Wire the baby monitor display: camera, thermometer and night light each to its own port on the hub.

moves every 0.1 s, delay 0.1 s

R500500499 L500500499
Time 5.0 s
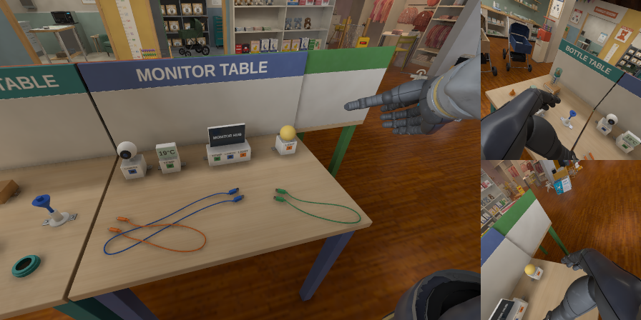C539 R563540340453554570588526539096t515488623i521606624m504606625r487607622l472604602e620551271 L373554271530553580593501464096t515512623i521394624m504394625r487393622l472396602e388604205 E486539

Re499505508
Re497512518
Re495516524 L501499499
R501499499e493515525
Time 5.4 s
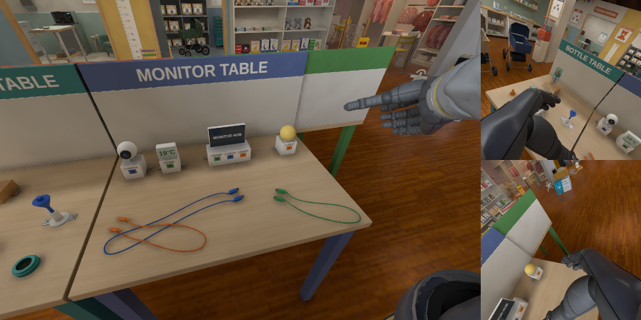C539 R563540340453554570588526539096t515488623i521606624m504606625r487607622l472604602e620553275 L373554271530553580593501464096t515512623i521394624m504394625r487393622l472396602e388604205 E486539

Re495509516
hold
hold
hold
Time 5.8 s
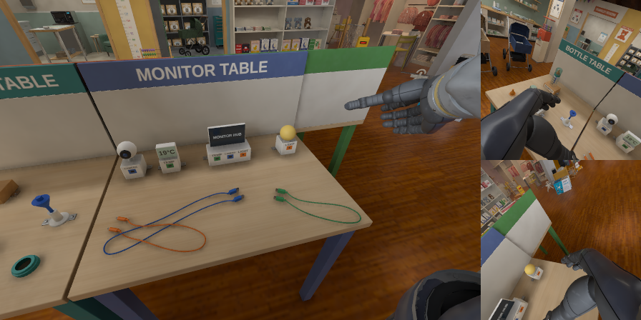C539 R563539340453554570588526539096t515488623i521606624m504606625r487607622l472604602e618557281 L373553270530553580593501464096t515512623i521394624m504394625r487393622l472396602e388604205 E486539

B506501500
B518502500
B533504500
B544506500
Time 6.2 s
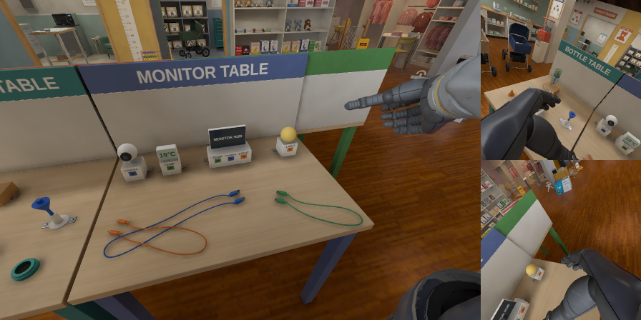C539 R563539340453553571588526539096t515488623i521606624m504606625r487607622l472604602e617557282 L373553271529552580593502465096t515512623i521394624m504394625r487393622l472396602e388604205 E486539

B550506500
R498501503 B551506500
B546506500
B536505500
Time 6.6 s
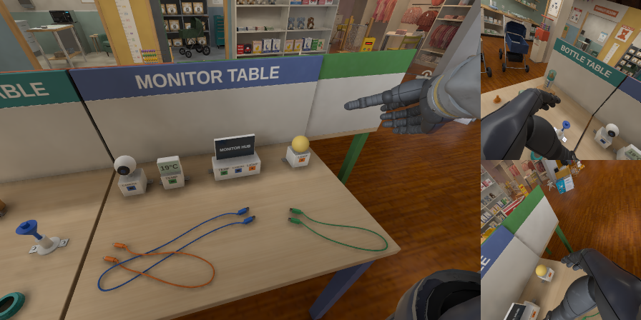C540 R563539340453554570588526539096t515488623i521606624m504606625r487607622l472604602e619557278 L374554270530553579593501464096t515512623i521394624m504394625r487393622l472396602e389603201 E486539

B522503500
B508501500
hold
hold
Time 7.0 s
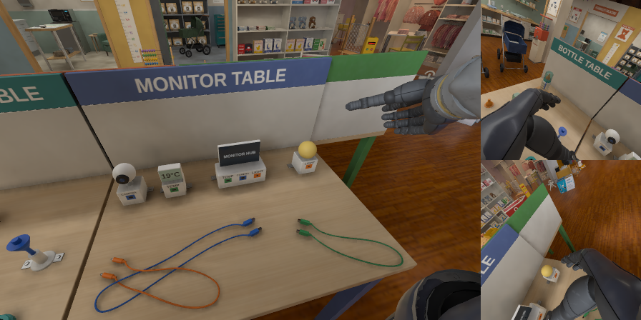C540 R563539339453554570588526539096t515488623i521606624m504606625r487607622l472604602e618557280 L374553269530553579593501464096t515512623i521394624m504394625r487393622l472396602e388603203 E486539

hold
hold
hold
hold
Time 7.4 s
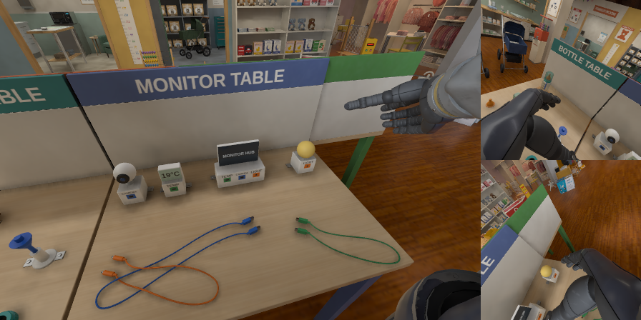C539 R563539340453554570588526539096t515488623i521606624m504606625r487607622l472604602e618557281 L373553271530553580593501464096t515512623i521394624m504394625r487393622l472396602e388604205 E486539

hold
hold
hold
E503502
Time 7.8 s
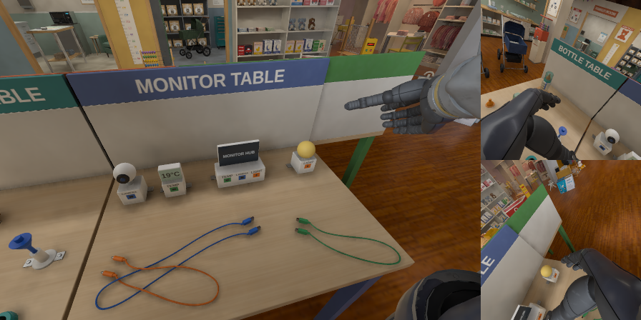C539 R563539340453554570588526539096t515488623i521606624m504606625r487607622l472604602e617557281 L373553270530553580593501464096t515512623i521394624m504394625r487393622l472396602e388604205 E486539

E519515
E541533
E556545
E550540
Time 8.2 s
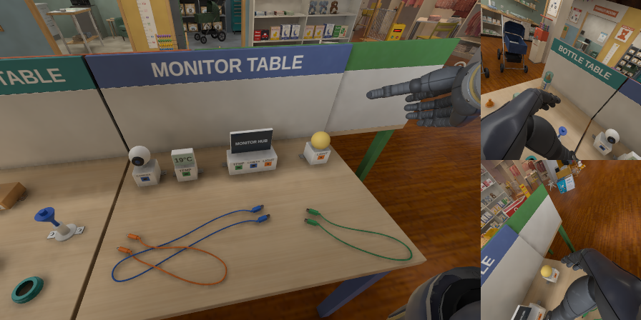C544 R574538334461554574592526529096t515488623i521606624m504606625r487607622l472604602e622555270 L378552284538553576589501455096t515512623i521394624m504394625r487393622l472396602e386602217 E492544

hold
hold
hold
hold
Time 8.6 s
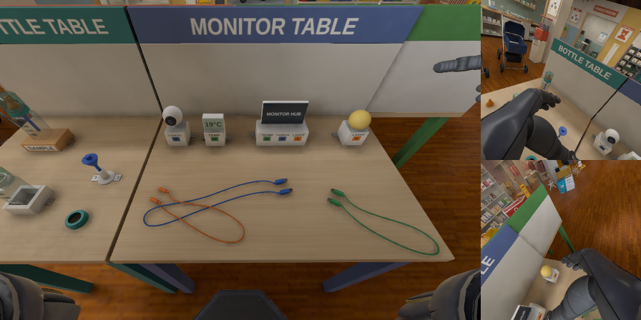C550 R588535324471554579595526516096t515488623i521606624m504606625r487607622l472604602e627553254 L387549302548553570582501443096t515512623i521394624m504394625r487393622l472396602e385600234 E500550

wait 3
Lt500485501i500502500m500515500r500510501l501512506
Lt499475502i501508502m500522501r500522503l497514507
Lt500459501i500510502m500521500r498522502l496519507
Lt500463499i500512502m500515500r497522500l497520505
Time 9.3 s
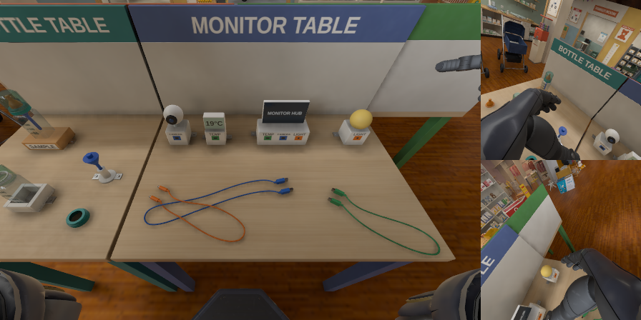C550 R588535324472554579595526516096t515488623i521606624m504606625r487607622l472604602e627553254 L387549302548553570582501443080t515498625i521398625m504407626r487404623l471405607e385600235 E500550

Lt501470497i500510501m500508499r499521498l499520503
Li500508500r501520496l502519501
Lt501493499i500507500r503520494l505518499
Li500506499r503519492l507517497
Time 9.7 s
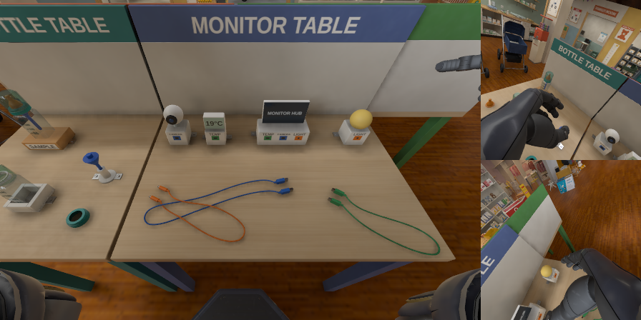C550 R588535324472554579595526516096t515488623i521606624m504606625r487607622l472604602e627553254 L387549302548553570582501443027t515459623i521412627m504422625r486433622l469430612e385600235 E500550

Li500506499r502518491l507516495
Lr502516489l507516494
Lr502515488l506515492
Lr502514487l504511493
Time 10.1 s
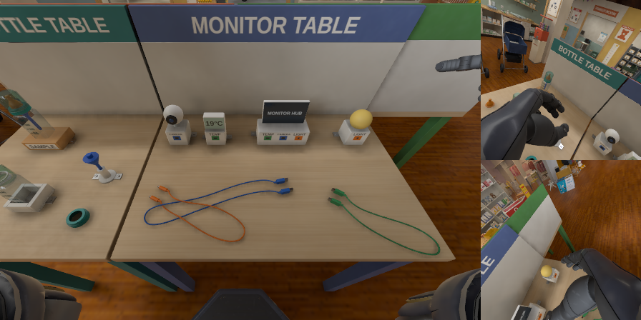C550 R588535324472554579595526516096t515488623i521606624m504606625r487607622l472604602e627553254 L387549302548553570582501443021t516457623i521419626m504422625r489456611l477452607e385600235 E500550

Lr502512486l503507494
Lr501509487l503504495
Lr501505489l503503495
L500499498r500502492l503502495
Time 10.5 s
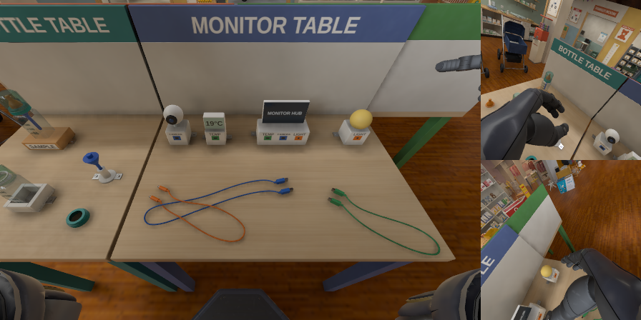C550 R588535324472554579595526516096t515488623i521606624m504606625r487607622l472604602e627553254 L387549302548553570582501443021t516457623i521419626m504422625r491472594l480466598e385600235 E500550

Lr500500493l503502495
Lr500500493l503501495
Lr500499494l503501495
Lr500499494l503501495
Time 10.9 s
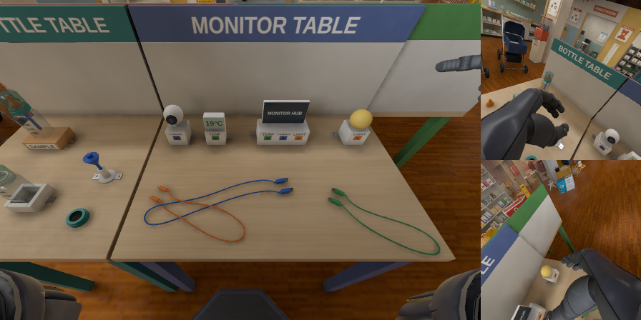C550 R588535324472554579595526516096t515488623i521606624m504606625r487607622l472604602e627553254 L387549302548553570582501443021t516457623i521419626m504422625r492474583l481469592e385599235 E500550

R501502500499497499500e501503496 L502502502499502501500r500498494l503501495
R502507502498492497500e502506485 L505506508498506503500r499498494l502501495
R503512505496486495500e503507473 L508510515497512507500r499498494l502500495
R504515507495480492500e502513475 L510513521495519511500r499497495l502500495
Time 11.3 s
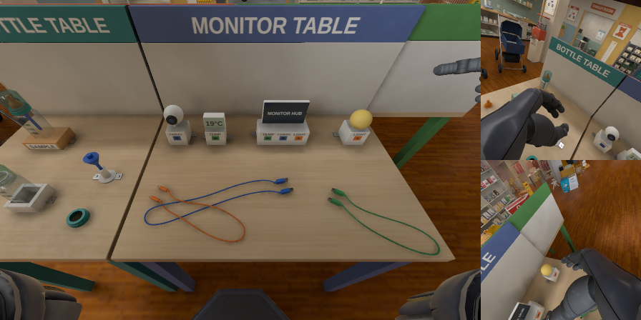C550 R588537324468556577595525521096t515488623i521606624m504606625r487607622l472604602e627554251 L388551304550555567580502440021t516457623i521419626m504422625r492472575l482471585e385600236 E500550

R505517508494474489500e501524486 L511516525495526515500r500497495l502500494
R504519509494469486500e499529498 L513518528496530519500r500497496l502500494
R503519510494467484500e499525502 L514518528498532521500l502500494
R503518510496466483500 L514517527501533522500l501499494
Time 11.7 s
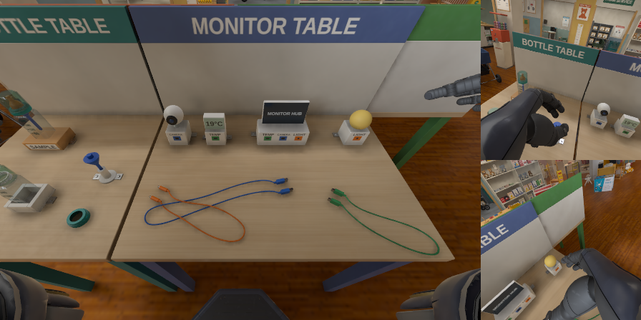C550 R589545328453568556583514554096t515488623i521606624m504606625r487607622l472604602e628563245 L393559314556571543551511415021t516457623i521419626m504422625r491468568l482471578e384599243 E500550

R502517509499466482500 L514516526504533523500l501499495e495490513
R502516507501467482500 L515517525507532522500l501499495e497492511
R502516507503467482500 L515519524511532520500l501498495e502500518
R501517507506467482500 L517521527514532519500l501498495e506505522
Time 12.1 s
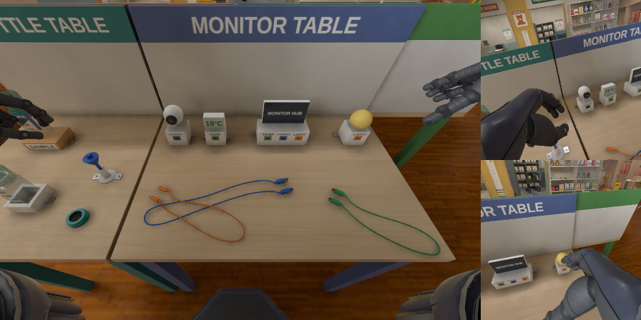C551 R590553331451583528548498588096t515488623i521606624m504606625r487607622l472604602e626572248 L399567325545587520497524403021t516457623i521419626m504422625r491467567l482470572e382595250 E500550

R500518507508467483500 L520523528515529516500l501498495
R501519507510467484500 L526525527514524512500l500498495
R502521507513467485500 L538524520510514508500l500498495
R503523507515467487500e490524507 L554520507504503504500
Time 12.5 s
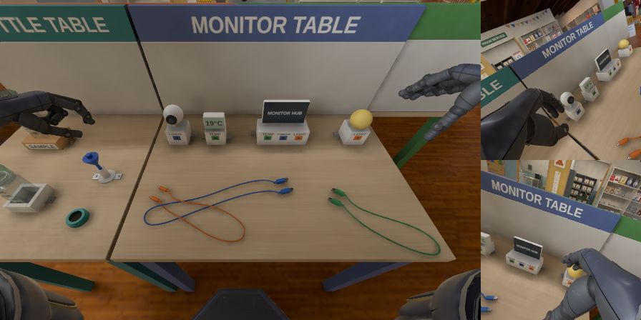C551 R591562334463592516497482598096t515488623i521606624m504606625r487607622l472604602e624580252 L408577337532592522450536421021t516457623i521419626m504422625r491467567l481468566e387599260 E500550

R503524507516470490500 L564517498501497501500
R503524507515474493500 L566517496500494500500
R503523507511482495500 L565518497499493500500
R502520506505491497500 L565518498499492501500
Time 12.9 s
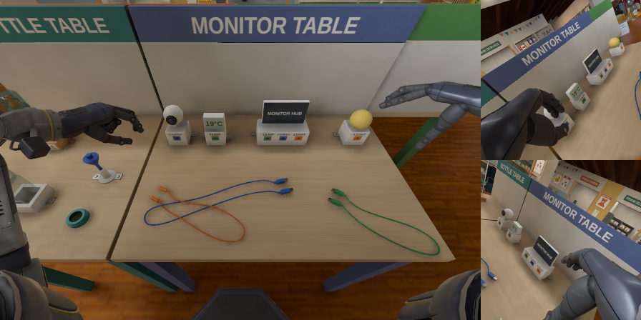C551 R592573338469592522451465580096t515488623i521606624m504606625r487607622l472604602e619591256 L434586339528593525449536422021t516457623i521419626m504422625r491467567l480466562e396609262 E500550

R501513504 L564518498499491501500
R500505501 L564518497499490500500
L563518497499489500500
L563519497498488501500
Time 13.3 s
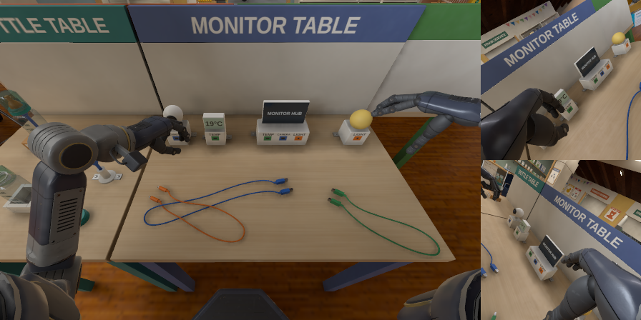C551 R593579340469592523444463574096t515488623i521606624m504606625r487607622l472604602e617595257 L463595339524593526460534415021t516457623i521420626m504422625r491467567l480466562e406616267 E500550

L562520498498487501500e530500535
L561520498499486501500e536497538
L561520498498484500500e544494538
L561521498498483500500e552491535
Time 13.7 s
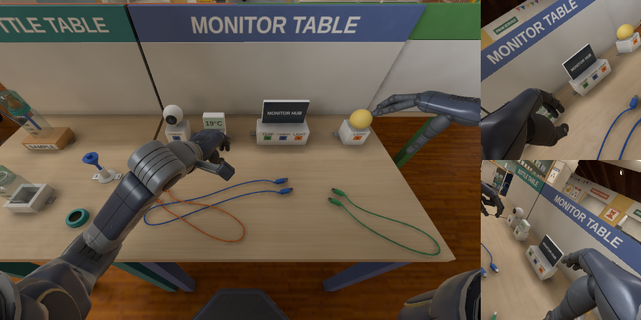C551 R593579340469592523444463574096t515488623i521606624m504606625r487607622l472604602e617594257 L490603338517595527476531408021t516457623i521420626m504422625r491467567l480466562e420616282 E500550

L560522498498482500500e557490530
L558523498498481500500e562489523
L552523498498481500500e559489514
L544523497498483499500e552491506
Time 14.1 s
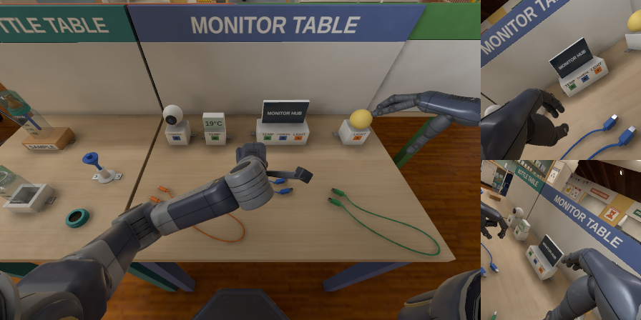C551 R592579340469592523444463574096t515488623i521606624m504606625r487607622l472604602e616594256 L516613338509596527503527404021t516457623i521420626m504422625r491467567l480466562e444612295 E500550

L531521497498487499500e538494500
L518518498499492499500
L508512499
L502505499
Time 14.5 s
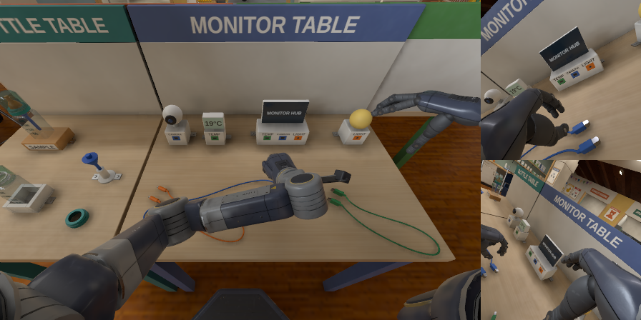C551 R592579340469592523444463574096t515488623i521606624m504606625r487607622l472604602e616594257 L531623337504596526522525406021t516457623i521420626m504422625r491467567l480466562e461609296 E500550

L499501499500500500500
hold
hold
hold
hold
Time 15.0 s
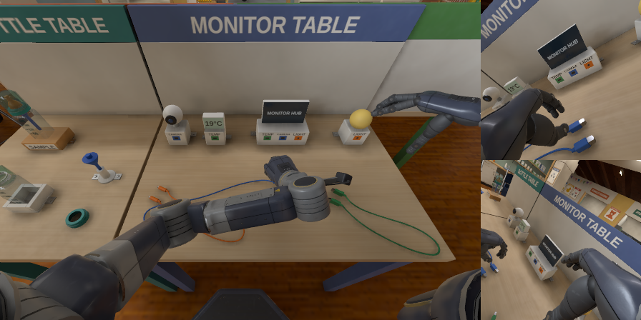C551 R592579340469592523444463574096t515488623i521606624m504606625r487607622l472604602e616594257 L532624337504596526523524406021t516457623i521420626m504422625r491467567l480466562e462609295 E500550

R498498498 L498499499
hold
hold
hold
Le498493507
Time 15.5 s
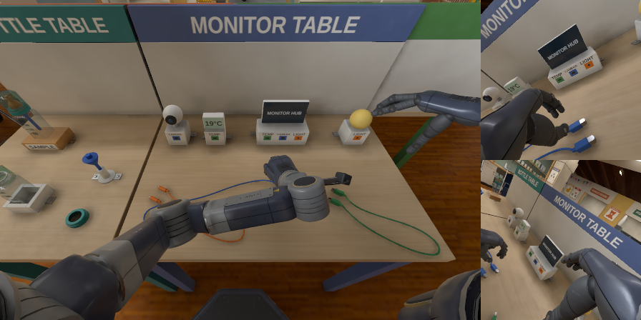C551 R592578340469592523444463574096t515488623i521606624m504606625r487607622l472604602e616594256 L531624337504596526523524406021t516457623i521420626m504422625r491467567l480466562e462609295 E500550

Le495483517
Le494474523
Le494470523
Le495468522
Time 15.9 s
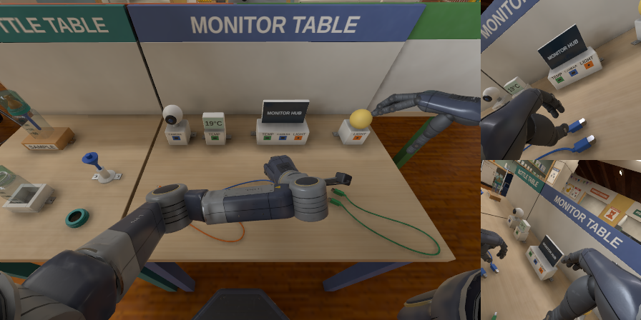C551 R592578340469592523444463574096t515488623i521606624m504606625r487607622l472604602e616594256 L531624337504596526523525406021t516457623i521420626m504422625r491467567l480466562e460603301 E500550

Le497467520
L499498499e499465518
Le501463516
Le502461514
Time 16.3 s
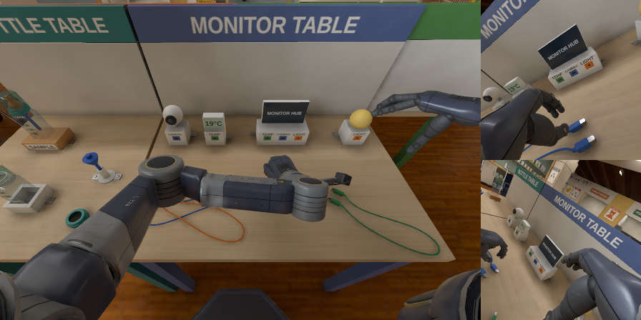C551 R592579340469592523444463574096t515488623i521606624m504606625r487607622l472604602e616594256 L531624337504596526523525406021t516457623i521420626m504422625r491467567l480466562e458589310 E500550

Le505461511
Le504465508
hold
hold
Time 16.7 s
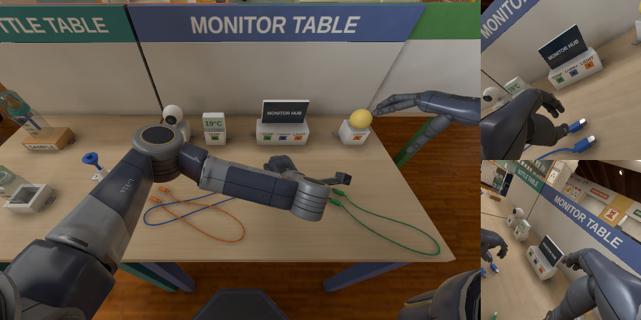C551 R592578340469592523444463574096t515488623i521606624m504606625r487607622l472604602e616594256 L531624337504596526523525406021t516457623i521420626m504422625r491467567l480466562e459572315 E500550

hold
L499501500
L500509502500499500500
L500517504
L500519502
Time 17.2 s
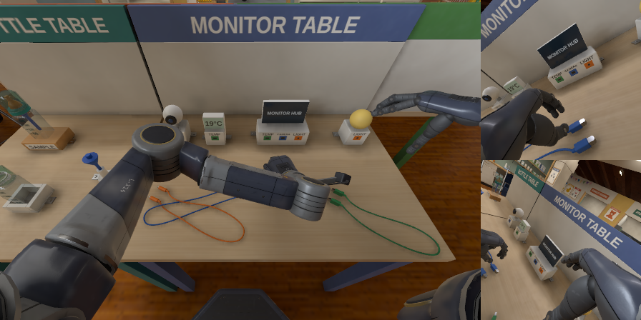C551 R592578340469592523444463574096t515488623i521606624m504606625r487607622l472604602e616594256 L531626338504596526523524406021t516457623i521420626m504422625r491467567l480466562e460572315 E500550

L499517500e502507498
L499513499e502503499
L499508499
hold
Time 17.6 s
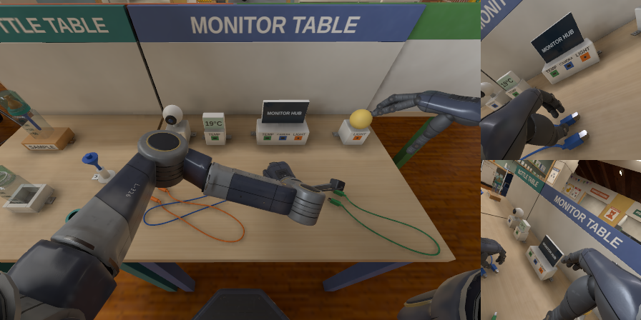C551 R592578340469592523444463574096t515488623i521606624m504606625r487607622l472604602e616594256 L532634338504596526523524406021t516457623i521420626m504422625r491467567l480466562e461575314 E500550

L499500499
L499500499t500500499
hold
Lt501498499i500507500m500506500
Lt501497499m500505501
Lt501497499i500507500m500505501
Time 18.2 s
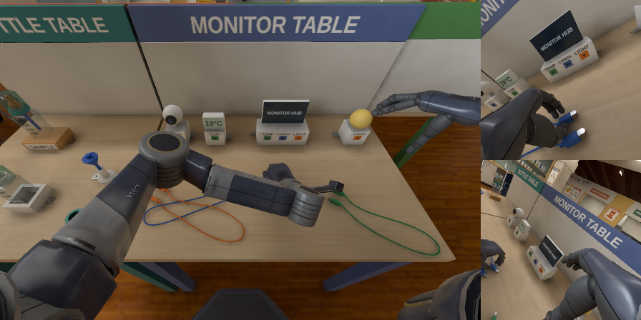C551 R592578340469592523444463574096t515488623i521606624m504606625r487607622l472604602e616594256 L532635338504597526524524406016t516456622i521423626m504425625r491467567l480466562e461576314 E500550

Li500506500m500505501
Lt500499500i500506500m500506500
Li500507500m500506500
Lt500498500i499507499m500507499
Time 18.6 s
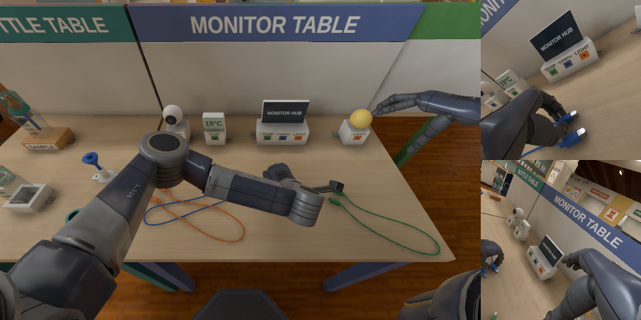C551 R592578340469592523444463574096t515488623i521606624m504606625r487607622l472604602e616594256 L532635338504596526524524406009t517454622i521430626m504431626r491467567l480466562e461576314 E500550

Lt500496499m500507499
Lt501493498m500507499
Lt501492497i500505499m500508498
Lm500508497
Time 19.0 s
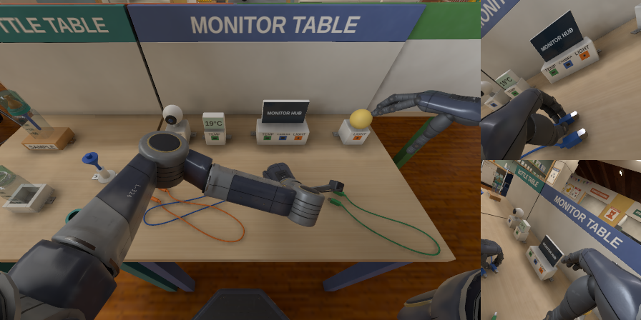C551 R592578340469592523444463574096t515488623i521606624m504606625r487607622l472604602e616594256 L532634338504596526524524406006t516455623i521432626m504435627r491467567l480466562e461576314 E500550

Lt500494497
hold
hold
L499497499
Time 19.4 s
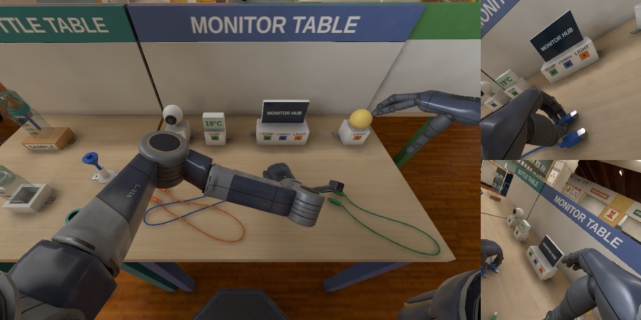C551 R592578340469592523444463574096t515488623i521606624m504606625r487607622l472604602e616594256 L532635338504596526523524406006t517455622i521432626m503436626r491467567l480466562e461576314 E500550

L499493499
L499488500
L499485500
L499483499
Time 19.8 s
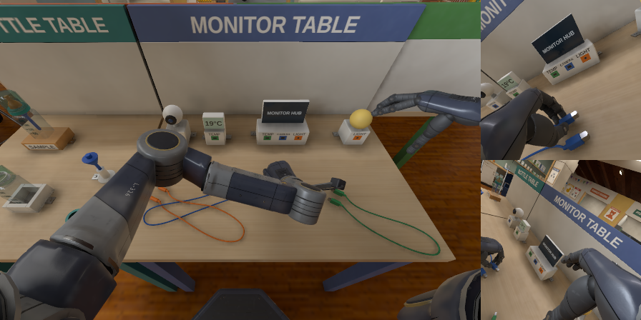C551 R592578340469592523444463574096t515488623i521606624m504606625r487607622l472604602e616594256 L532631338504597526523524406006t517456622i521432626m503437626r491467567l480466562e460575314 E500550

L499483499
L499489499
hold
hold
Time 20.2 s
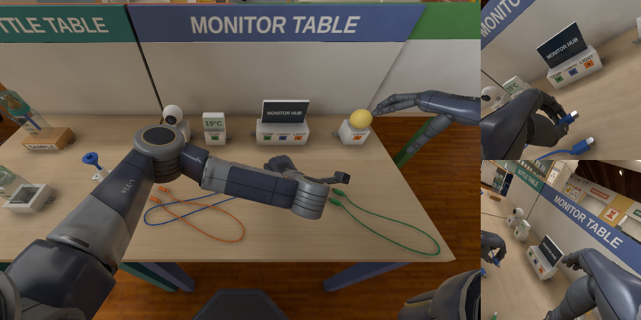C551 R592578340469592523444463574096t515488623i521606624m504606625r487607622l472604602e616594256 L532626338504597526524524406006t517456622i521432626m503437626r491467567l480466562e460572315 E500550

hold
L496492500500497499500
L491483500500494498500e497492502
L480477502497492497500e486489504
L469475505494489495500e472491505
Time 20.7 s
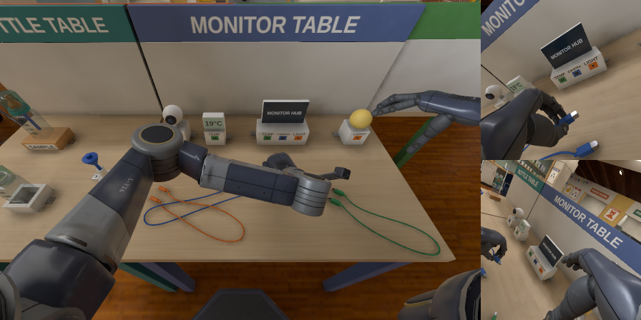C551 R592578340469592523444463574096t515488623i521606624m504606625r487607622l472604602e616594256 L530622339504596526528524407006t517456622i521432626m503437626r491467567l480466562e459571315 E500550

L458475507490487492500e461496503
L451477508486487490500e450500500
L448481510484487488500e443497496
L447486510484486487500e443493492
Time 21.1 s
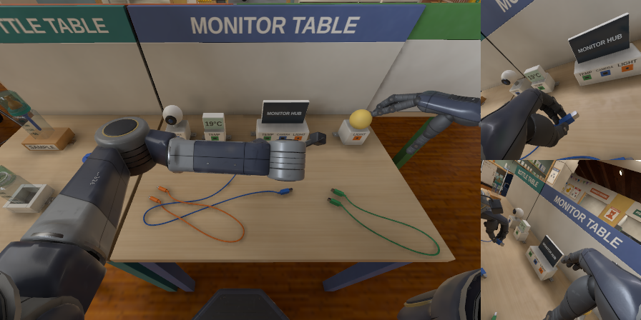C551 R592579340469592523444463574096t515488623i521606624m504606625r487607622l472604602e616595256 L513612341512598513546506412006t517456622i521432626m503437626r491467567l480466562e442569317 E500550

L447490510484485485500e442502485
L447494509484485484500e446513479
L447497510485485483500e450519474
L447501511486485482500e457522471
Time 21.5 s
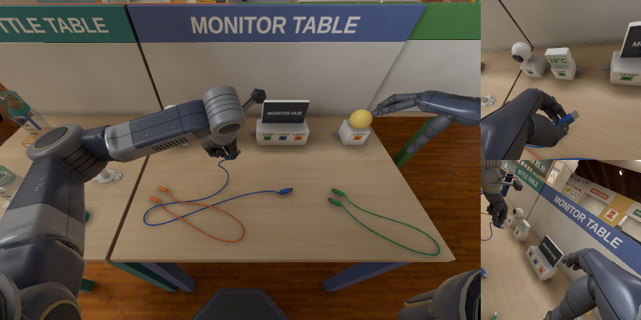C551 R592579340469592523444463574096t515488623i521606624m504606625r487607622l472604602e616595256 L491608345533594494562473426006t517456622i521432626m503437626r491467567l480466562e417570310 E500550

L447504511486485482500e462524468
L448507511487485480500e469525467
L450511512488484479500e476527467
L452514512488483478500e483527469
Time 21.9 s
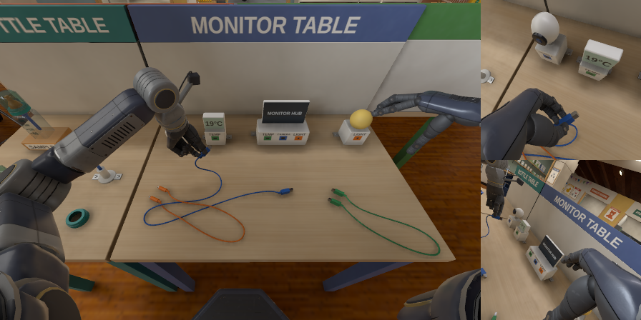C551 R592579340469592523444463574096t515488623i521606624m504606625r487607622l472604602e617595256 L470609350561578486564441451006t517456622i521432626m503437626r491467567l480466562e400581296 E500550

L455517513489483478500e489526472
L458519514490482477500e495525476
L461522517491482476500e500523481
L465524519493483477500
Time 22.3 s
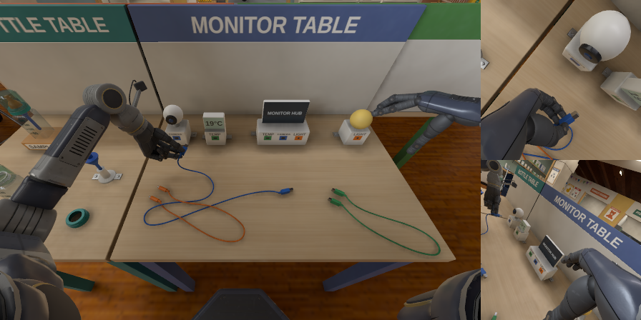C551 R592578340469592523444463574096t515488623i521606624m504606625r487607622l472604602e617594256 L451615357587550495547415478006t517456622i521432626m503437626r491467567l480466562e394592283 E500550

L474522521495486482500
L483519523497490488500
L492513521499495494500
L497507517
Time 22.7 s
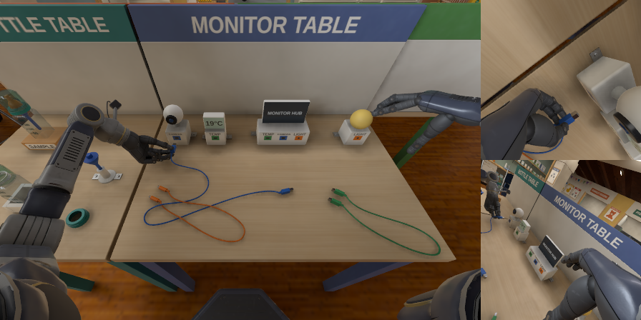C551 R592578340469592523444463574096t515488623i521606624m504606625r487607622l472604602e617594256 L439623367597523511524403494006t517456622i521432626m503437626r491467567l480466562e397598282 E500550

L499503511
L500501506
hold
hold
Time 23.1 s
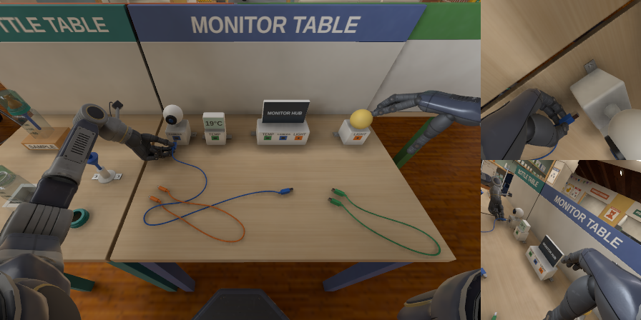C551 R592578340469592523444463574096t515488623i521606624m504606625r487607622l472604602e617594256 L438626373597522512523403494006t517456622i521432626m503437626r491467567l480466562e400596286 E500550

hold
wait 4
L501499502500500499500
L501499504
L501499504501500499500
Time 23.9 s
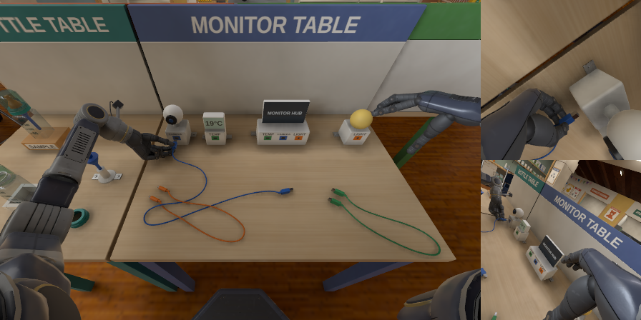C551 R592578340469592523444463574096t515488623i521606624m504606625r487607622l472604602e617594256 L439626373597522512522403494006t517456622i521432626m503437626r491467567l480466562e400596287 E500550

L500499503
L499499502
L499499503
L500500504
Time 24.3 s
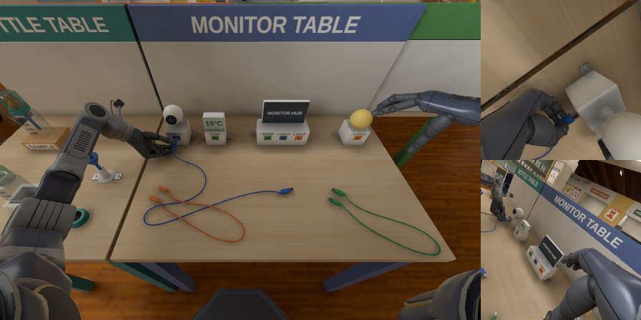C551 R592578340469592523444463574096t515488623i521606624m504606625r487607622l472604602e617594256 L439625375597521512521403493006t517456622i521432626m503437626r491467567l480466562e401595288 E500550

L500500504
L500499503
hold
hold
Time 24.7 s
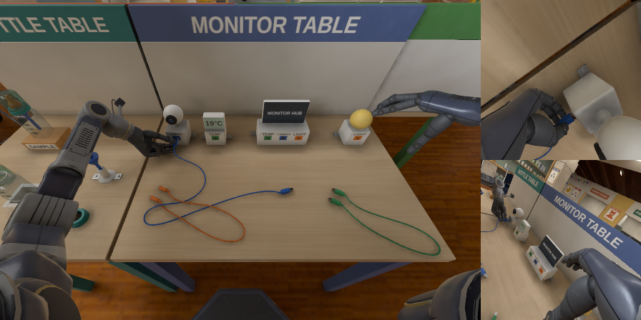C551 R592578340469592523444463574096t515488623i521606624m504606625r487607622l472604602e617594256 L439626377597521512521403494006t517456622i521432626m503437626r491467567l480466562e402594290 E500550

hold
L501499502t500495499
L501499503t500493498
L500498503t500490496
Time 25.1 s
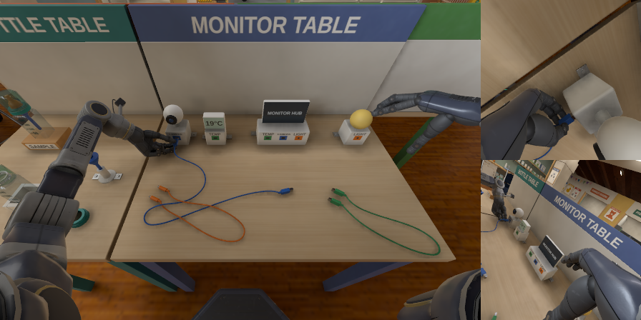C551 R592578340469592523444463574096t515488623i521606624m504606625r487607622l472604602e617594257 L439626377597521512521403494006t516456623i521433626m503437626r491467567l480466562e402594291 E500550

Lt501488495
Lt502486493
Lt502484492
L500499502t502492496m501507499
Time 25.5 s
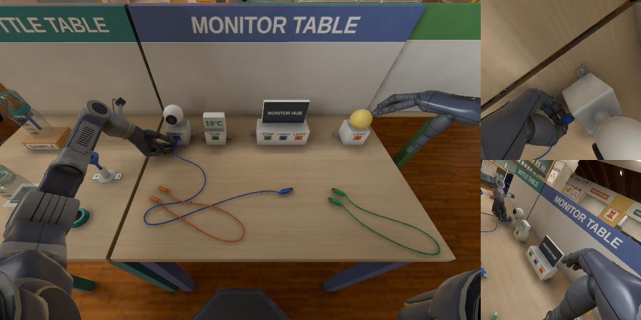C551 R592578340469592523444463574096t515488623i521606624m504606625r487607622l472604602e617594257 L439626378597521512521403494005t516454622i521432626m503436626r491467567l480466562e402593291 E500550

Lt503487493i500509498m502516495
Lt505482490i500509499
Lt505476486m502514495
Lt505470481m501512495
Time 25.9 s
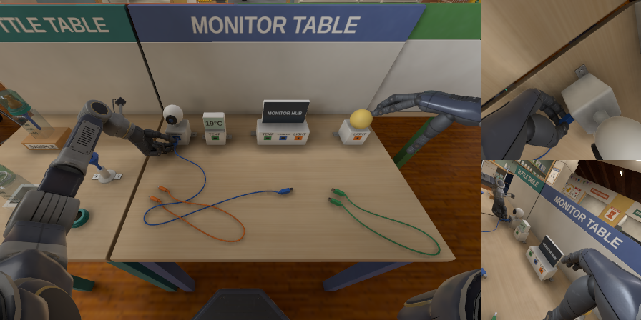C551 R592578340469592523444463574096t515488623i521606624m504606625r487607622l472604602e617594257 L439626378597521512521403494004t518455622i521433626m503438627r491467567l480466562e402593291 E500550

Lt505465477i500508498
Lt504465476
hold
hold
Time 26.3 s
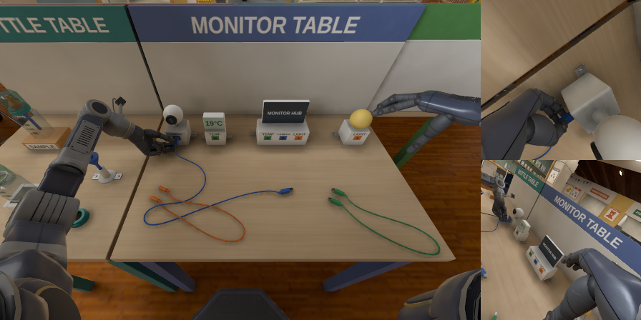C550 R592578340469592523444463574096t515488623i521606624m504606625r487607622l472604602e617594257 L439625378597521512522403493003t517451621i521431627m503435627r491467567l480466562e402593292 E500550

hold
L499501500500501500500
L498501500500503501500
L498500502
L498500504
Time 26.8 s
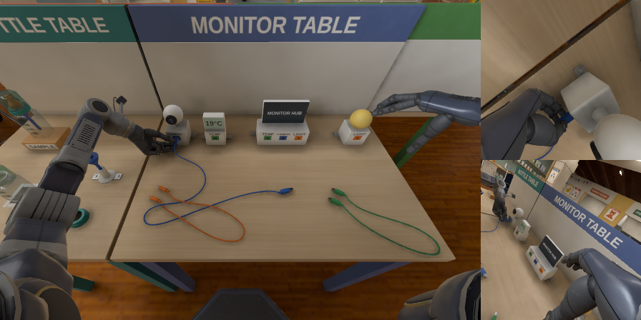C551 R592578340469592523444463574096t515488623i521606624m504606625r487607622l472604602e617594257 L439625378597522508522403493003t517451621i522430627m503435627r491467567l480466562e402592292 E500550

L498500506
L498499508
L498499509
L499499511t502496498
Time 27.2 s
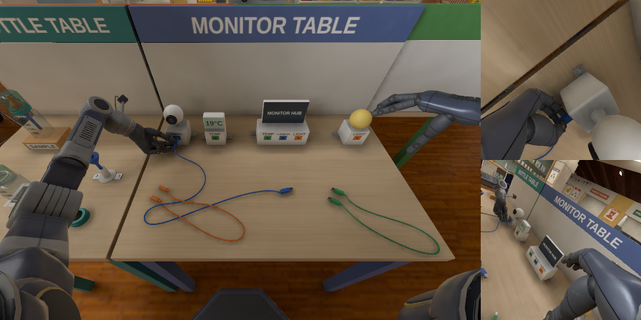C550 R592578340469592523444463574096t515488623i521606624m504606625r487607622l472604602e617594257 L439625380597522507522403493003t516451620i521430627m502434627r491467567l480466562e404590295 E500550

L499498512t505493497
L498497512t507490496
L500497509t508484493
Lt509478490
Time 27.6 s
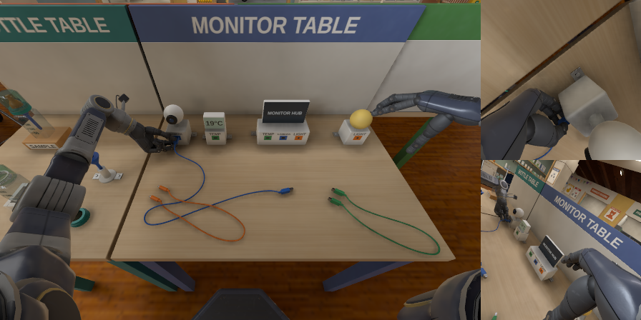C550 R592578341469592523444463574096t515488623i521606624m504606625r487607622l472604602e617594257 L439626381597522507522403495005t516455622i521432626m502437627r491467567l480466562e405589297 E500550

Lt510474486
hold
L500497508
L500498504
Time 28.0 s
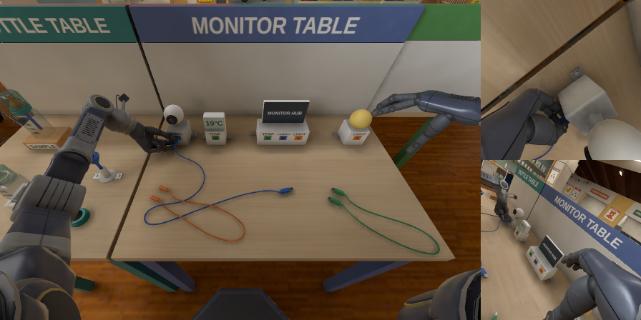C550 R592578341469592523444463574096t515488623i521606624m504606625r487607622l472604602e617594258 L439625381597522507523403494004t517452622i521431627m502435627r491467567l480466562e405589298 E500550

L500499500
L500500498
L501500497
hold
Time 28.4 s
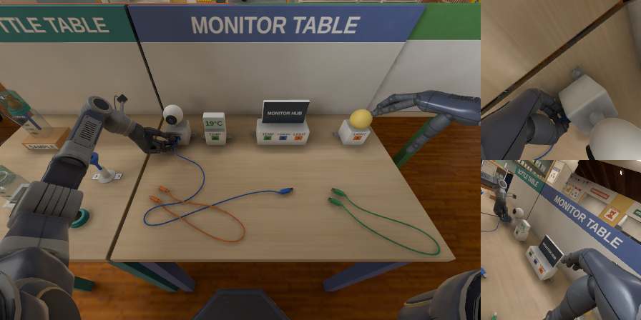C551 R592578340469592523444463574096t515488623i521606624m504606625r487607622l472604602e617594257 L438625380597522508523403493004t520452622i522431627m503436627r491467567l480466562e404590295 E500550

Lt498495497
Lt496491494
Lt495486490
Lt496479486m501512495
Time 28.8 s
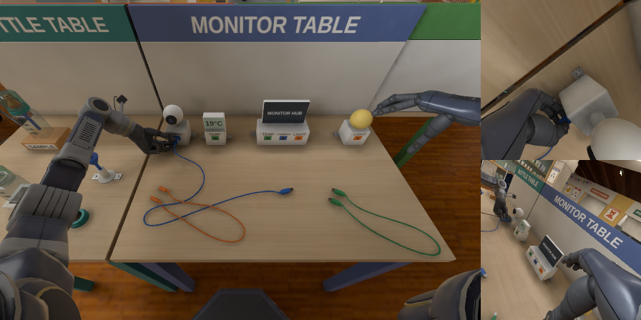C551 R592578340469592523444463574096t515488623i521606624m504606625r487607622l472604602e617594256 L439626379597522509523403493005t518455622i522432626m503438627r491467567l480466562e404591293 E500550

Lt493492495i500492500m500494500
Lt491497499i500485500m500488500
Lt492505503i500485500m501489499
L499501498500500500500t497514506i500490499m501488498
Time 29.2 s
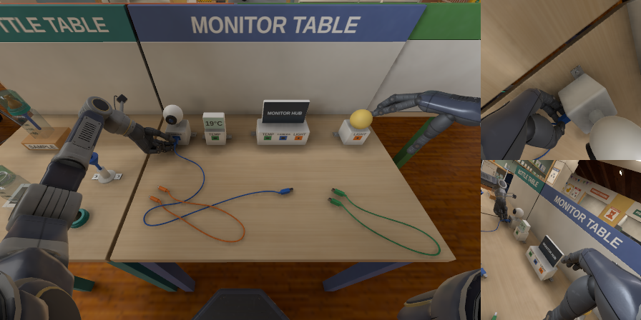C551 R592578340469592523444463574096t515488623i521606624m504606625r487607622l472604602e617594256 L439625379597522509522403492012t511452620i522422627m503429627r491467567l480466562e403591294 E500550

Lt506520507i501500500m500493500
Lt507507503i500505500m499495502
Lt505497499m498497503
Lt502492497m498499503
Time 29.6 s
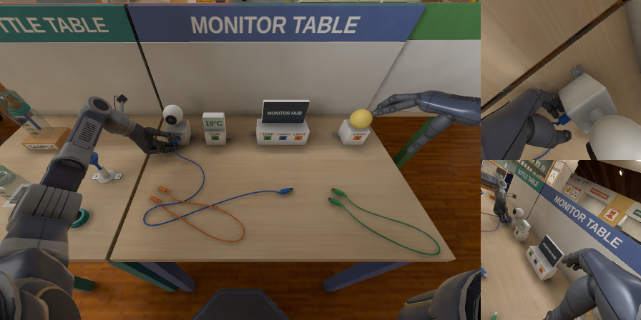C551 R592578340469592523444463574096t515488623i521606624m504606625r487607622l472604602e617594256 L439625379597522509522403492031t515467626i522420626m503422627r491467567l480466562e403591294 E500550

Lm498502502
Lm499504500
Lt500499500i500501500m500505498
Lt500498500i499500500m502501497
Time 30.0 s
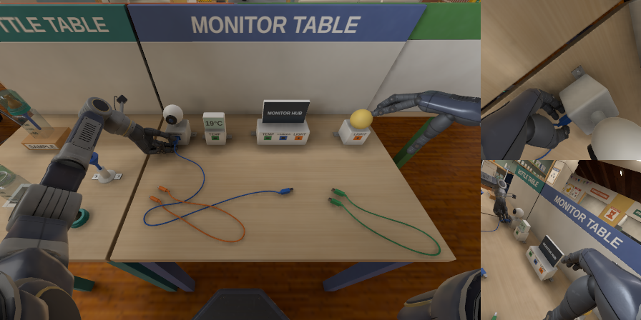C551 R592578340469592523444463574096t515488623i521606624m504606625r487607622l472604602e617594256 L439625379597522509522403493023t516461624i522421626m501425629r491467567l480466562e403591293 E500550

Lt500497499i499499499m502498497
L498499499m502496498
L491496497t500498500m502494499
L483491495m502492498
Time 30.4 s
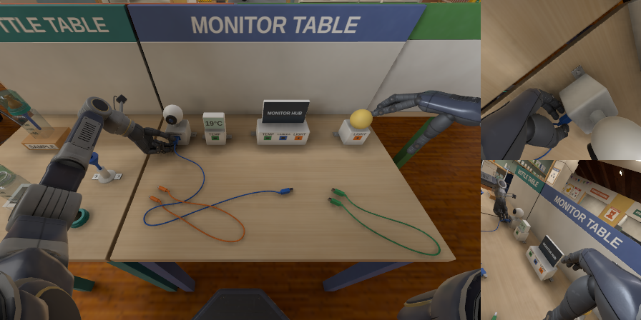C551 R592578340469592523444463574096t515488623i521606624m504606625r487607622l472604602e617594256 L438625379597522509522403493020t516458623i521421626m504425625r491467567l480466562e403591293 E500550

L481480489501502501500m501494499
L486471483502504504500m500500501
L502469479504511513500m499503501
L520472477507519522500e490485498
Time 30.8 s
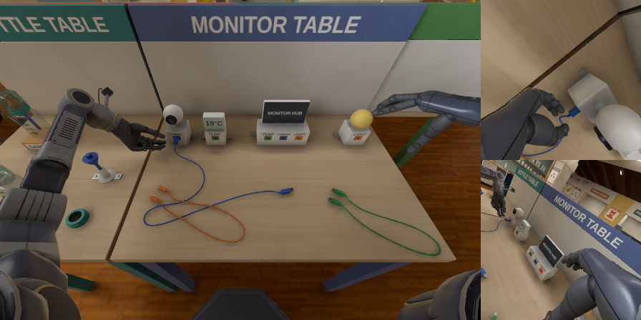C551 R592578340469592523444463574096t515488623i521606624m504606625r487607622l472604602e617594256 L432616373596527505527404489022t516457624i521420625m505419625r491467567l480466562e399589290 E500550

L533477477510521524500m499502500e493485501
L540483478511521523500
L544488477511520522500m500501500
L547491477512519521500
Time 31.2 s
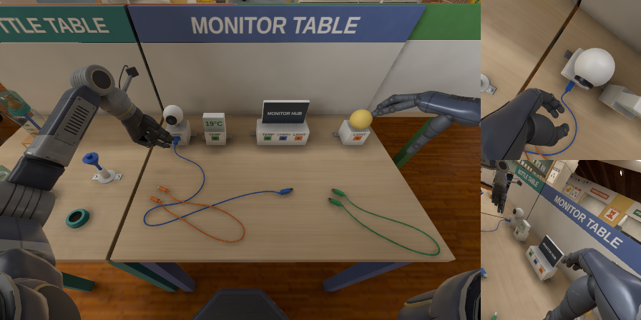C551 R592579340469592523444463574096t515488623i521606624m504606625r487607622l472604602e617595256 L446609363578560484552423464021t516457624i521420625m504422625r491467567l480466562e395584290 E500550

L550494478512517519500e508488514
L551496478513516518500
L552498477513516517500
L553500477513515516500
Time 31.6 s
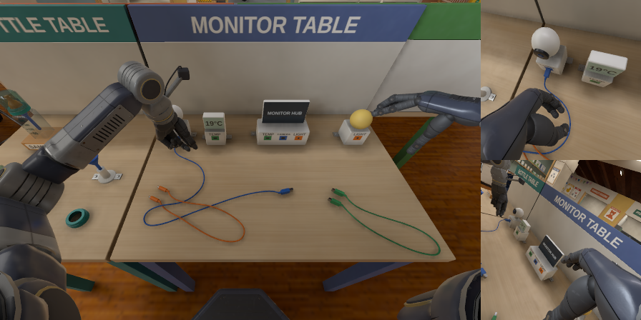C551 R592578340469592523444463574096t515488623i521606624m504606625r487607622l472604602e617594256 L467607353551584481559450436021t516457624i521420625m504422625r491467567l480466562e399579296 E500550

L553503478513514515500e531486526
L553504478514514514500e536485526
L554506478514513513500e544487526
L555508478514512511500e551491523
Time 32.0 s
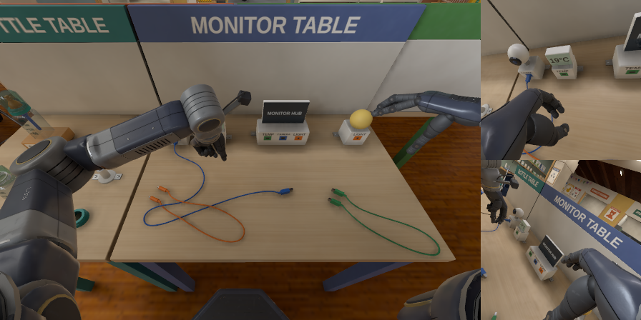C551 R592579340469592523444463574096t515488623i521606624m504606625r487607622l472604602e617594256 L490609344527596492551478417021t516457624i521420625m504422625r491467567l480466562e412573307 E500550

L555509478514511510500e556493519
L554511478514511510500e560492515
L554514478515511510500e564496509
L552516479515510508500e563500502
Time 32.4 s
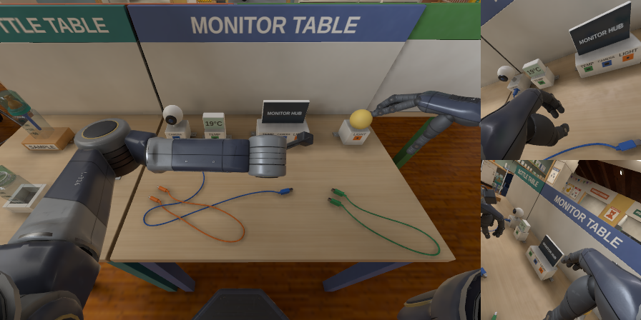C551 R592578340469592523444463574096t515488623i521606624m504606625r487607622l472604602e616594256 L513614336511599510537505407021t516457624i521420625m504422625r491467567l480466562e437569316 E500550

L546517482512508506500e556504496
L537517485509506505500e545506493
L524516490505504502500e530507493
L513514494e515508495
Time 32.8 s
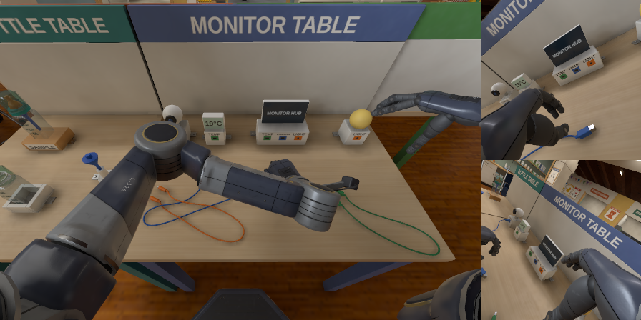C551 R592579340469592523444463574096t515488623i521606624m504606625r487607622l472604602e616594256 L532622329504597525525524406021t516457624i521420625m504422625r491467567l480466562e461570315 E500550

L505509497e505505498
hold
L499499499500500500500
hold
L499500499
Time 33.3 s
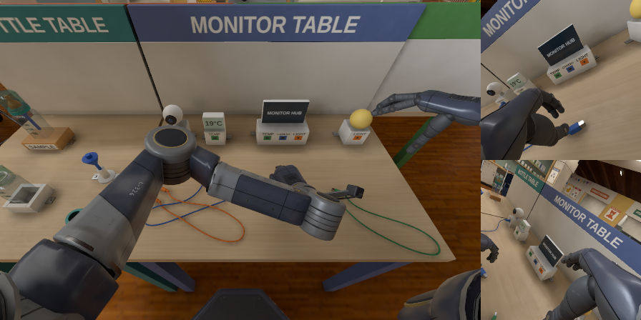C551 R592578340469592523444463574096t515488623i521606624m504606625r487607622l472604602e616594256 L535625329504597526524524406021t516457624i521420625m504422625r491467567l480466562e466572314 E500550

L498508500500504500500
L497516500500507500500
L497518500
L499517499
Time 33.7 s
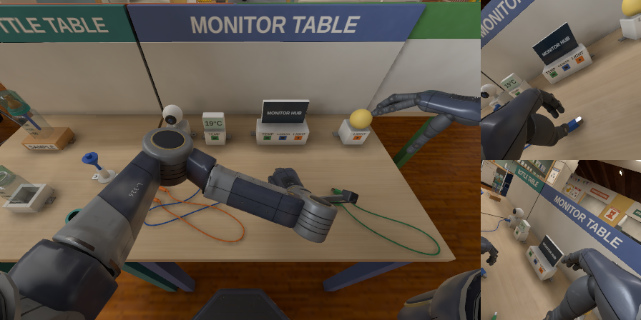C551 R592578340469592523444463574096t515488623i521606624m504606625r487607622l472604602e616594256 L534630329505597525519524405021t516457624i521420625m504422625r491467567l480466562e464573314 E500550

L499512499
L499508499e502501499
L499504499
hold
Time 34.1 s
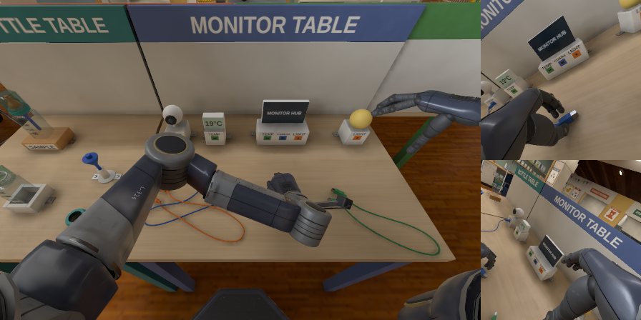C551 R592579340469592523444463574096t515488623i521606624m504606625r487607622l472604602e616594256 L534635329505597525519524405021t516457623i521420625m504422625r491467567l480466562e463576313 E500550

Lt499499499
Lt498501499
L499500500t499498499i500507500m500507500
Lt501496499i500506501m500505502
Lt502492497i500506500m500505501
Lt501497499i500506500m500506500
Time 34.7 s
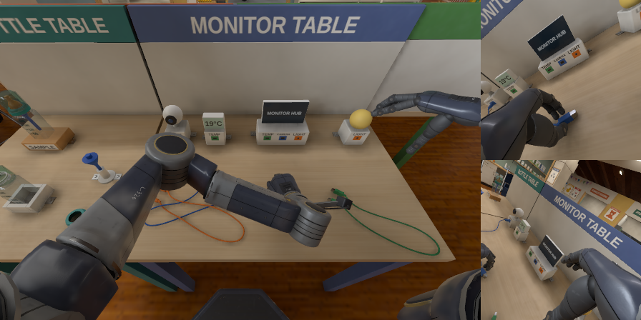C551 R592579340469592523444463574096t515488623i521606624m504606625r487607622l472604602e616595256 L534635329505597525519524405013t516454622i521425626m504427626r491467567l480466562e464576313 E500550

Lt501500500i500507499m500507499
Lt500502500i500507499m500507499
Li500507499m500507499
Lt500497499i501507500m500507499
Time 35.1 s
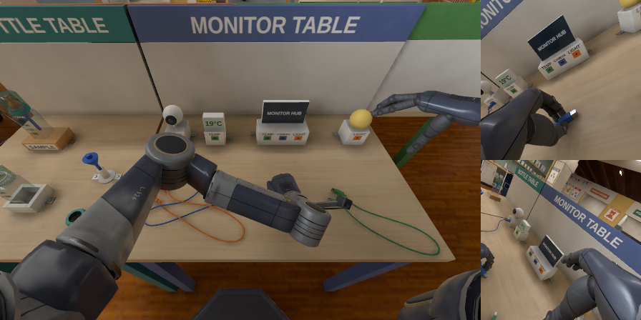C551 R592579340469592523444463574096t515488623i521606624m504606625r487607622l472604602e616594256 L534635329505597525519524405008t517454622i521430626m504433626r491467567l480466562e464576313 E500550

Lt500494498m500507499
Lt500490497i500507499m500508498
Lt500488496i499508498m501509496
hold
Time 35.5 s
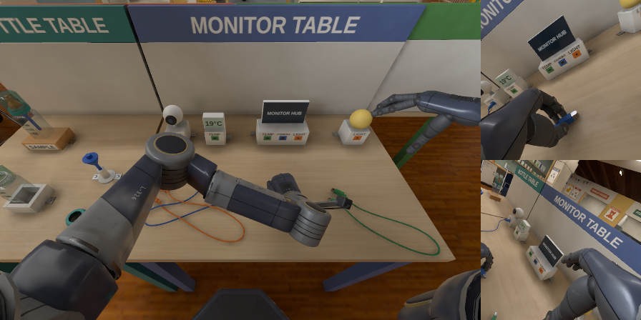C551 R592579340469592523444463574096t515488623i521606624m504606625r487607622l472604602e616594256 L534635329505597525519524405006t517455622i522432626m503436627r491467567l480466562e464576313 E500550

Lt500497499i499502499m501502498
Lt500496498i499501499m501503498
L499497499t499494497i498501499m501505498
L499493499t499492496i498504499m500507497
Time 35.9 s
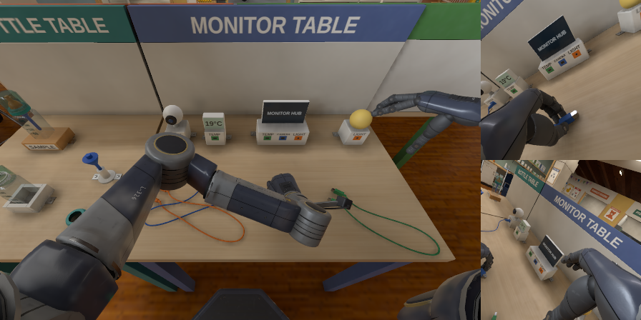C551 R592579340469592523444463574096t515488623i521606624m504606625r487607622l472604602e616594256 L534635329505597525519524405007t517455623i521431626m504435626r491467567l480466562e464576314 E500550

L499488500t499491495i499506498m500509496
L499485499t498490495i501509498
L499483499
L499484500
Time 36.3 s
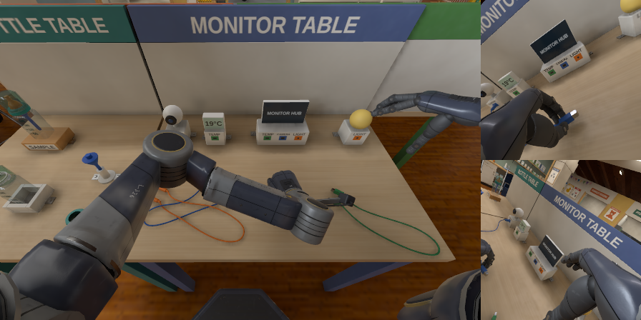C551 R592579340469592523444463574096t515488623i521606624m504606625r487607622l472604602e616594256 L534631329505597525519524405005t517455622i520432625m504436625r491467567l480466562e463575314 E500550

L500490499t500497500i500502500m500502500
L500496499t500495500i500503500m500503500
L499499499t500493499i500504500m500505500
Lt500490497i500506499m501507498
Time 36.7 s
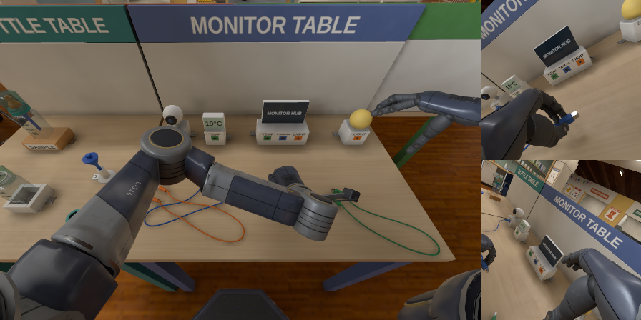C551 R592579340469592523444463574096t515488623i521606624m504606625r487607622l472604602e616594256 L534626329505597525519524405007t517456623i521432626m504436626r491467567l480466562e463573314 E500550

Lt500488495i500507498m501508497
Lt499488494i501507498
hold
hold
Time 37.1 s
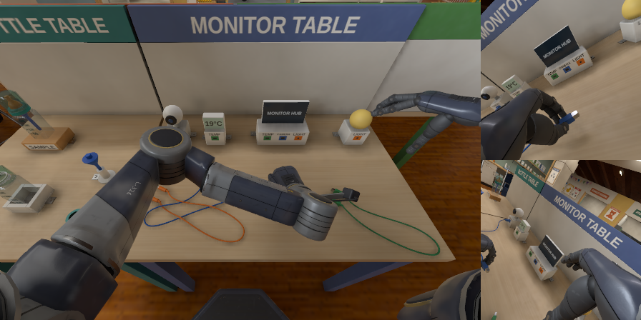C551 R592579340469592523444463574096t515488623i521606624m504606625r487607622l472604602e616594256 L534626329505597525519524405006t517455623i521433626m504436627r491467567l480466562e463573314 E500550

hold
Lt500495497i498498499m499497499
Lt500491495i497496499m499495499
Lt501488494i497496499
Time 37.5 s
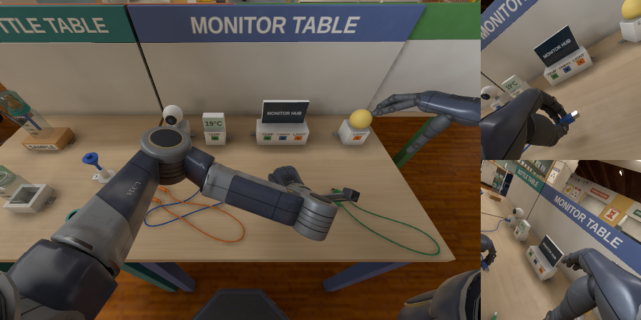C551 R592579340469592523444463574096t515488623i521606624m504606625r487607622l472604602e616594256 L534626329505597525519524405006t517455622i522432626m504435626r491467567l480466562e463573314 E500550

Lt501487494m500499498
Li501505499m501504498
Lt501493498i502508500m501506498
hold
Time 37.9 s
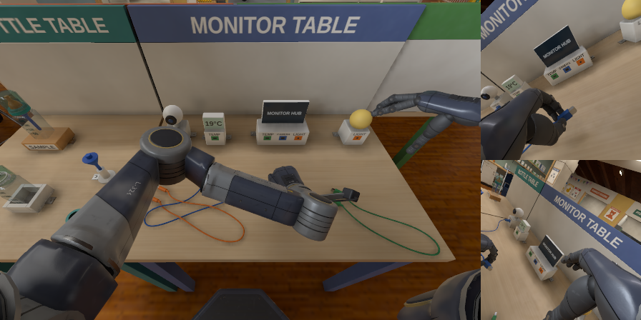C551 R592579340469592523444463574096t515488623i521606624m504606625r487607622l472604602e616594256 L534626329505597525519524405005t517447619i519425625m503430625r491467567l480466562e463573314 E500550

hold
hold
hold
L499492501501496499500e504495500
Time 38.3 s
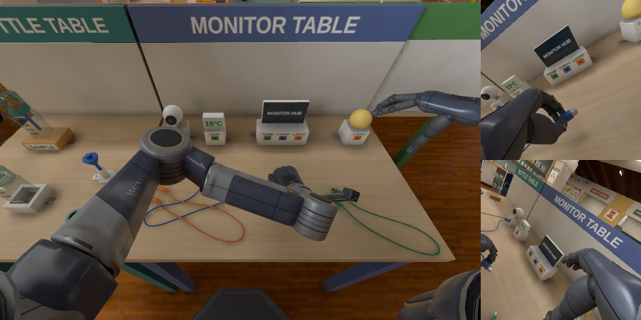C551 R592579340469592523444463574096t515488623i521606624m504606625r487607622l472604602e616594256 L534626329505597525519524405005t518449621i521427626m504431625r491467567l480466562e463573314 E500550

L500485505499491497500e506493500
L501482511493486494500
L501483517485482491500
L501486523480479486500
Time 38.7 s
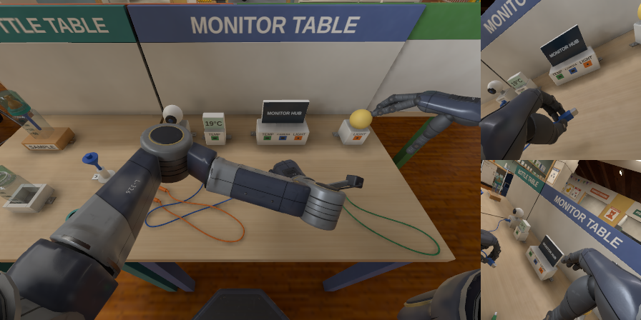C551 R592579340469592523444463574096t515488623i521606624m504606625r487607622l472604602e616594256 L535621332507597522532519407005t518449621i521427626m504431625r491467567l480466562e464571314 E500550

L501490526478477482500
L500495526478477479500e490507501
L500498525480477477500
L499501525482477476500
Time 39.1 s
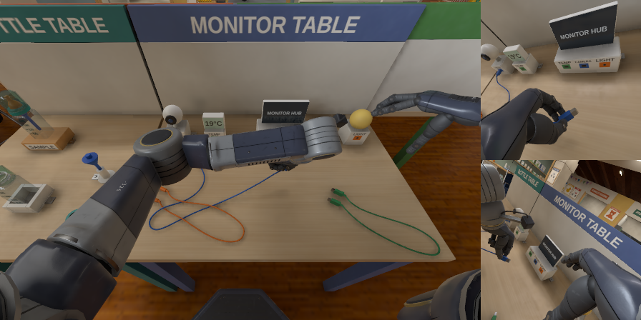C551 R592578340469592523444463574096t515488623i521606624m504606625r487607622l472604602e616594256 L536617341529596496560478423005t518449621i521427626m504431625r491467567l480466562e461574315 E500550

L499503524483477475500
L498506524485477473500
L498508523487476472500
L498510523489476472500e480528490
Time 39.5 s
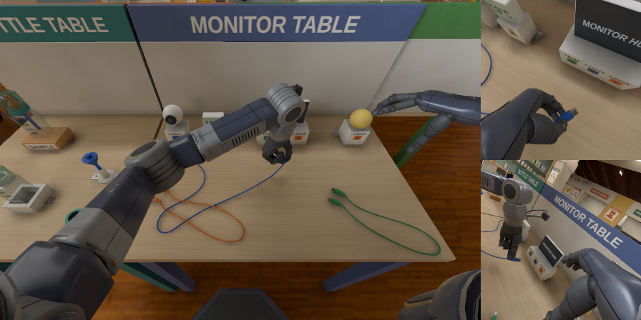C551 R592578340469592523444463574096t515488623i521606624m504606625r487607622l472604602e616594256 L538618353566574489565437458005t518449621i521427626m504431625r491467567l480466562e454582313 E500550

L499512524491477472500e481529487
L499512524494481476500
L499511522496485482500
L499508520499491490500
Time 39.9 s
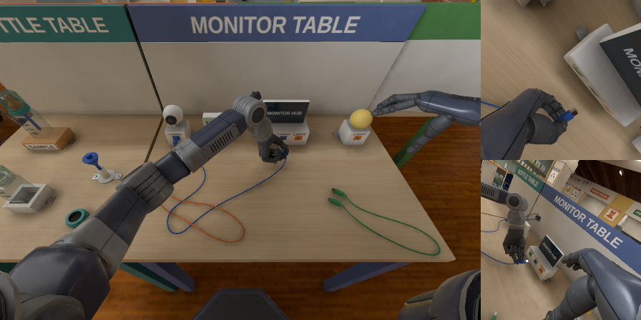C551 R592578340469592523444463574096t515488623i521606624m504606625r487607622l472604602e616594256 L539622364591542508542410488005t518449621i521427626m504431625r491467567l480466562e447595308 E500550

L499505517
L500502511
L500500506
L499500502500500500500
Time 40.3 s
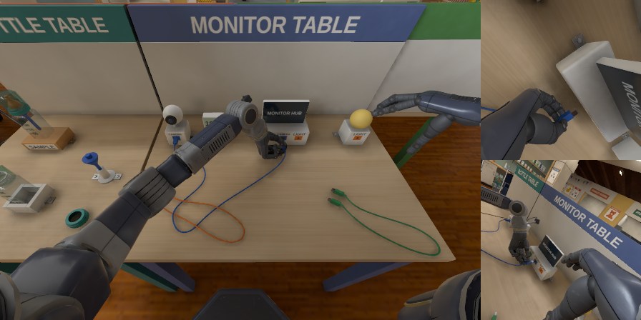C551 R592578340469592523444463574096t515488623i521606624m504606625r487607622l472604602e616594256 L539624372593533514535407492005t518449621i521427626m504431625r491467567l480466562e448596307 E500550

hold
hold
L499499501500500498500
L499499503501499496500
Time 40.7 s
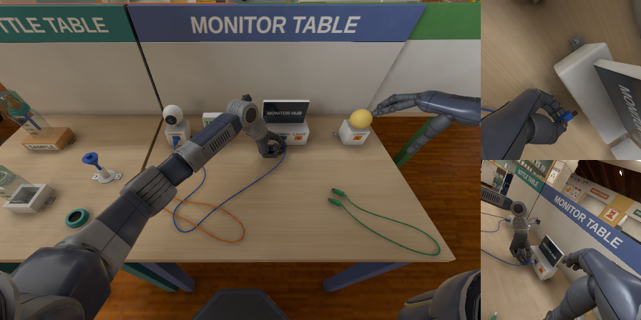C551 R592578340469592523444463574096t515488623i521606624m504606625r487607622l472604602e616594256 L539624373593533514535407492005t518449621i521427626m504431625r491467567l480466562e448596307 E500550

L499500503
L499499503
L499499502
L499499502
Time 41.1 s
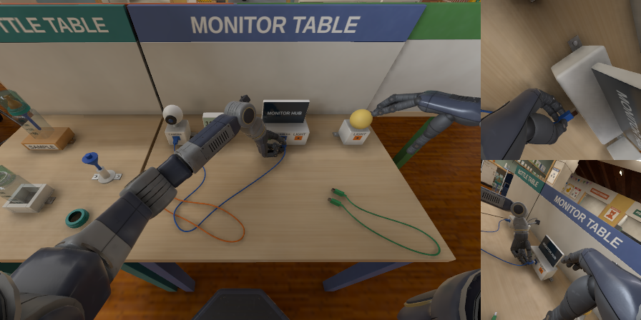C551 R592578340469592523444463574096t515488623i521606624m504606625r487607622l472604602e616594256 L539624375594530515532405492005t518449621i521427626m504431625r491467567l480466562e448596307 E500550

L499499504
L499499505
hold
hold
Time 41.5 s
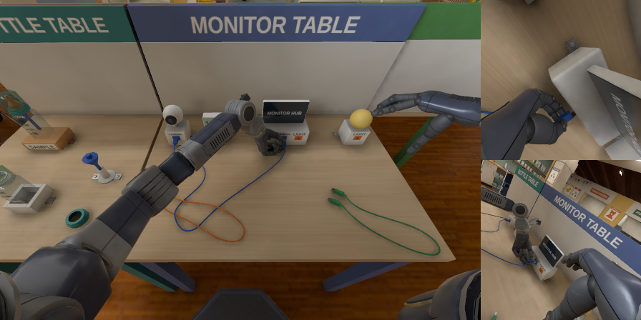C551 R592578340469592523444463574096t515488623i521606624m504606625r487607622l472604602e616594256 L539624377594530515532405492005t517449621i521427626m504431625r491467567l480466562e450595308 E500550

hold
L499499503t500503500
L499499505t499505500
Lt500505500
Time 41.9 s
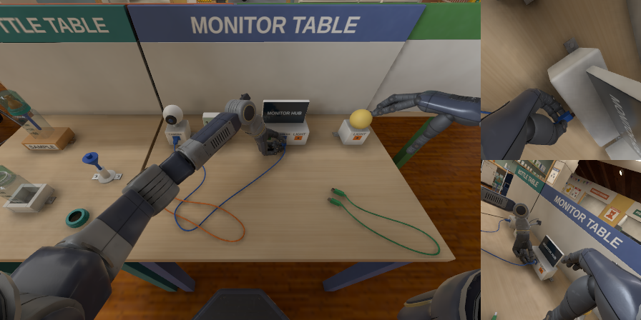C551 R592578340469592523444463574096t515488623i521606624m504606625r487607622l472604602e616594257 L539625377594530515532405492007t517452621i521428626m504432625r491467567l480466562e450595308 E500550

Lt500501499m501502499
Lt502495498m500502499
Lt502490498i501504500m500502499
Lt500503501i500507499m500508501
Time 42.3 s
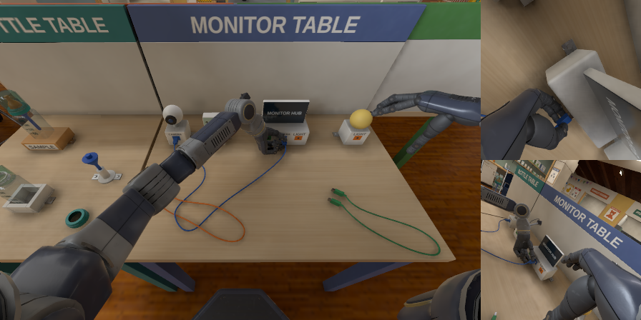C551 R592578340469592523444463574096t515488623i521606624m504606625r487607622l472604602e616594256 L539625378594530515532405492008t516456621i521430626m504434624r491467567l480466562e450595308 E500550

Lt499507502i500513499m500512500
Lt499509501i500515498
Lt498506500i500516497
Lt497500498i500516495
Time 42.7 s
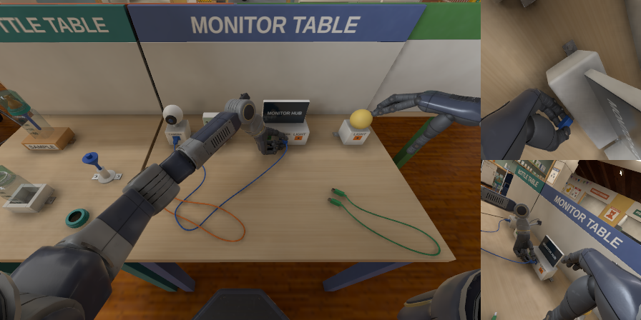C551 R592578340469592523444463574096t515488623i521606624m504606625r487607622l472604602e617594256 L539625378594530515532406492009t517464623i521437626m504443625r491467567l480466562e450595308 E500550

Lt496497498i500511496m500504499
Lt494496498i500506497m500504499
hold
Lt497497499i500498500
Lt497497499i499497500
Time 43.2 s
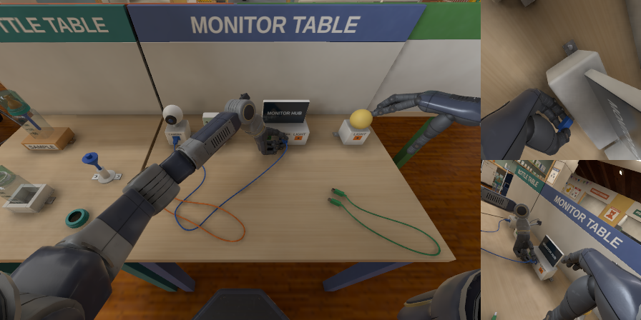C551 R592578340469592523444463574096t515488623i521606624m504606625r487607622l472604602e616594256 L539625378594530515532405493009t516466622i521438625m504446625r491467567l480466562e450595308 E500550

Lt496497499
Lt495497499
L499499499i500502499
Li501504499m500504498
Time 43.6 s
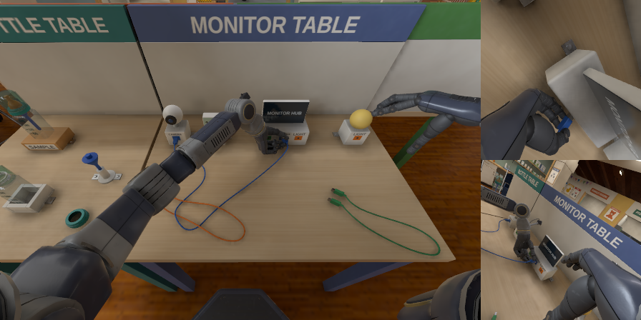C551 R592578340469592523444463574096t515488623i521606624m504606625r487607622l472604602e616594256 L539624378594530515532405492011t515466623i520434626m503446625r491467567l480466562e450595308 E500550

hold
Lt500497499i500501500
L499499497t501497499
L499499493t502497499i500502500
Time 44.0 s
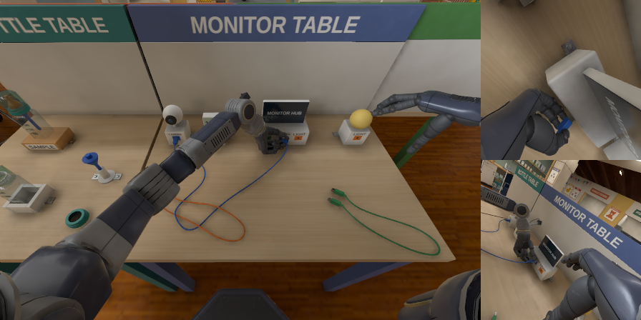C551 R592578340469592523444463574096t515488623i521606624m504606625r487607622l472604602e616594256 L539624378594530515532405492010t514467623i521436625m503446625r491467567l480466562e450595308 E500550

L499500492
Lt500498499i500501501
Lt499499499m500502499
L499499499
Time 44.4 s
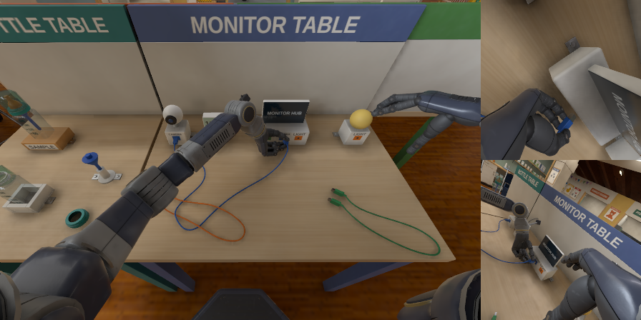C551 R592578340469592523444463574096t515488623i521606624m504606625r487607622l472604602e616594256 L539624376594530515532405492011t515467623i521437626m503446624r491467567l480466562e449596307 E500550

Lt499500500i500500499m500499500
Lt500494501m500495500
hold
Lt499495501m501495500
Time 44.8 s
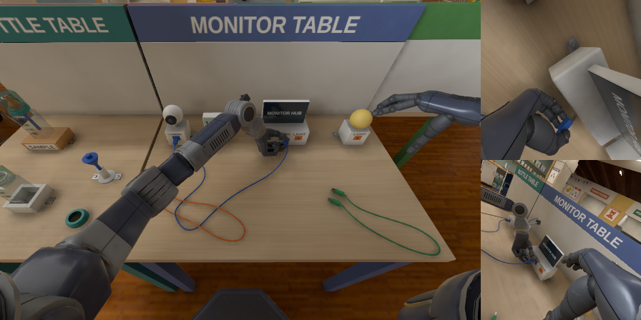C551 R592578340469592523444463574096t515488623i521606624m504606625r487607622l472604602e616594256 L539624376594530515532405492011t515466623i521437625m503443625r491467567l480466562e449596307 E500550

Lt499497500m501497499
Lt500497500i500501500m500499499
Lt501497500i500502500m499503499
Lm499505500
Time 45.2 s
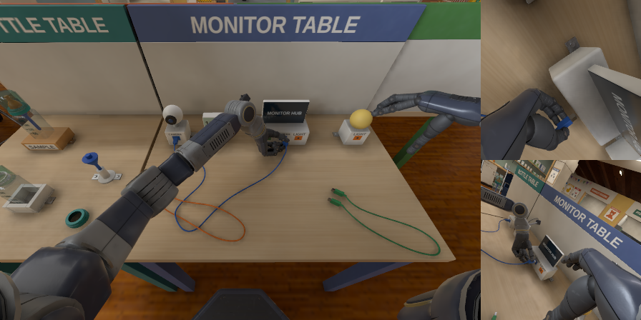C551 R592578340469592523444463574096t515488623i521606624m504606625r487607622l472604602e616594256 L539624376594530515532405492010t514463624i521436625m503439624r491467567l480466562e449596307 E500550

Lt502497501i500503500
Lt503496500m499505500
Lt503496500i500502499m500505500
Li500501499m501505499
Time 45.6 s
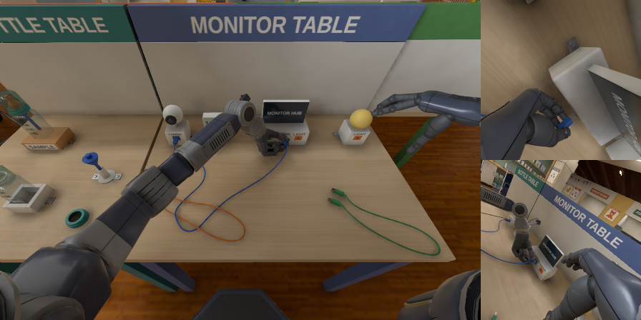C551 R592578340469592523444463574096t515488623i521606624m504606625r487607622l472604602e616594256 L539624376594530515532405492009t516464626i521437626m501443625r491467567l480466562e449596307 E500550

Lt500496499i501499499m502504498
Lt498495499m502502498
Li500499500m500499500
Lt498485494i499494500m499495499
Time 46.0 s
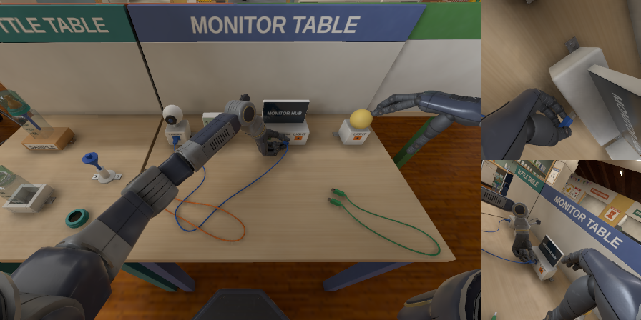C551 R592578340469592523444463574096t515488623i521606624m504606625r487607622l472604602e616594256 L539624376594530515532405492009t517463626i522435625m503443625r491467567l480466562e449596307 E500550

Lt498485494m498495499
Lt498488495i499494500m498495500
Li499499500m499496499
Lt500494498i500504500m501499499
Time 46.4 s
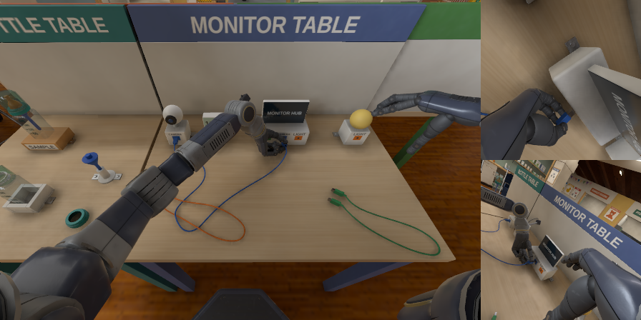C551 R592578340469592523444463574096t515488623i521606624m504606625r487607622l472604602e616594256 L539624376594530515532405492009t515454622i520427626m500434626r491467567l480466562e449596307 E500550

Lt502495498i501507500m502504498
hold
hold
hold
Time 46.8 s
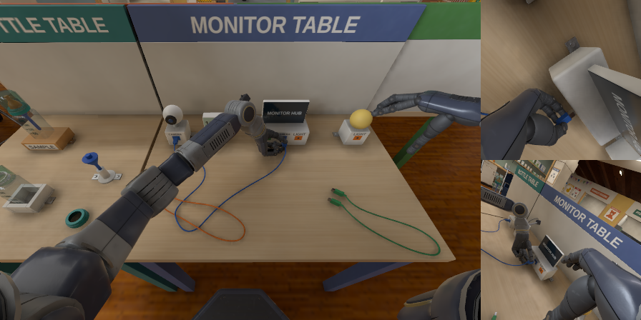C551 R592578340469592523444463574096t515488623i521606624m504606625r487607622l472604602e616594256 L539624376594530515532405492008t515454623i521429626m502433625r491467567l480466562e449596307 E500550

L499500499501500499500t502494498i500503499m500504501
L498502498506500496500t503494498i500506498m500506501
L497503498511500494500t504494498i500508497m501509500
L498502498509500495500i499510497m501510498
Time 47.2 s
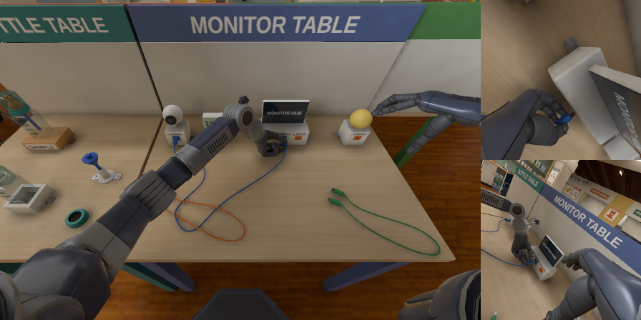C551 R592578340469592523444463574096t515488623i521606624m504606625r487607622l472604602e616594256 L539625376595526517528405486007t517455623i522430625m501435627r491467567l480466562e448598306 E500550

L499500500i499511497m501509496
L499499502t500492497i499511498m501506496
L499499503t499491496i499511499m501502496
L499499503
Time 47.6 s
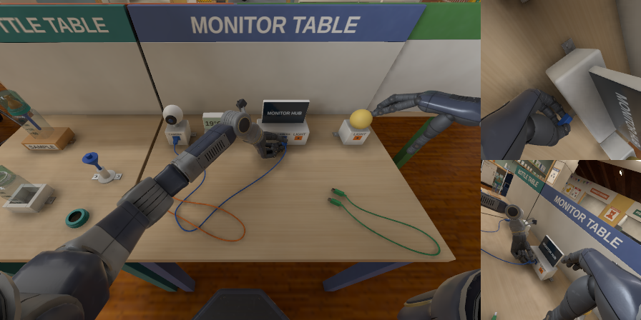C551 R592578340469592523444463574096t515488623i521606624m504606625r487607622l472604602e616594256 L539625377596522518525405481006t518458624i521433625m502440624r491467567l480466562e446602304 E500550

L499499503e501494504
L499499502500500500500
hold
hold
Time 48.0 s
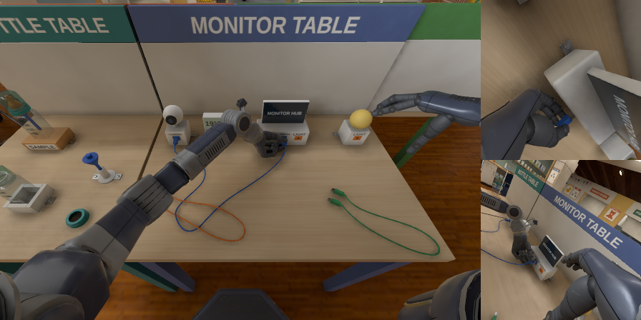C551 R592578340469592523444463574096t515488623i521606624m504606625r487607622l472604602e616595256 L539626378596522518525405481007t516459624i520434626m502439623r491467567l480466562e446600305 E500550

Lt501489495i501498499m500494499
Lt502483492i502496499m499489499
Li503496499m499489499
Lt503487494i502501499m499491499
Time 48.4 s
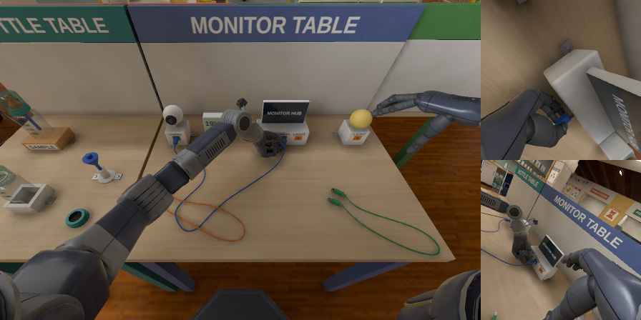C551 R592579340469592523444463574096t515488623i521606624m504606625r487607622l472604602e616595256 L539625378596522518525405481008t516452621i521428625m501431622r491467567l480466562e446600305 E500550

Lt503489495i501508499m500496500
Lt504490494i500511498m500502501
Lt504490494m500503501
hold
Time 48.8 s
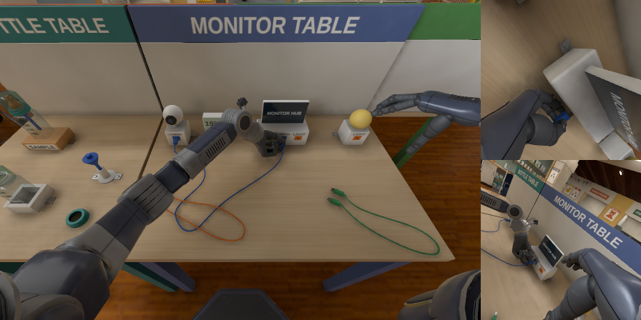C551 R592579340469592523444463574096t515488623i521606624m504606625r487607622l472604602e616595257 L539625378596522518525405481007t517449619i523426625m501429623r491467567l480466562e446600305 E500550

hold
hold
L500499500498494500500
L501498500495489501500
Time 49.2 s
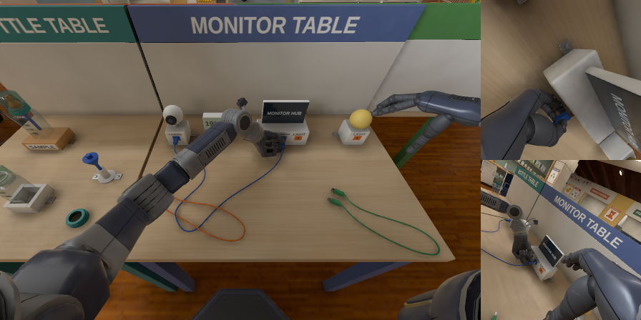C551 R592579340469592523444463574096t515488623i521606624m504606625r487607622l472604602e616595257 L539625378596522519526405482006t517450619i523427625m501430623r491467567l480466562e446600305 E500550

L501498501497491501500
L499498504499496500500m500503500
L497498505
L497498506
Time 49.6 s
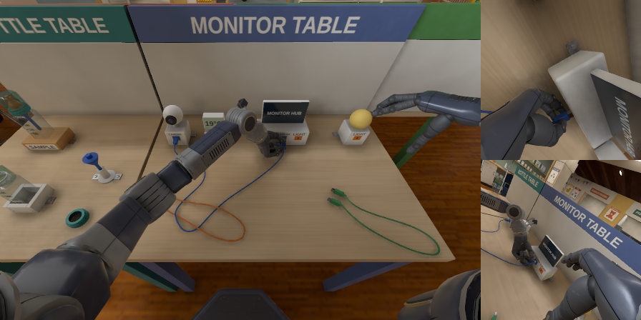C551 R592579340469592523444463574096t515488623i521606624m504606625r487607622l472604602e616594257 L540625379593525527528405489006t517449619i523427625m501428624r491467567l480466562e447599305 E500550

Lm501504500
L498498504t505491495
hold
hold
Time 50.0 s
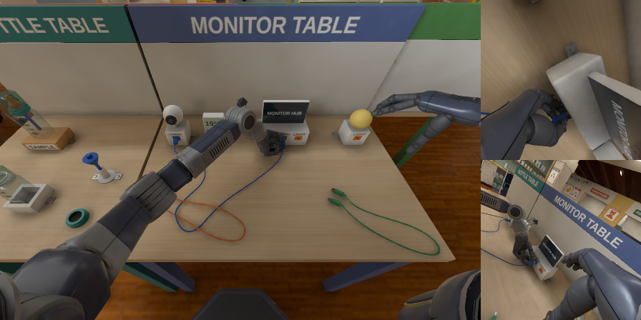C551 R592579340469592523444463574096t515488623i521606624m504606625r487607622l472604602e616594256 L539625379593524527528405489006t519449619i523427625m501428625r491467567l480466562e448599306 E500550

L500498502
L500497502
L500497503
L500497505
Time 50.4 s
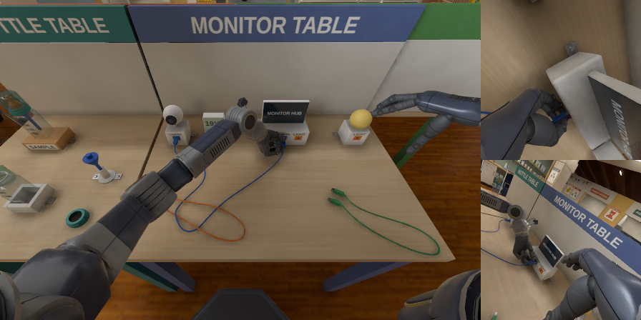C551 R592579340469592523444463574096t515488623i521606624m504606625r487607622l472604602e616595257 L540625380593525527528405489006t519448619i523427625m501429625r491467567l480466562e448599306 E500550

hold
hold
L499498501
L499499499
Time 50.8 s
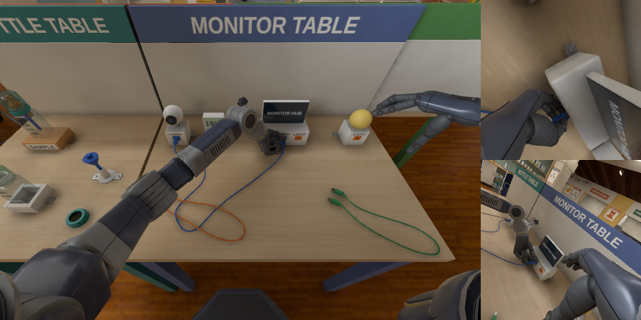C551 R592579340469592523444463574096t515488623i521606624m504606625r487607622l472604602e616595257 L540625380593525527528405490006t519448618i523427625m501429625r491467567l480466562e449598306 E500550

hold
L499499500
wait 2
Lt494519507i501490500m499490500
Lt490532508i501484499m499486499
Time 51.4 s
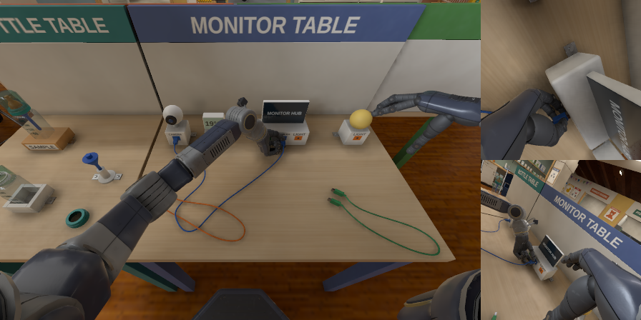C551 R592579340469592523444463574096t515488623i521606624m504606625r487607622l472604602e616594256 L540625380593524527528405489006t520449619i523427625m501429625r491467567l480466562e448599306 E500550

Lt488541506i500484499m499486499
Lt498508502i500491500m500496500
Lt504487499i500500501m501502501
Lt506480498i500506501m502508501
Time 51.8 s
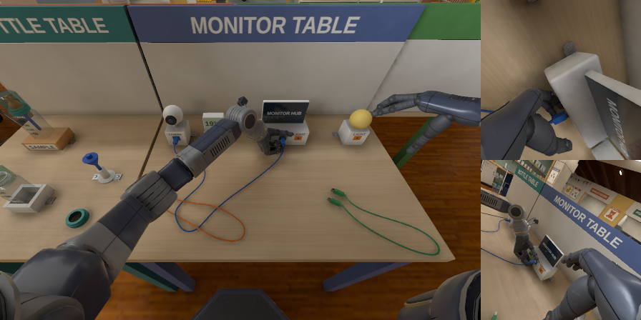C551 R592579340469592523444463574096t515488623i521606624m504606625r487607622l472604602e616595256 L540624380593524527528405489049t511479627i523411625m501418625r491467567l480466562e448598306 E500550

Lt504487498m502511501
Lt502494498m501510500
Li500502501m499501500
Li500502500m499495499
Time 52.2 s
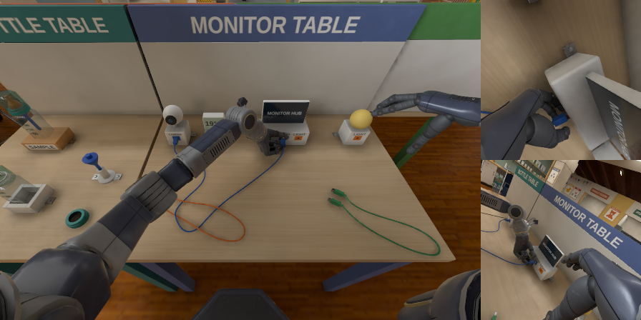C551 R592579340469592523444463574096t515488623i521606624m504606625r487607622l472604602e616595256 L540625380593524527528405489024t516462624i523417626m502429626r491467567l480466562e448599306 E500550

Li500503500m498492499
Lm499495499
Lm500499500
L498501497496502500500
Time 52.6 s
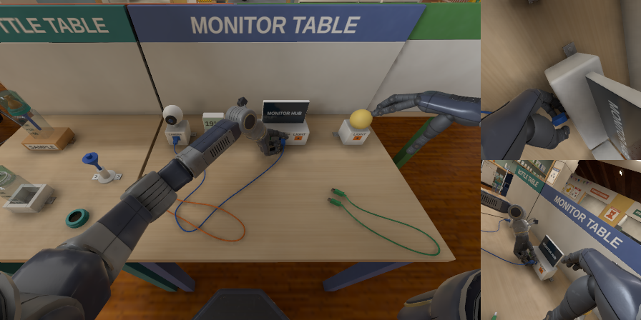C551 R592579340469592523444463574096t515488623i521606624m504606625r487607622l472604602e616594256 L540625380593524527528405489025t516461624i523420626m501422624r491467567l480466562e448599306 E500550

L497502495493504501500m501500501
L497502494491504501500m500499501
L497502494491504501500m500498501
L497501496m499497500
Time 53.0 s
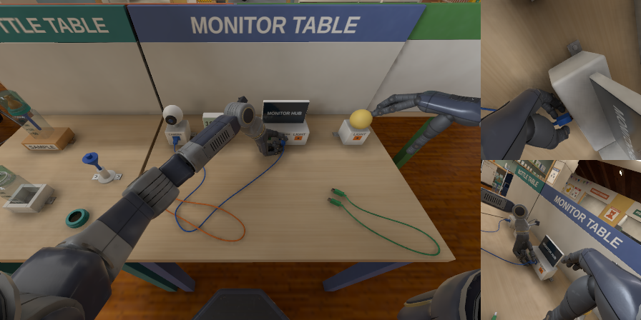C551 R592579340469592523444463574096t515488623i521606624m504606625r487607622l472604602e616595256 L539626378594528520529404498024t516461624i523420626m502424626r491467567l480466562e450597307 E500550

Lm498496499
Lm497496499
Lm497495499
Lt501492498i498505500m502497500
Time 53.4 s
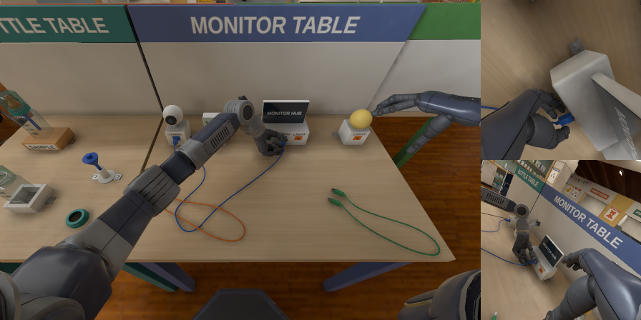C551 R592579340469592523444463574096t515488623i521606624m504606625r487607622l472604602e616595256 L539626378594529518529404500025t516461624i523420626m500422625r491467567l480466562e450595308 E500550

L499501498t501488496i498512499m504511500
Lm504512501
Lt501493497i500507500
Lt502490496i500504500
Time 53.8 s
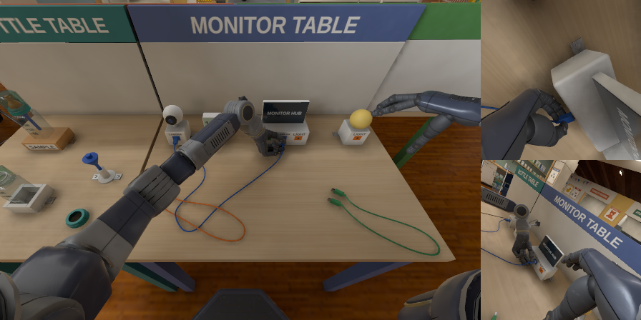C551 R592579340469592523444463574096t515488623i521606624m504606625r487607622l472604602e616595256 L539626377594529518529404500008t516454622i521430625m504431626r491467567l480466562e450595308 E500550

Lt502486494i500506500
Lt503483492i499508499
Lt504480489i499510498
Lt504478487i499512497
Lt505477486i500514496
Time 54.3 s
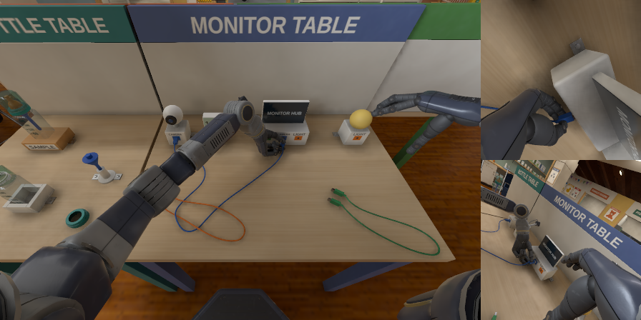C551 R592579340469592523444463574096t515488623i521606624m504606625r487607622l472604602e616595256 L539626377594529518529404500006t517451621i521430626m504431626r491467567l480466562e450596307 E500550

hold
hold
L500498500
L502497500
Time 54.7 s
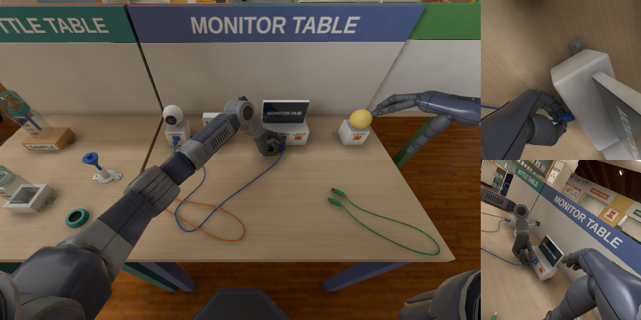C551 R592579340469592523444463574096t515488623i521606624m504606625r487607622l472604602e616595256 L539626377594529518529404500005t517450620i522430626m504431626r491467567l480466562e450596308 E500550

L501497502
L500497505
L499497507t501500500i499507498m501505499
L498497509t503501501i499510497m501507499
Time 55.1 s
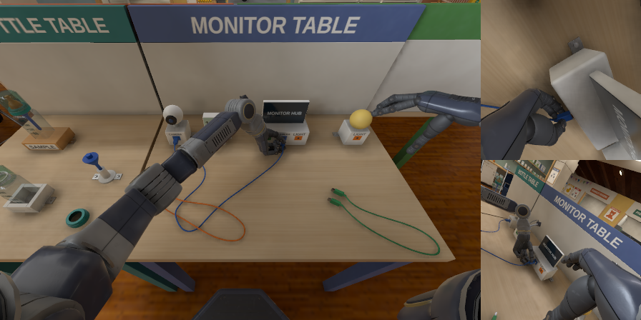C550 R592578340469592523444463574096t515488623i521606624m504606625r487607622l472604602e616595257 L540625378594529517530405500004t516449619i521429626m504430626r491467567l480466562e452594308 E500550

Lt505501501i499514496m502508499
Lt507497500i500516496
Lt507493497i500517496
Lt505486494i501516497m500507499
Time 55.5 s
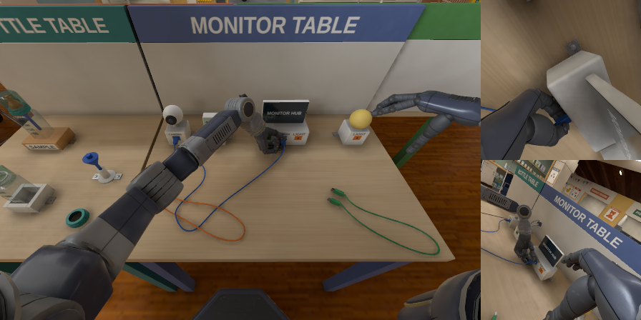C551 R592579340469592523444463574096t515488623i521606624m504606625r487607622l472604602e616594257 L539625380594529517530405501007t519456623i520433625m505434627r491467567l480466562e452593309 E500550

hold
hold
L499498503
L500500504
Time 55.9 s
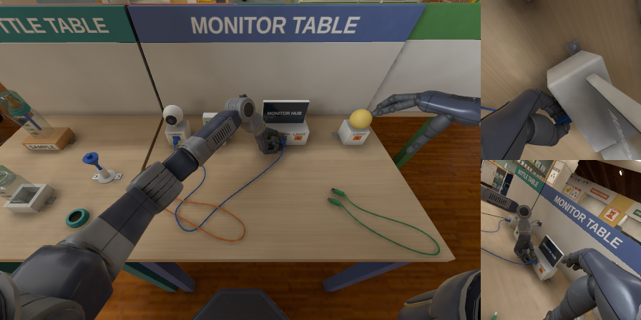C551 R592578340469592523444463574096t515488623i521606624m504606625r487607622l472604602e616594257 L539625379594529517530405501006t519456623i522434626m505435627r491467567l480466562e452594309 E500550

L500500505t497491495i499498499m500506498
L499499507t496485492i499496498m501508498
Lt498479488i498494498m501509498
Lt503474485i499498498
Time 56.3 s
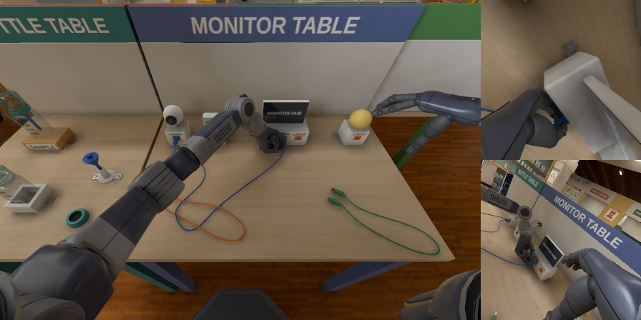C551 R592579340469592523444463574096t515488623i521606624m504606625r487607622l472604602e616595257 L540626381594529517529404500007t513455622i521431625m506434628r491467567l480466562e453593309 E500550

Lt508472483i500501500
Lt512470482i501505502
hold
L498501500
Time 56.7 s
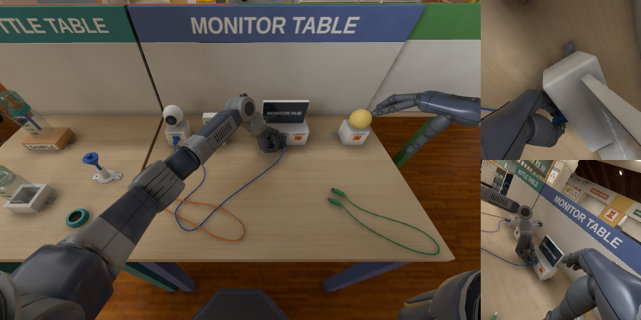C550 R592579340469592523444463574096t515488623i521606624m504606625r487607622l472604602e616595257 L540625381594529517529404500005t514450620i521429626m507431630r491467567l480466562e453593309 E500550

L498501499
Lt505499500i500508498
Lt507500500
Lt508498499
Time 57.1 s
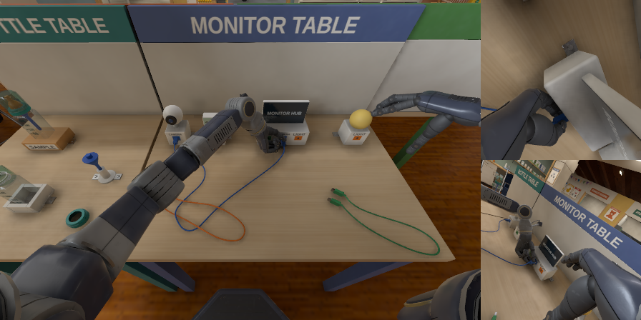C551 R592579340469592523444463574096t515488623i521606624m504606625r487607622l472604602e616595257 L540625380594529518530404500006t515452621i521430626m507432630r491467567l480466562e453593309 E500550

Lt509491496
Lt507484493i500505498
Lt503494498i500494500m501492501
Lt499497499i500486499m501486500
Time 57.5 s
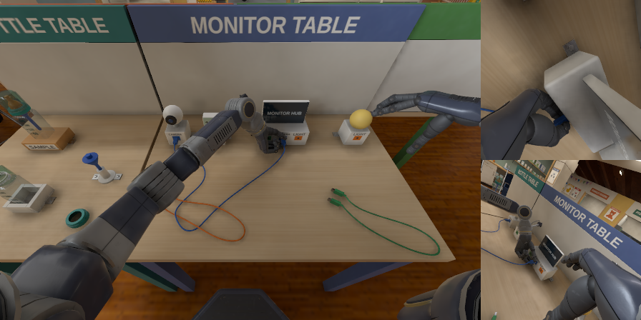C551 R592579340469592523444463574096t515488623i521606624m504606625r487607622l472604602e616594256 L540625380594529517529404500006t520455622i521432625m507435629r491467567l480466562e453593309 E500550

Lt495502501i499485500
Lt491508502i500487499m501490499
Lt489512502i500498500m500499500
Lt495507502i500503501m499503500
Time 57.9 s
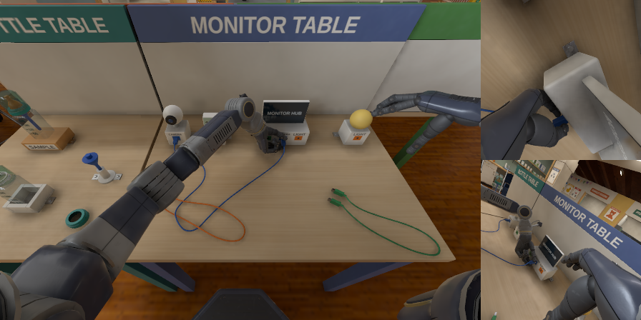C551 R592579340469592523444463574096t515488623i521606624m504606625r487607622l472604602e616594256 L539626381594529518529404500026t514459624i521416625m508420629r491467567l480466562e453593308 E500550

Lt502499500i500504501m498504499
Lt505494499m498501497
Lt505494499m498499498
Lm498499498
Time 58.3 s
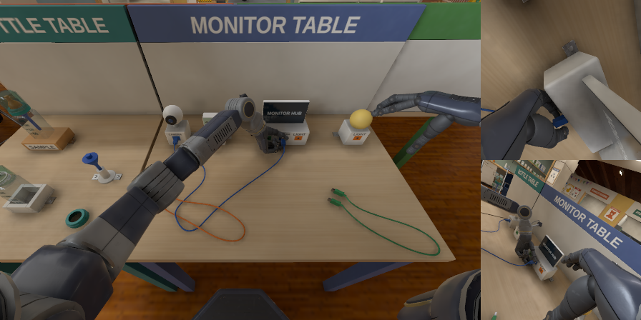C551 R592579340469592523444463574096t515488623i521606624m504606625r487607622l472604602e616595256 L540625380594529518529404500023t514460624i521420626m506424627r491467567l480466562e453593309 E500550

Lt501498499
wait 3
Ri499500500m500493500r500499500
Ri497500500m500467494r500480501l501492504
Ri495500500m501445473r501448487l503463506
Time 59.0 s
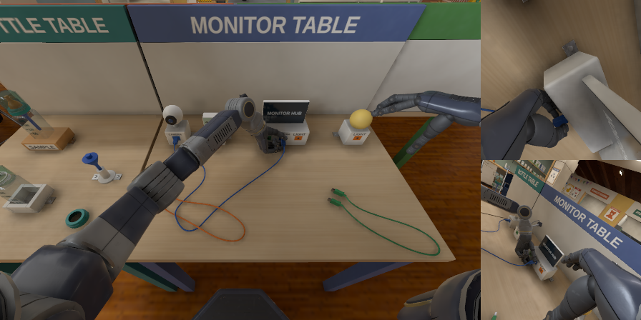C551 R592579340469592523444463574096t515488623i521606624m504605625r487606622l472604602e616595256 L540625380594529518529404500021t516457623i521420626m504423625r491467567l480466562e453593308 E500550

Ri495500500m502450457r502438457l507439486
Rm502474461r502460447l506448460
Rm501492479l504475456
Rr501499488l500497475
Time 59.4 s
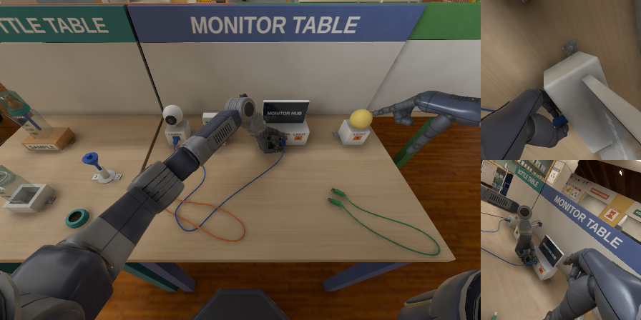C551 R592579340469592523444463574072t515488623i515605624m506545585r489541582l478542589e616595256 L540625380594529518529404500021t516457623i521420626m504423625r491467567l480466562e453593308 E500550

Rm500499495r500500498l501500492
Rm500500496r500500498l501500498
Rr500501497l500500498
Rr500500498l500500498
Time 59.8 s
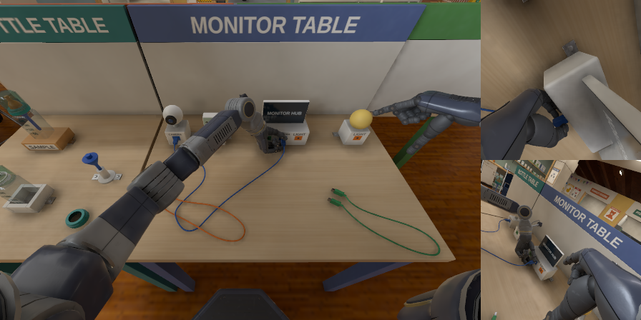C551 R592579340469592523444463574072t515488623i515605624m506543575r490540568l479539563e616595256 L540625380594529518529404500021t516457623i521420626m504423625r491467567l480466562e453593308 E500550

Rt500505502i500490502r500500498l500500497 L497498498
Rt500512501i500483498 L490494495
Ri500484496 L482488492500501501500
Rt500511499i500487488 L478479489500504503500e481496503
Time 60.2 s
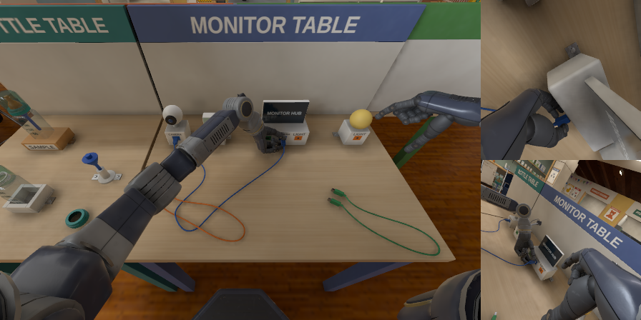C551 R592579340469592523444463574056t515496625i515591624m506543574r490540566l479539560e616594256 L537624379594529518530404500021t516457623i521420626m504423625r491467567l480466562e451594308 E500550

Rt500510494i501488485 L479473487500509506500e485485508
Rt500512487i501490488 L483473489502520514500
Rt500511484i501490494 L488476491504529520500
Rt501511488i501491499 L491478491506532522500
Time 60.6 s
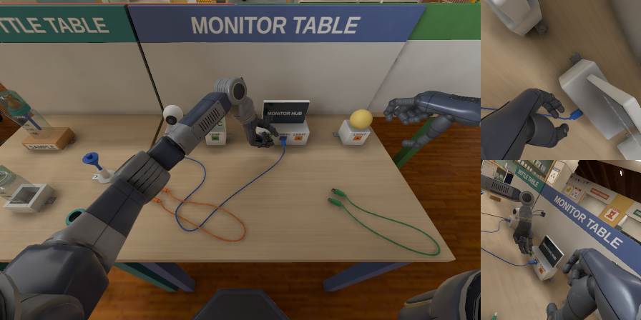C551 R592578340469592523444463574033t516511615i516575608m506543574r490540566l479539560e617595256 L529614374590543498543410490021t516457623i521420626m504423625r491467567l480466562e446588311 E500550

Rt501511494i500495500 L489480491508532522500
Rt501510498i500495500 L486481490511532521500
R496500499t500504500i500499500 L484481489514533519500
R490504503500503500500t500504498i501492497m500500498r500500499l500500499 L481482488516533518500e492484503
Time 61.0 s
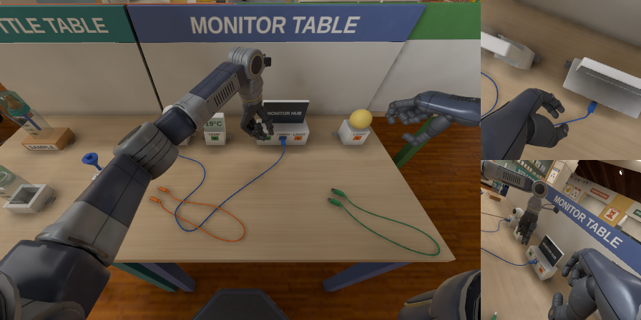C551 R592579340469592523444463574016t517524607i517568608m506543574r490540566l479539560e616595256 L522607369562572469556431453021t516457623i521420626m504423625r491467567l480466562e453572316 E500550

R483511508499506501500t500498500i500499500m500501500r500500501l501500500 L478483488518532516500e480488503
R474518514497511501500t501502500m500500501r500500501l501500500e493512500 L474484487520531513500
R466523518495516501500t501505499i501496499m500500501r500500499 L470484485521531510500
R461527520494522502500t501515495i502486494m500500497r500500497l500500498 L465484483521531508500
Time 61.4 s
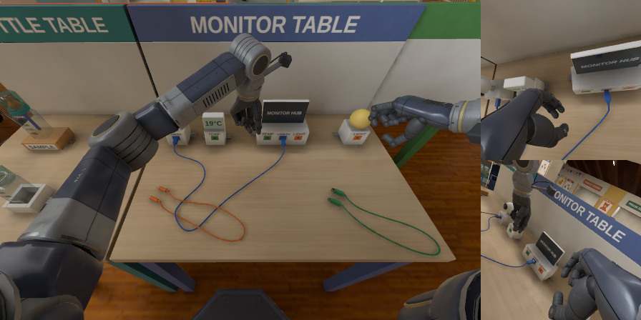C551 R584585345471593524455465582014t517526606i517566607m506544574r490540566l479539560e614598256 L511600364527592471535463414021t516457623i521420626m504423625r491467567l480466562e444567317 E500550

R459530522494527503500t500502499i500498499m500500499r500501500l499500500 L461485483521530505500
R460529521494531505500t500497502i499507503m500500501r500500501l500500501 L457485483521529502500e437509479
R462527520494534506500 L454485482520527500500e433513469
R465526518494537507500 L450487482518525499500e435520459
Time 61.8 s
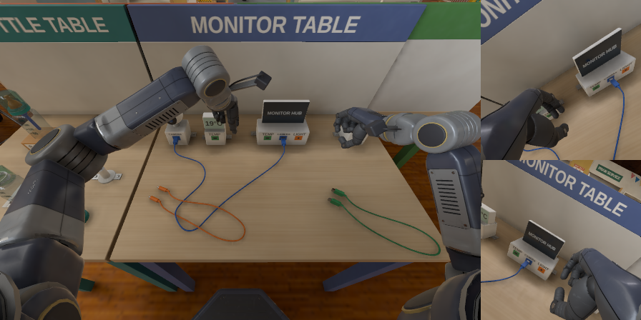C551 R567598355476594525495473596008t517530606i518564607m506543574r490540566l479539560e608605260 L493594358512599494494495400021t516457623i521420626m504423625r491467567l480466562e419570311 E500550

R468524516495539509500 L446487483516523497500e440525449
R471523515497540510500t500499500 L443487484514521496500e448529441
R474522514498540510500 L441487484513519496500e459531437
R477522512499540510500 L439489485512516495500e471531437
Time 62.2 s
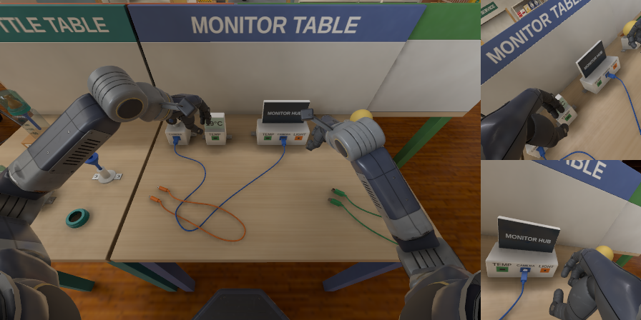C551 R553609362479592532551483584012t518528606i518566608m506543574r490540566l479539560e597610273 L470589352518597513462519410021t516457623i521420626m504423625r491467567l480466562e393580289 E500550

R479521511501540510500 L437489486510514495500
R481519509503541510500 L435490486508512496500
R483518508504539509500 L435490486506510497500
R485516506505534508500e465495521 L435491487503507498500e495504472
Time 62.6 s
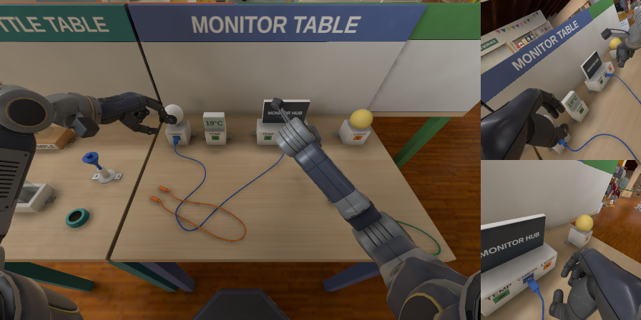C551 R545618368488589545592493539012t518528606i518566608m506543574r490540566l479539560e580612287 L442583346529593523447535423021t516457623i521420626m504423625r491467567l480466562e384592264 E500550

R489513504505528506500 L436491488e493495479
R494511502504519504500 L443492489500501501500e493493486
R496510501502511502500 L454494491e494492491
R499506500501505501500 L468495493
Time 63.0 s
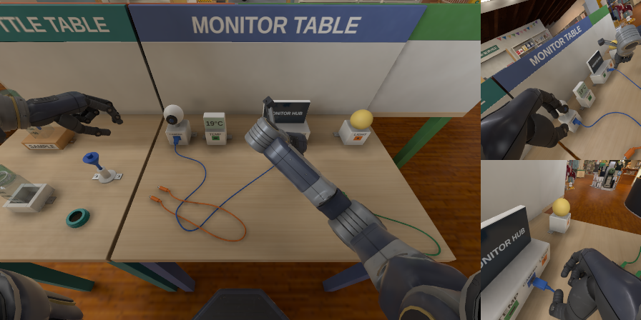C551 R541624370499585553600499503012t518528606i518566608m506543574r490540566l479539560e567611294 L416580342531592524445538426021t516457623i521420626m504423625r491467567l480466562e382593253 E500550

L480496495500500500500
L491498497
L498499499
hold
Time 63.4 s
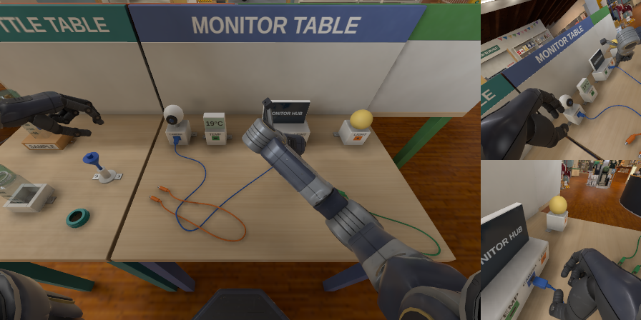C551 R540625370500585553600500500012t518528606i518566608m506543574r490540566l479539560e566611294 L408579340531592524445538426021t516457623i521420626m504423625r491467567l480466562e381591252 E500550

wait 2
R501499499
R502499500 L502499499
L503499499
R502500500
R502500499
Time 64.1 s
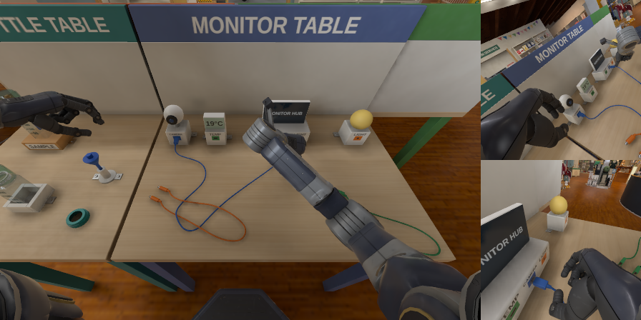C551 R541625370500585553600500500012t518528606i518566608m506543574r490540566l479539560e566611294 L408579340531592524444538426021t516457623i521420626m504423625r491467567l480466562e381591252 E500550

hold
hold
R501504502
R501508505
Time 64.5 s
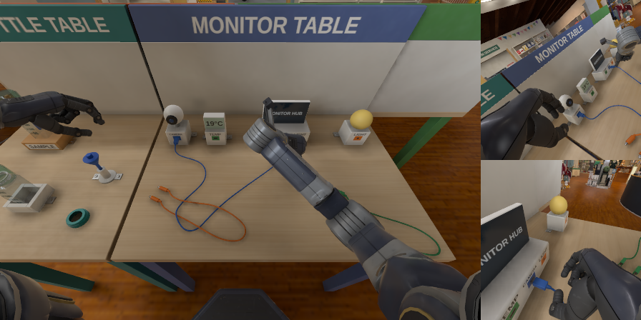C551 R541625371500585553600500500012t518528606i518566608m506543574r490540566l479539560e566611294 L408579340531592524444538426021t516457623i521420626m504423625r491467567l480466562e381591252 E500550

R501509506
R500509506
R500509506
R501508505
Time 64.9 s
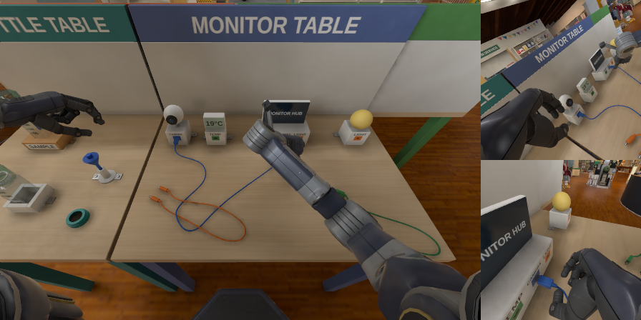C551 R541629374500585553600500500012t518528606i518566608m506543574r490540566l479539560e565611294 L408579340531592524445538426021t516457623i521420626m504423625r491467567l480466562e381591252 E500550

R501505503
hold
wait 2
Rt500505500i500495500
hold
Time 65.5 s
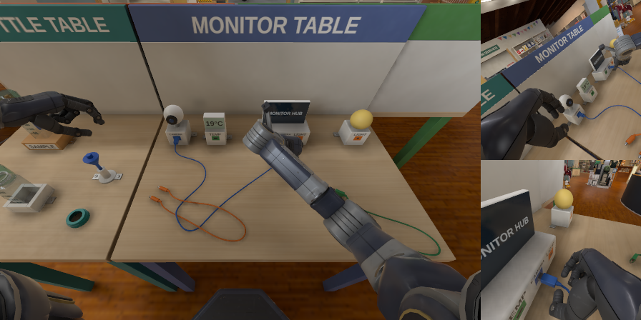C551 R541631375500585553600500500012t518528606i518566608m506543574r490540566l479539560e564611294 L408579340531592524445538426021t516457623i521420626m504423625r491467567l480466562e381591252 E500550

Ri501495500
Ri501494500
Rt500501500
Rt500502500i500494500
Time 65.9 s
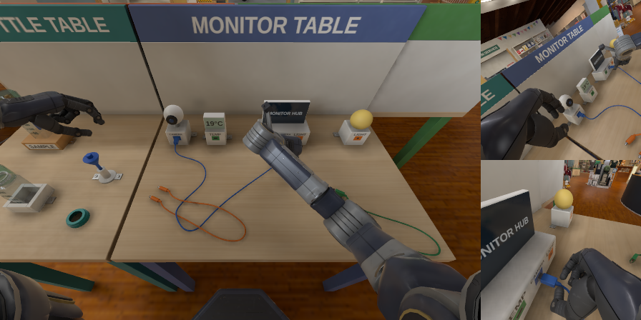C551 R541631375500585553600500500004t518533606i518560608m506543574r490540566l479539560e565611294 L408579340531592524445538426021t516457623i521420626m504423625r491467567l480466562e381591252 E500550

Rt500503500i500494500
Rt500503500i501494499
Rt500503500
Rt500503498i501495497l500500499
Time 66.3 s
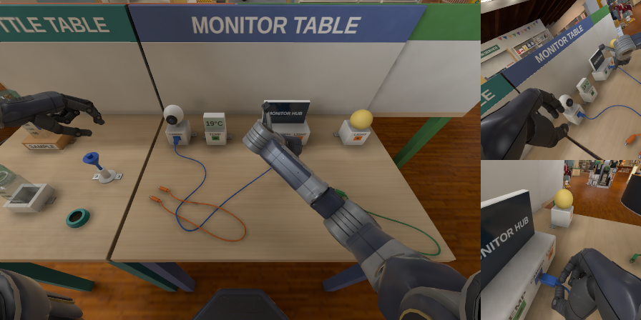C551 R541631375500585553600500500000t518535607i519554609m506543574r490540566l479539560e565611294 L408579340531592524445538426021t516457623i521420626m504423625r491467567l480466562e381591252 E500550

Rt502514491i503486490m500500498r500500498l500500498
Rt503523484i505478482m500500497r500500497l501500497
Rt504525481i506476478m500500497r500500497
Rt503522485i505478482m500500497r500500497l501501497
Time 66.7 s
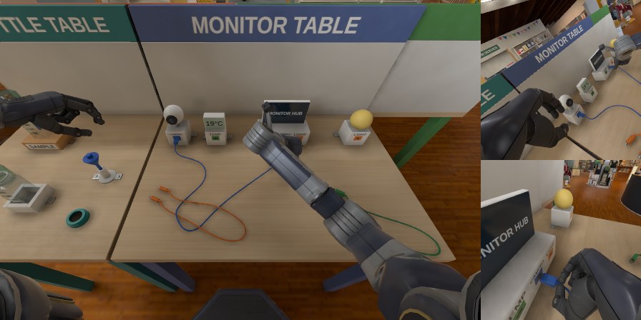C551 R541631375500585553600500500000t518537606i519552608m506543572r490540564l479539558e565612294 L408579340531592524445538426021t516457623i521420626m504423625r491467567l480466562e381591252 E500550

Rt502519488i504481485m500500497r500500497
Rt502515492i504484489m500500497r500500497l500500498
Rt501513493i503486490m500500497r500500497l500500498
R501499501m500500497l500500498
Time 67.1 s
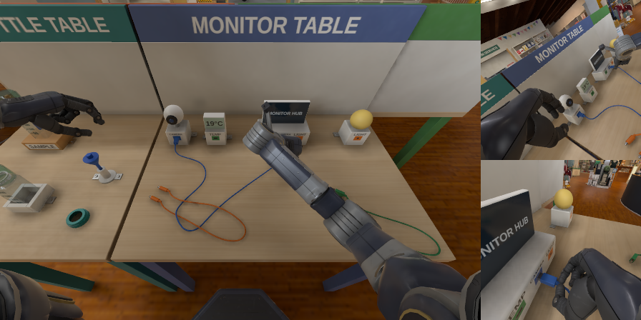C551 R541631375500585553600500500000t518537606i519552609m506544568r490540560l479539555e565612294 L408579340531592524445538426021t516457623i521420626m504423625r491467567l480466562e381591252 E500550

R502497503m500500497r500501497l500501498
R502496506t502515492i504485489m500500497l500501498
R502496508t503517490i504482487
R501496509t504520487i505480484m500501498r499501499l500501499
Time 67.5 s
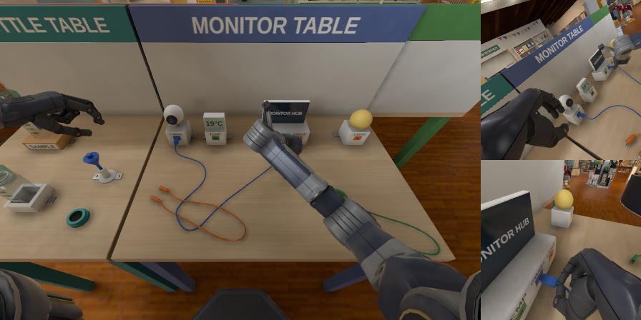C550 R541631376500585552600500500000t516537606i519552609m506544564r490541557l479540552e564611295 L408579341531592524445538426021t516457623i521420626m504423625r491467567l480466562e381591253 E500550

R501496511t504522485i505478481
R501496512t505524483i506476479m500501499r500502499l500501499
R501496514t506526481i507475477
R500496513
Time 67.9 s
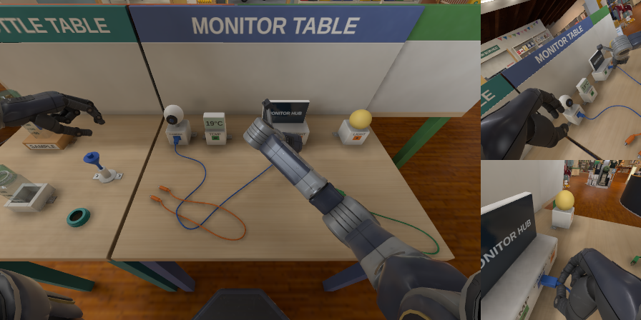C550 R541631378500586552600500500000t516538606i519552609m506545563r490542556l478542551e564610297 L408579341531592524445538426021t516457623i521420626m504423625r491467567l480466562e381591253 E500550

hold
hold
hold
R501496505
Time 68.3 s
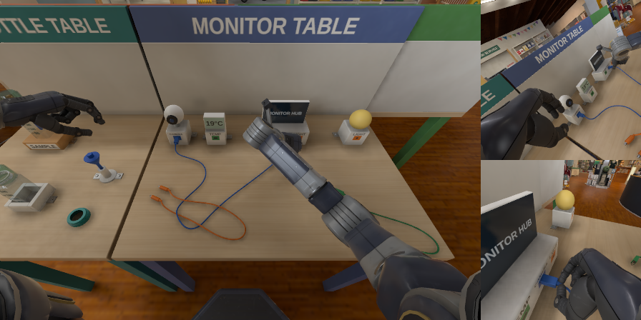C550 R541631379500586552600500500000t516538606i519552609m506545563r490543556l478542551e563610298 L408579341531592524445538426021t516457623i521420626m504423625r491467567l480466562e381591254 E500550

R501498499
R501499497
R501499495
hold
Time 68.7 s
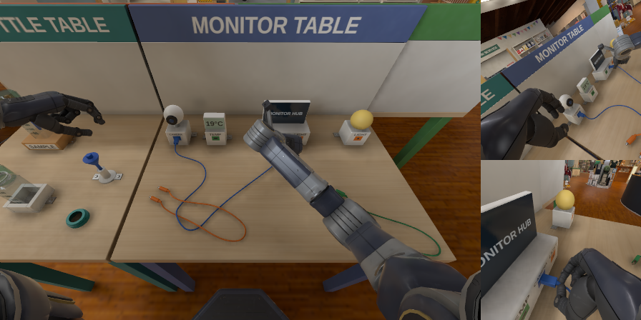C551 R541631376500585553600500500000t516539606i519552609m506545563r490543556l478542551e564611294 L408579341531592523444538426021t516457623i521420626m504423625r491467567l480466562e381591252 E500550

hold
R501499497
hold
Rr499500500
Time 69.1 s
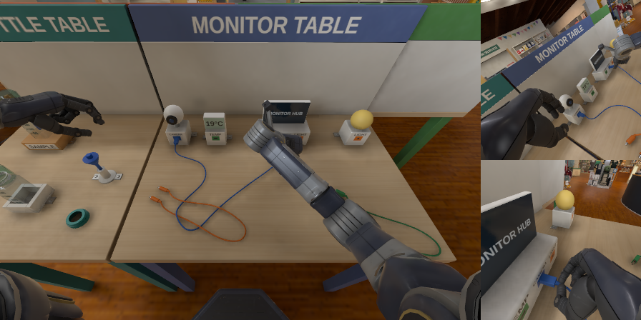C551 R541631376500585553600500501000t516539606i519552609m506545562r490543556l478542551e564611294 L408579340531592524445538426021t516457623i521420626m504423625r491467567l480466562e381591251 E500550

Rt504518489i504483485m500500502r499499502l500499501
Rt503503496i501500495m500499507r500498506l501499503
Rt501490501i498514499m500500507l501498507
Rt502487501i498516499m500499509r500499507l501499505
Rt501486503i498515502m500498504
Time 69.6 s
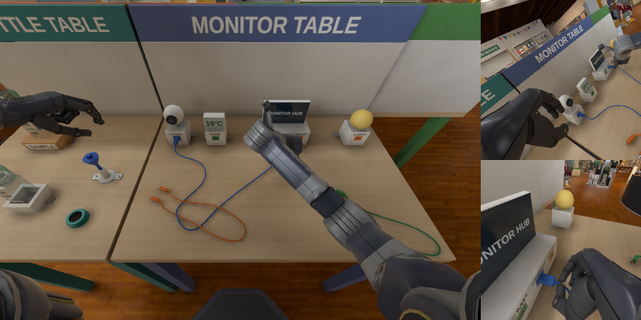C551 R541631376500585553600500500002t517534606i518559607m507544569r490541561l479540556e564611294 L408579340531592524445538426021t516457623i521420626m504423625r491467567l480466562e381591252 E500550

Rt500494500i499505500m500499503r500499503l500500502
Rt500499499m500501502r500500502
Rt499502499i500499500l500500502 L501499499
hold
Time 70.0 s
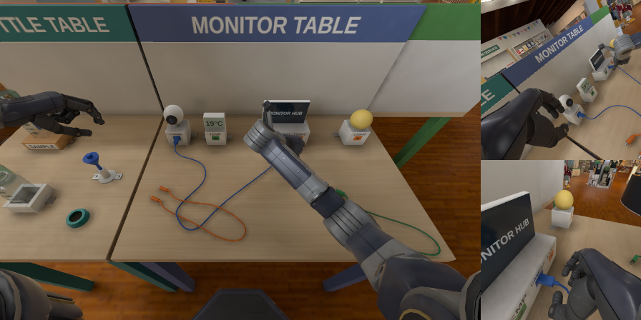C551 R541631376500585553600500500015t518525606i517568607m507543574r490540566l479540558e564611294 L408579340531592524445538426021t516457623i521420626m504423625r491467567l480466562e381591252 E500550

hold
R501491492t500501500i500498500l500499500
R501483486t501506498i501494498m500500498r500500498l501500499
R500480486t500502499i500497499m500500499r500500499l501500500e505497502
R499481488500499500500t501507498i501493498m500500497r500500498l500500499
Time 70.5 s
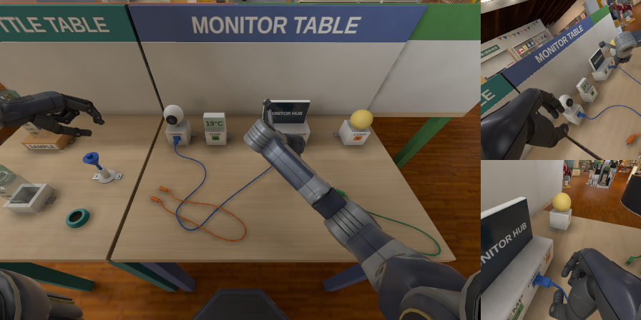C551 R541627373500585553600500500012t517528606i517566607m507544574r490540566l479539559e565612294 L408579340531592524445538426021t516457623i521420626m504423625r491467567l480466562e381591252 E500550

R499481489t500498501i500502501m500500501r500500501l500500501
R497480490500499500500e490504498
R493479487499495500500e473516488
R481477478497485500500t500498501e466521481
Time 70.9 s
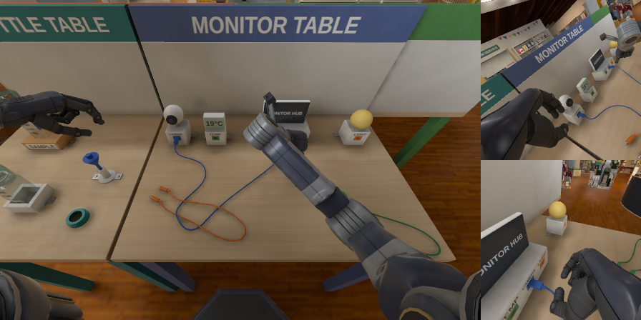C551 R540618368499585553600500502009t517530606i518565607m507544574r490540566l479539559e564611294 L408579340531592524444538426021t516457623i521420626m504423625r491467567l480466562e381591252 E500550

R468477472497477499500e467518482
R457483473497475499500e471511487
R449491476497475499500e474506491
R445497479497476498500e477502494
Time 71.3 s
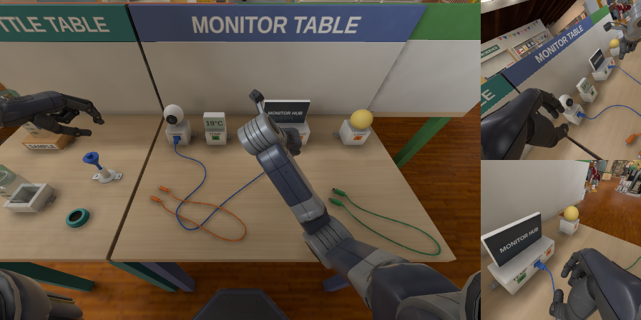C551 R526609358485587547595500531012t517528606i518566607m507544574r490540566l479539559e550619287 L408579340531592524445538426021t516457623i521420626m504423625r491467567l480466562e381591252 E500550

R443501480497478498500e481499498
R441504481497480499500e483496501
R440507482498481499500
R440509483498481499500
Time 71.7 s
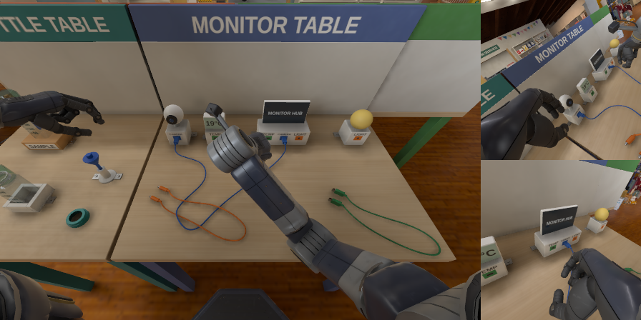C551 R500610349473590535579500561012t517528606i518566607m507544574r490540566l479539559e541618286 L408579340531592524445538426021t516457623i521420626m504423625r491467567l480466562e381591252 E500550

R440510484498482499500
R439512485499483499500
R439515486499484499500
R439517486499485498500
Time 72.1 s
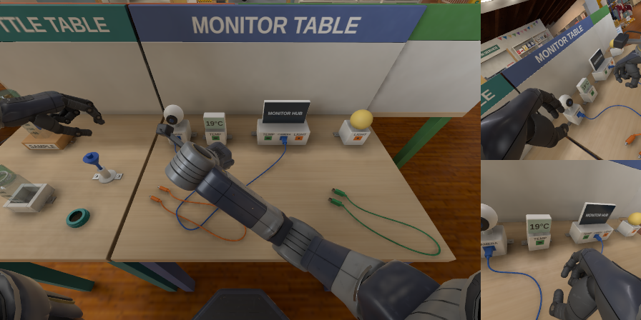C551 R473615341467591524560500580012t517528606i518566607m507544574r490540566l479539559e532616286 L408579340531592524445538426021t516457623i521420626m504423625r491467567l480466562e381591252 E500550

R442519487499486499500e478488502
R450520489499488499500
R462519492500491500500
R476517495500495501500
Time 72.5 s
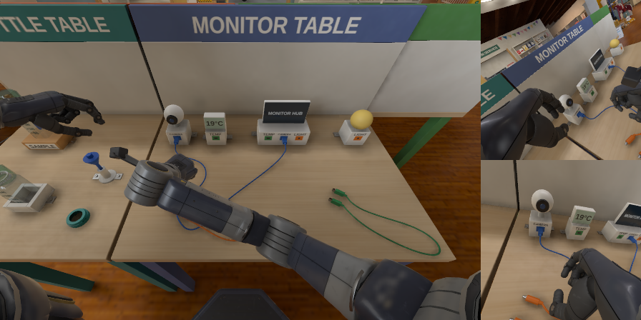C551 R447623336466593516542500591012t517528606i518566607m507544574r490540566l479539559e522611286 L408579340531592524445538426021t516457623i521420626m504423625r491467567l480466562e381591252 E500550

R488514497
R496507499
R500502499
hold
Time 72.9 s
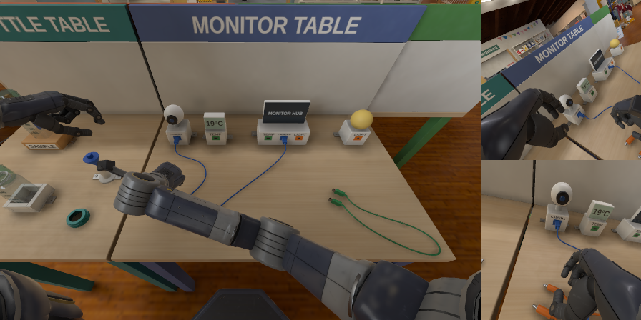C551 R440629334465593514537500593012t517528606i518566607m507544574r490540566l479539559e519610285 L408579340531592524445538426021t516457623i521420626m504423625r491467567l480466562e381591252 E500550

hold
R501507500
R501516500
R502519500
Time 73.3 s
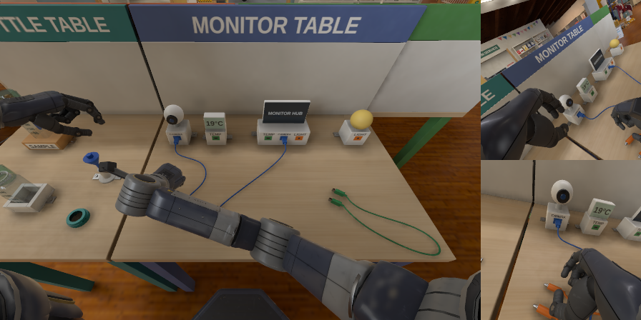C551 R440632334465593514538500593012t517528606i518566607m507544574r490540566l479539559e520611284 L408579340531592524445538426021t516457623i521420626m504423625r491467567l480466562e381591252 E500550

R501516500
R501512499
R501508499
R502507499
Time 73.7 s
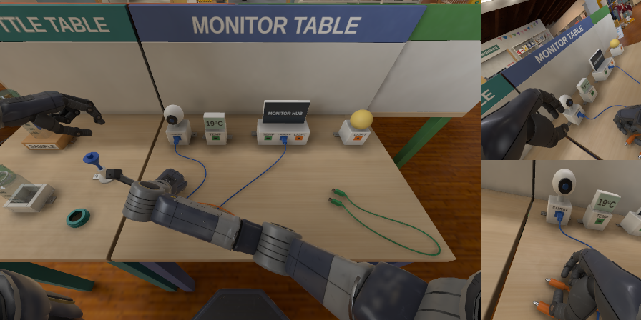C551 R439638334464592514537500593012t518528606i518566607m507544574r490540566l479539559e521613283 L408579340531592524444538426021t516457623i521420626m504423625r491467567l480466562e381591252 E500550

hold
Rt498500500
hold
Rt497500500
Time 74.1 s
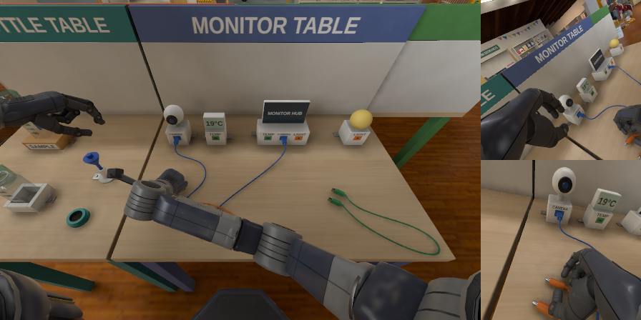C550 R439638335464592513537501593012t519528606i518566607m507544574r490540566l479539559e521613283 L408579341531592524445538426021t516457623i521420626m504423625r491467567l480466562e381591253 E500550

Rt498504500i500496500
Rt498505500
Rt499505500i500496501
Rt499503500i501496500
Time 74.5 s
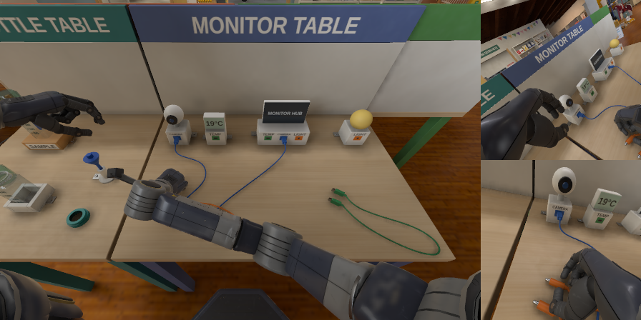C550 R439638335464592513537501593007t519531606i518563607m507544574r490540566l479539559e521613283 L408579341531592524445538426021t516457623i521420626m504423625r491467567l480466562e381591253 E500550

Ri501495500
Rt499502500i501495500
Rt498502500i500495500
Rt499499501i499500500
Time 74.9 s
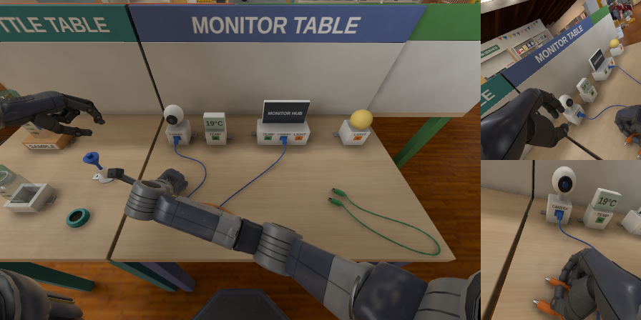C551 R440638335464592513537501593001t519535606i519558608m507544574r490540566l479539559e521613283 L408579341531592524445538426021t516457623i521420626m504423625r491467567l480466562e381591252 E500550

Rt499500499i500498498m500500499r500500499
Rt499502498i501496497m500500497r500500497l500500498
Rt499504498i501494497
Rm500500497r500500497l501500497
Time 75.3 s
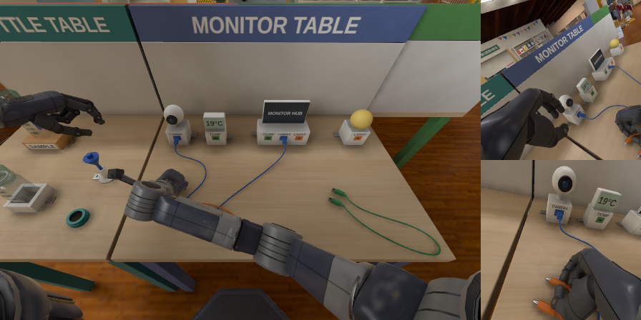C551 R440638335464592514538501593001t519535605i518557608m507544572r490540564l479539558e521613283 L408579340531592524445538426021t516457623i521420626m504423625r491467567l480466562e381591252 E500550

Rt499505498i501493497m500500497r500500497
Rm500500497l501501498
Rm500500497r500500497l500500498
Rt500507497i502492496m500500497l500500498
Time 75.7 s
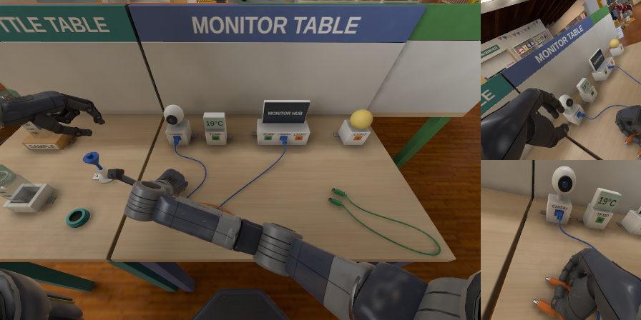C551 R440638335464592514538501593001t519535606i518557608m507544569r490540561l479540555e521613283 L408579340531592524444538426021t516457623i521420626m504423625r491467567l480466562e381591252 E500550

R500500497t500510495i502489493m500500497r500501497l500500498
R500497497i502488493m500500497l500501498
R500491498t500511495m500500497r500501498l500501498
R501485500t499510495i502489494m500501498r500501498l500501498
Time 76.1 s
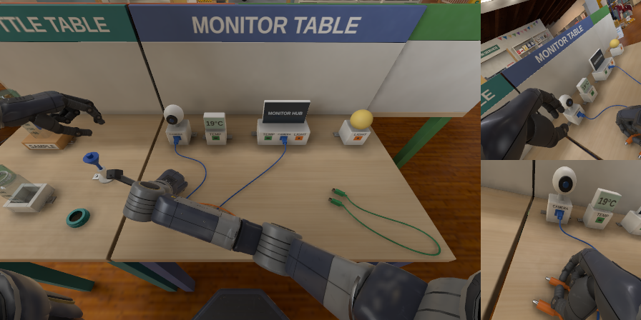C551 R440638334465593513537501593001t519535606i518557608m507544565r490541558l479541553e521613283 L408579340531592524445538426021t516457623i521420626m504423625r491467567l480466562e381591252 E500550

R502482500t499507497i501493497m500501498
R502483499t499505497i501494497r500501499l500501499
R501489499r499501499
hold
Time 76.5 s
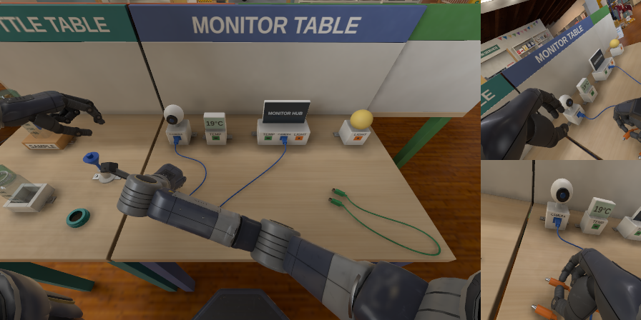C551 R440631334465593514538500593001t518534606i518556608m507545562r490542556l478542551e520611284 L408579340531592524445538426021t516457623i521420626m504423625r491467567l480466562e381591252 E500550

hold
hold
hold
hold
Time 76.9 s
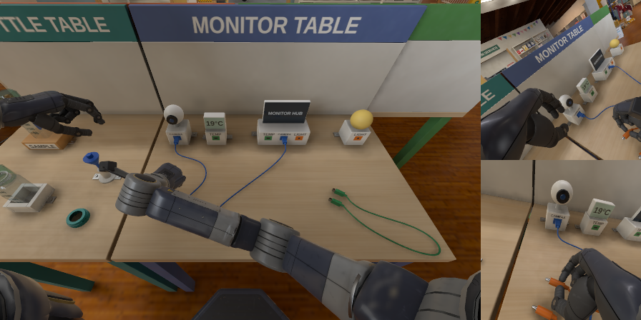C551 R440631334465593514538500593001t518534606i518556608m507545562r490543556l478542551e519611284 L408579340531592524445538426021t516457623i521420626m504423625r491467567l480466562e381591252 E500550

hold
hold
hold
hold
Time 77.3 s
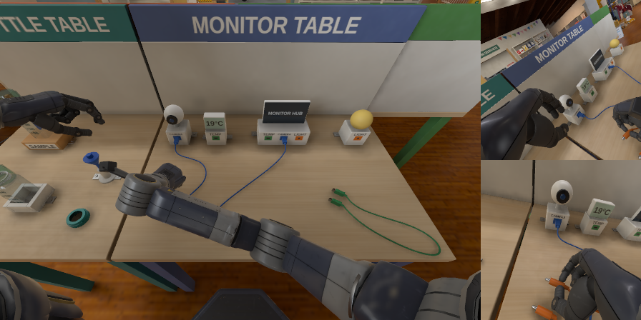C551 R440631334465593514538500593001t518534606i518556608m507545562r490543556l478542551e520611284 L408579340531592524445538426021t516457623i521420626m504423625r491467567l480466562e381591252 E500550

hold
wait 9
R506491500500502500500
R513482501500505500500
R524474502500506500500
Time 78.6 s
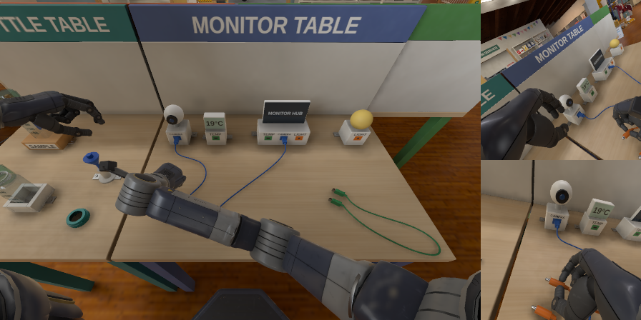C551 R441629334465593514539500592001t518534606i518556608m507545562r490543556l478542551e520611284 L408579340531592524445538426021t516457623i521420626m504423625r491467567l480466562e381591252 E500550

R535470504500506500500
R546468506500507500500t501506497r500501500e516501510
R554467506500508500500t501508497i501493496
R558468506499508500500t501509496i502492495
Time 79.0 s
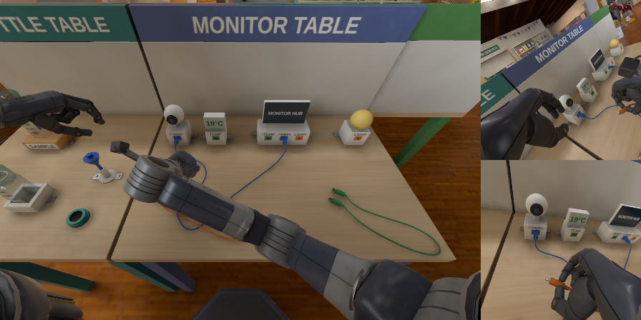C551 R455617337466592518548500588001t518534606i518556608m507545562r490543556l478542551e524611287 L408579340531592524445538426021t516457623i521420626m504423625r491467567l480466562e381591252 E500550

R558470506499507500500t501510495i502491494
R551475505499506500500t501511494i502489494e506506496
R544481505499505500500t501512493i502488493e488511480
R541484504500505499500e480510474
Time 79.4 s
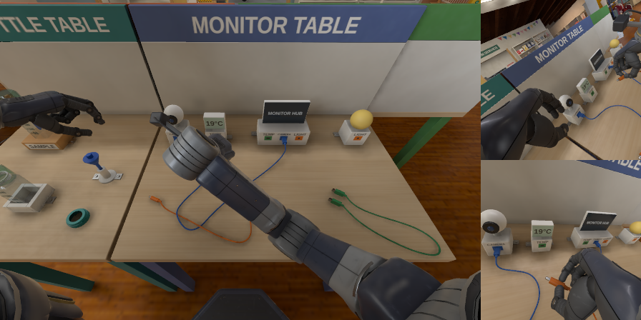C551 R479604340468592521557502582001t518535606i518556608m507545562r490543556l478542551e530613288 L408579340531592524444538426021t516457623i521420626m504423625r491467567l480466562e381591252 E500550

R549482504500506499500e479506478
R559480506500508500500e480500485
R564482506499508500500e484495494
R565482506499508500500e488491503
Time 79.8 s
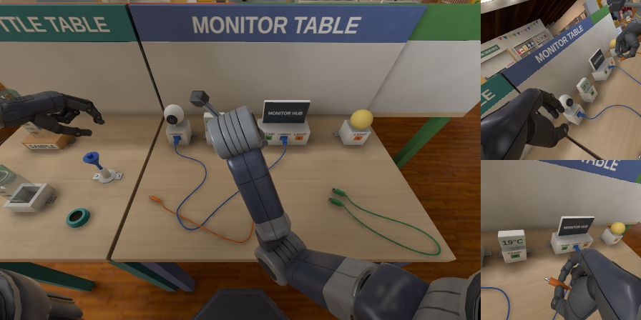C551 R501596342469592523564503577001t519535606i520556608m507545562r490543556l478542551e522616279 L408579340531592524445538426021t516457623i521420626m504423625r491467567l480466562e381591252 E500550

R565483506500508500500e487487507
R565485506500509500500e483482510
R565487506500509500500e481477513
R565488507500509500500e482471517
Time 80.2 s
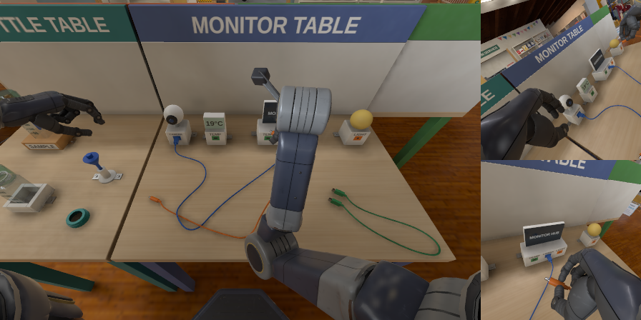C551 R529589345471592525573504568001t519535606i520556608m507545562r490543556l478542551e516610282 L408579340531592524444538426021t516457623i521420626m504423625r491467567l480466562e381591252 E500550

R566490507499509500500e484465521
R567492506499510500500e488462524
R567495506500510500500e504468528
R566497506500510500500e521479531
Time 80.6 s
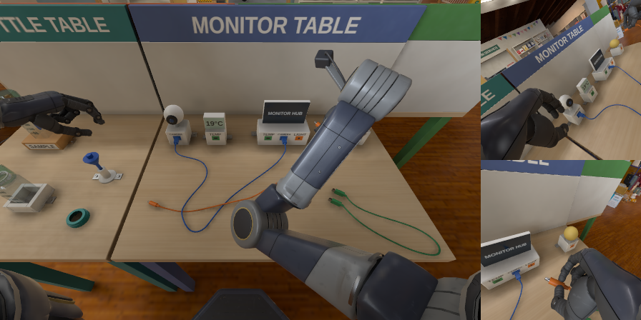C551 R558585348473592528582506557001t519535606i520556608m507545562r490543556l478542551e510596291 L408579340531592524445538426021t516457623i521420626m504423625r491467567l480466562e381591252 E500550

R567500506499511500500e531486530
R567503507499512501500e534490526
R565507507500513501500e535492521
R563511507500514501500e533496516
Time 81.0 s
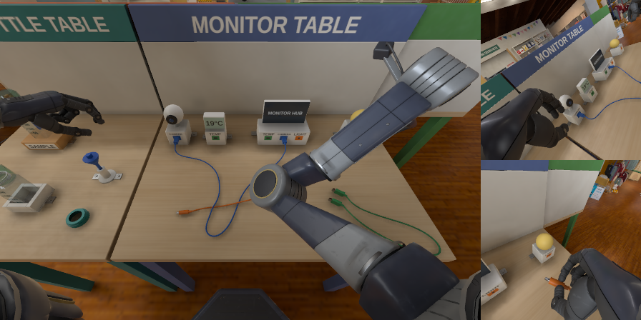C551 R586585351477592530590509543001t519535606i520556608m507545562r490543556l478542551e522587304 L408579340531592524445538426021t516457623i521420626m504423625r491467567l480466562e381591252 E500550

R559519509500515502500
R554527511500516502500e532509505
R542539514500518501500
R528549517501518502500
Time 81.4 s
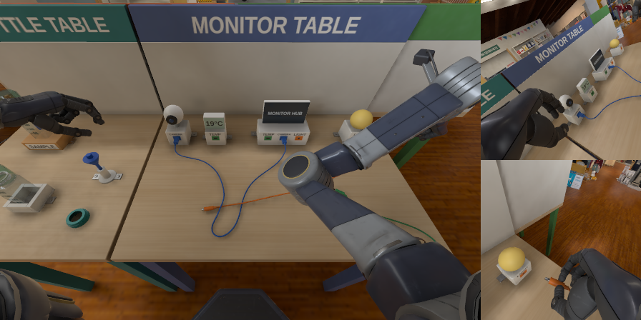C551 R612594356481592534597512522001t519535606i520556608m507545562r490543556l478542551e537587310 L408579340531592524445538426021t516457623i521420626m504423625r491467567l480466562e381591252 E500550

R507555521501514501500
R490556524501509500500
R481549524500504500500
R481538522t502512493i501489493
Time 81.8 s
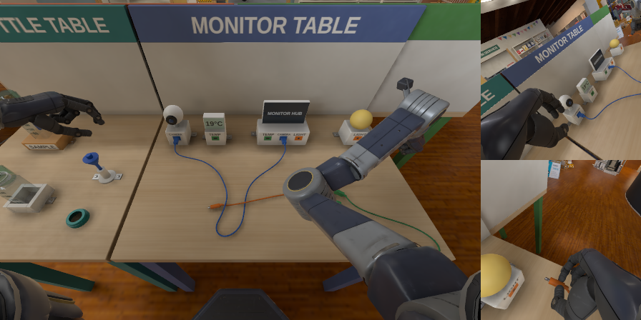C551 R618617365487592538599514502001t519535606i520556608m507545562r490543556l478542551e538597305 L408579340531592524445538426021t516457623i521420626m504423625r491467567l480466562e381591252 E500550

R486525519
R492515516t502509495i501492495
R496507511t501508496i501493496
R499502506501501500500t501506497i501495497
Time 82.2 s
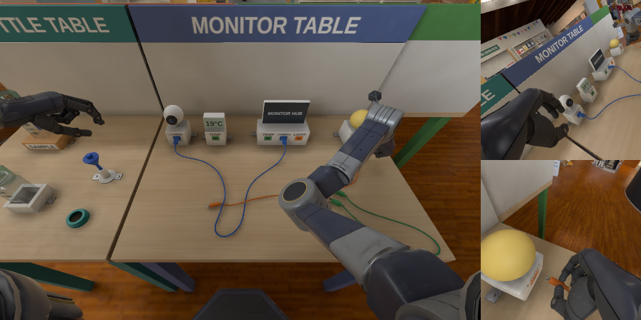C551 R611629374487592537599514501001t519535606i518556608m507545562r490543556l478542551e537601302 L408579340531592524445538426021t516457623i521420626m504423625r491467567l480466562e381591252 E500550

R500500502
hold
Rt500506497
hold
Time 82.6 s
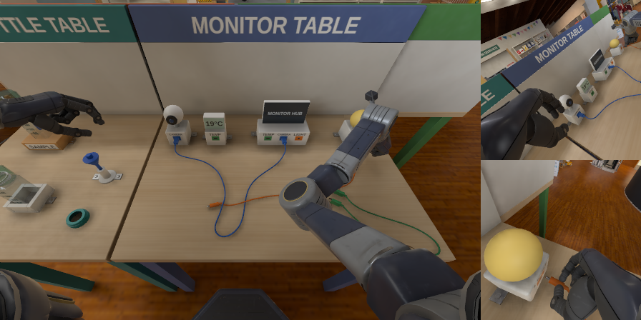C551 R611630376487592538599514500001t520535606i518556608m507545562r490543556l478542551e537601302 L408579340531592524445538426021t516457623i521420626m504423625r491467567l480466562e381591252 E500550

hold
hold
hold
R501500500500495500500
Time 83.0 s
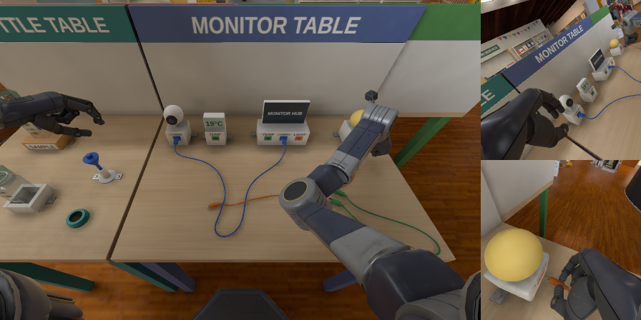C551 R611630376487592538599514500001t519535606i518556608m507545562r490543556l478542551e537601302 L408579340531592524445538426021t516457623i521420626m504423625r491467567l480466562e381591252 E500550

R501501502501491500500e501499502
R501501502501494500500
R500500503
R501499503
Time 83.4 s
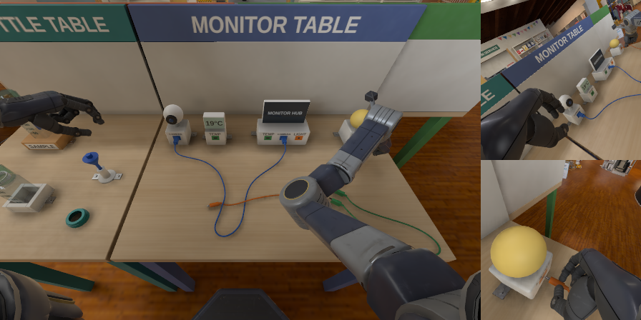C551 R611630377484591538599514508001t519535606i518556608m507545562r490543556l478542551e537600303 L408579340531592524444538426021t516457623i521420626m504423625r491467567l480466562e381591252 E500550

R501499503
R501499503
R501499503
R500499504i501494497
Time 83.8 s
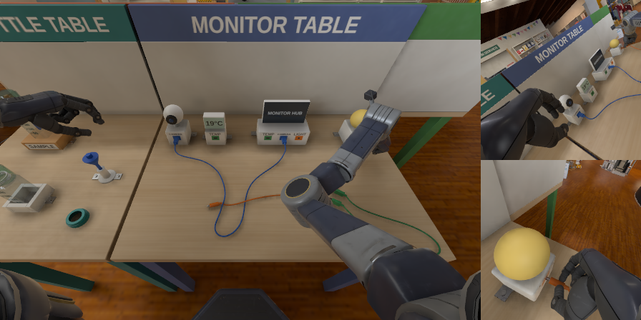C551 R611630378484591537599514508001t519535606i518556608m507545562r490543556l478542551e538599304 L408579340531592524444538426021t516457623i521420626m504423625r491467567l480466562e381591252 E500550

R499499504t501507496i501493496
Rt502509496i502492496
Rt502510495i502491495
Rt502511494i502490494
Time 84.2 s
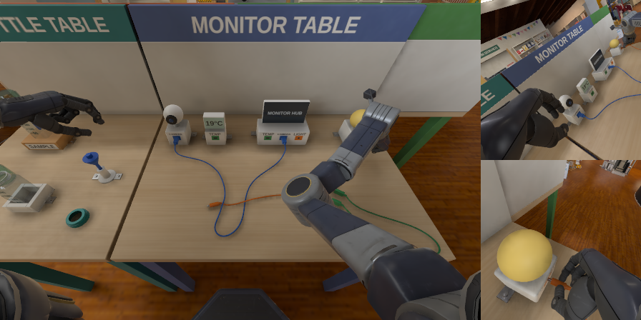C551 R611630379484591538599514508001t518535606i519556608m507545562r490543556l478542551e538599304 L408579340531592524444538426021t516457623i521420626m504423625r491467567l480466562e381591252 E500550

Rt502512494i502488493 L501499499
hold
R500500501
R500500501501500500500
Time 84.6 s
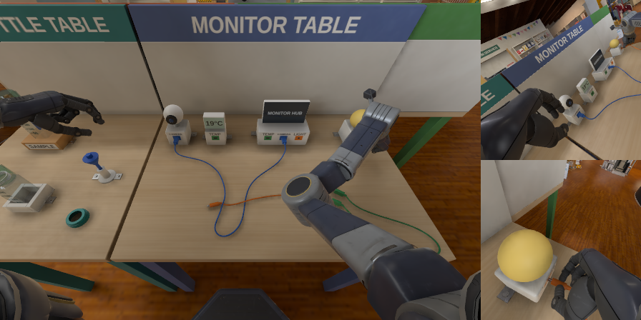C551 R611630380484591538599514508001t518535606i518556608m507545562r490543556l478542551e538599304 L408579340531592524445538426021t516457623i521420626m504423625r491467567l480466562e381591252 E500550

R499501500505502500500
R498502499508504500500
R498502500506503500500
R499501501
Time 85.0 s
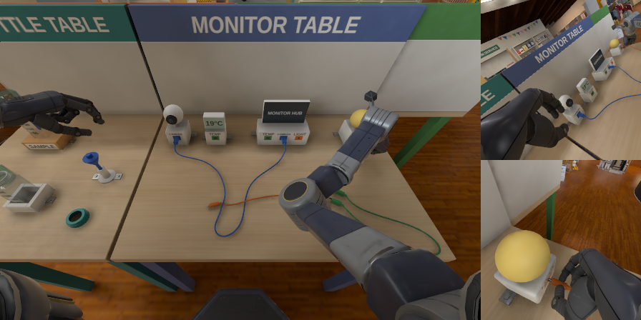C551 R611630380486588545599513505001t518535606i518556608m507545562r490543556l478542551e537601302 L408579340531592524444538426021t516457623i521420626m504423625r491467567l480466562e381591252 E500550

R500500503501500501500
R500499504
R499499504
hold
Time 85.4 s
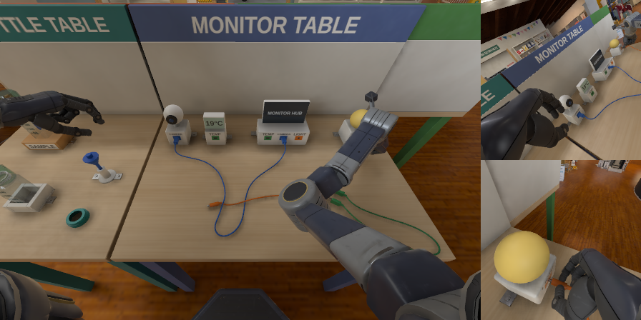C550 R611630380486588546599514505000t518535606i518556608m507545562r490543556l478542551e536601302 L408579340531592524444538426021t516457623i521420626m504423625r491467567l480466562e381591252 E500550

hold
hold
R499499504t503514492i503487491
Rt504517490i504484489
R498499505i504483489
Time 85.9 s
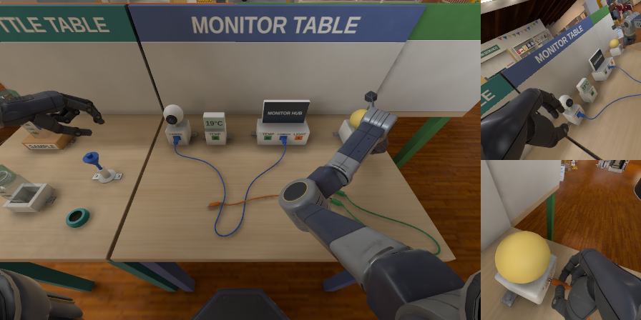C550 R611630381486588546599514505000t518535606i518556608m507545562r490543556l478542551e537601302 L408579341531592524444538426021t516457623i521420626m504423625r491467567l480466562e381591252 E500550

R498499506
hold
hold
R498498505
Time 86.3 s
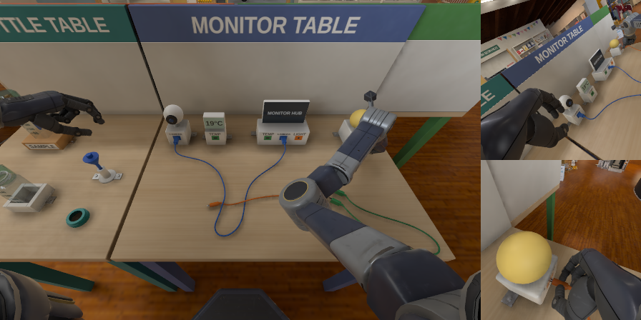C550 R610630381486588546599514505000t518536606i518556608m507545562r490543556l478542551e537601303 L408579341531592524444538426021t516457623i521420626m504423625r491467567l480466562e381591253 E500550

hold
Rt504520487i504481486
R498498506t504522485i505479484
R498498507t505523485
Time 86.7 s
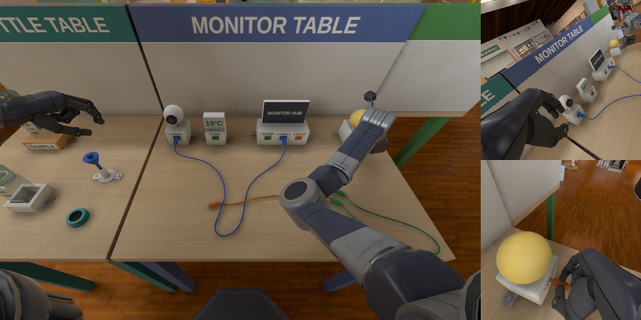C550 R611630381486588545599514505000t518536606i518556608m507545562r490543556l478542551e537601303 L408579341531592524444538426021t516457623i521420626m504423625r491467567l480466562e381591253 E500550

R497498508i505478483
R497498509
R497498511
R497497511t504522485
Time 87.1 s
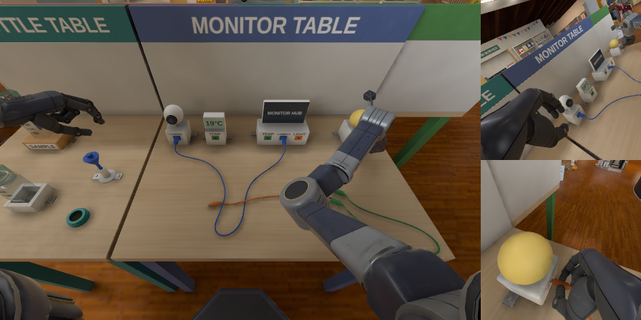C550 R610630382486588545599514504000t517536606i518557608m507545562r490543556l478542551e537600304 L408579341531592524444538426021t516457623i521420626m504423625r491467567l480466562e381591253 E500550

R498497509
hold
hold
hold
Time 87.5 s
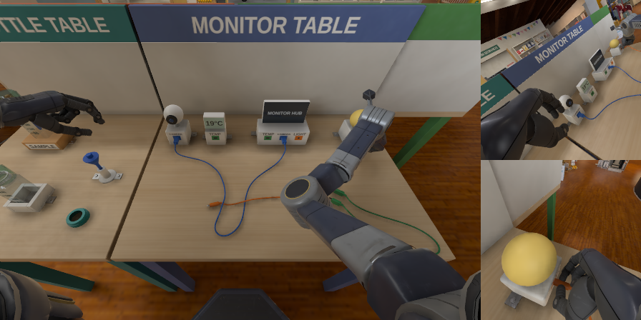C550 R610630383486588545599514504000t516536606i518557608m507545562r490543556l478542551e538600304 L408579341531592524444538426021t516457623i521420626m504423625r491467567l480466562e381591253 E500550

R499498503
R500499499
R500499497
R500499496
hold
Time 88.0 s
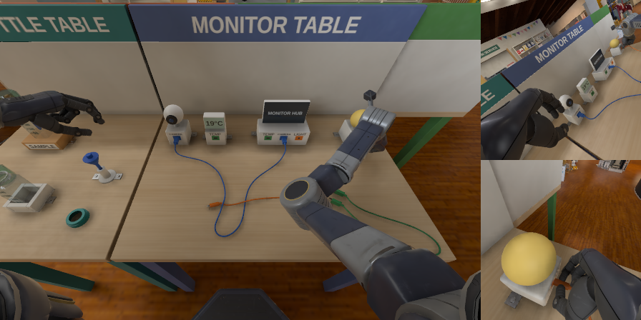C551 R611630382486588546599513505000t517536606i519557609m507545562r490543556l478542551e537601302 L408579340531592524444538426021t516457623i521420626m504423625r491467567l480466562e381591252 E500550

R500499497
hold
hold
Rt502517489i504482488
Rt500506497i501493497
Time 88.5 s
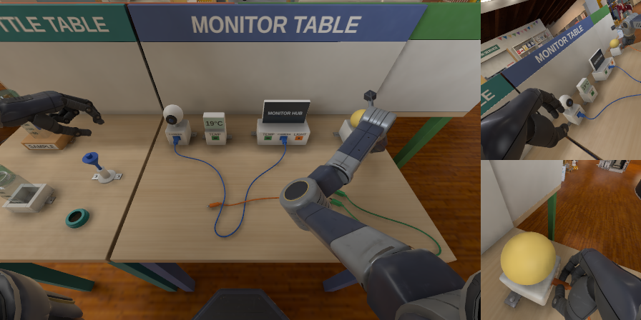C551 R610630382486588546599514505000t518536606i519556609m507545562r490543556l478542551e537601302 L408579340531592524445538426021t516457623i521420626m504423625r491467567l480466562e381591251 E500550

Rt500499500i500501500
Rt500498500i500502500
Rt500496500i500503499
Rt500496500i500504499
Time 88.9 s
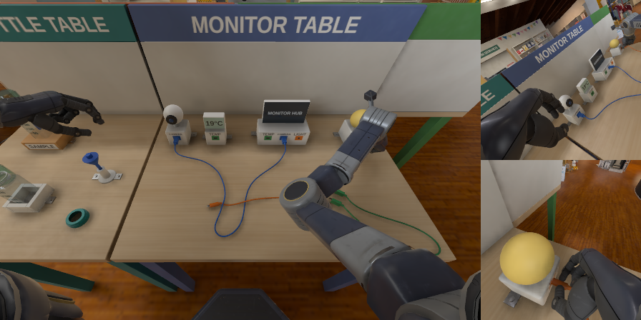C551 R611630381486588546599513505002t518534606i518558609m507545562r490543556l478542551e537601302 L408579340531592524445538426021t516457623i521420626m504423625r491467567l480466562e381591252 E500550

Rt500492501i499509499m500499505r500498503l501498502
Rt500495500i499507500m500498507r500499503l500499502
Ri499504500m500499508r500498506l501498506
Rm499500506r500499504l500499504
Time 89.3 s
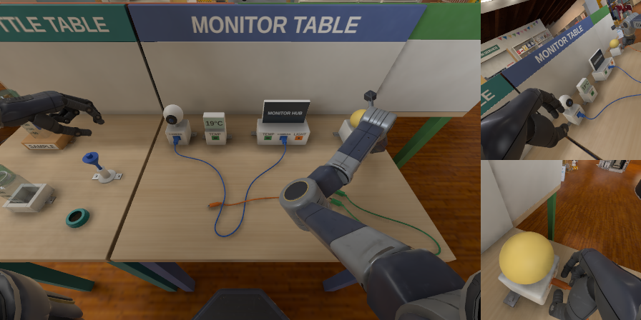C551 R610630381486588546599514505012t518527607i517566608m507543568r490542559l478541553e537601302 L408579340531592524444538426021t516457623i521420626m504423625r491467567l480466562e381591252 E500550

Rm499500505
Ri500499500r500500502l500500502
Rr500500502
Rr500500502
Rr500500502l501500502
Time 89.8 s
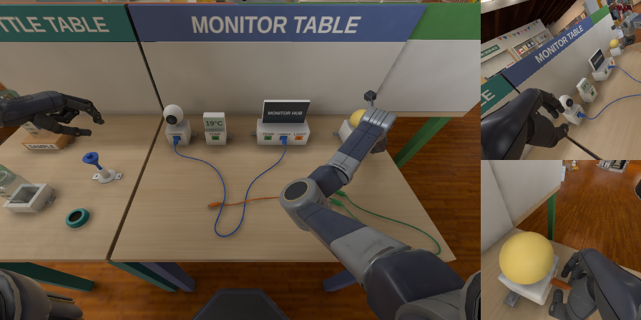C551 R611630381486588546599514505012t518527606i517566608m506543574r490541564l478539558e537601302 L408579340531592524445538426021t516457623i521420626m504423625r491467567l480466562e381591252 E500550

R501499498 L502500499
R502494495 L509503498500501500500
R502488492r500499501 L519507496500502501500
R503480488 L530513495499503501500e505510499
R504474483500499500500 L540518494499504501500e508513499
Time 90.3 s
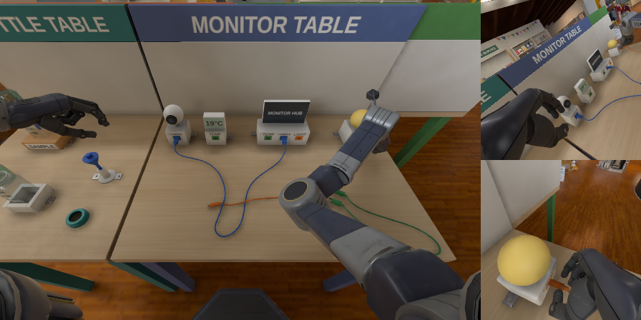C551 R611628380486588546599513505012t518527606i517566608m506543574r490541566l479539560e537601302 L412581340531592523443537427021t516457623i521420626m504423625r491467567l480466562e382593252 E500550

R502469478498497498500 L548521493499506501500e510517502
R499467475495495497500 L554524492499508501500e512518505
R496468473493493496500 L556526492499510501500e512516508
R495470471493493495500 L555526492498511502500e512513511
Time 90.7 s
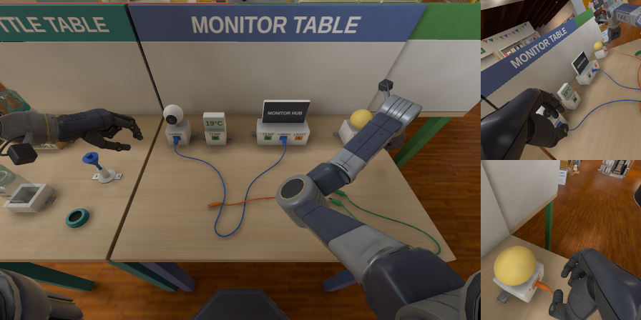C551 R611615371486589542599511509012t518527606i517566608m506543574r490540566l479539560e535598303 L432590337531593518436535431021t516457623i521420626m504423625r491467567l480466562e386600252 E500550

R495472469494493495500 L554527493498513502500e512511515
R494473468494493495500 L553528493498514502500e512510518
R493475467494494496500 L552528493498515503500e512508521
R493475466495495496500 L550528493498517503500e512504524
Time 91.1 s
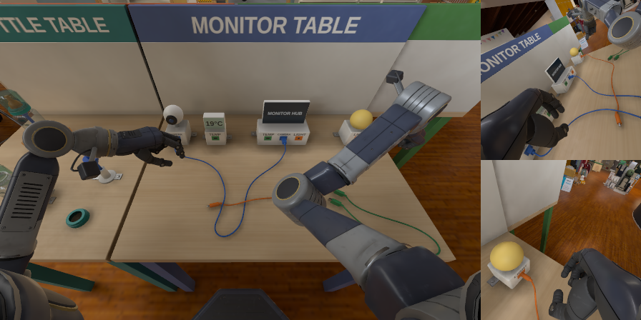C551 R609603357490594532598504519012t518527606i517566608m506543574r490540566l479539560e532597303 L456603334531595509423531444021t516457623i521420626m504423625r491467567l480466562e391605258 E500550

R493476464496496497500 L548530493499519504500e513502527
R492477464497496498500e495493503 L545531494499519504500e515501529
R493479468498497498500 L538529495499518504500
R494482473 L529526496499516503500
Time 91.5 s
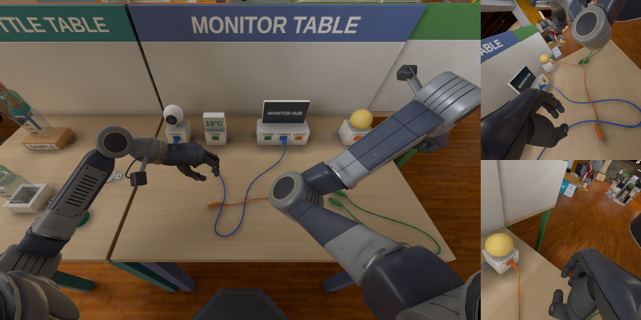C551 R605592342493596526597501525012t518527606i517566608m506543574r490540566l479539560e530595304 L477616331526596499409524467021t516457623i521420626m504423625r491467567l480466562e397606270 E500550

R496488479 L518522497499510502500
R497492486 L510517498500505501500
R499496492 L504508498
hold
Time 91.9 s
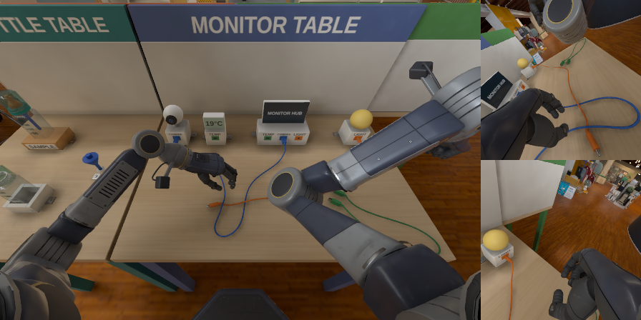C551 R603587333493596525597500526012t518527606i517566608m506543574r490540566l479539560e530593305 L486627330522597493404521483021t516457623i521420626m504423625r491467567l480466562e402607276 E500550

hold
hold
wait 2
L499500500
hold
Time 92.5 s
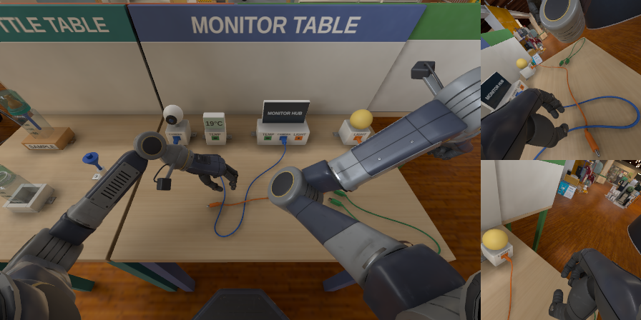C551 R603586332493597525597500526012t518527606i517566608m506543574r490540566l479539560e530593305 L486627329522597493404521483021t516457623i521420626m504423625r491467567l480466562e402608276 E500550

hold
L500499499
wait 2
L500507499t500499500
L500515499
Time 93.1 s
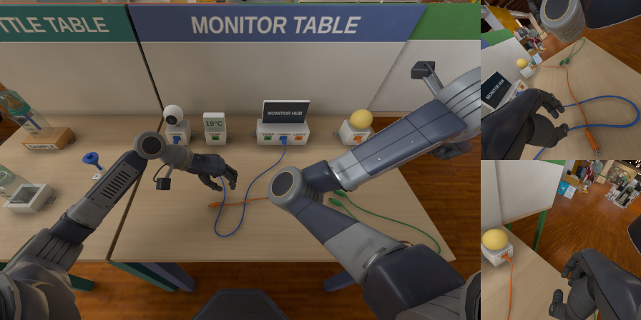C551 R603586332493597525597500526012t518527606i517566608m506543574r490540566l479539560e530593305 L486627330522597493404521483021t516457623i521420626m504423625r491467567l480466562e402608276 E500550

L500516499
L500512499
L500509499e500501499
L500506499
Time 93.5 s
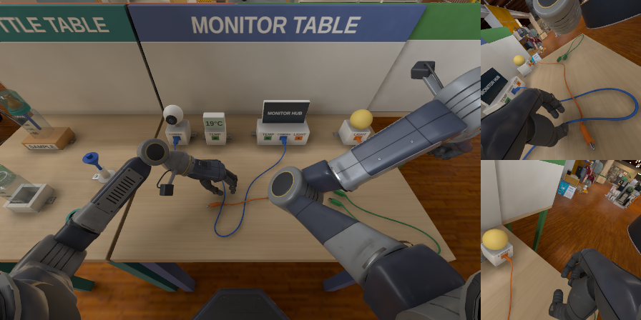C551 R603586332493597525597500526012t518527606i517566608m506543574r490540566l479539560e530593305 L485634330522597493404521483020t516456623i521420626m504423625r491467567l480466562e403610273 E500550

hold
L500500499
Lt500499500
hold
Lt501499499i500506500m500504500
Lt502498499i501503501m499503501
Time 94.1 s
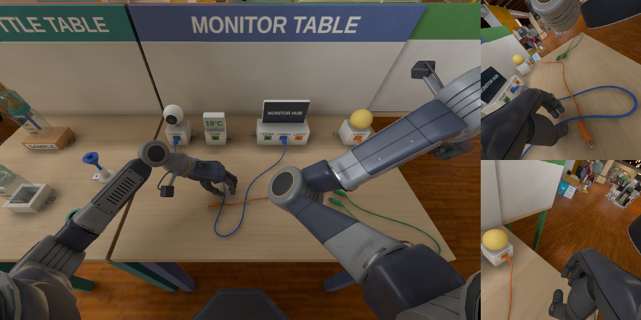C551 R603586332493597525597500526012t518527606i517566608m506543574r490540566l479539560e530593305 L485635330522597493404521483018t516455623i521420626m504423625r491467567l480466562e403610273 E500550

Li501503501m499503501
Lt500498500i500503501m500503501
Lt499499500
Li500504500m500503501
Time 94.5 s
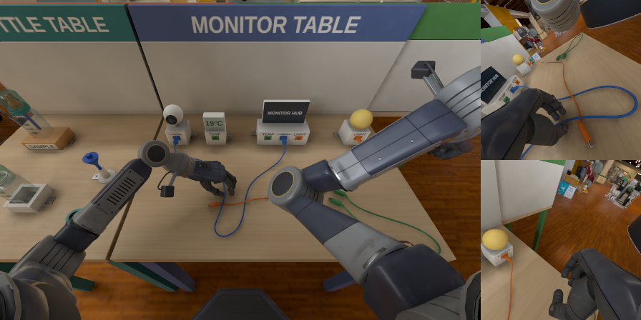C551 R603586332493597525597500526012t518527606i517566608m506543574r490540566l479539560e530593305 L485635330522597493404521483012t517453622i522425627m503427627r491467567l480466562e403610273 E500550

Li500504500m500504500
Li500504500m500504500
Li500504500m500505500
Li500505500m500505500
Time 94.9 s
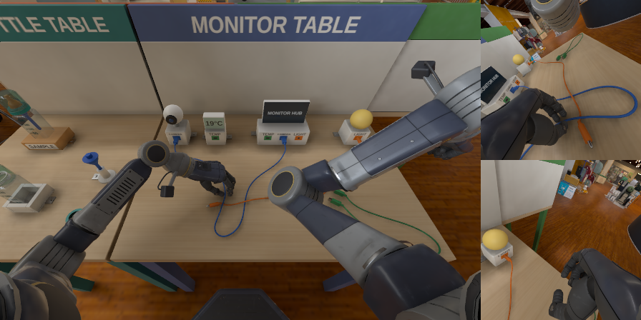C551 R603586332493597525597500526012t518527606i517566608m506543574r490540566l479539560e530593305 L485635330522597493404521483007t517453622i522430627m503432627r491467567l480466562e403610273 E500550

Li499505499m501505499
Li499505499m501504499
Li499505499m500503499
Li500504499m500503499
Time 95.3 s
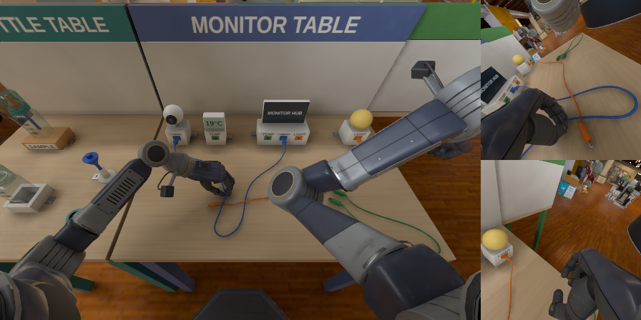C551 R603586332493597525597500526012t518527606i517566608m506543574r490540566l479539560e530593305 L485635330522597493404521483002t517453622i521436626m504436626r491467567l480466562e403610273 E500550

Li500504499
L500497499m500503499
L499493499m500503499
L497487498500499500500
L493483497
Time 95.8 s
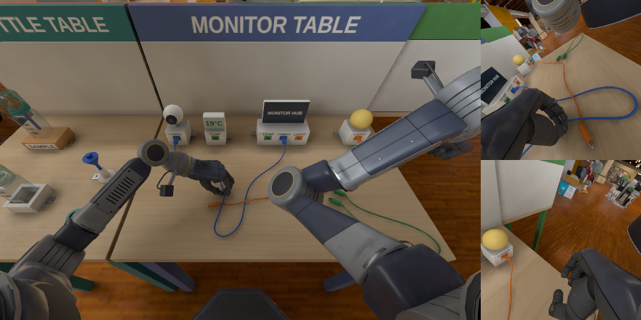C551 R603586332493597525597500526012t518527606i517566608m506543574r490540566l479539560e530593305 L485634330522597493404521483000t517454622i521438626m504439626r491467567l480466562e403610273 E500550

L483482493500498500500
L474482490500496500500
L468488488500495500500e487499476
L466496487500496500500e489501472
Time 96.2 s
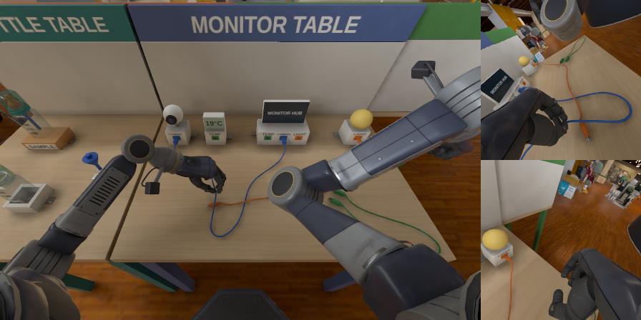C551 R603586332493597525597500526012t518527606i517566608m506543574r490540566l479539560e530593305 L478626327523597494405521479000t516454622i521439626m504439625r491467567l480466562e399609269 E500550

L466505487500496500500e493506469
L468511488500496500500e498508469
L476515490499497500500e501508475
L484516493499498501500e503506482
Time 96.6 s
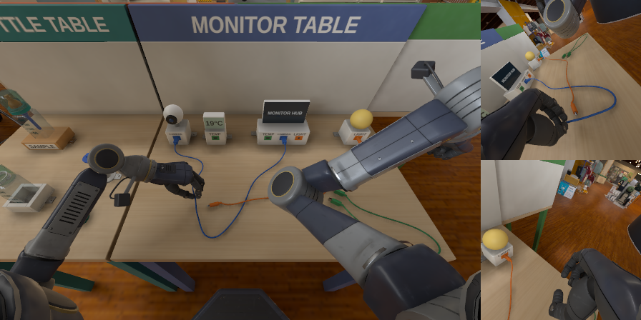C551 R603586332493597525597500526012t518527606i517566608m506543574r490540566l479539560e530593305 L463628322523597496406522472000t516454622i521439626m504440625r491467567l480466562e396611255 E500550

L492514496500498501500e504505489
L497511498
hold
L500501500
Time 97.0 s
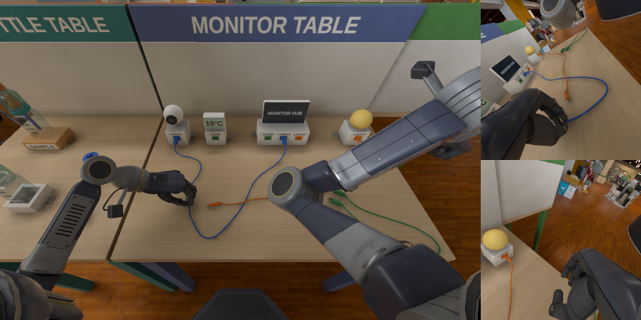C551 R603586332493597525597500526012t518527606i517566608m506543574r490540566l479539560e530593305 L459634321523597496407521470000t516454622i521439626m504440625r491467567l480466562e398614249 E500550

hold
hold
Lt499503501i500497500m500497500
Li499497500
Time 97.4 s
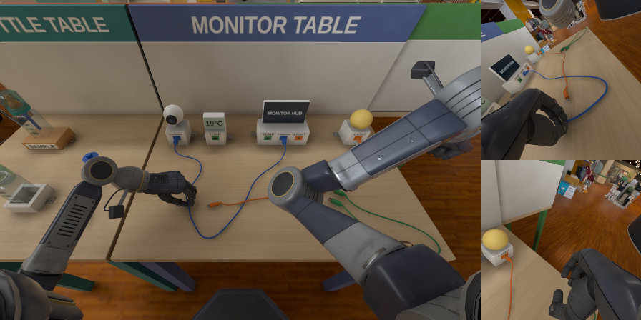C551 R603586332493597525597500526012t518527606i517566608m506543574r490540566l479539560e530593305 L459634321523597496407521470000t516454622i521439626m504439625r491467567l480466562e398614249 E500550

Lm500497500
Li500497499m500497499
Li500497500m500497500
Li500497500m500497499
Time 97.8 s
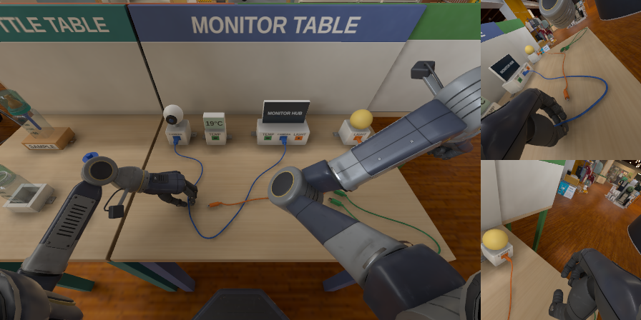C551 R603586332493597525597500526012t518527606i517566608m506543574r490540566l479539560e530593305 L459634321523597496407521470006t516457623i520435625m504435625r491467567l480466562e398614249 E500550

Li500496500m500496500
Li500496500m500496500
Li500496500m500496500
Li500495500m500495500
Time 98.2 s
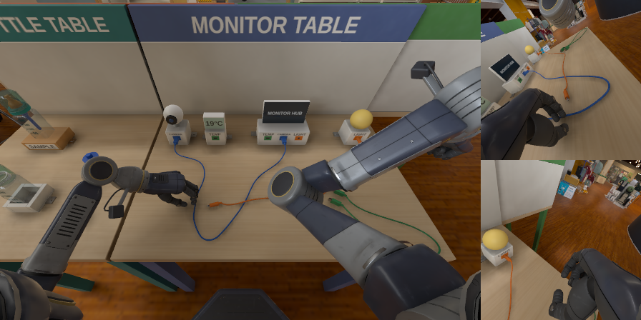C551 R603586332493597525597500526012t518527606i517566608m506543574r490540566l479539560e530593305 L459634321523597496407521470011t515457623i520430625m504431625r491467567l480466562e398614249 E500550

Li500495500m500495500
Li500495501m500495501
Li501495500m500496500
R501498500 Li501495500m500497500
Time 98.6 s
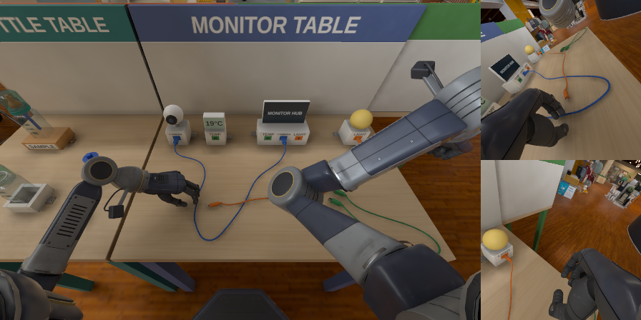C551 R603586332493597525597500526012t518527606i517566608m506543574r490540566l479539560e530593305 L459634321523597496407521470018t515457623i520424626m504425625r491467567l480466562e398614249 E500550

R502495501501498498500
R503490502502496496500 Li500498500
R504485504502494494500e510502502
R506480505503492491500e515505502
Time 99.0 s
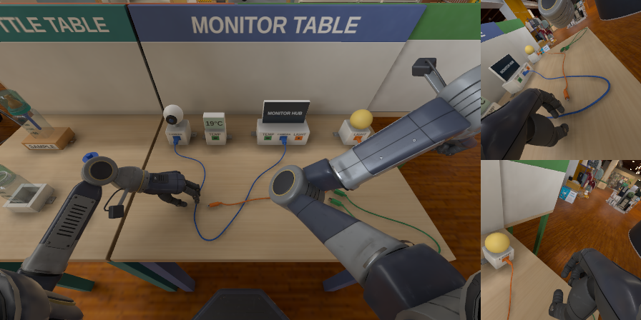C551 R604583334496596527595495530012t518527606i517566608m506543574r490540566l479539560e531593306 L459634321523597496407521470021t515457623i521420625m504422625r491467567l480466562e398614249 E500550

R506476506503490489500e517503503
R506471507503488486500e519502504
R505467508503486483500e522504503
R503465507502484481500e526503503
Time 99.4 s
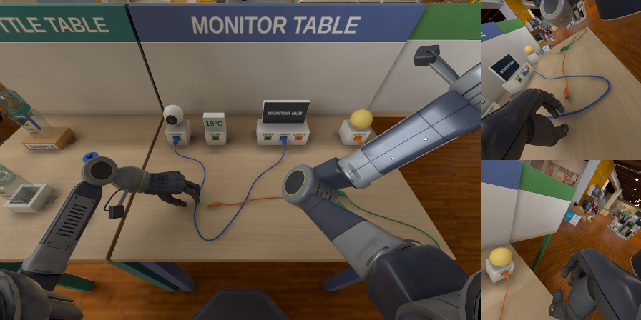C551 R607572337510595531586476544012t518527606i517566608m506543574r490540566l479539560e538594307 L459635321523597496407521470021t515457623i521420625m504422625r491467567l480466562e398614249 E500550

R500463507500483478500e529503502
R498462508499482475500e531504500
R494463508498481472500e533504498
R490465508496480470500e535504497 L500500499
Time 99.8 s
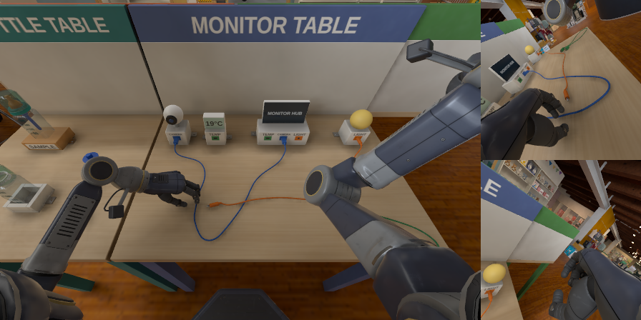C551 R607555341534587536558451565012t518527606i517566608m506543574r490540566l479539560e551595308 L459635321523597496407521470021t515457623i521420625m504422625r491467567l480466562e398614249 E500550

R485468509494480469500e537503495
R481473509492480468500e539502492
R477482509490479466500e540503488
R475492510487478465500e539503485
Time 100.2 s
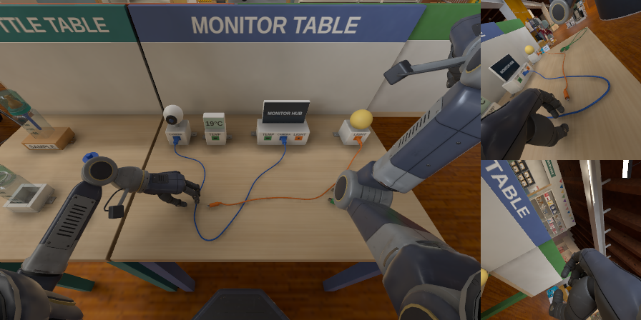C551 R601541346561568541508443582012t518527606i517566608m506543574r490540566l479539560e567596306 L458635321523597496407521470021t515457623i521420625m504422625r491467567l480466562e398614249 E500550

R473501511484478466500e539502483
R470509511484479469500e540500481
R465512510491479483500e540496479
R458510509500480502500e539491479
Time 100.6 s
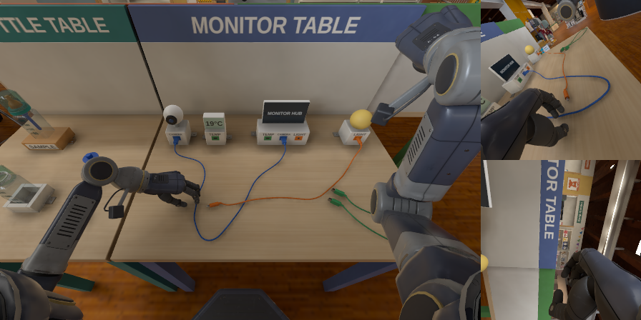C551 R588542352574544551458471586012t518527606i517566608m506543574r490540566l479539560e585596299 L458635321523597496407521470021t515457623i521420625m504422625r491467567l480466562e398614249 E500550

R455512506502482516500e536488480
R457519502498484522500e533488479
R459525497494487524500e531487477
R462532491490489525500e528488475
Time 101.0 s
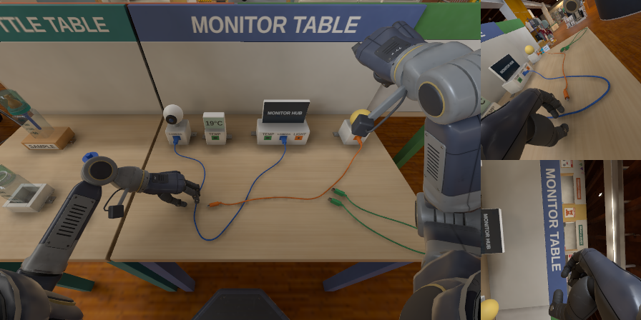C551 R568550354548558566445462574012t518527606i517566608m506543574r490540566l479539560e601591290 L458634321523597496407521470021t515457623i521420625m504422625r491467567l480466562e398614249 E500550

R467536487486492526500e526489475
R471537483483495527500e523488475
R475537479481498526500e520488475
R479535477480500524500e518489475
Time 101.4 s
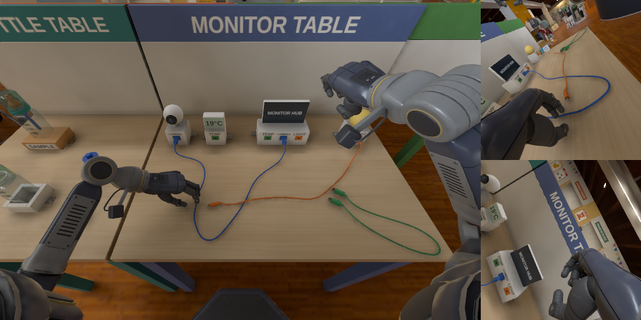C551 R553568348515584552453459578012t518527606i517566608m506543574r490540566l479539560e612586279 L458634321523597496407521470021t515457623i521420625m504422625r491467567l480466562e398614249 E500550

R483532477479502523500e515490477
R486529477480504521500e512491479
R489524477481506519500e510492481
R491520479483506516500e509492483
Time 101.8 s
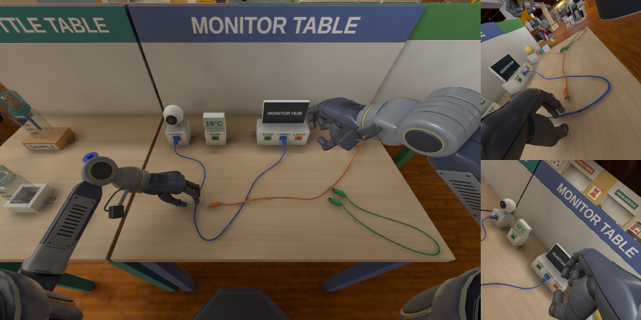C551 R545583337486596524468472591012t518527606i517566608m506543574r490540566l479539560e619581269 L458635321523597496407521470021t515457623i521420625m504422625r491467567l480466562e398614249 E500550

R493516482485505514500e506493486
R495512485487505511500e505495489
R497508489490504508500e503496492
R498505492494503505500e502497494
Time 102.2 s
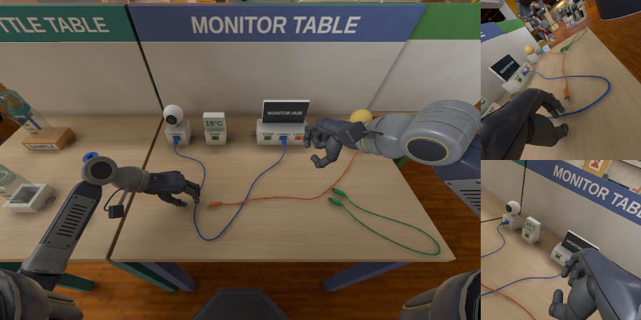C551 R541589329468595505480488597012t518527606i517566608m506543574r490540566l479539560e622578262 L458634321523597496407521470021t515457623i521420625m504422625r491467567l480466562e398614249 E500550

R499503495497502503500e501498497
hold
hold
hold
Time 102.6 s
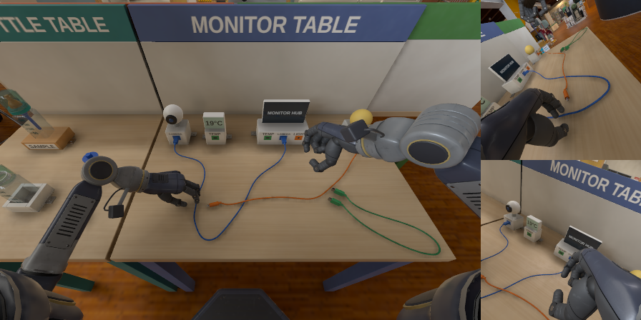C551 R541590328465594502483491598012t518527606i517566608m506543574r490540566l479539560e623577260 L458634321523597496407521470021t515457623i521420625m504422625r491467567l480466562e398614249 E500550

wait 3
R499499499
hold
hold
R491504498 L498491499500497499500
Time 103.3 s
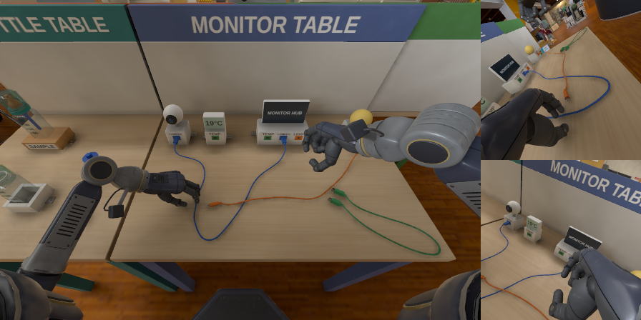C551 R540590328465594502483491598012t518527606i517566608m506543574r490540566l479539560e623577260 L458634321523597496407521470021t515457623i521420625m504422625r491467567l480466562e398614249 E500550

R480509496 L496481500501494498500
R469514495499499500500 L491472502501490497500
R459518495 L484465504502486496500
R450524494499499500500e478504545 L476460507502483496500e491492491
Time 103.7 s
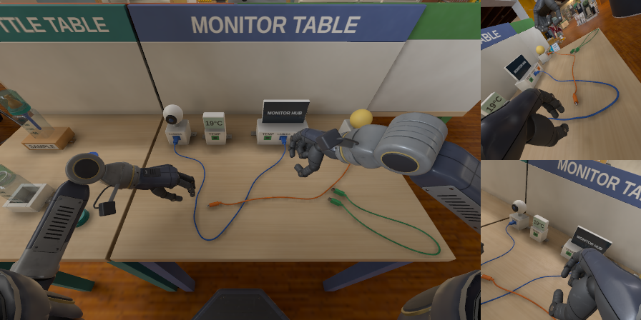C551 R530595327465594501482492598012t518527606i517566608m506543574r490540566l479539560e621578267 L456625322526596500412524459021t515457623i521420625m504422625r491467567l480466562e397614248 E500550

R445527493499499500500e470507549 L469458509503482496500e488488492
R443529493498498500500e462512549 L464458511503482496500e488487494
R443531493498498501500e457516544 L461459513503483496500e487486497
R445533494498497501500e455518536 L459461514503486496500e485483501
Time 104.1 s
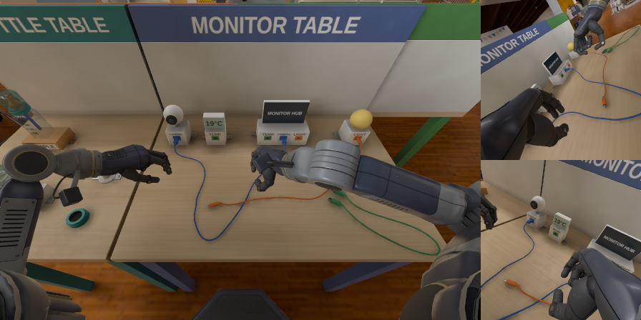C551 R506608324465593497479495598012t518527606i517566608m506543574r490540566l479539560e608582288 L442607327530594512428531438021t515457623i521420625m504422625r491467567l480466562e393609244 E500550

R449535494497497501500e456519527 L457462514503488497500e484480503
R458534494497497501500e463518517 L455462515502489498500e483476506
R468531496498498500500e472517509 L456464516502491499500e483474509
R481525498499499500500e483514502 L461469514501495499500
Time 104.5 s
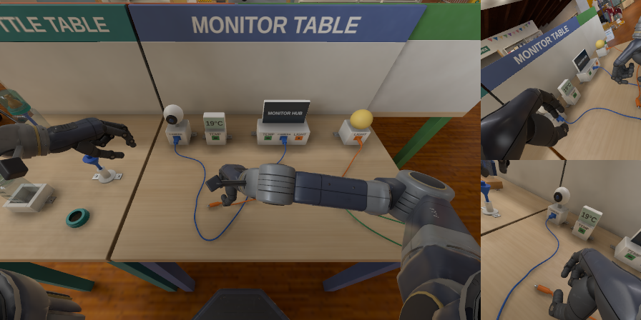C551 R485623321464593491475499597012t518527606i517566608m506543574r490540566l479539560e590589300 L422590334531593521442536427021t515457623i521420625m504422625r491467567l480466562e386600245 E500550

R491519498e494510498 L467474512501498500500
R498510499500499501500 L476480509
L485487506
L493493502
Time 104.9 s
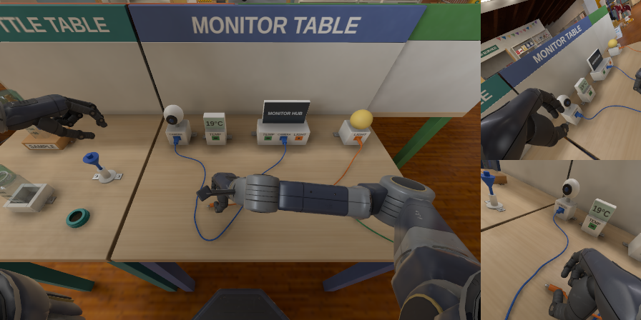C551 R481630321464593490474500596012t518527606i517566608m506543574r490540566l479539560e585594300 L409580340531592523444538426021t515457623i521420625m504422625r491467567l480466562e380590249 E500550

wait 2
L501500499
R501500499
hold
L502500499
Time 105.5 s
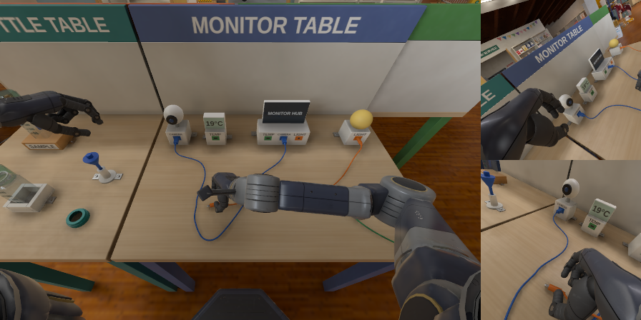C551 R481630321464593490474500596012t518527606i517566608m506543574r490540566l479539560e585594300 L407579340531592524444538426021t515457623i521420625m504422625r491467567l480466562e380589250 E500550

hold
hold
hold
R501507499
R502515500
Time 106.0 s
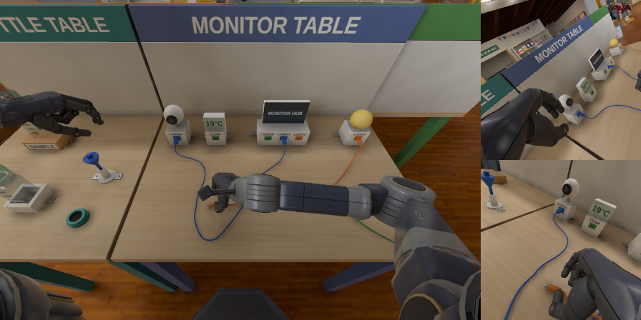C551 R481630321464593490474500596012t518527606i517566608m506543574r490540566l479539560e585594300 L408579340531592524444538426021t515457623i521420625m504422625r491467567l480466562e380589250 E500550

R502518500
R501516499
R501513499
R501509499e500501499
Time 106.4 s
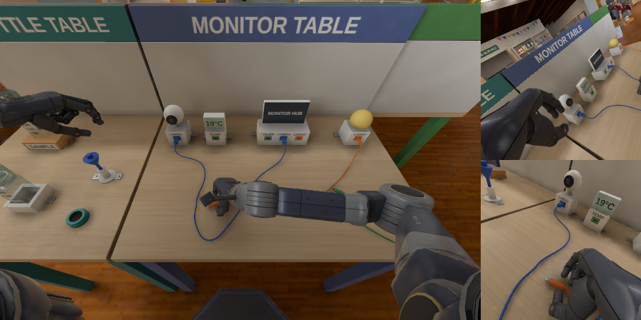C551 R481637321464593490474500596012t518527606i517566608m506543574r490540566l479539560e586598297 L408579340531592524444537426021t515457623i521420625m504422625r491467567l480466562e380589250 E500550

hold
hold
hold
Rt500504500i501496500
Rt500505500i501495500
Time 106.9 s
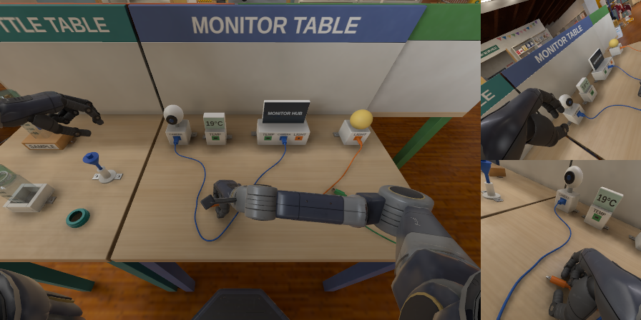C551 R481639321464593490474500596012t518527606i517566608m506543574r490540566l479539560e586598297 L408579340531592524444537426021t515457623i521420625m504422625r491467567l480466562e380589250 E500550

hold
Ri500495500
Rt499502500i500495500
Rt499502500i500495500
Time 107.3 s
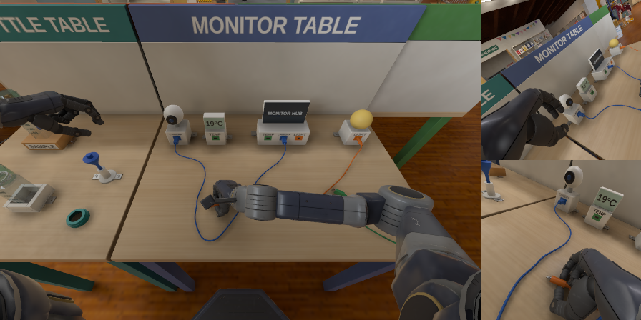C551 R481639321464593490474500596005t518532606i518561608m506543574r490540566l479539560e586598297 L408579340531592524444537426021t515457623i521420625m504422625r491467567l480466562e380589250 E500550

Rt500503500i501495500
R501501499t500499500i500499500
Rt500501498i500498498m500500499r500500499l500500499
Rt500504497i500496497m500500497r500500497l500500497
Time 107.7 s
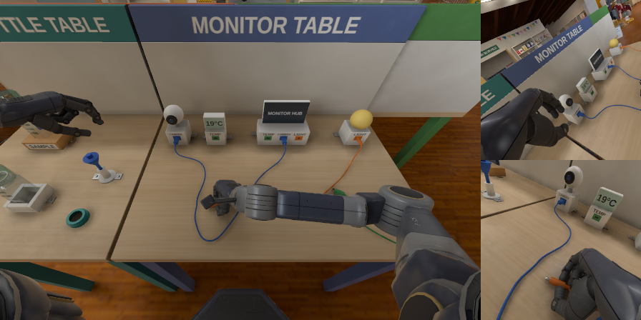C551 R481639321464593490474500596001t518533607i519557608m506543574r490540566l479539560e586598297 L408579340531592524444537426021t515457623i521420625m504422625r491467567l480466562e380589250 E500550

Rt501506497i501495497
Rm500500497r500500497l501500497
Ri501494498m500500497r500500497
Rt500503500i501496499m500500497l501501498
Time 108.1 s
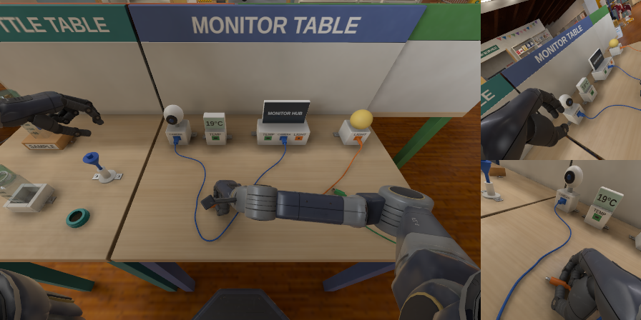C551 R481639321464593490474500596000t518535605i519556607m506543571r490540563l479539557e586598297 L408579340531592524444537426021t515457623i521420625m504422625r491467567l480466562e380589250 E500550

Rt500502500m500500497r500500497l500500498
R501499499t500504499i501495498m500500497l500500498
R501497499t500507496i501492496m500500497r500501498l500501498
R500494499r500501498l500501498
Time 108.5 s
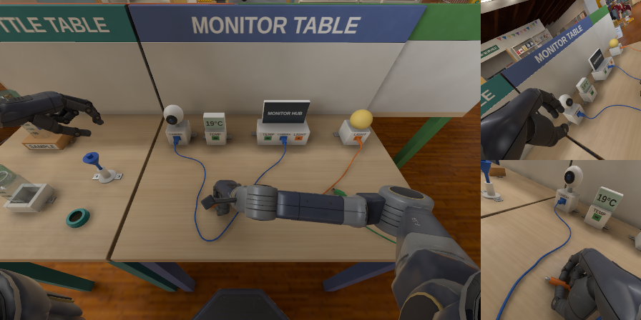C551 R482639321464593490474500596000t518534606i519556608m506543567r490540560l479540554e586598297 L408579340531592524444537426021t515457623i521420625m504422625r491467567l480466562e380589250 E500550

R500489499t500504498i500496498m500501498r500501498l500501498
R500484499i501496498r500501498
R501483499m500501498l500501499
R501484500t501504498r500501499
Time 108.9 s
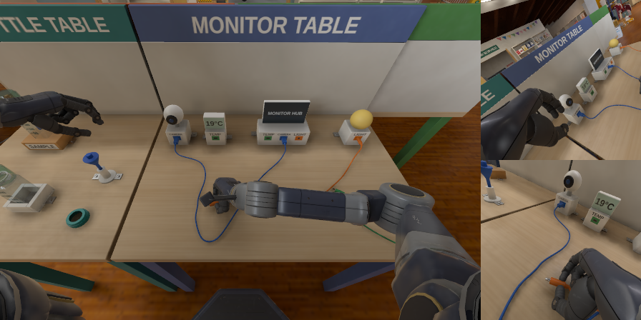C551 R481635321464593490474500596001t517535606i519556608m506544564r490541557l478541552e586597298 L408579340531592524444537426021t515457623i521420625m504422625r491467567l480466562e380589250 E500550

R501490499
hold
R501499499r499502499
hold
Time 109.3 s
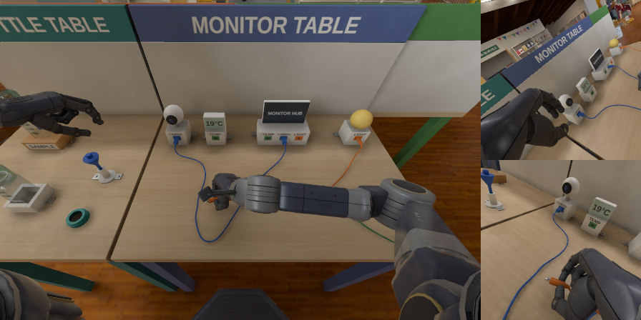C551 R481631321464593490474500596001t518535606i519556608m506545563r490543556l478542551e586595299 L408579340531592524444537426021t515457623i521420625m504422625r491467567l480466562e380589250 E500550

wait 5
R502492501500505500500e497497504
R504484503500511500500e492496507
R508478507500517500500e488497508
R513475513499523500500e485496510
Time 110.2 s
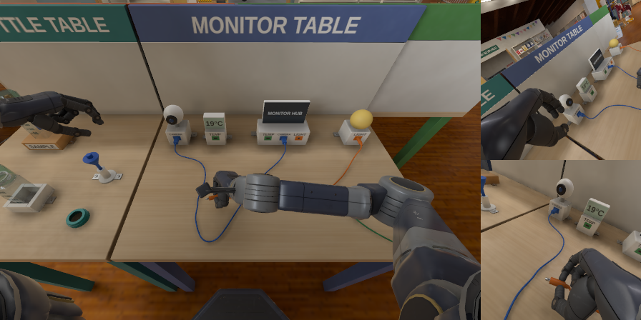C551 R482627322463593493481500598001t518535606i519556608m506545563r490543556l478542551e584594301 L408579340531592524444537426021t515457623i521420625m504422625r491467567l480466562e380589250 E500550

R520475519499529500500i501495497e484495510
R528477523498533500500t501506497i501494496e486495509
R534482524498534500500t501507497i501493496e491496506
R538487523498533500500t501508496i501492496e495497503
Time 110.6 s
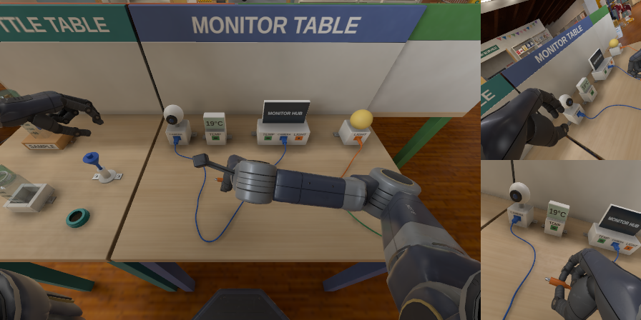C551 R491617331463593507523502597001t518535606i519556607m506545563r490543556l478542551e578592305 L408579340531592524444537426021t515457623i521420625m504422625r491467567l480466562e380589250 E500550

R541491523498533500500t501509495i501491495e499499501
R543495523498532501500t501510495i502490495e502501499
R544499522498531501500e505503497
R545503521498531501500t501510496e510495498
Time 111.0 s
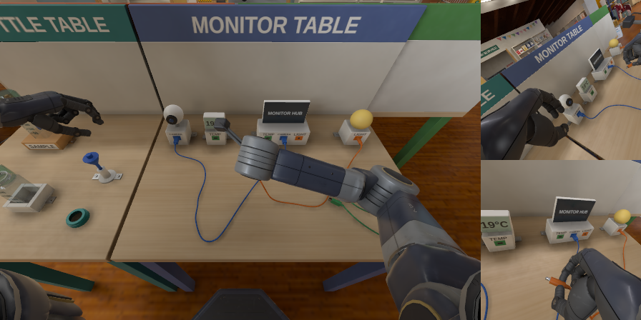C551 R508613342469593521567506574000t518535606i519556607m506545563r490543556l478542551e578592305 L408579340531592524444537426021t515457623i521420625m504422625r491467567l480466562e380589250 E500550

R546506520499531501500t501509497i501492496e516484501
R547508520499530502500t501505498i500495498m500501500e519481500
R546511520499528502500e516490497
R545514521499527502500e511499495
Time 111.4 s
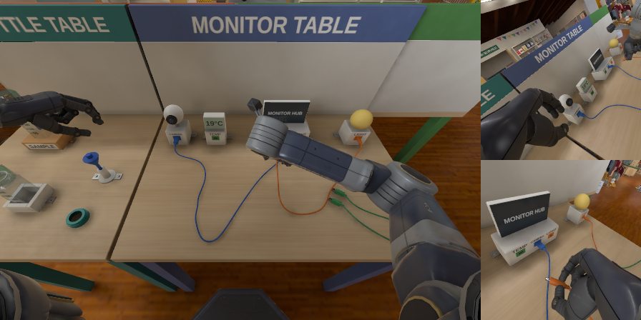C551 R528615352478593531593510536000t518535606i519556608m506545563r490543556l478542551e584588304 L408579340531592524444538426021t515457623i521420625m504422625r491467567l480466562e380589250 E500550

R545519523500525502500e508505493
R543522526500521502500e506506493
R535522527500512501500i501494496e504505495
R525520527500504501500t501507497i502493496e502502498
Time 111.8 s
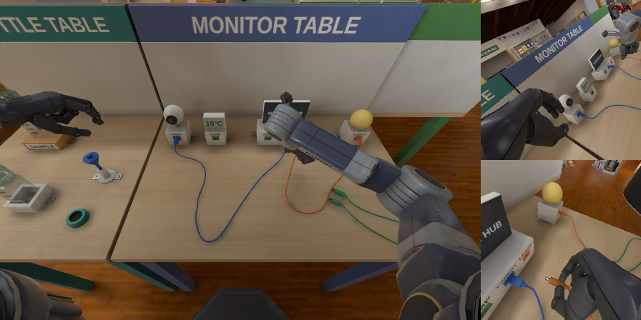C551 R548624363488592536599513499001t518535606i518556608m506545563r490543556l478542551e589589301 L408579340531592524444538426021t515457623i521420625m504422625r491467567l480466562e380589250 E500550

R514514523t501508496i502492495e498499502
R506508518t501509495i502491494e495497505
R501504512t501510495i501490494
R500501506t500507497i500493496
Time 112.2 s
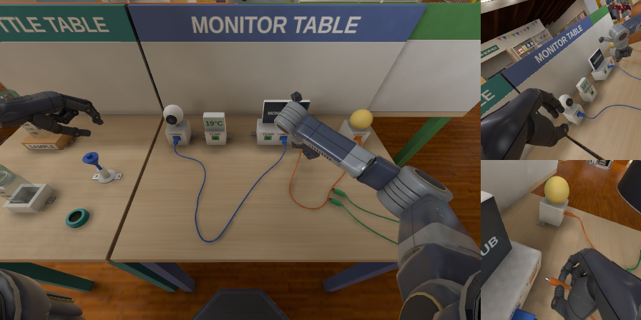C551 R555630373489592536599514495001t518535606i520556608m506545563r490543556l478542551e588588302 L408579340531592524444537426021t515457623i521420625m504422625r491467567l480466562e380589250 E500550

R500499502t500505498i500495497
R500499500501500500500
hold
hold
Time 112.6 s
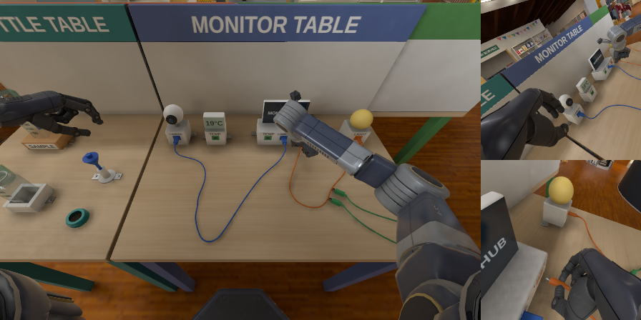C551 R555631376489592537599514495001t518535606i519556608m506545563r490543556l478542551e587588302 L408579340531592524444537426021t515457623i521420625m504422625r491467567l480466562e380589250 E500550

R501499501501498500500i501494497
R501499504501496500500t501506497
R501499504
R501499503
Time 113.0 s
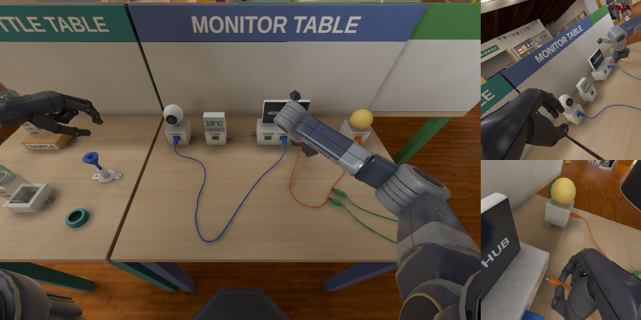C551 R555630377488592537599514498001t518535606i519556608m506545563r490543556l478542551e588588302 L408579340531592524444537426021t515457623i521420625m504422625r491467567l480466562e380589250 E500550

R501499502
R501499502
R501500503
R501500504
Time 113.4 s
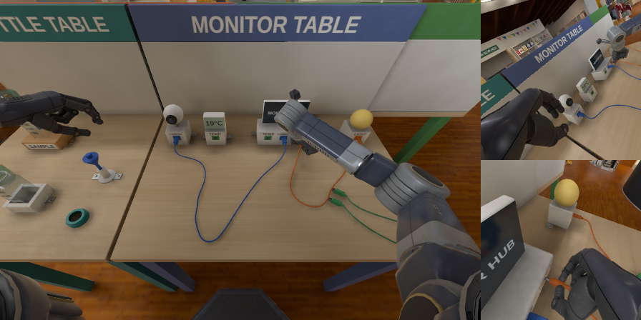C551 R555630378487592537599514499001t518535606i519556608m506545563r490543556l478542551e587587303 L408579340531592524444537426021t515457623i521420625m504422625r491467567l480466562e380589250 E500550

Rt501507497i501493496
Rt502508496i502491495
Rt502510496i502490494
Rt502511495i502489494
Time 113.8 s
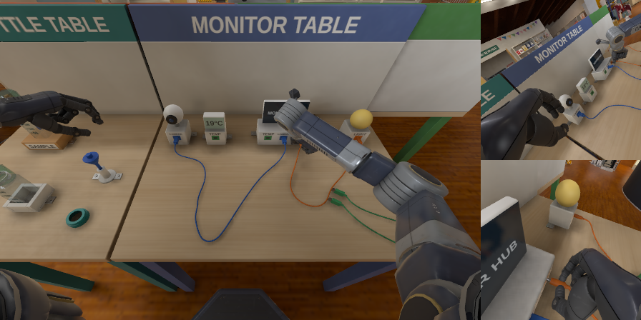C551 R555630379488592537599514499001t517535606i519556608m506545563r490543556l478542551e586587303 L408579340531592524444538426021t515457623i521420625m504422625r491467567l480466562e380589251 E500550

Rt503515492i503486491
R500499501t504522487i505480485m500499501
R500499502t504523485i505479483
R501499504t504523485i505478483
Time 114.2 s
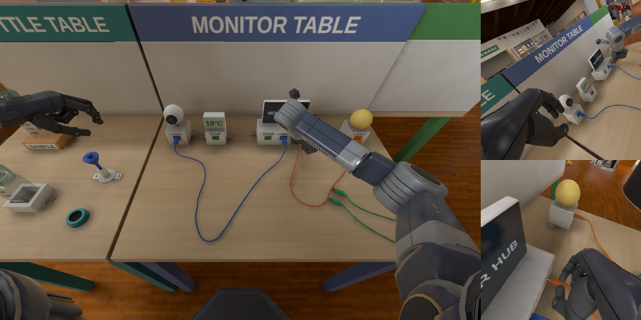C551 R555630379488592537599514499000t517535606i519556608m506545563r490543556l478542551e586587303 L408579340531592524444538426021t515457623i521420625m504422625r491467567l480466562e380589251 E500550

R501499505m500500499
R501499505
R501498507
R501498508
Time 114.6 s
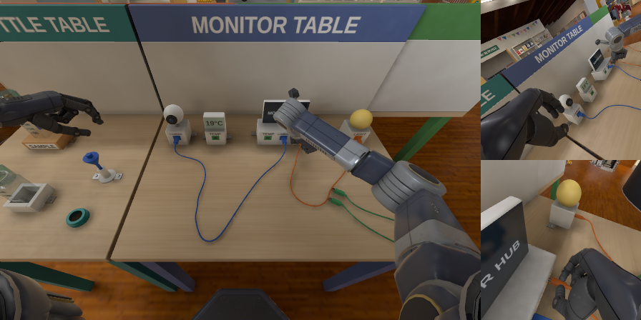C550 R555631380488592537599514499000t517536606i519556608m506545563r490543556l478542551e586587304 L408579340531592524444538426021t515457623i521420625m504422625r491467567l480466562e380589251 E500550

R501498509
R501498508
R501497508
hold
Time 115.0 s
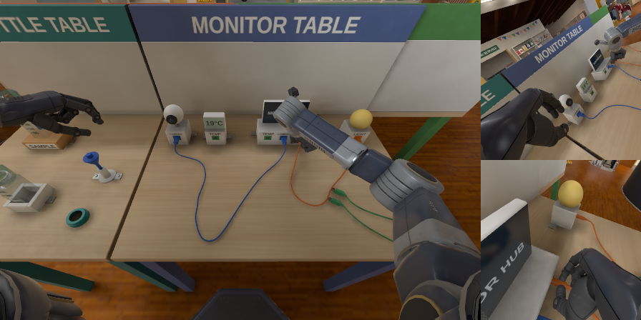C550 R555630382488592537599514499000t516536606i519556608m506545562r490543556l478542551e585587305 L408579340531592524444538426021t515457623i521420625m504422625r491467567l480466562e380589251 E500550

R501498508
hold
hold
R501498502
R501499498
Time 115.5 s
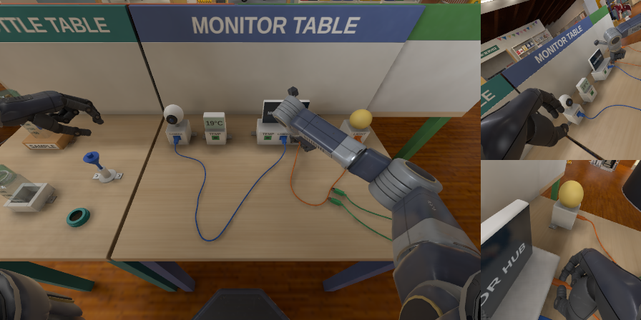C550 R555630382488592537599514499000t515536606i518556608m506545562r490543556l478542551e584586306 L408579341531592524444538426021t515457623i521420625m504422625r491467567l480466562e380589252 E500550

R501500497
R501499496
hold
R500499497
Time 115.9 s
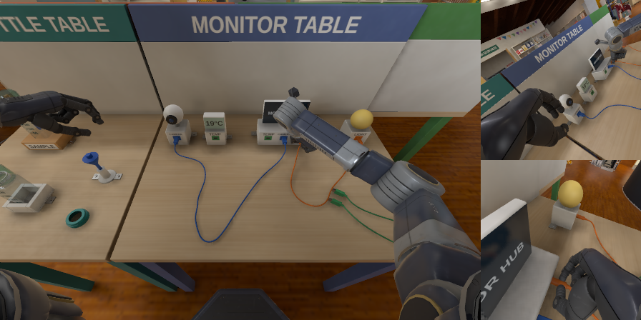C551 R555630380488592537599514499000t517536606i519556608m506545562r490543556l478542551e585587303 L408579340531592523444537426021t515457623i521420625m504422625r491467567l480466562e380589250 E500550

Rt503521485i505479484
Rt503522485
Rt503518489i504482488
Rt501506497i501493497
Rt500499500i500501500
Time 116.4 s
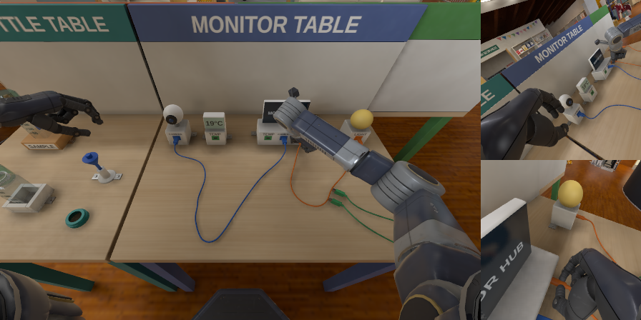C551 R555630380488592537599514499000t517536606i519556608m506545562r490543556l478542551e585587303 L408579340531592523444537426021t515457623i521420625m504422625r491467567l480466562e380589250 E500550

Rt500498500i500502500
Rt500497500i500503499
Rt500496499i500504499
R501500499t500492501i499510499m500499505r500498504l501498503
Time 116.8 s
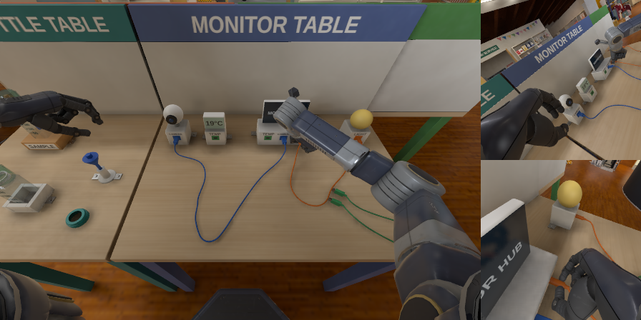C551 R555630380488592537599514499003t517533607i518558609m506545562r490543556l478542551e585587304 L408579340531592524444538426021t515457623i521420625m504422625r491467567l480466562e380589250 E500550

Rt500496500i499507500m500498507r500499503l500499503
Rm500498508r500498507l501498506
Rm500500506r500500504l500499503
Rm500501504r500500504l500500503
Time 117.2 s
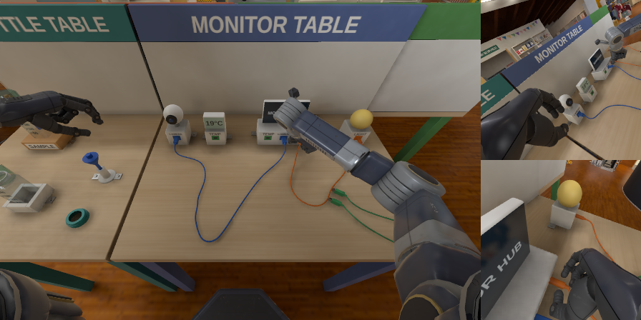C551 R555630380487592537599514499012t517528607i517566608m506542569r490541560l478540555e586587303 L408579340531592523444537426021t515457623i521420625m504422625r491467567l480466562e380589250 E500550

Rm500501503r500500502l500500502
Rr500500502
hold
Rr500499501l501500501
R501498498r500499501
R502492495e504495500
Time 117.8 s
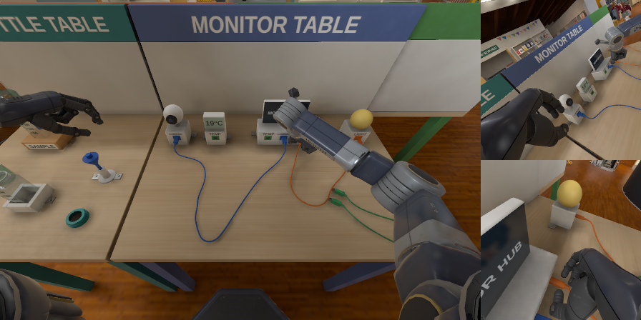C551 R555630380487592537599514499012t517528606i517566608m506543574r490541565l478539559e586587303 L408579340531592524444537426021t515457623i521420625m504422625r491467567l480466562e380589250 E500550

R503484491500499500500r500500501e507493499
R504475487500498500500e510491498
R505468484499494499500e514489496
R508469484498484497500e522487491
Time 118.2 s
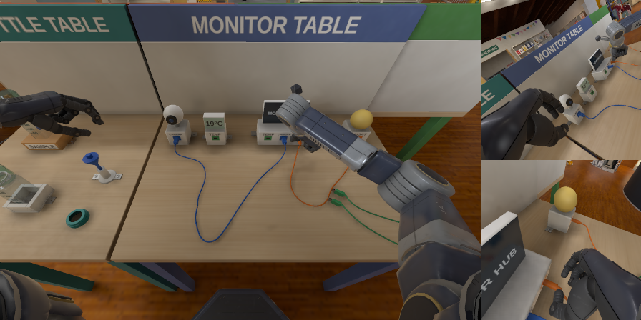C551 R555624377487592537599514501012t517528606i517566608m506543574r490540566l479539559e589585303 L408579340531592523444537426021t515457623i521420625m504422625r491467567l480466562e380589250 E500550

R510475485497473495500e529487485
R512482485496469494500e531489480
R512487484497469493500e531491476
R513491484498472494500e529493473
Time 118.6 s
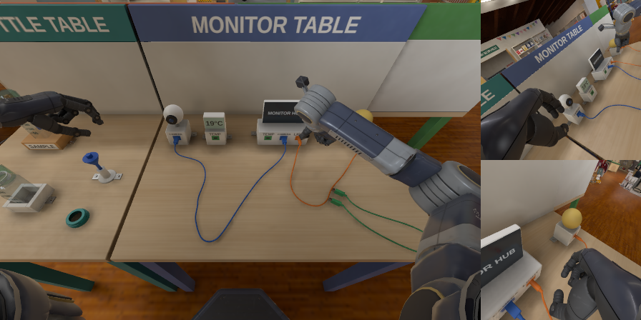C551 R559613370482594528594508534012t517528606i517566608m506543574r490540566l479539559e601579296 L408579340531592523444538426021t515457623i521420625m504422625r491467567l480466562e380589250 E500550

R514494484499477495500e525496473
R512498486500485497500
R510500488500493499500
R506500493
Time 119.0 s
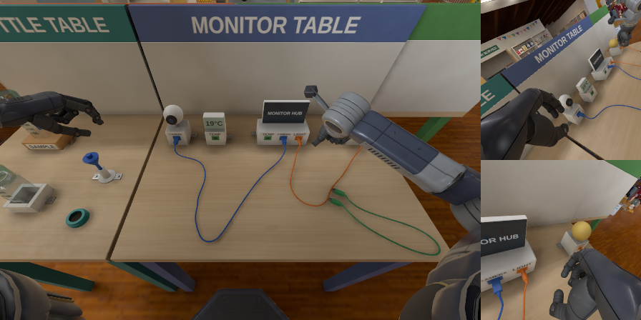C551 R564610363482596520577501564012t517528606i517566608m506543574r490540566l479539559e611578285 L407579340531592524444538426021t515457623i521420625m504422625r491467567l480466562e380589250 E500550

hold
hold
hold
R501499499
B499504500
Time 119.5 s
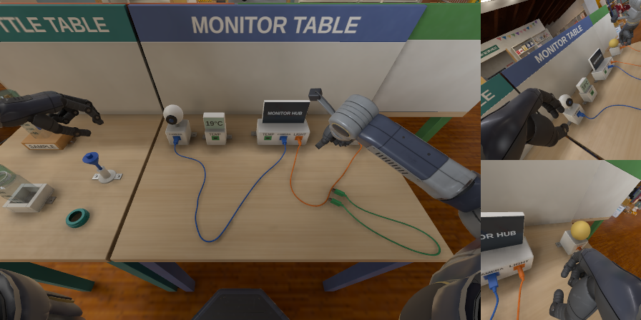C551 R566611362481596520576502565012t517528606i517566608m506543574r490540566l479539559e613578283 L408579340531592523444537426021t515457623i521420625m504422625r491467567l480466562e380589250 E500550

B495516500
B490530500
B486541500
B484545501
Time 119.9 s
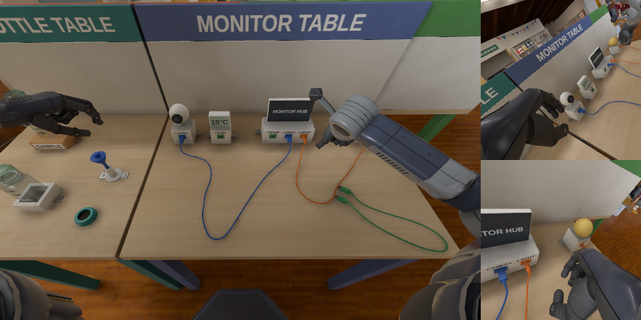C551 R565611361481596519576502565012t517528606i517566608m506543574r490540566l479539559e613578283 L407579340530593523444537426021t515457623i521420625m504422625r491467567l480466562e380589250 E500550

B486542501
L503499500 B490530500
B496514500
hold
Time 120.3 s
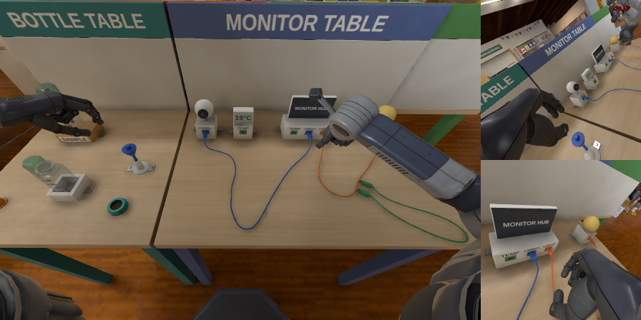C550 R567610362482596520576501565012t517528606i517566608m506543574r490540566l479539559e616578284 L408579341531592524444538426021t515457623i521420625m504422625r491467567l480466562e383589252 E500550

hold
hold
hold
hold
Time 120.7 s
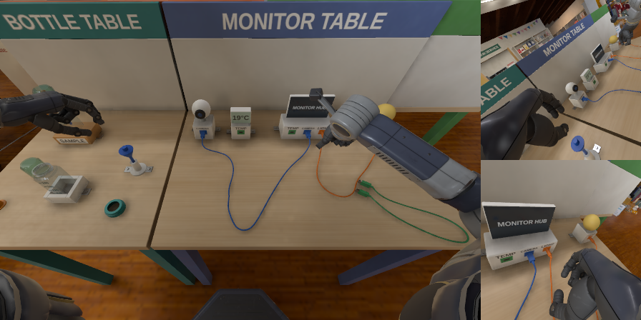C551 R566611362481596519576502565012t517528606i517566608m506543574r490540566l479539559e612578282 L407579340530592523444537426021t515457623i521420625m504422625r491467567l480466562e379589250 E500550

hold
hold
hold
R501500499
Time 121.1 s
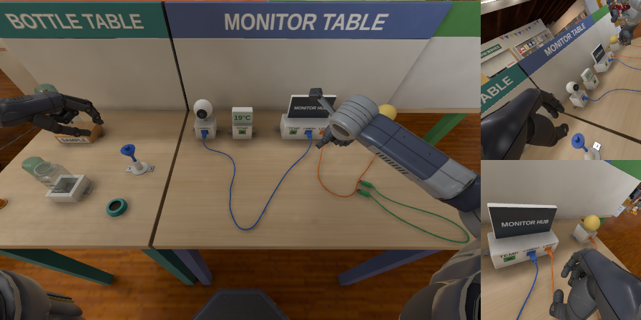C551 R566610362481596520576502565012t517528606i517566608m506543574r490540566l479539559e613578283 L408579340531592524444538426021t515457623i521420625m504422625r491467567l480466562e380589250 E500550

Rt501500504i502496501m500494501r501493500l502496501
Rt501516506i504491503m500498506
Rt500520505i503495504m499505512r501494501l502496502
Rt501522501i501500504m499505512l501498502
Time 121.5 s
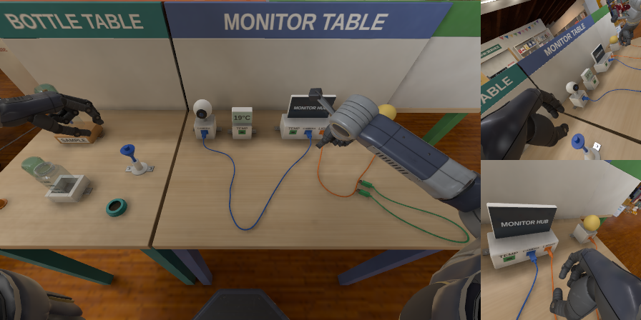C551 R566610362481596520576502565000t518535612i521561611m506540578r491534567l480536560e613578283 L408579340531592524444537426021t515457623i521420625m504422625r491467567l480466562e380589250 E500550

Rt501513502i500504505m499507512
Rt500505503i500505504m500508512
Rt500501504i500504504m500509511
Rt499498504i500505504m500511511
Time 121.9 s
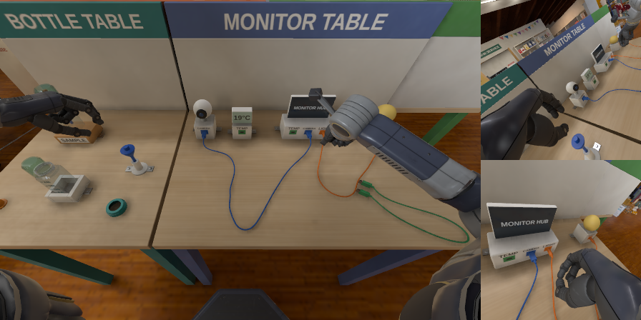C551 R566611362481596520576502565000t518551615i521565616m505550595r491533568l481534562e613578283 L408579340531592524444537426021t515457623i521420625m504422625r491467567l480466562e380589250 E500550

Rt499497504i500504504m500511510
Rt499497503i500505503m499509508
Rt499497503i500505503m500506507
Rt499496503i500506503m500504506
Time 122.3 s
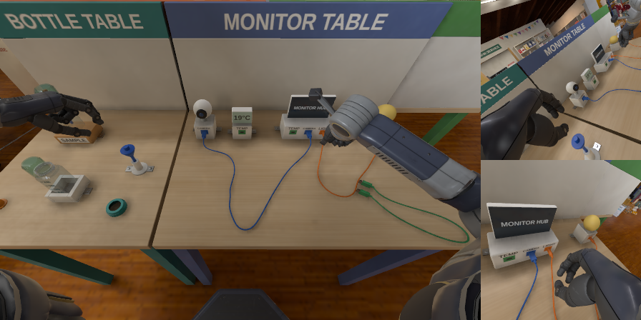C551 R566611362481596520576502565004t517548620i521571621m505563608r491533568l481534562e613578283 L408579340531592524444537426021t515457623i521420625m504422625r491467567l480466562e380589250 E500550

Rt499496503i500505503m500503506
R501499499i500505502m500504505
R507500495i500504502m500504505
R514500490500499499500i500503501m500504505
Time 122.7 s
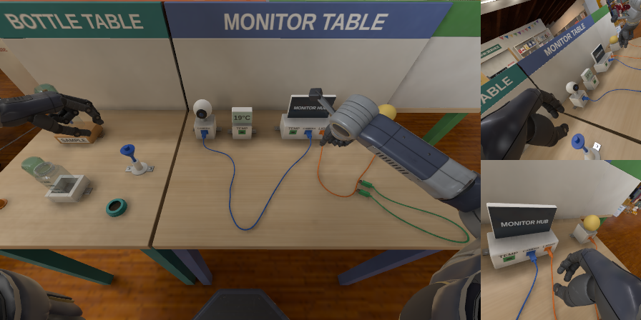C551 R566610361481596520576502565014t516543623i521578625m505567615r491533568l481534562e613578283 L408579340531592524444537426021t515457623i521420625m504422625r491467567l480466562e380589250 E500550

R524501483501497497500i500501500m499504505
R532502477501496496500m499504505e518502463
R539504471502495494500m500505504e520500452
R544507468502492492500m500505504e518502442
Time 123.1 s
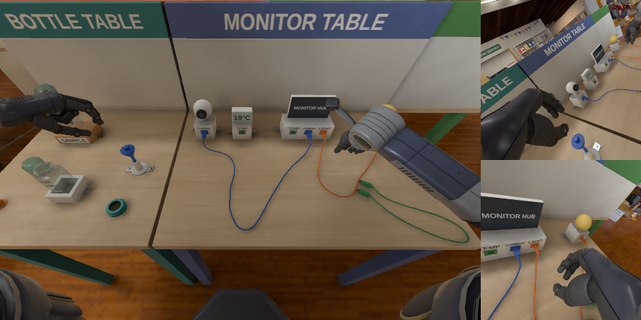C551 R578612354485597520573497568018t515543623i521580625m504573622r491533568l481534562e619580272 L408579340531592523444538426021t515457623i521420625m504422625r491467567l480466562e380589250 E500550

R545510468503490490500e513503435
R542513469504489488500e506503433
R535517473505489488500e498505440
R527520479505490489500e494507449
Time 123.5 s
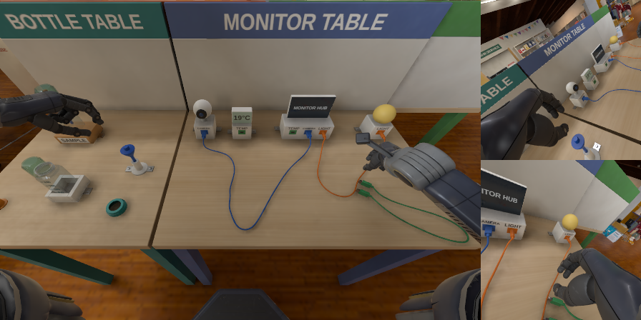C551 R597617341498597524560482578020t515543623i521580625m504578625r491533568l481534562e624580244 L408579340531592524444537426021t515457623i521420625m504422625r491467567l480466562e379589251 E500550

R517519487504493492500
R508517493502496496500
R503511497
hold
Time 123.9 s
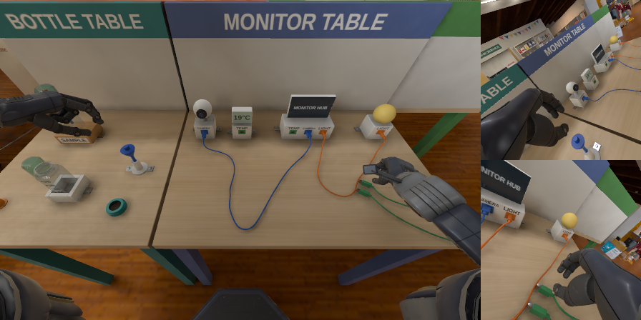C550 R604624336505596529550473582020t515543623i521580625m504578625r491533568l481534562e622584228 L408579340531592524444537426021t515457623i521420625m504422625r491467567l480466562e380589251 E500550

hold
hold
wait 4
R499508499
R499517499
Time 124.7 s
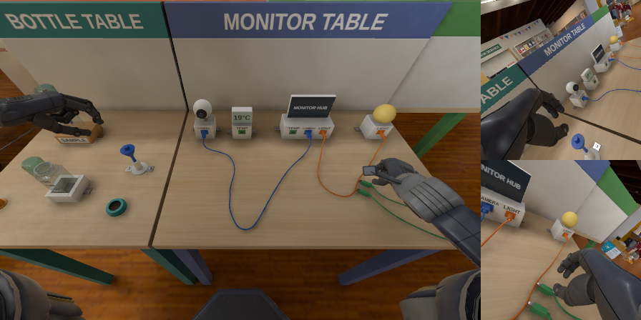C551 R604625336505596529550473582020t515543623i521580625m504578625r491533568l481534562e621584227 L408579340531592524444537426021t515457623i521420625m504422625r491467567l480466562e380589251 E500550

R500519499
R500516499e495509499
R500512499e497506500
R500509499e497506500
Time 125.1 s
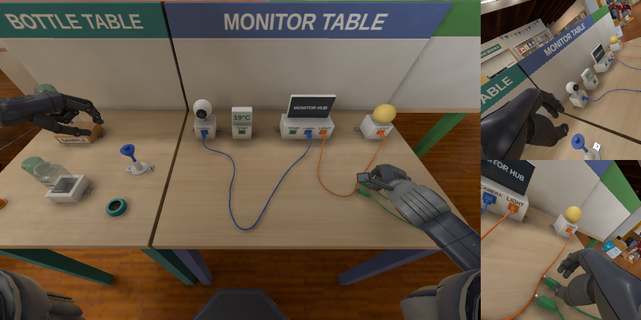C551 R603632336505596529550473582020t515543623i521580625m504578625r491533568l481534562e619589226 L408579340531592523444537426021t515457623i521420625m504422625r491467567l480466562e380589251 E500550

R500504499e498503500
hold
Rt501500499
Rt501499499
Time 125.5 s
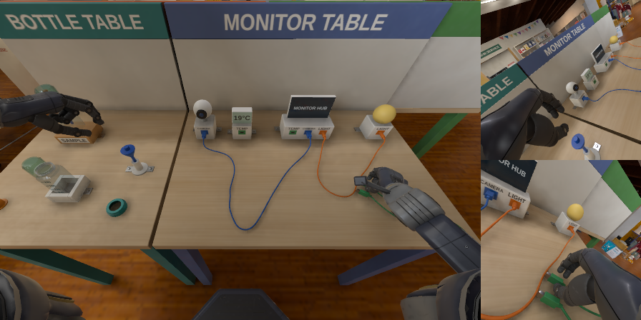C551 R603635336505596529550473582020t516544623i521580625m504578625r491533568l481534562e618591226 L408579340531592524444537426021t515457623i521420625m504422625r491467567l480466562e380589251 E500550

Rt501503498i500493500m500494500
Rt501505498i501496501m499495501
Rt501506498i501496501m499495501
Rt500503499i500495500m500495501
Ri500494500m500495501
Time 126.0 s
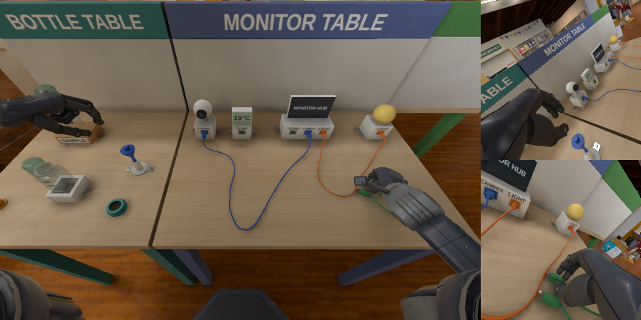C551 R603635336505596529550473582011t517548621i522576626m503573626r491533568l481534562e618591226 L408579340531592524444537426021t515457623i521420625m504422625r491467567l480466562e380589251 E500550

Ri500494500m501494500
R501500499i500494500m500493499
Rt500501500i499493499m501493499
Rt500503500i499493499m500492498
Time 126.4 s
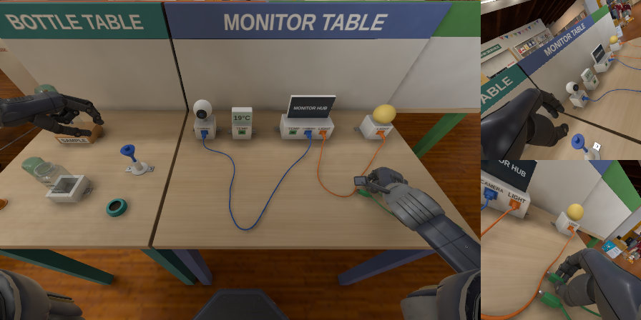C551 R603635336505596529550473582005t517548621i522569626m504567627r491533568l481534562e618591226 L408579340531592524444537426021t515457623i521420625m504422625r491467567l480466562e380589251 E500550

Rt500505499i499493499m501492498
Rt500507498
Rt500508497
R500501499500501500500t500510496
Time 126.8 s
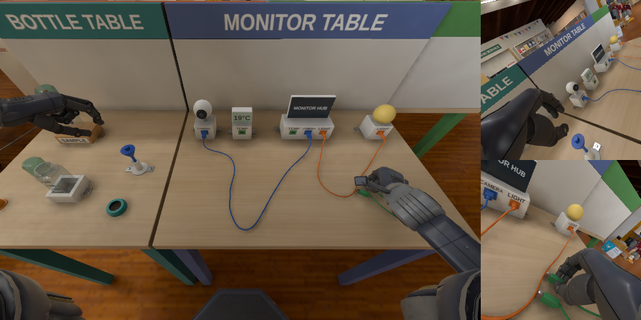C551 R604635336505596529550473582003t517547622i521567626m504564627r491533568l481534562e618591226 L408579340531592524444537426021t515457623i521420625m504422625r491467567l480466562e380589251 E500550

hold
R500501499500500500500
hold
R500500499
R500498499
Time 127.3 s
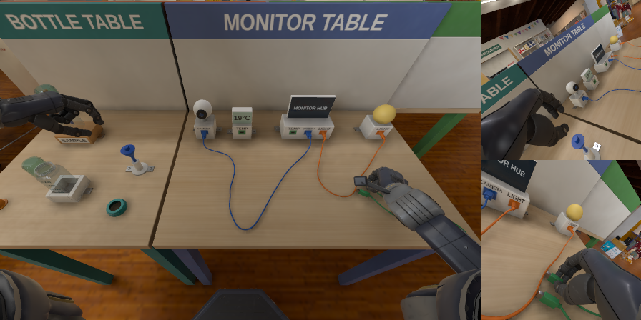C550 R604635336506596529551472582003t517548622i521567627m504564627r491533568l481534562e618591226 L408579340531592524444537426021t515457623i521420625m504422625r491467567l480466562e380589251 E500550

R500494499
R500489499
R500485499
R500483499e507488504
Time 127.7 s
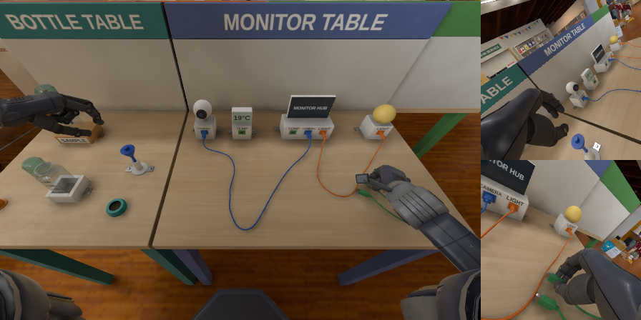C551 R603632336505596529551473582003t517548622i521567627m504564627r491533568l481534562e619590226 L408579340531592523444537426021t515457623i521420625m504422625r491467567l480466562e380589251 E500550

R500483500e506489504
R500490500e504493502
R500496499
hold
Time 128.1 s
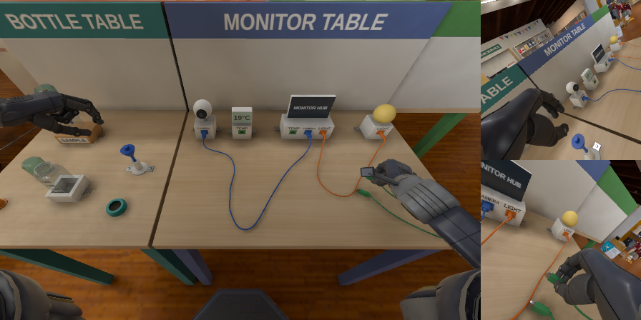C551 R603626336505596529551473582003t517548622i521567627m504564627r491533568l481534562e621585227 L408579340531592524444537426021t515457623i521420625m504422625r491467567l480466562e380589251 E500550

hold
R496492500501502500500
R491482502501504501500
R480476505498505504500
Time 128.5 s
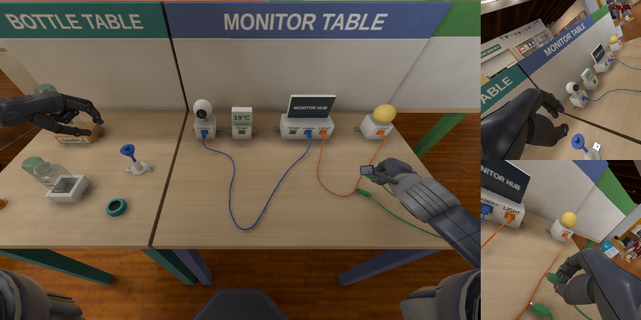C551 R602623336506595529552472580003t517548622i521567627m504564627r491533568l481534562e621585228 L408579340531592524444537426021t515457623i521420625m504422625r491467567l480466562e379589251 E500550

R470473508495506507500e508490546
R460472512492508510500e506487564
R453474515490509513500e499487574
R449479516488509516500e490489574
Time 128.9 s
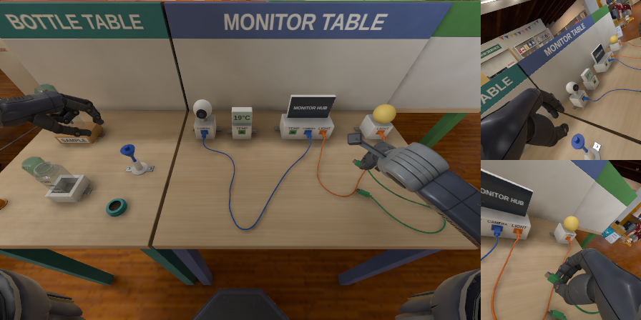C550 R587612340496598521563486576003t517548622i521567627m504564627r491533568l481534562e624582247 L408579340531592524444537426021t515457623i521420625m504422625r491467567l480466562e379589251 E500550

R448483516488509517500e482491569
R448488516488509517500e475496562
R448492516488509518500e471498554
R448497516488510519500e473495544
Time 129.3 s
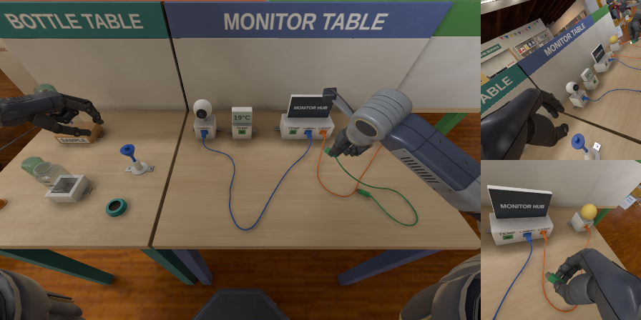C551 R564605347472596505573518566003t517548622i521567627m504564627r491533568l481534562e617579277 L408579340531592523444537426021t515457623i521420625m504422625r491467567l480466562e380589250 E500550

R450501517489510520500e475493536
R452504518490511521500e474502529
R453507518490511521500e472512524
R453511518491512522500e472518518
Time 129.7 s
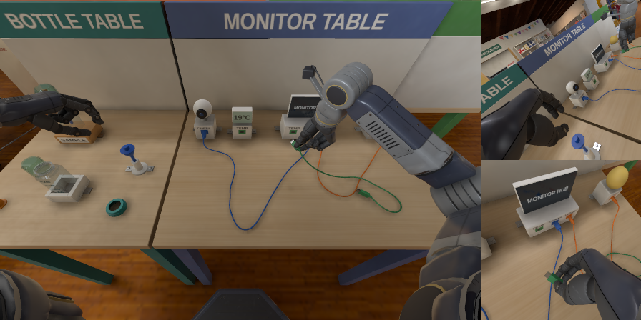C551 R540606355444583496572551548003t517548622i521567627m504564627r491533568l481534562e605577293 L408579340531592524444537426021t515457623i521420625m504422625r491467567l480466562e380589250 E500550

R455514518491512523500e473522513
R458517519491513524500e474525508
R460521520492513524500e473531503
R463524523493514525500
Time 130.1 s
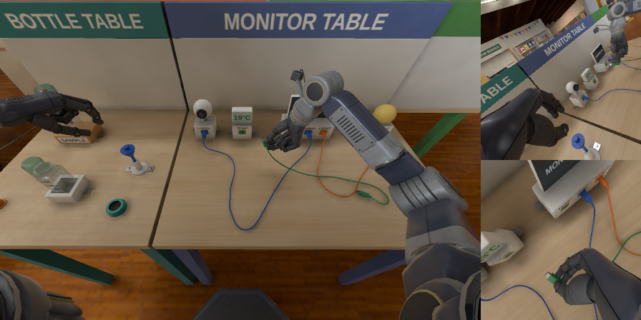C551 R519612363419558498556579526003t517548622i521567627m504564627r491533568l481534562e593587299 L408579340531592524444537426021t515457623i521420625m504422625r491467567l480466562e380589250 E500550

R467526525493514524500
R476524525495511519500
R484521525497507513500
R492514523499504507500
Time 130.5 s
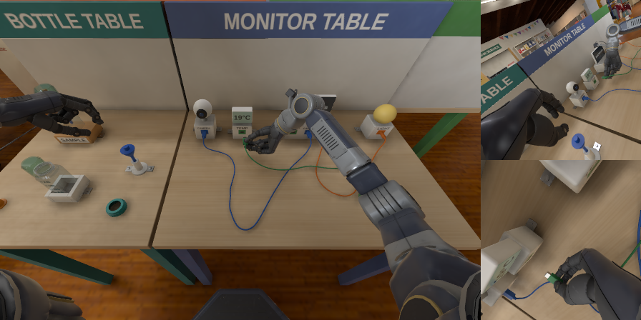C551 R505622375405530509531595509003t517548622i521567627m504564627r491533568l481534562e582598299 L408579340531592524444537426021t515457623i521420625m504422625r491467567l480466562e380589250 E500550

R497508518
R500503512
R501500506
R502499502
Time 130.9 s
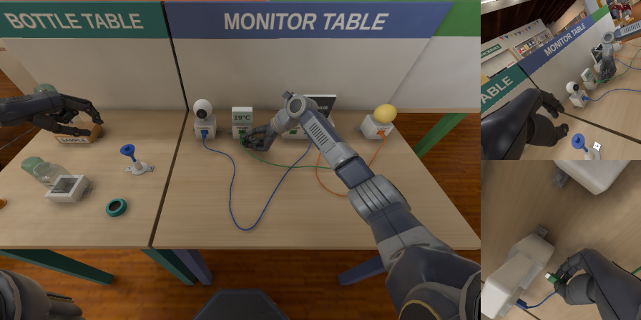C551 R503625382404526511527596508003t517548622i521567627m504564627r491533568l481534562e576597302 L408579340531592524444537426021t515457623i521420625m504422625r491467567l480466562e380589250 E500550

hold
hold
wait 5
R502500501501500500500
R502501503501501499500
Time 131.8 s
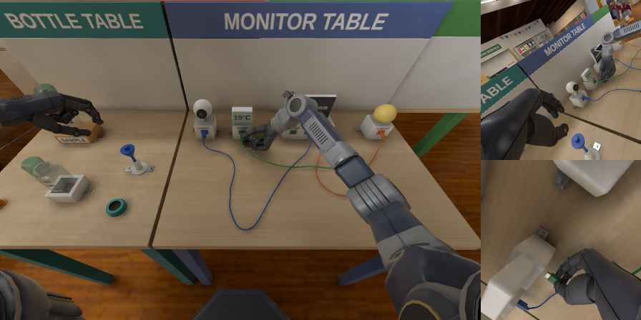C551 R503625383404526511527596508003t517548622i521567627m504564627r491533568l481534562e575597303 L408579340531592524444537426021t515457623i521420625m504422625r491467567l480466562e380589250 E500550

R501500503501501499500
R500499502
R501499502
R501499503
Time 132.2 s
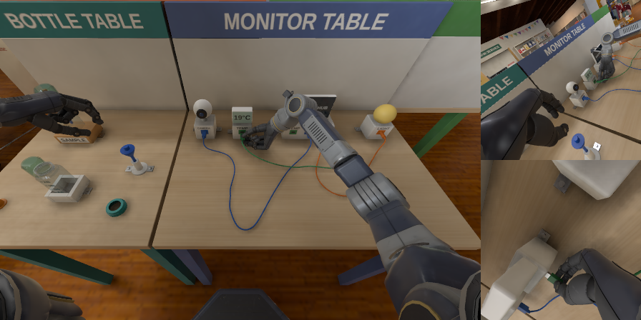C551 R504625384405527512528595509003t517548622i521567627m504564627r491533568l481534562e575596303 L408579340531592524444537426021t515457623i521420625m504422625r491467567l480466562e380589250 E500550

R501499503
R501499502
R502498503
R502498504
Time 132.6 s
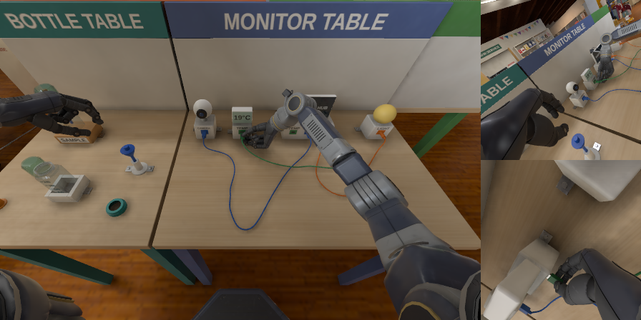C551 R504626386405527512528595509003t517548622i521567626m504564627r491533568l481534562e574595304 L408579340531592524444538426021t515457623i521420625m504422625r491467567l480466562e380589250 E500550

hold
hold
R500499502t501502498
Rt502503497
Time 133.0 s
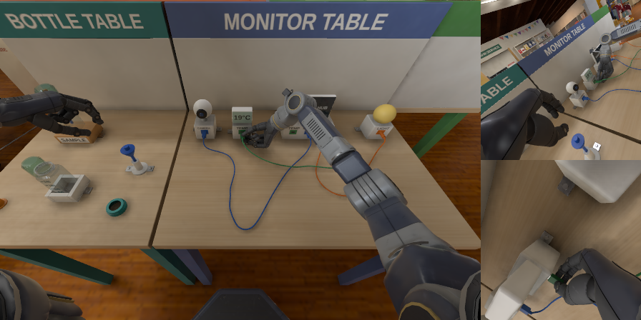C551 R504625386405527512528595509003t516548622i521567626m504564627r491533568l481534562e573595305 L408579340531592524444538426021t515457623i521420625m504422625r491467567l480466562e380589251 E500550

Rt502504496
Rt502508495
Rt502511494
Rt502515494
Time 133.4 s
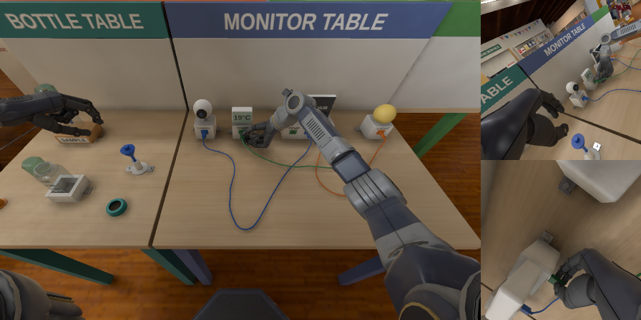C551 R503625387405527512529595509003t517545621i520565626m504562627r491533568l481534562e573595305 L408579340531592524444538426021t515457623i521420625m504422625r491467567l480466562e380589251 E500550

Rt503519493i501494499m500493499
R501499501t502516495i501491499m500490498
Rt502516495
Rt503519492
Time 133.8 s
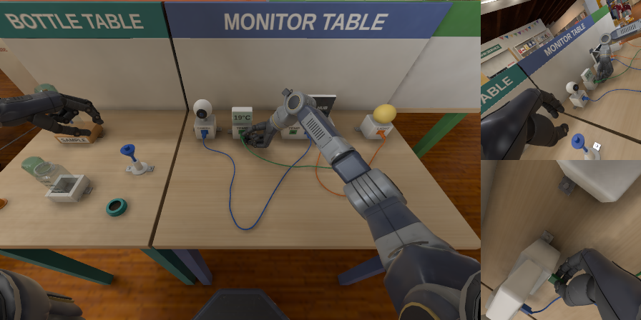C551 R503625387405527512528595509002t517548621i521567627m504564628r491533568l481534562e573595305 L408579340531592524444538426021t515457623i521420625m504422625r491467567l480466562e380589251 E500550

Rt504521489
hold
Rm501488495
hold
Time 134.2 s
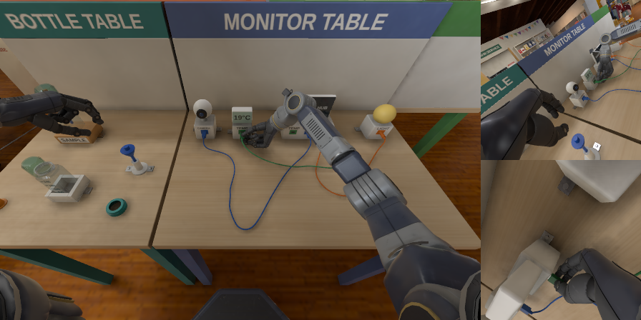C551 R503625387405527512528595509001t517549622i522567628m503564629r491533568l481534562e573595305 L408579340531592524444538426021t515457623i521420625m504422625r491467567l480466562e380589251 E500550

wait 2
R500499501500500497500
R500498502500501494500
R500498503500501495500
R500498505
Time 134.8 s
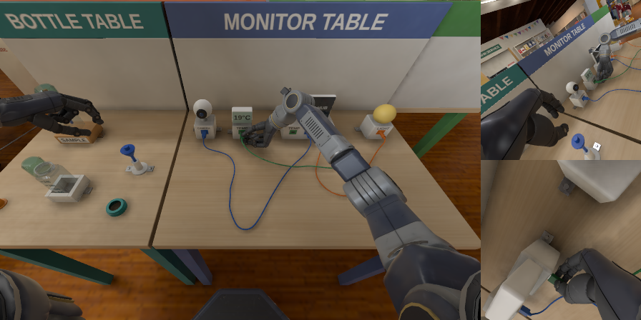C551 R503625387406532512533594508001t517550622i522568628m503564629r491533568l481534562e573594306 L408579340531592524444538426021t515457623i521420625m504422625r491467567l480466562e380589251 E500550

R500498506
R500498507
R500498507
hold
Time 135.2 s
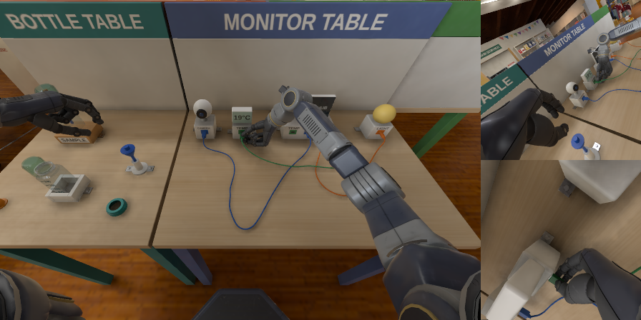C550 R503625388407534511535593508001t516550622i522568628m503565629r491533568l481534562e571592308 L408579340531592524444538426021t515457623i521420625m504422625r491467567l480466562e380589251 E500550

hold
Rt506519490
R501497506t507519490
R501497507t508519490
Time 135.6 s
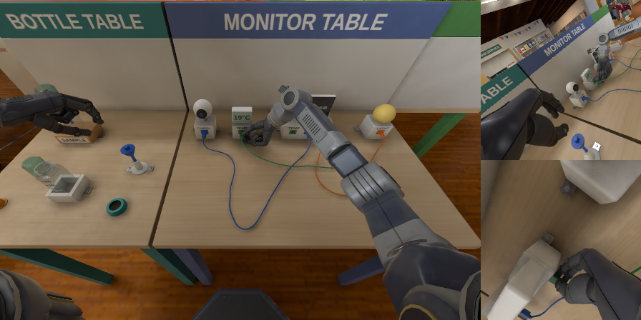C550 R503625388407534511535593507001t515550621i522568628m503565629r491533568l481534562e571592308 L408579340531592524444538426021t515457623i521420625m504422625r491467567l480466562e380589251 E500550

R500497509
R500497510t509518490
R500497511
hold
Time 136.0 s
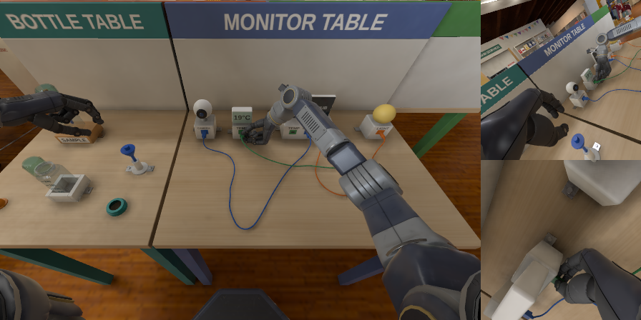C550 R503625389407534511535593507001t517550622i522568628m503565629r491533568l481534562e570591309 L408579341531592524444538426021t515457623i521420625m504422625r491467567l480466562e380589251 E500550

hold
hold
R501499502
R501499499
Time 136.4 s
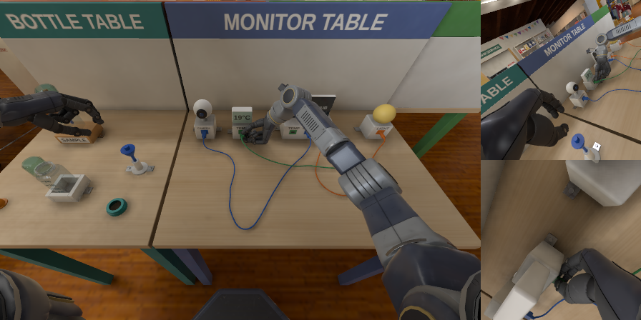C550 R503625389407534511535593507001t517550621i522568628m503566629r491533568l481534562e570590309 L408579341531592524444538426021t515457623i521420625m504422625r491467567l480466562e380589251 E500550

R501499498e506500498
R502500497
hold
hold
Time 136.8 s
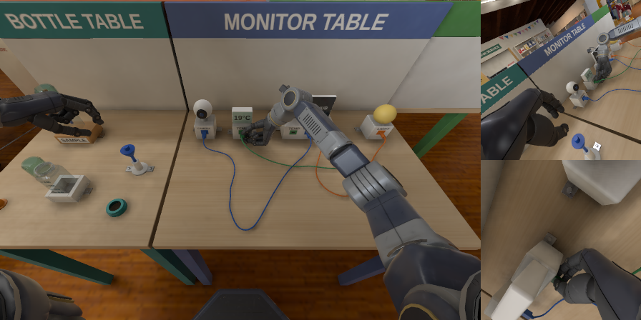C551 R503625388407533512534594508001t520550621i523568628m504565629r491533568l481534562e572591307 L408579340531592523444537426021t515457623i521420625m504422625r491467567l480466562e380589250 E500550

hold
hold
R501500498
R501500496
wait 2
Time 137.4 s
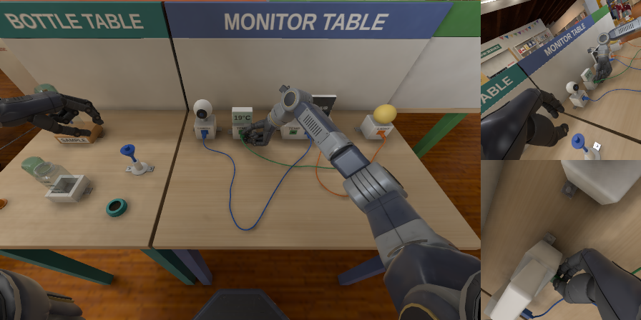C551 R503625387407533513534593509001t521550621i523568628m504564629r491533568l481534562e573592306 L408579340531592524444538426021t515457623i521420625m504422625r491467567l480466562e380589250 E500550

hold
Rt489487502i501512500m500512500
Rt483481502i501514500m500511500
Rt478477502i500515500m500511499
Rt494492501i499506499m500508499
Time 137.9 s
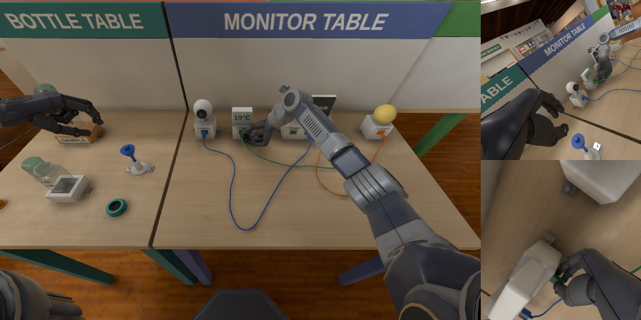C551 R503625387407533512535593509017t513542623i523577628m504571628r491533568l481534562e573592306 L408579340531592524444537426021t515457623i521420625m504422625r491467567l480466562e380589250 E500550

Rt507506500i498499499m500504498
Rt512512500i499498499
Ri499498498m500500499
Rt504505499i499499499m500500499
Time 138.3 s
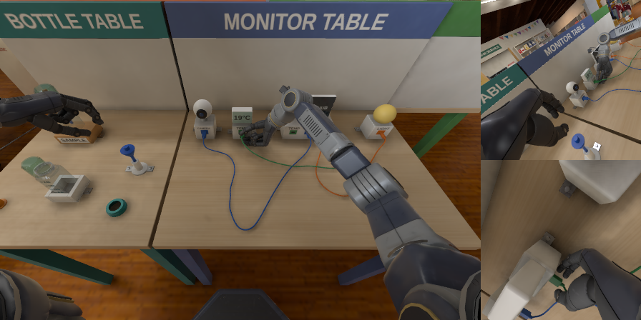C551 R503625387407533512534593508026t511538624i522581627m504578626r491533568l481534562e573592306 L408579340531592524444537426021t515457623i521420625m504422625r491467567l480466562e380589250 E500550

hold
hold
R509494497
R518487494500499500500
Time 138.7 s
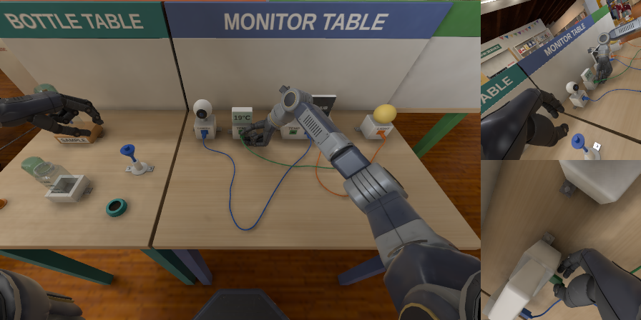C551 R503625387407533512534593508021t515543623i521580626m504578625r491533568l481534562e573592306 L408579340531592524444537426021t515457623i521420625m504422625r491467567l480466562e380589250 E500550

R522479490501496498500
R521473487502492494500
R515472488504482487500
R509475490506473481500
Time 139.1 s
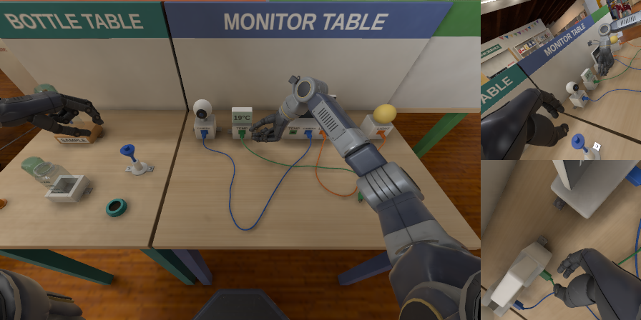C551 R512616383408540504540591514021t515543623i521580626m504578625r491533568l481534562e579590305 L408579340531592524444537426021t515457623i521420625m504422625r491467567l480466562e380589250 E500550

R506478491509469479500
R507480490511468480500e495469511
R509481488513468481500e502473506
R510482487515469482500
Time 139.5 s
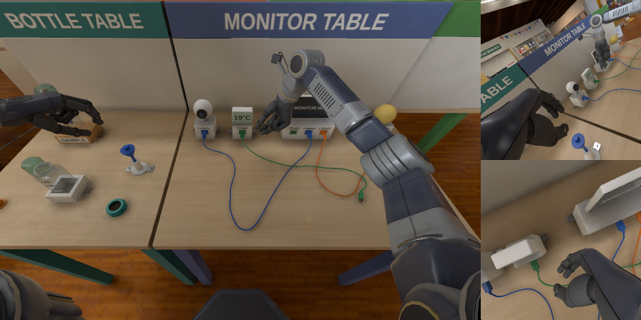C551 R516607377431567474551571548021t515543623i521580626m504578625r491533568l481534562e577576311 L408579340531592523444537426021t515457623i521420625m504422625r491467567l480466562e380589250 E500550

R512483486517469484500
R514483485519469486500
R517483484521469488500
R521483482522469490500e536499481
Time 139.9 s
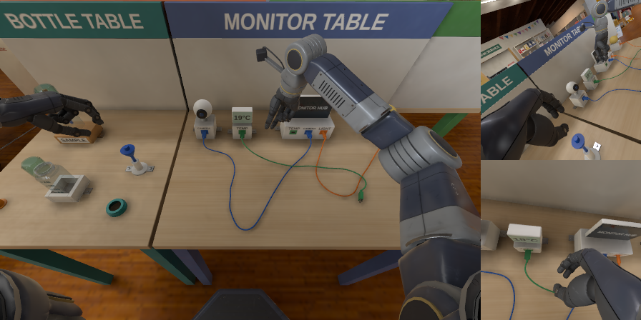C551 R523601371464589471533542585021t515543623i521580626m504578625r491533568l481534562e583570310 L408579340531592523444538426021t515457623i521420625m504422625r491467567l480466562e380589250 E500550

R526484479522469492500e542503473
R530484478523470495500e544511465
R534483477523471498500e544519456
R538483476522472500500e540525449
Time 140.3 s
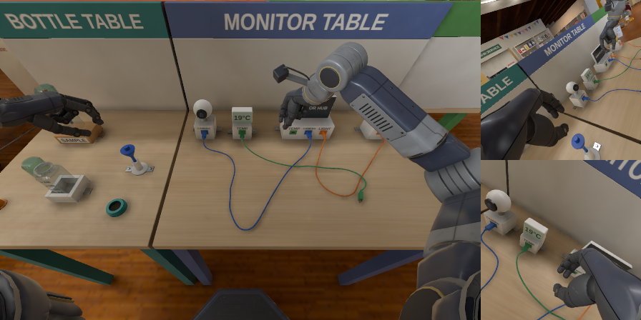C551 R535594364483598492492506599021t515543623i521580626m504578625r491533568l481534562e601571298 L408579340531592524444538426021t515457623i521420625m504422625r491467567l480466562e380589250 E500550

R543484476520475503500e532530444
R548486476518477504500
R552486476515480504500
R555486476513483505500
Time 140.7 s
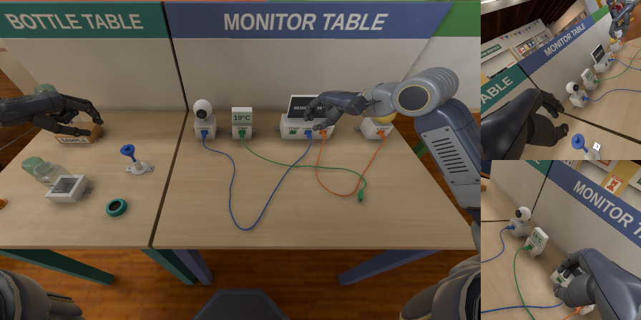C551 R554587354478596515457477587021t515543623i521580626m504578625r491533568l481534562e616584274 L408579340531592524444538426021t515457623i521420625m504422625r491467567l480466562e380589250 E500550

R558486476510486504500
R559487477507490503500e504507472
R554489480503495502500e506497480
R546491484e506493487
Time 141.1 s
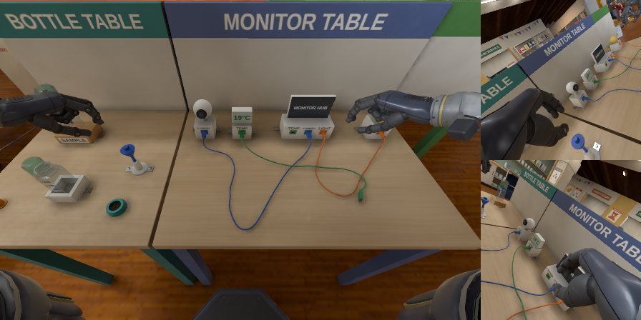C551 R579581345469592525445462574021t515543623i521580626m504578625r491533568l481534562e618593257 L408579340531592524444537426021t515457623i521420625m504422625r491467567l480466562e380589251 E500550

R533494488e505493493
R522496492e504494496
R511498496
R503499498
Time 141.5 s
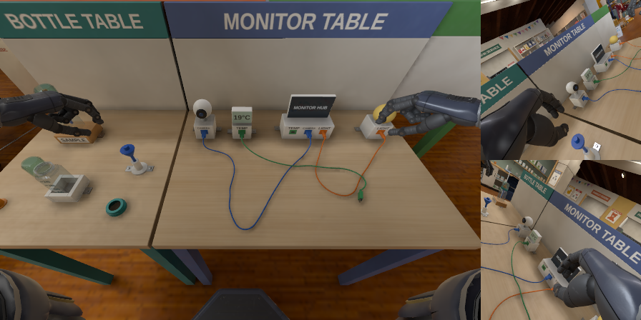C551 R592579341469592524445462574021t515543623i521580626m504578625r491533568l481534562e620591252 L408579340531592524444537426021t515457623i521420625m504422625r491467567l480466562e379589251 E500550

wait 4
R499499499
hold
hold
R500500499
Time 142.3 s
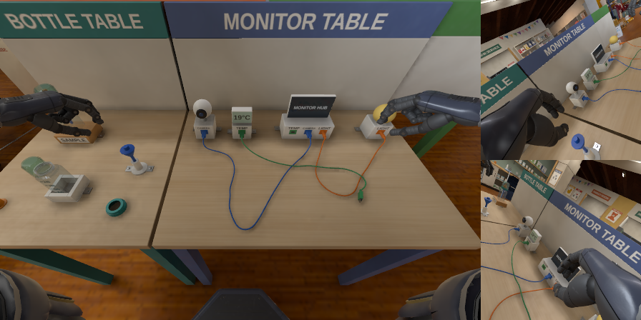C551 R592579341469592524444462574021t515543623i521580626m504578625r491533568l481534562e620590252 L408579340531592524444537426021t515457623i521420625m504422625r491467567l480466562e379589251 E500550

hold
B500499500
B501492500
B502478500
B503462500
R507502500 B505451500
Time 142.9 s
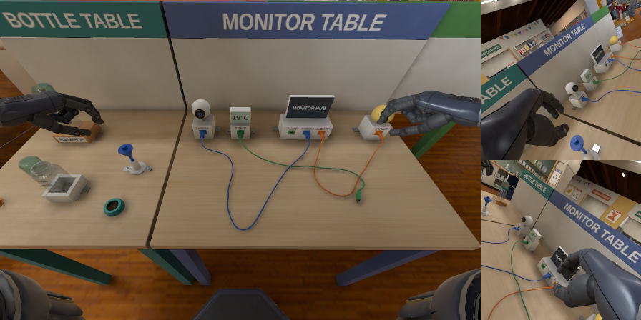C550 R593578341470592524444463574021t515543623i521580626m504578625r491533568l481534562e622590252 L408579340531592524444538426021t515457623i521420625m504422625r491467567l480466562e382589251 E500550

B506446500
B505446501
B504451501
B504461500
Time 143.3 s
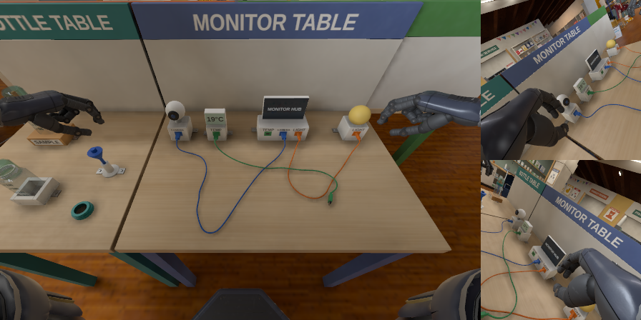C551 R592579341469592524445462574021t515543623i521580626m504578625r491533568l481534562e619590252 L408578340530592523444537426021t515457623i521420625m504422625r491467567l480466562e378589250 E500550

B503475500
B501490500
hold
hold
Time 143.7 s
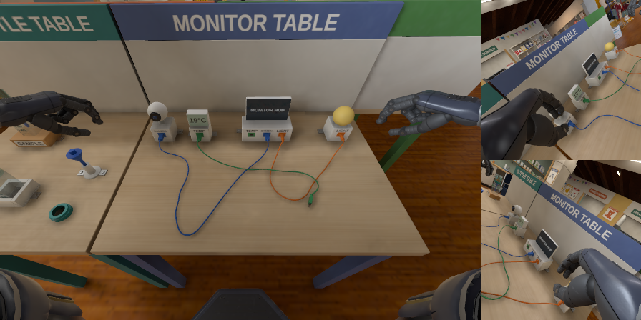C551 R591579341469592524445462574021t515543623i521580626m504578625r491533568l481534562e618590252 L407578340530592523444537426021t515457623i521420625m504422625r491467567l480466562e377589250 E500550

hold
hold
hold
hold
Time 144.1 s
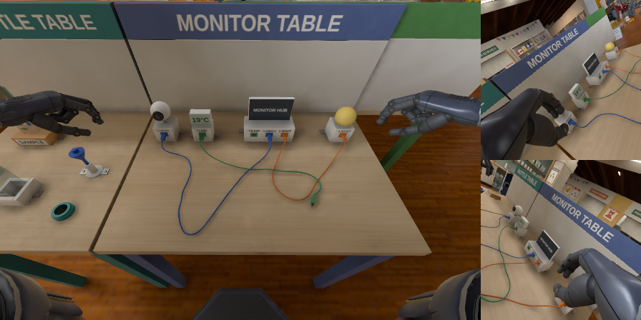C551 R592578341469592524444463574021t515543623i521580626m504578625r491533568l481534562e620590252 L408579340531592524444538426021t515457623i521420625m504422625r491467567l480466562e380589251 E500550

hold
hold
hold
L509504498500502500500
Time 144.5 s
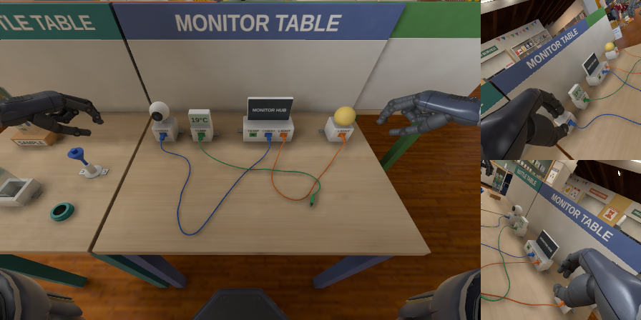C551 R592579341469592524444462574021t515543623i521580626m504578625r491533568l481534562e620590252 L408579340531592524444537426021t515457623i521420625m504422625r491467567l480466562e380589251 E500550

L519509497500504500500
L530514496500508501500
L539518495499513501500e507511509
L547522494499518501500e508510513
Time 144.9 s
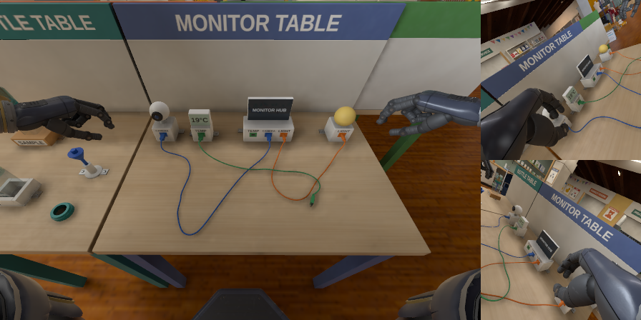C551 R592579341469592524444462574021t515543623i521580626m504578625r491533568l481534562e620590252 L415583339532592521439537430021t515457623i521420625m504422625r491467567l480466562e381592252 E500550

L552525494499521501500e509510517
L553526494499522501500e510510521
L553526494499522501500e512509524
L554526493499521501500e514509525
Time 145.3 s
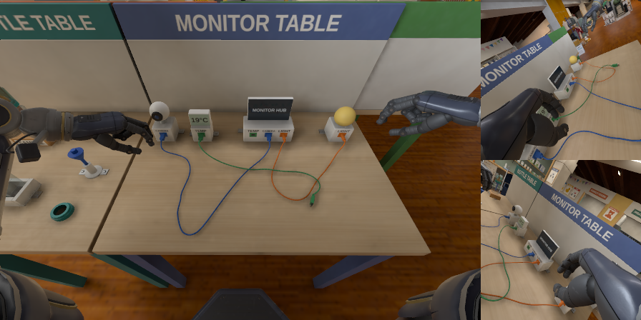C551 R592579341469592524444462574021t515543623i521580626m504578625r491533568l481534562e620590252 L437593337535593509420535451021t515457623i521420625m504422625r491467567l480466562e385597259 E500550

L556525493499518501500e515508525
L560520494500513501500e516507525
L563513494500508501500e516505525
L565508494500506500500e518503528
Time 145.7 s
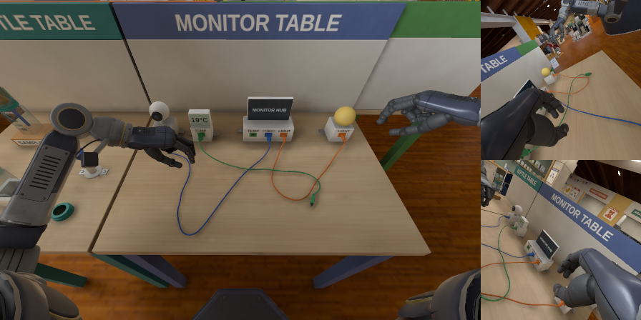C551 R592579341469592524444463574021t515543623i521580626m504578625r491533568l481534562e620590252 L463604334534594499409532474021t515457623i521420625m504422625r491467567l480466562e391600269 E500550

L566506494500506500500e521500532
L566506495501507500500e525497536
L565506496501509500500e529494538
L565507496500510500500e535493539
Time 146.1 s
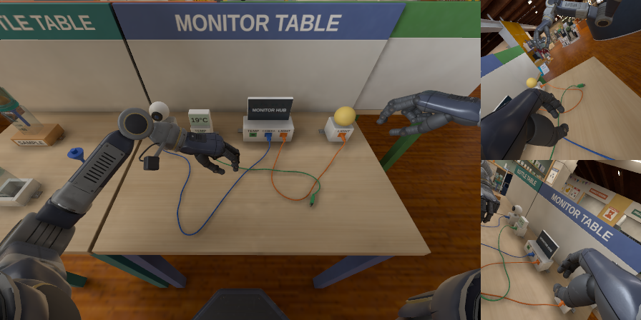C551 R592579341469592524444462574021t515543623i521580626m504578625r491533568l481534562e620590252 L492608331532594495406531484021t515457623i521420625m504422625r491467567l480466562e400600284 E500550

L565508496500511500500e541492537
L564508496501512501500e546491535
L563509496501514501500e552489532
L562512496500516500500e557489527
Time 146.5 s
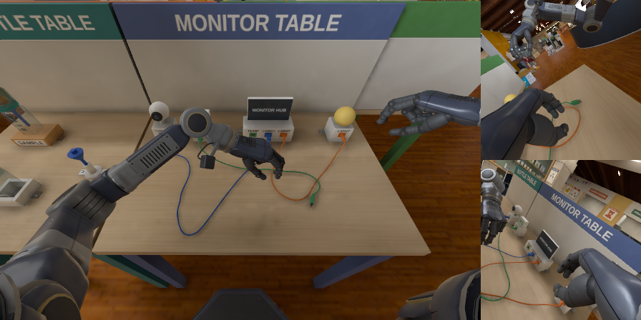C551 R592579341469592524444462574021t515543623i521580626m504578625r491533568l481534562e619590252 L520612329529595489404530501021t515457623i521420625m504422625r491467567l480466562e418596300 E500550

L559514497500517500500e561488521
L550516498501517501500
L539516498501515501500
L524516498501510500500
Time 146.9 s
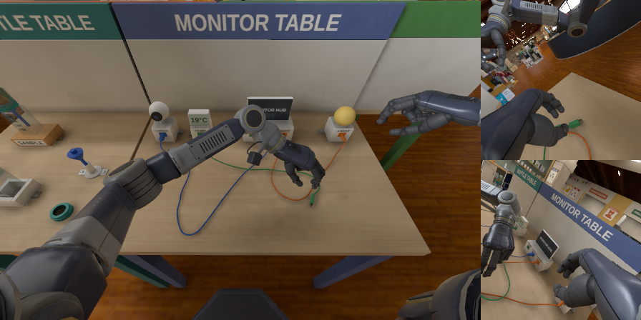C551 R592579341469592524444462574021t515543623i521580626m504578625r491533568l481534562e619590252 L546618327523596482407528526021t515457623i521420625m504422625r491467567l480466562e444591310 E500550

L512514498501505499500
L504508499
hold
L499499499500500500500
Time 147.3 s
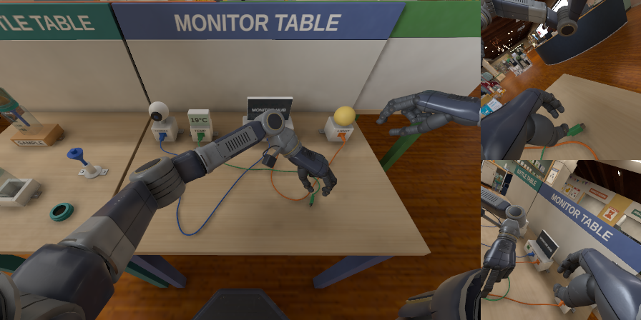C551 R592579341469592524444462574021t515543623i521580626m504578625r491533568l481534562e619590252 L553625327522596480411528535021t515457623i521420625m504422625r491467567l480466562e455590310 E500550

L499499499
hold
hold
hold
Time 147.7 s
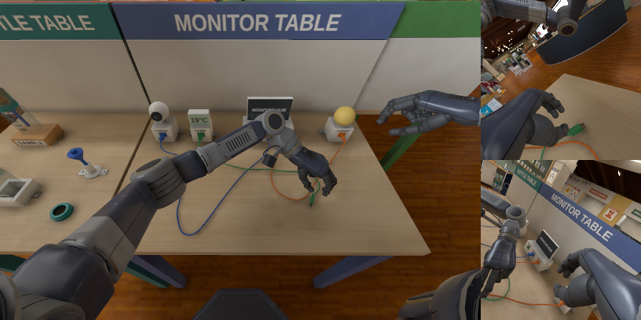C551 R592579341469592524444462574021t515543623i521580626m504578625r491533568l481534562e619590252 L553625327521596480411527535021t515457623i521420625m504422625r491467567l480466562e455590310 E500550

L498499499
L497499499
L497499499
hold
hold
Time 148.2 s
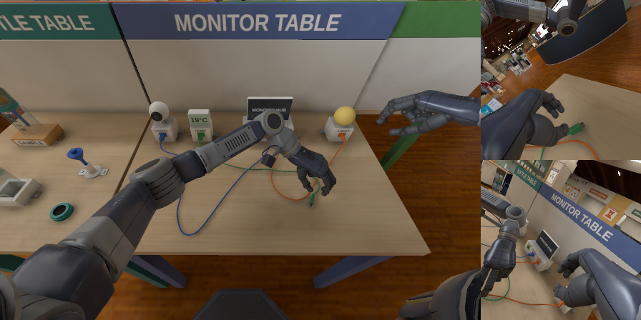C551 R592579341469592524444462574021t515543623i521580626m504578625r491533568l481534562e619590252 L553624327521596480411527535021t515457623i521420625m504422625r491467567l480466562e454590310 E500550

L500508498
L501516498500499500500
L501519498
L499517499
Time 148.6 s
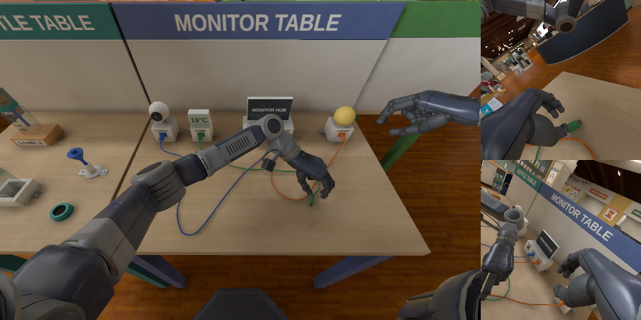C551 R592579341469592524444462574021t515543623i521580626m504578625r491533568l481534562e619590252 L553629327522596480410527535021t515457623i521420625m504422625r491467567l480466562e455592309 E500550

L499512499e501502499
L499508499
L499504500
L499501499
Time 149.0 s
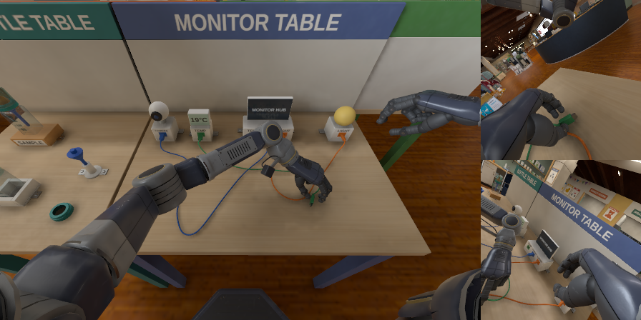C551 R592578341469592524444462574021t515543623i521580626m504578625r491533568l481534562e619590252 L553634327522596480410527535021t515457623i521420625m504422625r491467567l480466562e455594308 E500550

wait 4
Lt502494498i500506501m500505502
Li501505501
Li500505500
Li500507500m500506500
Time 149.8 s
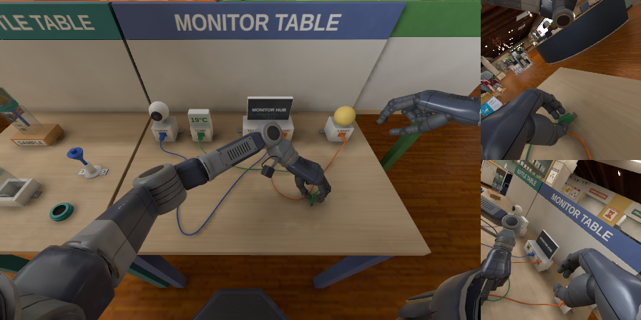C551 R592578341469592524444462574021t515543623i521580626m504578625r491533568l481534562e619590252 L553634327521596480410527535013t517453622i521424626m504426627r491467567l480466562e455594308 E500550

Li500507500m500506500
Li500506500m500507500
Lt500500499i499507499m500507499
Lt499499498i499508498m500508498
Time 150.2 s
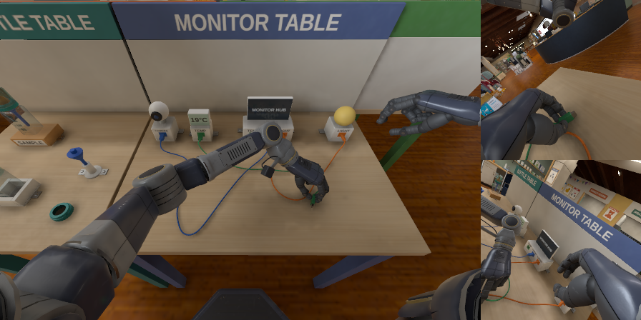C551 R592578341469592524444462574021t515543623i521580626m504578625r491533568l481534562e619590252 L553634327522596480410527535005t517452622i522430626m504432627r491467567l480466562e455594308 E500550

Li500507499m500508497
Lt499495497i500505499m500509497
Lt499491497m501509497
Lt500487495
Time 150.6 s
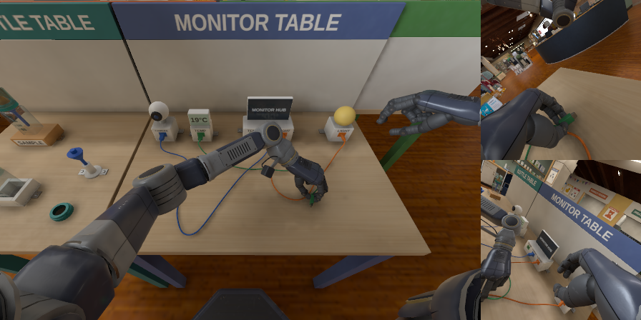C551 R592578341469592524444462574021t515543623i521580626m504578625r491533568l481534562e619590252 L553634327522596480410527535004t517455621i521434626m503438626r491467567l480466562e455594308 E500550

L499499499
L499497499
L499493499t499497499m500503499
L499488499t499496499m500505498
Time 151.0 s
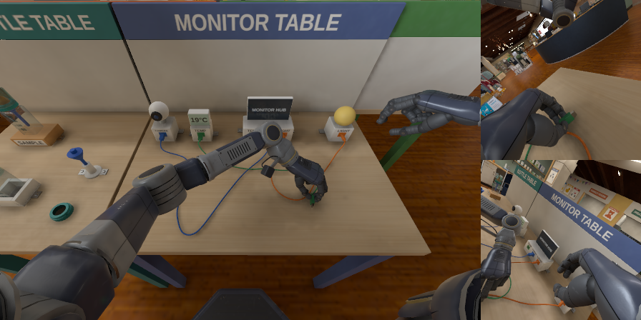C551 R592578341469592524444462574021t515543623i521580626m504578625r491533568l481534562e619590252 L553634327522596480410527535002t518453621i521433626m504438626r491467567l480466562e455594308 E500550

L499485499t498494498m500507497
L499483499t498490497m500509496
L499483499t498487495m500509496
L499489499t498485493
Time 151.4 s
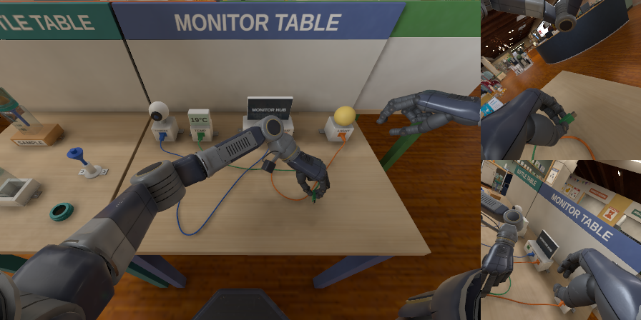C551 R592578341469592524444462574021t515543623i521580626m504578625r491533568l481534562e619590252 L553628327522596480410527535003t517454622i521434626m504439626r491467567l480466562e454592309 E500550

hold
hold
hold
L498493499499494500500
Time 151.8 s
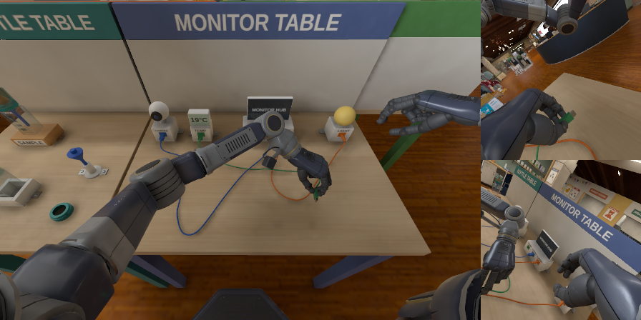C551 R592578341469592524444462574021t515543623i521580626m504578625r491533568l481534562e619590252 L553625327521596480410527535002t517452622i521432626m503438626r491467567l480466562e454591310 E500550

L495487498497487501500
L489484498495480501500e471502500
L483482499493474502500
L478483500491468505500
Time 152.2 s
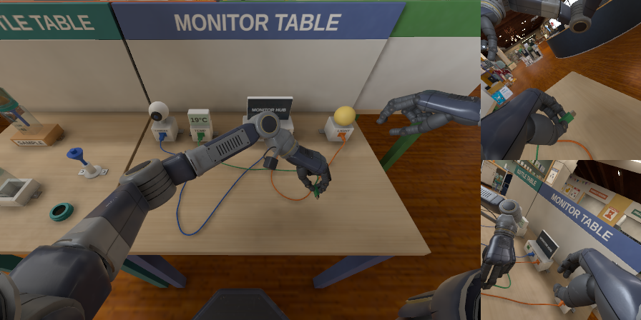C551 R592578341469592524444462574021t515543623i521580626m504578625r491533568l481534562e619590252 L551621327524595480405527517002t517452622i521432626m503438626r491467567l480466562e447592310 E500550

L477485501489464509500
L477488502486464511500
L477491504484464512500e482478505
L477494507482464511500e487479505
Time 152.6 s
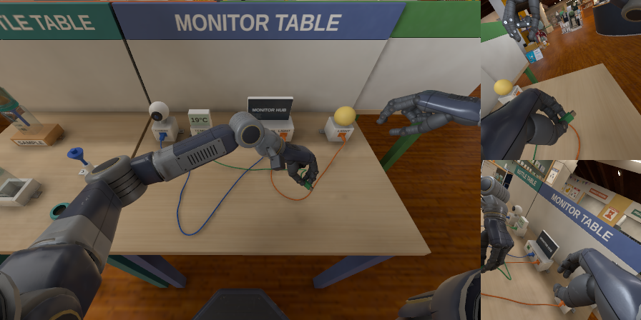C551 R592578341469592524444462574021t515543623i521580626m504578625r491533568l481534562e619590252 L542615328524595478408514464002t517452622i521432626m503438626r491467567l480466562e432588310 E500550

L477495509481464509500
L477497510480465507500
L477498511479465505500
L478500513479465502500e492499498
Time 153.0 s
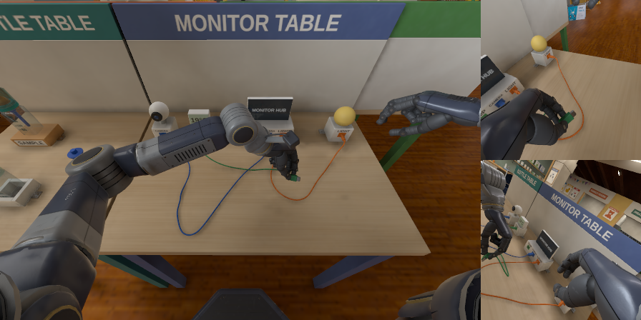C551 R592579341469592524445462574021t515543623i521580626m504578625r491533568l481534562e619590252 L532613331526590464440486421002t517452622i521432626m503438626r491467567l480466562e427582311 E500550

L479501513479465500500e491500497
L479502514479466498500e490505495
L480504515479466496500e490509493
L481505516480465493500e489512491
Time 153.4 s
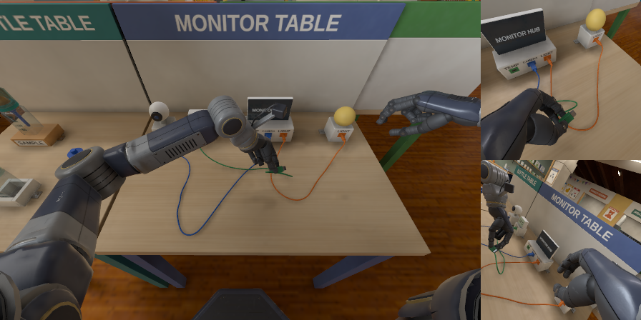C551 R592579341469592524444462574021t515543623i521580626m504578625r491533568l481534562e619590252 L524613337547577457486458410002t517452622i521432626m503438626r491467567l480466562e423583309 E500550

L482505517481465492500
L482507518481465490500
L483508519482465488500
L485510521484466487500e493522484
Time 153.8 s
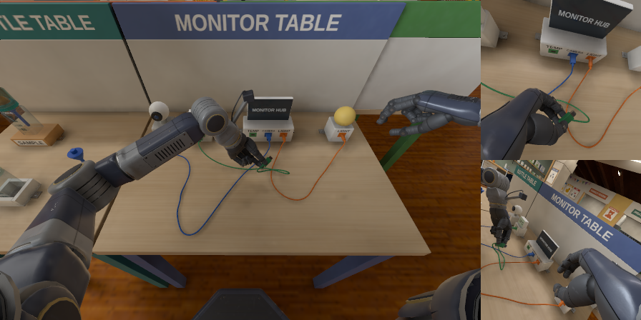C551 R592579341469592524444462574021t515543623i521580626m504578625r491533568l481534562e619590252 L517615346576557470523432430002t517452622i521432626m503438626r491467567l480466562e418590304 E500550

L487511524485466486500e495521484
L488513529486467484500e500522484
L489514533487471484500e505520487
L492514537491483488500e510509498
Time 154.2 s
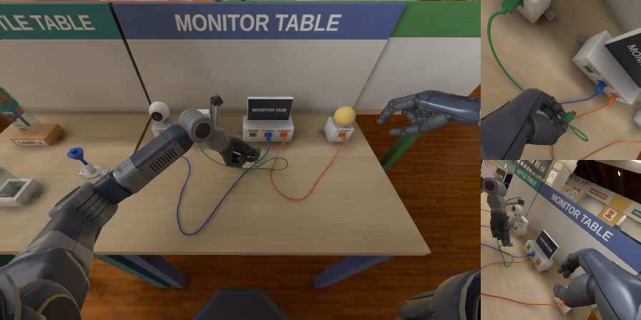C551 R592579341469592524444462574021t515543623i521580626m504578625r491533568l481534562e619590252 L512619358594534504533413464002t517452622i521432626m503438626r491467567l480466562e416600297 E500550

L495513538495494493500e514498509
L497509531498499497500e513493513
L498505522e511492511
L499501513
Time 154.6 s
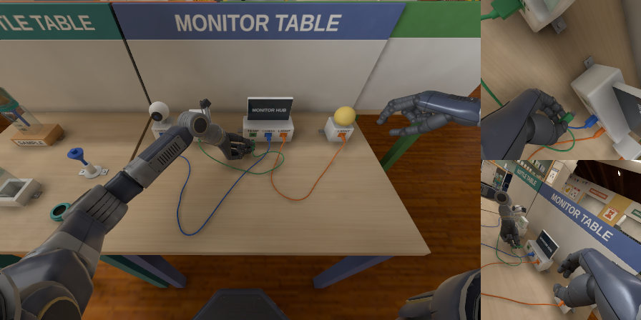C551 R592579341469592524444462574021t515543623i521580626m504578625r491533568l481534562e619590252 L510625374596523515526406478002t517452622i521432626m503438626r491467567l480466562e421601298 E500550

L499500506
hold
hold
L500499499
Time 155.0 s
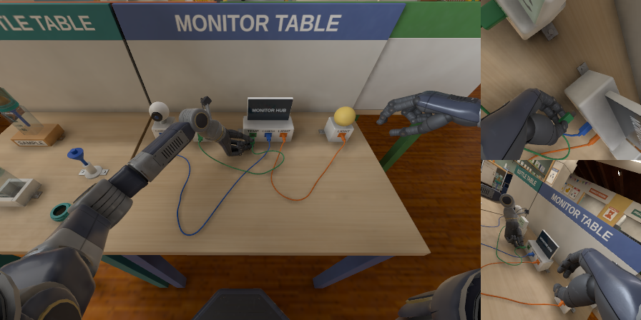C551 R592579340469592524444462574021t515543623i521580626m504578625r491533568l481534562e619590252 L510625379596523516526406478002t517452622i521432626m503438626r491467567l480466562e423599300 E500550

hold
hold
hold
L500499501500500502500
L501499503501500503500
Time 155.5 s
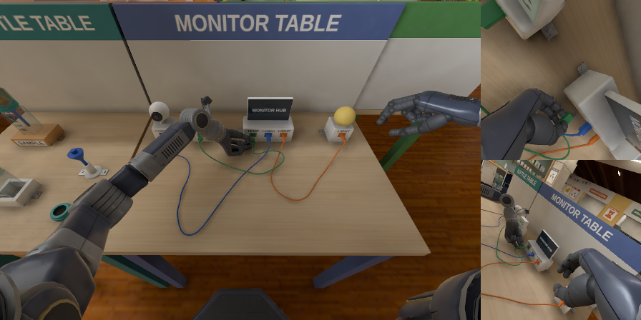C551 R592579341469592524444462574021t515543623i521580626m504578625r491533568l481534562e619590252 L510625379596523516526406478002t517452622i521432626m503438626r491467567l480466562e423599300 E500550

L501499503501500502500
L500500502
L499499502
L499499502
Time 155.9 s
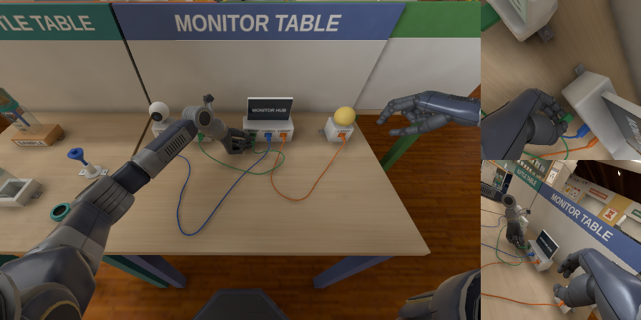C551 R592579341469592524444462574021t515543623i521580626m504578625r491533568l481534562e619590252 L510626380595526516529407477002t517452622i521432626m503438626r491467567l480466562e424598302 E500550

L499499502
L499499503
L499499503
L499499503
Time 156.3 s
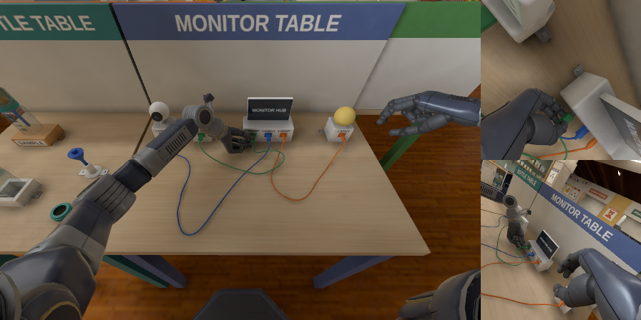C551 R592579341469592524444462574021t515543623i521580626m504578625r491533568l481534562e619590252 L510626381595526515529407477002t517452622i521432626m503438626r491467567l480466562e425597303 E500550

L499499503t501498498m502504498
Lt502498498m502505498
Lt503496497
Lt502492495m501505498
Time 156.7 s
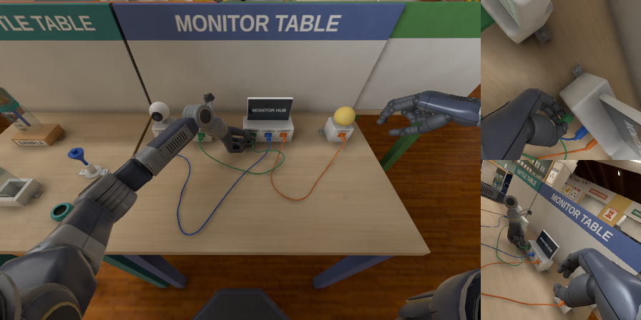C551 R592579341469592524444462574021t515543623i521580626m504578625r491533568l481534562e619590252 L511626382595526515529407478003t517454622i521433626m504439626r491467567l480466562e426597303 E500550

Lt501488495
Lt500485494
Lt500482494m501505498
L498499502t499482494
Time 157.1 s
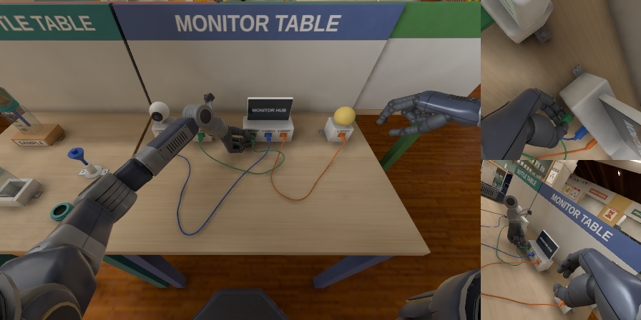C551 R592579341469592524444462574021t515543623i521580626m504578625r491533568l481534562e619590252 L511626382595526515529407478003t518454621i521433626m504439626r491467567l480466562e426597303 E500550

Lt499481493
Lt499482491m501509496
Lt500483490
L499499502
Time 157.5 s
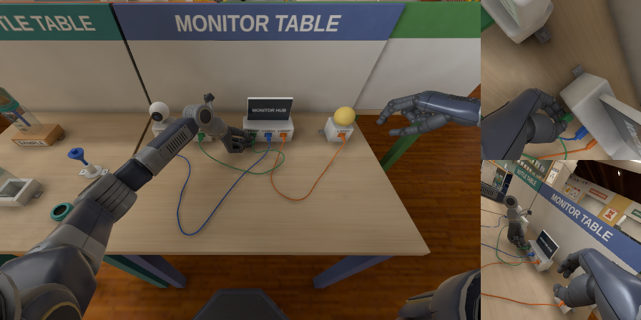C551 R592579341469592524444462574021t515543623i521580626m504578625r491533568l481534562e619590252 L510626382595526515529407478002t516450622i521431626m505435627r491467567l480466562e426597303 E500550

Lt502499498i500506499m499506498
Lt503499497i500508500m499510499
Lt504497496
Lt504492494m500507499
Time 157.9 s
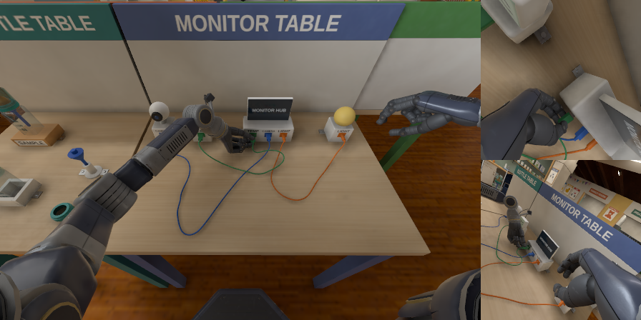C551 R592579341469592524444462574021t515543623i521580626m504578625r491533568l481534562e619590252 L511626382595526515529407478003t517453621i521432627m503437627r491467567l480466562e426597303 E500550

Lt503487493i500506499
Lt502482492i500506499m500504499
Lt499482493i500507499m500505499
hold
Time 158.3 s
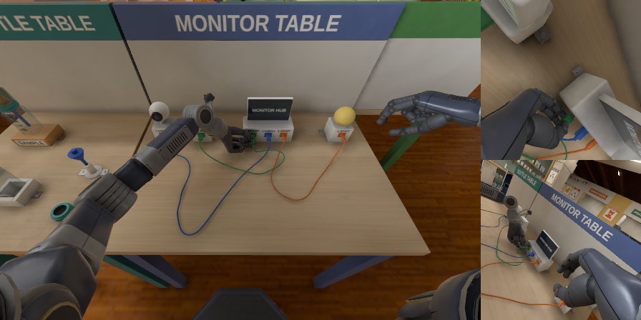C551 R592579341469592524444462574021t515543623i521580626m504578625r491533568l481534562e619590252 L511626382595526515529407478001t519453620i521434627m503440627r491467567l480466562e426597303 E500550

hold
Lt499497499
Lt500495498m501509497
Lt500493497
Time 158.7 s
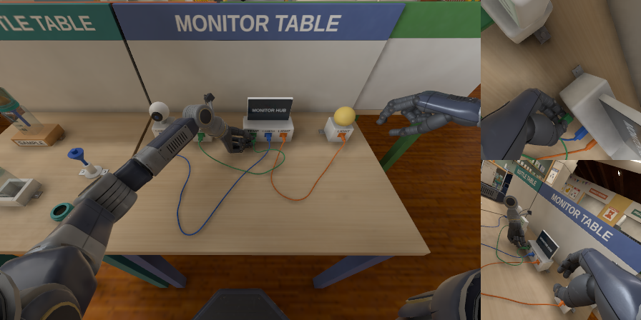C551 R592579341469592524444462574021t515543623i521580626m504578625r491533568l481534562e619590252 L511626382595526515529407478001t517451621i521432628m502438629r491467567l480466562e426597303 E500550

Lt500489495m501508498
L499498501501500500500t500486493m501508498
L498498502500502502500t500483492m501509498
L498497502499504504500
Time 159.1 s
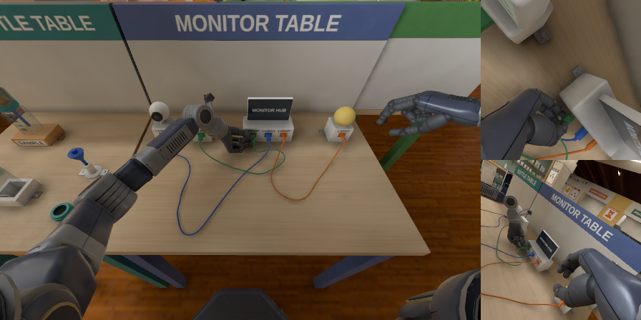C551 R592579341469592524444462574021t515543623i521580626m504578625r491533568l481534562e619590252 L510626382595526515529407477001t517453621i521433628m502440629r491467567l480466562e426597303 E500550

L499497503500503503500
L499498505
L498498506
L498497506501499500500
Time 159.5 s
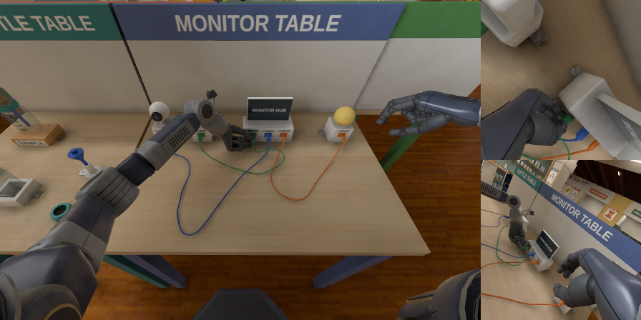C551 R592579341469592524444462574021t515543623i521580626m504578625r491533568l481534562e619590252 L510626383595531511532408477001t516451621i521432628m501439630r491467567l480466562e428594306 E500550

Lt503496498
L498498506t504495497m502510497
Lt506492495
Lt505487493m501508498
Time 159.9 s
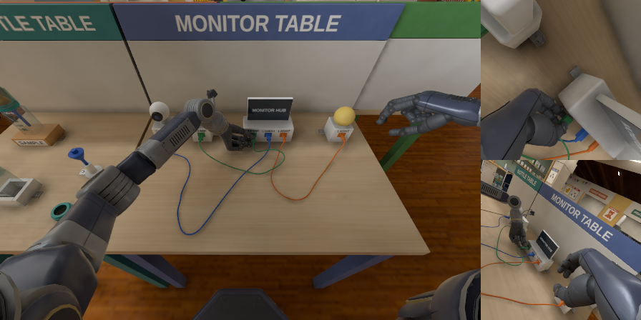C550 R592579341469592524444462574021t515543623i521580626m504578625r491533568l481534562e619590253 L510625384594531511533408477002t517454622i521433628m501441630r491467567l480466562e428594306 E500550

Lt502483491
Rt500480503i495514499m501481488r499506496l499504497 Lt499480490m501507498
Rt501455503i495519500m502465456r499507498
Rt501456501i496522498m502470456l499503499
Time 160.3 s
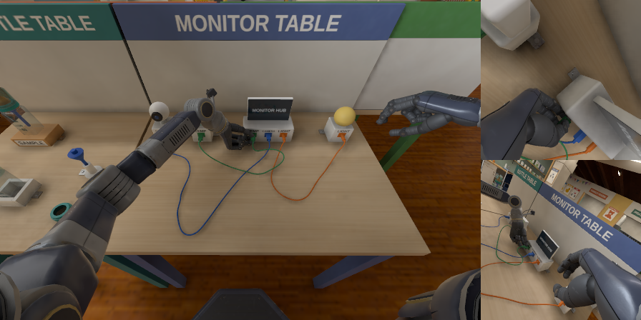C551 R592579341469592524444462574024t515539624i520583626m504572623r491534567l480535561e619590252 L510625384594531511533408477000t520452621i521433628m501442630r491467567l480466562e428593306 E500550

Rt500466497i498513498m501488471l500501500 Lt497497499
Rt499482496m501498491l500501500 Lt495496499m502509497
Rm500500495l500501500 Lt494493497
Rm500501495r500501500 Lt493489495m501509497
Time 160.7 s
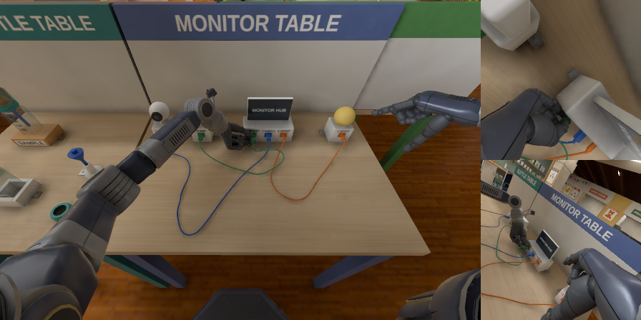C551 R592579341469592524444462574067t515491624i515605624m506543579r490540566l479538559e619590252 L510625384594531511533408477001t519453622i521433628m500442630r491467567l480466562e428593306 E500550

Lt492485493
Lt493482491m502510497
hold
hold
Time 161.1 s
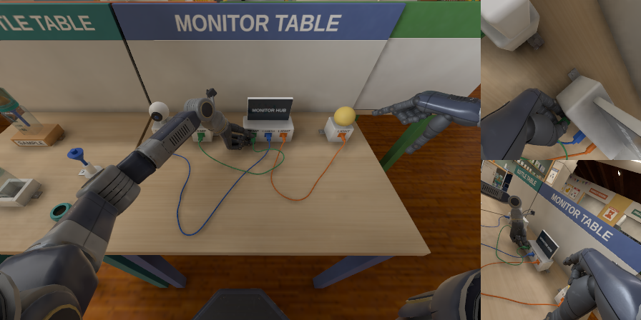C551 R592579341469592524444462574071t515488623i515605624m506544574r490540566l479539560e619590252 L510625384594531511533408477001t516452621i521432628m499440631r491467567l480466562e428593306 E500550

hold
R492502501499502500500t500512501i500493501
R484505504498504500500t500516500i500488501
R476508508498506499500t500515497i500488500
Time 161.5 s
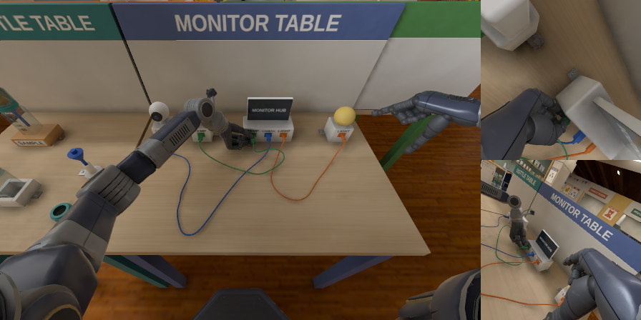C551 R591579341469592523445463575067t515491624i515602625m506544574r490540566l479539560e619591252 L510625384594531511533408477000t515451621i521431628m499439632r491467567l480466562e428593306 E500550

R469510510496509499500t500512492i500493498
R464513512494513499500t501513484i500491488
R460515514493516500500t501510486i501488482e500496512
R460515514493518500500t501511491i501490485
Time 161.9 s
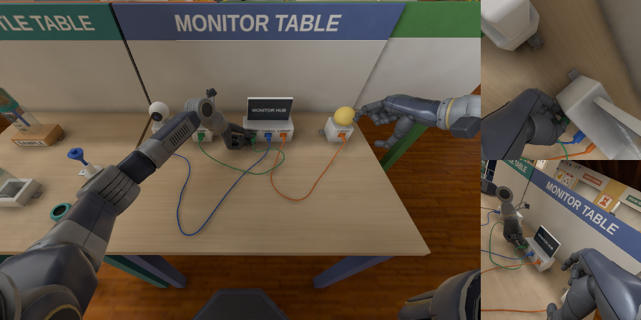C551 R579584345473594521456469584039t516511616i515586623m506544574r490540566l479539560e618592255 L510625384594531511533408477000t515451621i521431628m499439632r491467567l480466562e428593306 E500550

R461514513492520501500t500510497i501491493
R463514513491521502500t501512499i501490499
R465515513490523503500i502488500
R467514513490524504500i502489500
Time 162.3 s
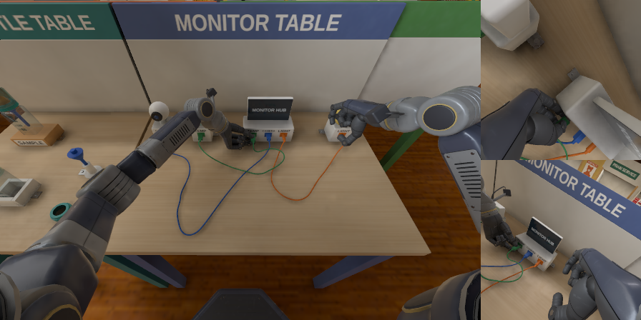C551 R562591352477596516483480596018t517525607i517572608m506544574r490540566l479539560e617588264 L510625384594531511533408477000t515451621i521431628m499439632r491467567l480466562e428593306 E500550

R468513512491525505500t500503500i500495500
R470513512492526506500t500501500i500500499e480492540
R471514511492527507500t500501498i501493497m500500499r500500499l500500499e476494539
R472514510492528508500t500499500i500498500m500500501r499500500l501500500e473498536
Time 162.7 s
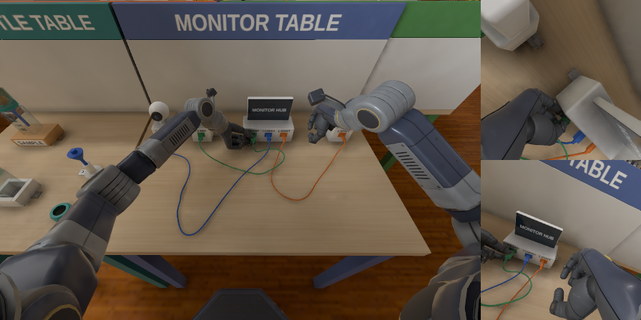C551 R548598357475596511521494598008t517531607i518563608m506544574r490540566l479539560e611585281 L510625384594531511533408477000t515451621i521431628m498439632r491467567l480466562e428593306 E500550

R473513510493528509500t500503499i500497499m501500500l501500500
R475514510494528510500t502513495i502490495m500500498r500500498l500500498
R476514509495528511500t500502500i500499500m500500499r501500500l499500500
R477514508496528511500t500498502i499504503m500500501r500500501l500500501e469507520
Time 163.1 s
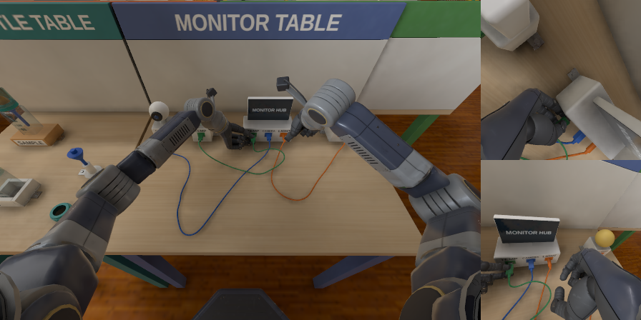C551 R536604362467593512559510580000t518535604i519557605m507544573r490540565l479539559e598586295 L510625384594531511533408477000t515451621i521431628m498439632r491467567l480466562e428593306 E500550

R478513508497528511500e470506517
R479514507498529511500m500500501e470509513
R480514507499529512500e470511510
R481515507501528511500e471512507
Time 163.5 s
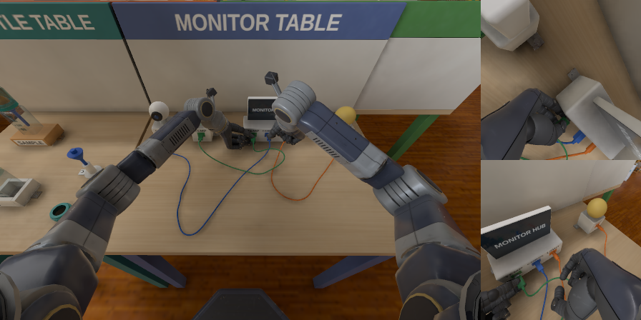C551 R526610367459588524584526548004t518533606i518561608m507543574r490540566l479539560e585589302 L510625384594531511533408477000t515451621i521431628m498439632r491467567l480466562e428593306 E500550

R481516507502528511500e472511505
R483514506502525510500
R485513505503520508500
R487514505502514505500
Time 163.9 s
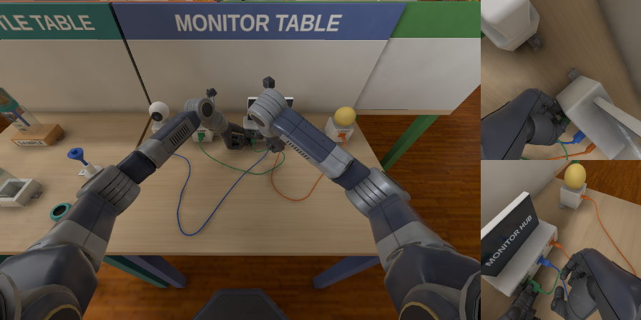C551 R518617371458580542591541512004t518533606i518561608m506543574r490540566l479539560e573594305 L510625384594531511533408477000t515451621i521431628m498439632r491467567l480466562e428593306 E500550

R489514506501508503500
R493511505501503501500
R496508503
R497504501
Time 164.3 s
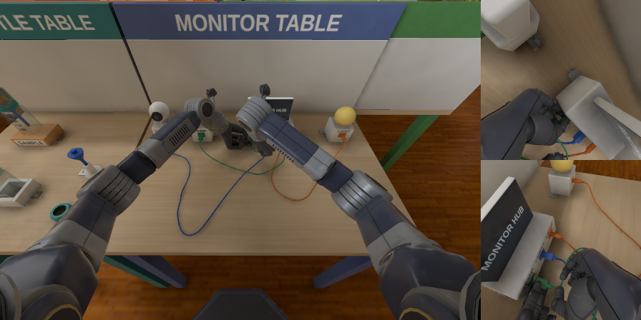C551 R514623374461577550589545500004t518533606i518561608m506543574r490540566l479539560e567597305 L510625384594531511533408477000t515451621i521431628m498439632r491467567l480466562e429593306 E500550

hold
hold
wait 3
R501498499
hold
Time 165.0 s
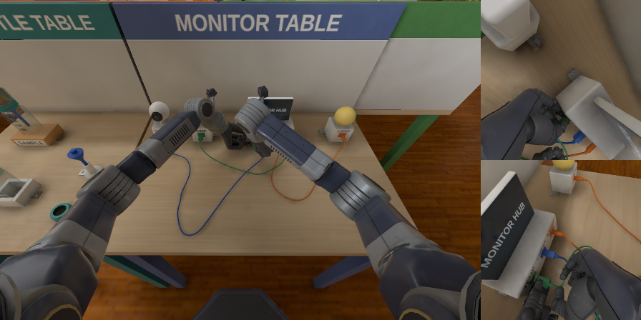C551 R513624375461577550589545500004t518533606i518561608m506543574r490540566l479539560e566597305 L510625384594531511533408477000t515451621i521431628m498439632r491467567l480466562e428593306 E500550

hold
hold
R500502500501501506500
R500505501501501512500
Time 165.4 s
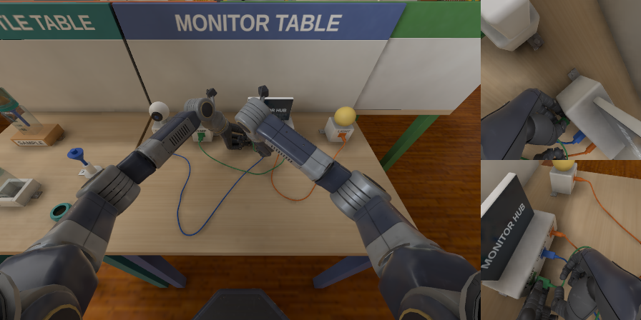C551 R513624375460577550589546500004t518533606i518561608m506543574r490540566l479539560e566597305 L510625384594531511533408477000t515451621i521431628m498439632r491467567l480466562e429593306 E500550

R500507501501501514500e510511490
R500506501501501514500
R499506501501501513500
R498506501502501512500
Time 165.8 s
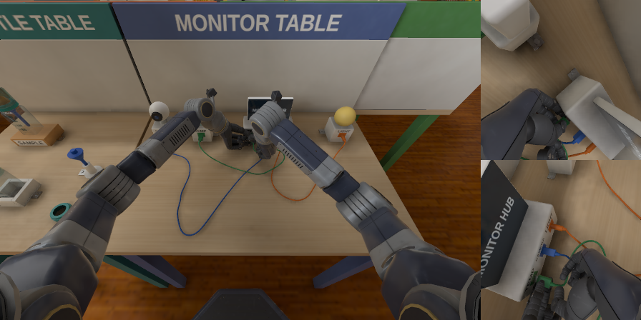C551 R513627376446566552577564499004t518533606i518561608m506543574r490540566l479539560e570602300 L510625384594531511533408477000t515450621i521431628m498439632r491467567l480466562e428593306 E500550

R497506503501500508500
R495506504
R495504504
R496503503
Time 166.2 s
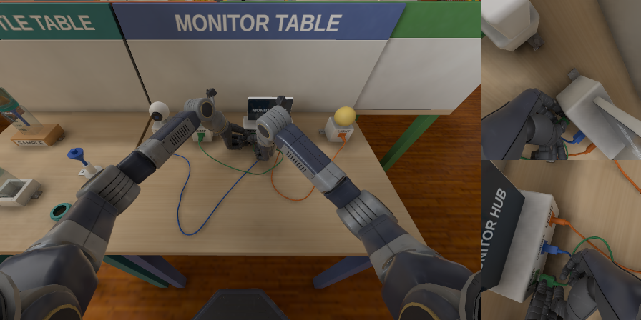C551 R511629378440560553571571500004t518533606i518561608m506543574r490540566l479539560e571606297 L510625384594531511533408477000t515450621i521431628m498439632r491467567l480466562e428593306 E500550

R497502501i500501499
hold
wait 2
R500499500t500504500i500497501
R499499501t500505500i500496501
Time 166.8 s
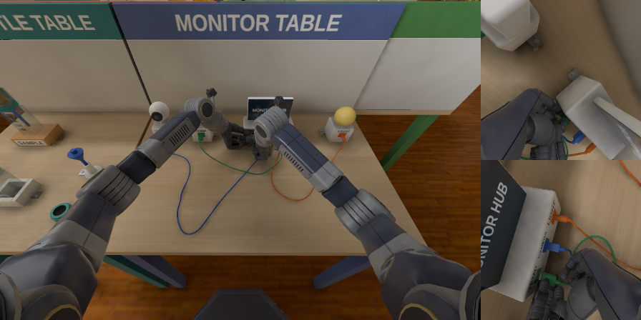C551 R510630378440560553571571500005t518533606i518562607m506543574r490540566l479539560e570606298 L510625384594531511533408477000t515450621i521431628m498439632r491467567l480466562e428593306 E500550

Ri501495500
Ri501494500
R500500499i501495500
Ri501495500
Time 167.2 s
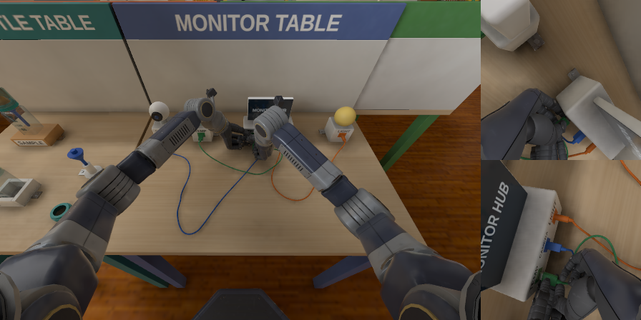C551 R510630379440560553571571500000t518537607i519557608m506543574r490540566l479539560e570605298 L510625384594531511533408477000t515450621i521431628m498439632r491467567l480466562e428593306 E500550

Rt500504497i501493496m500500499r500500499l500500499 Lt501511504i500496500m500494500
Rt502516490i503484489m500500497r500500497l500500497 Lt502520506i500493499m503492500
Rt503525482i505477481l501500497 Lt502528506i500493499m503492499
Rt504525481i506476480m500500497r500500497 Lt501512503i500493499m503492499
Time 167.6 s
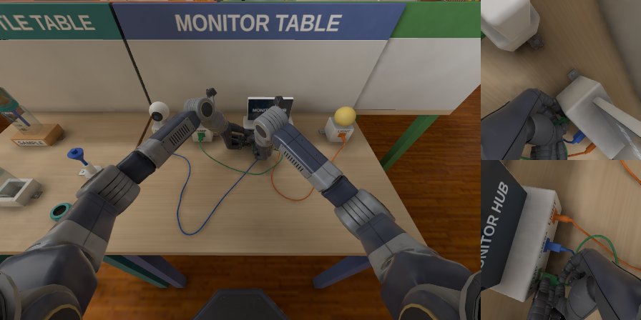C551 R510630379440560553571571500000t518538606i519554608m506543573r490540565l478539559e570606298 L510625384595531511533408477012t515459624i521428628m499435632r491467567l480466562e428593306 E500550

Rt503524483i505477482m500500497r500500497l501501498 L500500499t499495499i501493499m500496499
Rt504524482m500500497l501500498 Lt499487498i501495499m499500499
Rt504525481i506476480m500500497r500500497l500500498 Lt499489498i502498500m499502499
Rt504526480i506476479m500500497l500500498 Lt499494498i502502501
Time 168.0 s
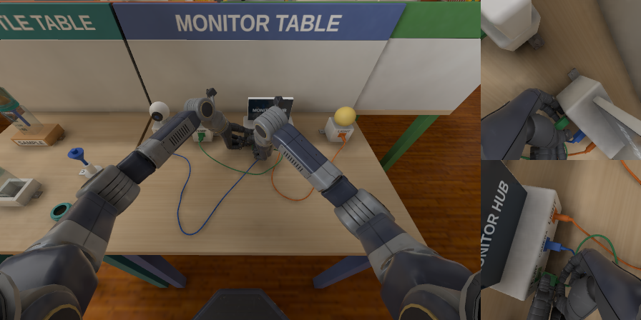C551 R510630379440560553571571500000t518539606i519553608m507544569r490540561l479540555e570606298 L510625384594531512533408477025t516466626i521423626m501429631r491467567l480466562e429593306 E500550

Rm500500497r500501497l500500498 Li502506501
Li501507501
Rm500500497r500501498l500501498 Li500507501
Li499505500
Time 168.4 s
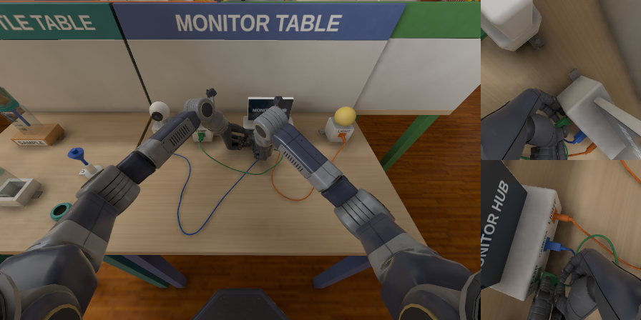C551 R510630379440560553571571500000t518539606i519553608m507544565r490541558l479540553e570605298 L510625384594531512533408477016t515459624i522427627m501430630r491467567l480466562e429594306 E500550

Li499502499
Rm500501499r500501499l500501499 Li498495499
Li498493499
L501499499i499493499
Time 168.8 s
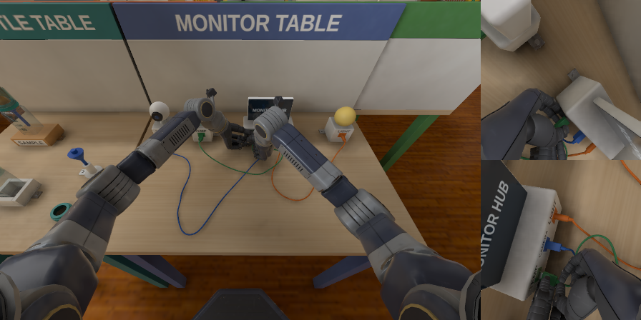C551 R510630379440560553571571500000t518539606i519553608m507544563r490541557l478541552e570606298 L510625384594531512533408477015t515459624i520429627m501430630r491467567l480466562e429593306 E500550

Rr499501499 L502500498i501496499
Li502501500
Li503504501
Li503507501
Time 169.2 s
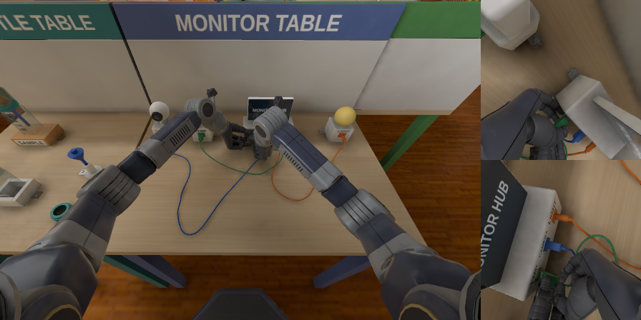C551 R510630379440560553571571500000t518539606i519553608m507545563r490542556l478542551e570606298 L511625384594531512533408477018t515459624i520423626m501430630r491467567l480466562e429594306 E500550

Li502507501
R501499500 L499499499i500506501
R502499501 L496499499i499502500
R502499502 L493499498i497498499
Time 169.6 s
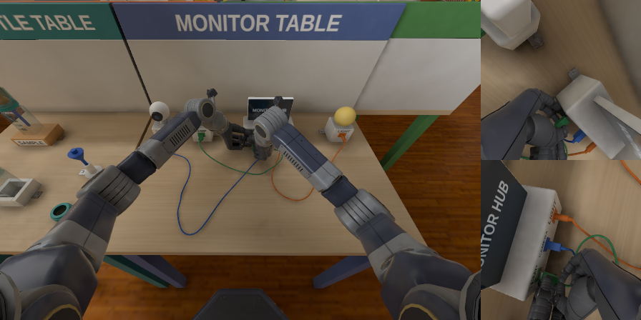C551 R510630379440560553571571500000t518539606i519553608m507545563r489542556l478542551e570605298 L511625384594531512533408477014t515459624i523430628m501430630r491467567l480466562e429594306 E500550

R502499502 L490499497i496493499
R502499502 L487499497i497493499
R502499503 L486498498t500501500i500496499m501498498
R502499505 L485497499i502499499m502495498e490498498
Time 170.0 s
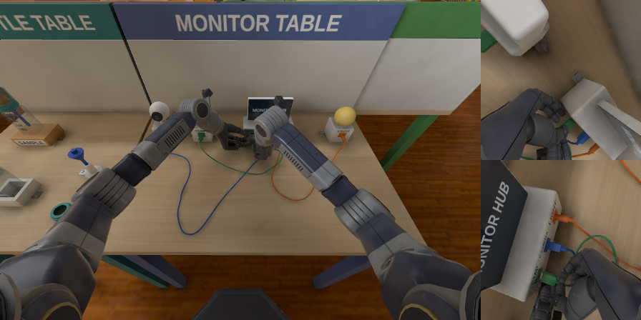C551 R510630379440560552571571500000t518539606i519553608m507545563r489542556l478542551e570605298 L506625383594531512533408477017t515459624i519424627m501430630r491467567l480466562e426595304 E500550

R502499505 L486495499m502494498
R503499505 L488493498m502497498
R503498506 L492493498m501500497
L495495499m501501498
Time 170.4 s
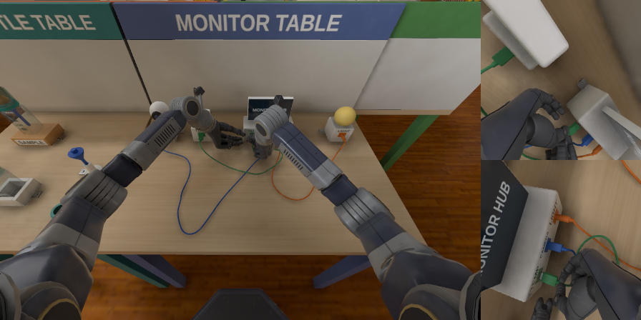C550 R510630380440560552571571500000t517539606i519553608m507545563r489542556l478542551e570605299 L500623383594531512533408477021t515460624i520424626m503425627r491467567l480466562e422594303 E500550

hold
hold
hold
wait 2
L500501501
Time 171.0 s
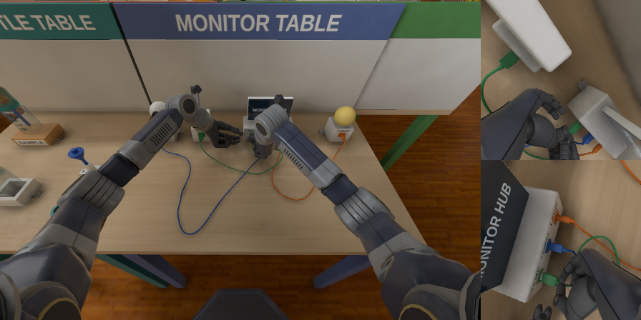C550 R510630380440560552571571500000t517539606i519553608m507545563r489542556l478542551e570605299 L499621383594531512533408477020t515460624i521424626m504426625r491467567l480466562e421594303 E500550

hold
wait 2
R502499506
R502499508
R502499510
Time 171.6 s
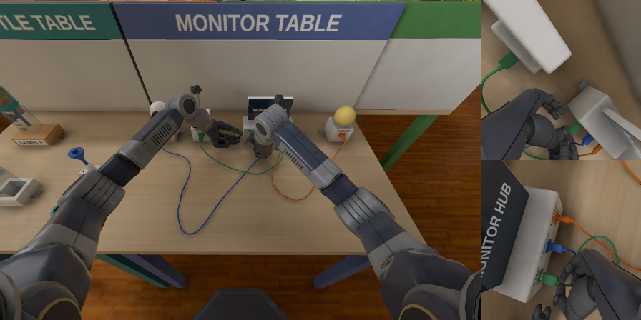C550 R510630380440561552571571500000t517539606i519553608m507545563r489542556l478542551e570605299 L499622383594531512533408477020t515460624i521424626m504426625r491467567l480466562e421594303 E500550

R503498511
R503498511
R502499509
R503498509
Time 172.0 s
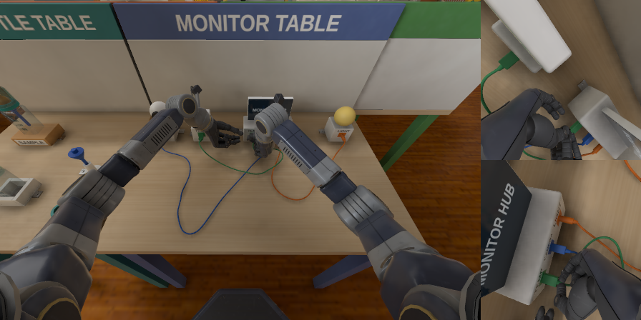C550 R510630382440561552571571500000t516539605i519553608m507545563r489542556l478542551e569604300 L499622383594531512533408477020t515460624i521424626m504426625r491467567l480466562e421594304 E500550

hold
hold
R502498505
R501499501e503499500
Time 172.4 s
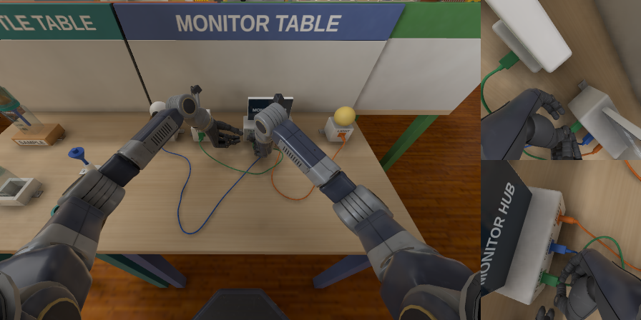C550 R510630382440561552571570500000t516539605i519553608m507545563r489542556l478542551e569604301 L499622383594531512533408477020t515460624i521424626m504426625r491467567l480466562e421594304 E500550

R501499499e503499499
R501499497e502500499
hold
hold
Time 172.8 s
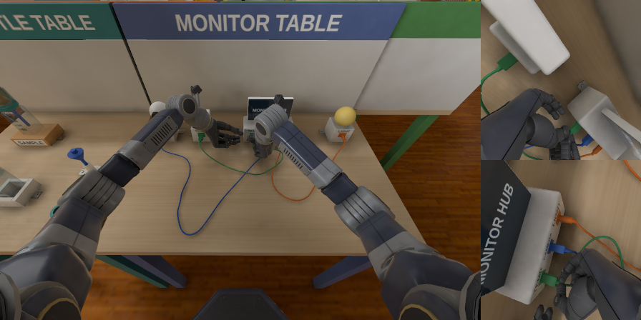C551 R510630381440560553571571500000t517539606i519553608m507545563r489542556l478542551e570604299 L499622383594531512533408477020t515460624i521424626m504426625r491467567l480466562e421594303 E500550

hold
Rt505523483i506478482m500500501r500500501
R501499500t503512492i503489491m500499505r500500503l501498502
Rt501498499i500503498m500499506r501498508l500499504
Rt501493501i499509500m499499509l500498505
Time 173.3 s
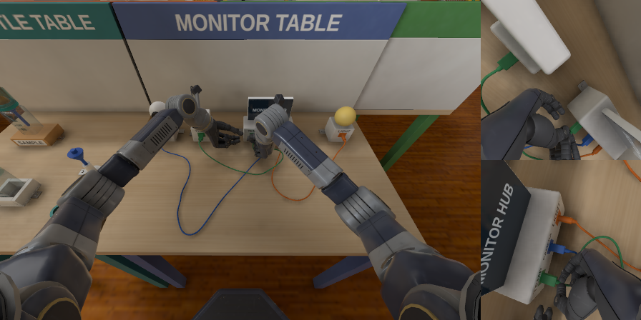C551 R510630381440560553571571500000t517539606i519553608m507544566r490542558l478540552e570604299 L499622383594531512533408477020t515460624i521424626m504426625r491467567l480466562e421594303 E500550

Rt501492501i499509500r500499503
Rt501493502i499508501m500500505r500500502l501500502
R500500499t500498500r500500502l501500502
Rr500500502
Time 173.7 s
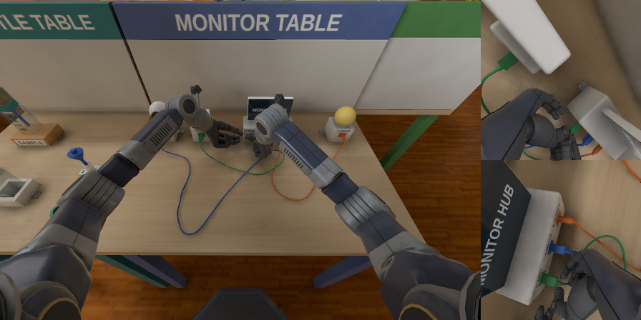C551 R510630381440560553571571500007t518531607i518563608m506543574r490540564l478539557e570604299 L499622383594531512533408477020t515460624i521424626m504426625r491467567l480466562e421594302 E500550

Rt500501500r500500502l500500502
Rt500495501i499506500l500500502 L500498498
R503497496t499487501i498516499m500501500 L499493495
R506494493t497483506i496527506 L496488491500501501500
R510491490t498483508i497525507 L493484487503505505500
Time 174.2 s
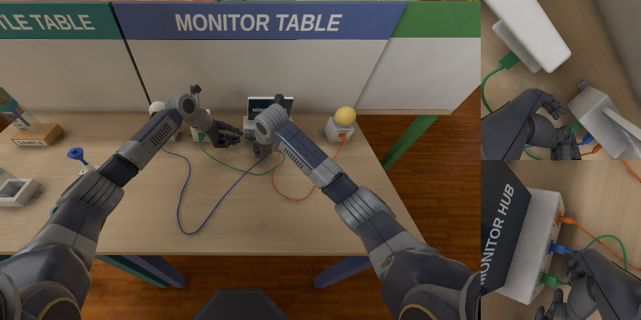C551 R511630380440560553571570500016t517526607i517570608m506543574r490540566l479539559e570604299 L499621382594531512533408477020t515460624i521424626m504426625r491467567l480466562e420594302 E500550

R513487487t498490507i498519506 L490481485506509510500
R516481485499494498500t498495503i499510503 L489480484508513515500
R519477486498486495500i500503502 L487480483510516518500
R520476487498476492500t500499500i500497501e521484503 L487481482511517519500e487475505
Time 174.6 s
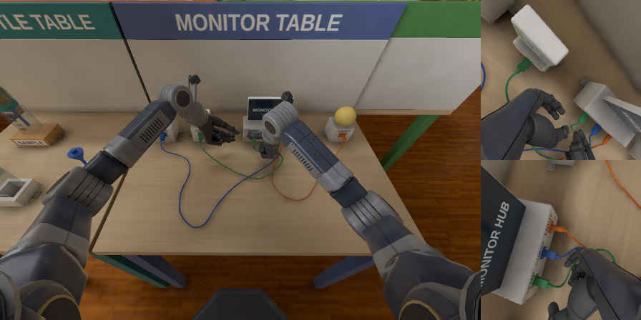C551 R516624375439561550572570502045t514510615i514597616m506544574r490540566l479539560e575605297 L494614376590543503542416465020t515460624i521424626m504426625r491467567l480466562e415589302 E500550

R519478487497468489500i501489500e523478506 L486483481511517520500
R520479487497465487500t501500500i501488499e521477506 L485484480512516520500
R520480487499465486500e520478504 L484484480513515519500
R521480485501465486500e520478502 L483484479513515518500
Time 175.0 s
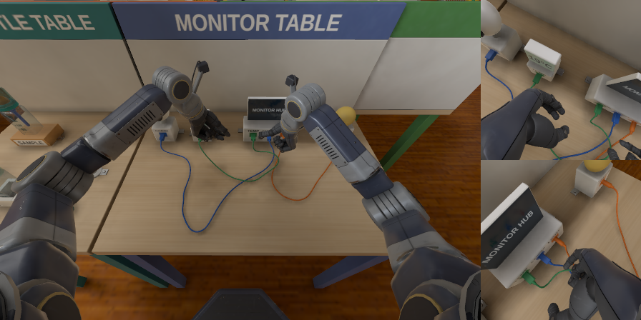C551 R524615369434573519575558532042t514509615i515588617m506544574r490540566l479539560e584597298 L487607367572569492552439440020t515460624i521424626m504426625r491467567l480466562e409579303 E500550

R522479483502465485500 L481484477513514517500
R524478480503465486500 L480484475512512516500
R527477478504467487500 L479484474512511515500
R530476476505469488500e527485486 L476484473512510514500
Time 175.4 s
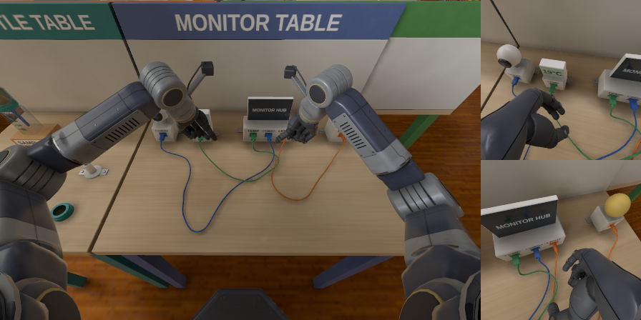C551 R535607361450586490558542570040t515510615i515585616m506544574r490540566l479539560e594589297 L478601358550586495550466420020t515460624i521424626m504426625r491467567l480466562e401571300 E500550

R532475473506472490500e529485481 L475484472511509512500
R531477474505479493500e531482477 L476486473507506508500
R528480477504486495500e527482477 L479488477504504505500
R522485482502493497500e521484481 L484492483502502503500
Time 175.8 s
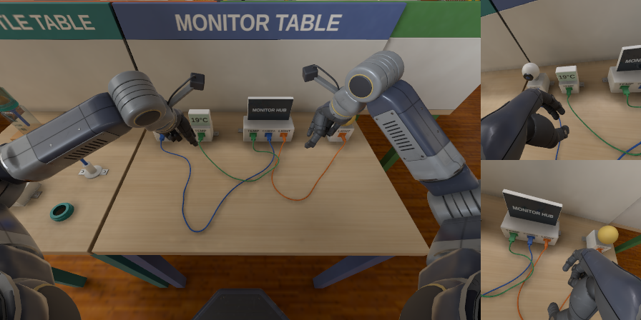C551 R549597350470594482531528591040t515510615i515585616m506544574r490540566l479539560e607582289 L466595347534594504543489411020t515460624i521424626m504426625r491467567l480466562e391567291 E500550

R515490487e516485485 L488495489
R507495493e509490492 L494497495
R502498498
L500500499
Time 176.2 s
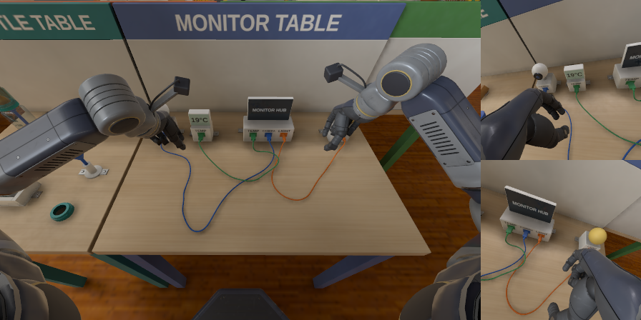C551 R556592344474595482526525593040t515510615i515585616m506544574r490540566l479539560e614576282 L461592342531595506542491410020t515460624i521424626m504426625r491467567l480466562e387566286 E500550

hold
hold
hold
hold
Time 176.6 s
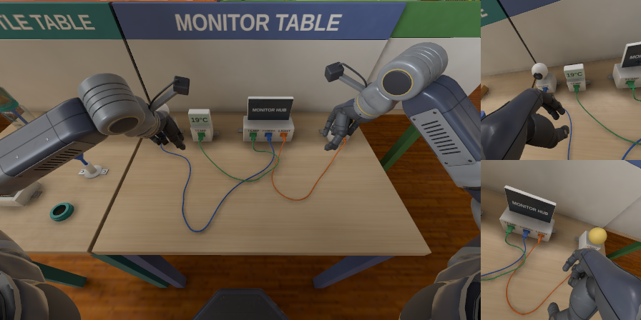C551 R557592344473595481526526593040t515510615i515585616m506544574r490540566l479539560e614575282 L461592342531595505542491410020t515460624i521424626m504426625r491467567l480466562e387566286 E500550

hold
hold
L500499499
hold
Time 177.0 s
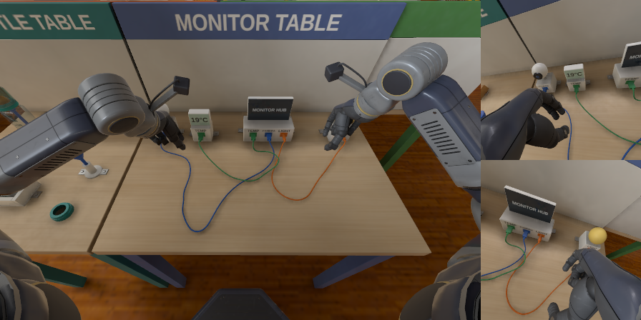C551 R557592344473595481526526593040t515510615i515585616m506544574r490540566l479539560e614575282 L461592342531595505542491410020t515460624i521424626m504426625r491467567l480466562e387566286 E500550

hold
hold
hold
hold
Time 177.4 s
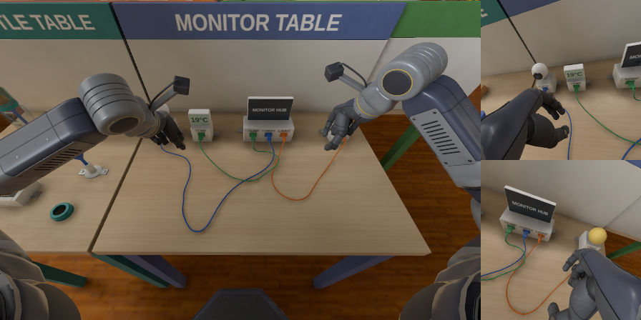C551 R557592344473595481526526593040t515510615i515585616m506544574r490540566l479539560e614575282 L461592342531595505542491410020t515460624i521424626m504426625r491467567l480466562e387566286 E500550

done
